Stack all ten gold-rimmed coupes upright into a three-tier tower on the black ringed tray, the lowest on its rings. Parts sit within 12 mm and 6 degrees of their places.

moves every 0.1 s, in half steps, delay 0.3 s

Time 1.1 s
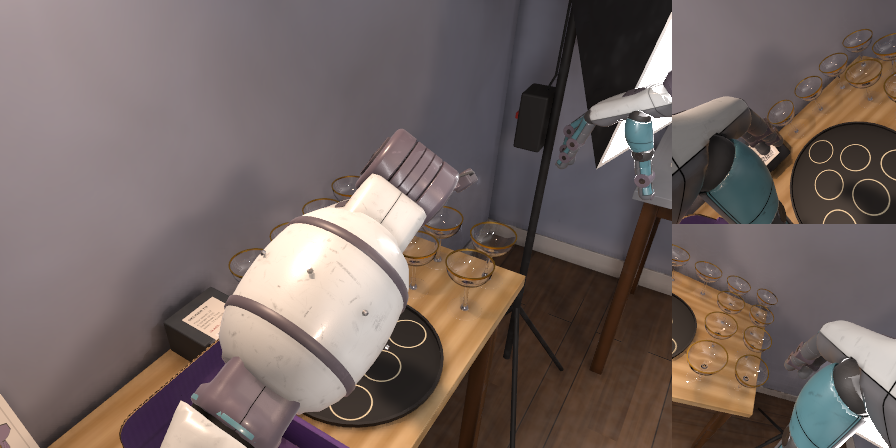C534 R604622458501600499436501577119t521486652i530630654m506630655e716623472 L499634406500600500564500424119t522514652i530370654m506370654e462620292

hold
B500501499
B500504497
B500508494
B500512491
B500516489
B500520486
B501524483
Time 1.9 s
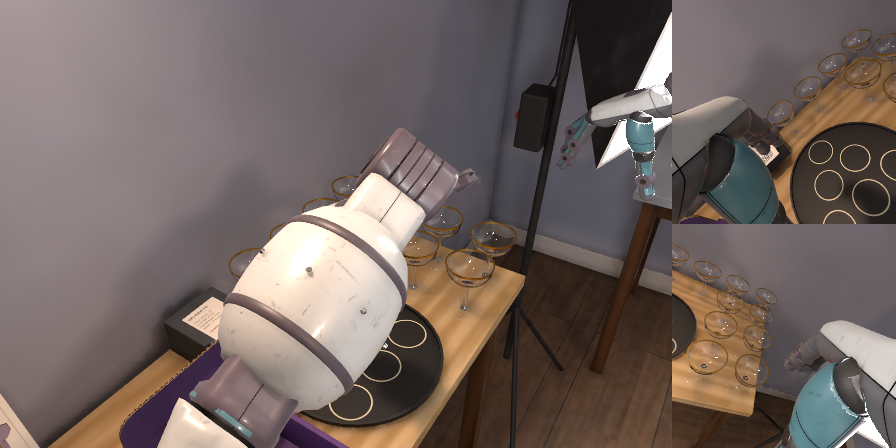C534 R605622457500600499437501578119t521486652i530630654m506630655e716623469 L499634406500600500564500423119t522514652i530370654m506370654e460620293

B501527481
B501529479
B500532477
B501534475
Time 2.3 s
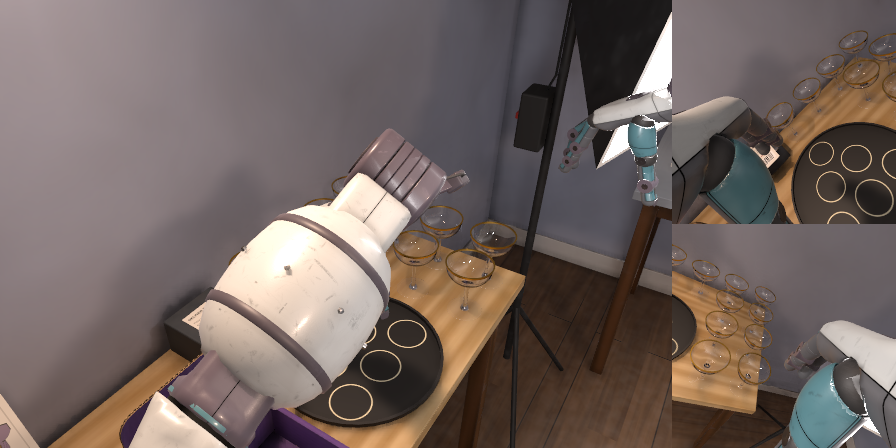C534 R604622453500600499440501580119t521486652i530630654m506630655e716623459 L496633407500600500560500420119t522514652i530370654m506370654e451620296

B501536474
B501538473
B501539472
B501540471
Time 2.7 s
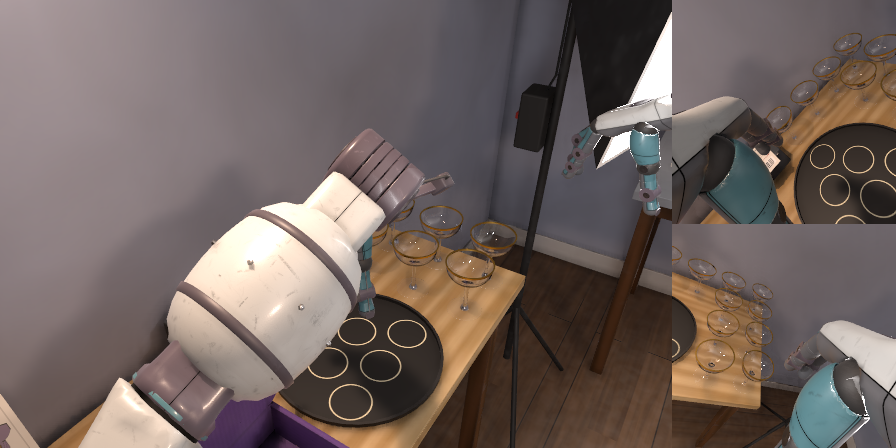C534 R603622446500600499446501584119t521486652i530630654m506630655e715623445 L493633408500600500555500416119t522514652i530370654m506370654e440620300

B501540471
B501540471
B501539472
B501538473
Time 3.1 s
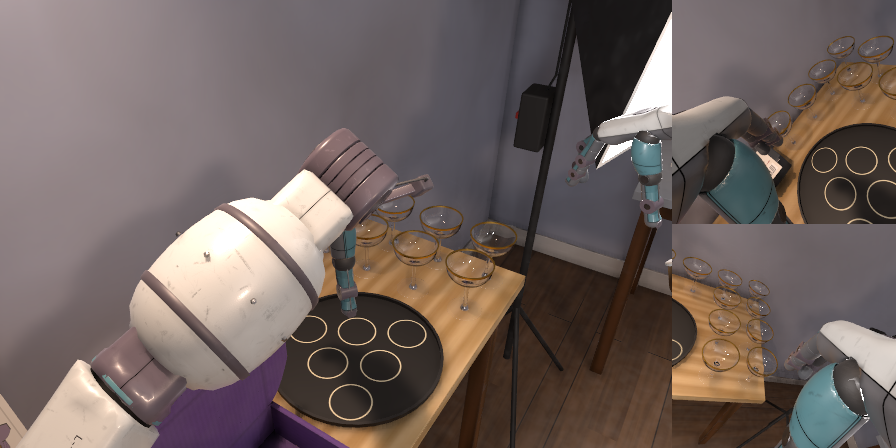C534 R601622439500600499453501588119t521486652i530630654m506630655e713623427 L488634409500600500547500412119t522514652i530370654m506370654e426620307

B501536474
B501535475
B501533476
B501530478
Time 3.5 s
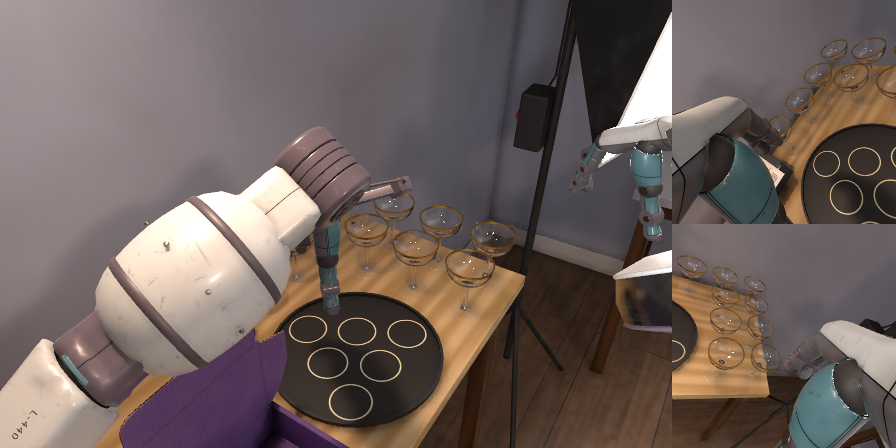C534 R598622431500600499461501592119t521486652i530630654m506630655e709623411 L483634412501600500540500408119t522514652i530370654m506370654e414620314

B501527480
B500524483
B500520485
B500516488
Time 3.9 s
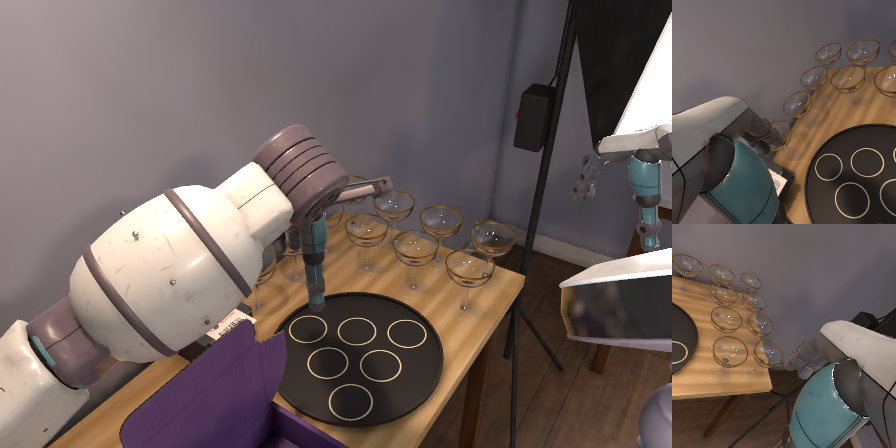C534 R596622426500600499467501594119t521486652i530630654m506630655e705623399 L479634414501600500534500406119t522514652i530370654m506370654e404620321

B500513491
B500509494
hold
hold
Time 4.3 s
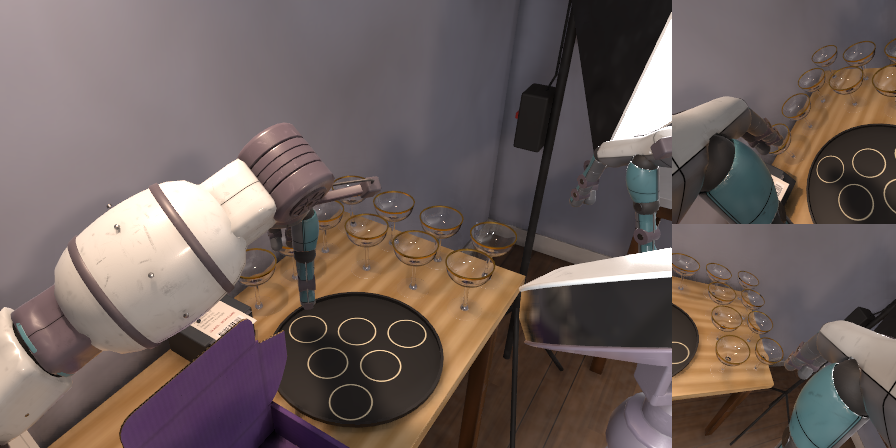C534 R594622422500600499471501596119t521486652i530630654m506630655e703623392 L478634415501600500530500405119t522514652i530370654m506370654e399620325

hold
hold
hold
hold
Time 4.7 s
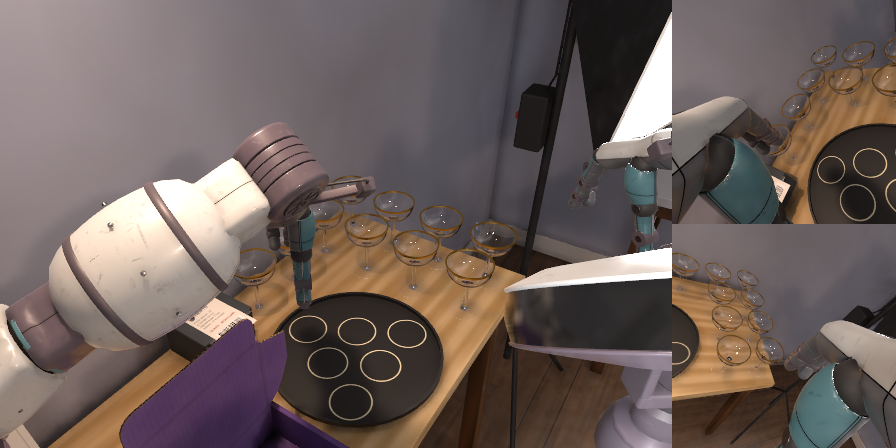C534 R594622422500600499471501596119t521486652i530630654m506630655e702623391 L477634415501600500529500404119t522514652i530370654m506370654e398620326

R481504521502502500500t500501500 L494476494t500499500
R462510545502504500500t500505501i500497501m500498500 L487452484t500495501i500503501m500502500
R442518566500510500500t500501500i500499500m500499500e444500558 L467444461t500499500i500501500m500501500
R431520580500516500500i500498500m500498500e440484558 L448452438i500502500m500502500
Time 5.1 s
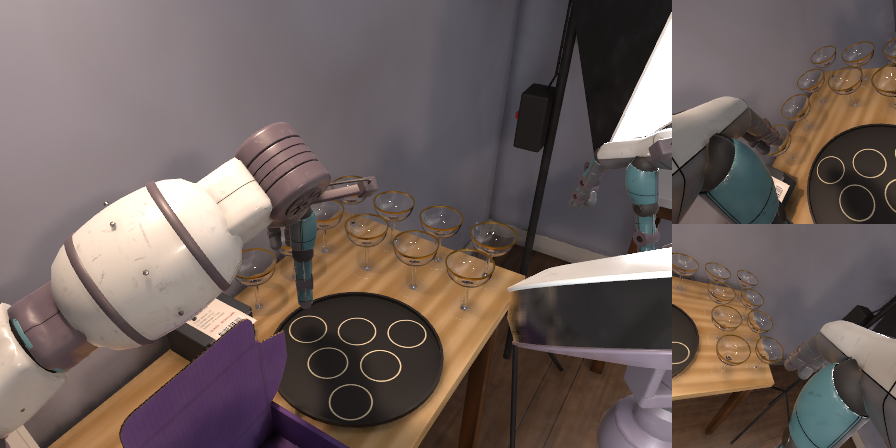C534 R594622422500600499472501596119t521486652i530630654m506630655e701623392 L477633415501600500529500404119t522514652i530370654m506370654e398620326

R423518583502518500500t500499500e434472558 L435454420t500501500
R423516583504518500500e428478558 L431460416
R425520584502520500500e428476554 L433470414
R427522588502520502500e430478548 L433476418
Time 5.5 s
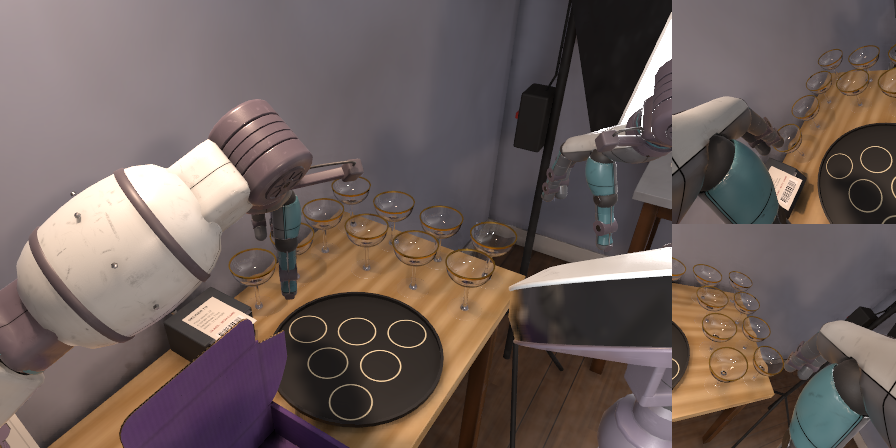C534 R582626437500600499480501598119t521488652i530627654m506629654e688621405 L469622406500600501529500404119t522512652i530373654m506371654e394616312

R427522588504520502500e422488547 L435482420
R427522586504520500500e418498547 L440492424
R425522586504520500500 L454504442
R425524588502518500500 L467516461
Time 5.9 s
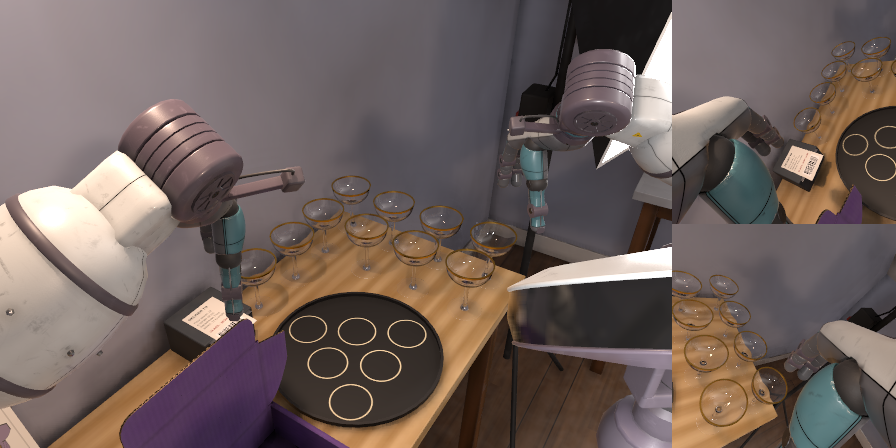C534 R566630455500600499494501600118t522489653i530627654m506628654e673617416 L455616388500600501529501404119t522511653i530373654m506372654e390616287

R427524590502518500500 L485514481
R427526588504518500500
R427524586504512502500 L500500502
R427526586
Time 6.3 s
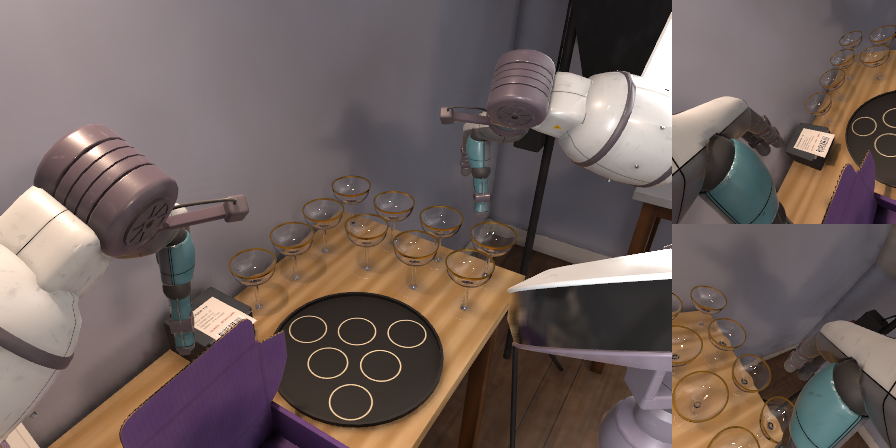C534 R551635473501600498507502600118t522489653i530627654m506628654e653617425 L446617376500600501529501404119t522511653i530373654m506372654e391616271

R429526586504502500500
R427528586
R427528586
R427528586
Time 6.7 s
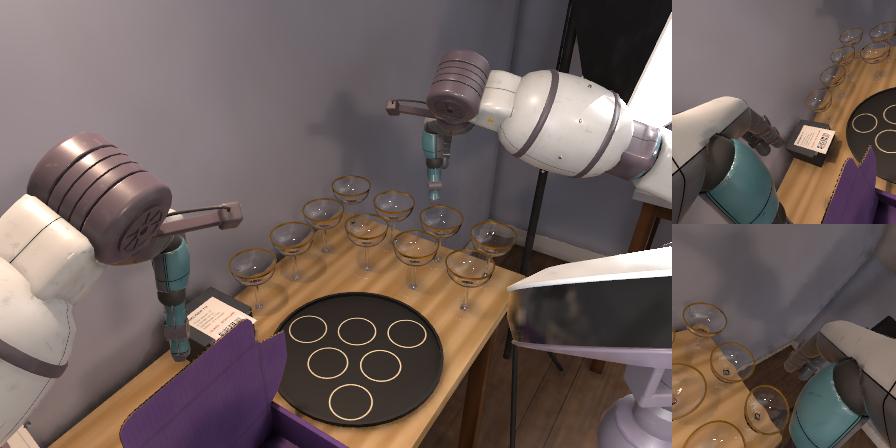C534 R536641491500600498514502599118t522489653i530627654m506628654e635618430 L446617377500600500529500404119t522511653i530373654m506372654e391616271

R427530586
R427530586
R429534584
R429538582
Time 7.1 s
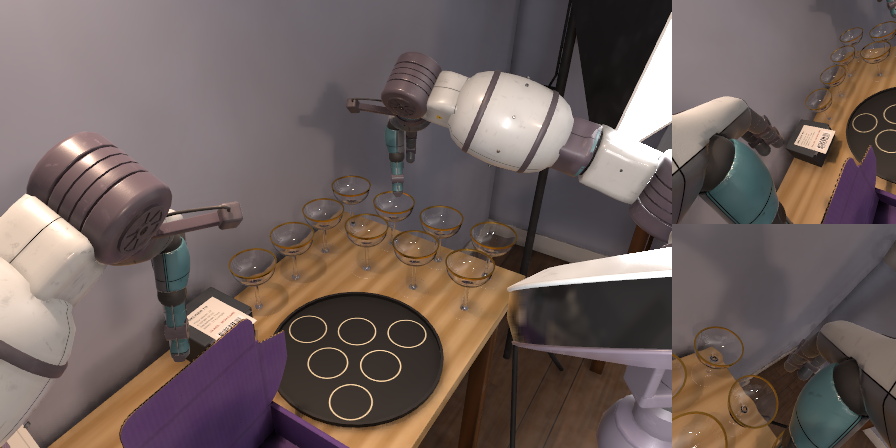C534 R521647509501600498515501599118t522489653i530627654m506628654e615618432 L446617377500600500529500404119t522511653i530373654m506372654e391616271

R433542578
R440544572
R456544553
R473538533
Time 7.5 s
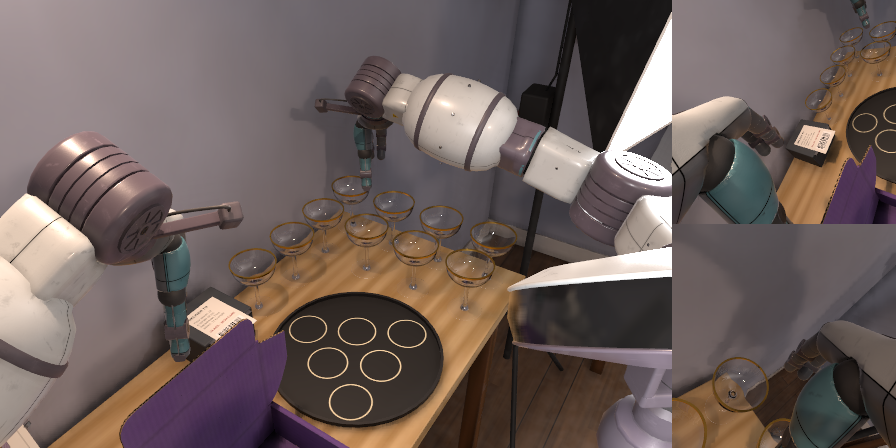C534 R506655526501600498515502599118t522489653i530627654m506628654e590618430 L446617377500600500529500404119t522511653i530373654m506372654e391616271

R489524518
hold
hold
hold
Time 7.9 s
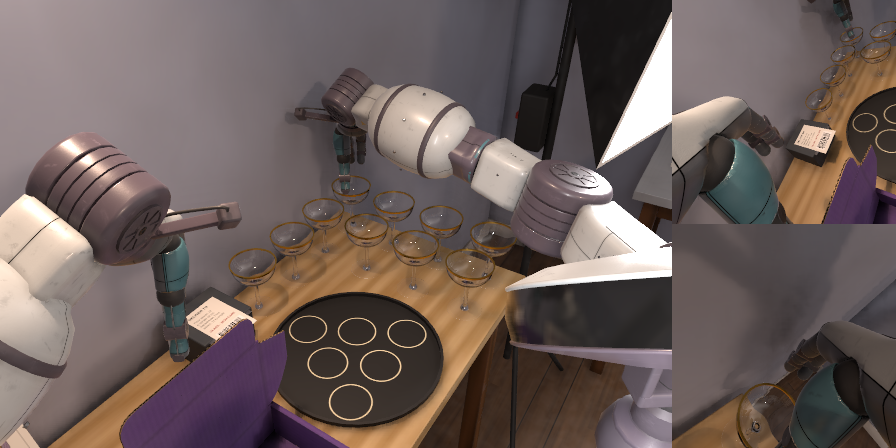C534 R498663535501600499515501599118t522489653i530627654m506628654e574619426 L446617377500600500529500404119t522511653i530373654m506372654e391616271

R502520498
R504540496
R504548496
R502538498
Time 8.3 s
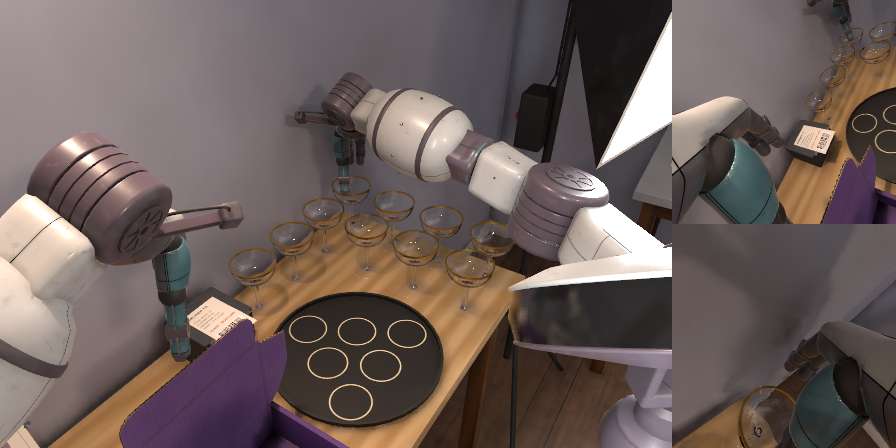C534 R498664536500600500515500599118t522489653i530627654m506628654e575620427 L446617377500600500529500404119t522511653i530373654m506372654e391616271

R502526498
R500516500
hold
R500502500
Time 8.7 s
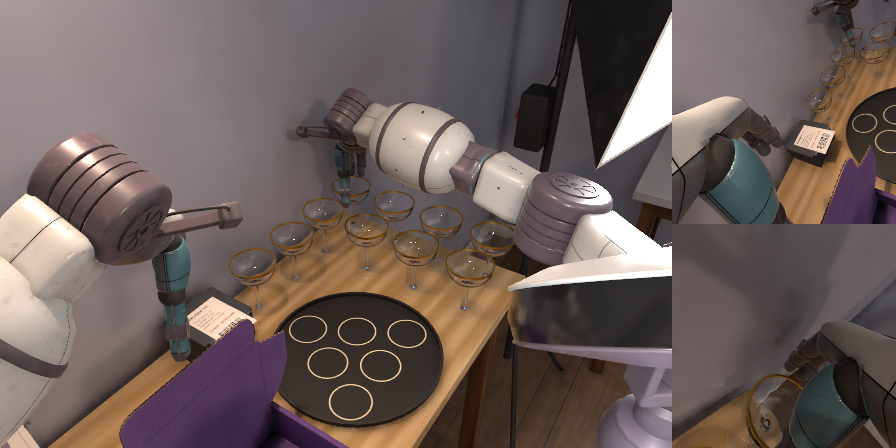C534 R499673535500600500515499599118t522489653i530627654m506628654e578625428 L446617377500600500529500404119t522511653i530373654m506372654e391616271

hold
hold
Rt500504501i500495501m500498500
Rt500507501i500492501m500495500
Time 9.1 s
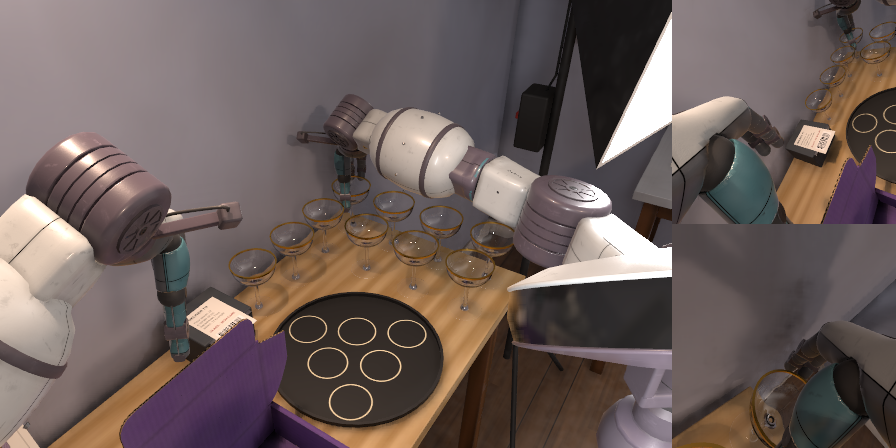C534 R499674535500600500515500599118t522489653i530627654m506628654e578625427 L446617377500600500529500404119t522511653i530373654m506372654e391616271

Rt500510501i500489501m500492500
Rt500511500i500489500m500490500
Rt500510500i500490500m500489500
Rt500509499i500490500m500489500
Rt500509500i500496500m500489500
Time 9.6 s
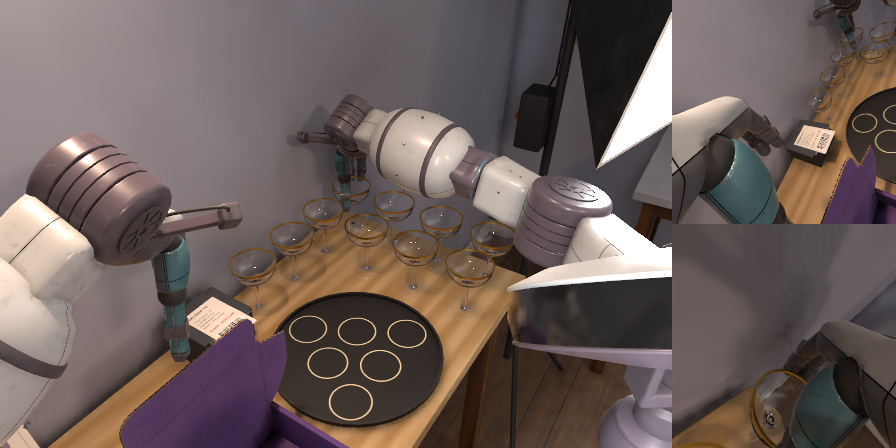C534 R499674535500600500515500599101t522497654i530617655m506622654e578625427 L446617377500600500529500404119t522511653i530373654m506372654e391616271

Rt500499500i500501500m500501500
Rt500502500i500498500m500502500
Rt500508500i500493500m500501500
Rt500515500i500489500m500495500
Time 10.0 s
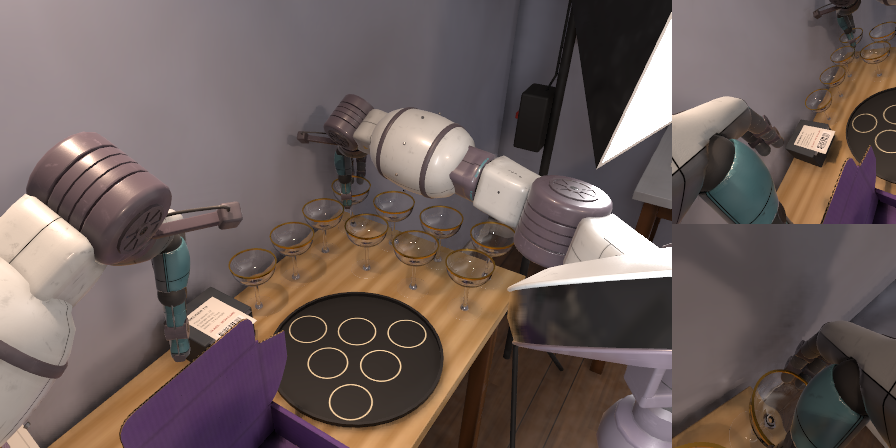C534 R499674535500600500515500599081t522507653i530609655m506608654e578625427 L446617377500600500529500404119t522511653i530373654m506372654e391616271

Rt500513500
Rt501514500i500488500m500495500
hold
hold
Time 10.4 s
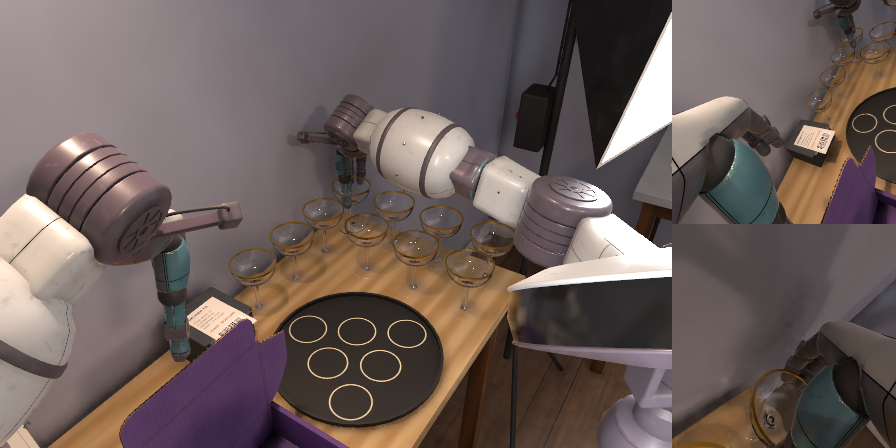C534 R499674535500600500515500599079t521509653i530608655m506609655e578625427 L446617377500600500529500404119t522511653i530373654m506372654e391616271

R500472500
R500440500
R500406498
R500394496500498500500e488450496
R500384498e480446491
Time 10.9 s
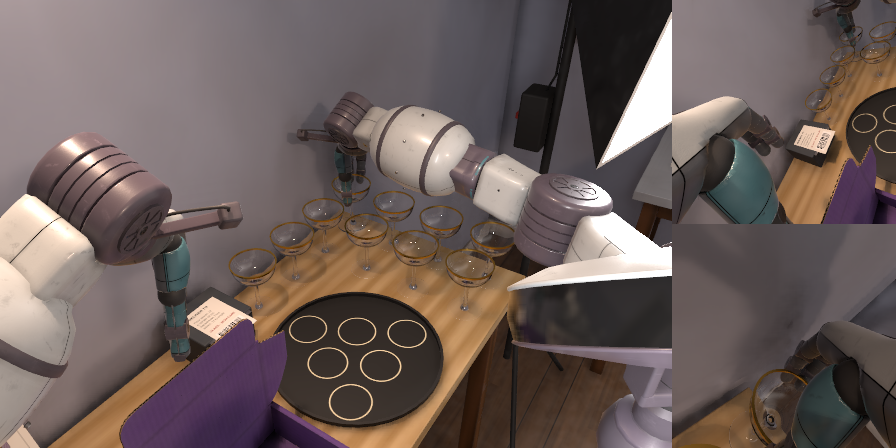C534 R499668535500600500515499599078t521509653i530608655m506608655e578622427 L446617377500600500529500404119t522511653i530373654m506372654e391616271

R498392492498498500500
R497416460498496500500
R500440426500496500500
R505466404500496500500
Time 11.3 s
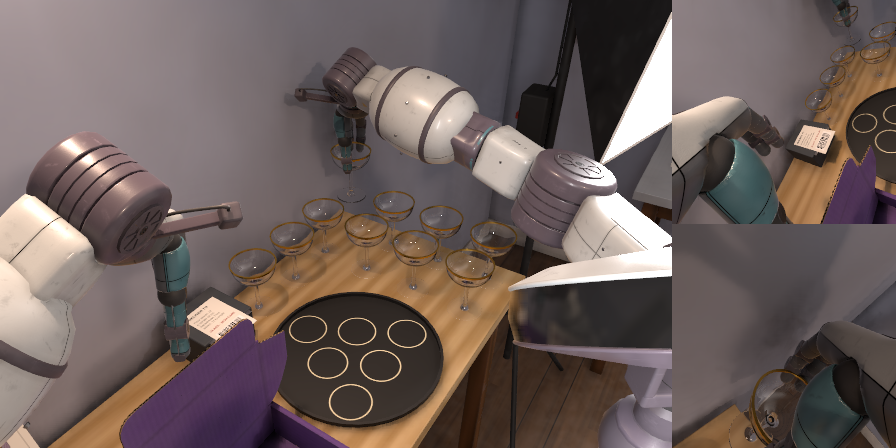C534 R499646534500600500514500599078t521509653i530608655m506608655e575611426 L446617377500600500529500404119t522511653i530373654m506372654e391616271

R504480392500496500500
R500492386498496500500
R496496384496496500500
R498500386496496500500
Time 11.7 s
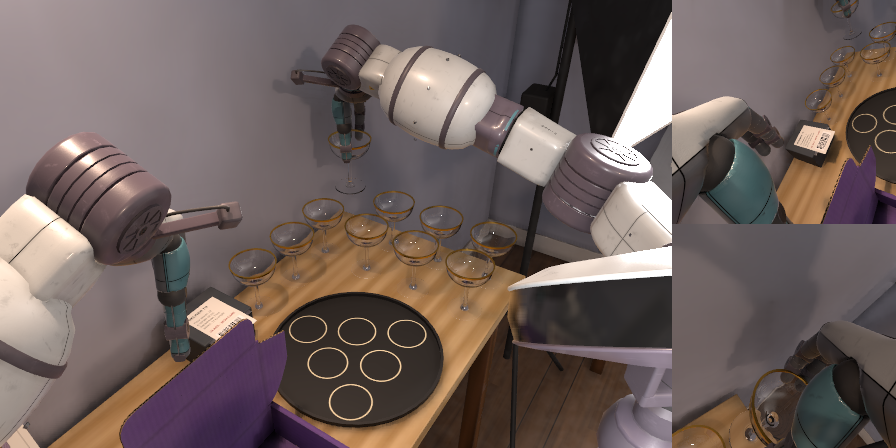C534 R499637516500600502511498599078t521509653i530608655m506608655e592610430 L447617377500600500529500404119t522511653i530373654m506372654e391616271

R500504386496496498500t502514500i499488500e534516505
R500506386496496498500
R498508386496496500500
R498508388496496500500e528478499
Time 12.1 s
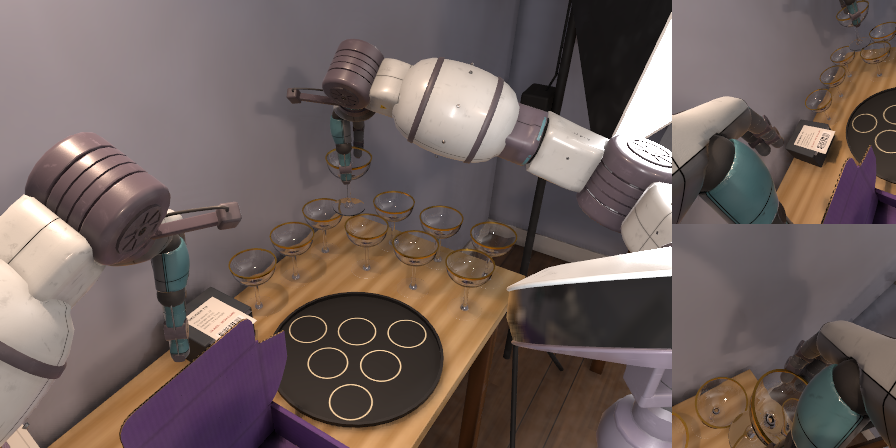C534 R499636492500600502508498600078t521509653i530608655m506608655e603612432 L446617376501600501529500404119t522511653i530373654m506372654e391617271

R498512386496496498500e528444495
R500510384496496498500e526422491
R500514384496496500500e518426491
R500514386496496500500e510436488
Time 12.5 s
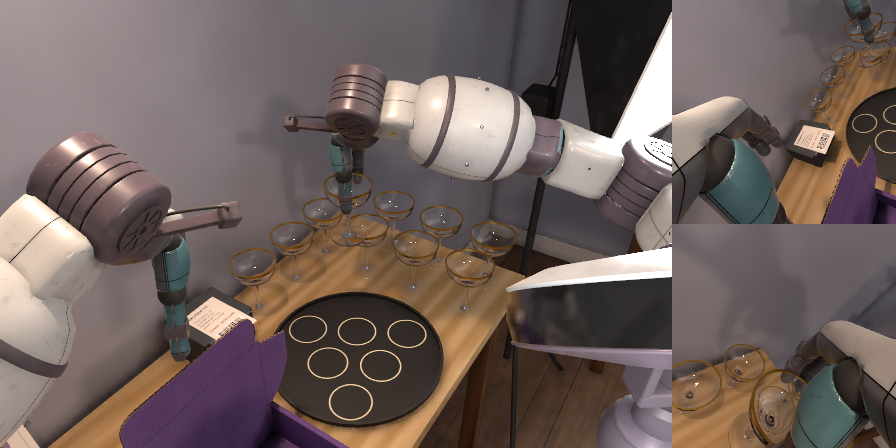C534 R498638469500600502505498600078t522509654i530608655m506607655e609609432 L446617377501600500529500404119t522511653i530373654m506372654e391616271

R500518388496496500500e502436486
R500520388498496500500e492450488
R500522386498496498500e486460490
R498526388496496498500e478456487
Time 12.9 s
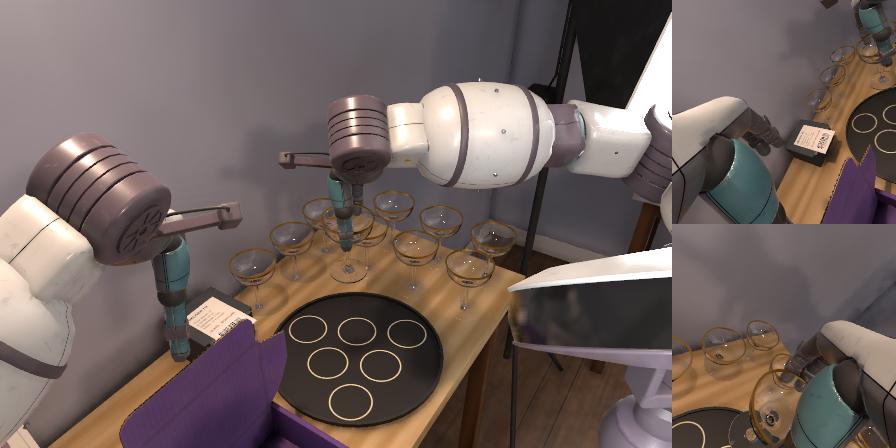C534 R498641445500600501502499600078t522509654i530608655m506607655e612594429 L446617377500600500529500404119t522511653i530373654m506372654e391616271

R498528390496496500500e472466489
R500534390e468486495
R500542394498496498500e460470489
R499558416e460476491
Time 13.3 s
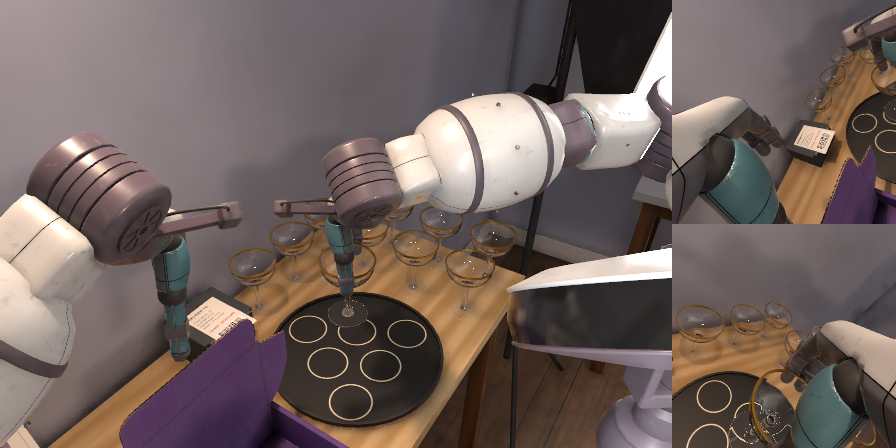C534 R498646422500600501499499600078t522509654i530608655m506607655e609586427 L446617377500600500529500404119t522511653i530373654m506372654e391616271

R498570442e464502499
R499572470
R500560492498500500500
R502534500
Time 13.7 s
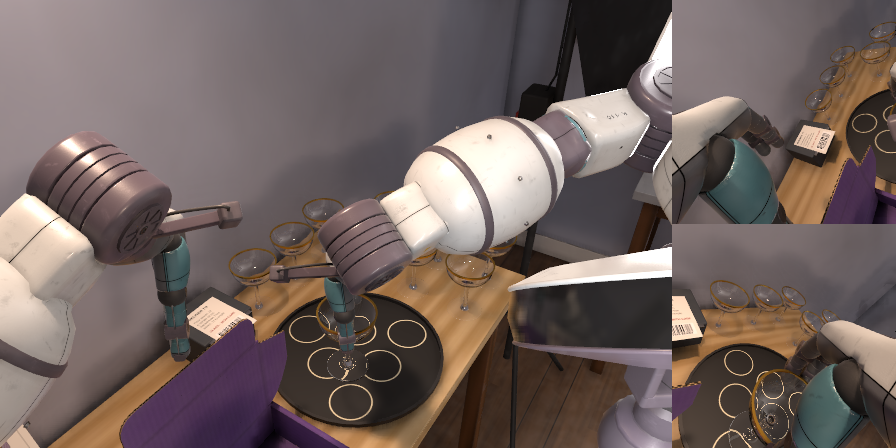C534 R498657404500600501498499600078t522509654i530608655m506607655e600584425 L446617376500600500529500404119t522511653i530373654m506372654e391616271

R502512500
hold
hold
R500512500
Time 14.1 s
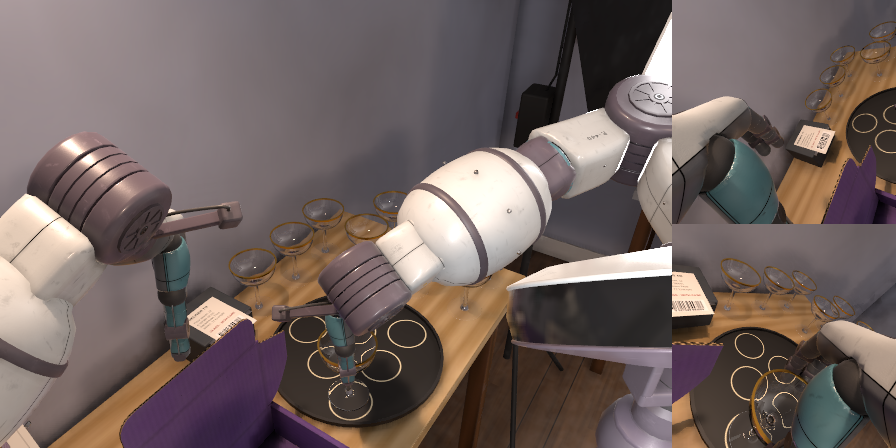C534 R498666403500600500498500600078t522509654i530608655m506607655e598588427 L446617377500600500529500404119t522511653i530373654m506372654e391616271

R502526500
R502530500
R502524500
R502518500
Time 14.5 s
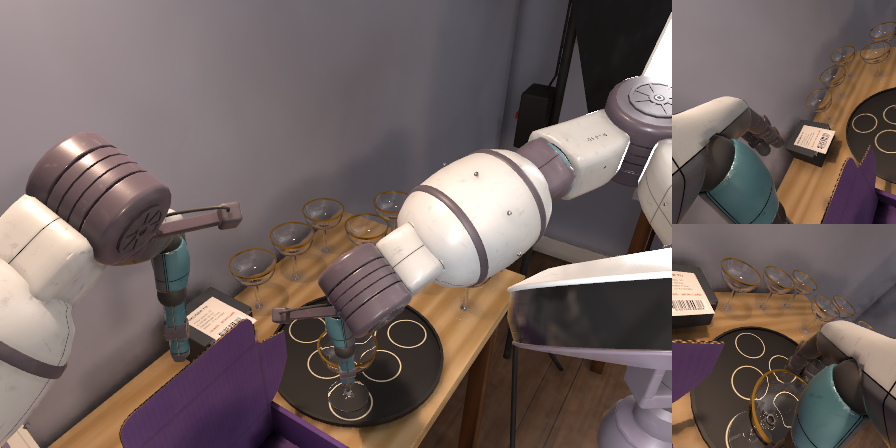C534 R498668403500600500498500600078t522509654i530608655m506607655e598589427 L446617377500600500529500404119t522511653i530373654m506372654e391616271

R500512500
hold
hold
hold
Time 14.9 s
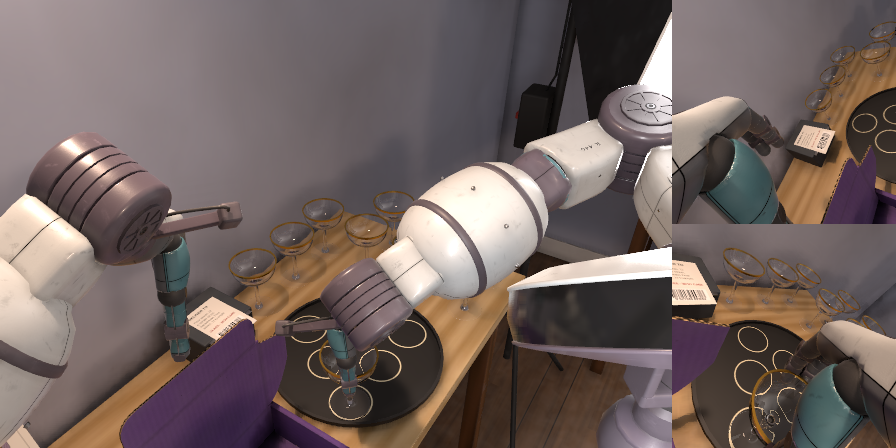C534 R498672403500600500498500600078t522509654i530608655m506607655e598592428 L446617377500600500529500404119t522511653i530373654m506372654e391616271

Rt500507500i500494500m500499500
R500500500t500501500i500500501m500499500
Rt500499500i500501500m500501500
Rm500501500
Rt500499500i500501500m500502500
R500498500t500499500i500501500
Rt500495500i500505500m500505500
R500494500t500490500i500508500m500509500
R500474502t500488500i500511500m500511500
R500450508t500489500i500509500m500512500
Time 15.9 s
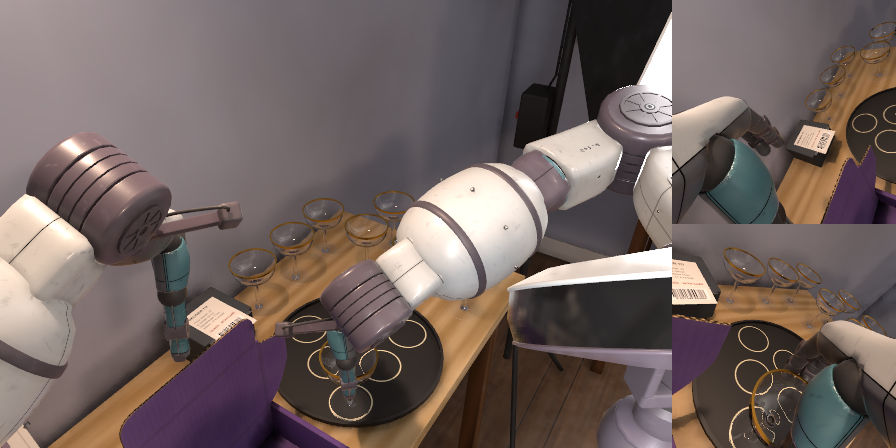C534 R498672403500600500498500600083t522506653i530610655m506609655e597592428 L446617377500600500529500404119t522511653i530373654m506372654e391616271

R495438540t500491499i500506500m500510500
R490440574i500505499
R487454600500502500500i500504499e534482497
R486468610500504500500
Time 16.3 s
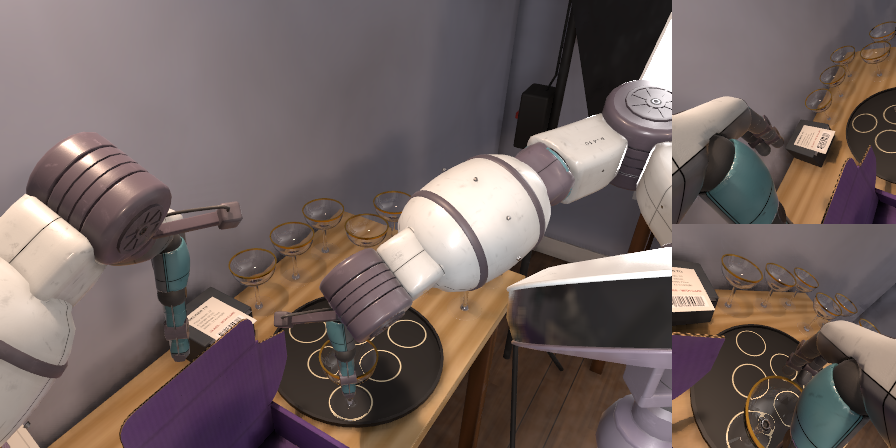C534 R498665404500600500498500600111t522492653i530623655m506623655e600588427 L446617377500600500529500404119t522511653i530373654m506372654e391616271

R484480612
R484484614
R484488614502504502500
R484492614
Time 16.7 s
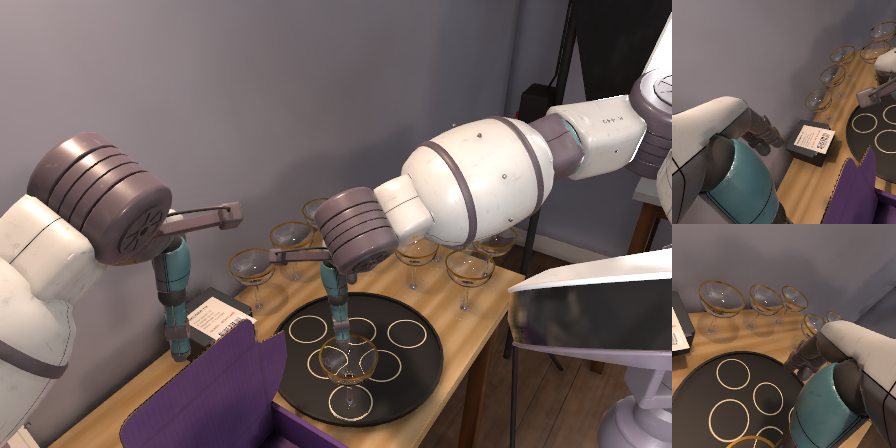C534 R495656425501600499499501600118t522488653i530627654m506627655e606586427 L446617377500600500529500404119t522511653i530373654m506372654e391617271

R482496613502504502500
R482498615e488508502
R482500615502502500500
R484502614504502500500
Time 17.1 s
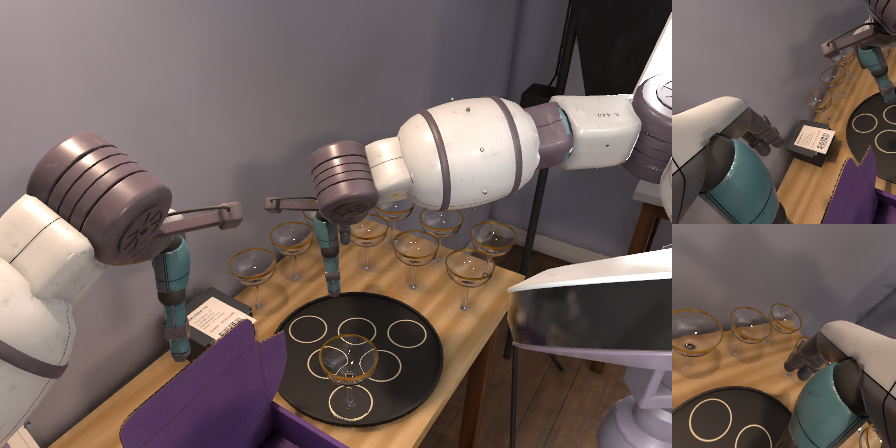C534 R492654449501600499501501600119t522488652i530627654m506627655e606589428 L446617376500600500529500404119t522511653i530373654m506372654e391617271

R484508614504504502500
R484510614502504502500
R482514613
R482520611504502502500
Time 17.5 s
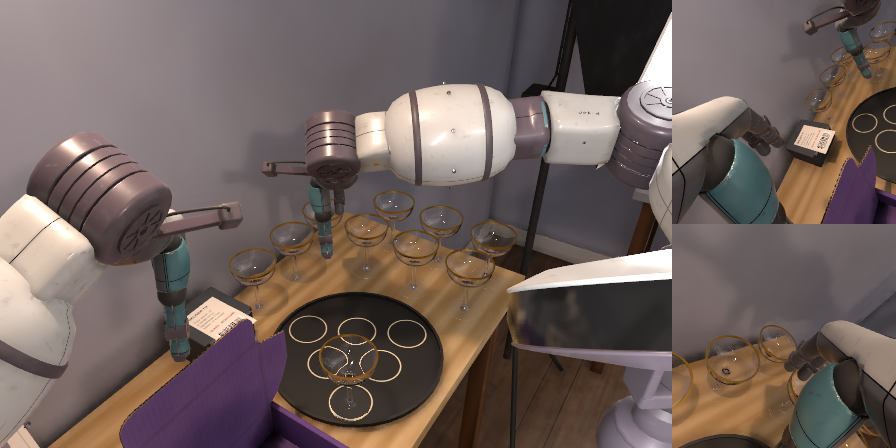C534 R489654473501600499503501600119t522488652i530627654m506627655e601592428 L446617376500600500529500404119t522511653i530373654m506372654e391617271

R484528606504504500500
R485534594
R488540568
R493540542
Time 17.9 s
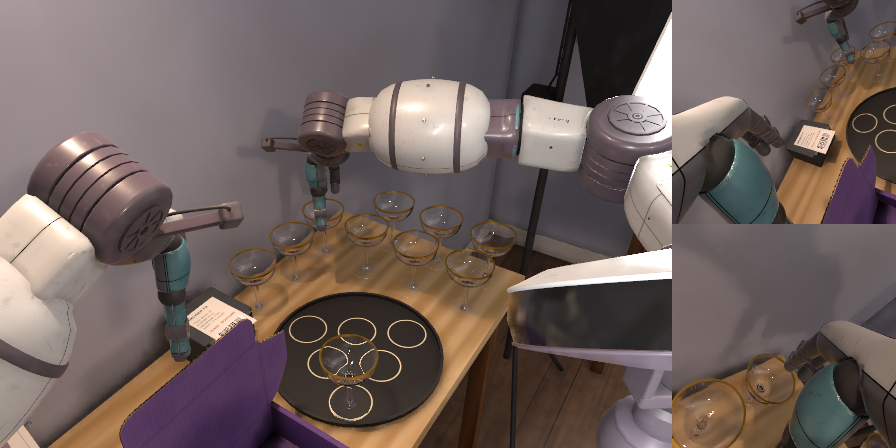C534 R485657496501600499505501600119t522488652i530627654m506627655e591598428 L446617377500600500529500404119t522511653i530373654m506372654e391617271

R497526520
R498510506
R498502498
hold
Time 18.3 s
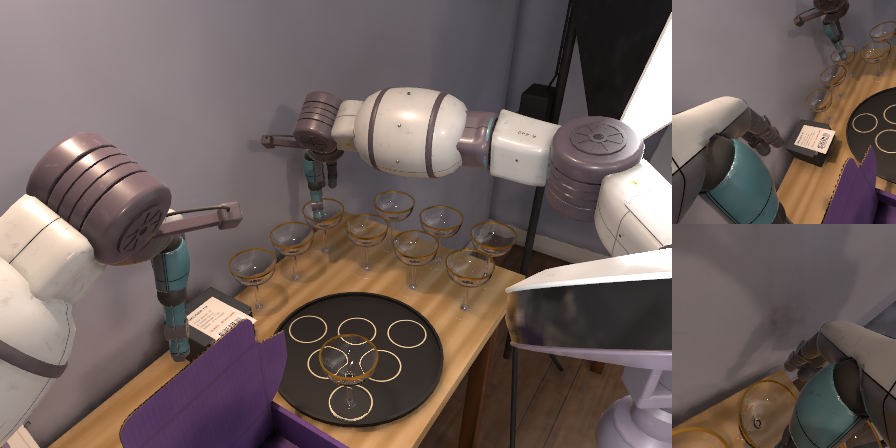C534 R484664509501600499506501600119t522488652i530627654m506627655e584604428 L446617377500600500529500404119t522511653i530373654m506372654e391617271

hold
hold
R500524500t500505501i500495501m500497500
R500544500t500509501i500491501m500494500
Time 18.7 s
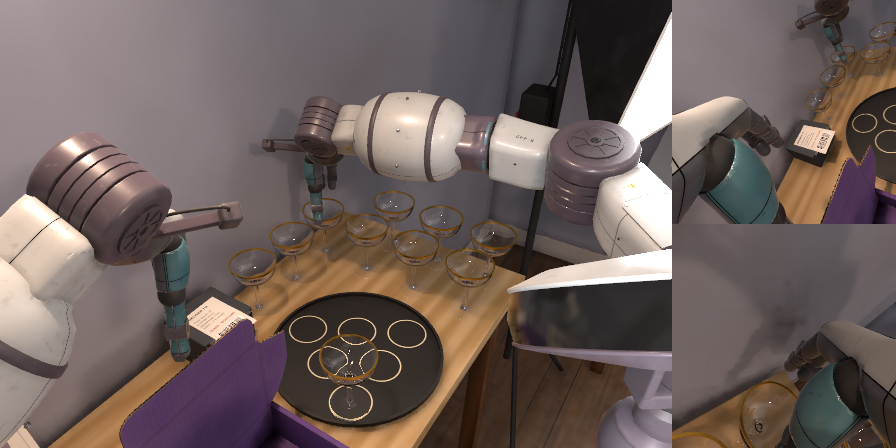C534 R483665509500600500506500600119t522488652i530627654m506627655e584604428 L446617376500600500529500404119t522511653i530373654m506372654e391617271

R498550500t500511500i500488500m500491499
R498534500t499511500i500489500m500490500
R498518498t499510500i500490500m500489500
Rt499510500i500491500m500489500
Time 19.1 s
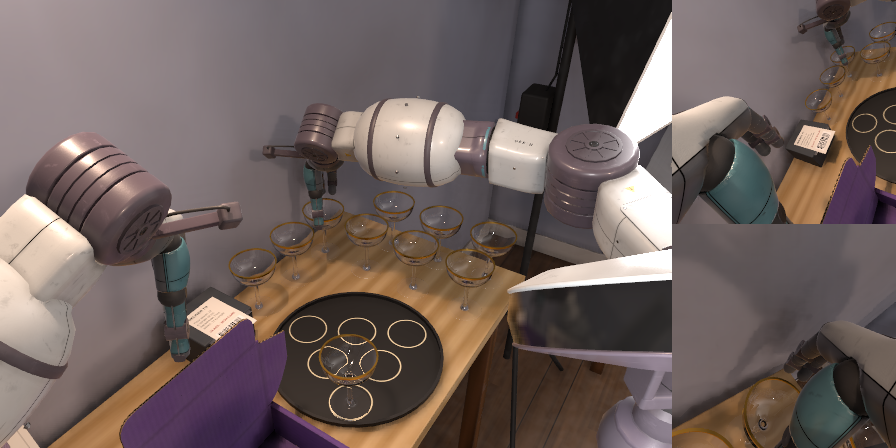C534 R484671509501600500506500600106t522495654i530620655m506623655e584608428 L446617376500600500529500404119t522511653i530373654m506372654e391617271

Rt500505500i500501500m500489500
Rt500503500m500495500
Rt500499500i500499500m500501500
Rt500505500i500494500m500499500
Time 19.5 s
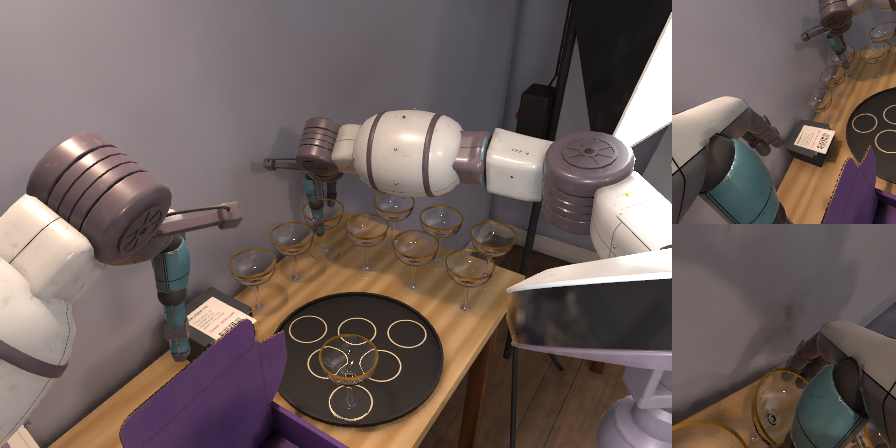C534 R483674509500600500506500600081t521507653i530608655m506609654e584609428 L446617377500600500529500404119t522511653i530373654m506372654e391617271

Rt500511500i500490500m500497500
Rt501514500i500490500m500495500
Rm500495499
Rt501514500i499490500m500494499
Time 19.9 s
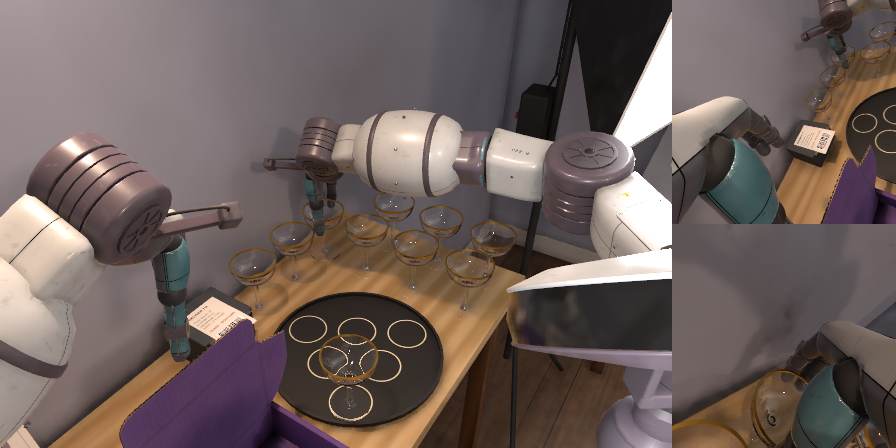C534 R483674509500600500506500600079t521509653i530608655m506608655e584609428 L446617377500600500529500404119t522511653i530373654m506372654e391617271

R500494500
R500472500
R500446500500498500500
R502418500500494500500
R502400500500488500500
R500390500500476500500
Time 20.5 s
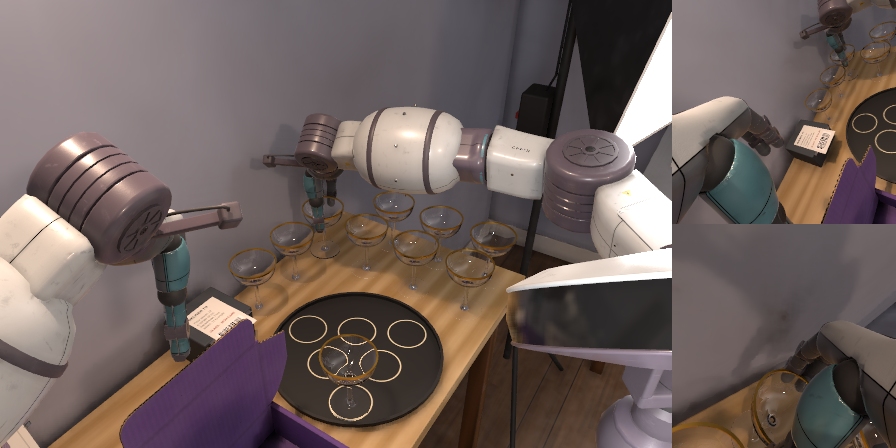C534 R483669509501600500506500600078t521509653i530608655m505607654e584606428 L446617377500600500529500404119t522511653i530373654m506372654e391617271

R500392494500468500500
R503410472500464500500
R504430442500464502500
R505456416500464500500
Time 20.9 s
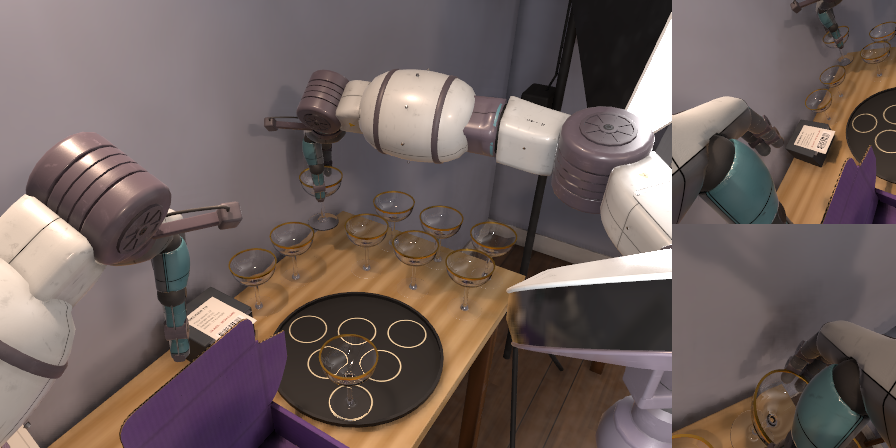C534 R483648509501600500490500600078t521509653i530608655m505607654e588597427 L446617377500600500529500404119t522511653i530373654m506372654e391617271

R505476402498462500500
R506496394498462500500
R506504394498464500500e566496502
R506510392496464500500e556500502 L500500500
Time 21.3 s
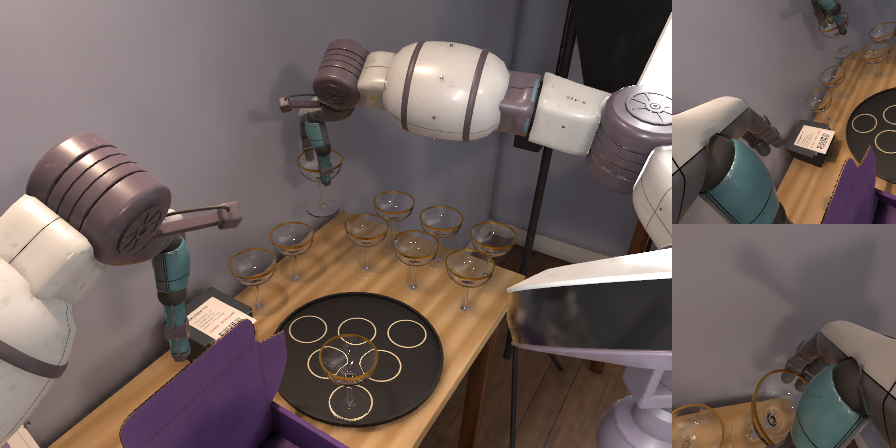C534 R484637494501600501464499593078t521509653i530608655m505607654e602591428 L446617376501600500529500404119t522511653i530373654m506372654e391617271

R506512392496462500500e550504502
R506518394496462500500
R505522396496462500500
R505526396496464500500
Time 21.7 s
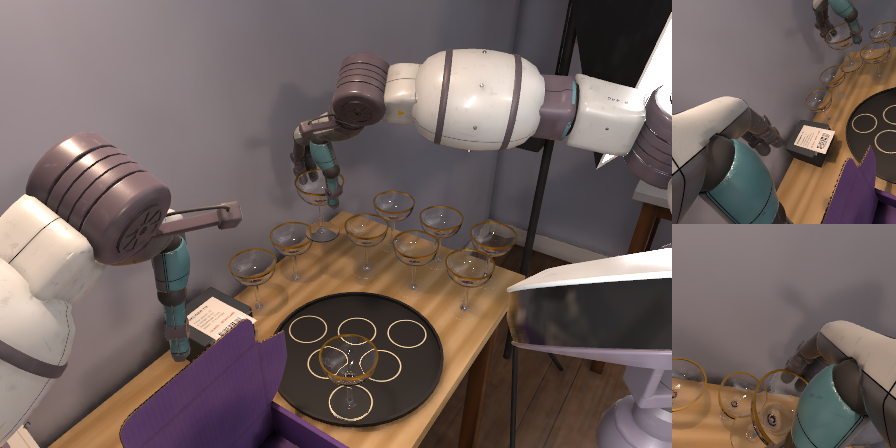C534 R485638471500600502441499580078t521509653i530608655m505607654e614591428 L446617376501600500529500404119t522511653i530373654m506372654e391617271

R505528396498464500500
R505532396498462500500
R505538398496462500500e520522503
R505548404496464498500e516526505
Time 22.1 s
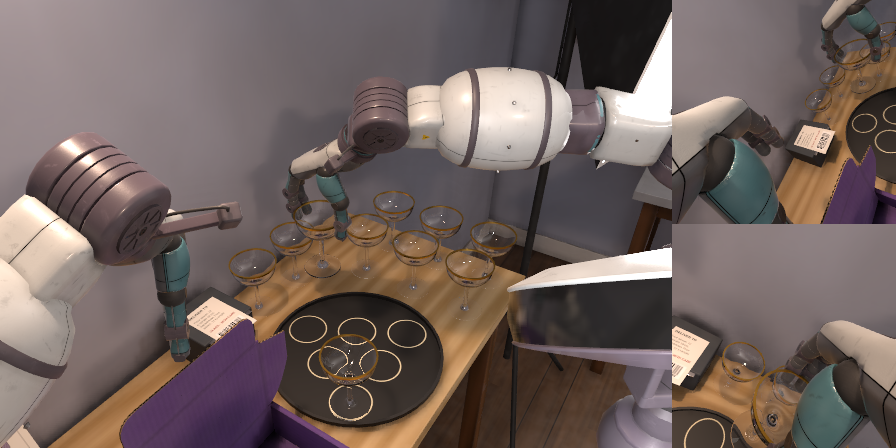C534 R486643450500600502421499562078t521509653i530608655m505607654e622595429 L446617377501600500529500404119t522511653i530373654m506372654e391617271

R505556410498466498500e510530506
R502570432496474500500e506540506 Le500500502
R501580460496484500500e506548508
R501570484498492500500e502540506 Le500494498
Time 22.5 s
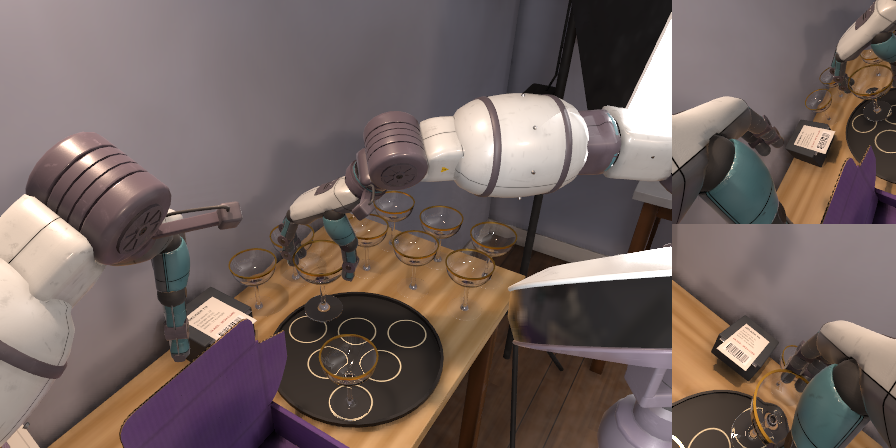C534 R487652430500600502408500539078t521509653i530608655m505607654e626600429 L446617376500600501529500404119t522511653i530373654m506372654e391616271

R502558494t500514500i500490500e500532504
R500526500e498510500
Le500502502
hold
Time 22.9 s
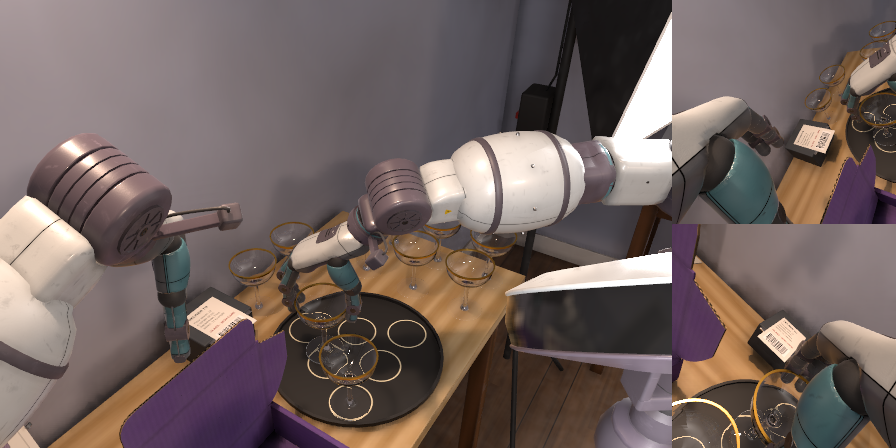C534 R487666425500600501405500532078t521509653i530608655m505607654e626607431 L446617377500600501529500404119t522511653i530373654m506372654e391616271

hold
hold
hold
R500512500
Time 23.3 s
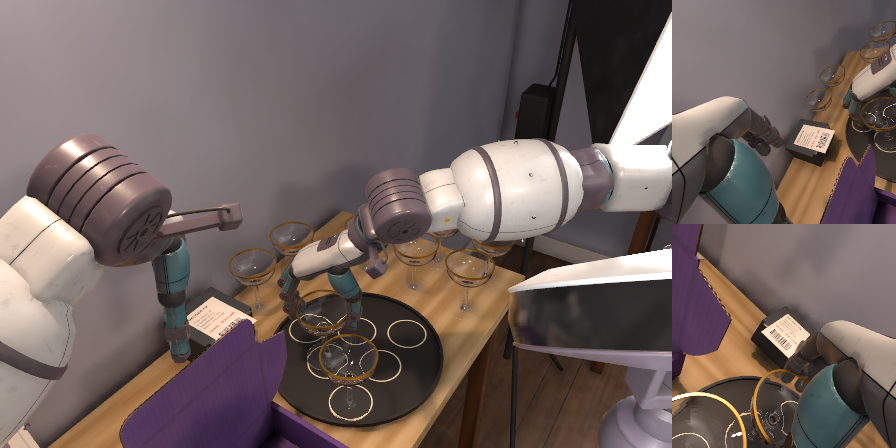C534 R487668425500600500405500532078t521509653i530608655m505607654e626609431 L446617377500600500529500404119t522511653i530373654m506372654e391616271

R500524502
R500528504
R500522504
R500516500
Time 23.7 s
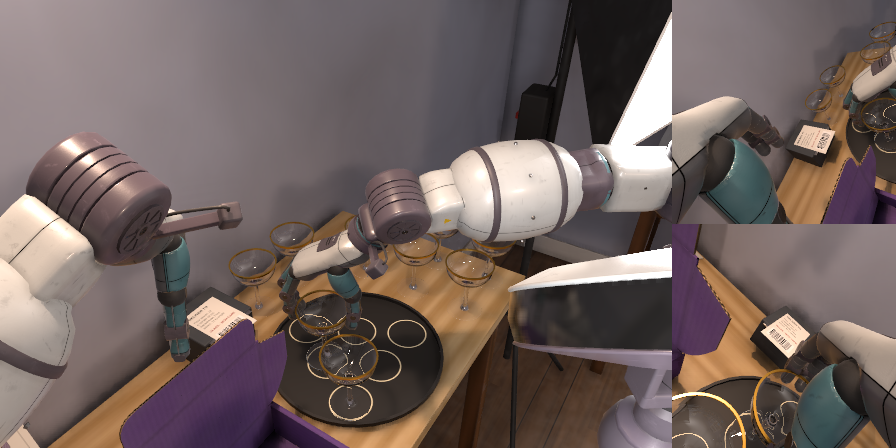C534 R487670425500600500405500532078t521509653i530608655m505607654e626611431 L446617376500600500529500404119t522511653i530373654m506372654e391616271

R500510498
R502510498
hold
hold
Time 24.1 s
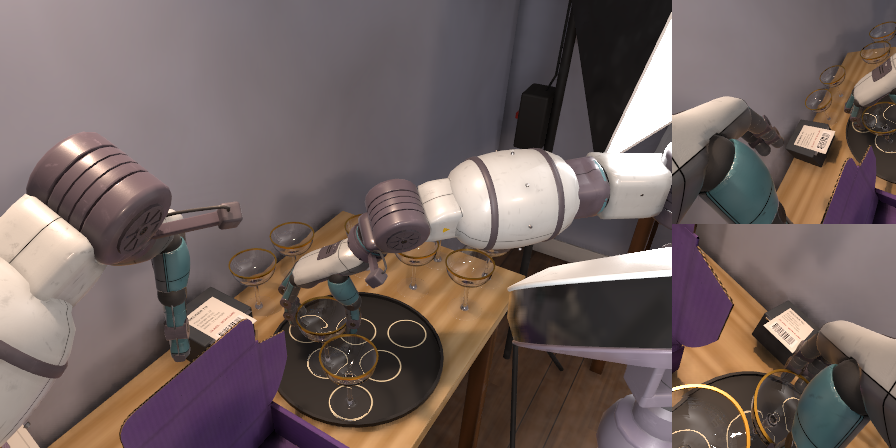C534 R487673425500600500405500532078t520509653i530607655m505607654e626612431 L446617376500600500529500404119t522511653i530373654m506372654e391616271

R500508500
Rt501510500i500493500m501496500
Rt500504500i500498500m500499500
R502506500t500499500i500501500m500501500
hold
Rt500499500i500501500m500501500
Rt500499500i500501500m500501500
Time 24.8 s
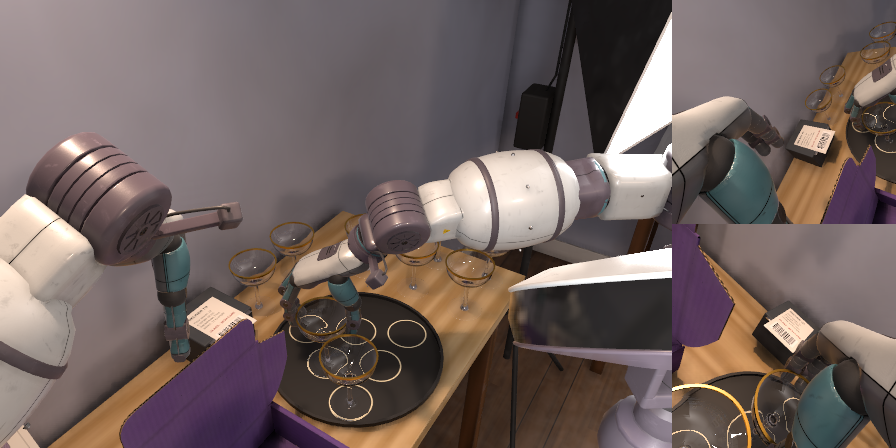C534 R487673425500600500405500532079t520509653i530608655m505607654e626613431 L446617376500600500529500404119t522511653i530373654m506372654e391616271

Rt500497500i500503500m500503500
Rt501493500i500507500m500507500
R500496502t501490500i500509500m500510500
R504478512t501488500i500511500m500511500e504484498
R507460526500502500500t501489499i500509500m500511500e510474496
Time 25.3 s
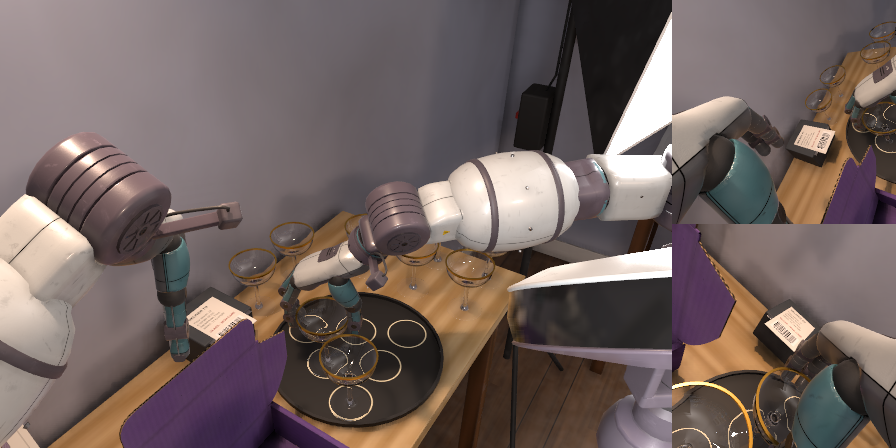C534 R487674425500600500405500532084t520506653i530611655m505610654e626613431 L446617376500600500529500404119t522511653i530373654m506372654e391616271

R514450551500512500500t501491499i500508499m501509500e518470495
R520450573500522500500e518474495
R523458583500530500500e518476495
R523470585500534500500m500501500e510482496
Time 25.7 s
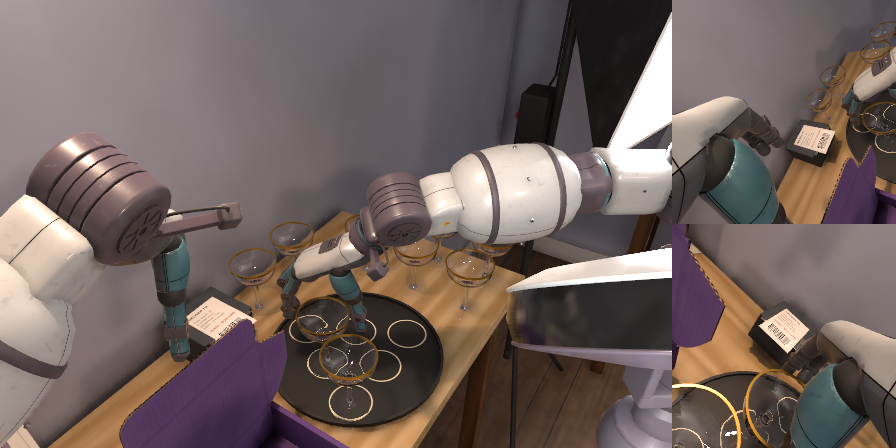C534 R488668429500600500406500533111t521492653i530624655m505624654e628608430 L446617377500600500529500404119t522511653i530373654m506372654e391616271

R523474587500536500500e508482496 Le500498502
R523480585500538500500e506484496
R523478587502538502500
R525492585502538500500
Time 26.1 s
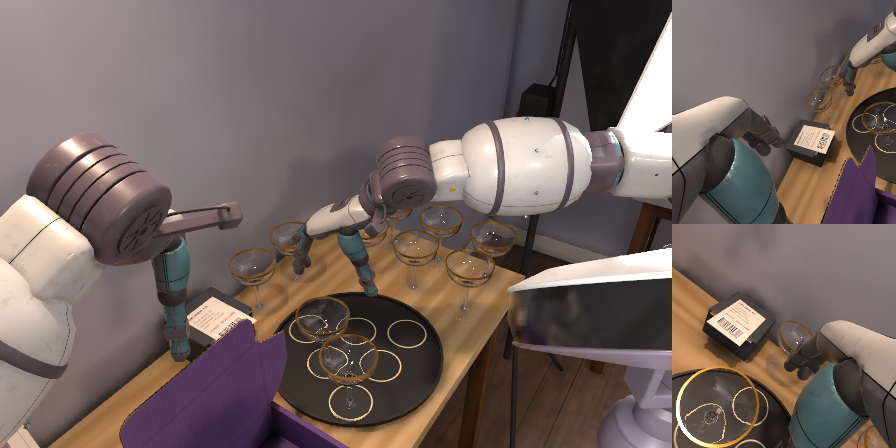C534 R493661446500600500415500553119t522488652i530627654m506628654e631605430 L446618376500600500529500404119t522511653i530373654m506372654e391617271

R523496587502538500500
R521498589502538498500
R523502589502538498500
R523506587502536500500
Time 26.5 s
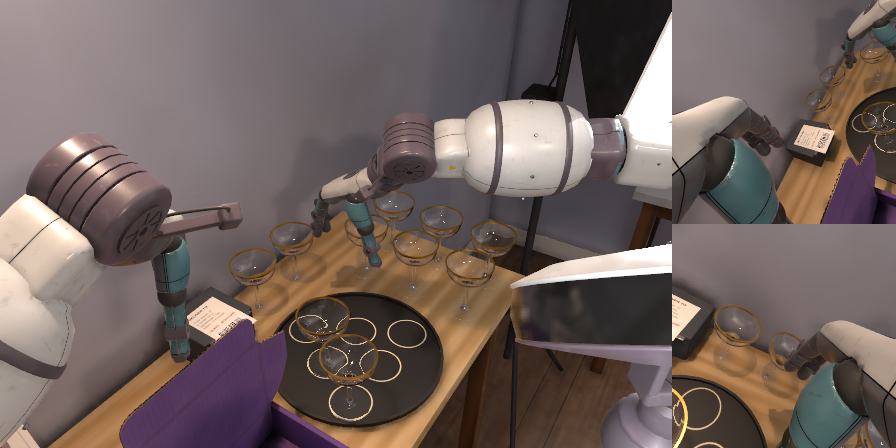C534 R499657464500600499433500574119t522488652i530627654m506628654e631603429 L446617376500600500529500404119t522511653i530373654m506372654e391616270

R523518585502532500500e484502503 Le502500500
R521528579502526500500
R516536557
R509538534
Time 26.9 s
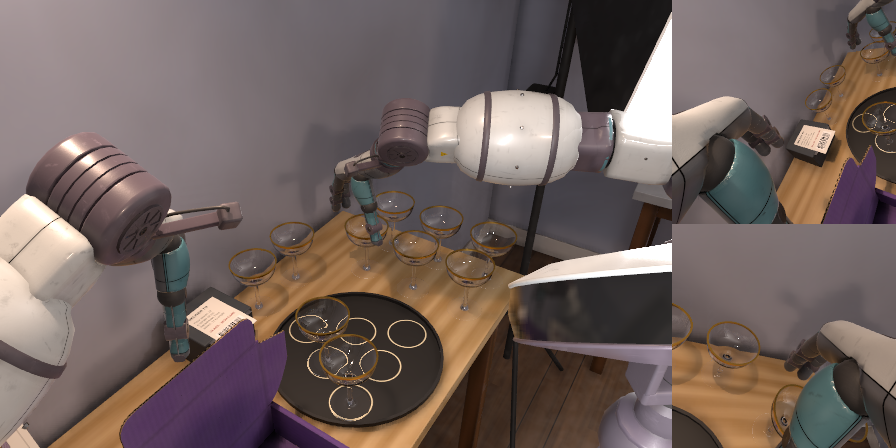C534 R503657483500600499455501589119t522488652i530627654m506628654e627603430 L446617376500600500529500404119t522511653i530373654m506372654e391616270

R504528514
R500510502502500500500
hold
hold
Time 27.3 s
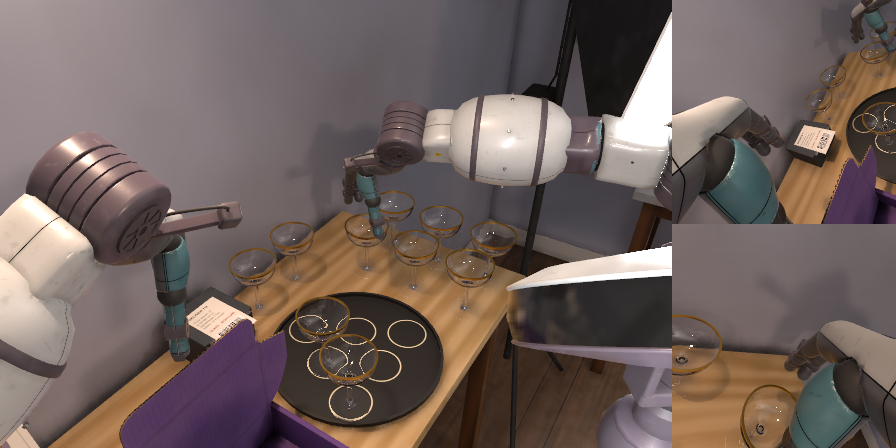C534 R507665493500600499463500593119t522488652i530627654m506628654e626606430 L446617377500600500529500404119t522511653i530373654m506372654e391616270

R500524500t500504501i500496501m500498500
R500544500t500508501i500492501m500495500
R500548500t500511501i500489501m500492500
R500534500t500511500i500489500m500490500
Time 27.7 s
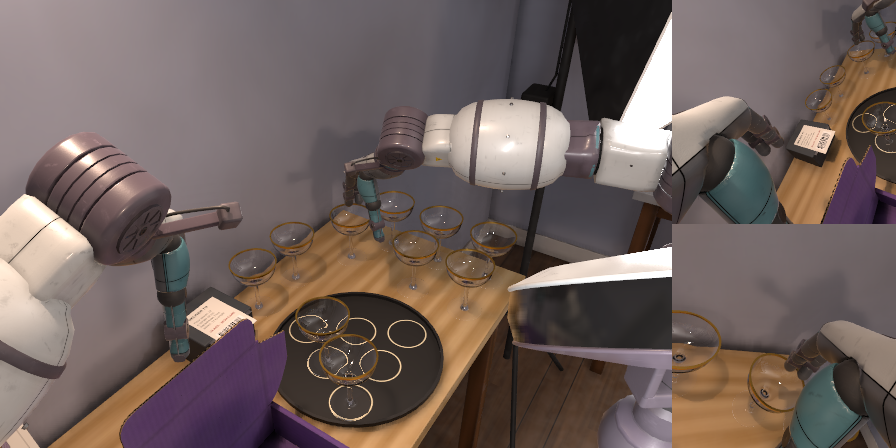C534 R506665493500600500463500593119t522488652i530627654m506628654e626607430 L446617376500600500529500404119t522511653i530373654m506372654e391616270

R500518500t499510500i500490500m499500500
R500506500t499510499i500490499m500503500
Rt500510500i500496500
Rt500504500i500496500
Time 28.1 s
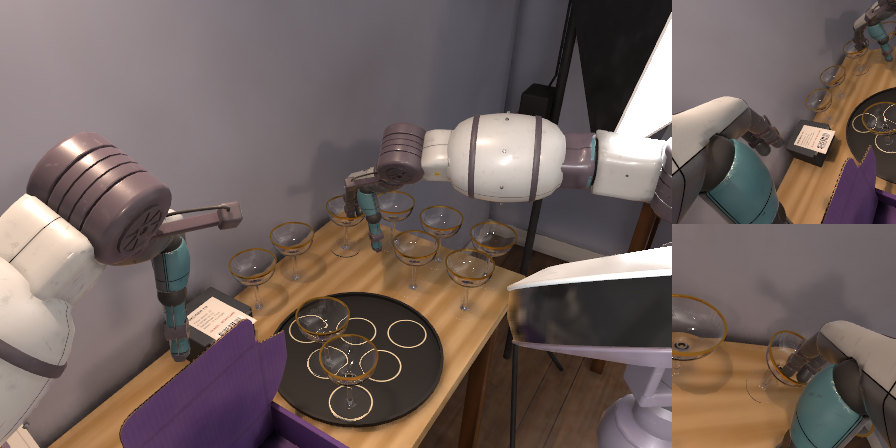C534 R506674493500600500463500593095t522501654i530614655m506619654e626610431 L446617377500600500529500404119t522511653i530373654m506372654e391616270

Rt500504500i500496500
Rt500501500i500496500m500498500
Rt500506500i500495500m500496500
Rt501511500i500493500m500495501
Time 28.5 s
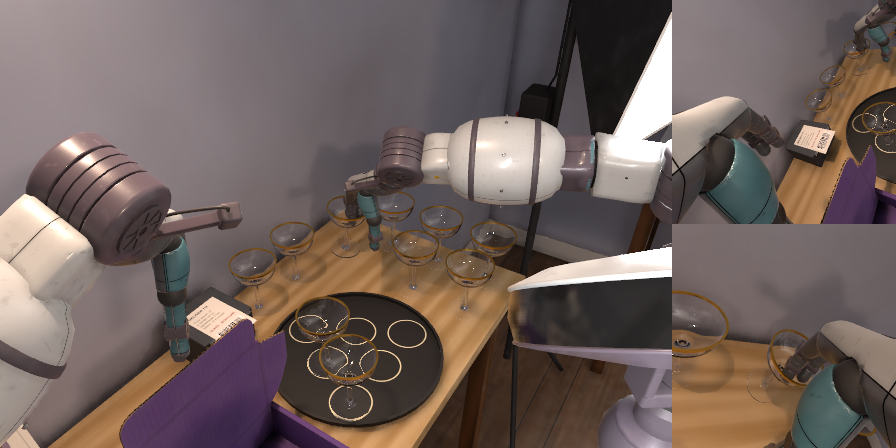C534 R506674493500600500463500593084t521510653i530607655m506623654e626611431 L446617376500600500529500404119t522511653i530373654m506372654e391616270

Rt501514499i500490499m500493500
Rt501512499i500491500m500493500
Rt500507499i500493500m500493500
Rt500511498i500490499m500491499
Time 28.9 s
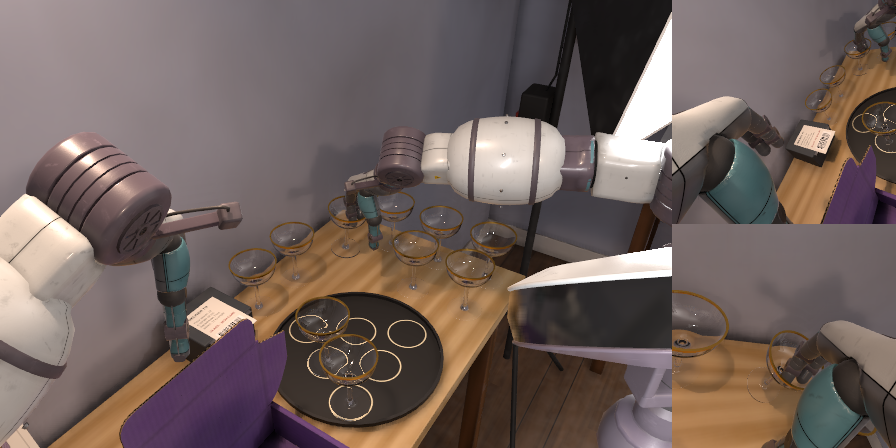C534 R506674493500600500463500593071t522518653i530600654m506619655e626611431 L446617376500600500529500404119t522511653i530373654m506372654e391616270

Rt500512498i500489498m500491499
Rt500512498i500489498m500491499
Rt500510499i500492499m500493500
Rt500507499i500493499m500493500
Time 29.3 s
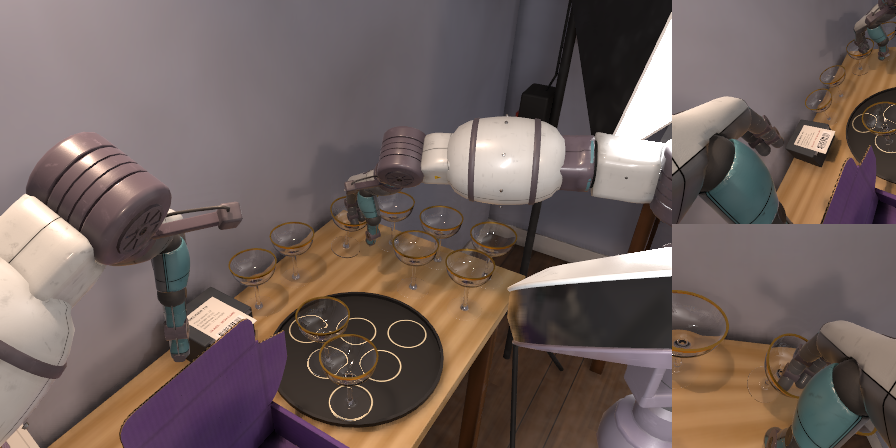C534 R506674493500600500463500593047t522531652i530589654m506609654e626611431 L446617376500600500529500404119t522511653i530373654m506372654e391616270

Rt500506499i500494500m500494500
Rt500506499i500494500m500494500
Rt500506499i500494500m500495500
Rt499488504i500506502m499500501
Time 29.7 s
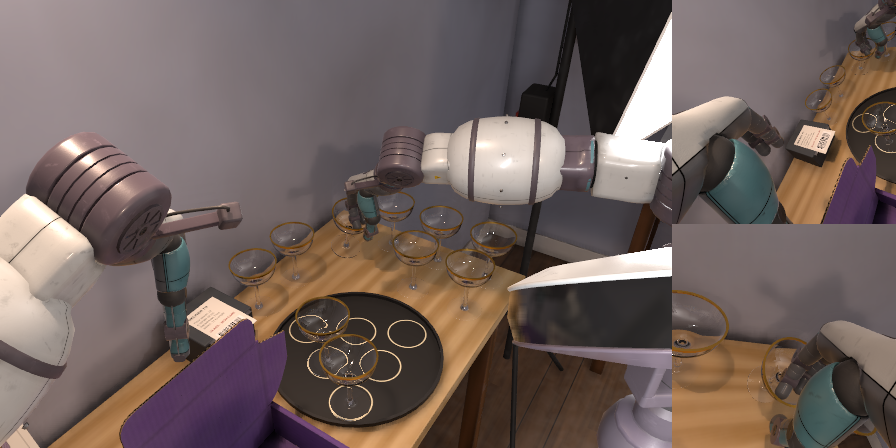C534 R506674493500600500463500593025t522543650i530578652m506599654e626611431 L446617376500600500529500404119t522511653i530373654m506372654e391616270

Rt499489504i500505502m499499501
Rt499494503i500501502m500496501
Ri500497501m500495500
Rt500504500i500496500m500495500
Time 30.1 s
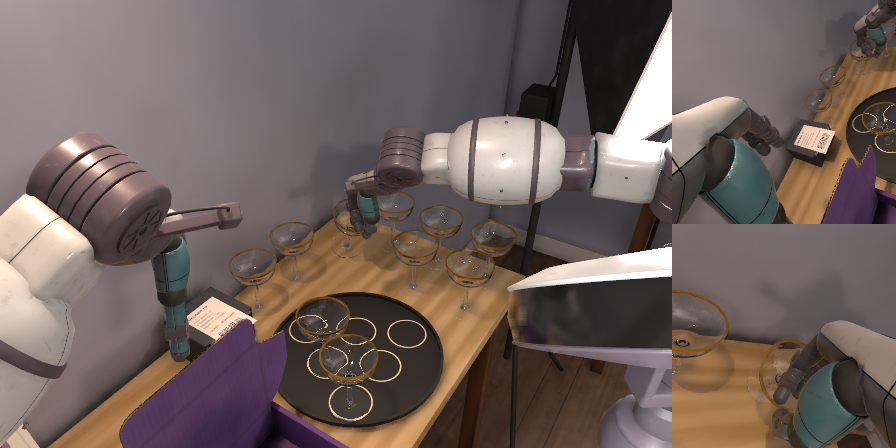C534 R506674493500600500463500593024t522542652i530577653m506595654e626611431 L446617376500600500529500404119t522511653i530373654m506372654e391616270

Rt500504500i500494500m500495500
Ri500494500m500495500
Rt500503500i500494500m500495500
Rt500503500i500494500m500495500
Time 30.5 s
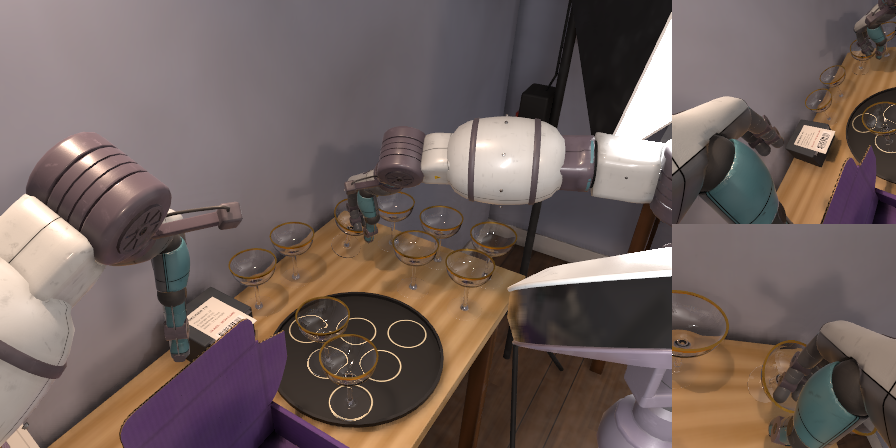C534 R506674493500600500463500593022t522540653i530575655m506590655e626611431 L446617376500600500529500404119t522511653i530373654m506372654e391616270

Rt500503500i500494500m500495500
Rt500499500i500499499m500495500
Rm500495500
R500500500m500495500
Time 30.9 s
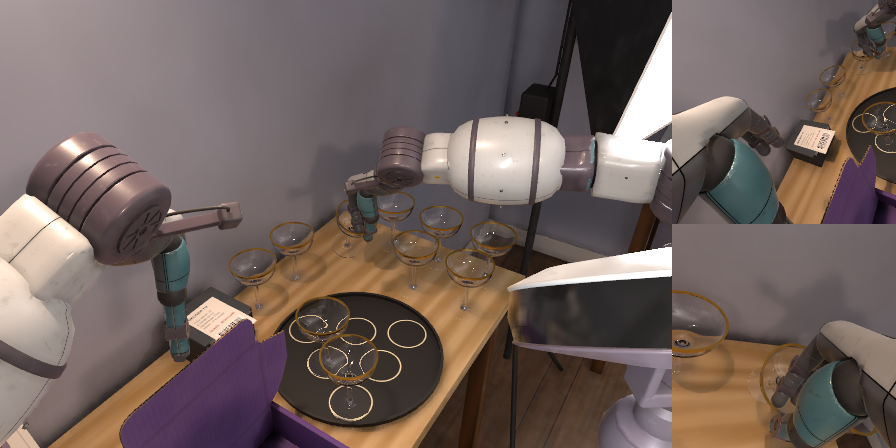C534 R506674493500600500463500593012t522543653i530569655m506584655e626610431 L446617376500600500529500404119t522511653i530373654m506372654e391616270

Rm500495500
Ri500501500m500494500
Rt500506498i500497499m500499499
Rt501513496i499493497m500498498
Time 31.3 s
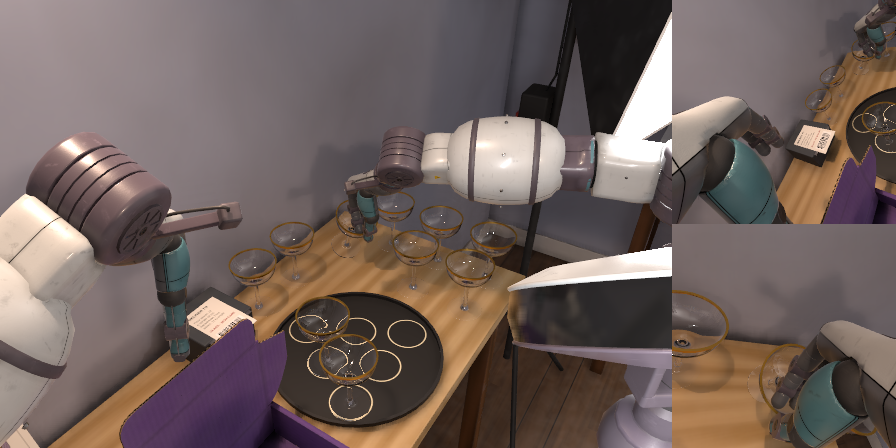C534 R506674493500600500463500593011t522542653i530568654m506578655e626610431 L446617377500600500529500404119t522511653i530373654m506372654e391616270

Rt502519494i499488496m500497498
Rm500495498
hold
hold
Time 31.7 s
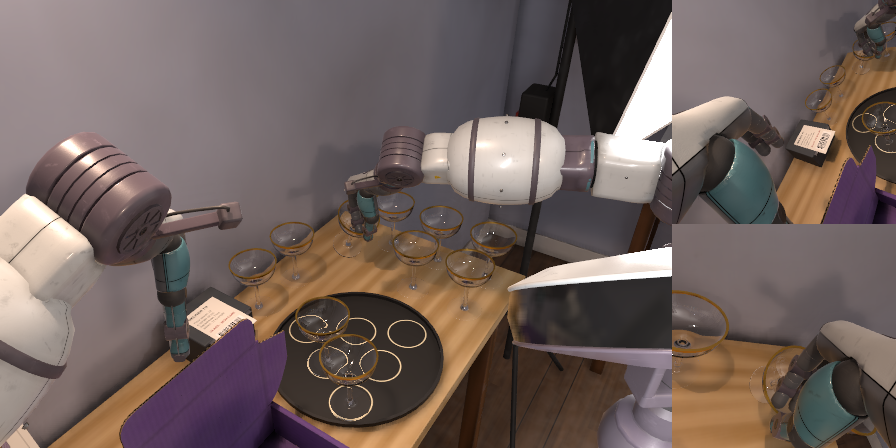C534 R506674493500600500463500593006t521545652i530568654m506575654e626610431 L446617376500600500529500404119t522511653i530373654m506372654e391616270

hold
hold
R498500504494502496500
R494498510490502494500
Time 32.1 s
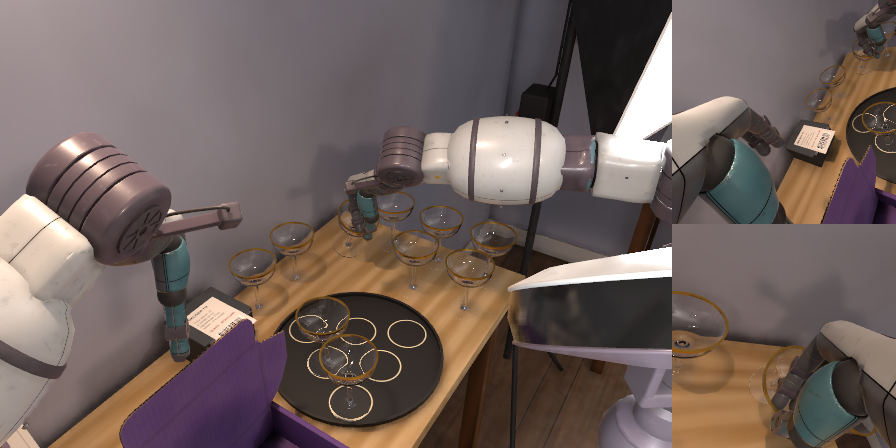C534 R506674493500600501463499593005t521545653i529567654m506574654e626610431 L446617376500600500529500404119t522511653i530373654m506372654e391616270

R487494518486500490500
R485494522482500487500
R481494525478500485500
R481494527477500483500
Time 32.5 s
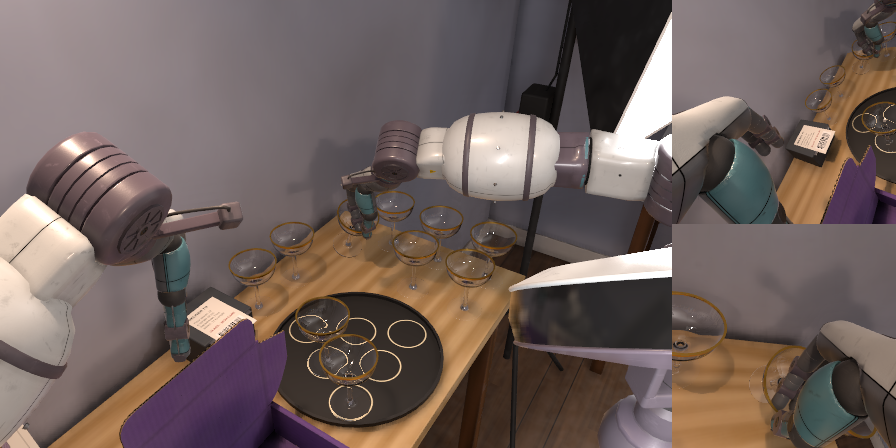C534 R505673495504600495464506593005t521545653i529567654m506574653e621610431 L446617376500600500529500404119t522511653i530373654m506372654e391616270

R479496527477500483500
R481498525479500483500
R483500523482500485500
R487500518484500487500
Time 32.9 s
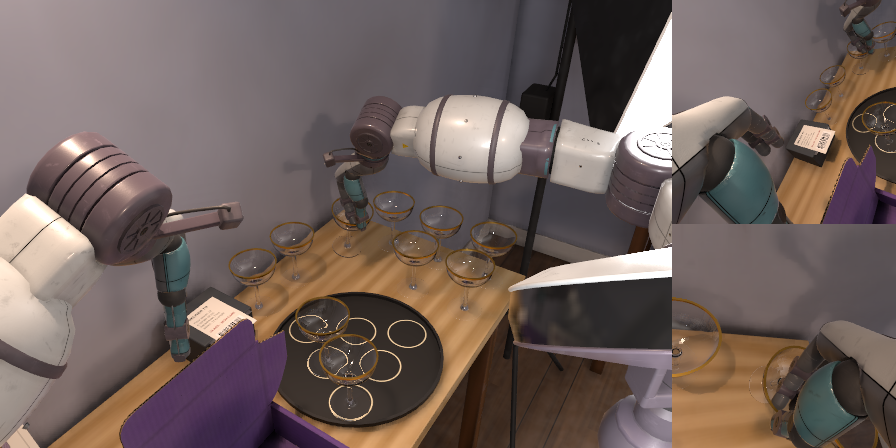C534 R502671500514597479465525590005t521545653i529567654m506574653e605609431 L446617376500600500529500404119t522511653i530373654m506372654e391616270

R492502514488500492500
R494502510494500494500
R498502504498500496500
hold
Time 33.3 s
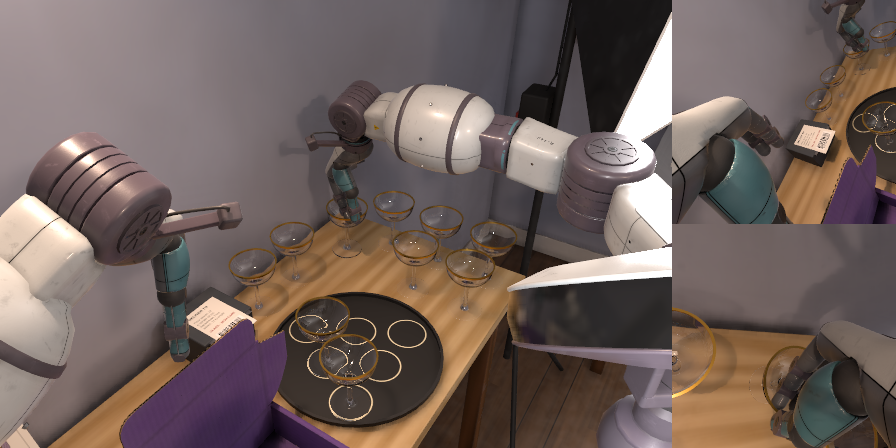C534 R499671503522592467468539586005t522545653i529567654m506574653e588610429 L446617376500600500529500404119t522511653i530373654m506372654e391616270

R502502502500500500500t501517494i500489495m500498499
R500502502
Rt501513496i500492497m500499500
R500500500t500504499i500497499
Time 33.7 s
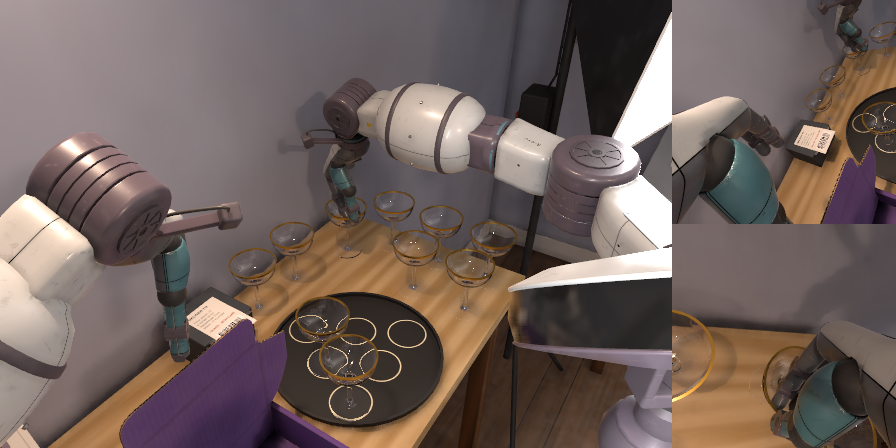C534 R499670503524591466468540586005t521545653i529567654m506574653e585610429 L446617376500600500529500404119t522511653i530373654m506372654e391616270

Rt500499500i500501500m500501500
hold
Rt500499500i500501500m500502500
Ri500501500m500502500
R500498500t500498499i500503500m500503500
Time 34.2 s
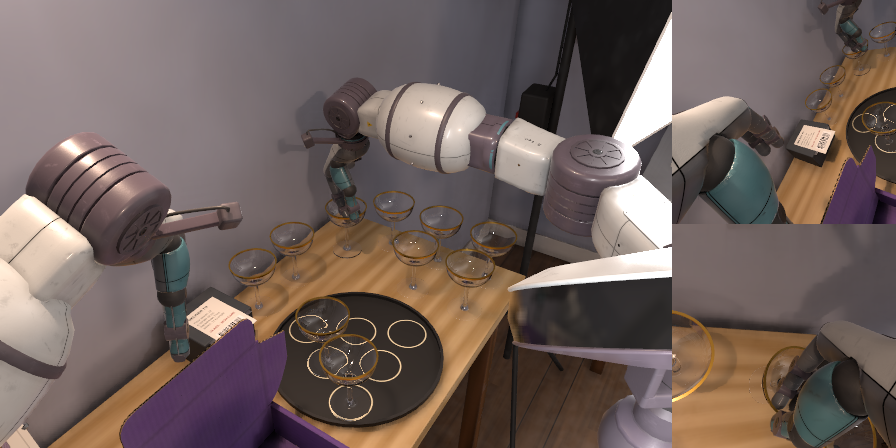C534 R499670504524591466468540586008t521543653i529568654m506574653e586610429 L446617376500600500529500404119t522511653i530373654m506372654e391616270

Rt500493499i500510500m500507500
R500496500t500489500i500514501m500510501
R500488500502500502500t500488501i500515501m500513501
R500478498506500504500t500489501i500513500m500513501
R500474500512500508500t500489501i500512500m500512501
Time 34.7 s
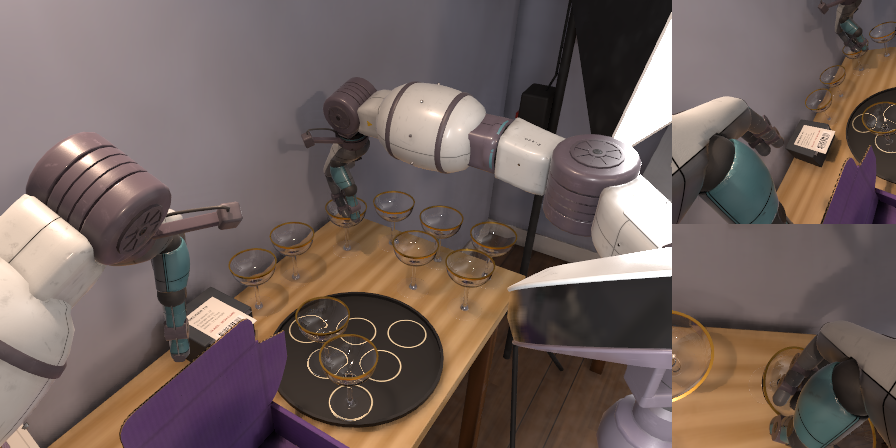C534 R499670504524591466468540586022t521537652i529577654m506582653e585610429 L446617376500600500529500404119t522511653i530373654m506372654e391616270

R500474502518500513500t500489500i500512500m500511500
R500480506520500515500t500488500i500512500m500511500
R498486510522500515500t500488500i500511500m500511500
R494492514522500515500t500488500i500511500m500511500
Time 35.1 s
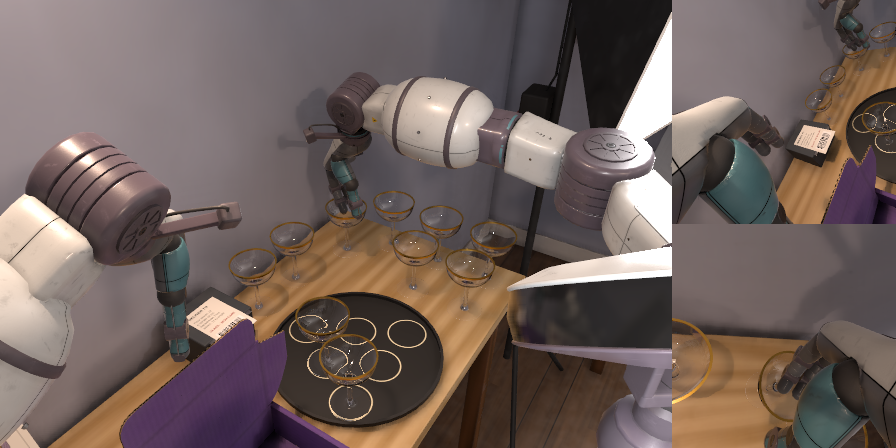C534 R499665504519595474466531589052t521523654i529593655m506597655e593607430 L446617376501600500529500404119t522511653i530373654m506372654e391616270

R491496518520500515500t500488500i500511500m500511500
R491502518518500515500t500489500i500511500m500511500
R493508518518500515500t500489500i500511500m500511500
R495508516514500510500t501489500i500511500m500511500
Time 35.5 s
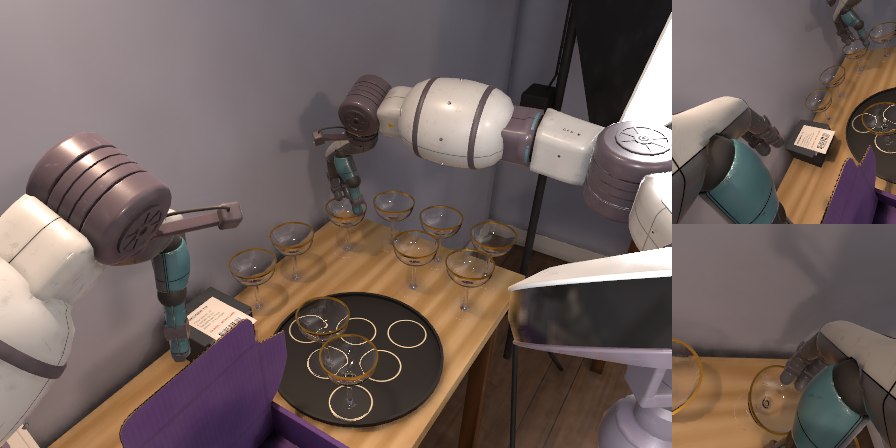C534 R497663507509599489464514592081t521508654i530608655m506611655e602606431 L446617376501600500529500404119t522511653i530373654m506372654e391616270

R496506514510500508500t501489500m500511500e514500500
R496504508t500491499i500505501m500509500
R498502502504500502500i500504500m500505500
Ri500504499m500501499
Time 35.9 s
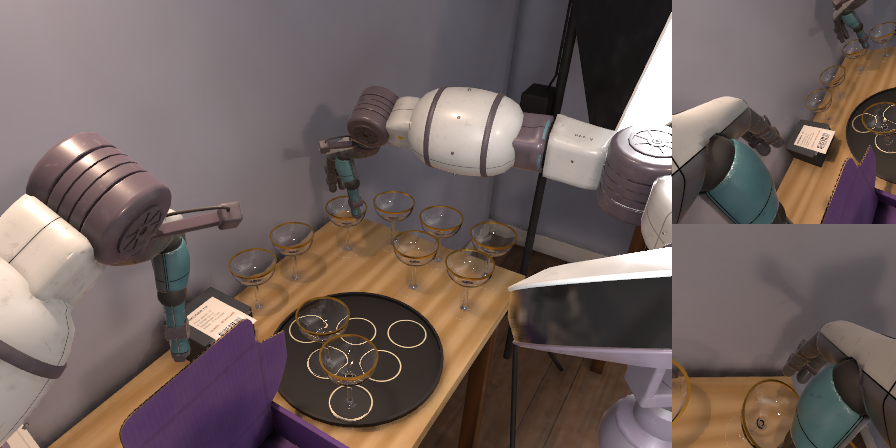C534 R496665511501600499464502593109t521494654i530622655m505625655e606607431 L446617377500600500529500404119t522511653i530373654m506372654e391616270

Rt500499500m500499500
Rm500498500
hold
Ri500501500
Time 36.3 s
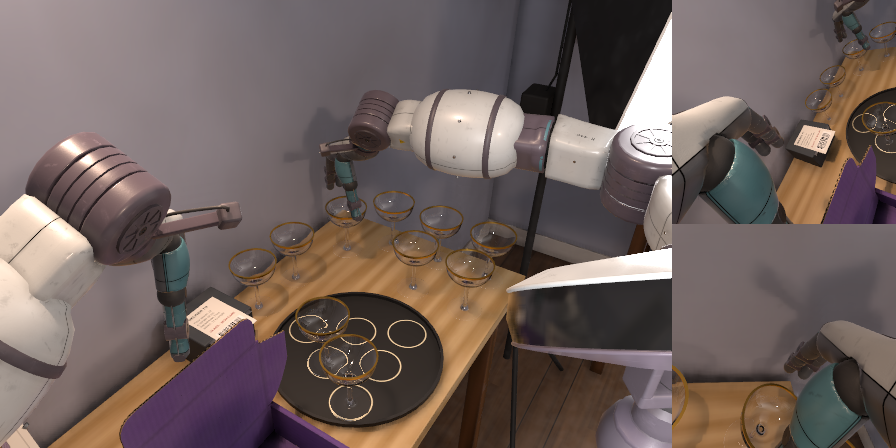C534 R496665512500600500464500593119t521488653i530626654m505629654e607607431 L446617376500600500529500404119t522511653i530373654m506372654e391616270

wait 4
R500524500t500506501i500494501m500497500
R500544500t500509501i500491501m500493500
R500550500t500511500i500489500m500491500
R500536502t500511500i500490500m500490500
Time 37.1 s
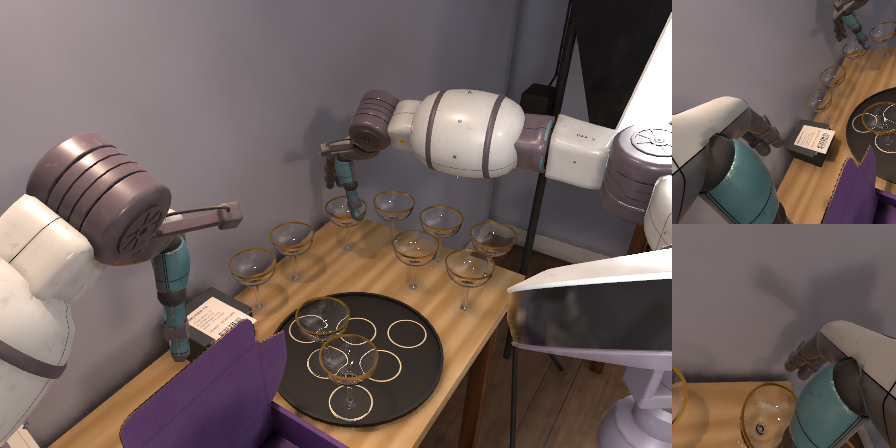C534 R496665512500600500464500593119t521488653i530628654m505628655e607608431 L446617376500600500529500404119t522511653i530373654m506372654e391616270

R502518500t500510500i500490500m500489500
Rt500510500i500490500m500489500
Rt500505500i500491500m500489500
Rt500499500i500502500m500495500
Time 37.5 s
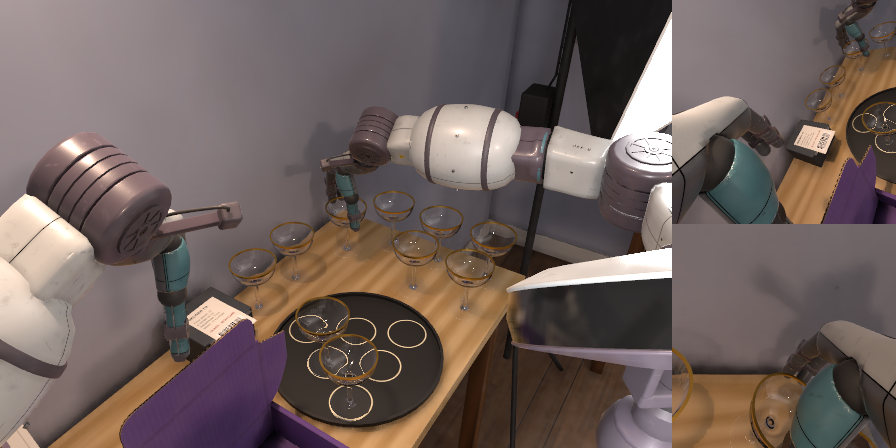C534 R496674512500600500464500593093t521502653i530614655m506617655e607612432 L446617377500600500529500404119t522511653i530373654m506372654e391616270

Rm500495500
Rt500505500i500498500m500500499
Rt500512500i500492500m500498500
Rt500517500i500489500m500497500
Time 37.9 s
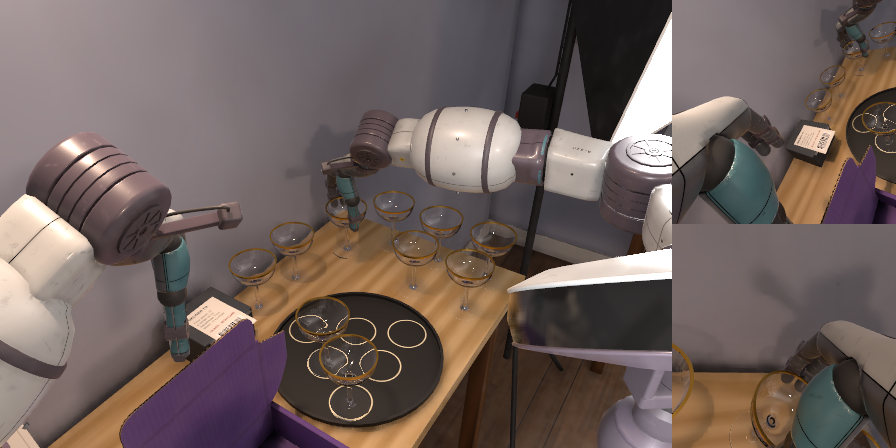C534 R496674512500600500464500593082t521506653i530609655m506607655e607612432 L446617376500600500529500404119t522511653i530373654m506372654e391616270

Rt500514500m500495500
Rt501514500i500490500m500494499
R500496498
R503476484
R505456464
R512446432
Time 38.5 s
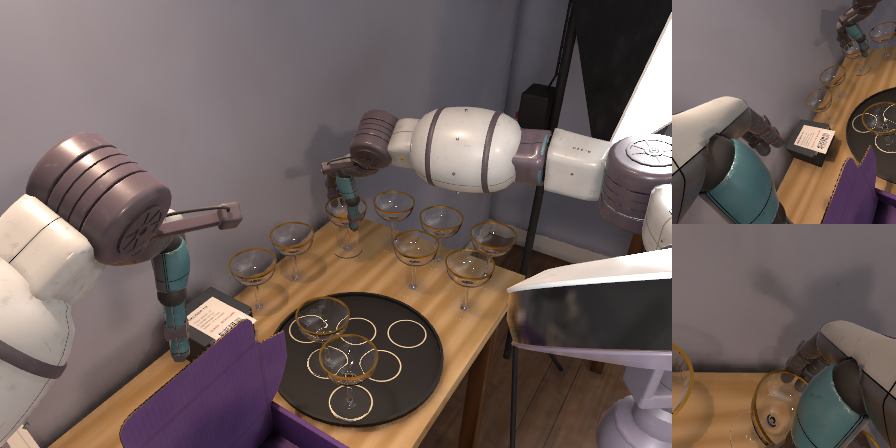C534 R496674512500600500464500593078t521509653i530608655m505607654e607612432 L446617377500600500529500404119t522511653i530373654m506372654e391616270

R517450407
R520460393
R520470391
R520480389
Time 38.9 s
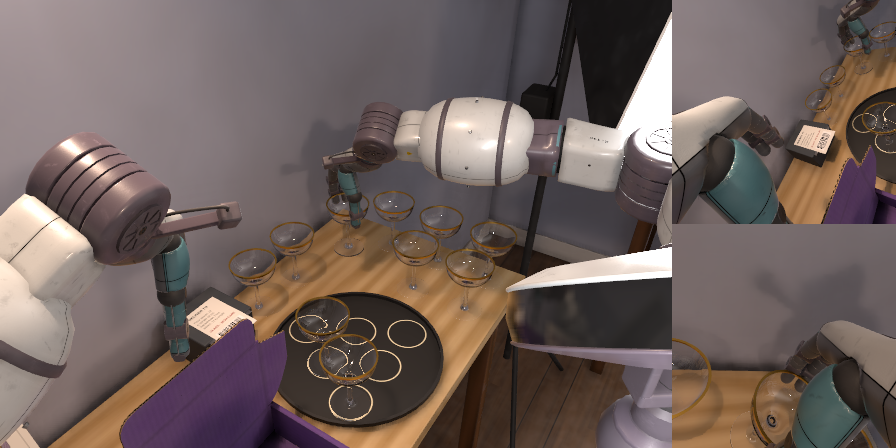C534 R498665499500600501464499593078t521509653i530607655m505607654e616605431 L446617376501600500529500404119t522511653i530373654m506372654e391616270

R520484387e538474491
R520488385e534474491
R520490385e530476491 Le500502506
R522496385e524484493
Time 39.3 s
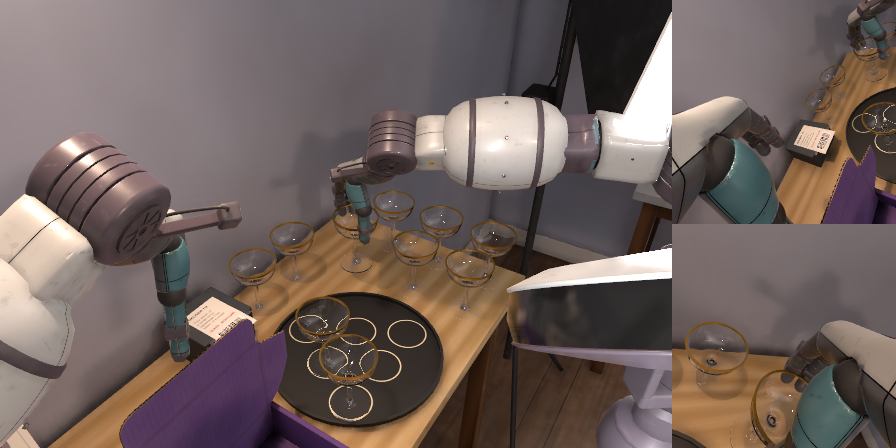C534 R502660476500600502464498593078t521509653i530607655m505607654e626600429 L446617377501600500529500404119t522511653i530373654m506372654e391616270

R522502385e522484493
R520502387
R520512385
R518518393
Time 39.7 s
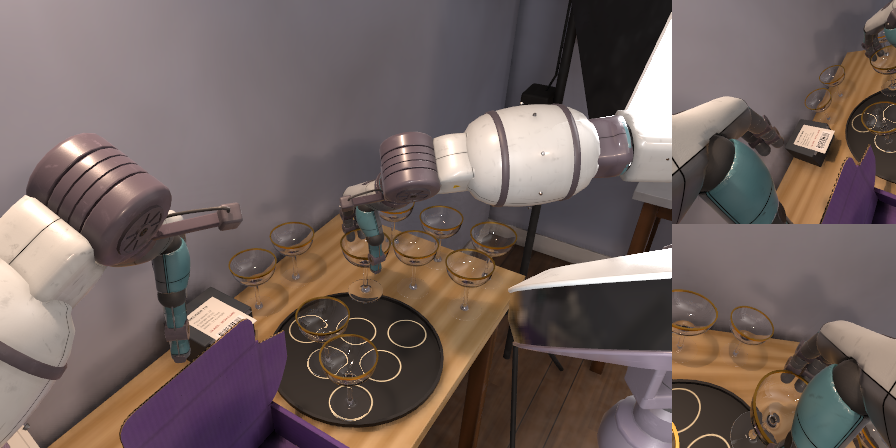C534 R506658452499600502464498593078t521509653i530607655m505607654e633596427 L446617377501600501529500404119t522511653i530373654m506372654e391616270

R517530403
R512538430e492506504
R505540458e488508504
R501526480 Le500498502
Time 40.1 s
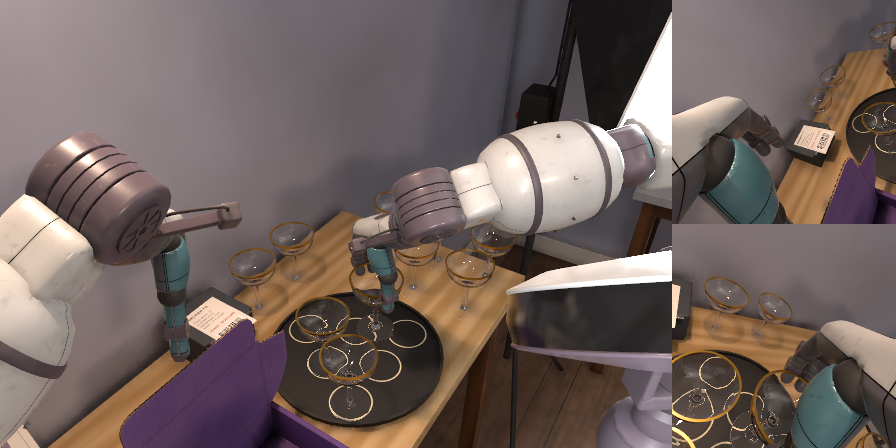C534 R510662429500600501464498593078t521509653i530607655m505607654e634596427 L446617376500600500529500404119t522511653i530373654m506372654e391617271

R500512492
R500496500498500500500
hold
R500500502
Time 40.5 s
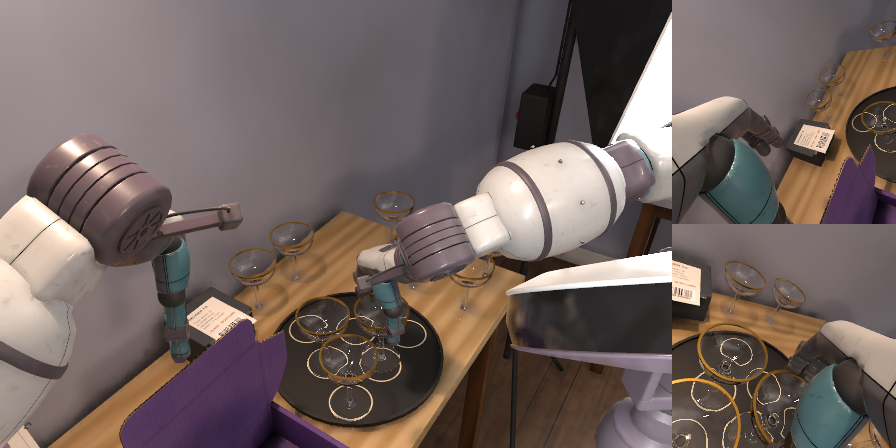C534 R511667424500600501464499593078t521509653i530607655m505607654e632596428 L446617377500600500529500404119t522511653i530373654m506372654e391616271

R500510502
R502520500
R502522500
R502516500
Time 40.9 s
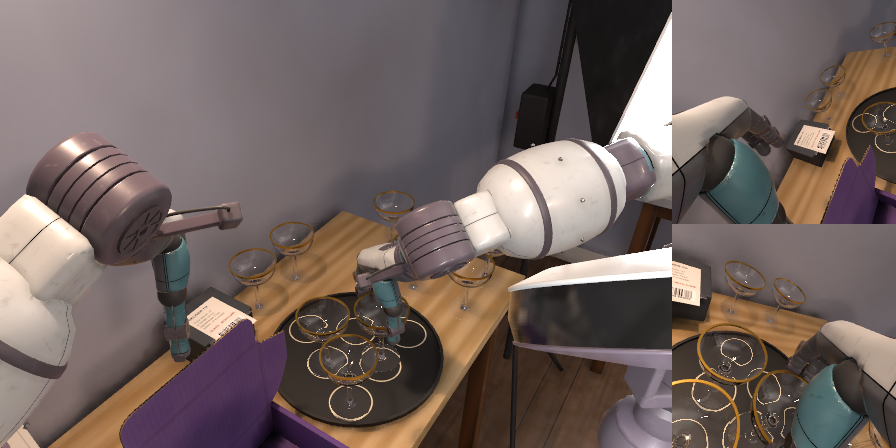C534 R511668424500600500464500593078t521509653i530607655m505607654e632597428 L446617376500600500529500404119t522511653i530373654m506372654e391616271

R500512500
R500508500
hold
hold
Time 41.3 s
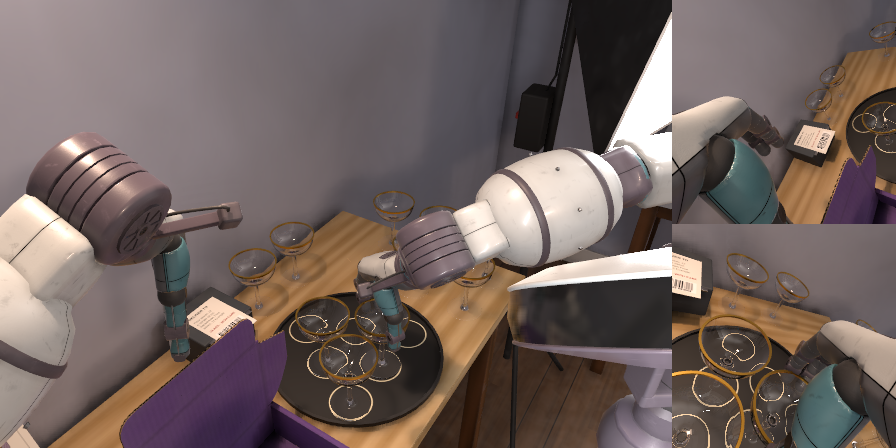C534 R512672424500600500464500593078t521509653i530607655m505607654e632599428 L446617377500600500529500404119t522511653i530373654m506372654e391616271

Rt500511500i500493500m501496500
Rt500504500i500498500m500499500
Rt500499500i500501500m500501500
R500498500
Rt500499500i500501500m500501500
Ri500501500m500501500
Rt500497500i500503500m500503500
R500494500t500493500i500507500m500507500
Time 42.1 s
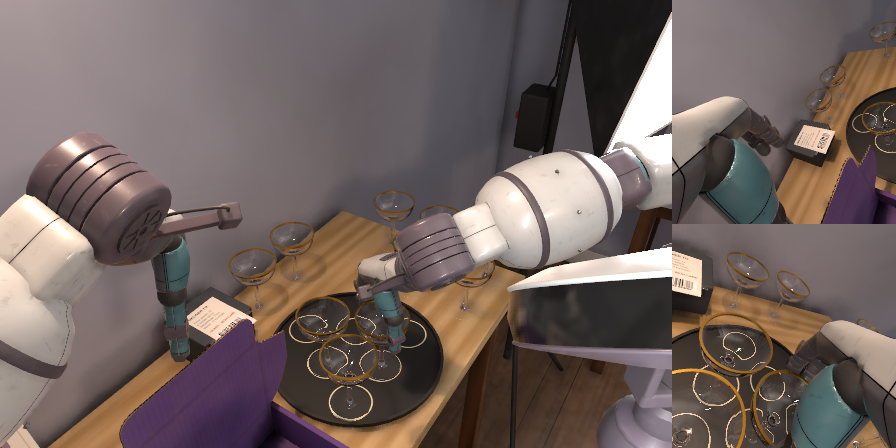C534 R512672424500600500464500593081t521507653i530609655m506608655e632599428 L446617377500600500529500404119t522511653i530373654m506372654e391616271

R500476500t500488500i500510500m500510500
R502456506t500488500i500511500m500511500
R513448536t500490500i500511500m500511500
R526454569t500494499i500505500m500509500
R533468591i500504500
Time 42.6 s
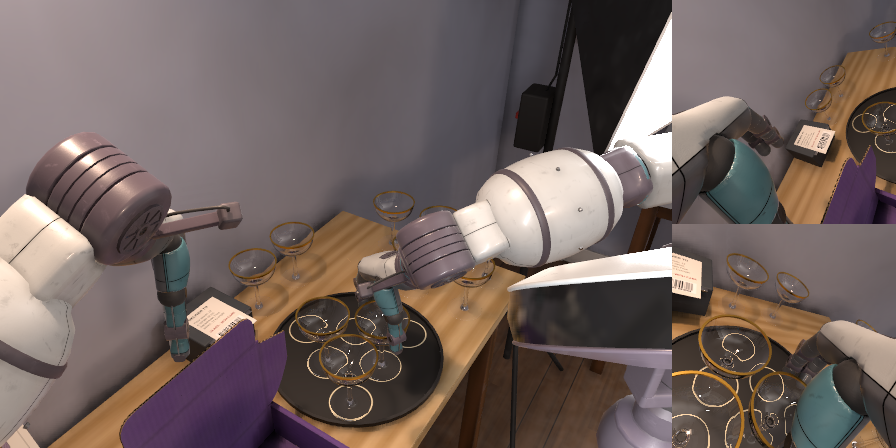C534 R512669424500600500464500593100t521497653i530618655m505617655e633597428 L446617377500600500529500404119t522511653i530373654m506372654e391616271

R535482599
R535490603
R535494601e542506489
R535498599
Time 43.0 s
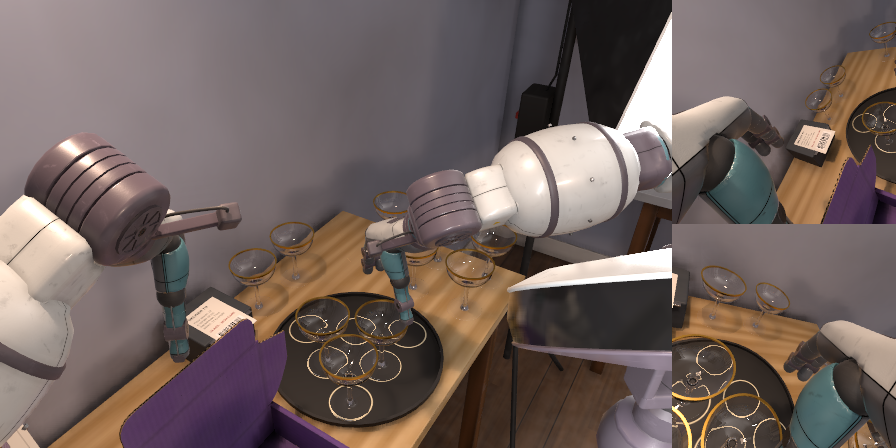C534 R517661438501600500464501593118t521489653i530627654m505627655e643596425 L446617376500600501529500404119t522511653i530373654m506372654e391616271

R535502599
R533508595
R531514587
R522520565
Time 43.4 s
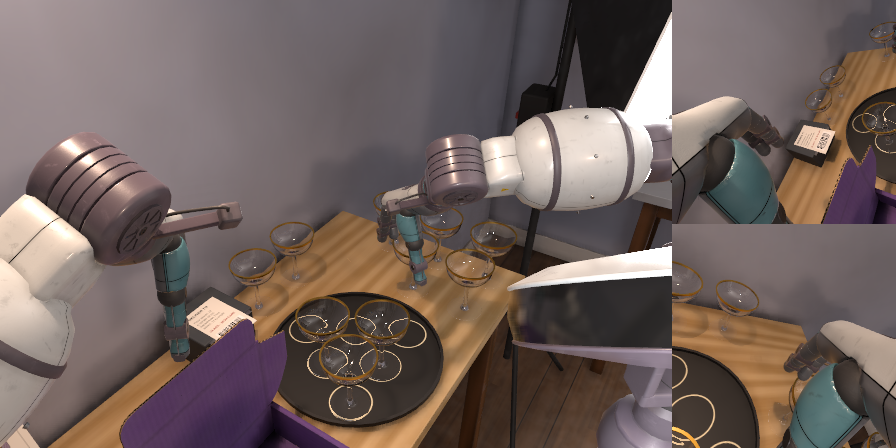C534 R524660459501600499463501593118t521489652i530626655m505627655e650599424 L446617376500600501529500404119t522511653i530373654m506372654e391616270

R515524541
R507518518
R502506506
R500500500502500500500
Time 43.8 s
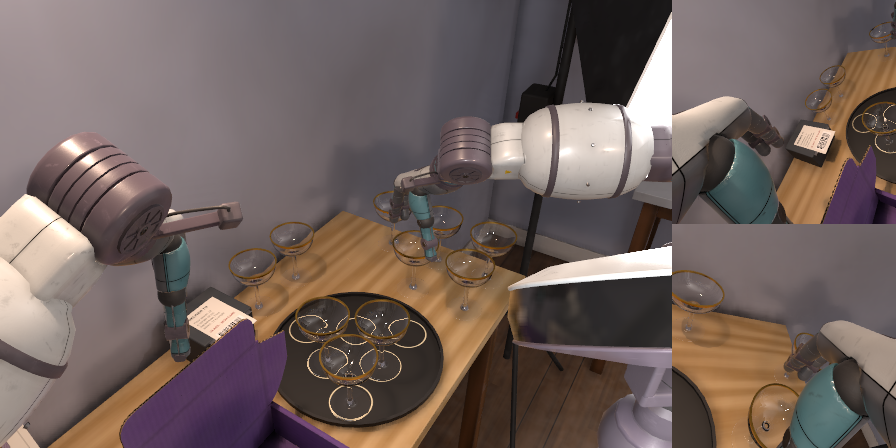C534 R530663475500600499463501593118t521489652i530626655m505627655e652603424 L446617377500600500529500404119t522511653i530373654m506372654e391616271

hold
R500504500t500504501i499500500m500499500
R500522500t500508501i500497500m500495500e502502500
R500542500t500511501i500493500m500492500
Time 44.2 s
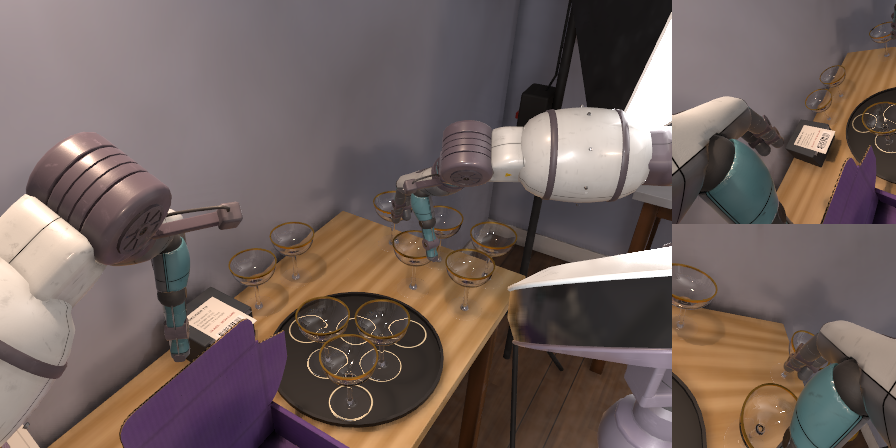C534 R530665477500600500464500593118t521489652i530626655m505627655e653603424 L446617376500600500529500404119t522511653i530373654m506372654e391616271

R500546500t500511500i500491500m500490500
R500534500t500510500i500490500m500489500
R500518500t500510500i500490500m500489500
Rt500510500i500490500m500489500
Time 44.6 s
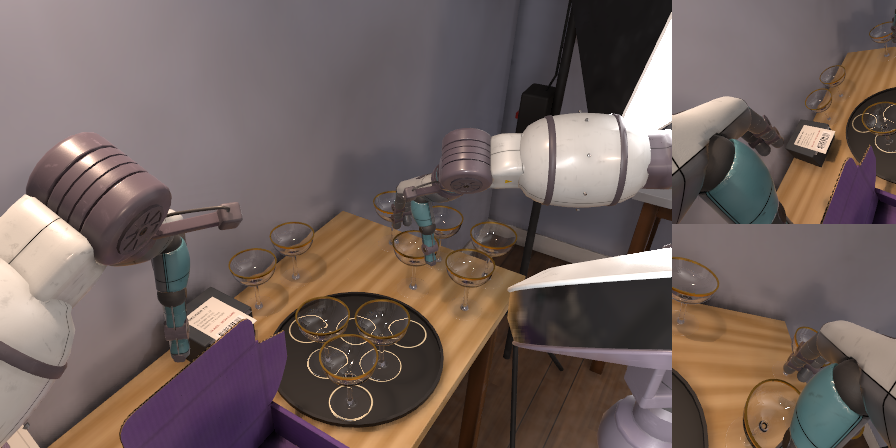C534 R531670477500600500464500593102t521498654i530620655m505621655e652606424 L446617376500600500529500404119t522511653i530373654m506372654e391616271

R500500500t500503500i500491500m500495500
Rt500498500i500502500m501500500
Rt500504500i500499500m500499500
Rt500511500i500497500m500498500
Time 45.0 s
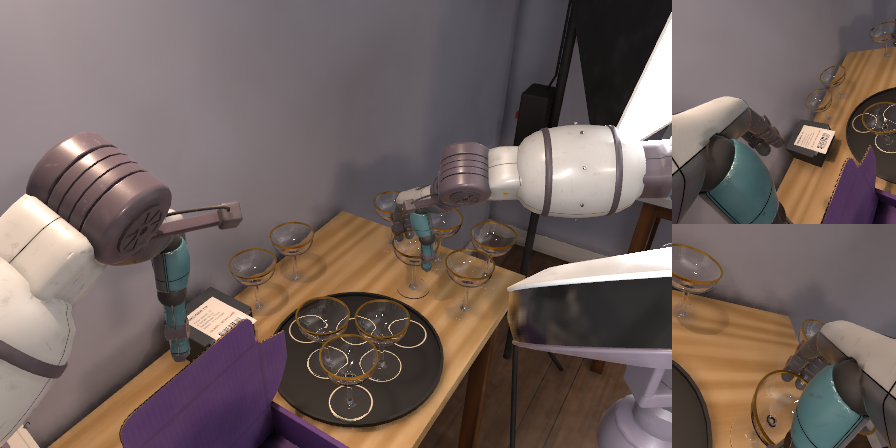C534 R531674477500600500464500593080t521508654i530609655m505609655e652607424 L446617376500600500529500404119t522511653i530373654m506372654e391616271

Rt501515500i500492500m500496500
hold
Rt501513499i500491500m500493499
hold
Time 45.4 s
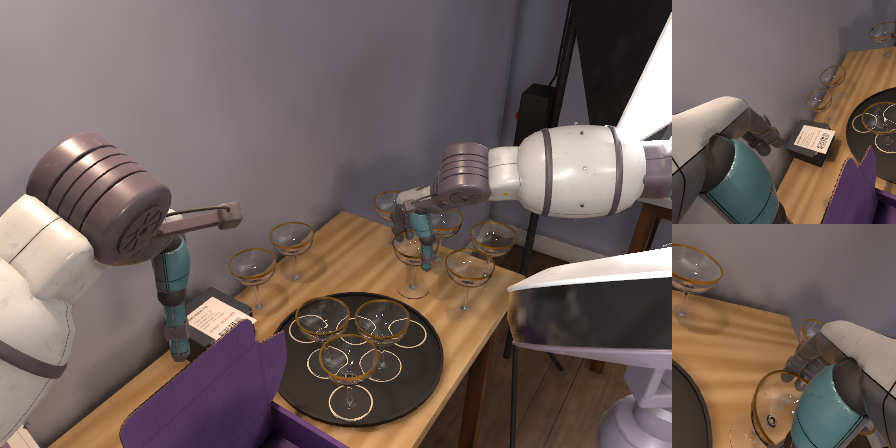C534 R531674477500600500464500593079t521510654i530609655m506609655e652607424 L446617376500600500529500404119t522511653i530373654m506372654e391616271

R498496498i499491500
R492474492t500513500
R485454483500496500500
R473454471500482500500
R463468459500470500500
R459480457500462500500
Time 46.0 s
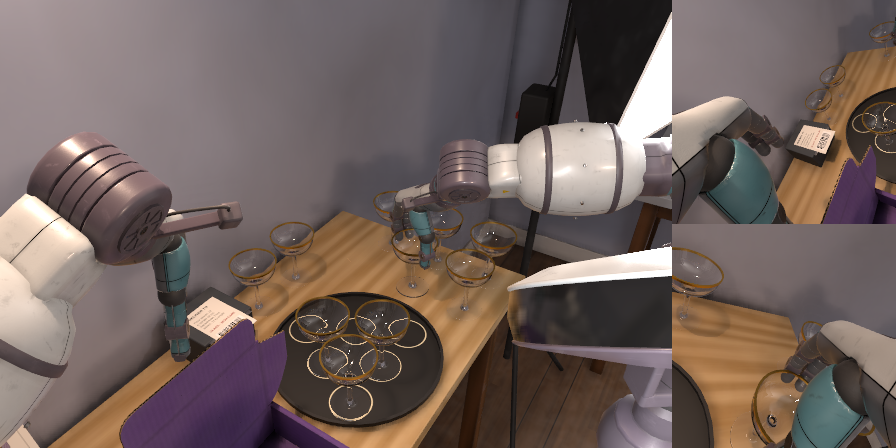C534 R529669475500600500463500593078t522510653i530608655m505608654e652605424 L446617377500600500529500404119t522511653i530373654m506372654e391616271

R461486459500460500500e494494502
R461492461500460500500e494496502
R461494461500460500500e490500504
R461494461498460500500e492502504
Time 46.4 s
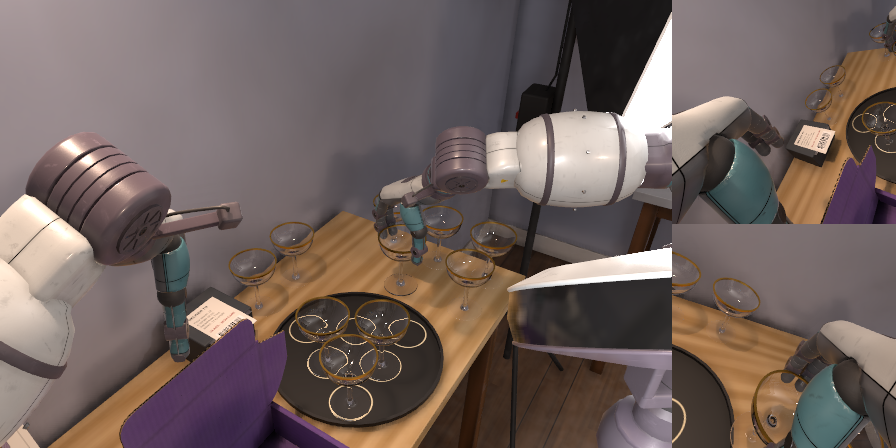C534 R521664467501600500441500581078t522509653i530608655m505608654e651603424 L446617377500600500529500404119t522511653i530373654m506372654e391616271

R463496461498460500500
R463500461498460502500
R463504459498462502500
R461506457500462500500
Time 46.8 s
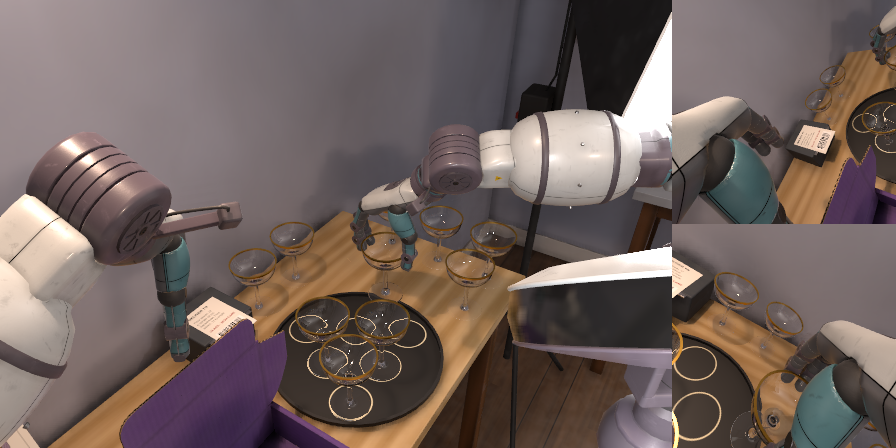C534 R513663459501600501420500560078t522510653i530608655m505608654e648603425 L446617377500600500529500404119t522511653i530373654m506372654e391616270

R459508457500464500500
R463520463498476500500
R471526471
R485518483
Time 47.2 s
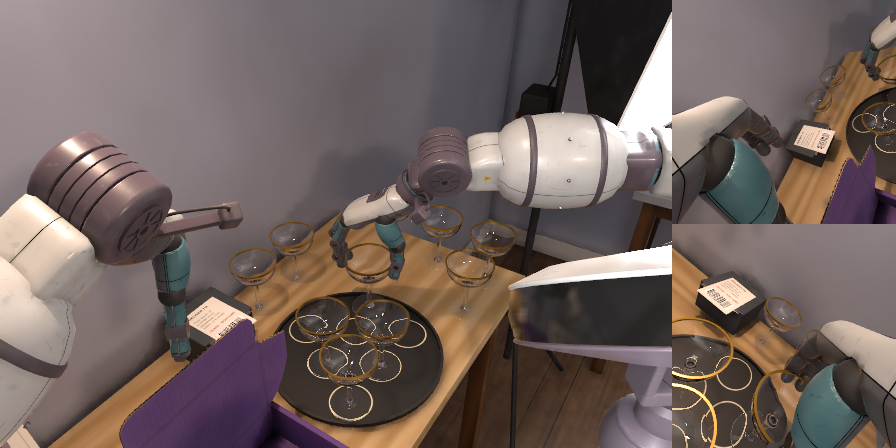C534 R505665450501600501407500536078t522510653i530608655m505608654e643606427 L446617377500600500529500404119t522511653i530373654m506372654e391616270

R496506494500500502500
hold
R500498500
Rt499513500m501495500
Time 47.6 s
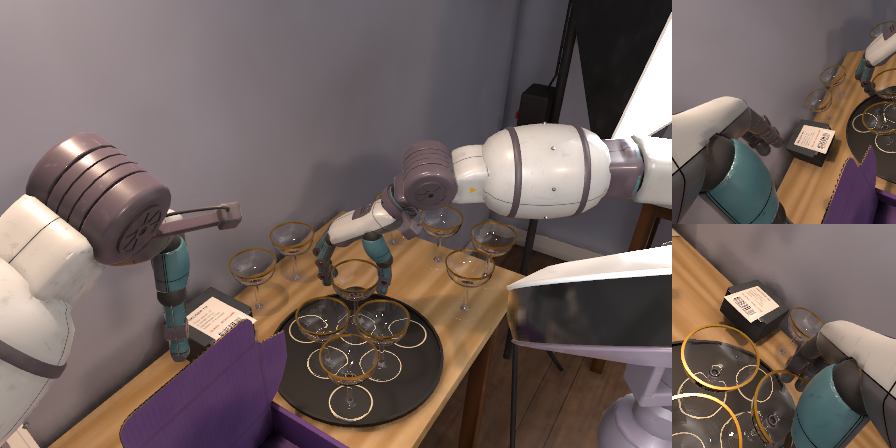C534 R501668446500600500405500532078t522510653i530608655m505608654e640608428 L446617377500600500529500404119t522511653i530373654m506372654e391616270

hold
R502504498
R502514496e500500500
R502520496e502502500
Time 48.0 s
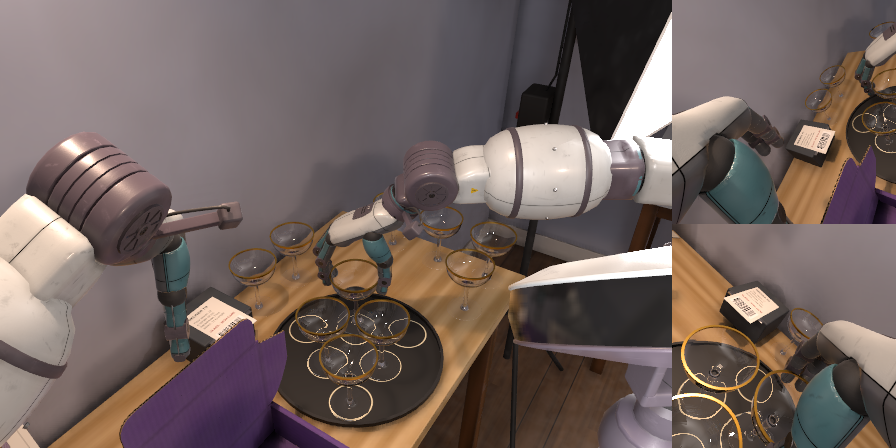C534 R501668446500600500405500532078t521509653i530608655m506608655e640609428 L446617377500600500529500404119t522511653i530373654m506372654e391616270

R502520496
R502514498
R500510500
R500504500
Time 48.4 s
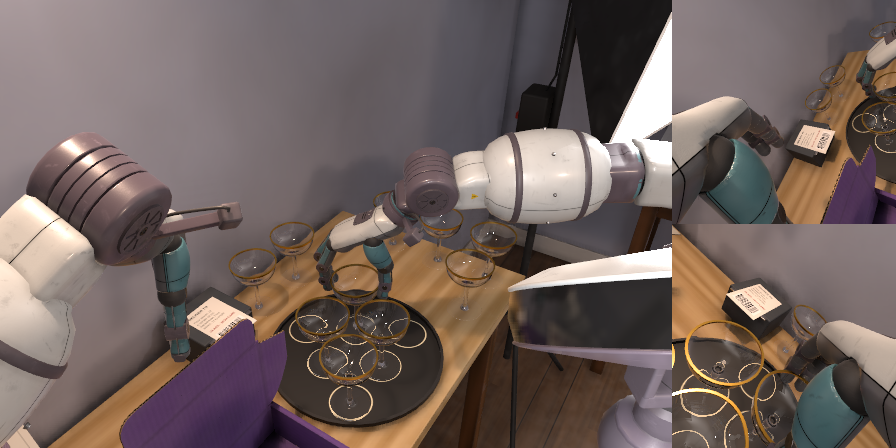C534 R501672445500600500405500532078t521510653i530608655m506608655e640609428 L446617377500600500529500404119t522511653i530373654m506372654e391616271

hold
hold
Rt500510500i500494500m500496500
Rt500503500i500498500m500499500
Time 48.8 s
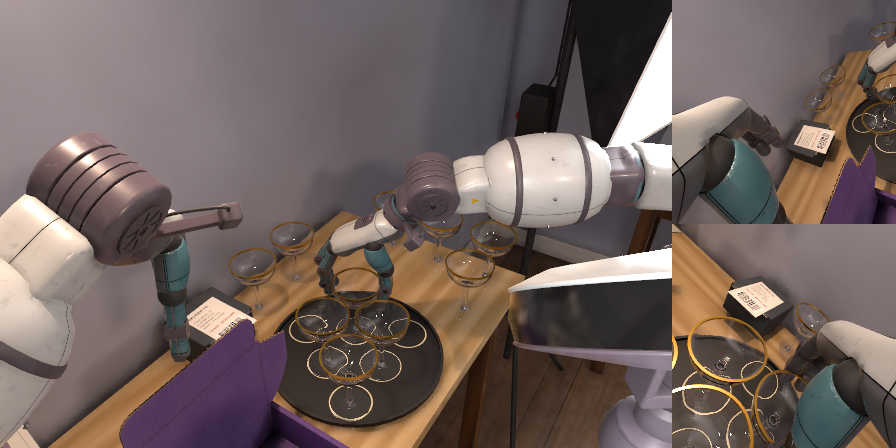C534 R501673445500600500405500532078t521509653i530608655m506608655e640610428 L446617376500600500529500404119t522511653i530373654m506372654e391616271

R500502500t500499500i500501500m500501500
hold
Ri500501500m500501500
Rt500499500i500501500m500501500
Rt500497500i500503500m500503500
R500494500t500492500i500507500m500507500
R500474500t500490500i500510500m500510500
R504452502500502500500t501489500i500510500m500511500
R528440509500512500500t501489499i500507500m500511499
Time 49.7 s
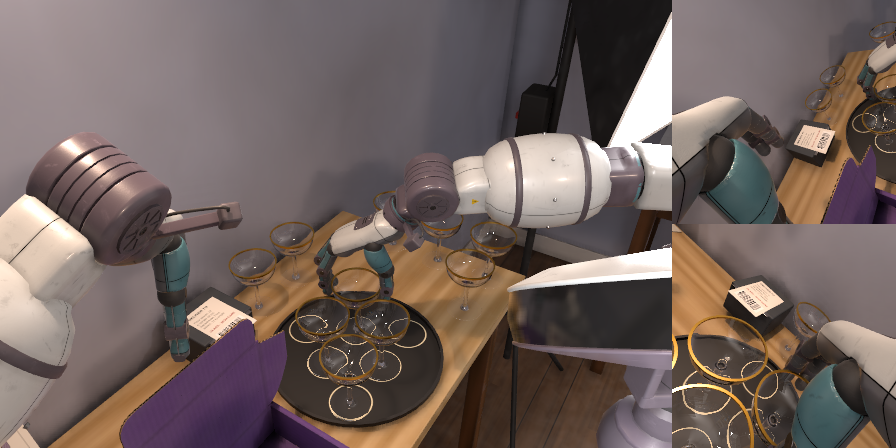C534 R501673445500600500405500532088t521504653i530613655m506612655e640610428 L446617376500600500529500404119t522511653i530373654m506372654e391616271

R558442516500522500500t501492499i500508499m500508499e549464482
R583456525500530500500i500505500m500505500e575466472
R599478527500536500500t500498500
R605492532500538500500
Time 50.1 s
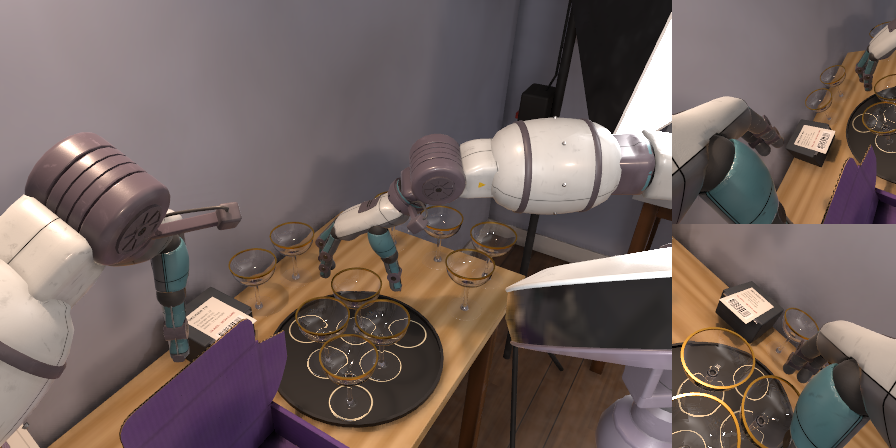C534 R507662447500600500408500539114t522491653i530625655m505626654e646604426 L446618376501600500529500404119t522511653i530373654m506372654e391617271

R605500532500538498500
R603502531500538498500e577498463
R601508529500536500500e575502460
R597514529500532500500e567508462
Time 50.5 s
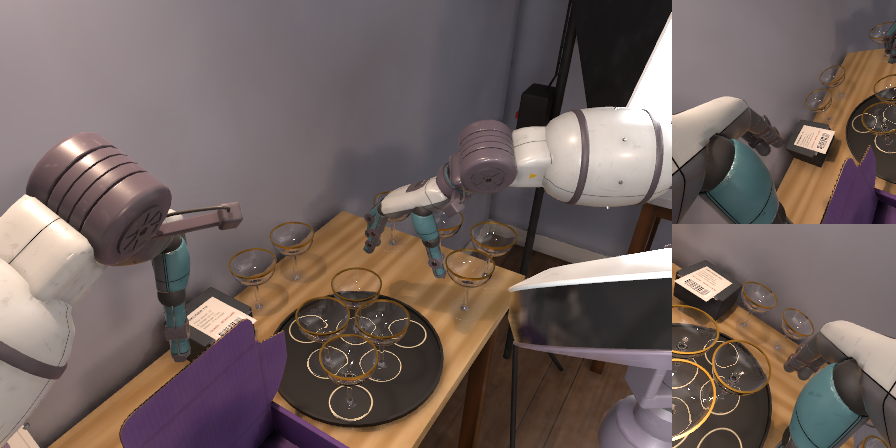C534 R528659453500600500422499562118t521488653i530626655m505628655e663603419 L446617376500600501529500404119t522511653i530373654m506372654e391616270

R589520527498526498500e557510466
R567526520498516498500
R544526513
R522518507
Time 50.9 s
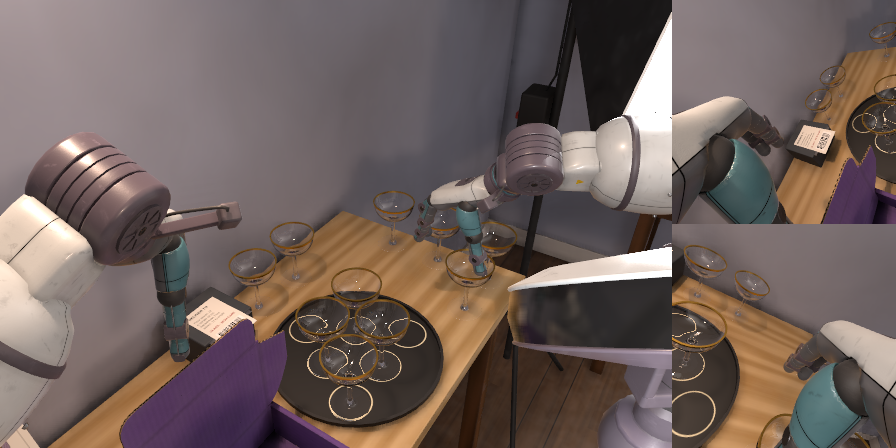C534 R549661459499600500439500579118t521489653i530626655m505628655e678604411 L446617376500600501529500404119t522511653i530373654m506372654e391616270

hold
hold
hold
R500524500t500505501i500499500m500497500
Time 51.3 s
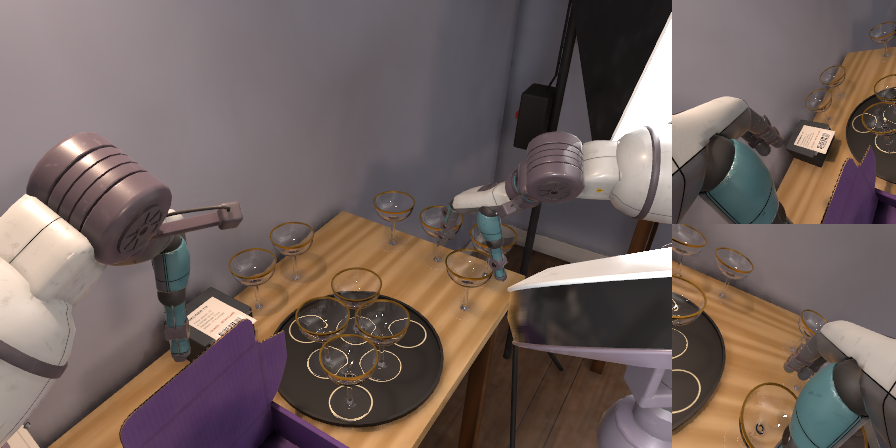C534 R555665460500600500441500580118t521489653i530626655m505628655e682607408 L446617377500600500529500404119t522511653i530373654m506372654e391616271

R500544500t500509501i500495500m500493500
R502548500t500511501i500493500m500490500
R500534500t500511500i500495499m500489500
R500518500t500509500m500489500
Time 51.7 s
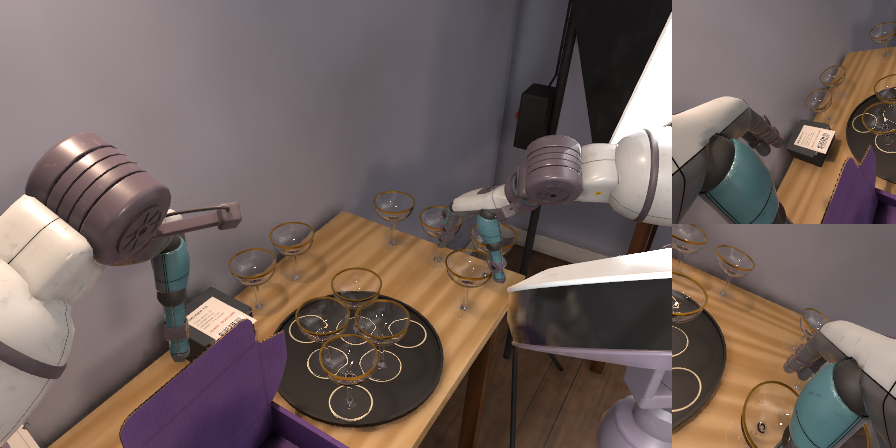C534 R555669460500600500441500580109t522493654i530621656m505625655e682609409 L446617376500600500529500404119t522511653i530373654m506372654e391616271

Rt500509499i500496498m500489500
Rt500509499i500493499m500489500
Rt500503500i500491500m500495500
Rt499497500i500495500m500501500
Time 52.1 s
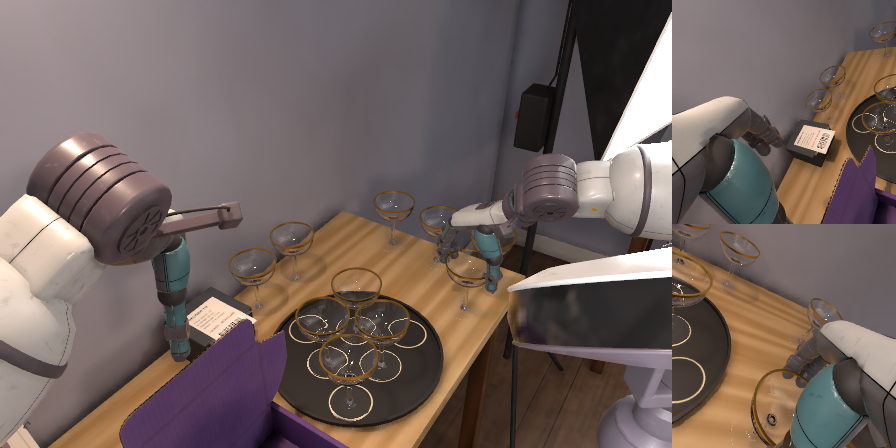C534 R555674460500600500441500580086t522506654i530615655m506611655e682611409 L446617376500600500529500404119t522511653i530373654m506372654e391616271

Rt499501500i500499500m501500500
Rt500508500i500498500m500498500
Rt501515500i500495500m500495499
Rt501517499i500491500m500494499
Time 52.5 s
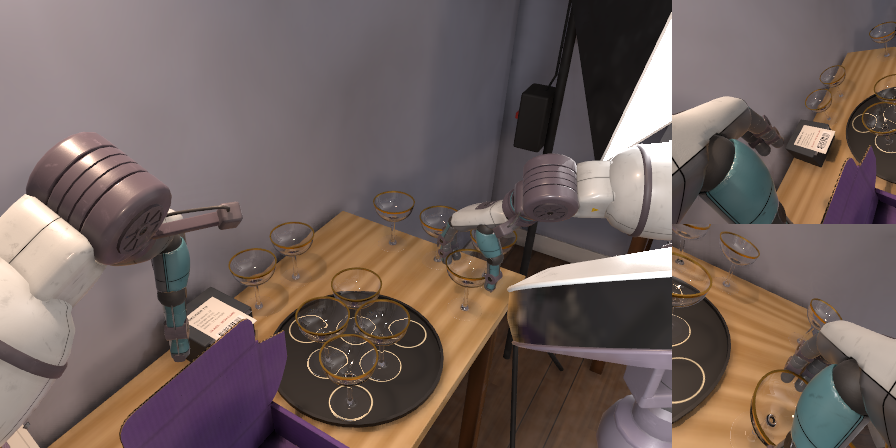C534 R555674460500600500441500580082t521506653i530608655m506608655e682611409 L446617377500600500529500404119t522511653i530373654m506372654e391616271

hold
R498496500i499490500m500494499
R494476496
R484456491e490474506
R459450477502508500500
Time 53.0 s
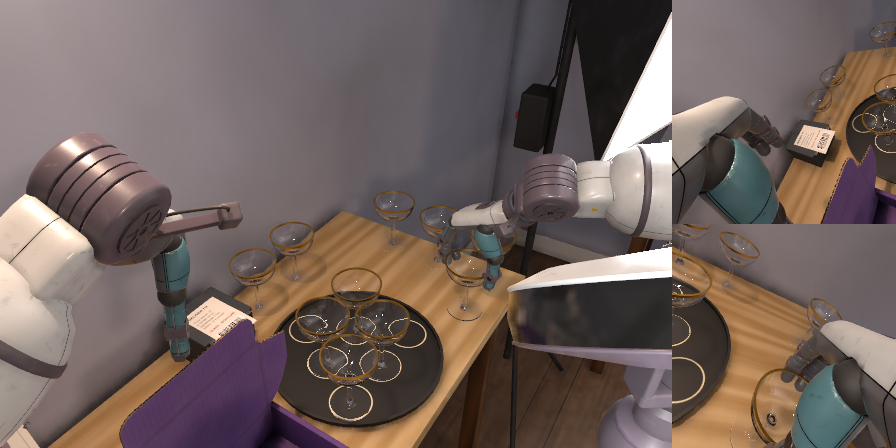C534 R555674460500600500441500580078t522510653i530608655m506608654e682611409 L446617377500600500529500404119t522511653i530373654m506372654e391616271

R433458460500518500500
R416472451500524500500
R412486449500526498500e402470549
R416498451500526498500e402470545
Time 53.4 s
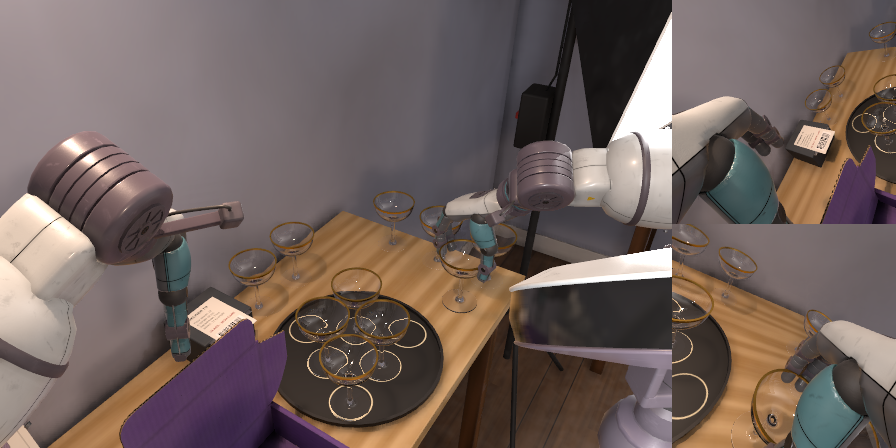C534 R547665456499600500446500584078t522510653i529608654m505607654e676605412 L446617376500600500529500404119t522511653i530373654m506372654e391616271

R423506455500522500500e405482539
R445520468500512500500e429500528
R465522481e459506517
R486518492e480506507
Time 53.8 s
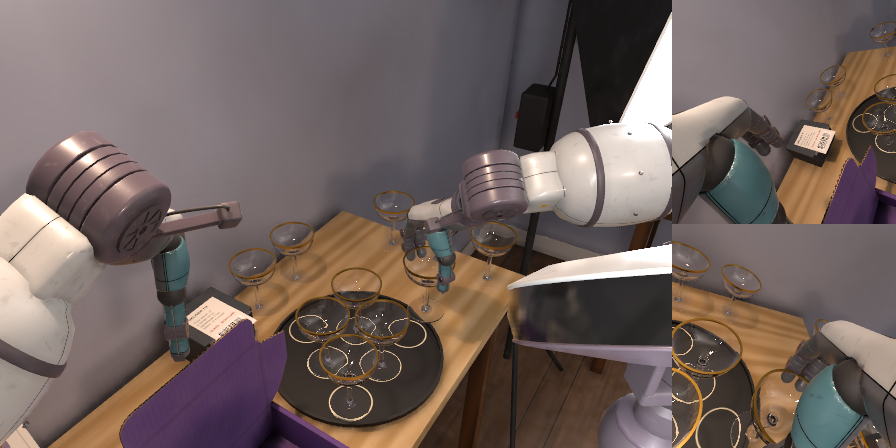C534 R530664446500600500462500592078t522510653i529608654m505607654e656601422 L446618376500600500529500404119t522511653i530373654m506372654e391616271

R496508496e496500502
hold
hold
R502508500
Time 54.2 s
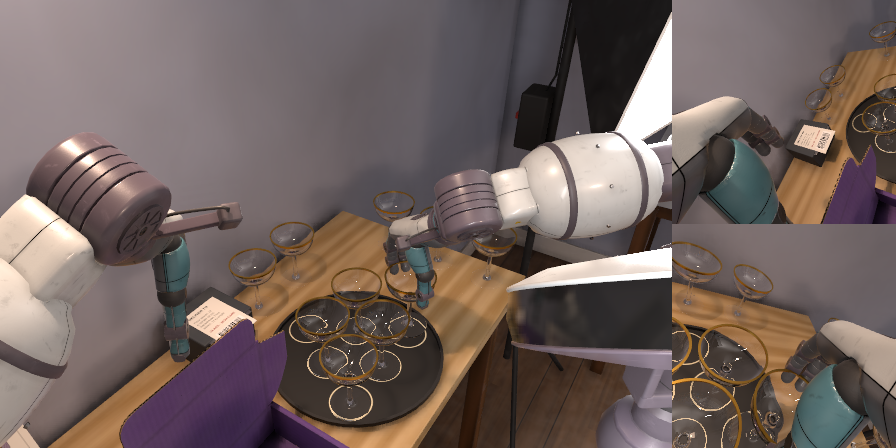C534 R525668444500600500463500593078t522510653i529608654m505607654e651601424 L446617377500600500529500404119t522511653i530373654m506372654e391616271

R504520498
R504524498
R502520500
R500514500
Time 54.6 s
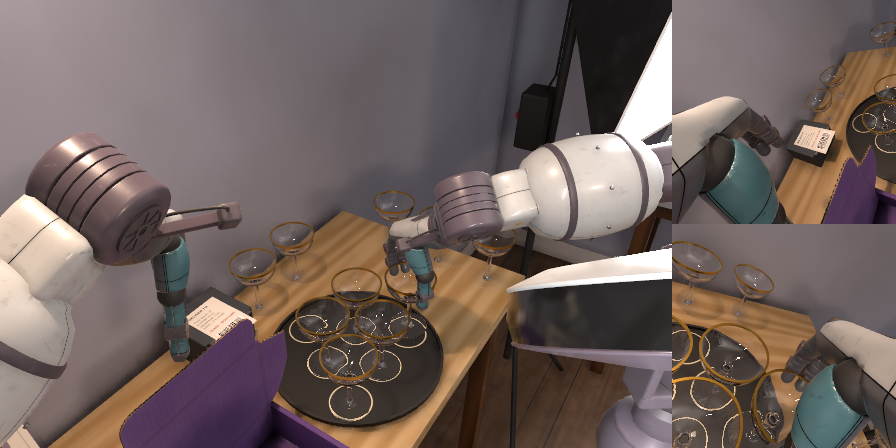C534 R526670443500600500463500593078t522510653i529608654m505607654e651602424 L446617376500600500529500404119t522511653i530373654m506372654e391616271

R498508500
hold
R500502500
hold
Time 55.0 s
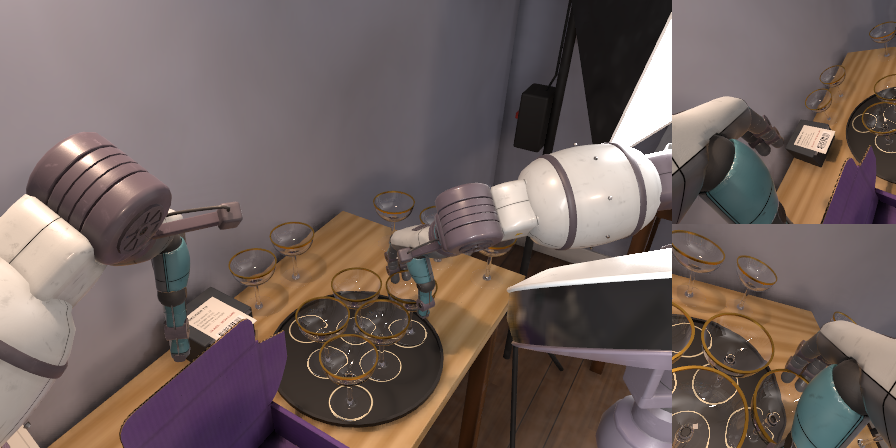C534 R526673443500600500463500593078t522510653i529608654m505607654e651604424 L446617376500600500529500404119t522511653i530373654m506372654e391616271

hold
Rt500508500i500496500m500497500
R500500500t500501500i500500501m500499500
Rt500499500i500501500m500501500
hold
Rt500499500i500501500m500501500
Rm500501500
R500498500t500495500i500505500m500505500
R500494500t500490500i500507500m500508500
R500472500t500489500i500510500m501511500
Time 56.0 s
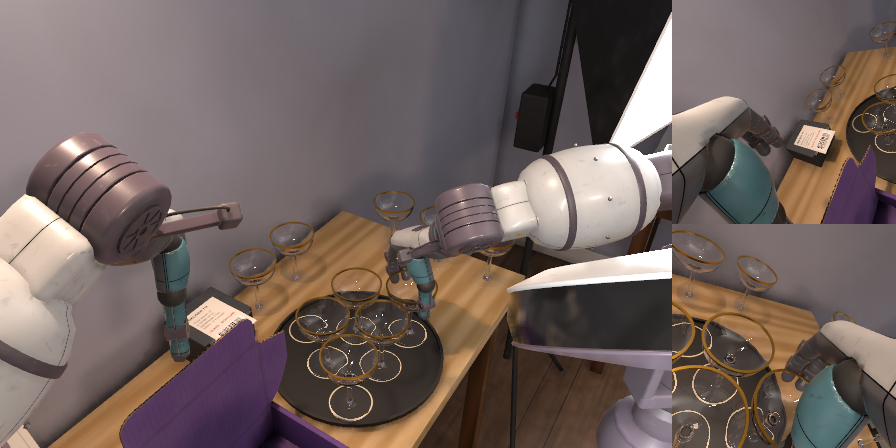C534 R526673443500600500463500593082t522507653i529610655m505609654e651604424 L446617376500600500529500404119t522511653i530373654m506372654e391617271

R494450504500502500500t500490500i500509500m501511500
R471438519500508500500t500491500i500510499m501511500
R445446538500514500500t500493499e434466514
R420464555500518500500t500496500m500504500e407472519 Le500498500
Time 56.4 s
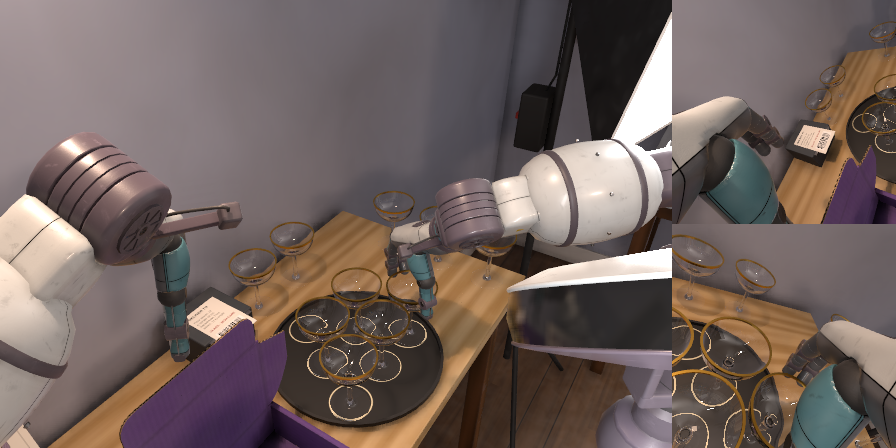C534 R525667444500600500464500593105t521495653i529621655m506620654e651602424 L446617377500600500529500404119t522511653i530373654m506372654e391617271

R410482565500520500500e393484520
R408496567500522498500e389494518
R408492569502522500500
R408500567502522500500
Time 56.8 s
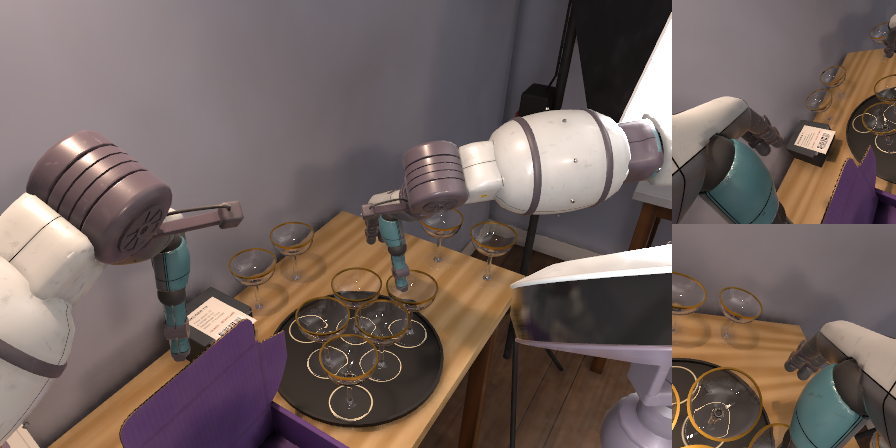C534 R511660454500600499475501597119t521488652i530627654m506628654e634597428 L446618376500600500529500404119t522511653i530373654m506372654e391616271

R408502567504522500500
R408506567504522500500
R408512567504522502500
R412518565502520502500
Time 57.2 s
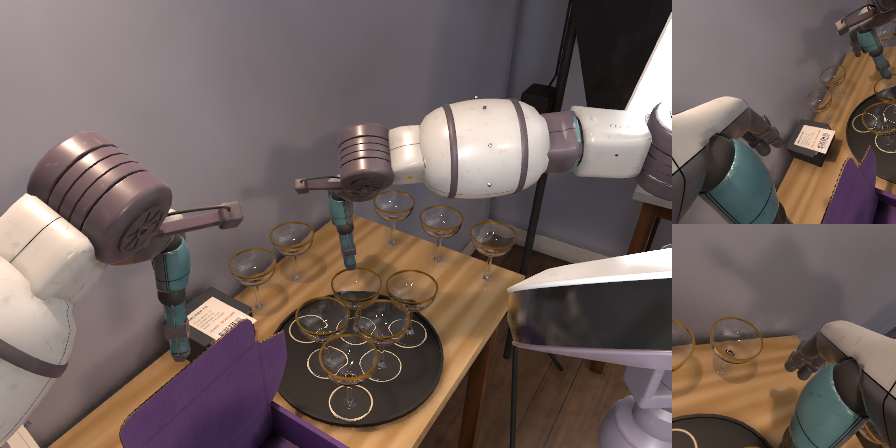C534 R492659468501600499491501600119t521488652i530627654m506628654e609597430 L446617376500600500529500404119t522511653i530373654m506372654e391616271

R420520559504516500500
R438524546
R459526531
R481518517
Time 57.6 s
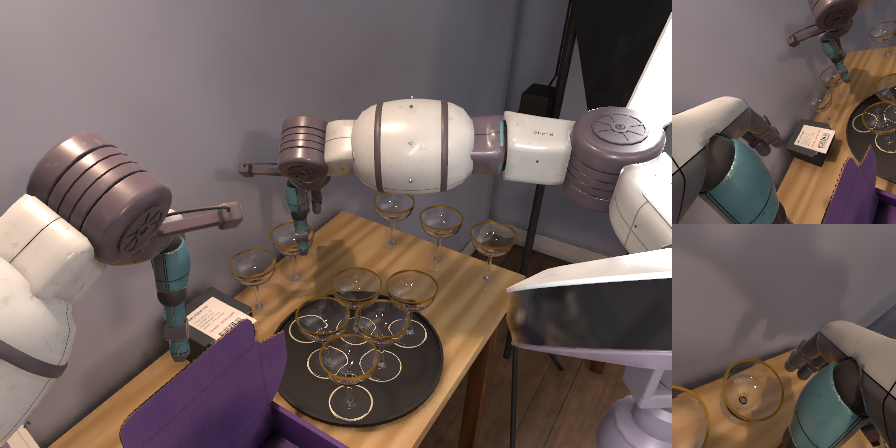C534 R473661482501600498505502600119t521489652i530627654m506628654e584601427 L446617377500600500529500404119t522511653i530373654m506372654e391616271

hold
R502502502502500502500
R500502500
hold
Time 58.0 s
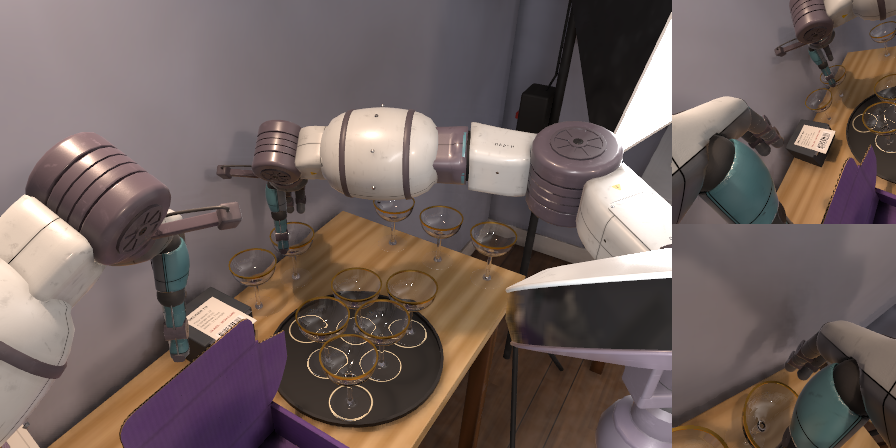C534 R468665486501600500506500600119t521489652i530627654m506628654e577604426 L446617377500600500529500404119t522511653i530373654m506372654e391616271

hold
hold
hold
hold
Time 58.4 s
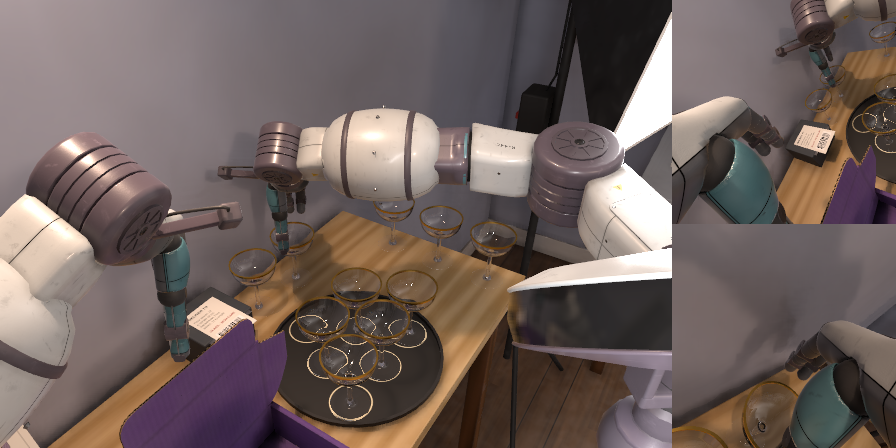C534 R468665486500600500506500600119t521489652i530627654m506628654e578604426 L446617376500600500529500404119t522511653i530373654m506372654e391616271

R500524502t500506501i500494501m500496500
R500544502t500509501i500491501m500493500
R500548502t500512500i500488500m500490500
R500534502t500511500i500489500m500489500
R500518500t500510500i500490500m500489500
Rt500510500i500490500m500489500
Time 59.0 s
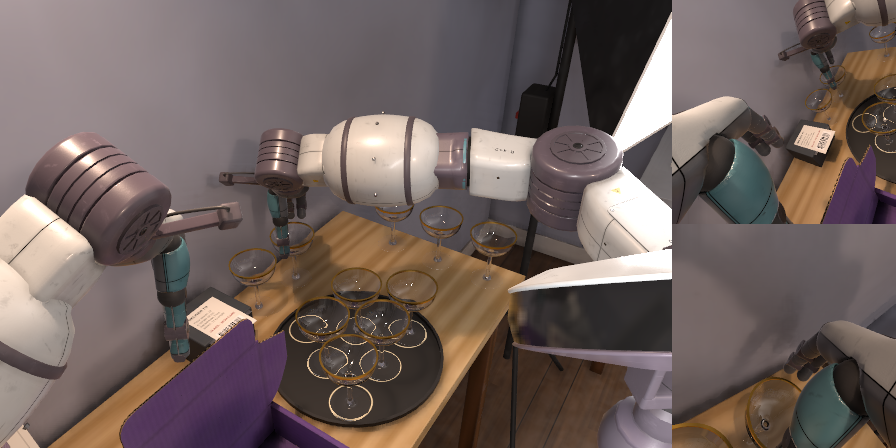C534 R468671486500600500506500600105t522496654i529620655m506623654e577607426 L446617376500600500529500404119t522511653i530373654m506372654e391616271

Rt500505500i500496500m500490500
Rt500499500i500503500m500495500
Rt500502500i500499500m500501500
Rt500509500i500494500m500499500
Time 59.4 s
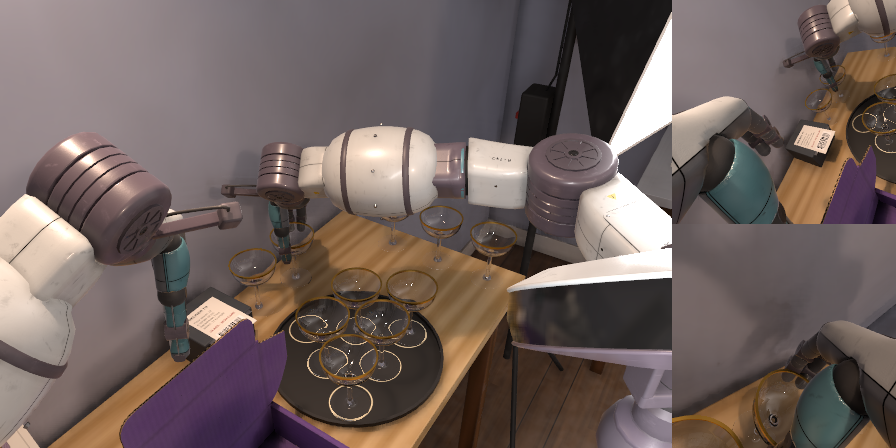C534 R468674486500600500506500600080t522508653i529608655m506609654e577608427 L446617376500600500529500404119t522511653i530373654m506372654e391616271

Rt500515500i500490500m500497500
Rt500514500i500491500m500495500
Rt500514500i500490500m500494500
Rm500494499
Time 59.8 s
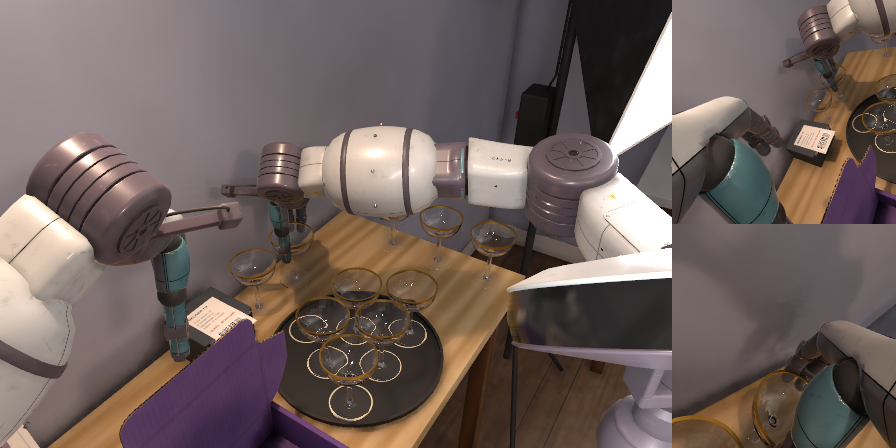C534 R468674486500600500506500600078t522509653i530607655m506608655e577608427 L446617376500600500529500404119t522511653i530373654m506372654e391616271

hold
hold
R502498500
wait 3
R508474490
R517450479500504500500
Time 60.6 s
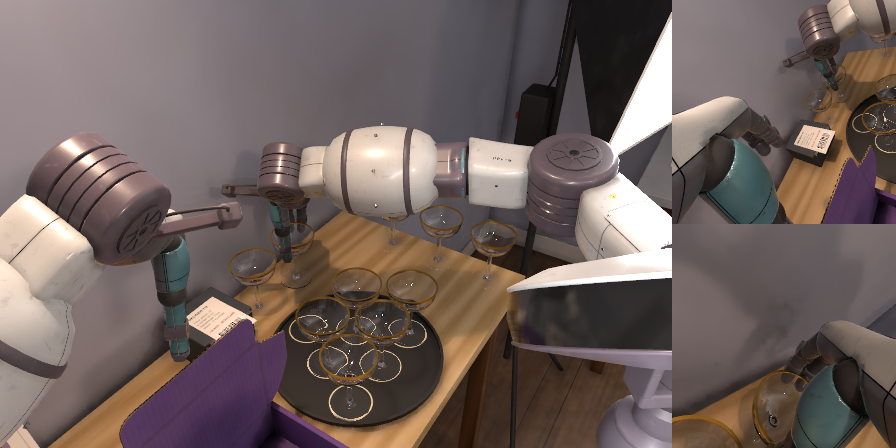C534 R468674486500600500506500600078t522509653i530607655m506608654e578608427 L446617377500600500529500404119t522511653i530373654m506372654e391616271

R536444449500514500500
R547458420500524500500
R543474399500530500500
R530486393498534498500
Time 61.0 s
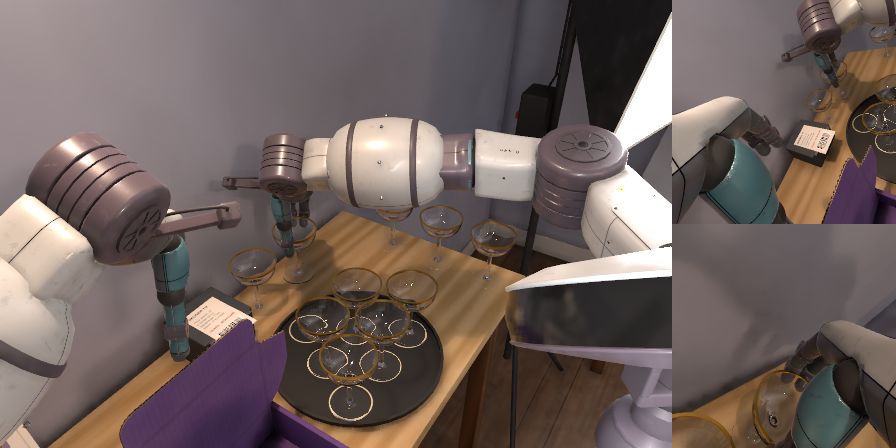C534 R472667481500600500510500599078t521509653i530607655m506608654e582603427 L446617377501600500529500404119t522511653i530373654m506372654e391616271

R510502392496532498500
R493510398496528498500
R489520422498518496500
R488526448498508496500
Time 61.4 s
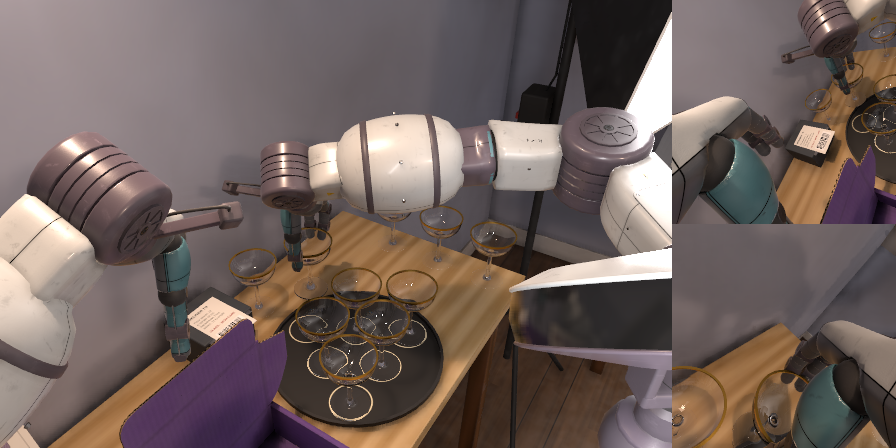C534 R478663460499600501532499595078t521509653i530607655m506608654e585599427 L446617376500600500529500404119t522511653i530373654m506372654e391616271

R493520476
hold
R500500500
hold
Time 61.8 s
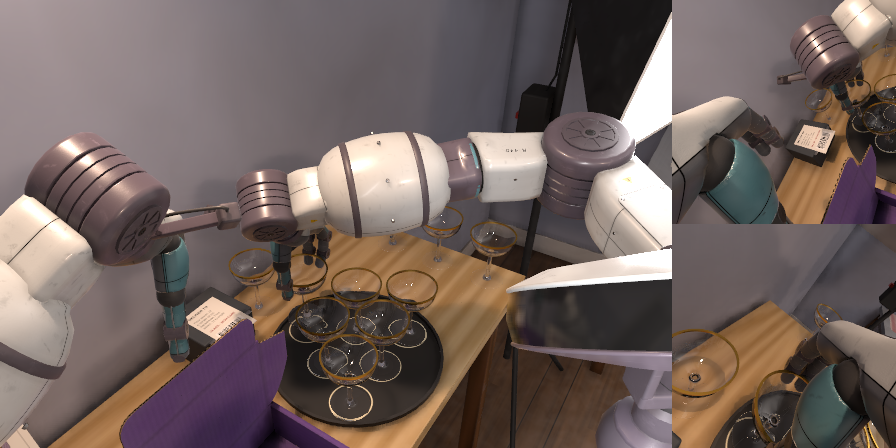C534 R476667448500600501540499592078t521509653i530607655m506608654e579601426 L446617376500600500529500404119t522511653i530373654m506372654e391616271

R500502498
R500510500
R500520502
R500522504
R500518502
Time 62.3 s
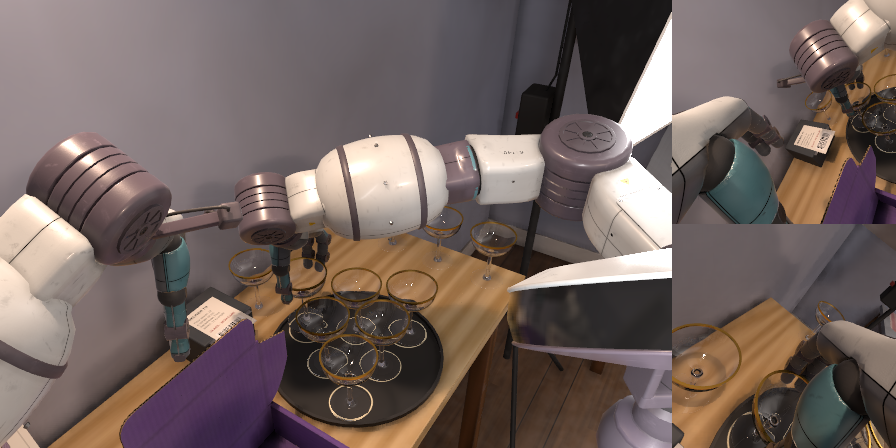C534 R476668447500600500540500592078t521509653i530607655m506608654e579601426 L446617376500600500529500404119t522511653i530373654m506372654e391616271

R500512500
R500508498
R500504500
hold
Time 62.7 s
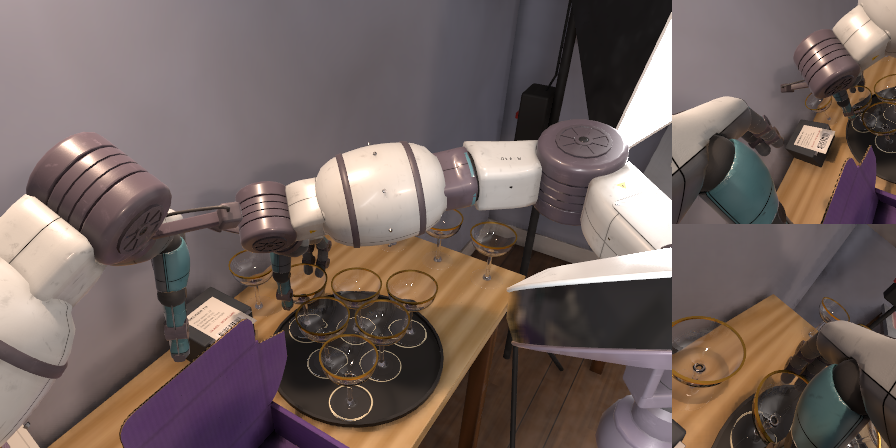C534 R476672448500600500540500592078t521509653i530607655m506608654e579604426 L446617377500600500529500404119t522511653i530373654m506372654e391616271

hold
Rt501507500i500495500m500497500
R500500500t501500500i500500501m500500501
R500498500t500499500i500501500m500501500
hold
Rt499499500i500501499m500501499
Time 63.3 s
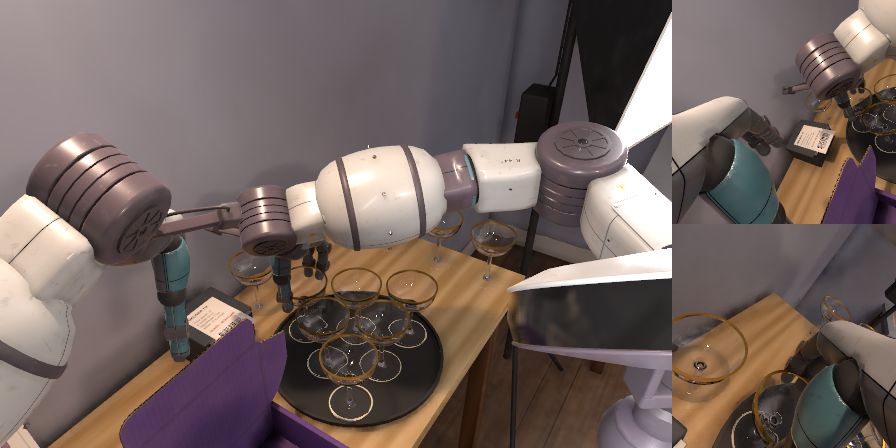C534 R476673448500600500540500592079t522508653i530608655m506608655e579604426 L446617376500600500529500404119t522511653i530373654m506372654e391616271

Ri500501500m500501500
Rt500495500i500505500m500505500
R498496502t500491500i500508500m500508500
R486480508t500489500i500510500m500510500
R469462517500498500500t500489500i500510500m500511500
R445452532500484500500t500490499i500511500m500511500
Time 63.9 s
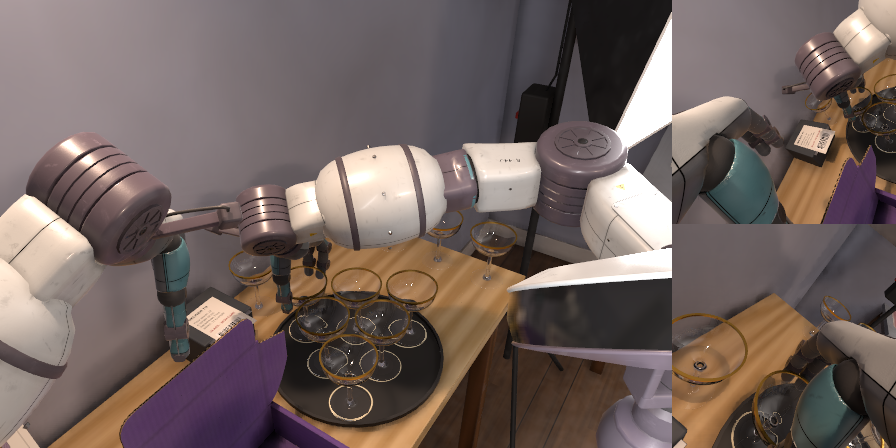C534 R476673448500600500540500592087t521504653i530612655m506612655e579604426 L446617376500600500529500404119t522511653i530373654m506372654e391616271

R422456545500472500500
R414468551502466500500
R416486549502468502500e452516484
R437506540502478502500e462538491 Le500498500
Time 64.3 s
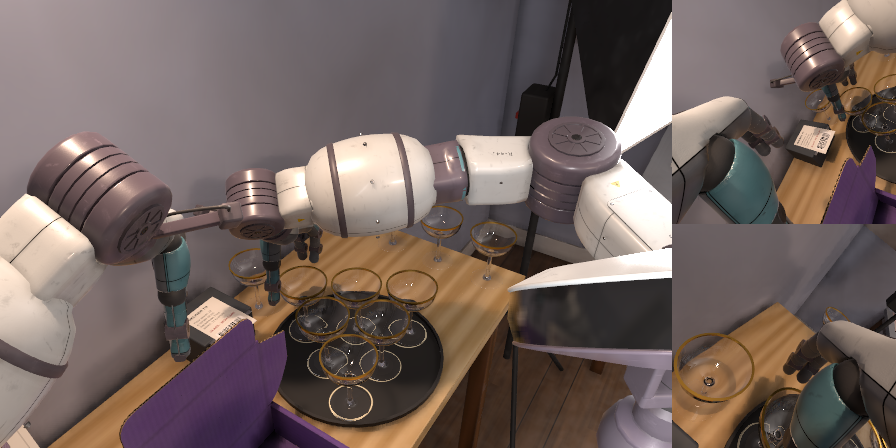C534 R468665453501600500533500594115t521490653i530626654m506626655e571600423 L446617376500600500529500404119t522511653i530373654m506372654e391616271

R459522527e470538493
R482516513e486516496
R494510502e498510500
hold
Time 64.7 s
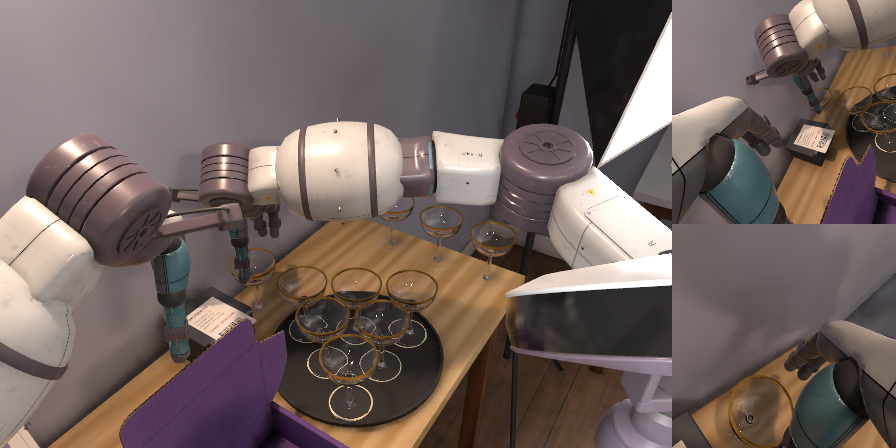C534 R452663462501600499515501599118t521489653i530628654m506628655e562605420 L446617377500600500529500404119t522511653i530373654m506372654e391616271

hold
hold
hold
hold
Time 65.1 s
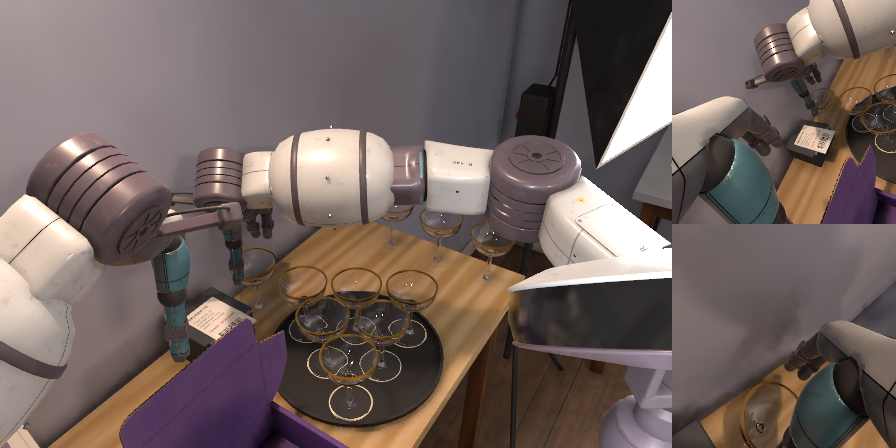C534 R451665463500600500515500599118t521489653i530628654m506628655e562606420 L446617376500600500529500404119t522511653i530373654m506372654e391616271

R500502500
hold
hold
hold
R498522500t500504501i500496501m500498500
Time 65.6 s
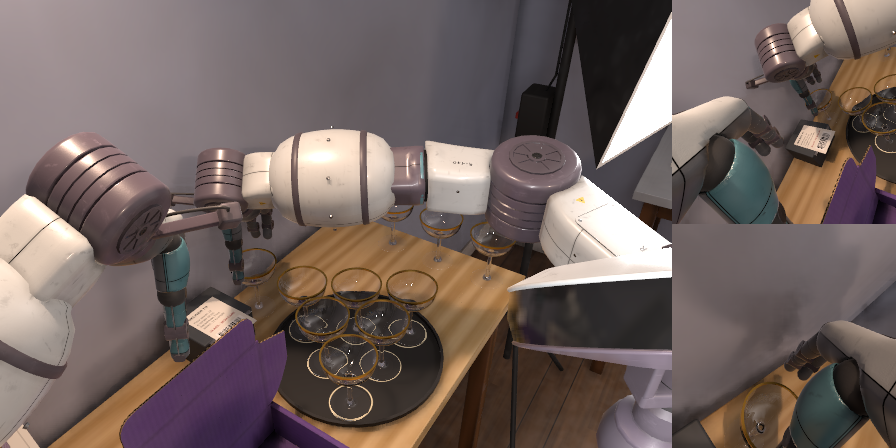C534 R451665463500600500515500599118t521489653i530628654m506628655e562606420 L446617376500600500529500404119t522511653i530373654m506372654e391616271

R498544500t500508501i500493501m500495500e500538504
R500548500t500511501i500490501m500492500e502552506
R502536502t500511500i500490500m500490500e504544506
R500518502t500510499i500490499m500489500e502520502
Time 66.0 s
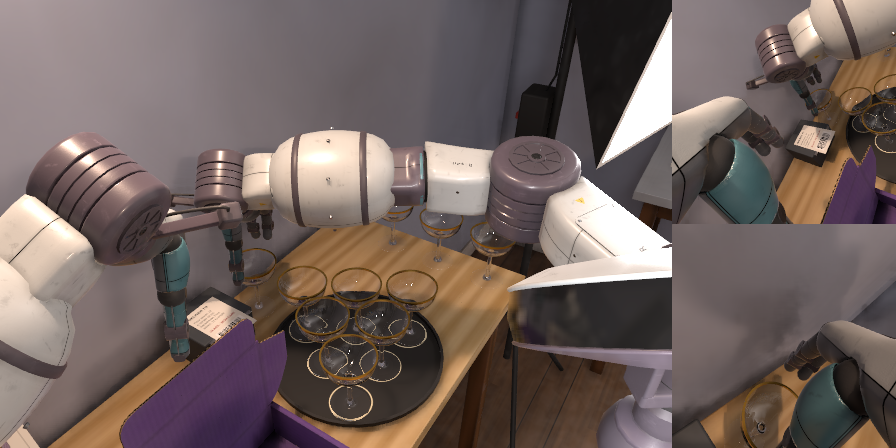C534 R451668463500600500515500599115t521491653i530626655m506627655e561609421 L446617376500600500529500404119t522511653i530373654m506372654e391616271

Rt500509499i500491499m500489500
Rt500504500i500491500m500489500
Rt500505500i500495500m500495500
Rt500501500i500499500m500495500
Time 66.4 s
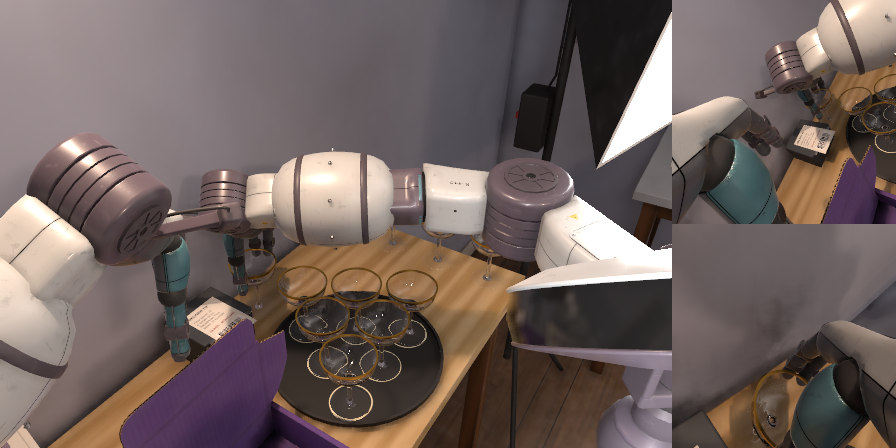C534 R451674464500600500515500599088t521505653i530612655m506614654e561615421 L446617377500600500529500404119t522511653i530373654m506372654e391616271

Rt500505500i500498500m500500499
Rt500510500i500494500m500498499
Rt501516500i500491500m500497500
Ri500490500m500496500
Rt501516500i499489500m500494500
R500496500
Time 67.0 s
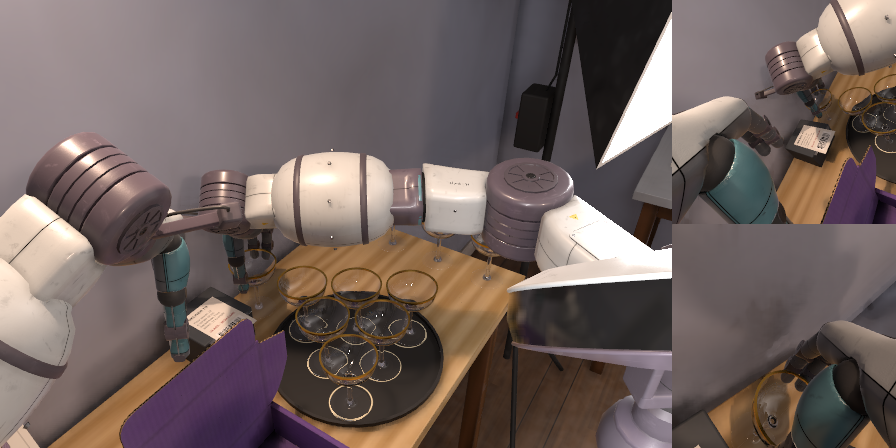C534 R451674463500600500515500599078t521509653i530607654m506608654e561615421 L446617376500600500529500404119t522511653i530373654m506372654e391616271

R500474500
R500446500i500489500
R500414498
R502396498
R500390498
R502392496
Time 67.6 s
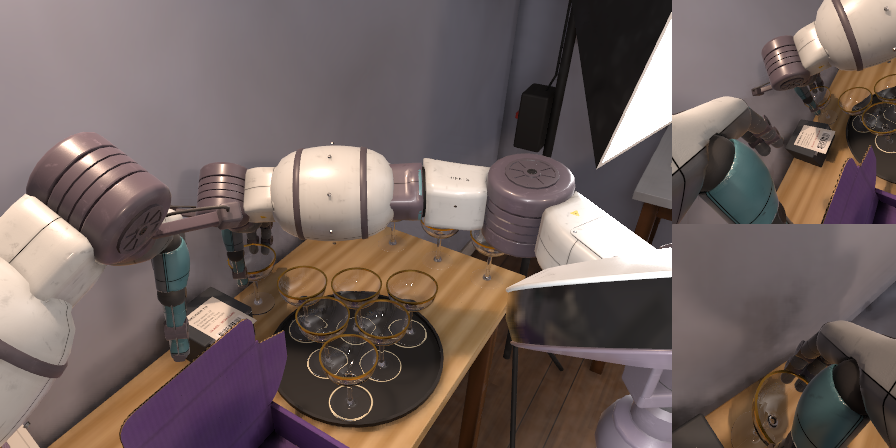C534 R451667464500600500515500599078t521509653i530607655m505607654e562609421 L446617377500600500529500404119t522511653i530373654m506372654e391616271

R519406481
R537422465500498500500e542444505
R560448446500496500500e568444514
R574468432500492500500e581452519
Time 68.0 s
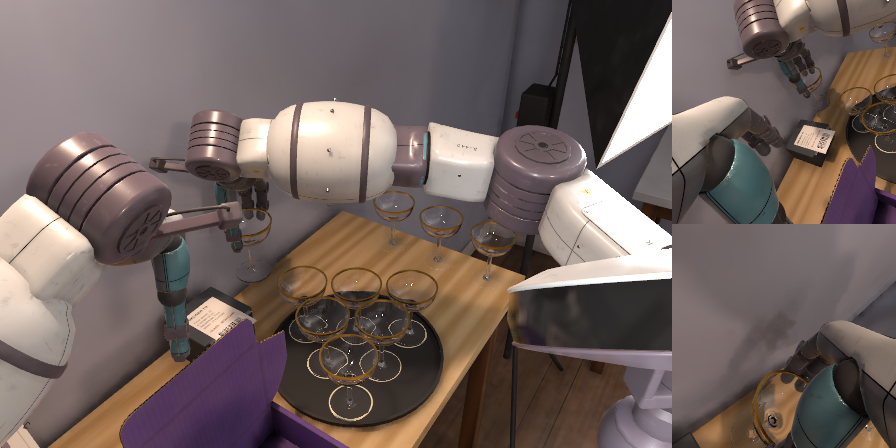C534 R451645463500600500515500599078t521509653i530607655m506607654e562598419 L446617376500600500529500404119t522511653i530373654m506372654e391616271

R580484427498486498500e591474523
R579492425498480498500
R579492425496476498500
R581498423496476498500
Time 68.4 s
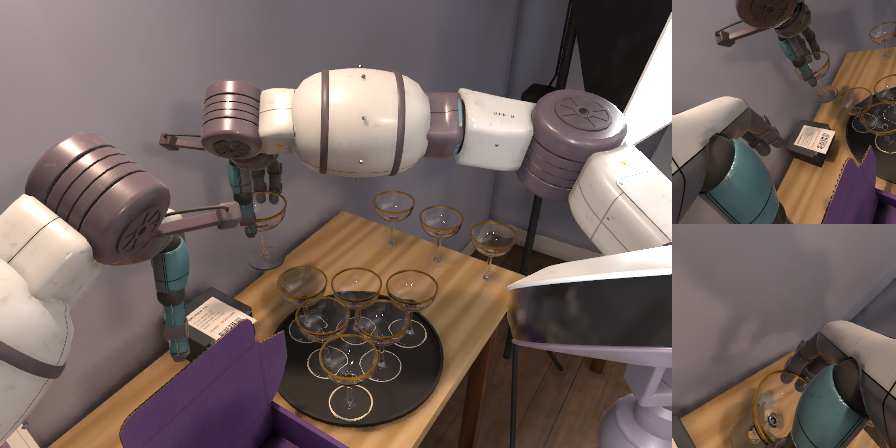C534 R464635451499600501511499599078t521509653i530607655m506607654e579588423 L446617376501600501529500404119t522511653i530373654m506372654e391617271

R581500425498476498500
R579504425498478498500
R574510428496480498500
R568514434496482498500
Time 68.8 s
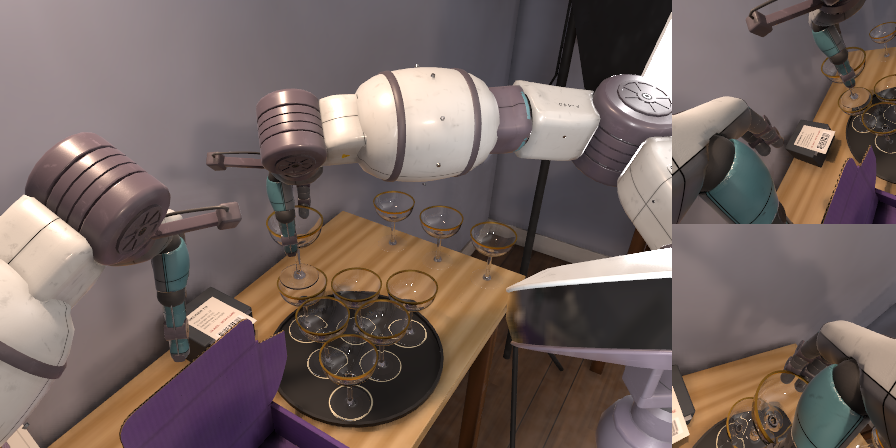C534 R480633435500600501494499600078t521509653i530607655m506607654e598587426 L446617377501600501529500404119t522511653i530373654m506372654e391616271

R554520450
R535524465
R517520483
hold
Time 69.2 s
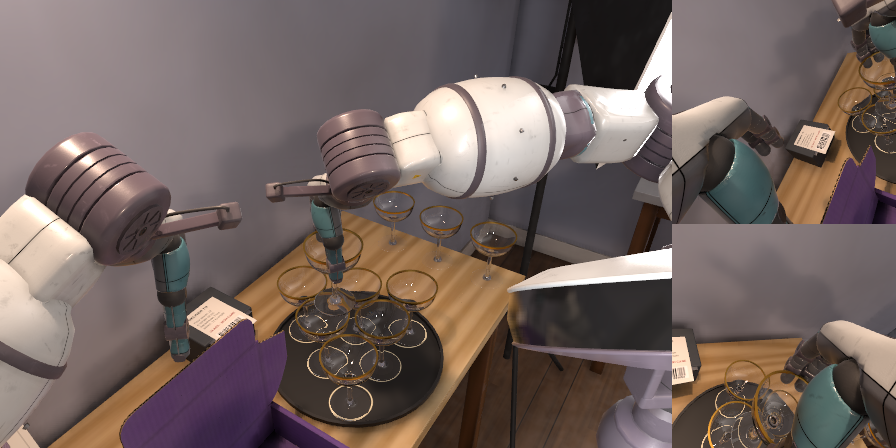C534 R495635421500600501481499598078t521509653i530607655m506607654e612588427 L446617377501600501529500404119t522511653i530373654m506372654e391616271

hold
hold
R502510498
R502520498
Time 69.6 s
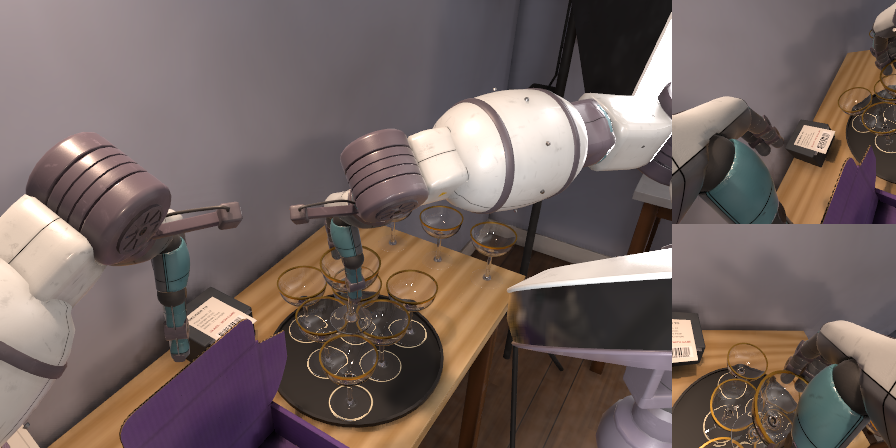C534 R498638417500600500480500598078t521509653i530607655m506607654e613590428 L446617377500600500529500404119t522511653i530373654m506372654e391616271

R500524498
R500520500
R500514500
R500508500
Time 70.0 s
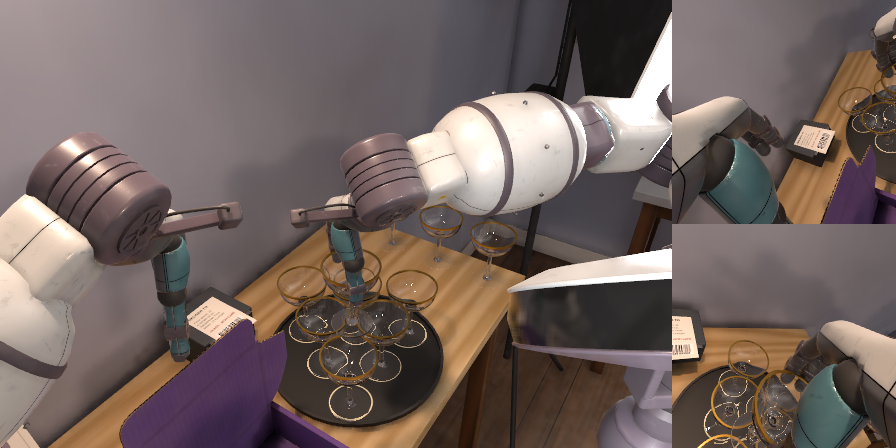C534 R499641417500600500480500598078t521509653i530607655m506607654e613591428 L446617376500600500529500404119t522511653i530373654m506372654e391616271

hold
hold
hold
Rt501508500i500495500m500497500
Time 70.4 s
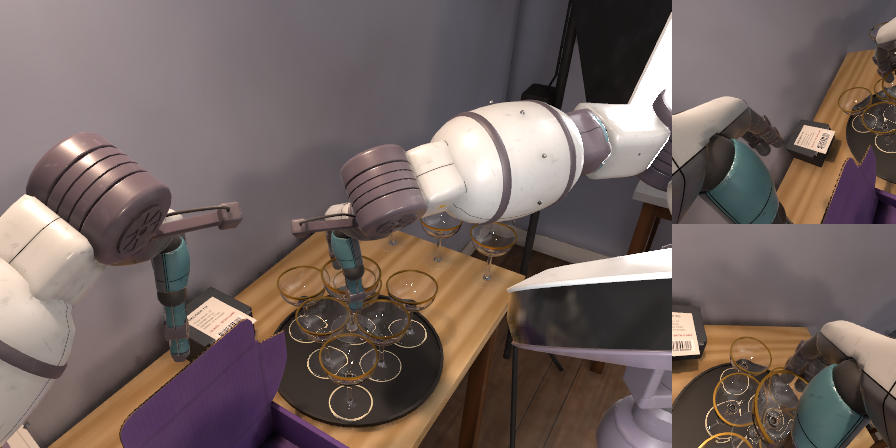C534 R499643417500600500480500598078t521509653i530607655m506607654e613592429 L446617376500600500529500404119t522511653i530373654m506372654e391616271

Rt500501500i500500501m500500501
R500502500t500499500i500501500m500501500
hold
Rt500499500i500501499m500501499
Rt500499500i500501500m500501500
Rt500495500i500505500m500505500
R500496500t500492500i500508500m500508500
R500474500t500490500i500510500m500510500
R506452504t500490500i500510500m500511500
R529448525500502500500t500490500i499507501m500511500
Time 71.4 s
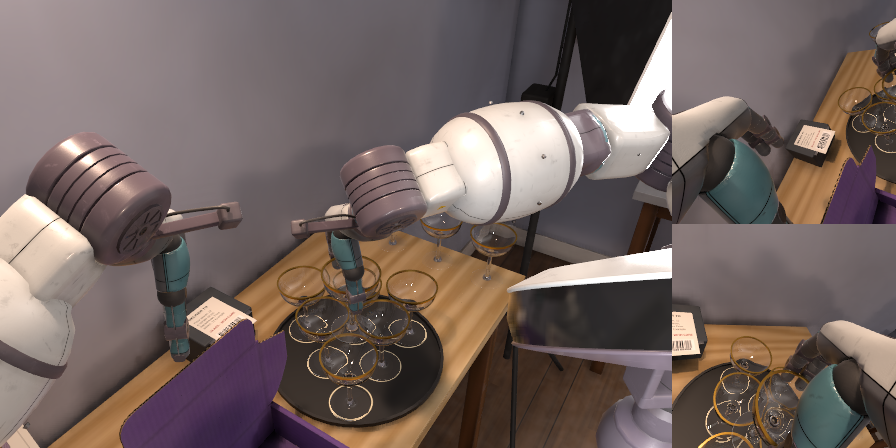C534 R499643417500600500480500598087t521504653i530611655m505612655e613592429 L446617376500600500529500404119t522511653i530373654m506372654e391616271

R556460552500506500500t500493500i499507500
R574480568500510500500
R580498575500514500500
R579512577500516500500t500499500e582516493
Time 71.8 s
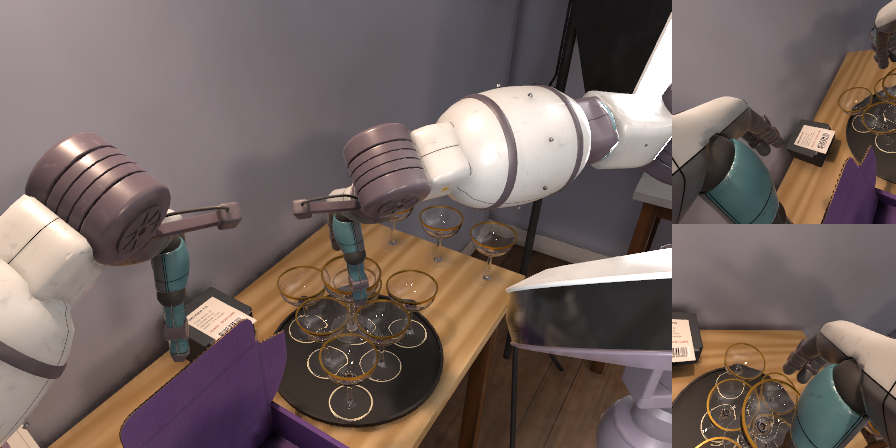C534 R502635420501600500481500598114t521491653i530625655m505625655e620589427 L446617376501600501529500404119t522511653i530373654m506372654e391616271

R578516575500516500500e580518491
R578518575500514500500e576520489
R580524573500514500500e574524486
R580526573502516500500e566526486
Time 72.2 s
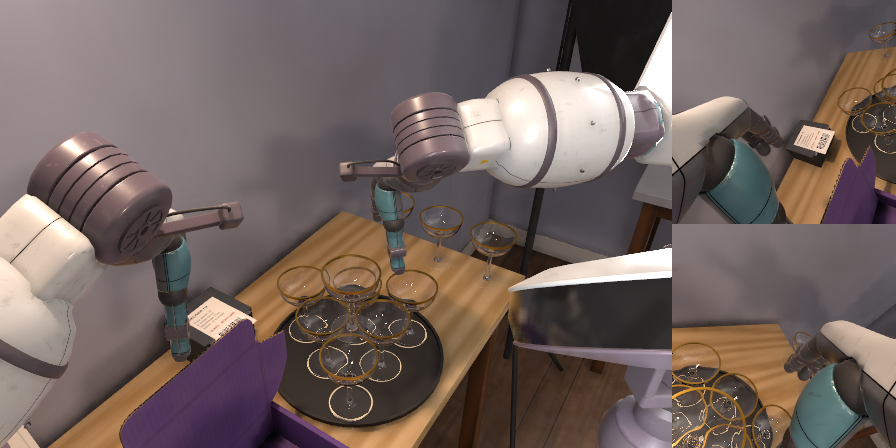C534 R519635436500600500491500600118t521488652i529626655m505627655e637592426 L446617377500600501529500404119t522511653i530373654m506372654e391616270

R578530573502516498500e560526486
R576530573500516498500e561522484
R576534573500516500500e555526484
R576534573502514500500e555524482
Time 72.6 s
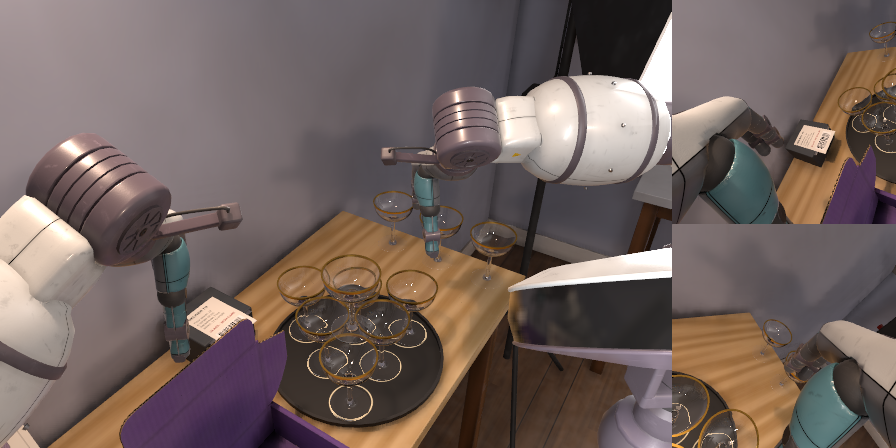C534 R535640451500600500502500600118t521488653i529626655m505627655e652597423 L446617377500600501529500404119t522511653i530373654m506372654e391616270

R576542571502514500500
R574544568502516500500
R570546566500516500500
R564552562500512500500
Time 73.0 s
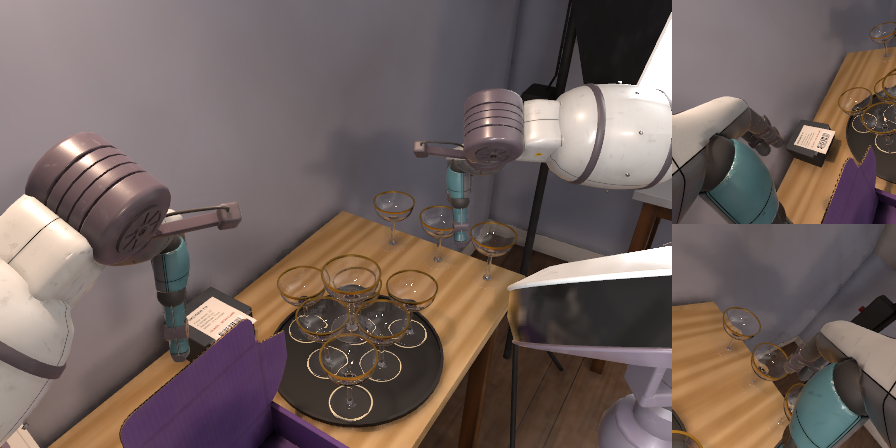C534 R552647466500600500513500599118t521488653i529626655m505627655e663603419 L446617376500600501529500404119t522511653i530373654m506372654e391616270

R556554554502508500500
R541552537
R525544523
R510526508
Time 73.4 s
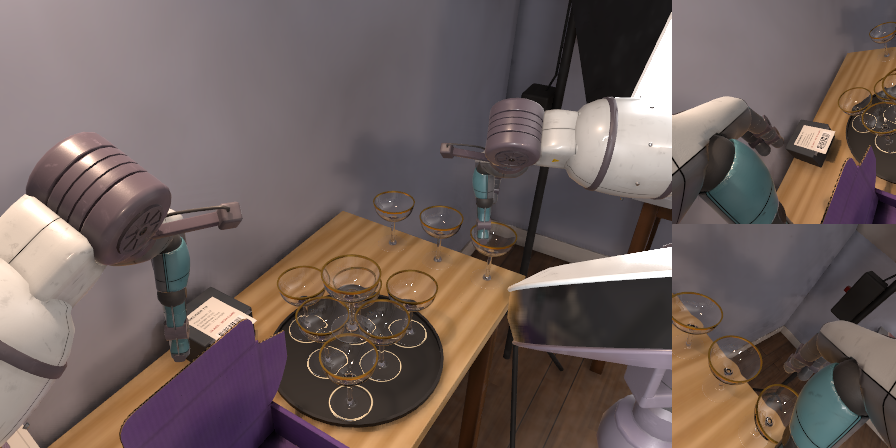C534 R566657480500600499523501597118t521488653i529626655m505627654e670609416 L446617376500600501529500404119t522511653i530373654m506372654e391616270

hold
hold
hold
R500500500
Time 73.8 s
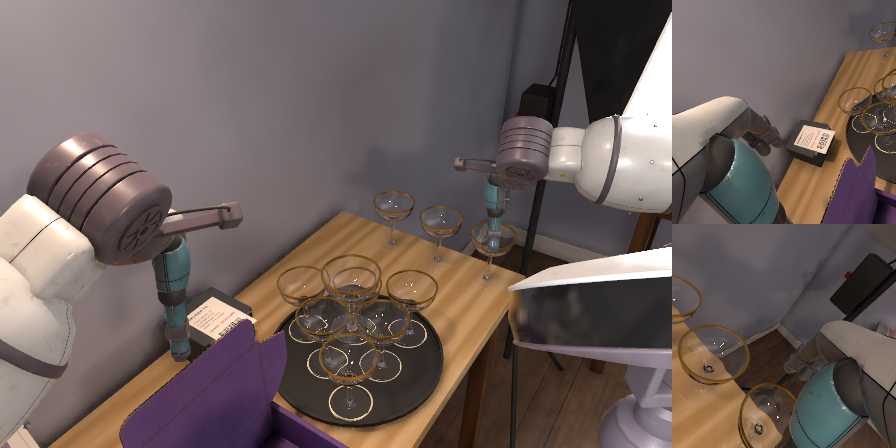C534 R571665484500600500523500597118t521488653i529626655m505627654e672613415 L446617377500600500529500404119t522511653i530373654m506372654e391616271

R498512500t500503501i500499500m500497500
R498534500t500507501i500495500m500493500e498508502
R498546500t500510501i500493500m500490500e498510502
R498540500t500511500i501495499m500489500
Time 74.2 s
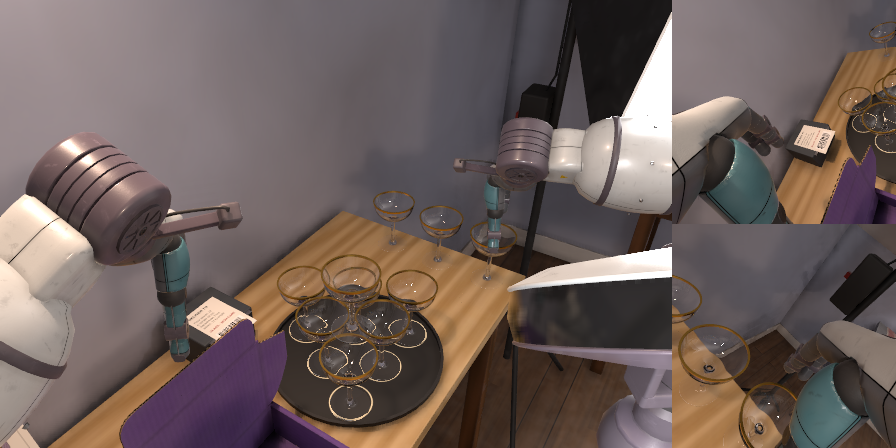C534 R570665484500600500523500597118t521489653i529626655m505627654e672613415 L446617376500600500529500404119t522511653i530373654m506372654e391616271

R498526500t500509499m500489500
Rt500509499i500496498m500489500
R500502500t500509500i500493499m500489500
Rt500505500i500491500m500495500
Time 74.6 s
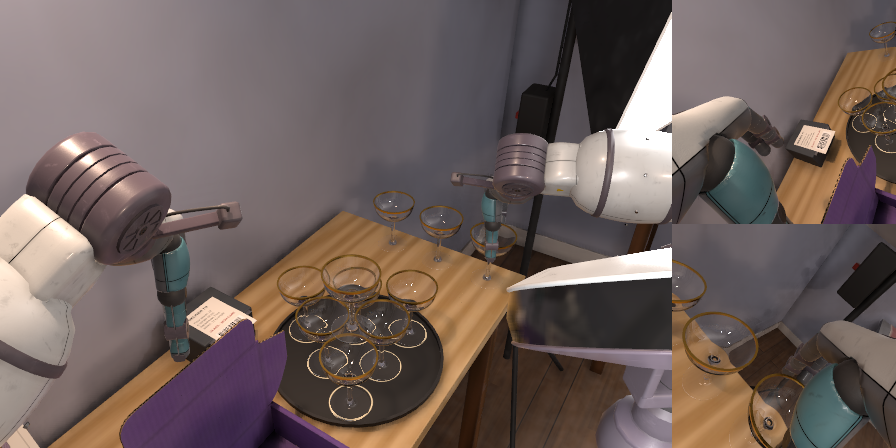C534 R570673484500600500523500597095t521501654i530616656m505616654e672615416 L446617377500600500529500404119t522511653i530373654m506372654e391616271

Rt500500501i500495500m500502500
Ri500494500
Rt500503500i500499500m501498500
Rt500510500i500496501m501495500
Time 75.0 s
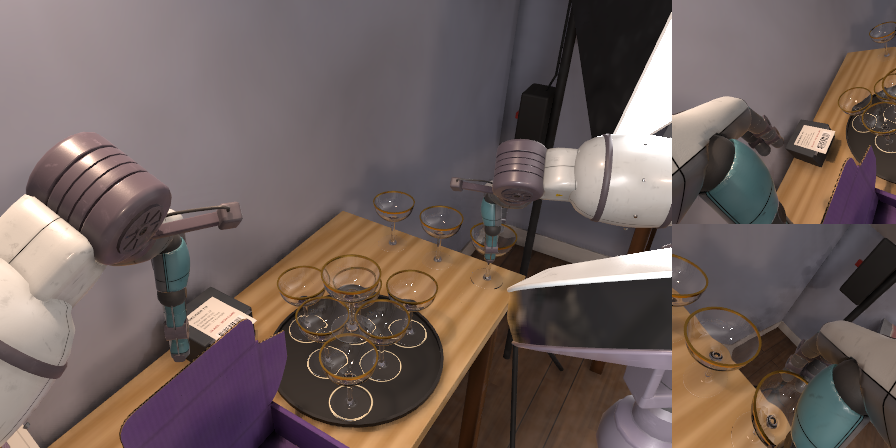C534 R570674484500600500523500597080t522507653i530608655m505608655e672615416 L446617376500600500529500404119t522511653i530373654m506372654e391616271

Rt501516499i500493500m500494499
Ri500491500m500494499
hold
Ri500491500
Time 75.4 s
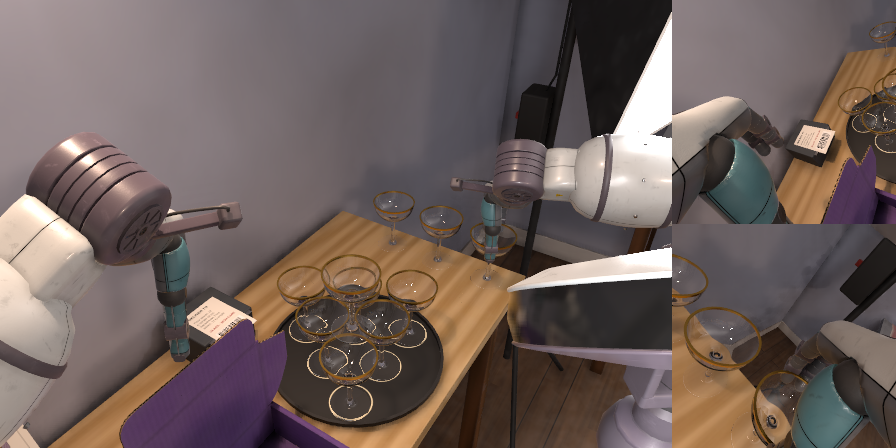C534 R570674484500600500523500597078t522509653i530607655m506608655e672615416 L446617377500600500529500404119t522511653i530373654m506372654e391616271

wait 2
R500498498
hold
R500498500
hold
R500494500
R500472500
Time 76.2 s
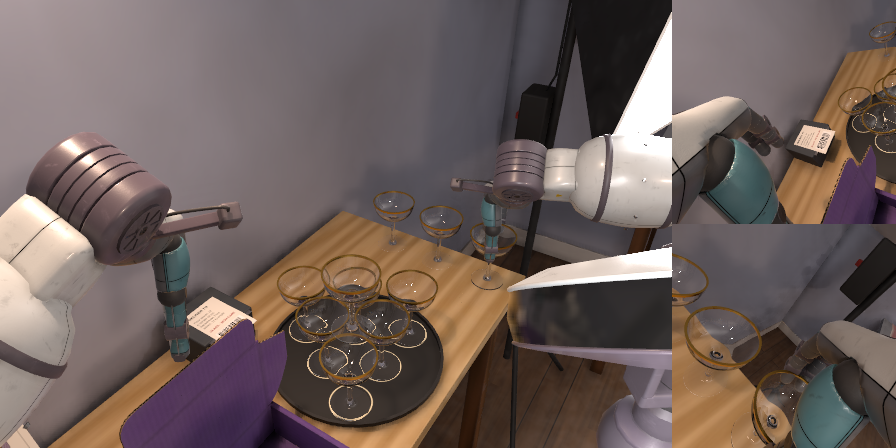C534 R570674484500600500524500597078t522509653i530607655m506608654e672615416 L446617376500600500529500404119t522511653i530373654m506372654e391616271

R500446500
R498420498500496500500
R494404492500490498500
R475406477500484500500
R453420460500482500500e482460505
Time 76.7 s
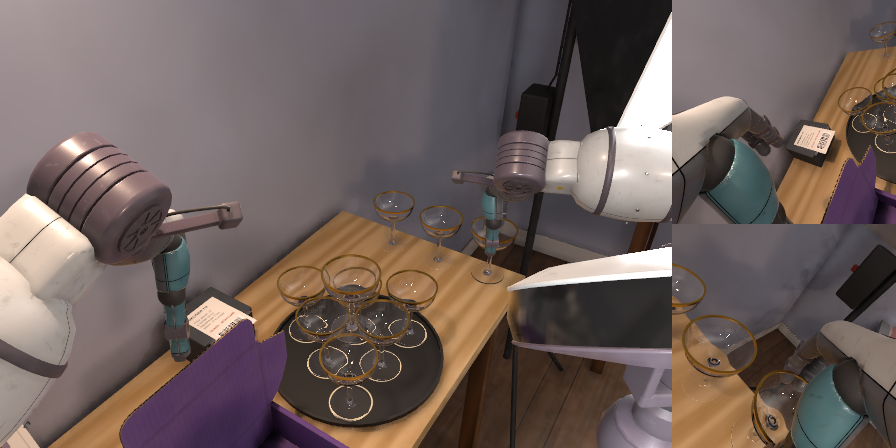C534 R570667484500600500523500597077t522509653i530607655m506608654e672612415 L446617377500600500529500404119t522511653i530373654m506372654e391616271

R436434448500480500500e470462511 Le500502502
R426442442500480498500e463468515
R424456439498480498500e457472517
R422456439498480500500
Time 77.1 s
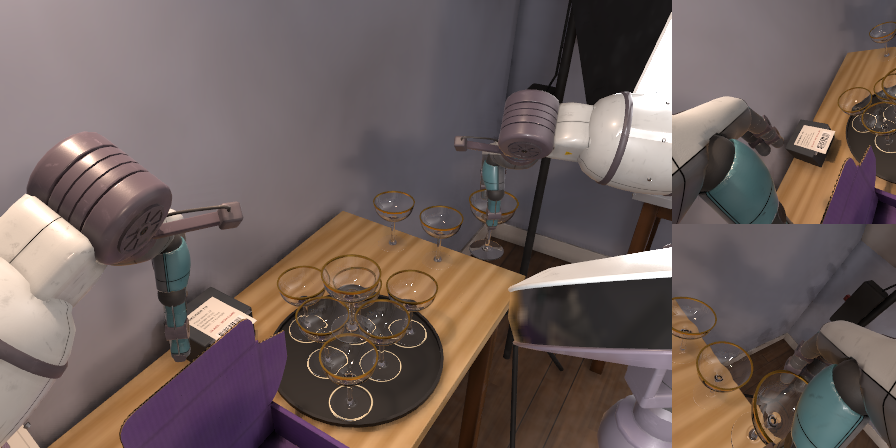C534 R563648478500600501512499599077t522509653i530607655m506607654e669604416 L446617377500600500529500404119t522511653i530373654m506372654e391616270

R422466435498478500500
R422468435500478500500
R420472435500480502500
R418476433498480502500e445474514
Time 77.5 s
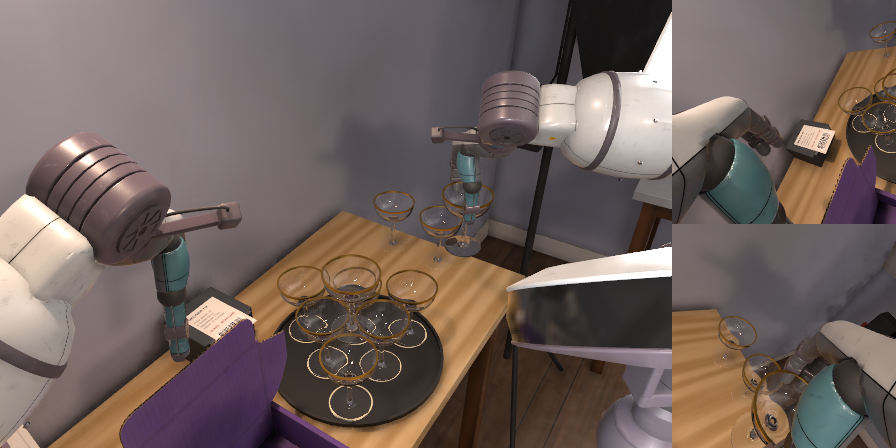C534 R547639465501600500497500600077t522509653i530607655m506607654e660598420 L446617377500600500529500404119t522511653i530373654m506372654e391617271

R418484433498480500500
R418488435500480500500
R424500437500484500500
R432512444500488500500
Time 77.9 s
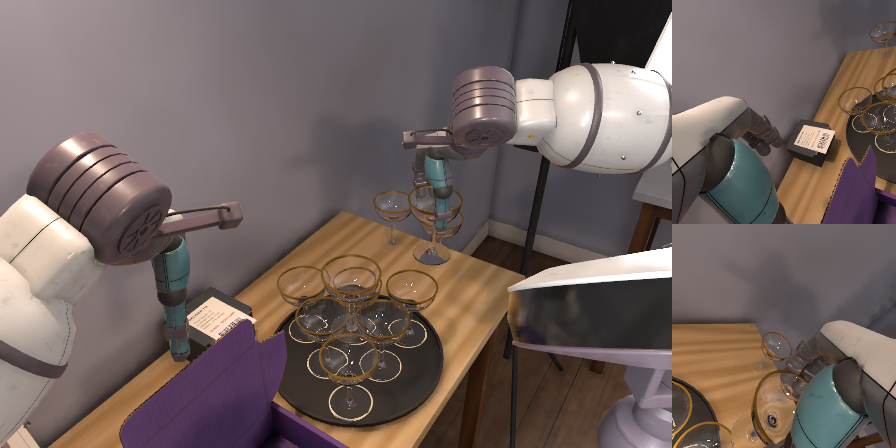C534 R530634452500600500482500598077t522509653i530607655m506607654e648594423 L446617377500600500529500404119t522511653i530373654m506372654e391617271

R451524460
R471530477
R488522490498500502500
hold
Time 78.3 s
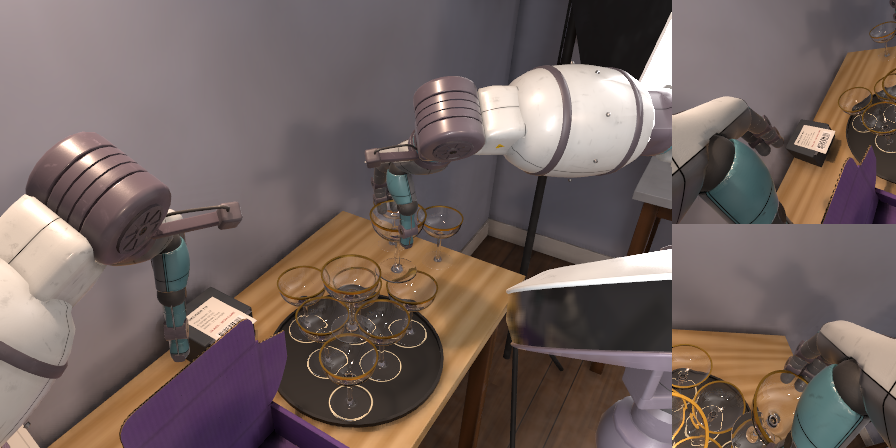C534 R515634439501600501472500596077t522509653i530607655m506607654e636593426 L446617376500600500529500404119t522511653i530373654m506372654e391617271

hold
hold
R502510502
R502520502
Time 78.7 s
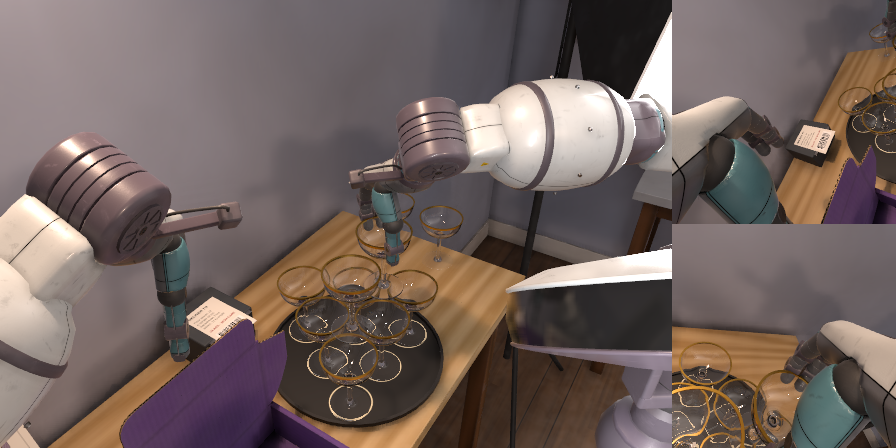C534 R512638437500600500472500596077t522509653i530607655m506607654e634594427 L446617377500600500529500404119t522511653i530373654m506372654e391617271

R502524502
R500520500
R500514500
R500508498
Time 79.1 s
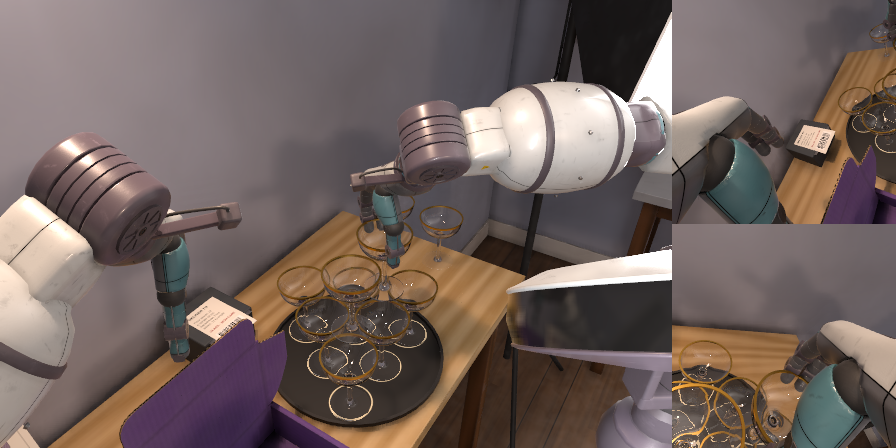C534 R513641438500600500472500596077t522509653i530607655m506607654e635596427 L446617376500600500529500404119t522511653i530373654m506372654e391617271

hold
R500502500
hold
hold
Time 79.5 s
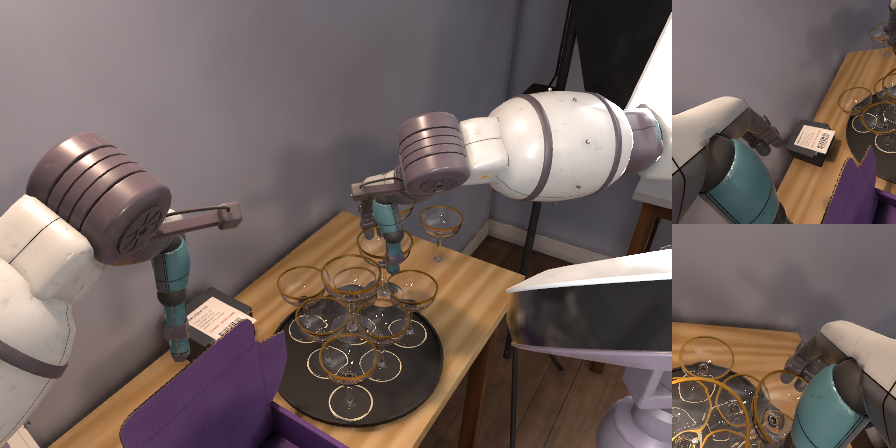C534 R513643437500600500472500596077t522509653i530607655m506607654e635597427 L446617376500600500529500404119t522511653i530373654m506372654e391617271

Rt500510500i499494500m500496500
R500500500t500503500i500498500m500499500
Rt500499500i500501500m500501500
hold
Rt500499500i500501500m500501500
Ri500501500m500501500
Rt500497500i500503500m500503500
R500494500t500493500i500506500m500506500
R500474500t500490500i500509500m500509500
R502452506500502500500t500489500i500511500m500511500e500468492
R505442536500510500500t500490500i500507501m500511500
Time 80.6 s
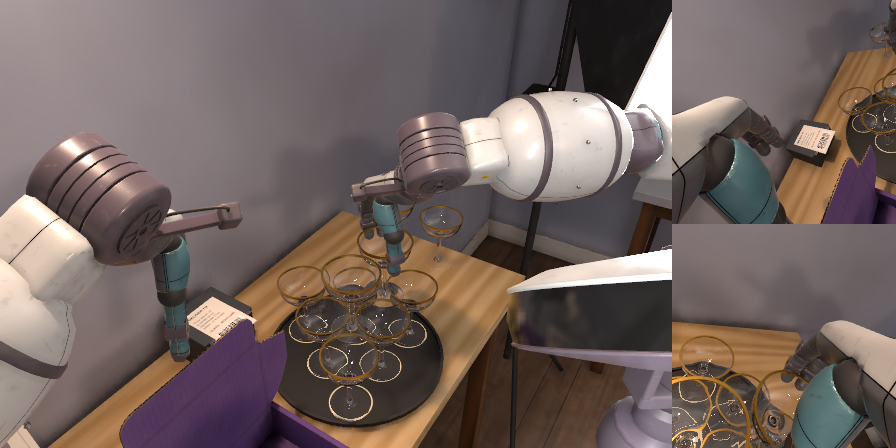C534 R513643437500600500472500596084t522506653i530610655m506611654e635597427 L446617376500600500529500404119t522511653i530373654m506372654e391617271

R508444570500518500500t500492499i499505500m500510500
R509464592500528500500i500505499m500506500
R511484600500534500500i500505499
R511498602502538500500
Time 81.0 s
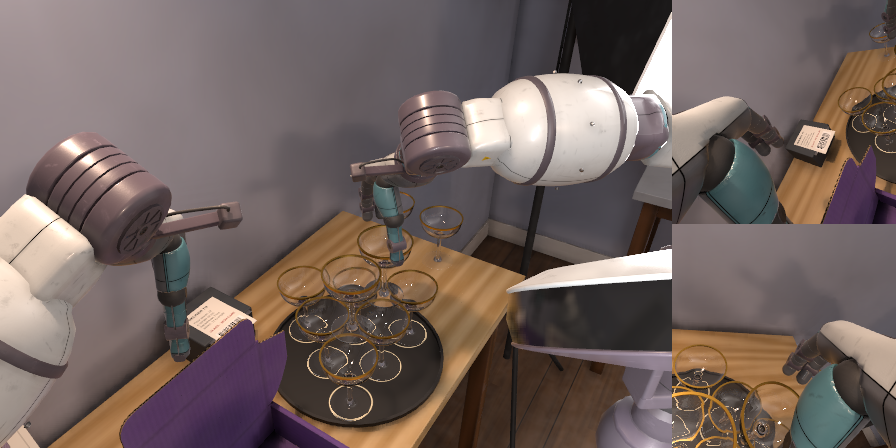C534 R513634442500600500476500597111t522492653i530622655m506624655e634591426 L446617376500600500529500404119t522511653i530373654m506372654e391617271

R511504602502540500500t500499500
R511510602502540500500
R511514602502538500500
R511518600502538498500
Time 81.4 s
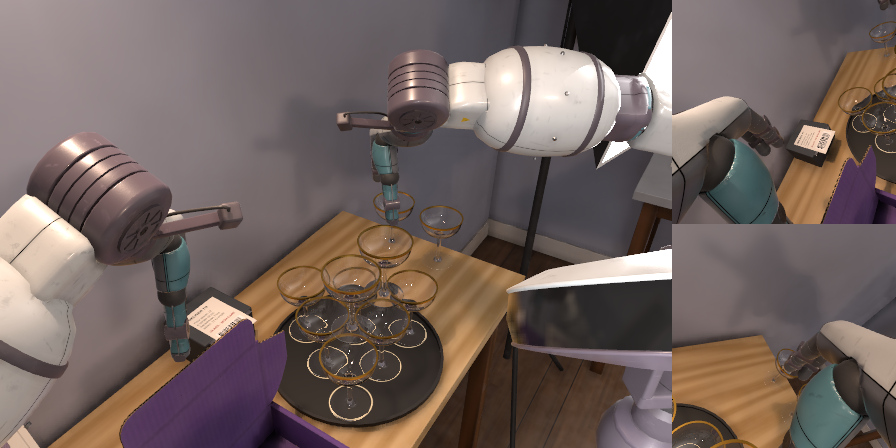C534 R516630463500600499501501600118t522489652i530628654m506628655e629591427 L446617377500600500529500404119t522511653i530373654m506372654e391617271

R511522600502538498500
R511524600504538500500
R511530598504540500500
R511536596504540500500
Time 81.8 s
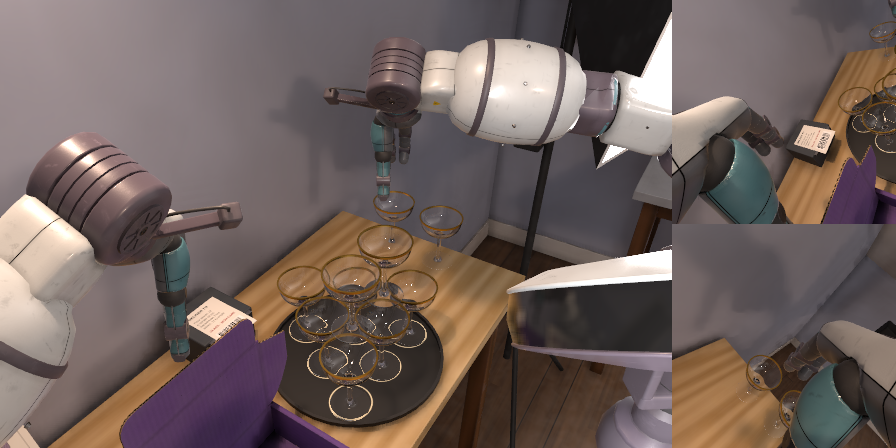C534 R518633484500600498528502596119t521488652i530628654m506628655e620592428 L446617376500600500529500404119t522511653i530373654m506372654e391617271

R509542592504538498500
R509556584504538498500
R506570568502536500500
R503586542502530500500
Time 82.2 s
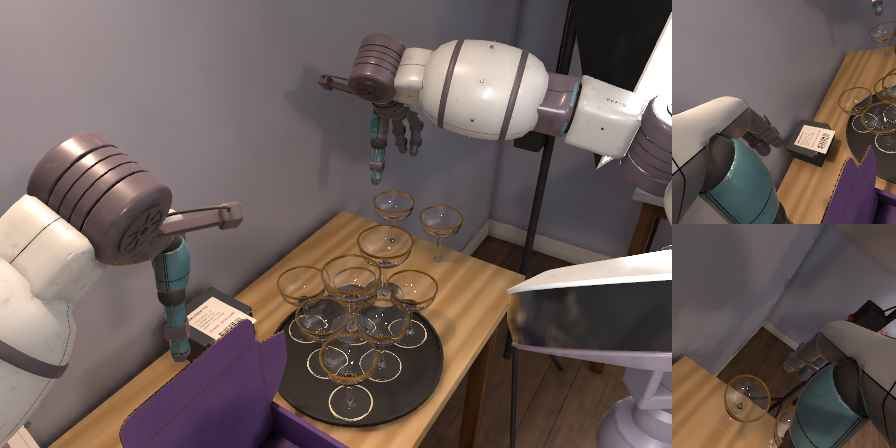C534 R521639505500600499554501584119t521488652i530628654m506628655e606596429 L446617376500600500529500404119t522511653i530373654m506372654e391617271

R501592516504522498500
R500582502504512498500
R498560498
R498532500
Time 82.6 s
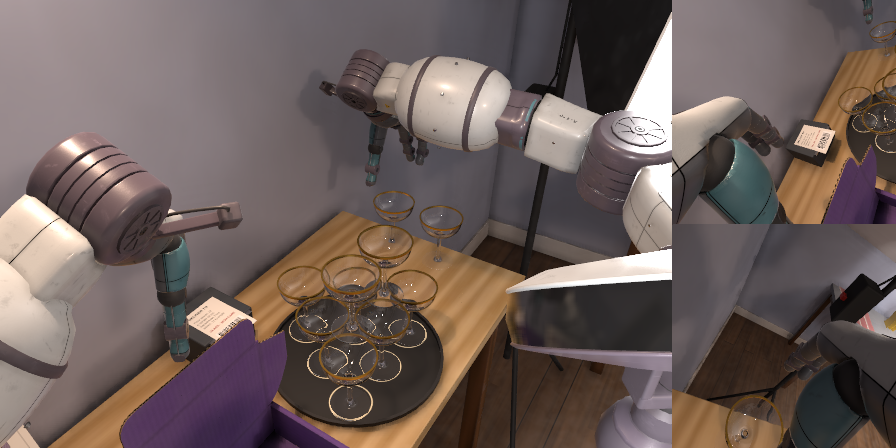C534 R522654517500600498572501569119t522488652i530628654m506628655e595605430 L446617377500600500529500404119t522511653i530373654m506372654e391617271

R500512500
hold
hold
R500522500t500505501i500499500m500498500
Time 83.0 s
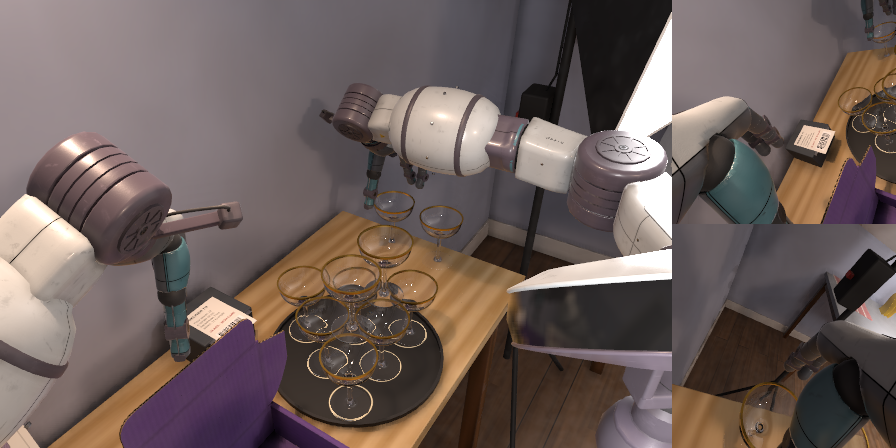C534 R522665517500600500575500567119t522488652i530628654m506628655e595610431 L446617377500600500529500404119t522511653i530373654m506372654e391617271

R500544500t500509501i500495500m500495500
R500550500t500511501i500492500m500492500
R500534502t500511500i500491500m500490500
R500518500t500511500i500490500m500489500
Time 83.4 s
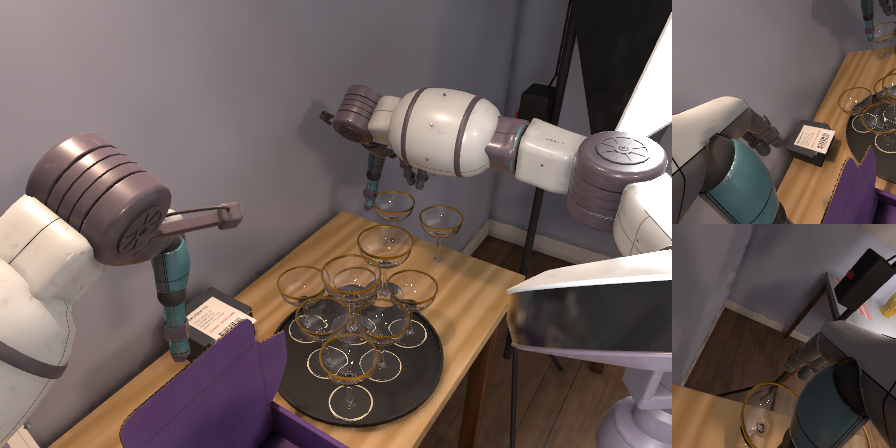C534 R522667517500600500575500567115t522491653i530626655m506627655e595612431 L446617376500600500529500404119t522511653i530373654m506372654e391617271

Rt500511500i500490500m500489500
Rt500505500i500489500m500489500
Rt500505500i500495500m500495500
Rt500499500i500499500m500501500
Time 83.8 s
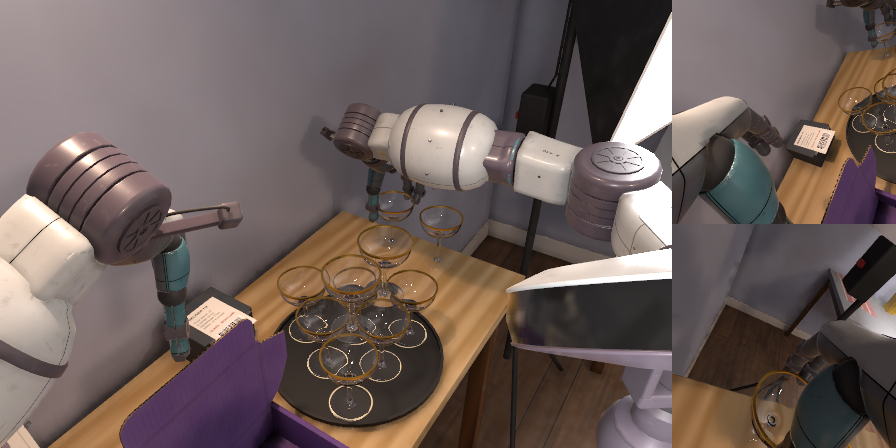C534 R522674517500600500575500567089t522505653i530614655m506614655e595614431 L446617377500600500529500404119t522511653i530373654m506372654e391617271

Rt500506500i500498500m500501500
Rt500511500i500494500m500498500
Rt500515499i500491500m500495499
hold
Rt501515499i499489500m500494499
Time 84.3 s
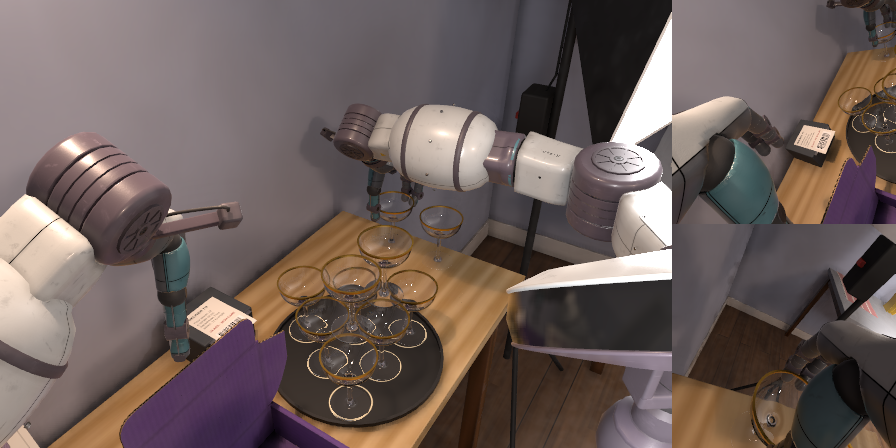C534 R522674517500600500575500567079t521509653i530609654m506609655e595614431 L446617376500600500529500404119t522511653i530373654m506372654e391617271

R498494498t501514500m500494500
R488476492
R477454483i500489500
R457438467500496500500
R444432450500492500500
R436434440500488500500
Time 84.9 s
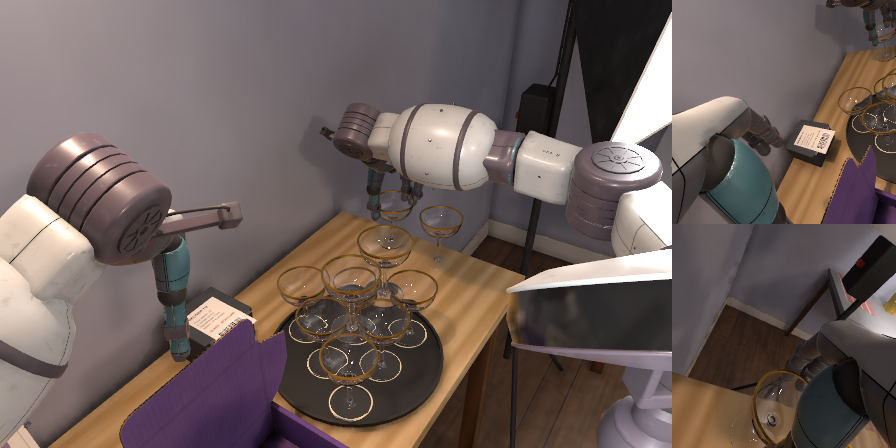C534 R521671516500600500575500567078t521510653i530609654m505608654e594612431 L446617377500600500529500404119t522511653i530373654m506372654e391617271

R434440434500486500500
R436446428500484500500
R440448424498484500500
R447450420498482500500e488454488 Le500498500
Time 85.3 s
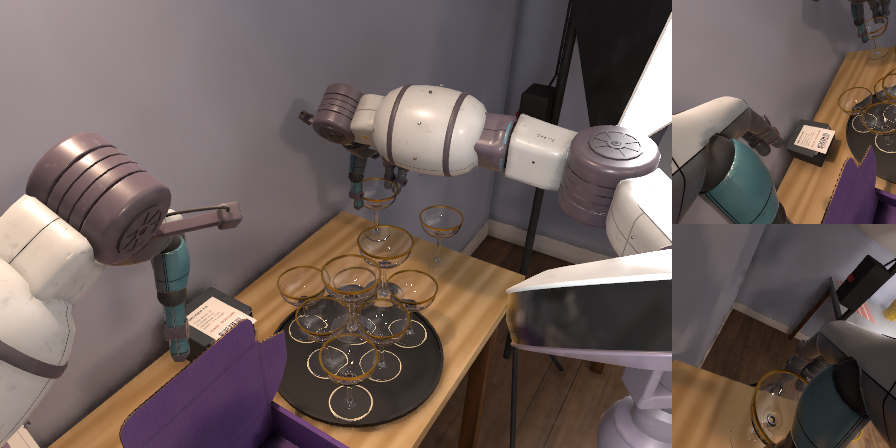C534 R509658505500600500570500571078t521510653i530609654m505608655e590604429 L446617376500600500529500404119t522511653i530373654m506372654e391617271

R449452414498482500500e492442486
R457454409500484500500e497430482
R463456405498484500500e501430480
R471462401498482500500
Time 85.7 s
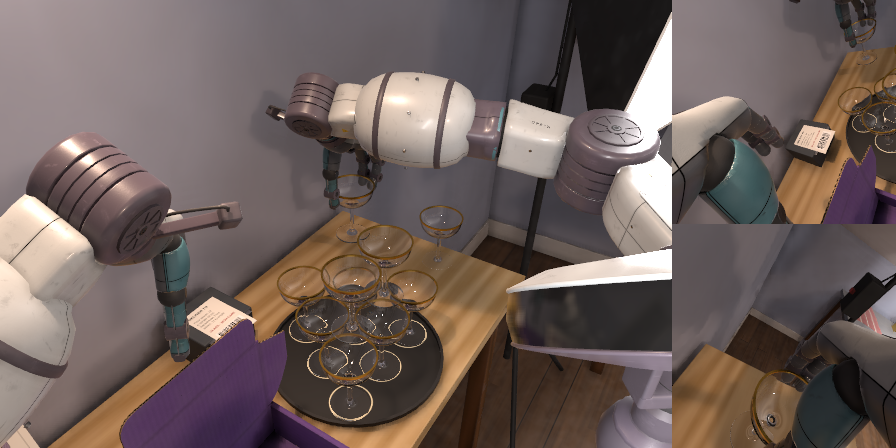C534 R496647489500600501561499579078t521510653i530609654m505608655e588595427 L446618377500600500529500404119t522511653i530373654m506372654e391616271

R475464399498482500500
R483470397498484500500e510456486
R491476396498484500500e511442480
R497484396498486500500e513454484
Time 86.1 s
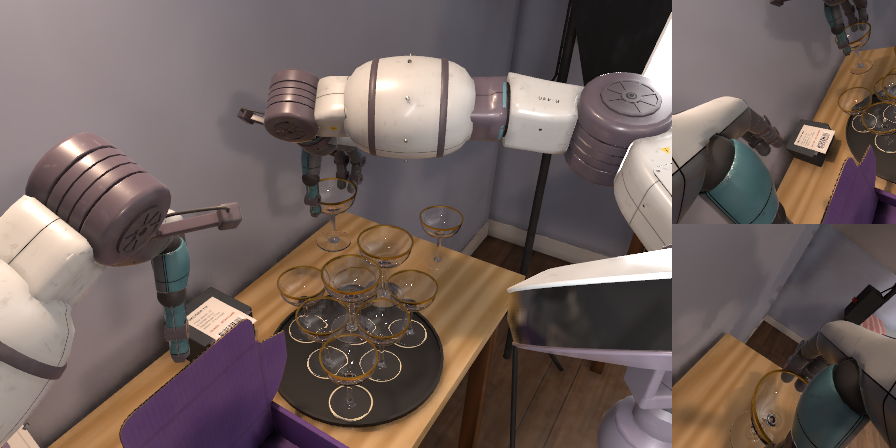C534 R489638469500600501550499586078t521510653i530608654m505608655e589584424 L446617376501600500529500404119t522511653i530373654m506372654e391616271

R503498404498490498500
R504514430
R505526458
R503520482496500500500
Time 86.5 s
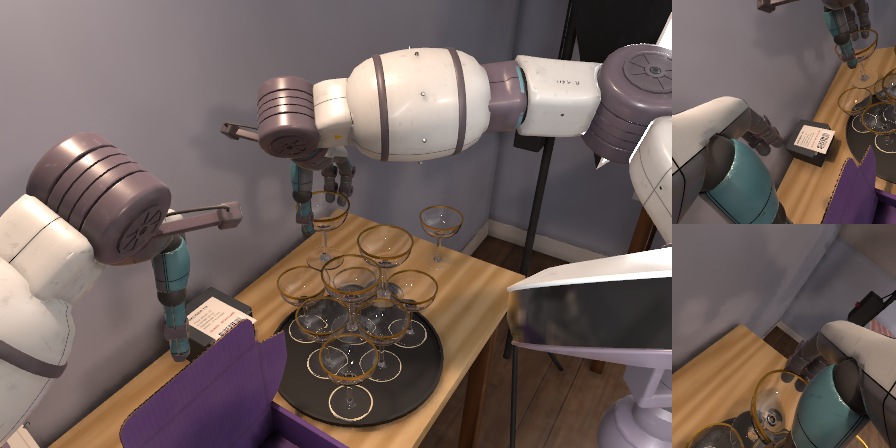C534 R487634447500600502541499591078t521510653i530608654m505608655e591575421 L446617376501600500529500404119t522511653i530373654m506372654e391616271

R502508496
hold
hold
R500508500
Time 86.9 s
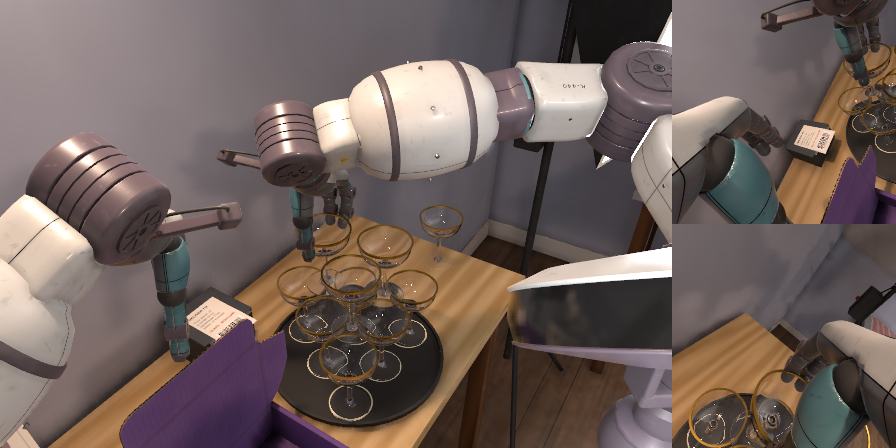C534 R488638439500600501540499592078t521510653i530608654m505608655e591576421 L446618377500600500529500404119t522511653i530373654m506372654e391616271

R500520502
R502524504
R502520502
R502514500
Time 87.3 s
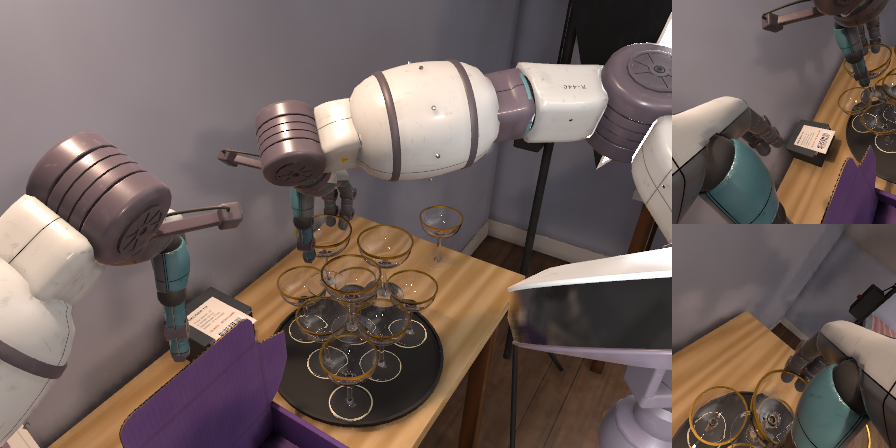C534 R488639439500600500540500592078t521510653i530608654m505608655e591577422 L446617376500600500529500404119t522511653i530373654m506372654e391616271

R500508500
hold
hold
hold
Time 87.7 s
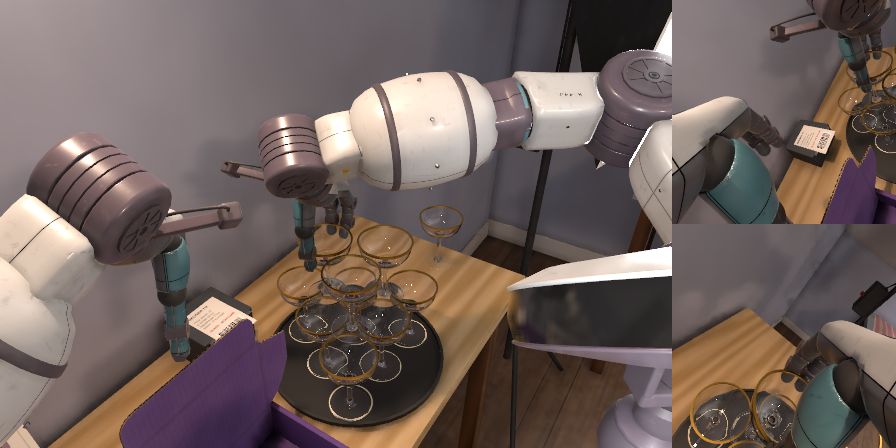C534 R488643440500600500540500592078t521510653i530608654m505608655e591579422 L446617377500600500529500404119t522511653i530373654m506372654e391616271

Rt501508500i500495500m500498500
Rt500501500i500500501m500500501
Rt500499500i500501500m500501500
R500500500
Rt500499500i500500499m500501499
Rt500499500i500501500m500501500
Rt500495500i500505500m500505500
R500496500t500491500i500509500m500508500
R500476500t500489500i500510500m500510500
R504454504t500489500m500511500
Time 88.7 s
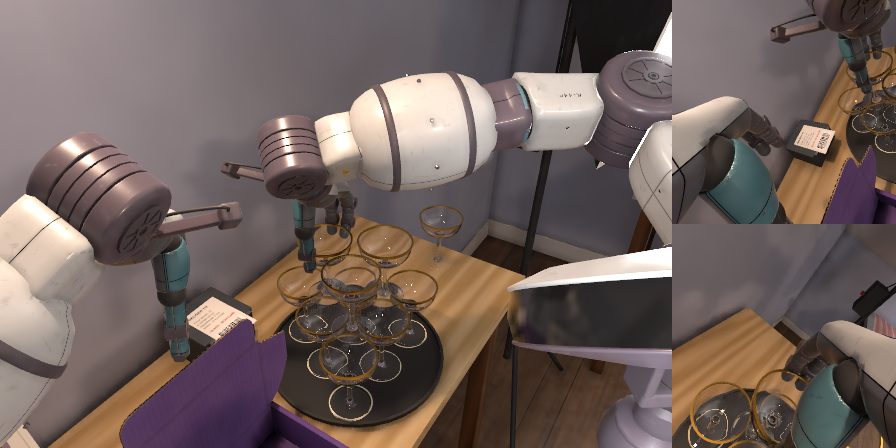C534 R488643440500600500540500592084t521506653i530612654m505611655e591579422 L446617376500600500529500404119t522511653i530373654m506372654e391616271

R523444525500504500500t500490499i500508500m500511500
R546448548500508500500t500493499
R564466568500512500500i500504500
R571484576500516500500
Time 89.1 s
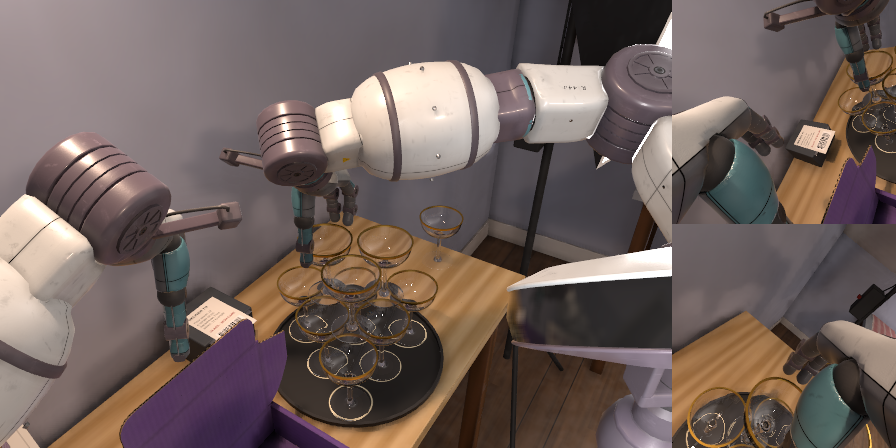C534 R490635441500600500541500591111t521492653i530623654m505624655e593575421 L446617376500600500529500404119t522511653i530373654m506372654e391616271

R573500578500518500500
R571506576500518500500e550506506
R571512578500518500500e546508506
R573512576502518500500
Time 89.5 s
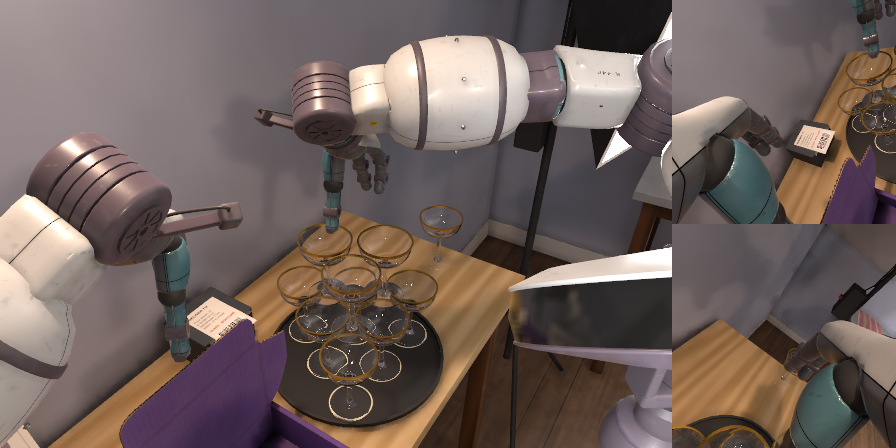C534 R504631456500600500550500587119t521489652i530628654m505628655e605575423 L446617377500600500529500404119t522511653i530373654m506372654e391616271

R573518576502520500500
R571522576500520500500
R570526576500518498500
R570530574502518498500
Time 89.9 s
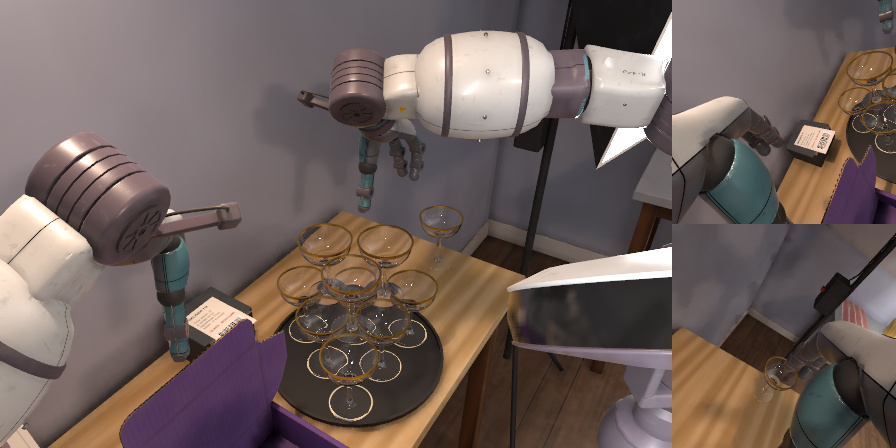C534 R519634472500600500561500579119t521489652i530628654m505628655e614578424 L446617376500600501529500404119t522511653i530373654m506372654e391616270

R570534572502518500500
R568540570502518500500
R564552568502518500500
R554564560502516500500
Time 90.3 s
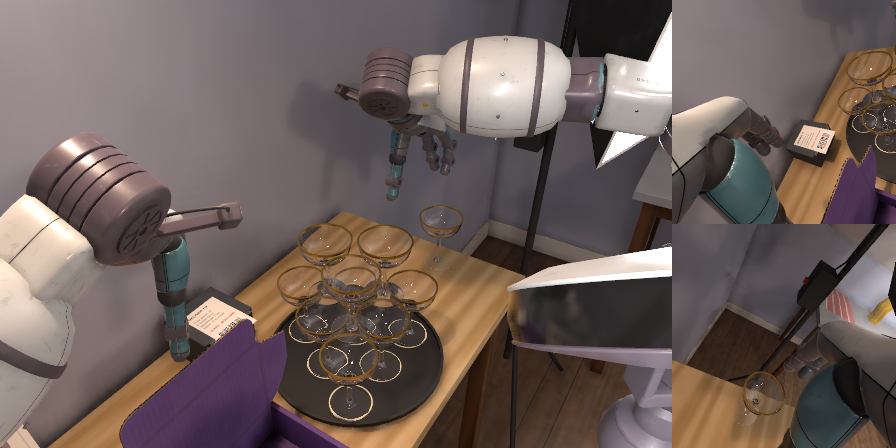C534 R534640488500600500571500570119t521489652i530627654m505628655e621583425 L446617376500600501529500404119t522511653i530373654m506372654e391616271

R535578537500512500500
R515582517502510500500e498534510
R502572504
R498552500
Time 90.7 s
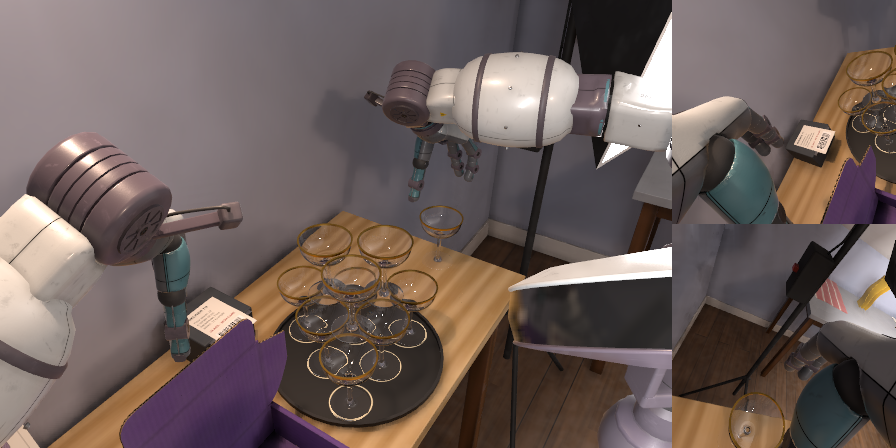C534 R546653500500600499579501561119t521489652i530628654m505628655e624591428 L446617377500600500529500404119t522511653i530373654m506372654e391616271

R500528498
R500510498500500500500
R500500500
hold
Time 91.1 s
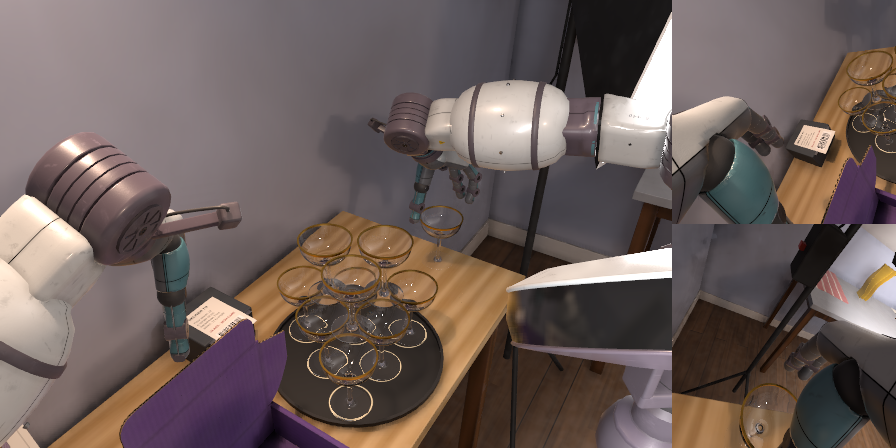C534 R546665500500600500580500559119t521489652i530627654m505628655e624596429 L446617377500600500529500404119t522511653i530373654m506372654e391616271

R500504500t500505501i500499500m501499500
R500522500t500509501i500495500m501495500
R500542500t500511501i500492500m500492500
R500546500t500511500i500491500m500490500
R500534500t500511500i500491500m500489500
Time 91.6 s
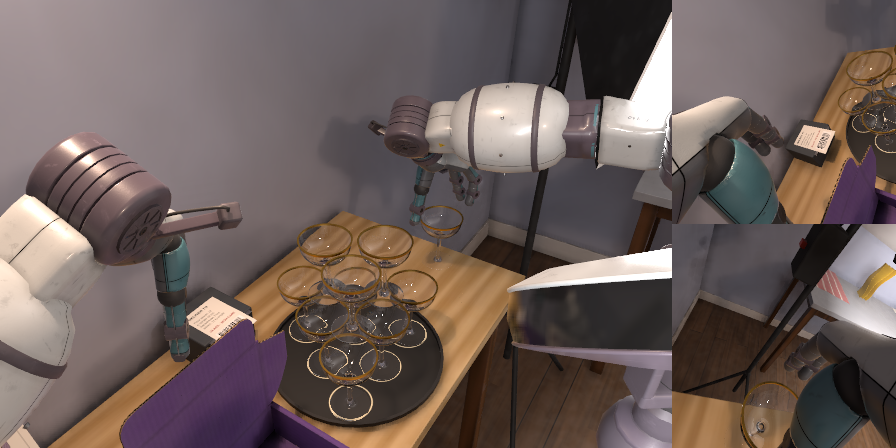C534 R546665500500600500580500559115t521491653i530626655m506627655e624597429 L446617376500600500529500404119t522511653i530373654m506372654e391616271

R500516500t500511500i500490500m500489500
Rt500505500i500489500m500489500
Rt500505500i500495500m500495500
Rt500501500i500499500m500501500
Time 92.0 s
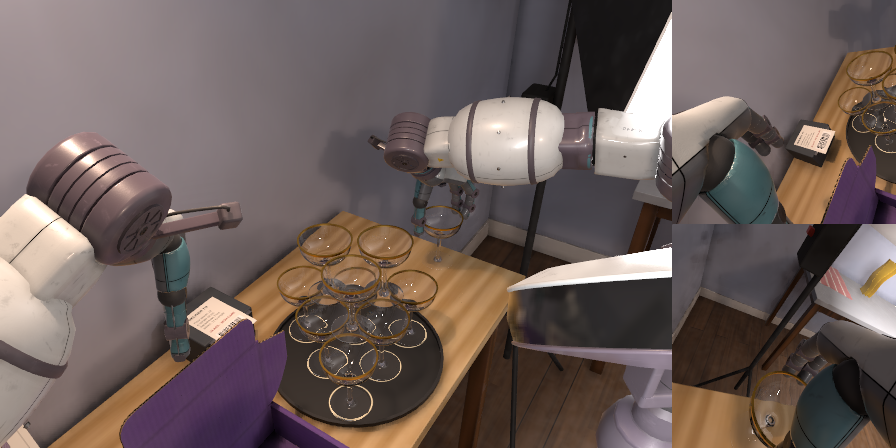C534 R546673500500600500580500559089t521505653i530614655m506615655e623600430 L446617377500600500529500404119t522511653i530373654m506372654e391616271

Rt500509500i500498500m500501500
R500500500t500514500i499493501m500498500
Rt501515500i499491501m500495500
Ri500490500m500494499
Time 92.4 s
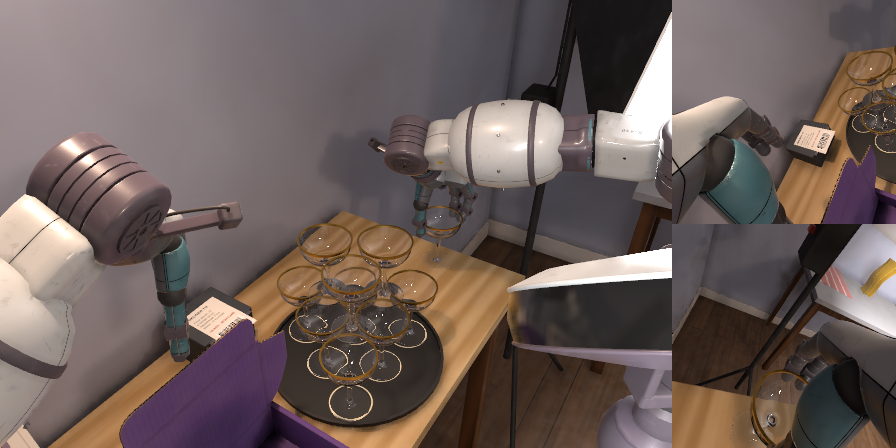C534 R546674500500600500580500559081t521509653i530610655m506610655e623600430 L446617377500600500529500404119t522511653i530373654m506372654e391616271

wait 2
R500472500t501514499
R500440500500498500500
R500406500500492500500
R500388498500486498500
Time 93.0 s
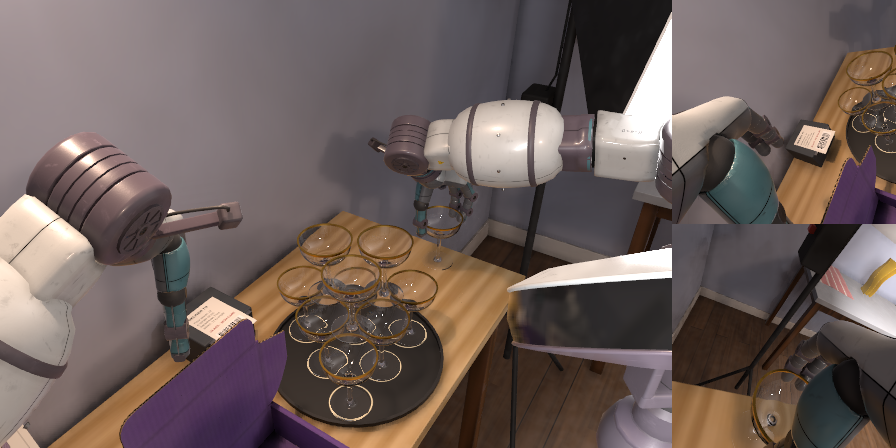C534 R546672500500600500580500559079t522510654i530609655m506609654e624600430 L446617377500600500529500404119t522511653i530373654m506372654e391616271

R500380498500476498500
R500382498500470500500
R496386494500466500500e531444477
R491390484500466500500e527446477
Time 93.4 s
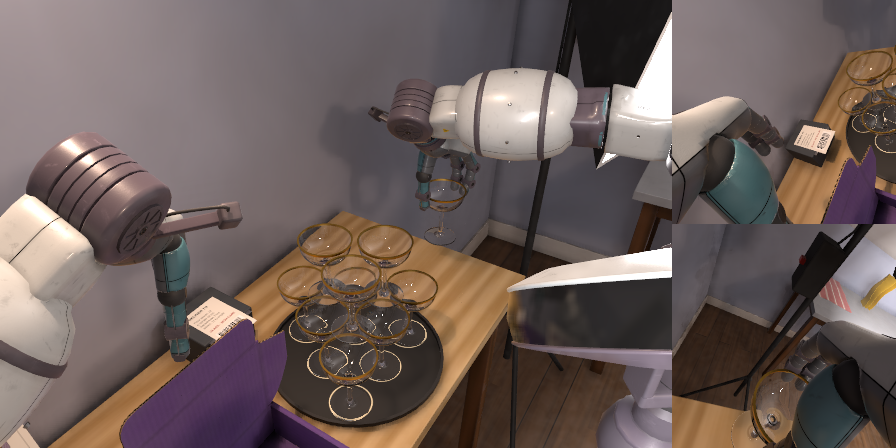C534 R546651500501600500574499567079t522510653i530609655m506609654e626589427 L446617376500600500529500404119t522511653i530373654m506372654e391616271

R475404459500466500500e523454479
R458418437500464500500e519460481
R447434420500464500500e513464482
R443442416500466500500e505466484
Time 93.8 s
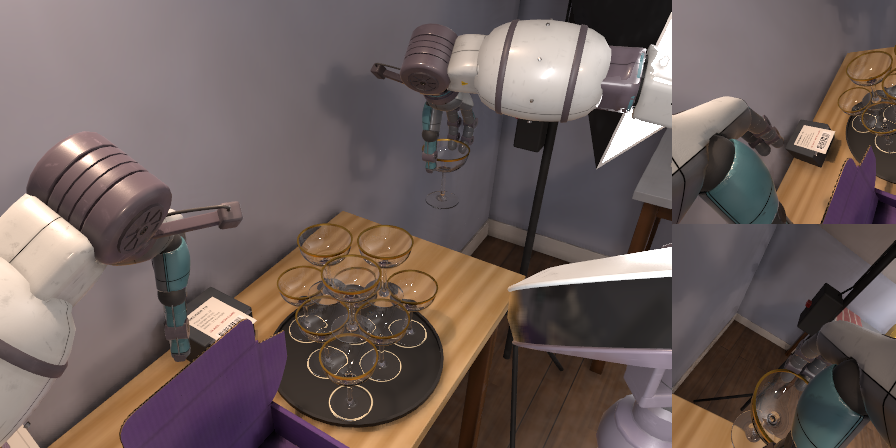C534 R544628497500600500555500583079t522510653i530609655m506609654e632579422 L446617377500600500529500404119t522511653i530373654m506372654e391616271

R443450412498466500500
R441456412498466500500
R441458410498466500500
R439464408498466500500
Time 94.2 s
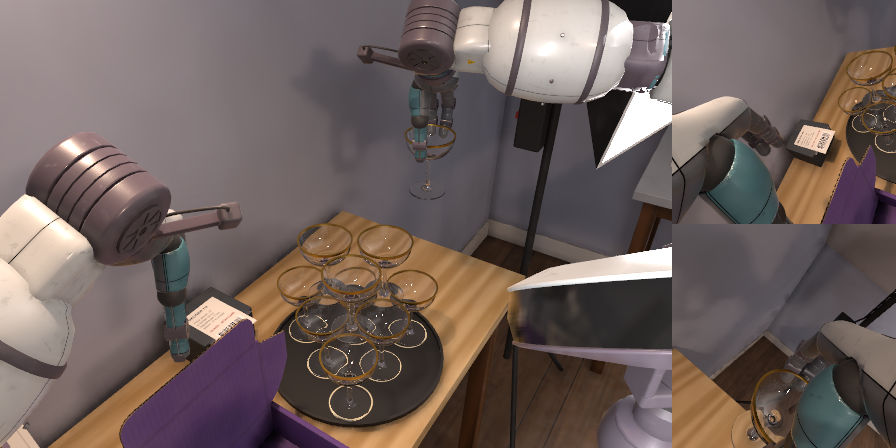C534 R532616479501600501532499595079t522510653i530609655m506609654e633572419 L446617376500600500529500404119t522511653i530373654m506372654e391616271

R439466406498464500500
R437470406498464502500e482478491
R437476406498466502500
R437482406498468500500
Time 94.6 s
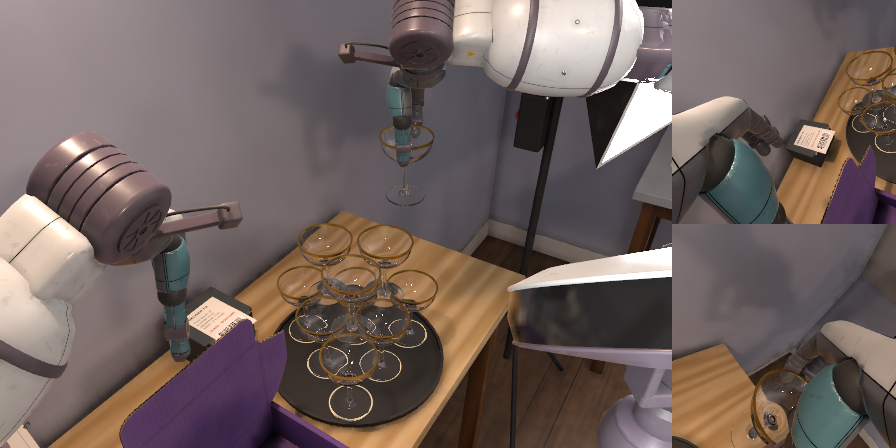C534 R519608460501600501507499600079t522510653i530609655m506609654e631567417 L446617377500600500529500404119t522511653i530373654m506372654e391616271

R439492408498474500500
R443504416498482502500e455518515
R456522437e461530521
R475532465e473524515
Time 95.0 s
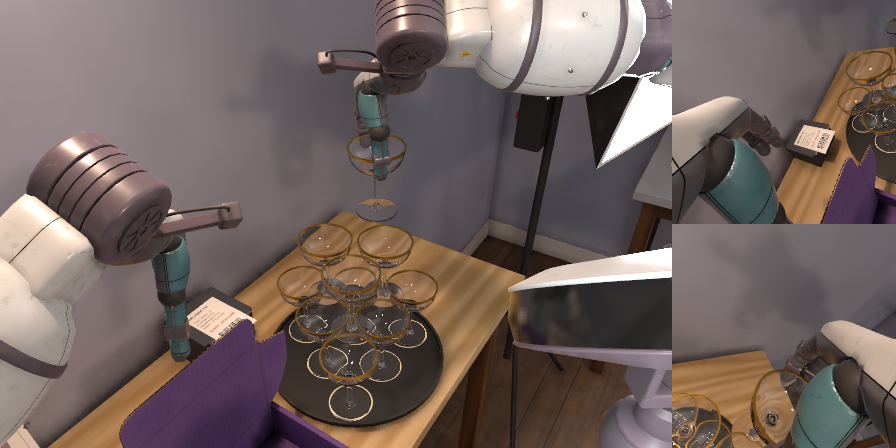C534 R506604441501600501484499599079t522510653i530609655m506609654e625563416 L446617376500600500529500404119t522511653i530373654m506372654e391616271

R488522486498500500500
hold
hold
hold
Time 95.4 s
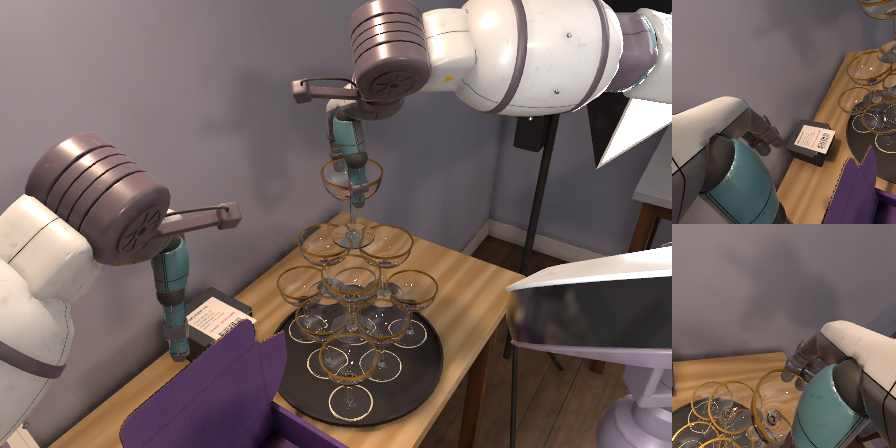C534 R500609431500600500480500598079t522510653i530609655m506609654e619568419 L446618377500600500529500404119t522511653i530373654m506372654e391616271

R502510500
R504522500
R504524500
R502518500
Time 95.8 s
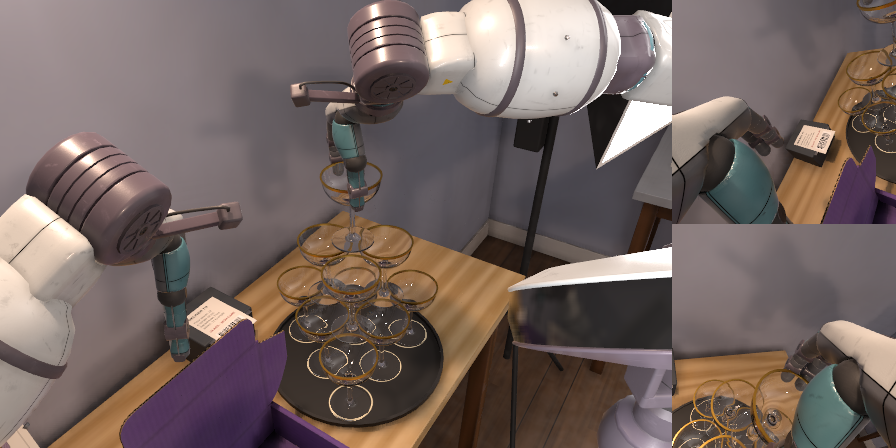C534 R500609431500600500480500598079t522510653i530609655m506609654e619568419 L446617376500600500529500404119t522511653i530373654m506372654e391616271

R500512500
R500508500
R500504500
hold
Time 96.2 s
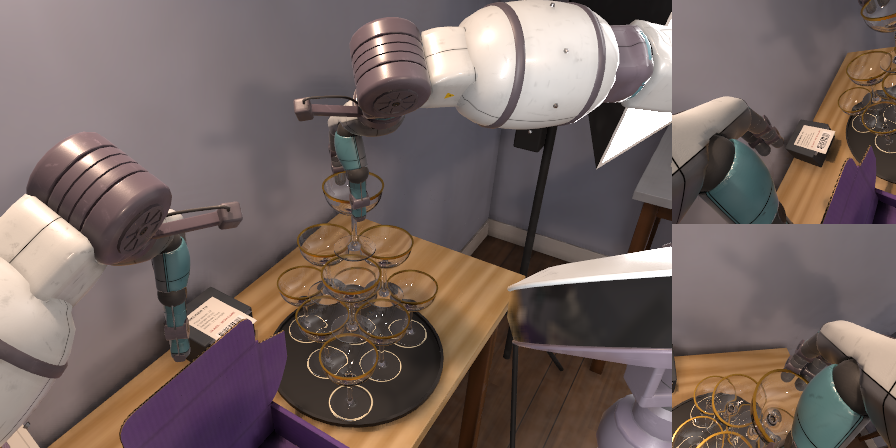C534 R500613431500600500480500598079t522510653i530609655m506609654e620570420 L446617377500600500529500404119t522511653i530373654m506372654e391616271

R498504500
hold
Rt500510500i499493500m500497500
Rt500503500i500498500m500499500
Rt500499500i500501500m500501500
R500502500
Rt500499500i500501500m500501500
Ri500501500m500501500
Rt500497500i500503500m500503500
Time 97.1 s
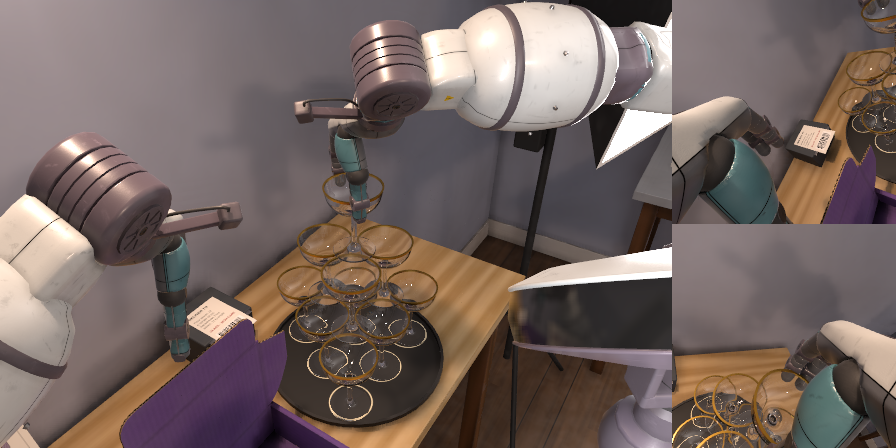C534 R500614431500600500480500598081t521509653i530610654m506610654e620570420 L446617376500600500529500404119t522511653i530373654m506372654e391616271

Rt500492500i500506500m500506500
R502496500t500489500i500509500m500509500
R512484504t500488500i500509500m500511500
R526468511t500489500i500507501m500511500
R547458520t500491499i500508499m500509500
R567456528i500504499m500504500
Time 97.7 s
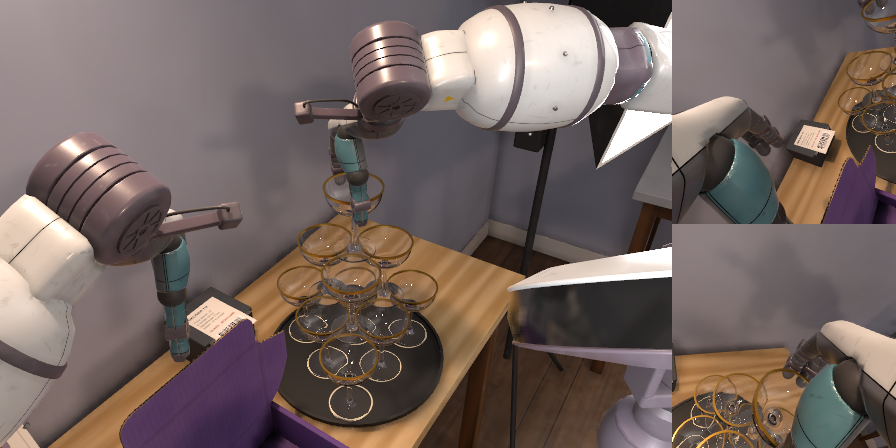C534 R501613431500600500480500598099t521499653i530619655m506618654e621570420 L446617377500600500529500404119t522511653i530373654m506372654e391616271

R579460535500500500500
R583464537e581502485
R585470537e579504483
R585474537e577508483
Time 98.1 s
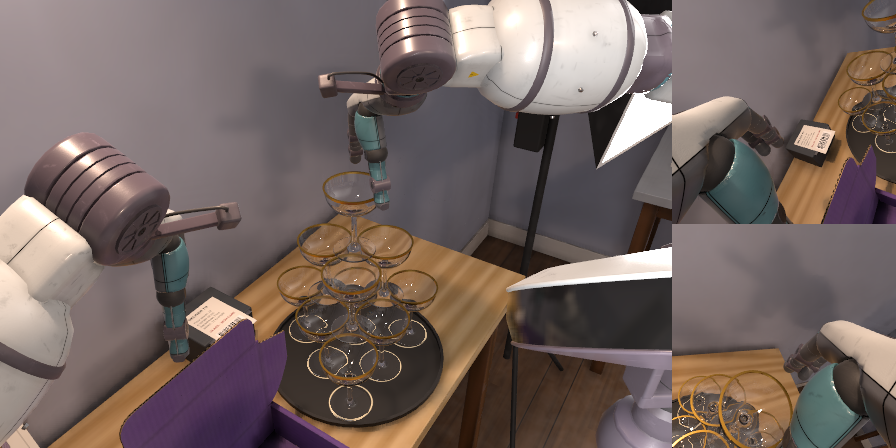C534 R511605436500600500480500598116t521489652i530623655m505628654e633570418 L446617376501600501529500404119t522511653i530373654m506372654e391616270

R581482535e571514484
R571492530e562518486
R553506524e546518490
R535516517
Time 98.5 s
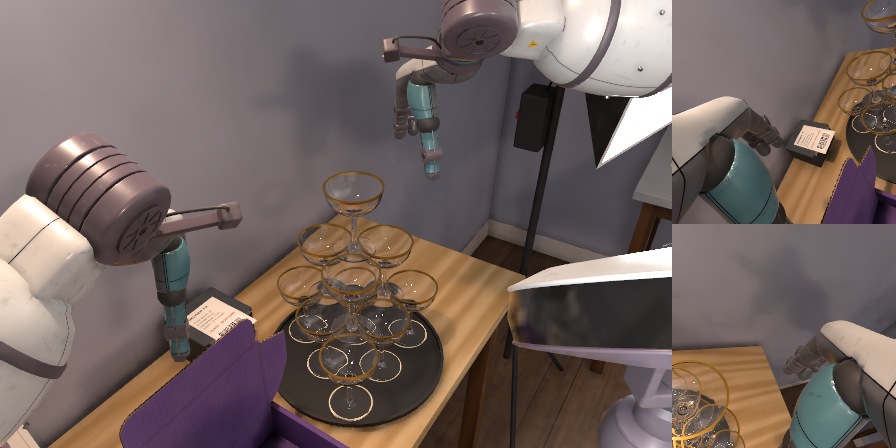C534 R529599444500600500480500598116t521488652i530622656m505628654e649571414 L446617376501600501529500404119t522511653i530373654m506372654e391616270

R516512509
hold
hold
hold
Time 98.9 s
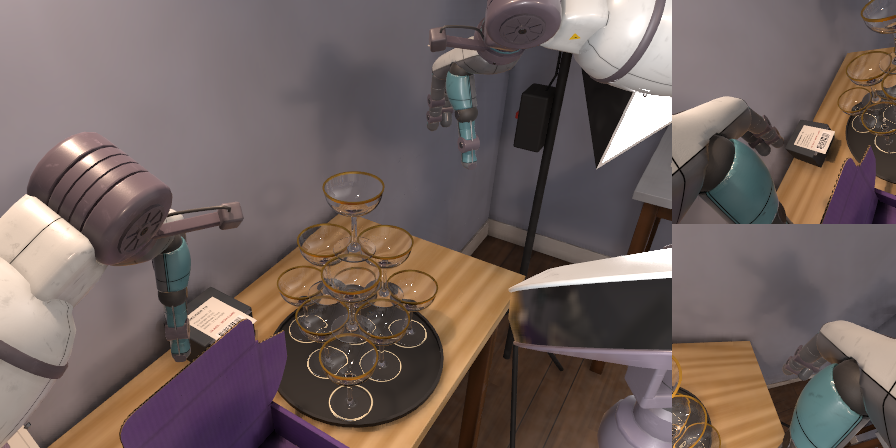C534 R540600448500600500480500598116t521488652i530622656m505628654e657575413 L446617377500600500529500404119t522511653i530373654m506372654e391616271

R500502500
hold
R500504500
R500502500
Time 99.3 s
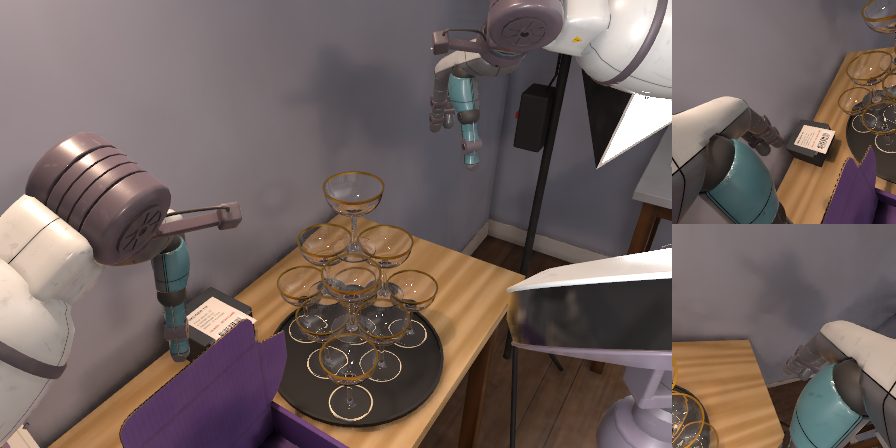C534 R539600448500600500480500598116t521488652i530622656m505628654e657575413 L446617376500600500529500404119t522511653i530373654m506372654e391616271

hold
hold
hold
hold
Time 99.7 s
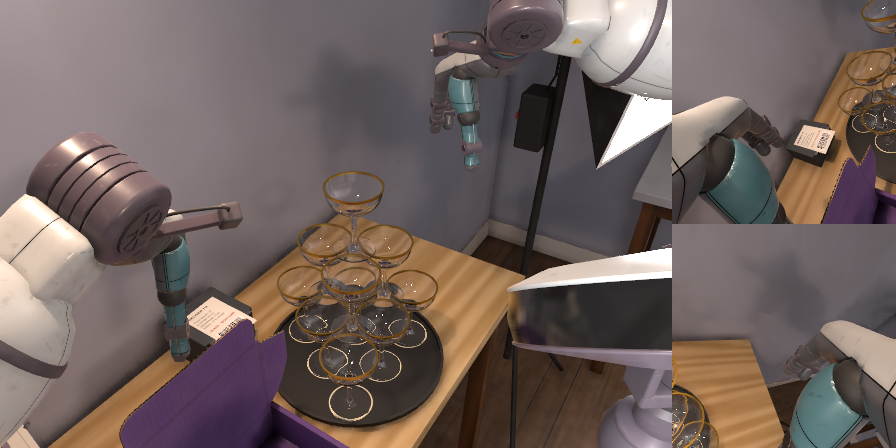C534 R540601448500600500480500598116t521488652i530622656m505628654e657575413 L446617376500600500529500404119t522511653i530373654m506372654e391616271

hold
hold
hold
hold
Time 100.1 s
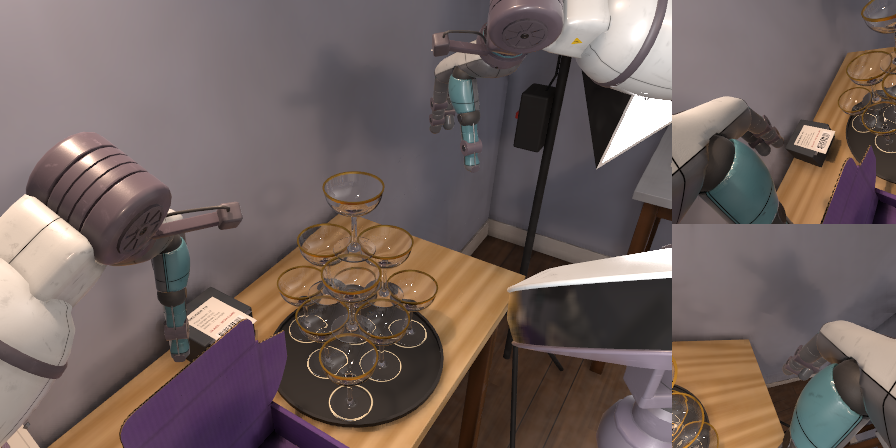C534 R540601448500600500480500598116t521488652i530622656m505628654e657575413 L446617376500600500529500404119t522511653i530373654m506372654e391616271

hold
hold
hold
hold
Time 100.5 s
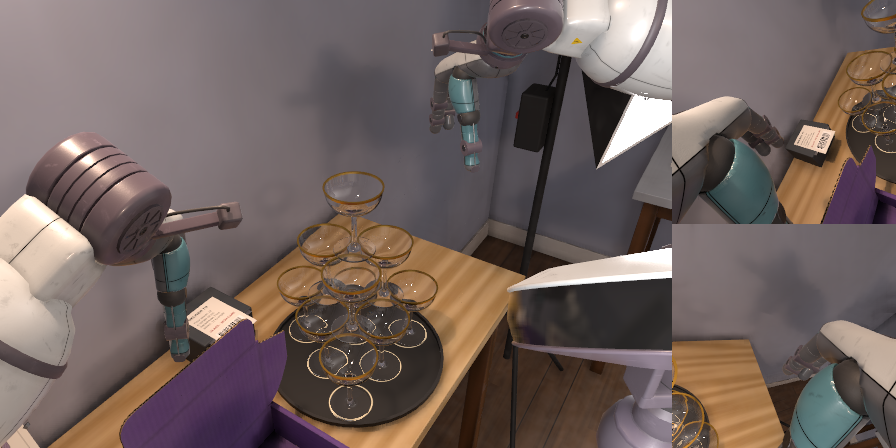C534 R540601448500600500480500598116t521488652i530622656m505628654e657575413 L446617376500600500529500404119t522511653i530373654m506372654e391616271

done
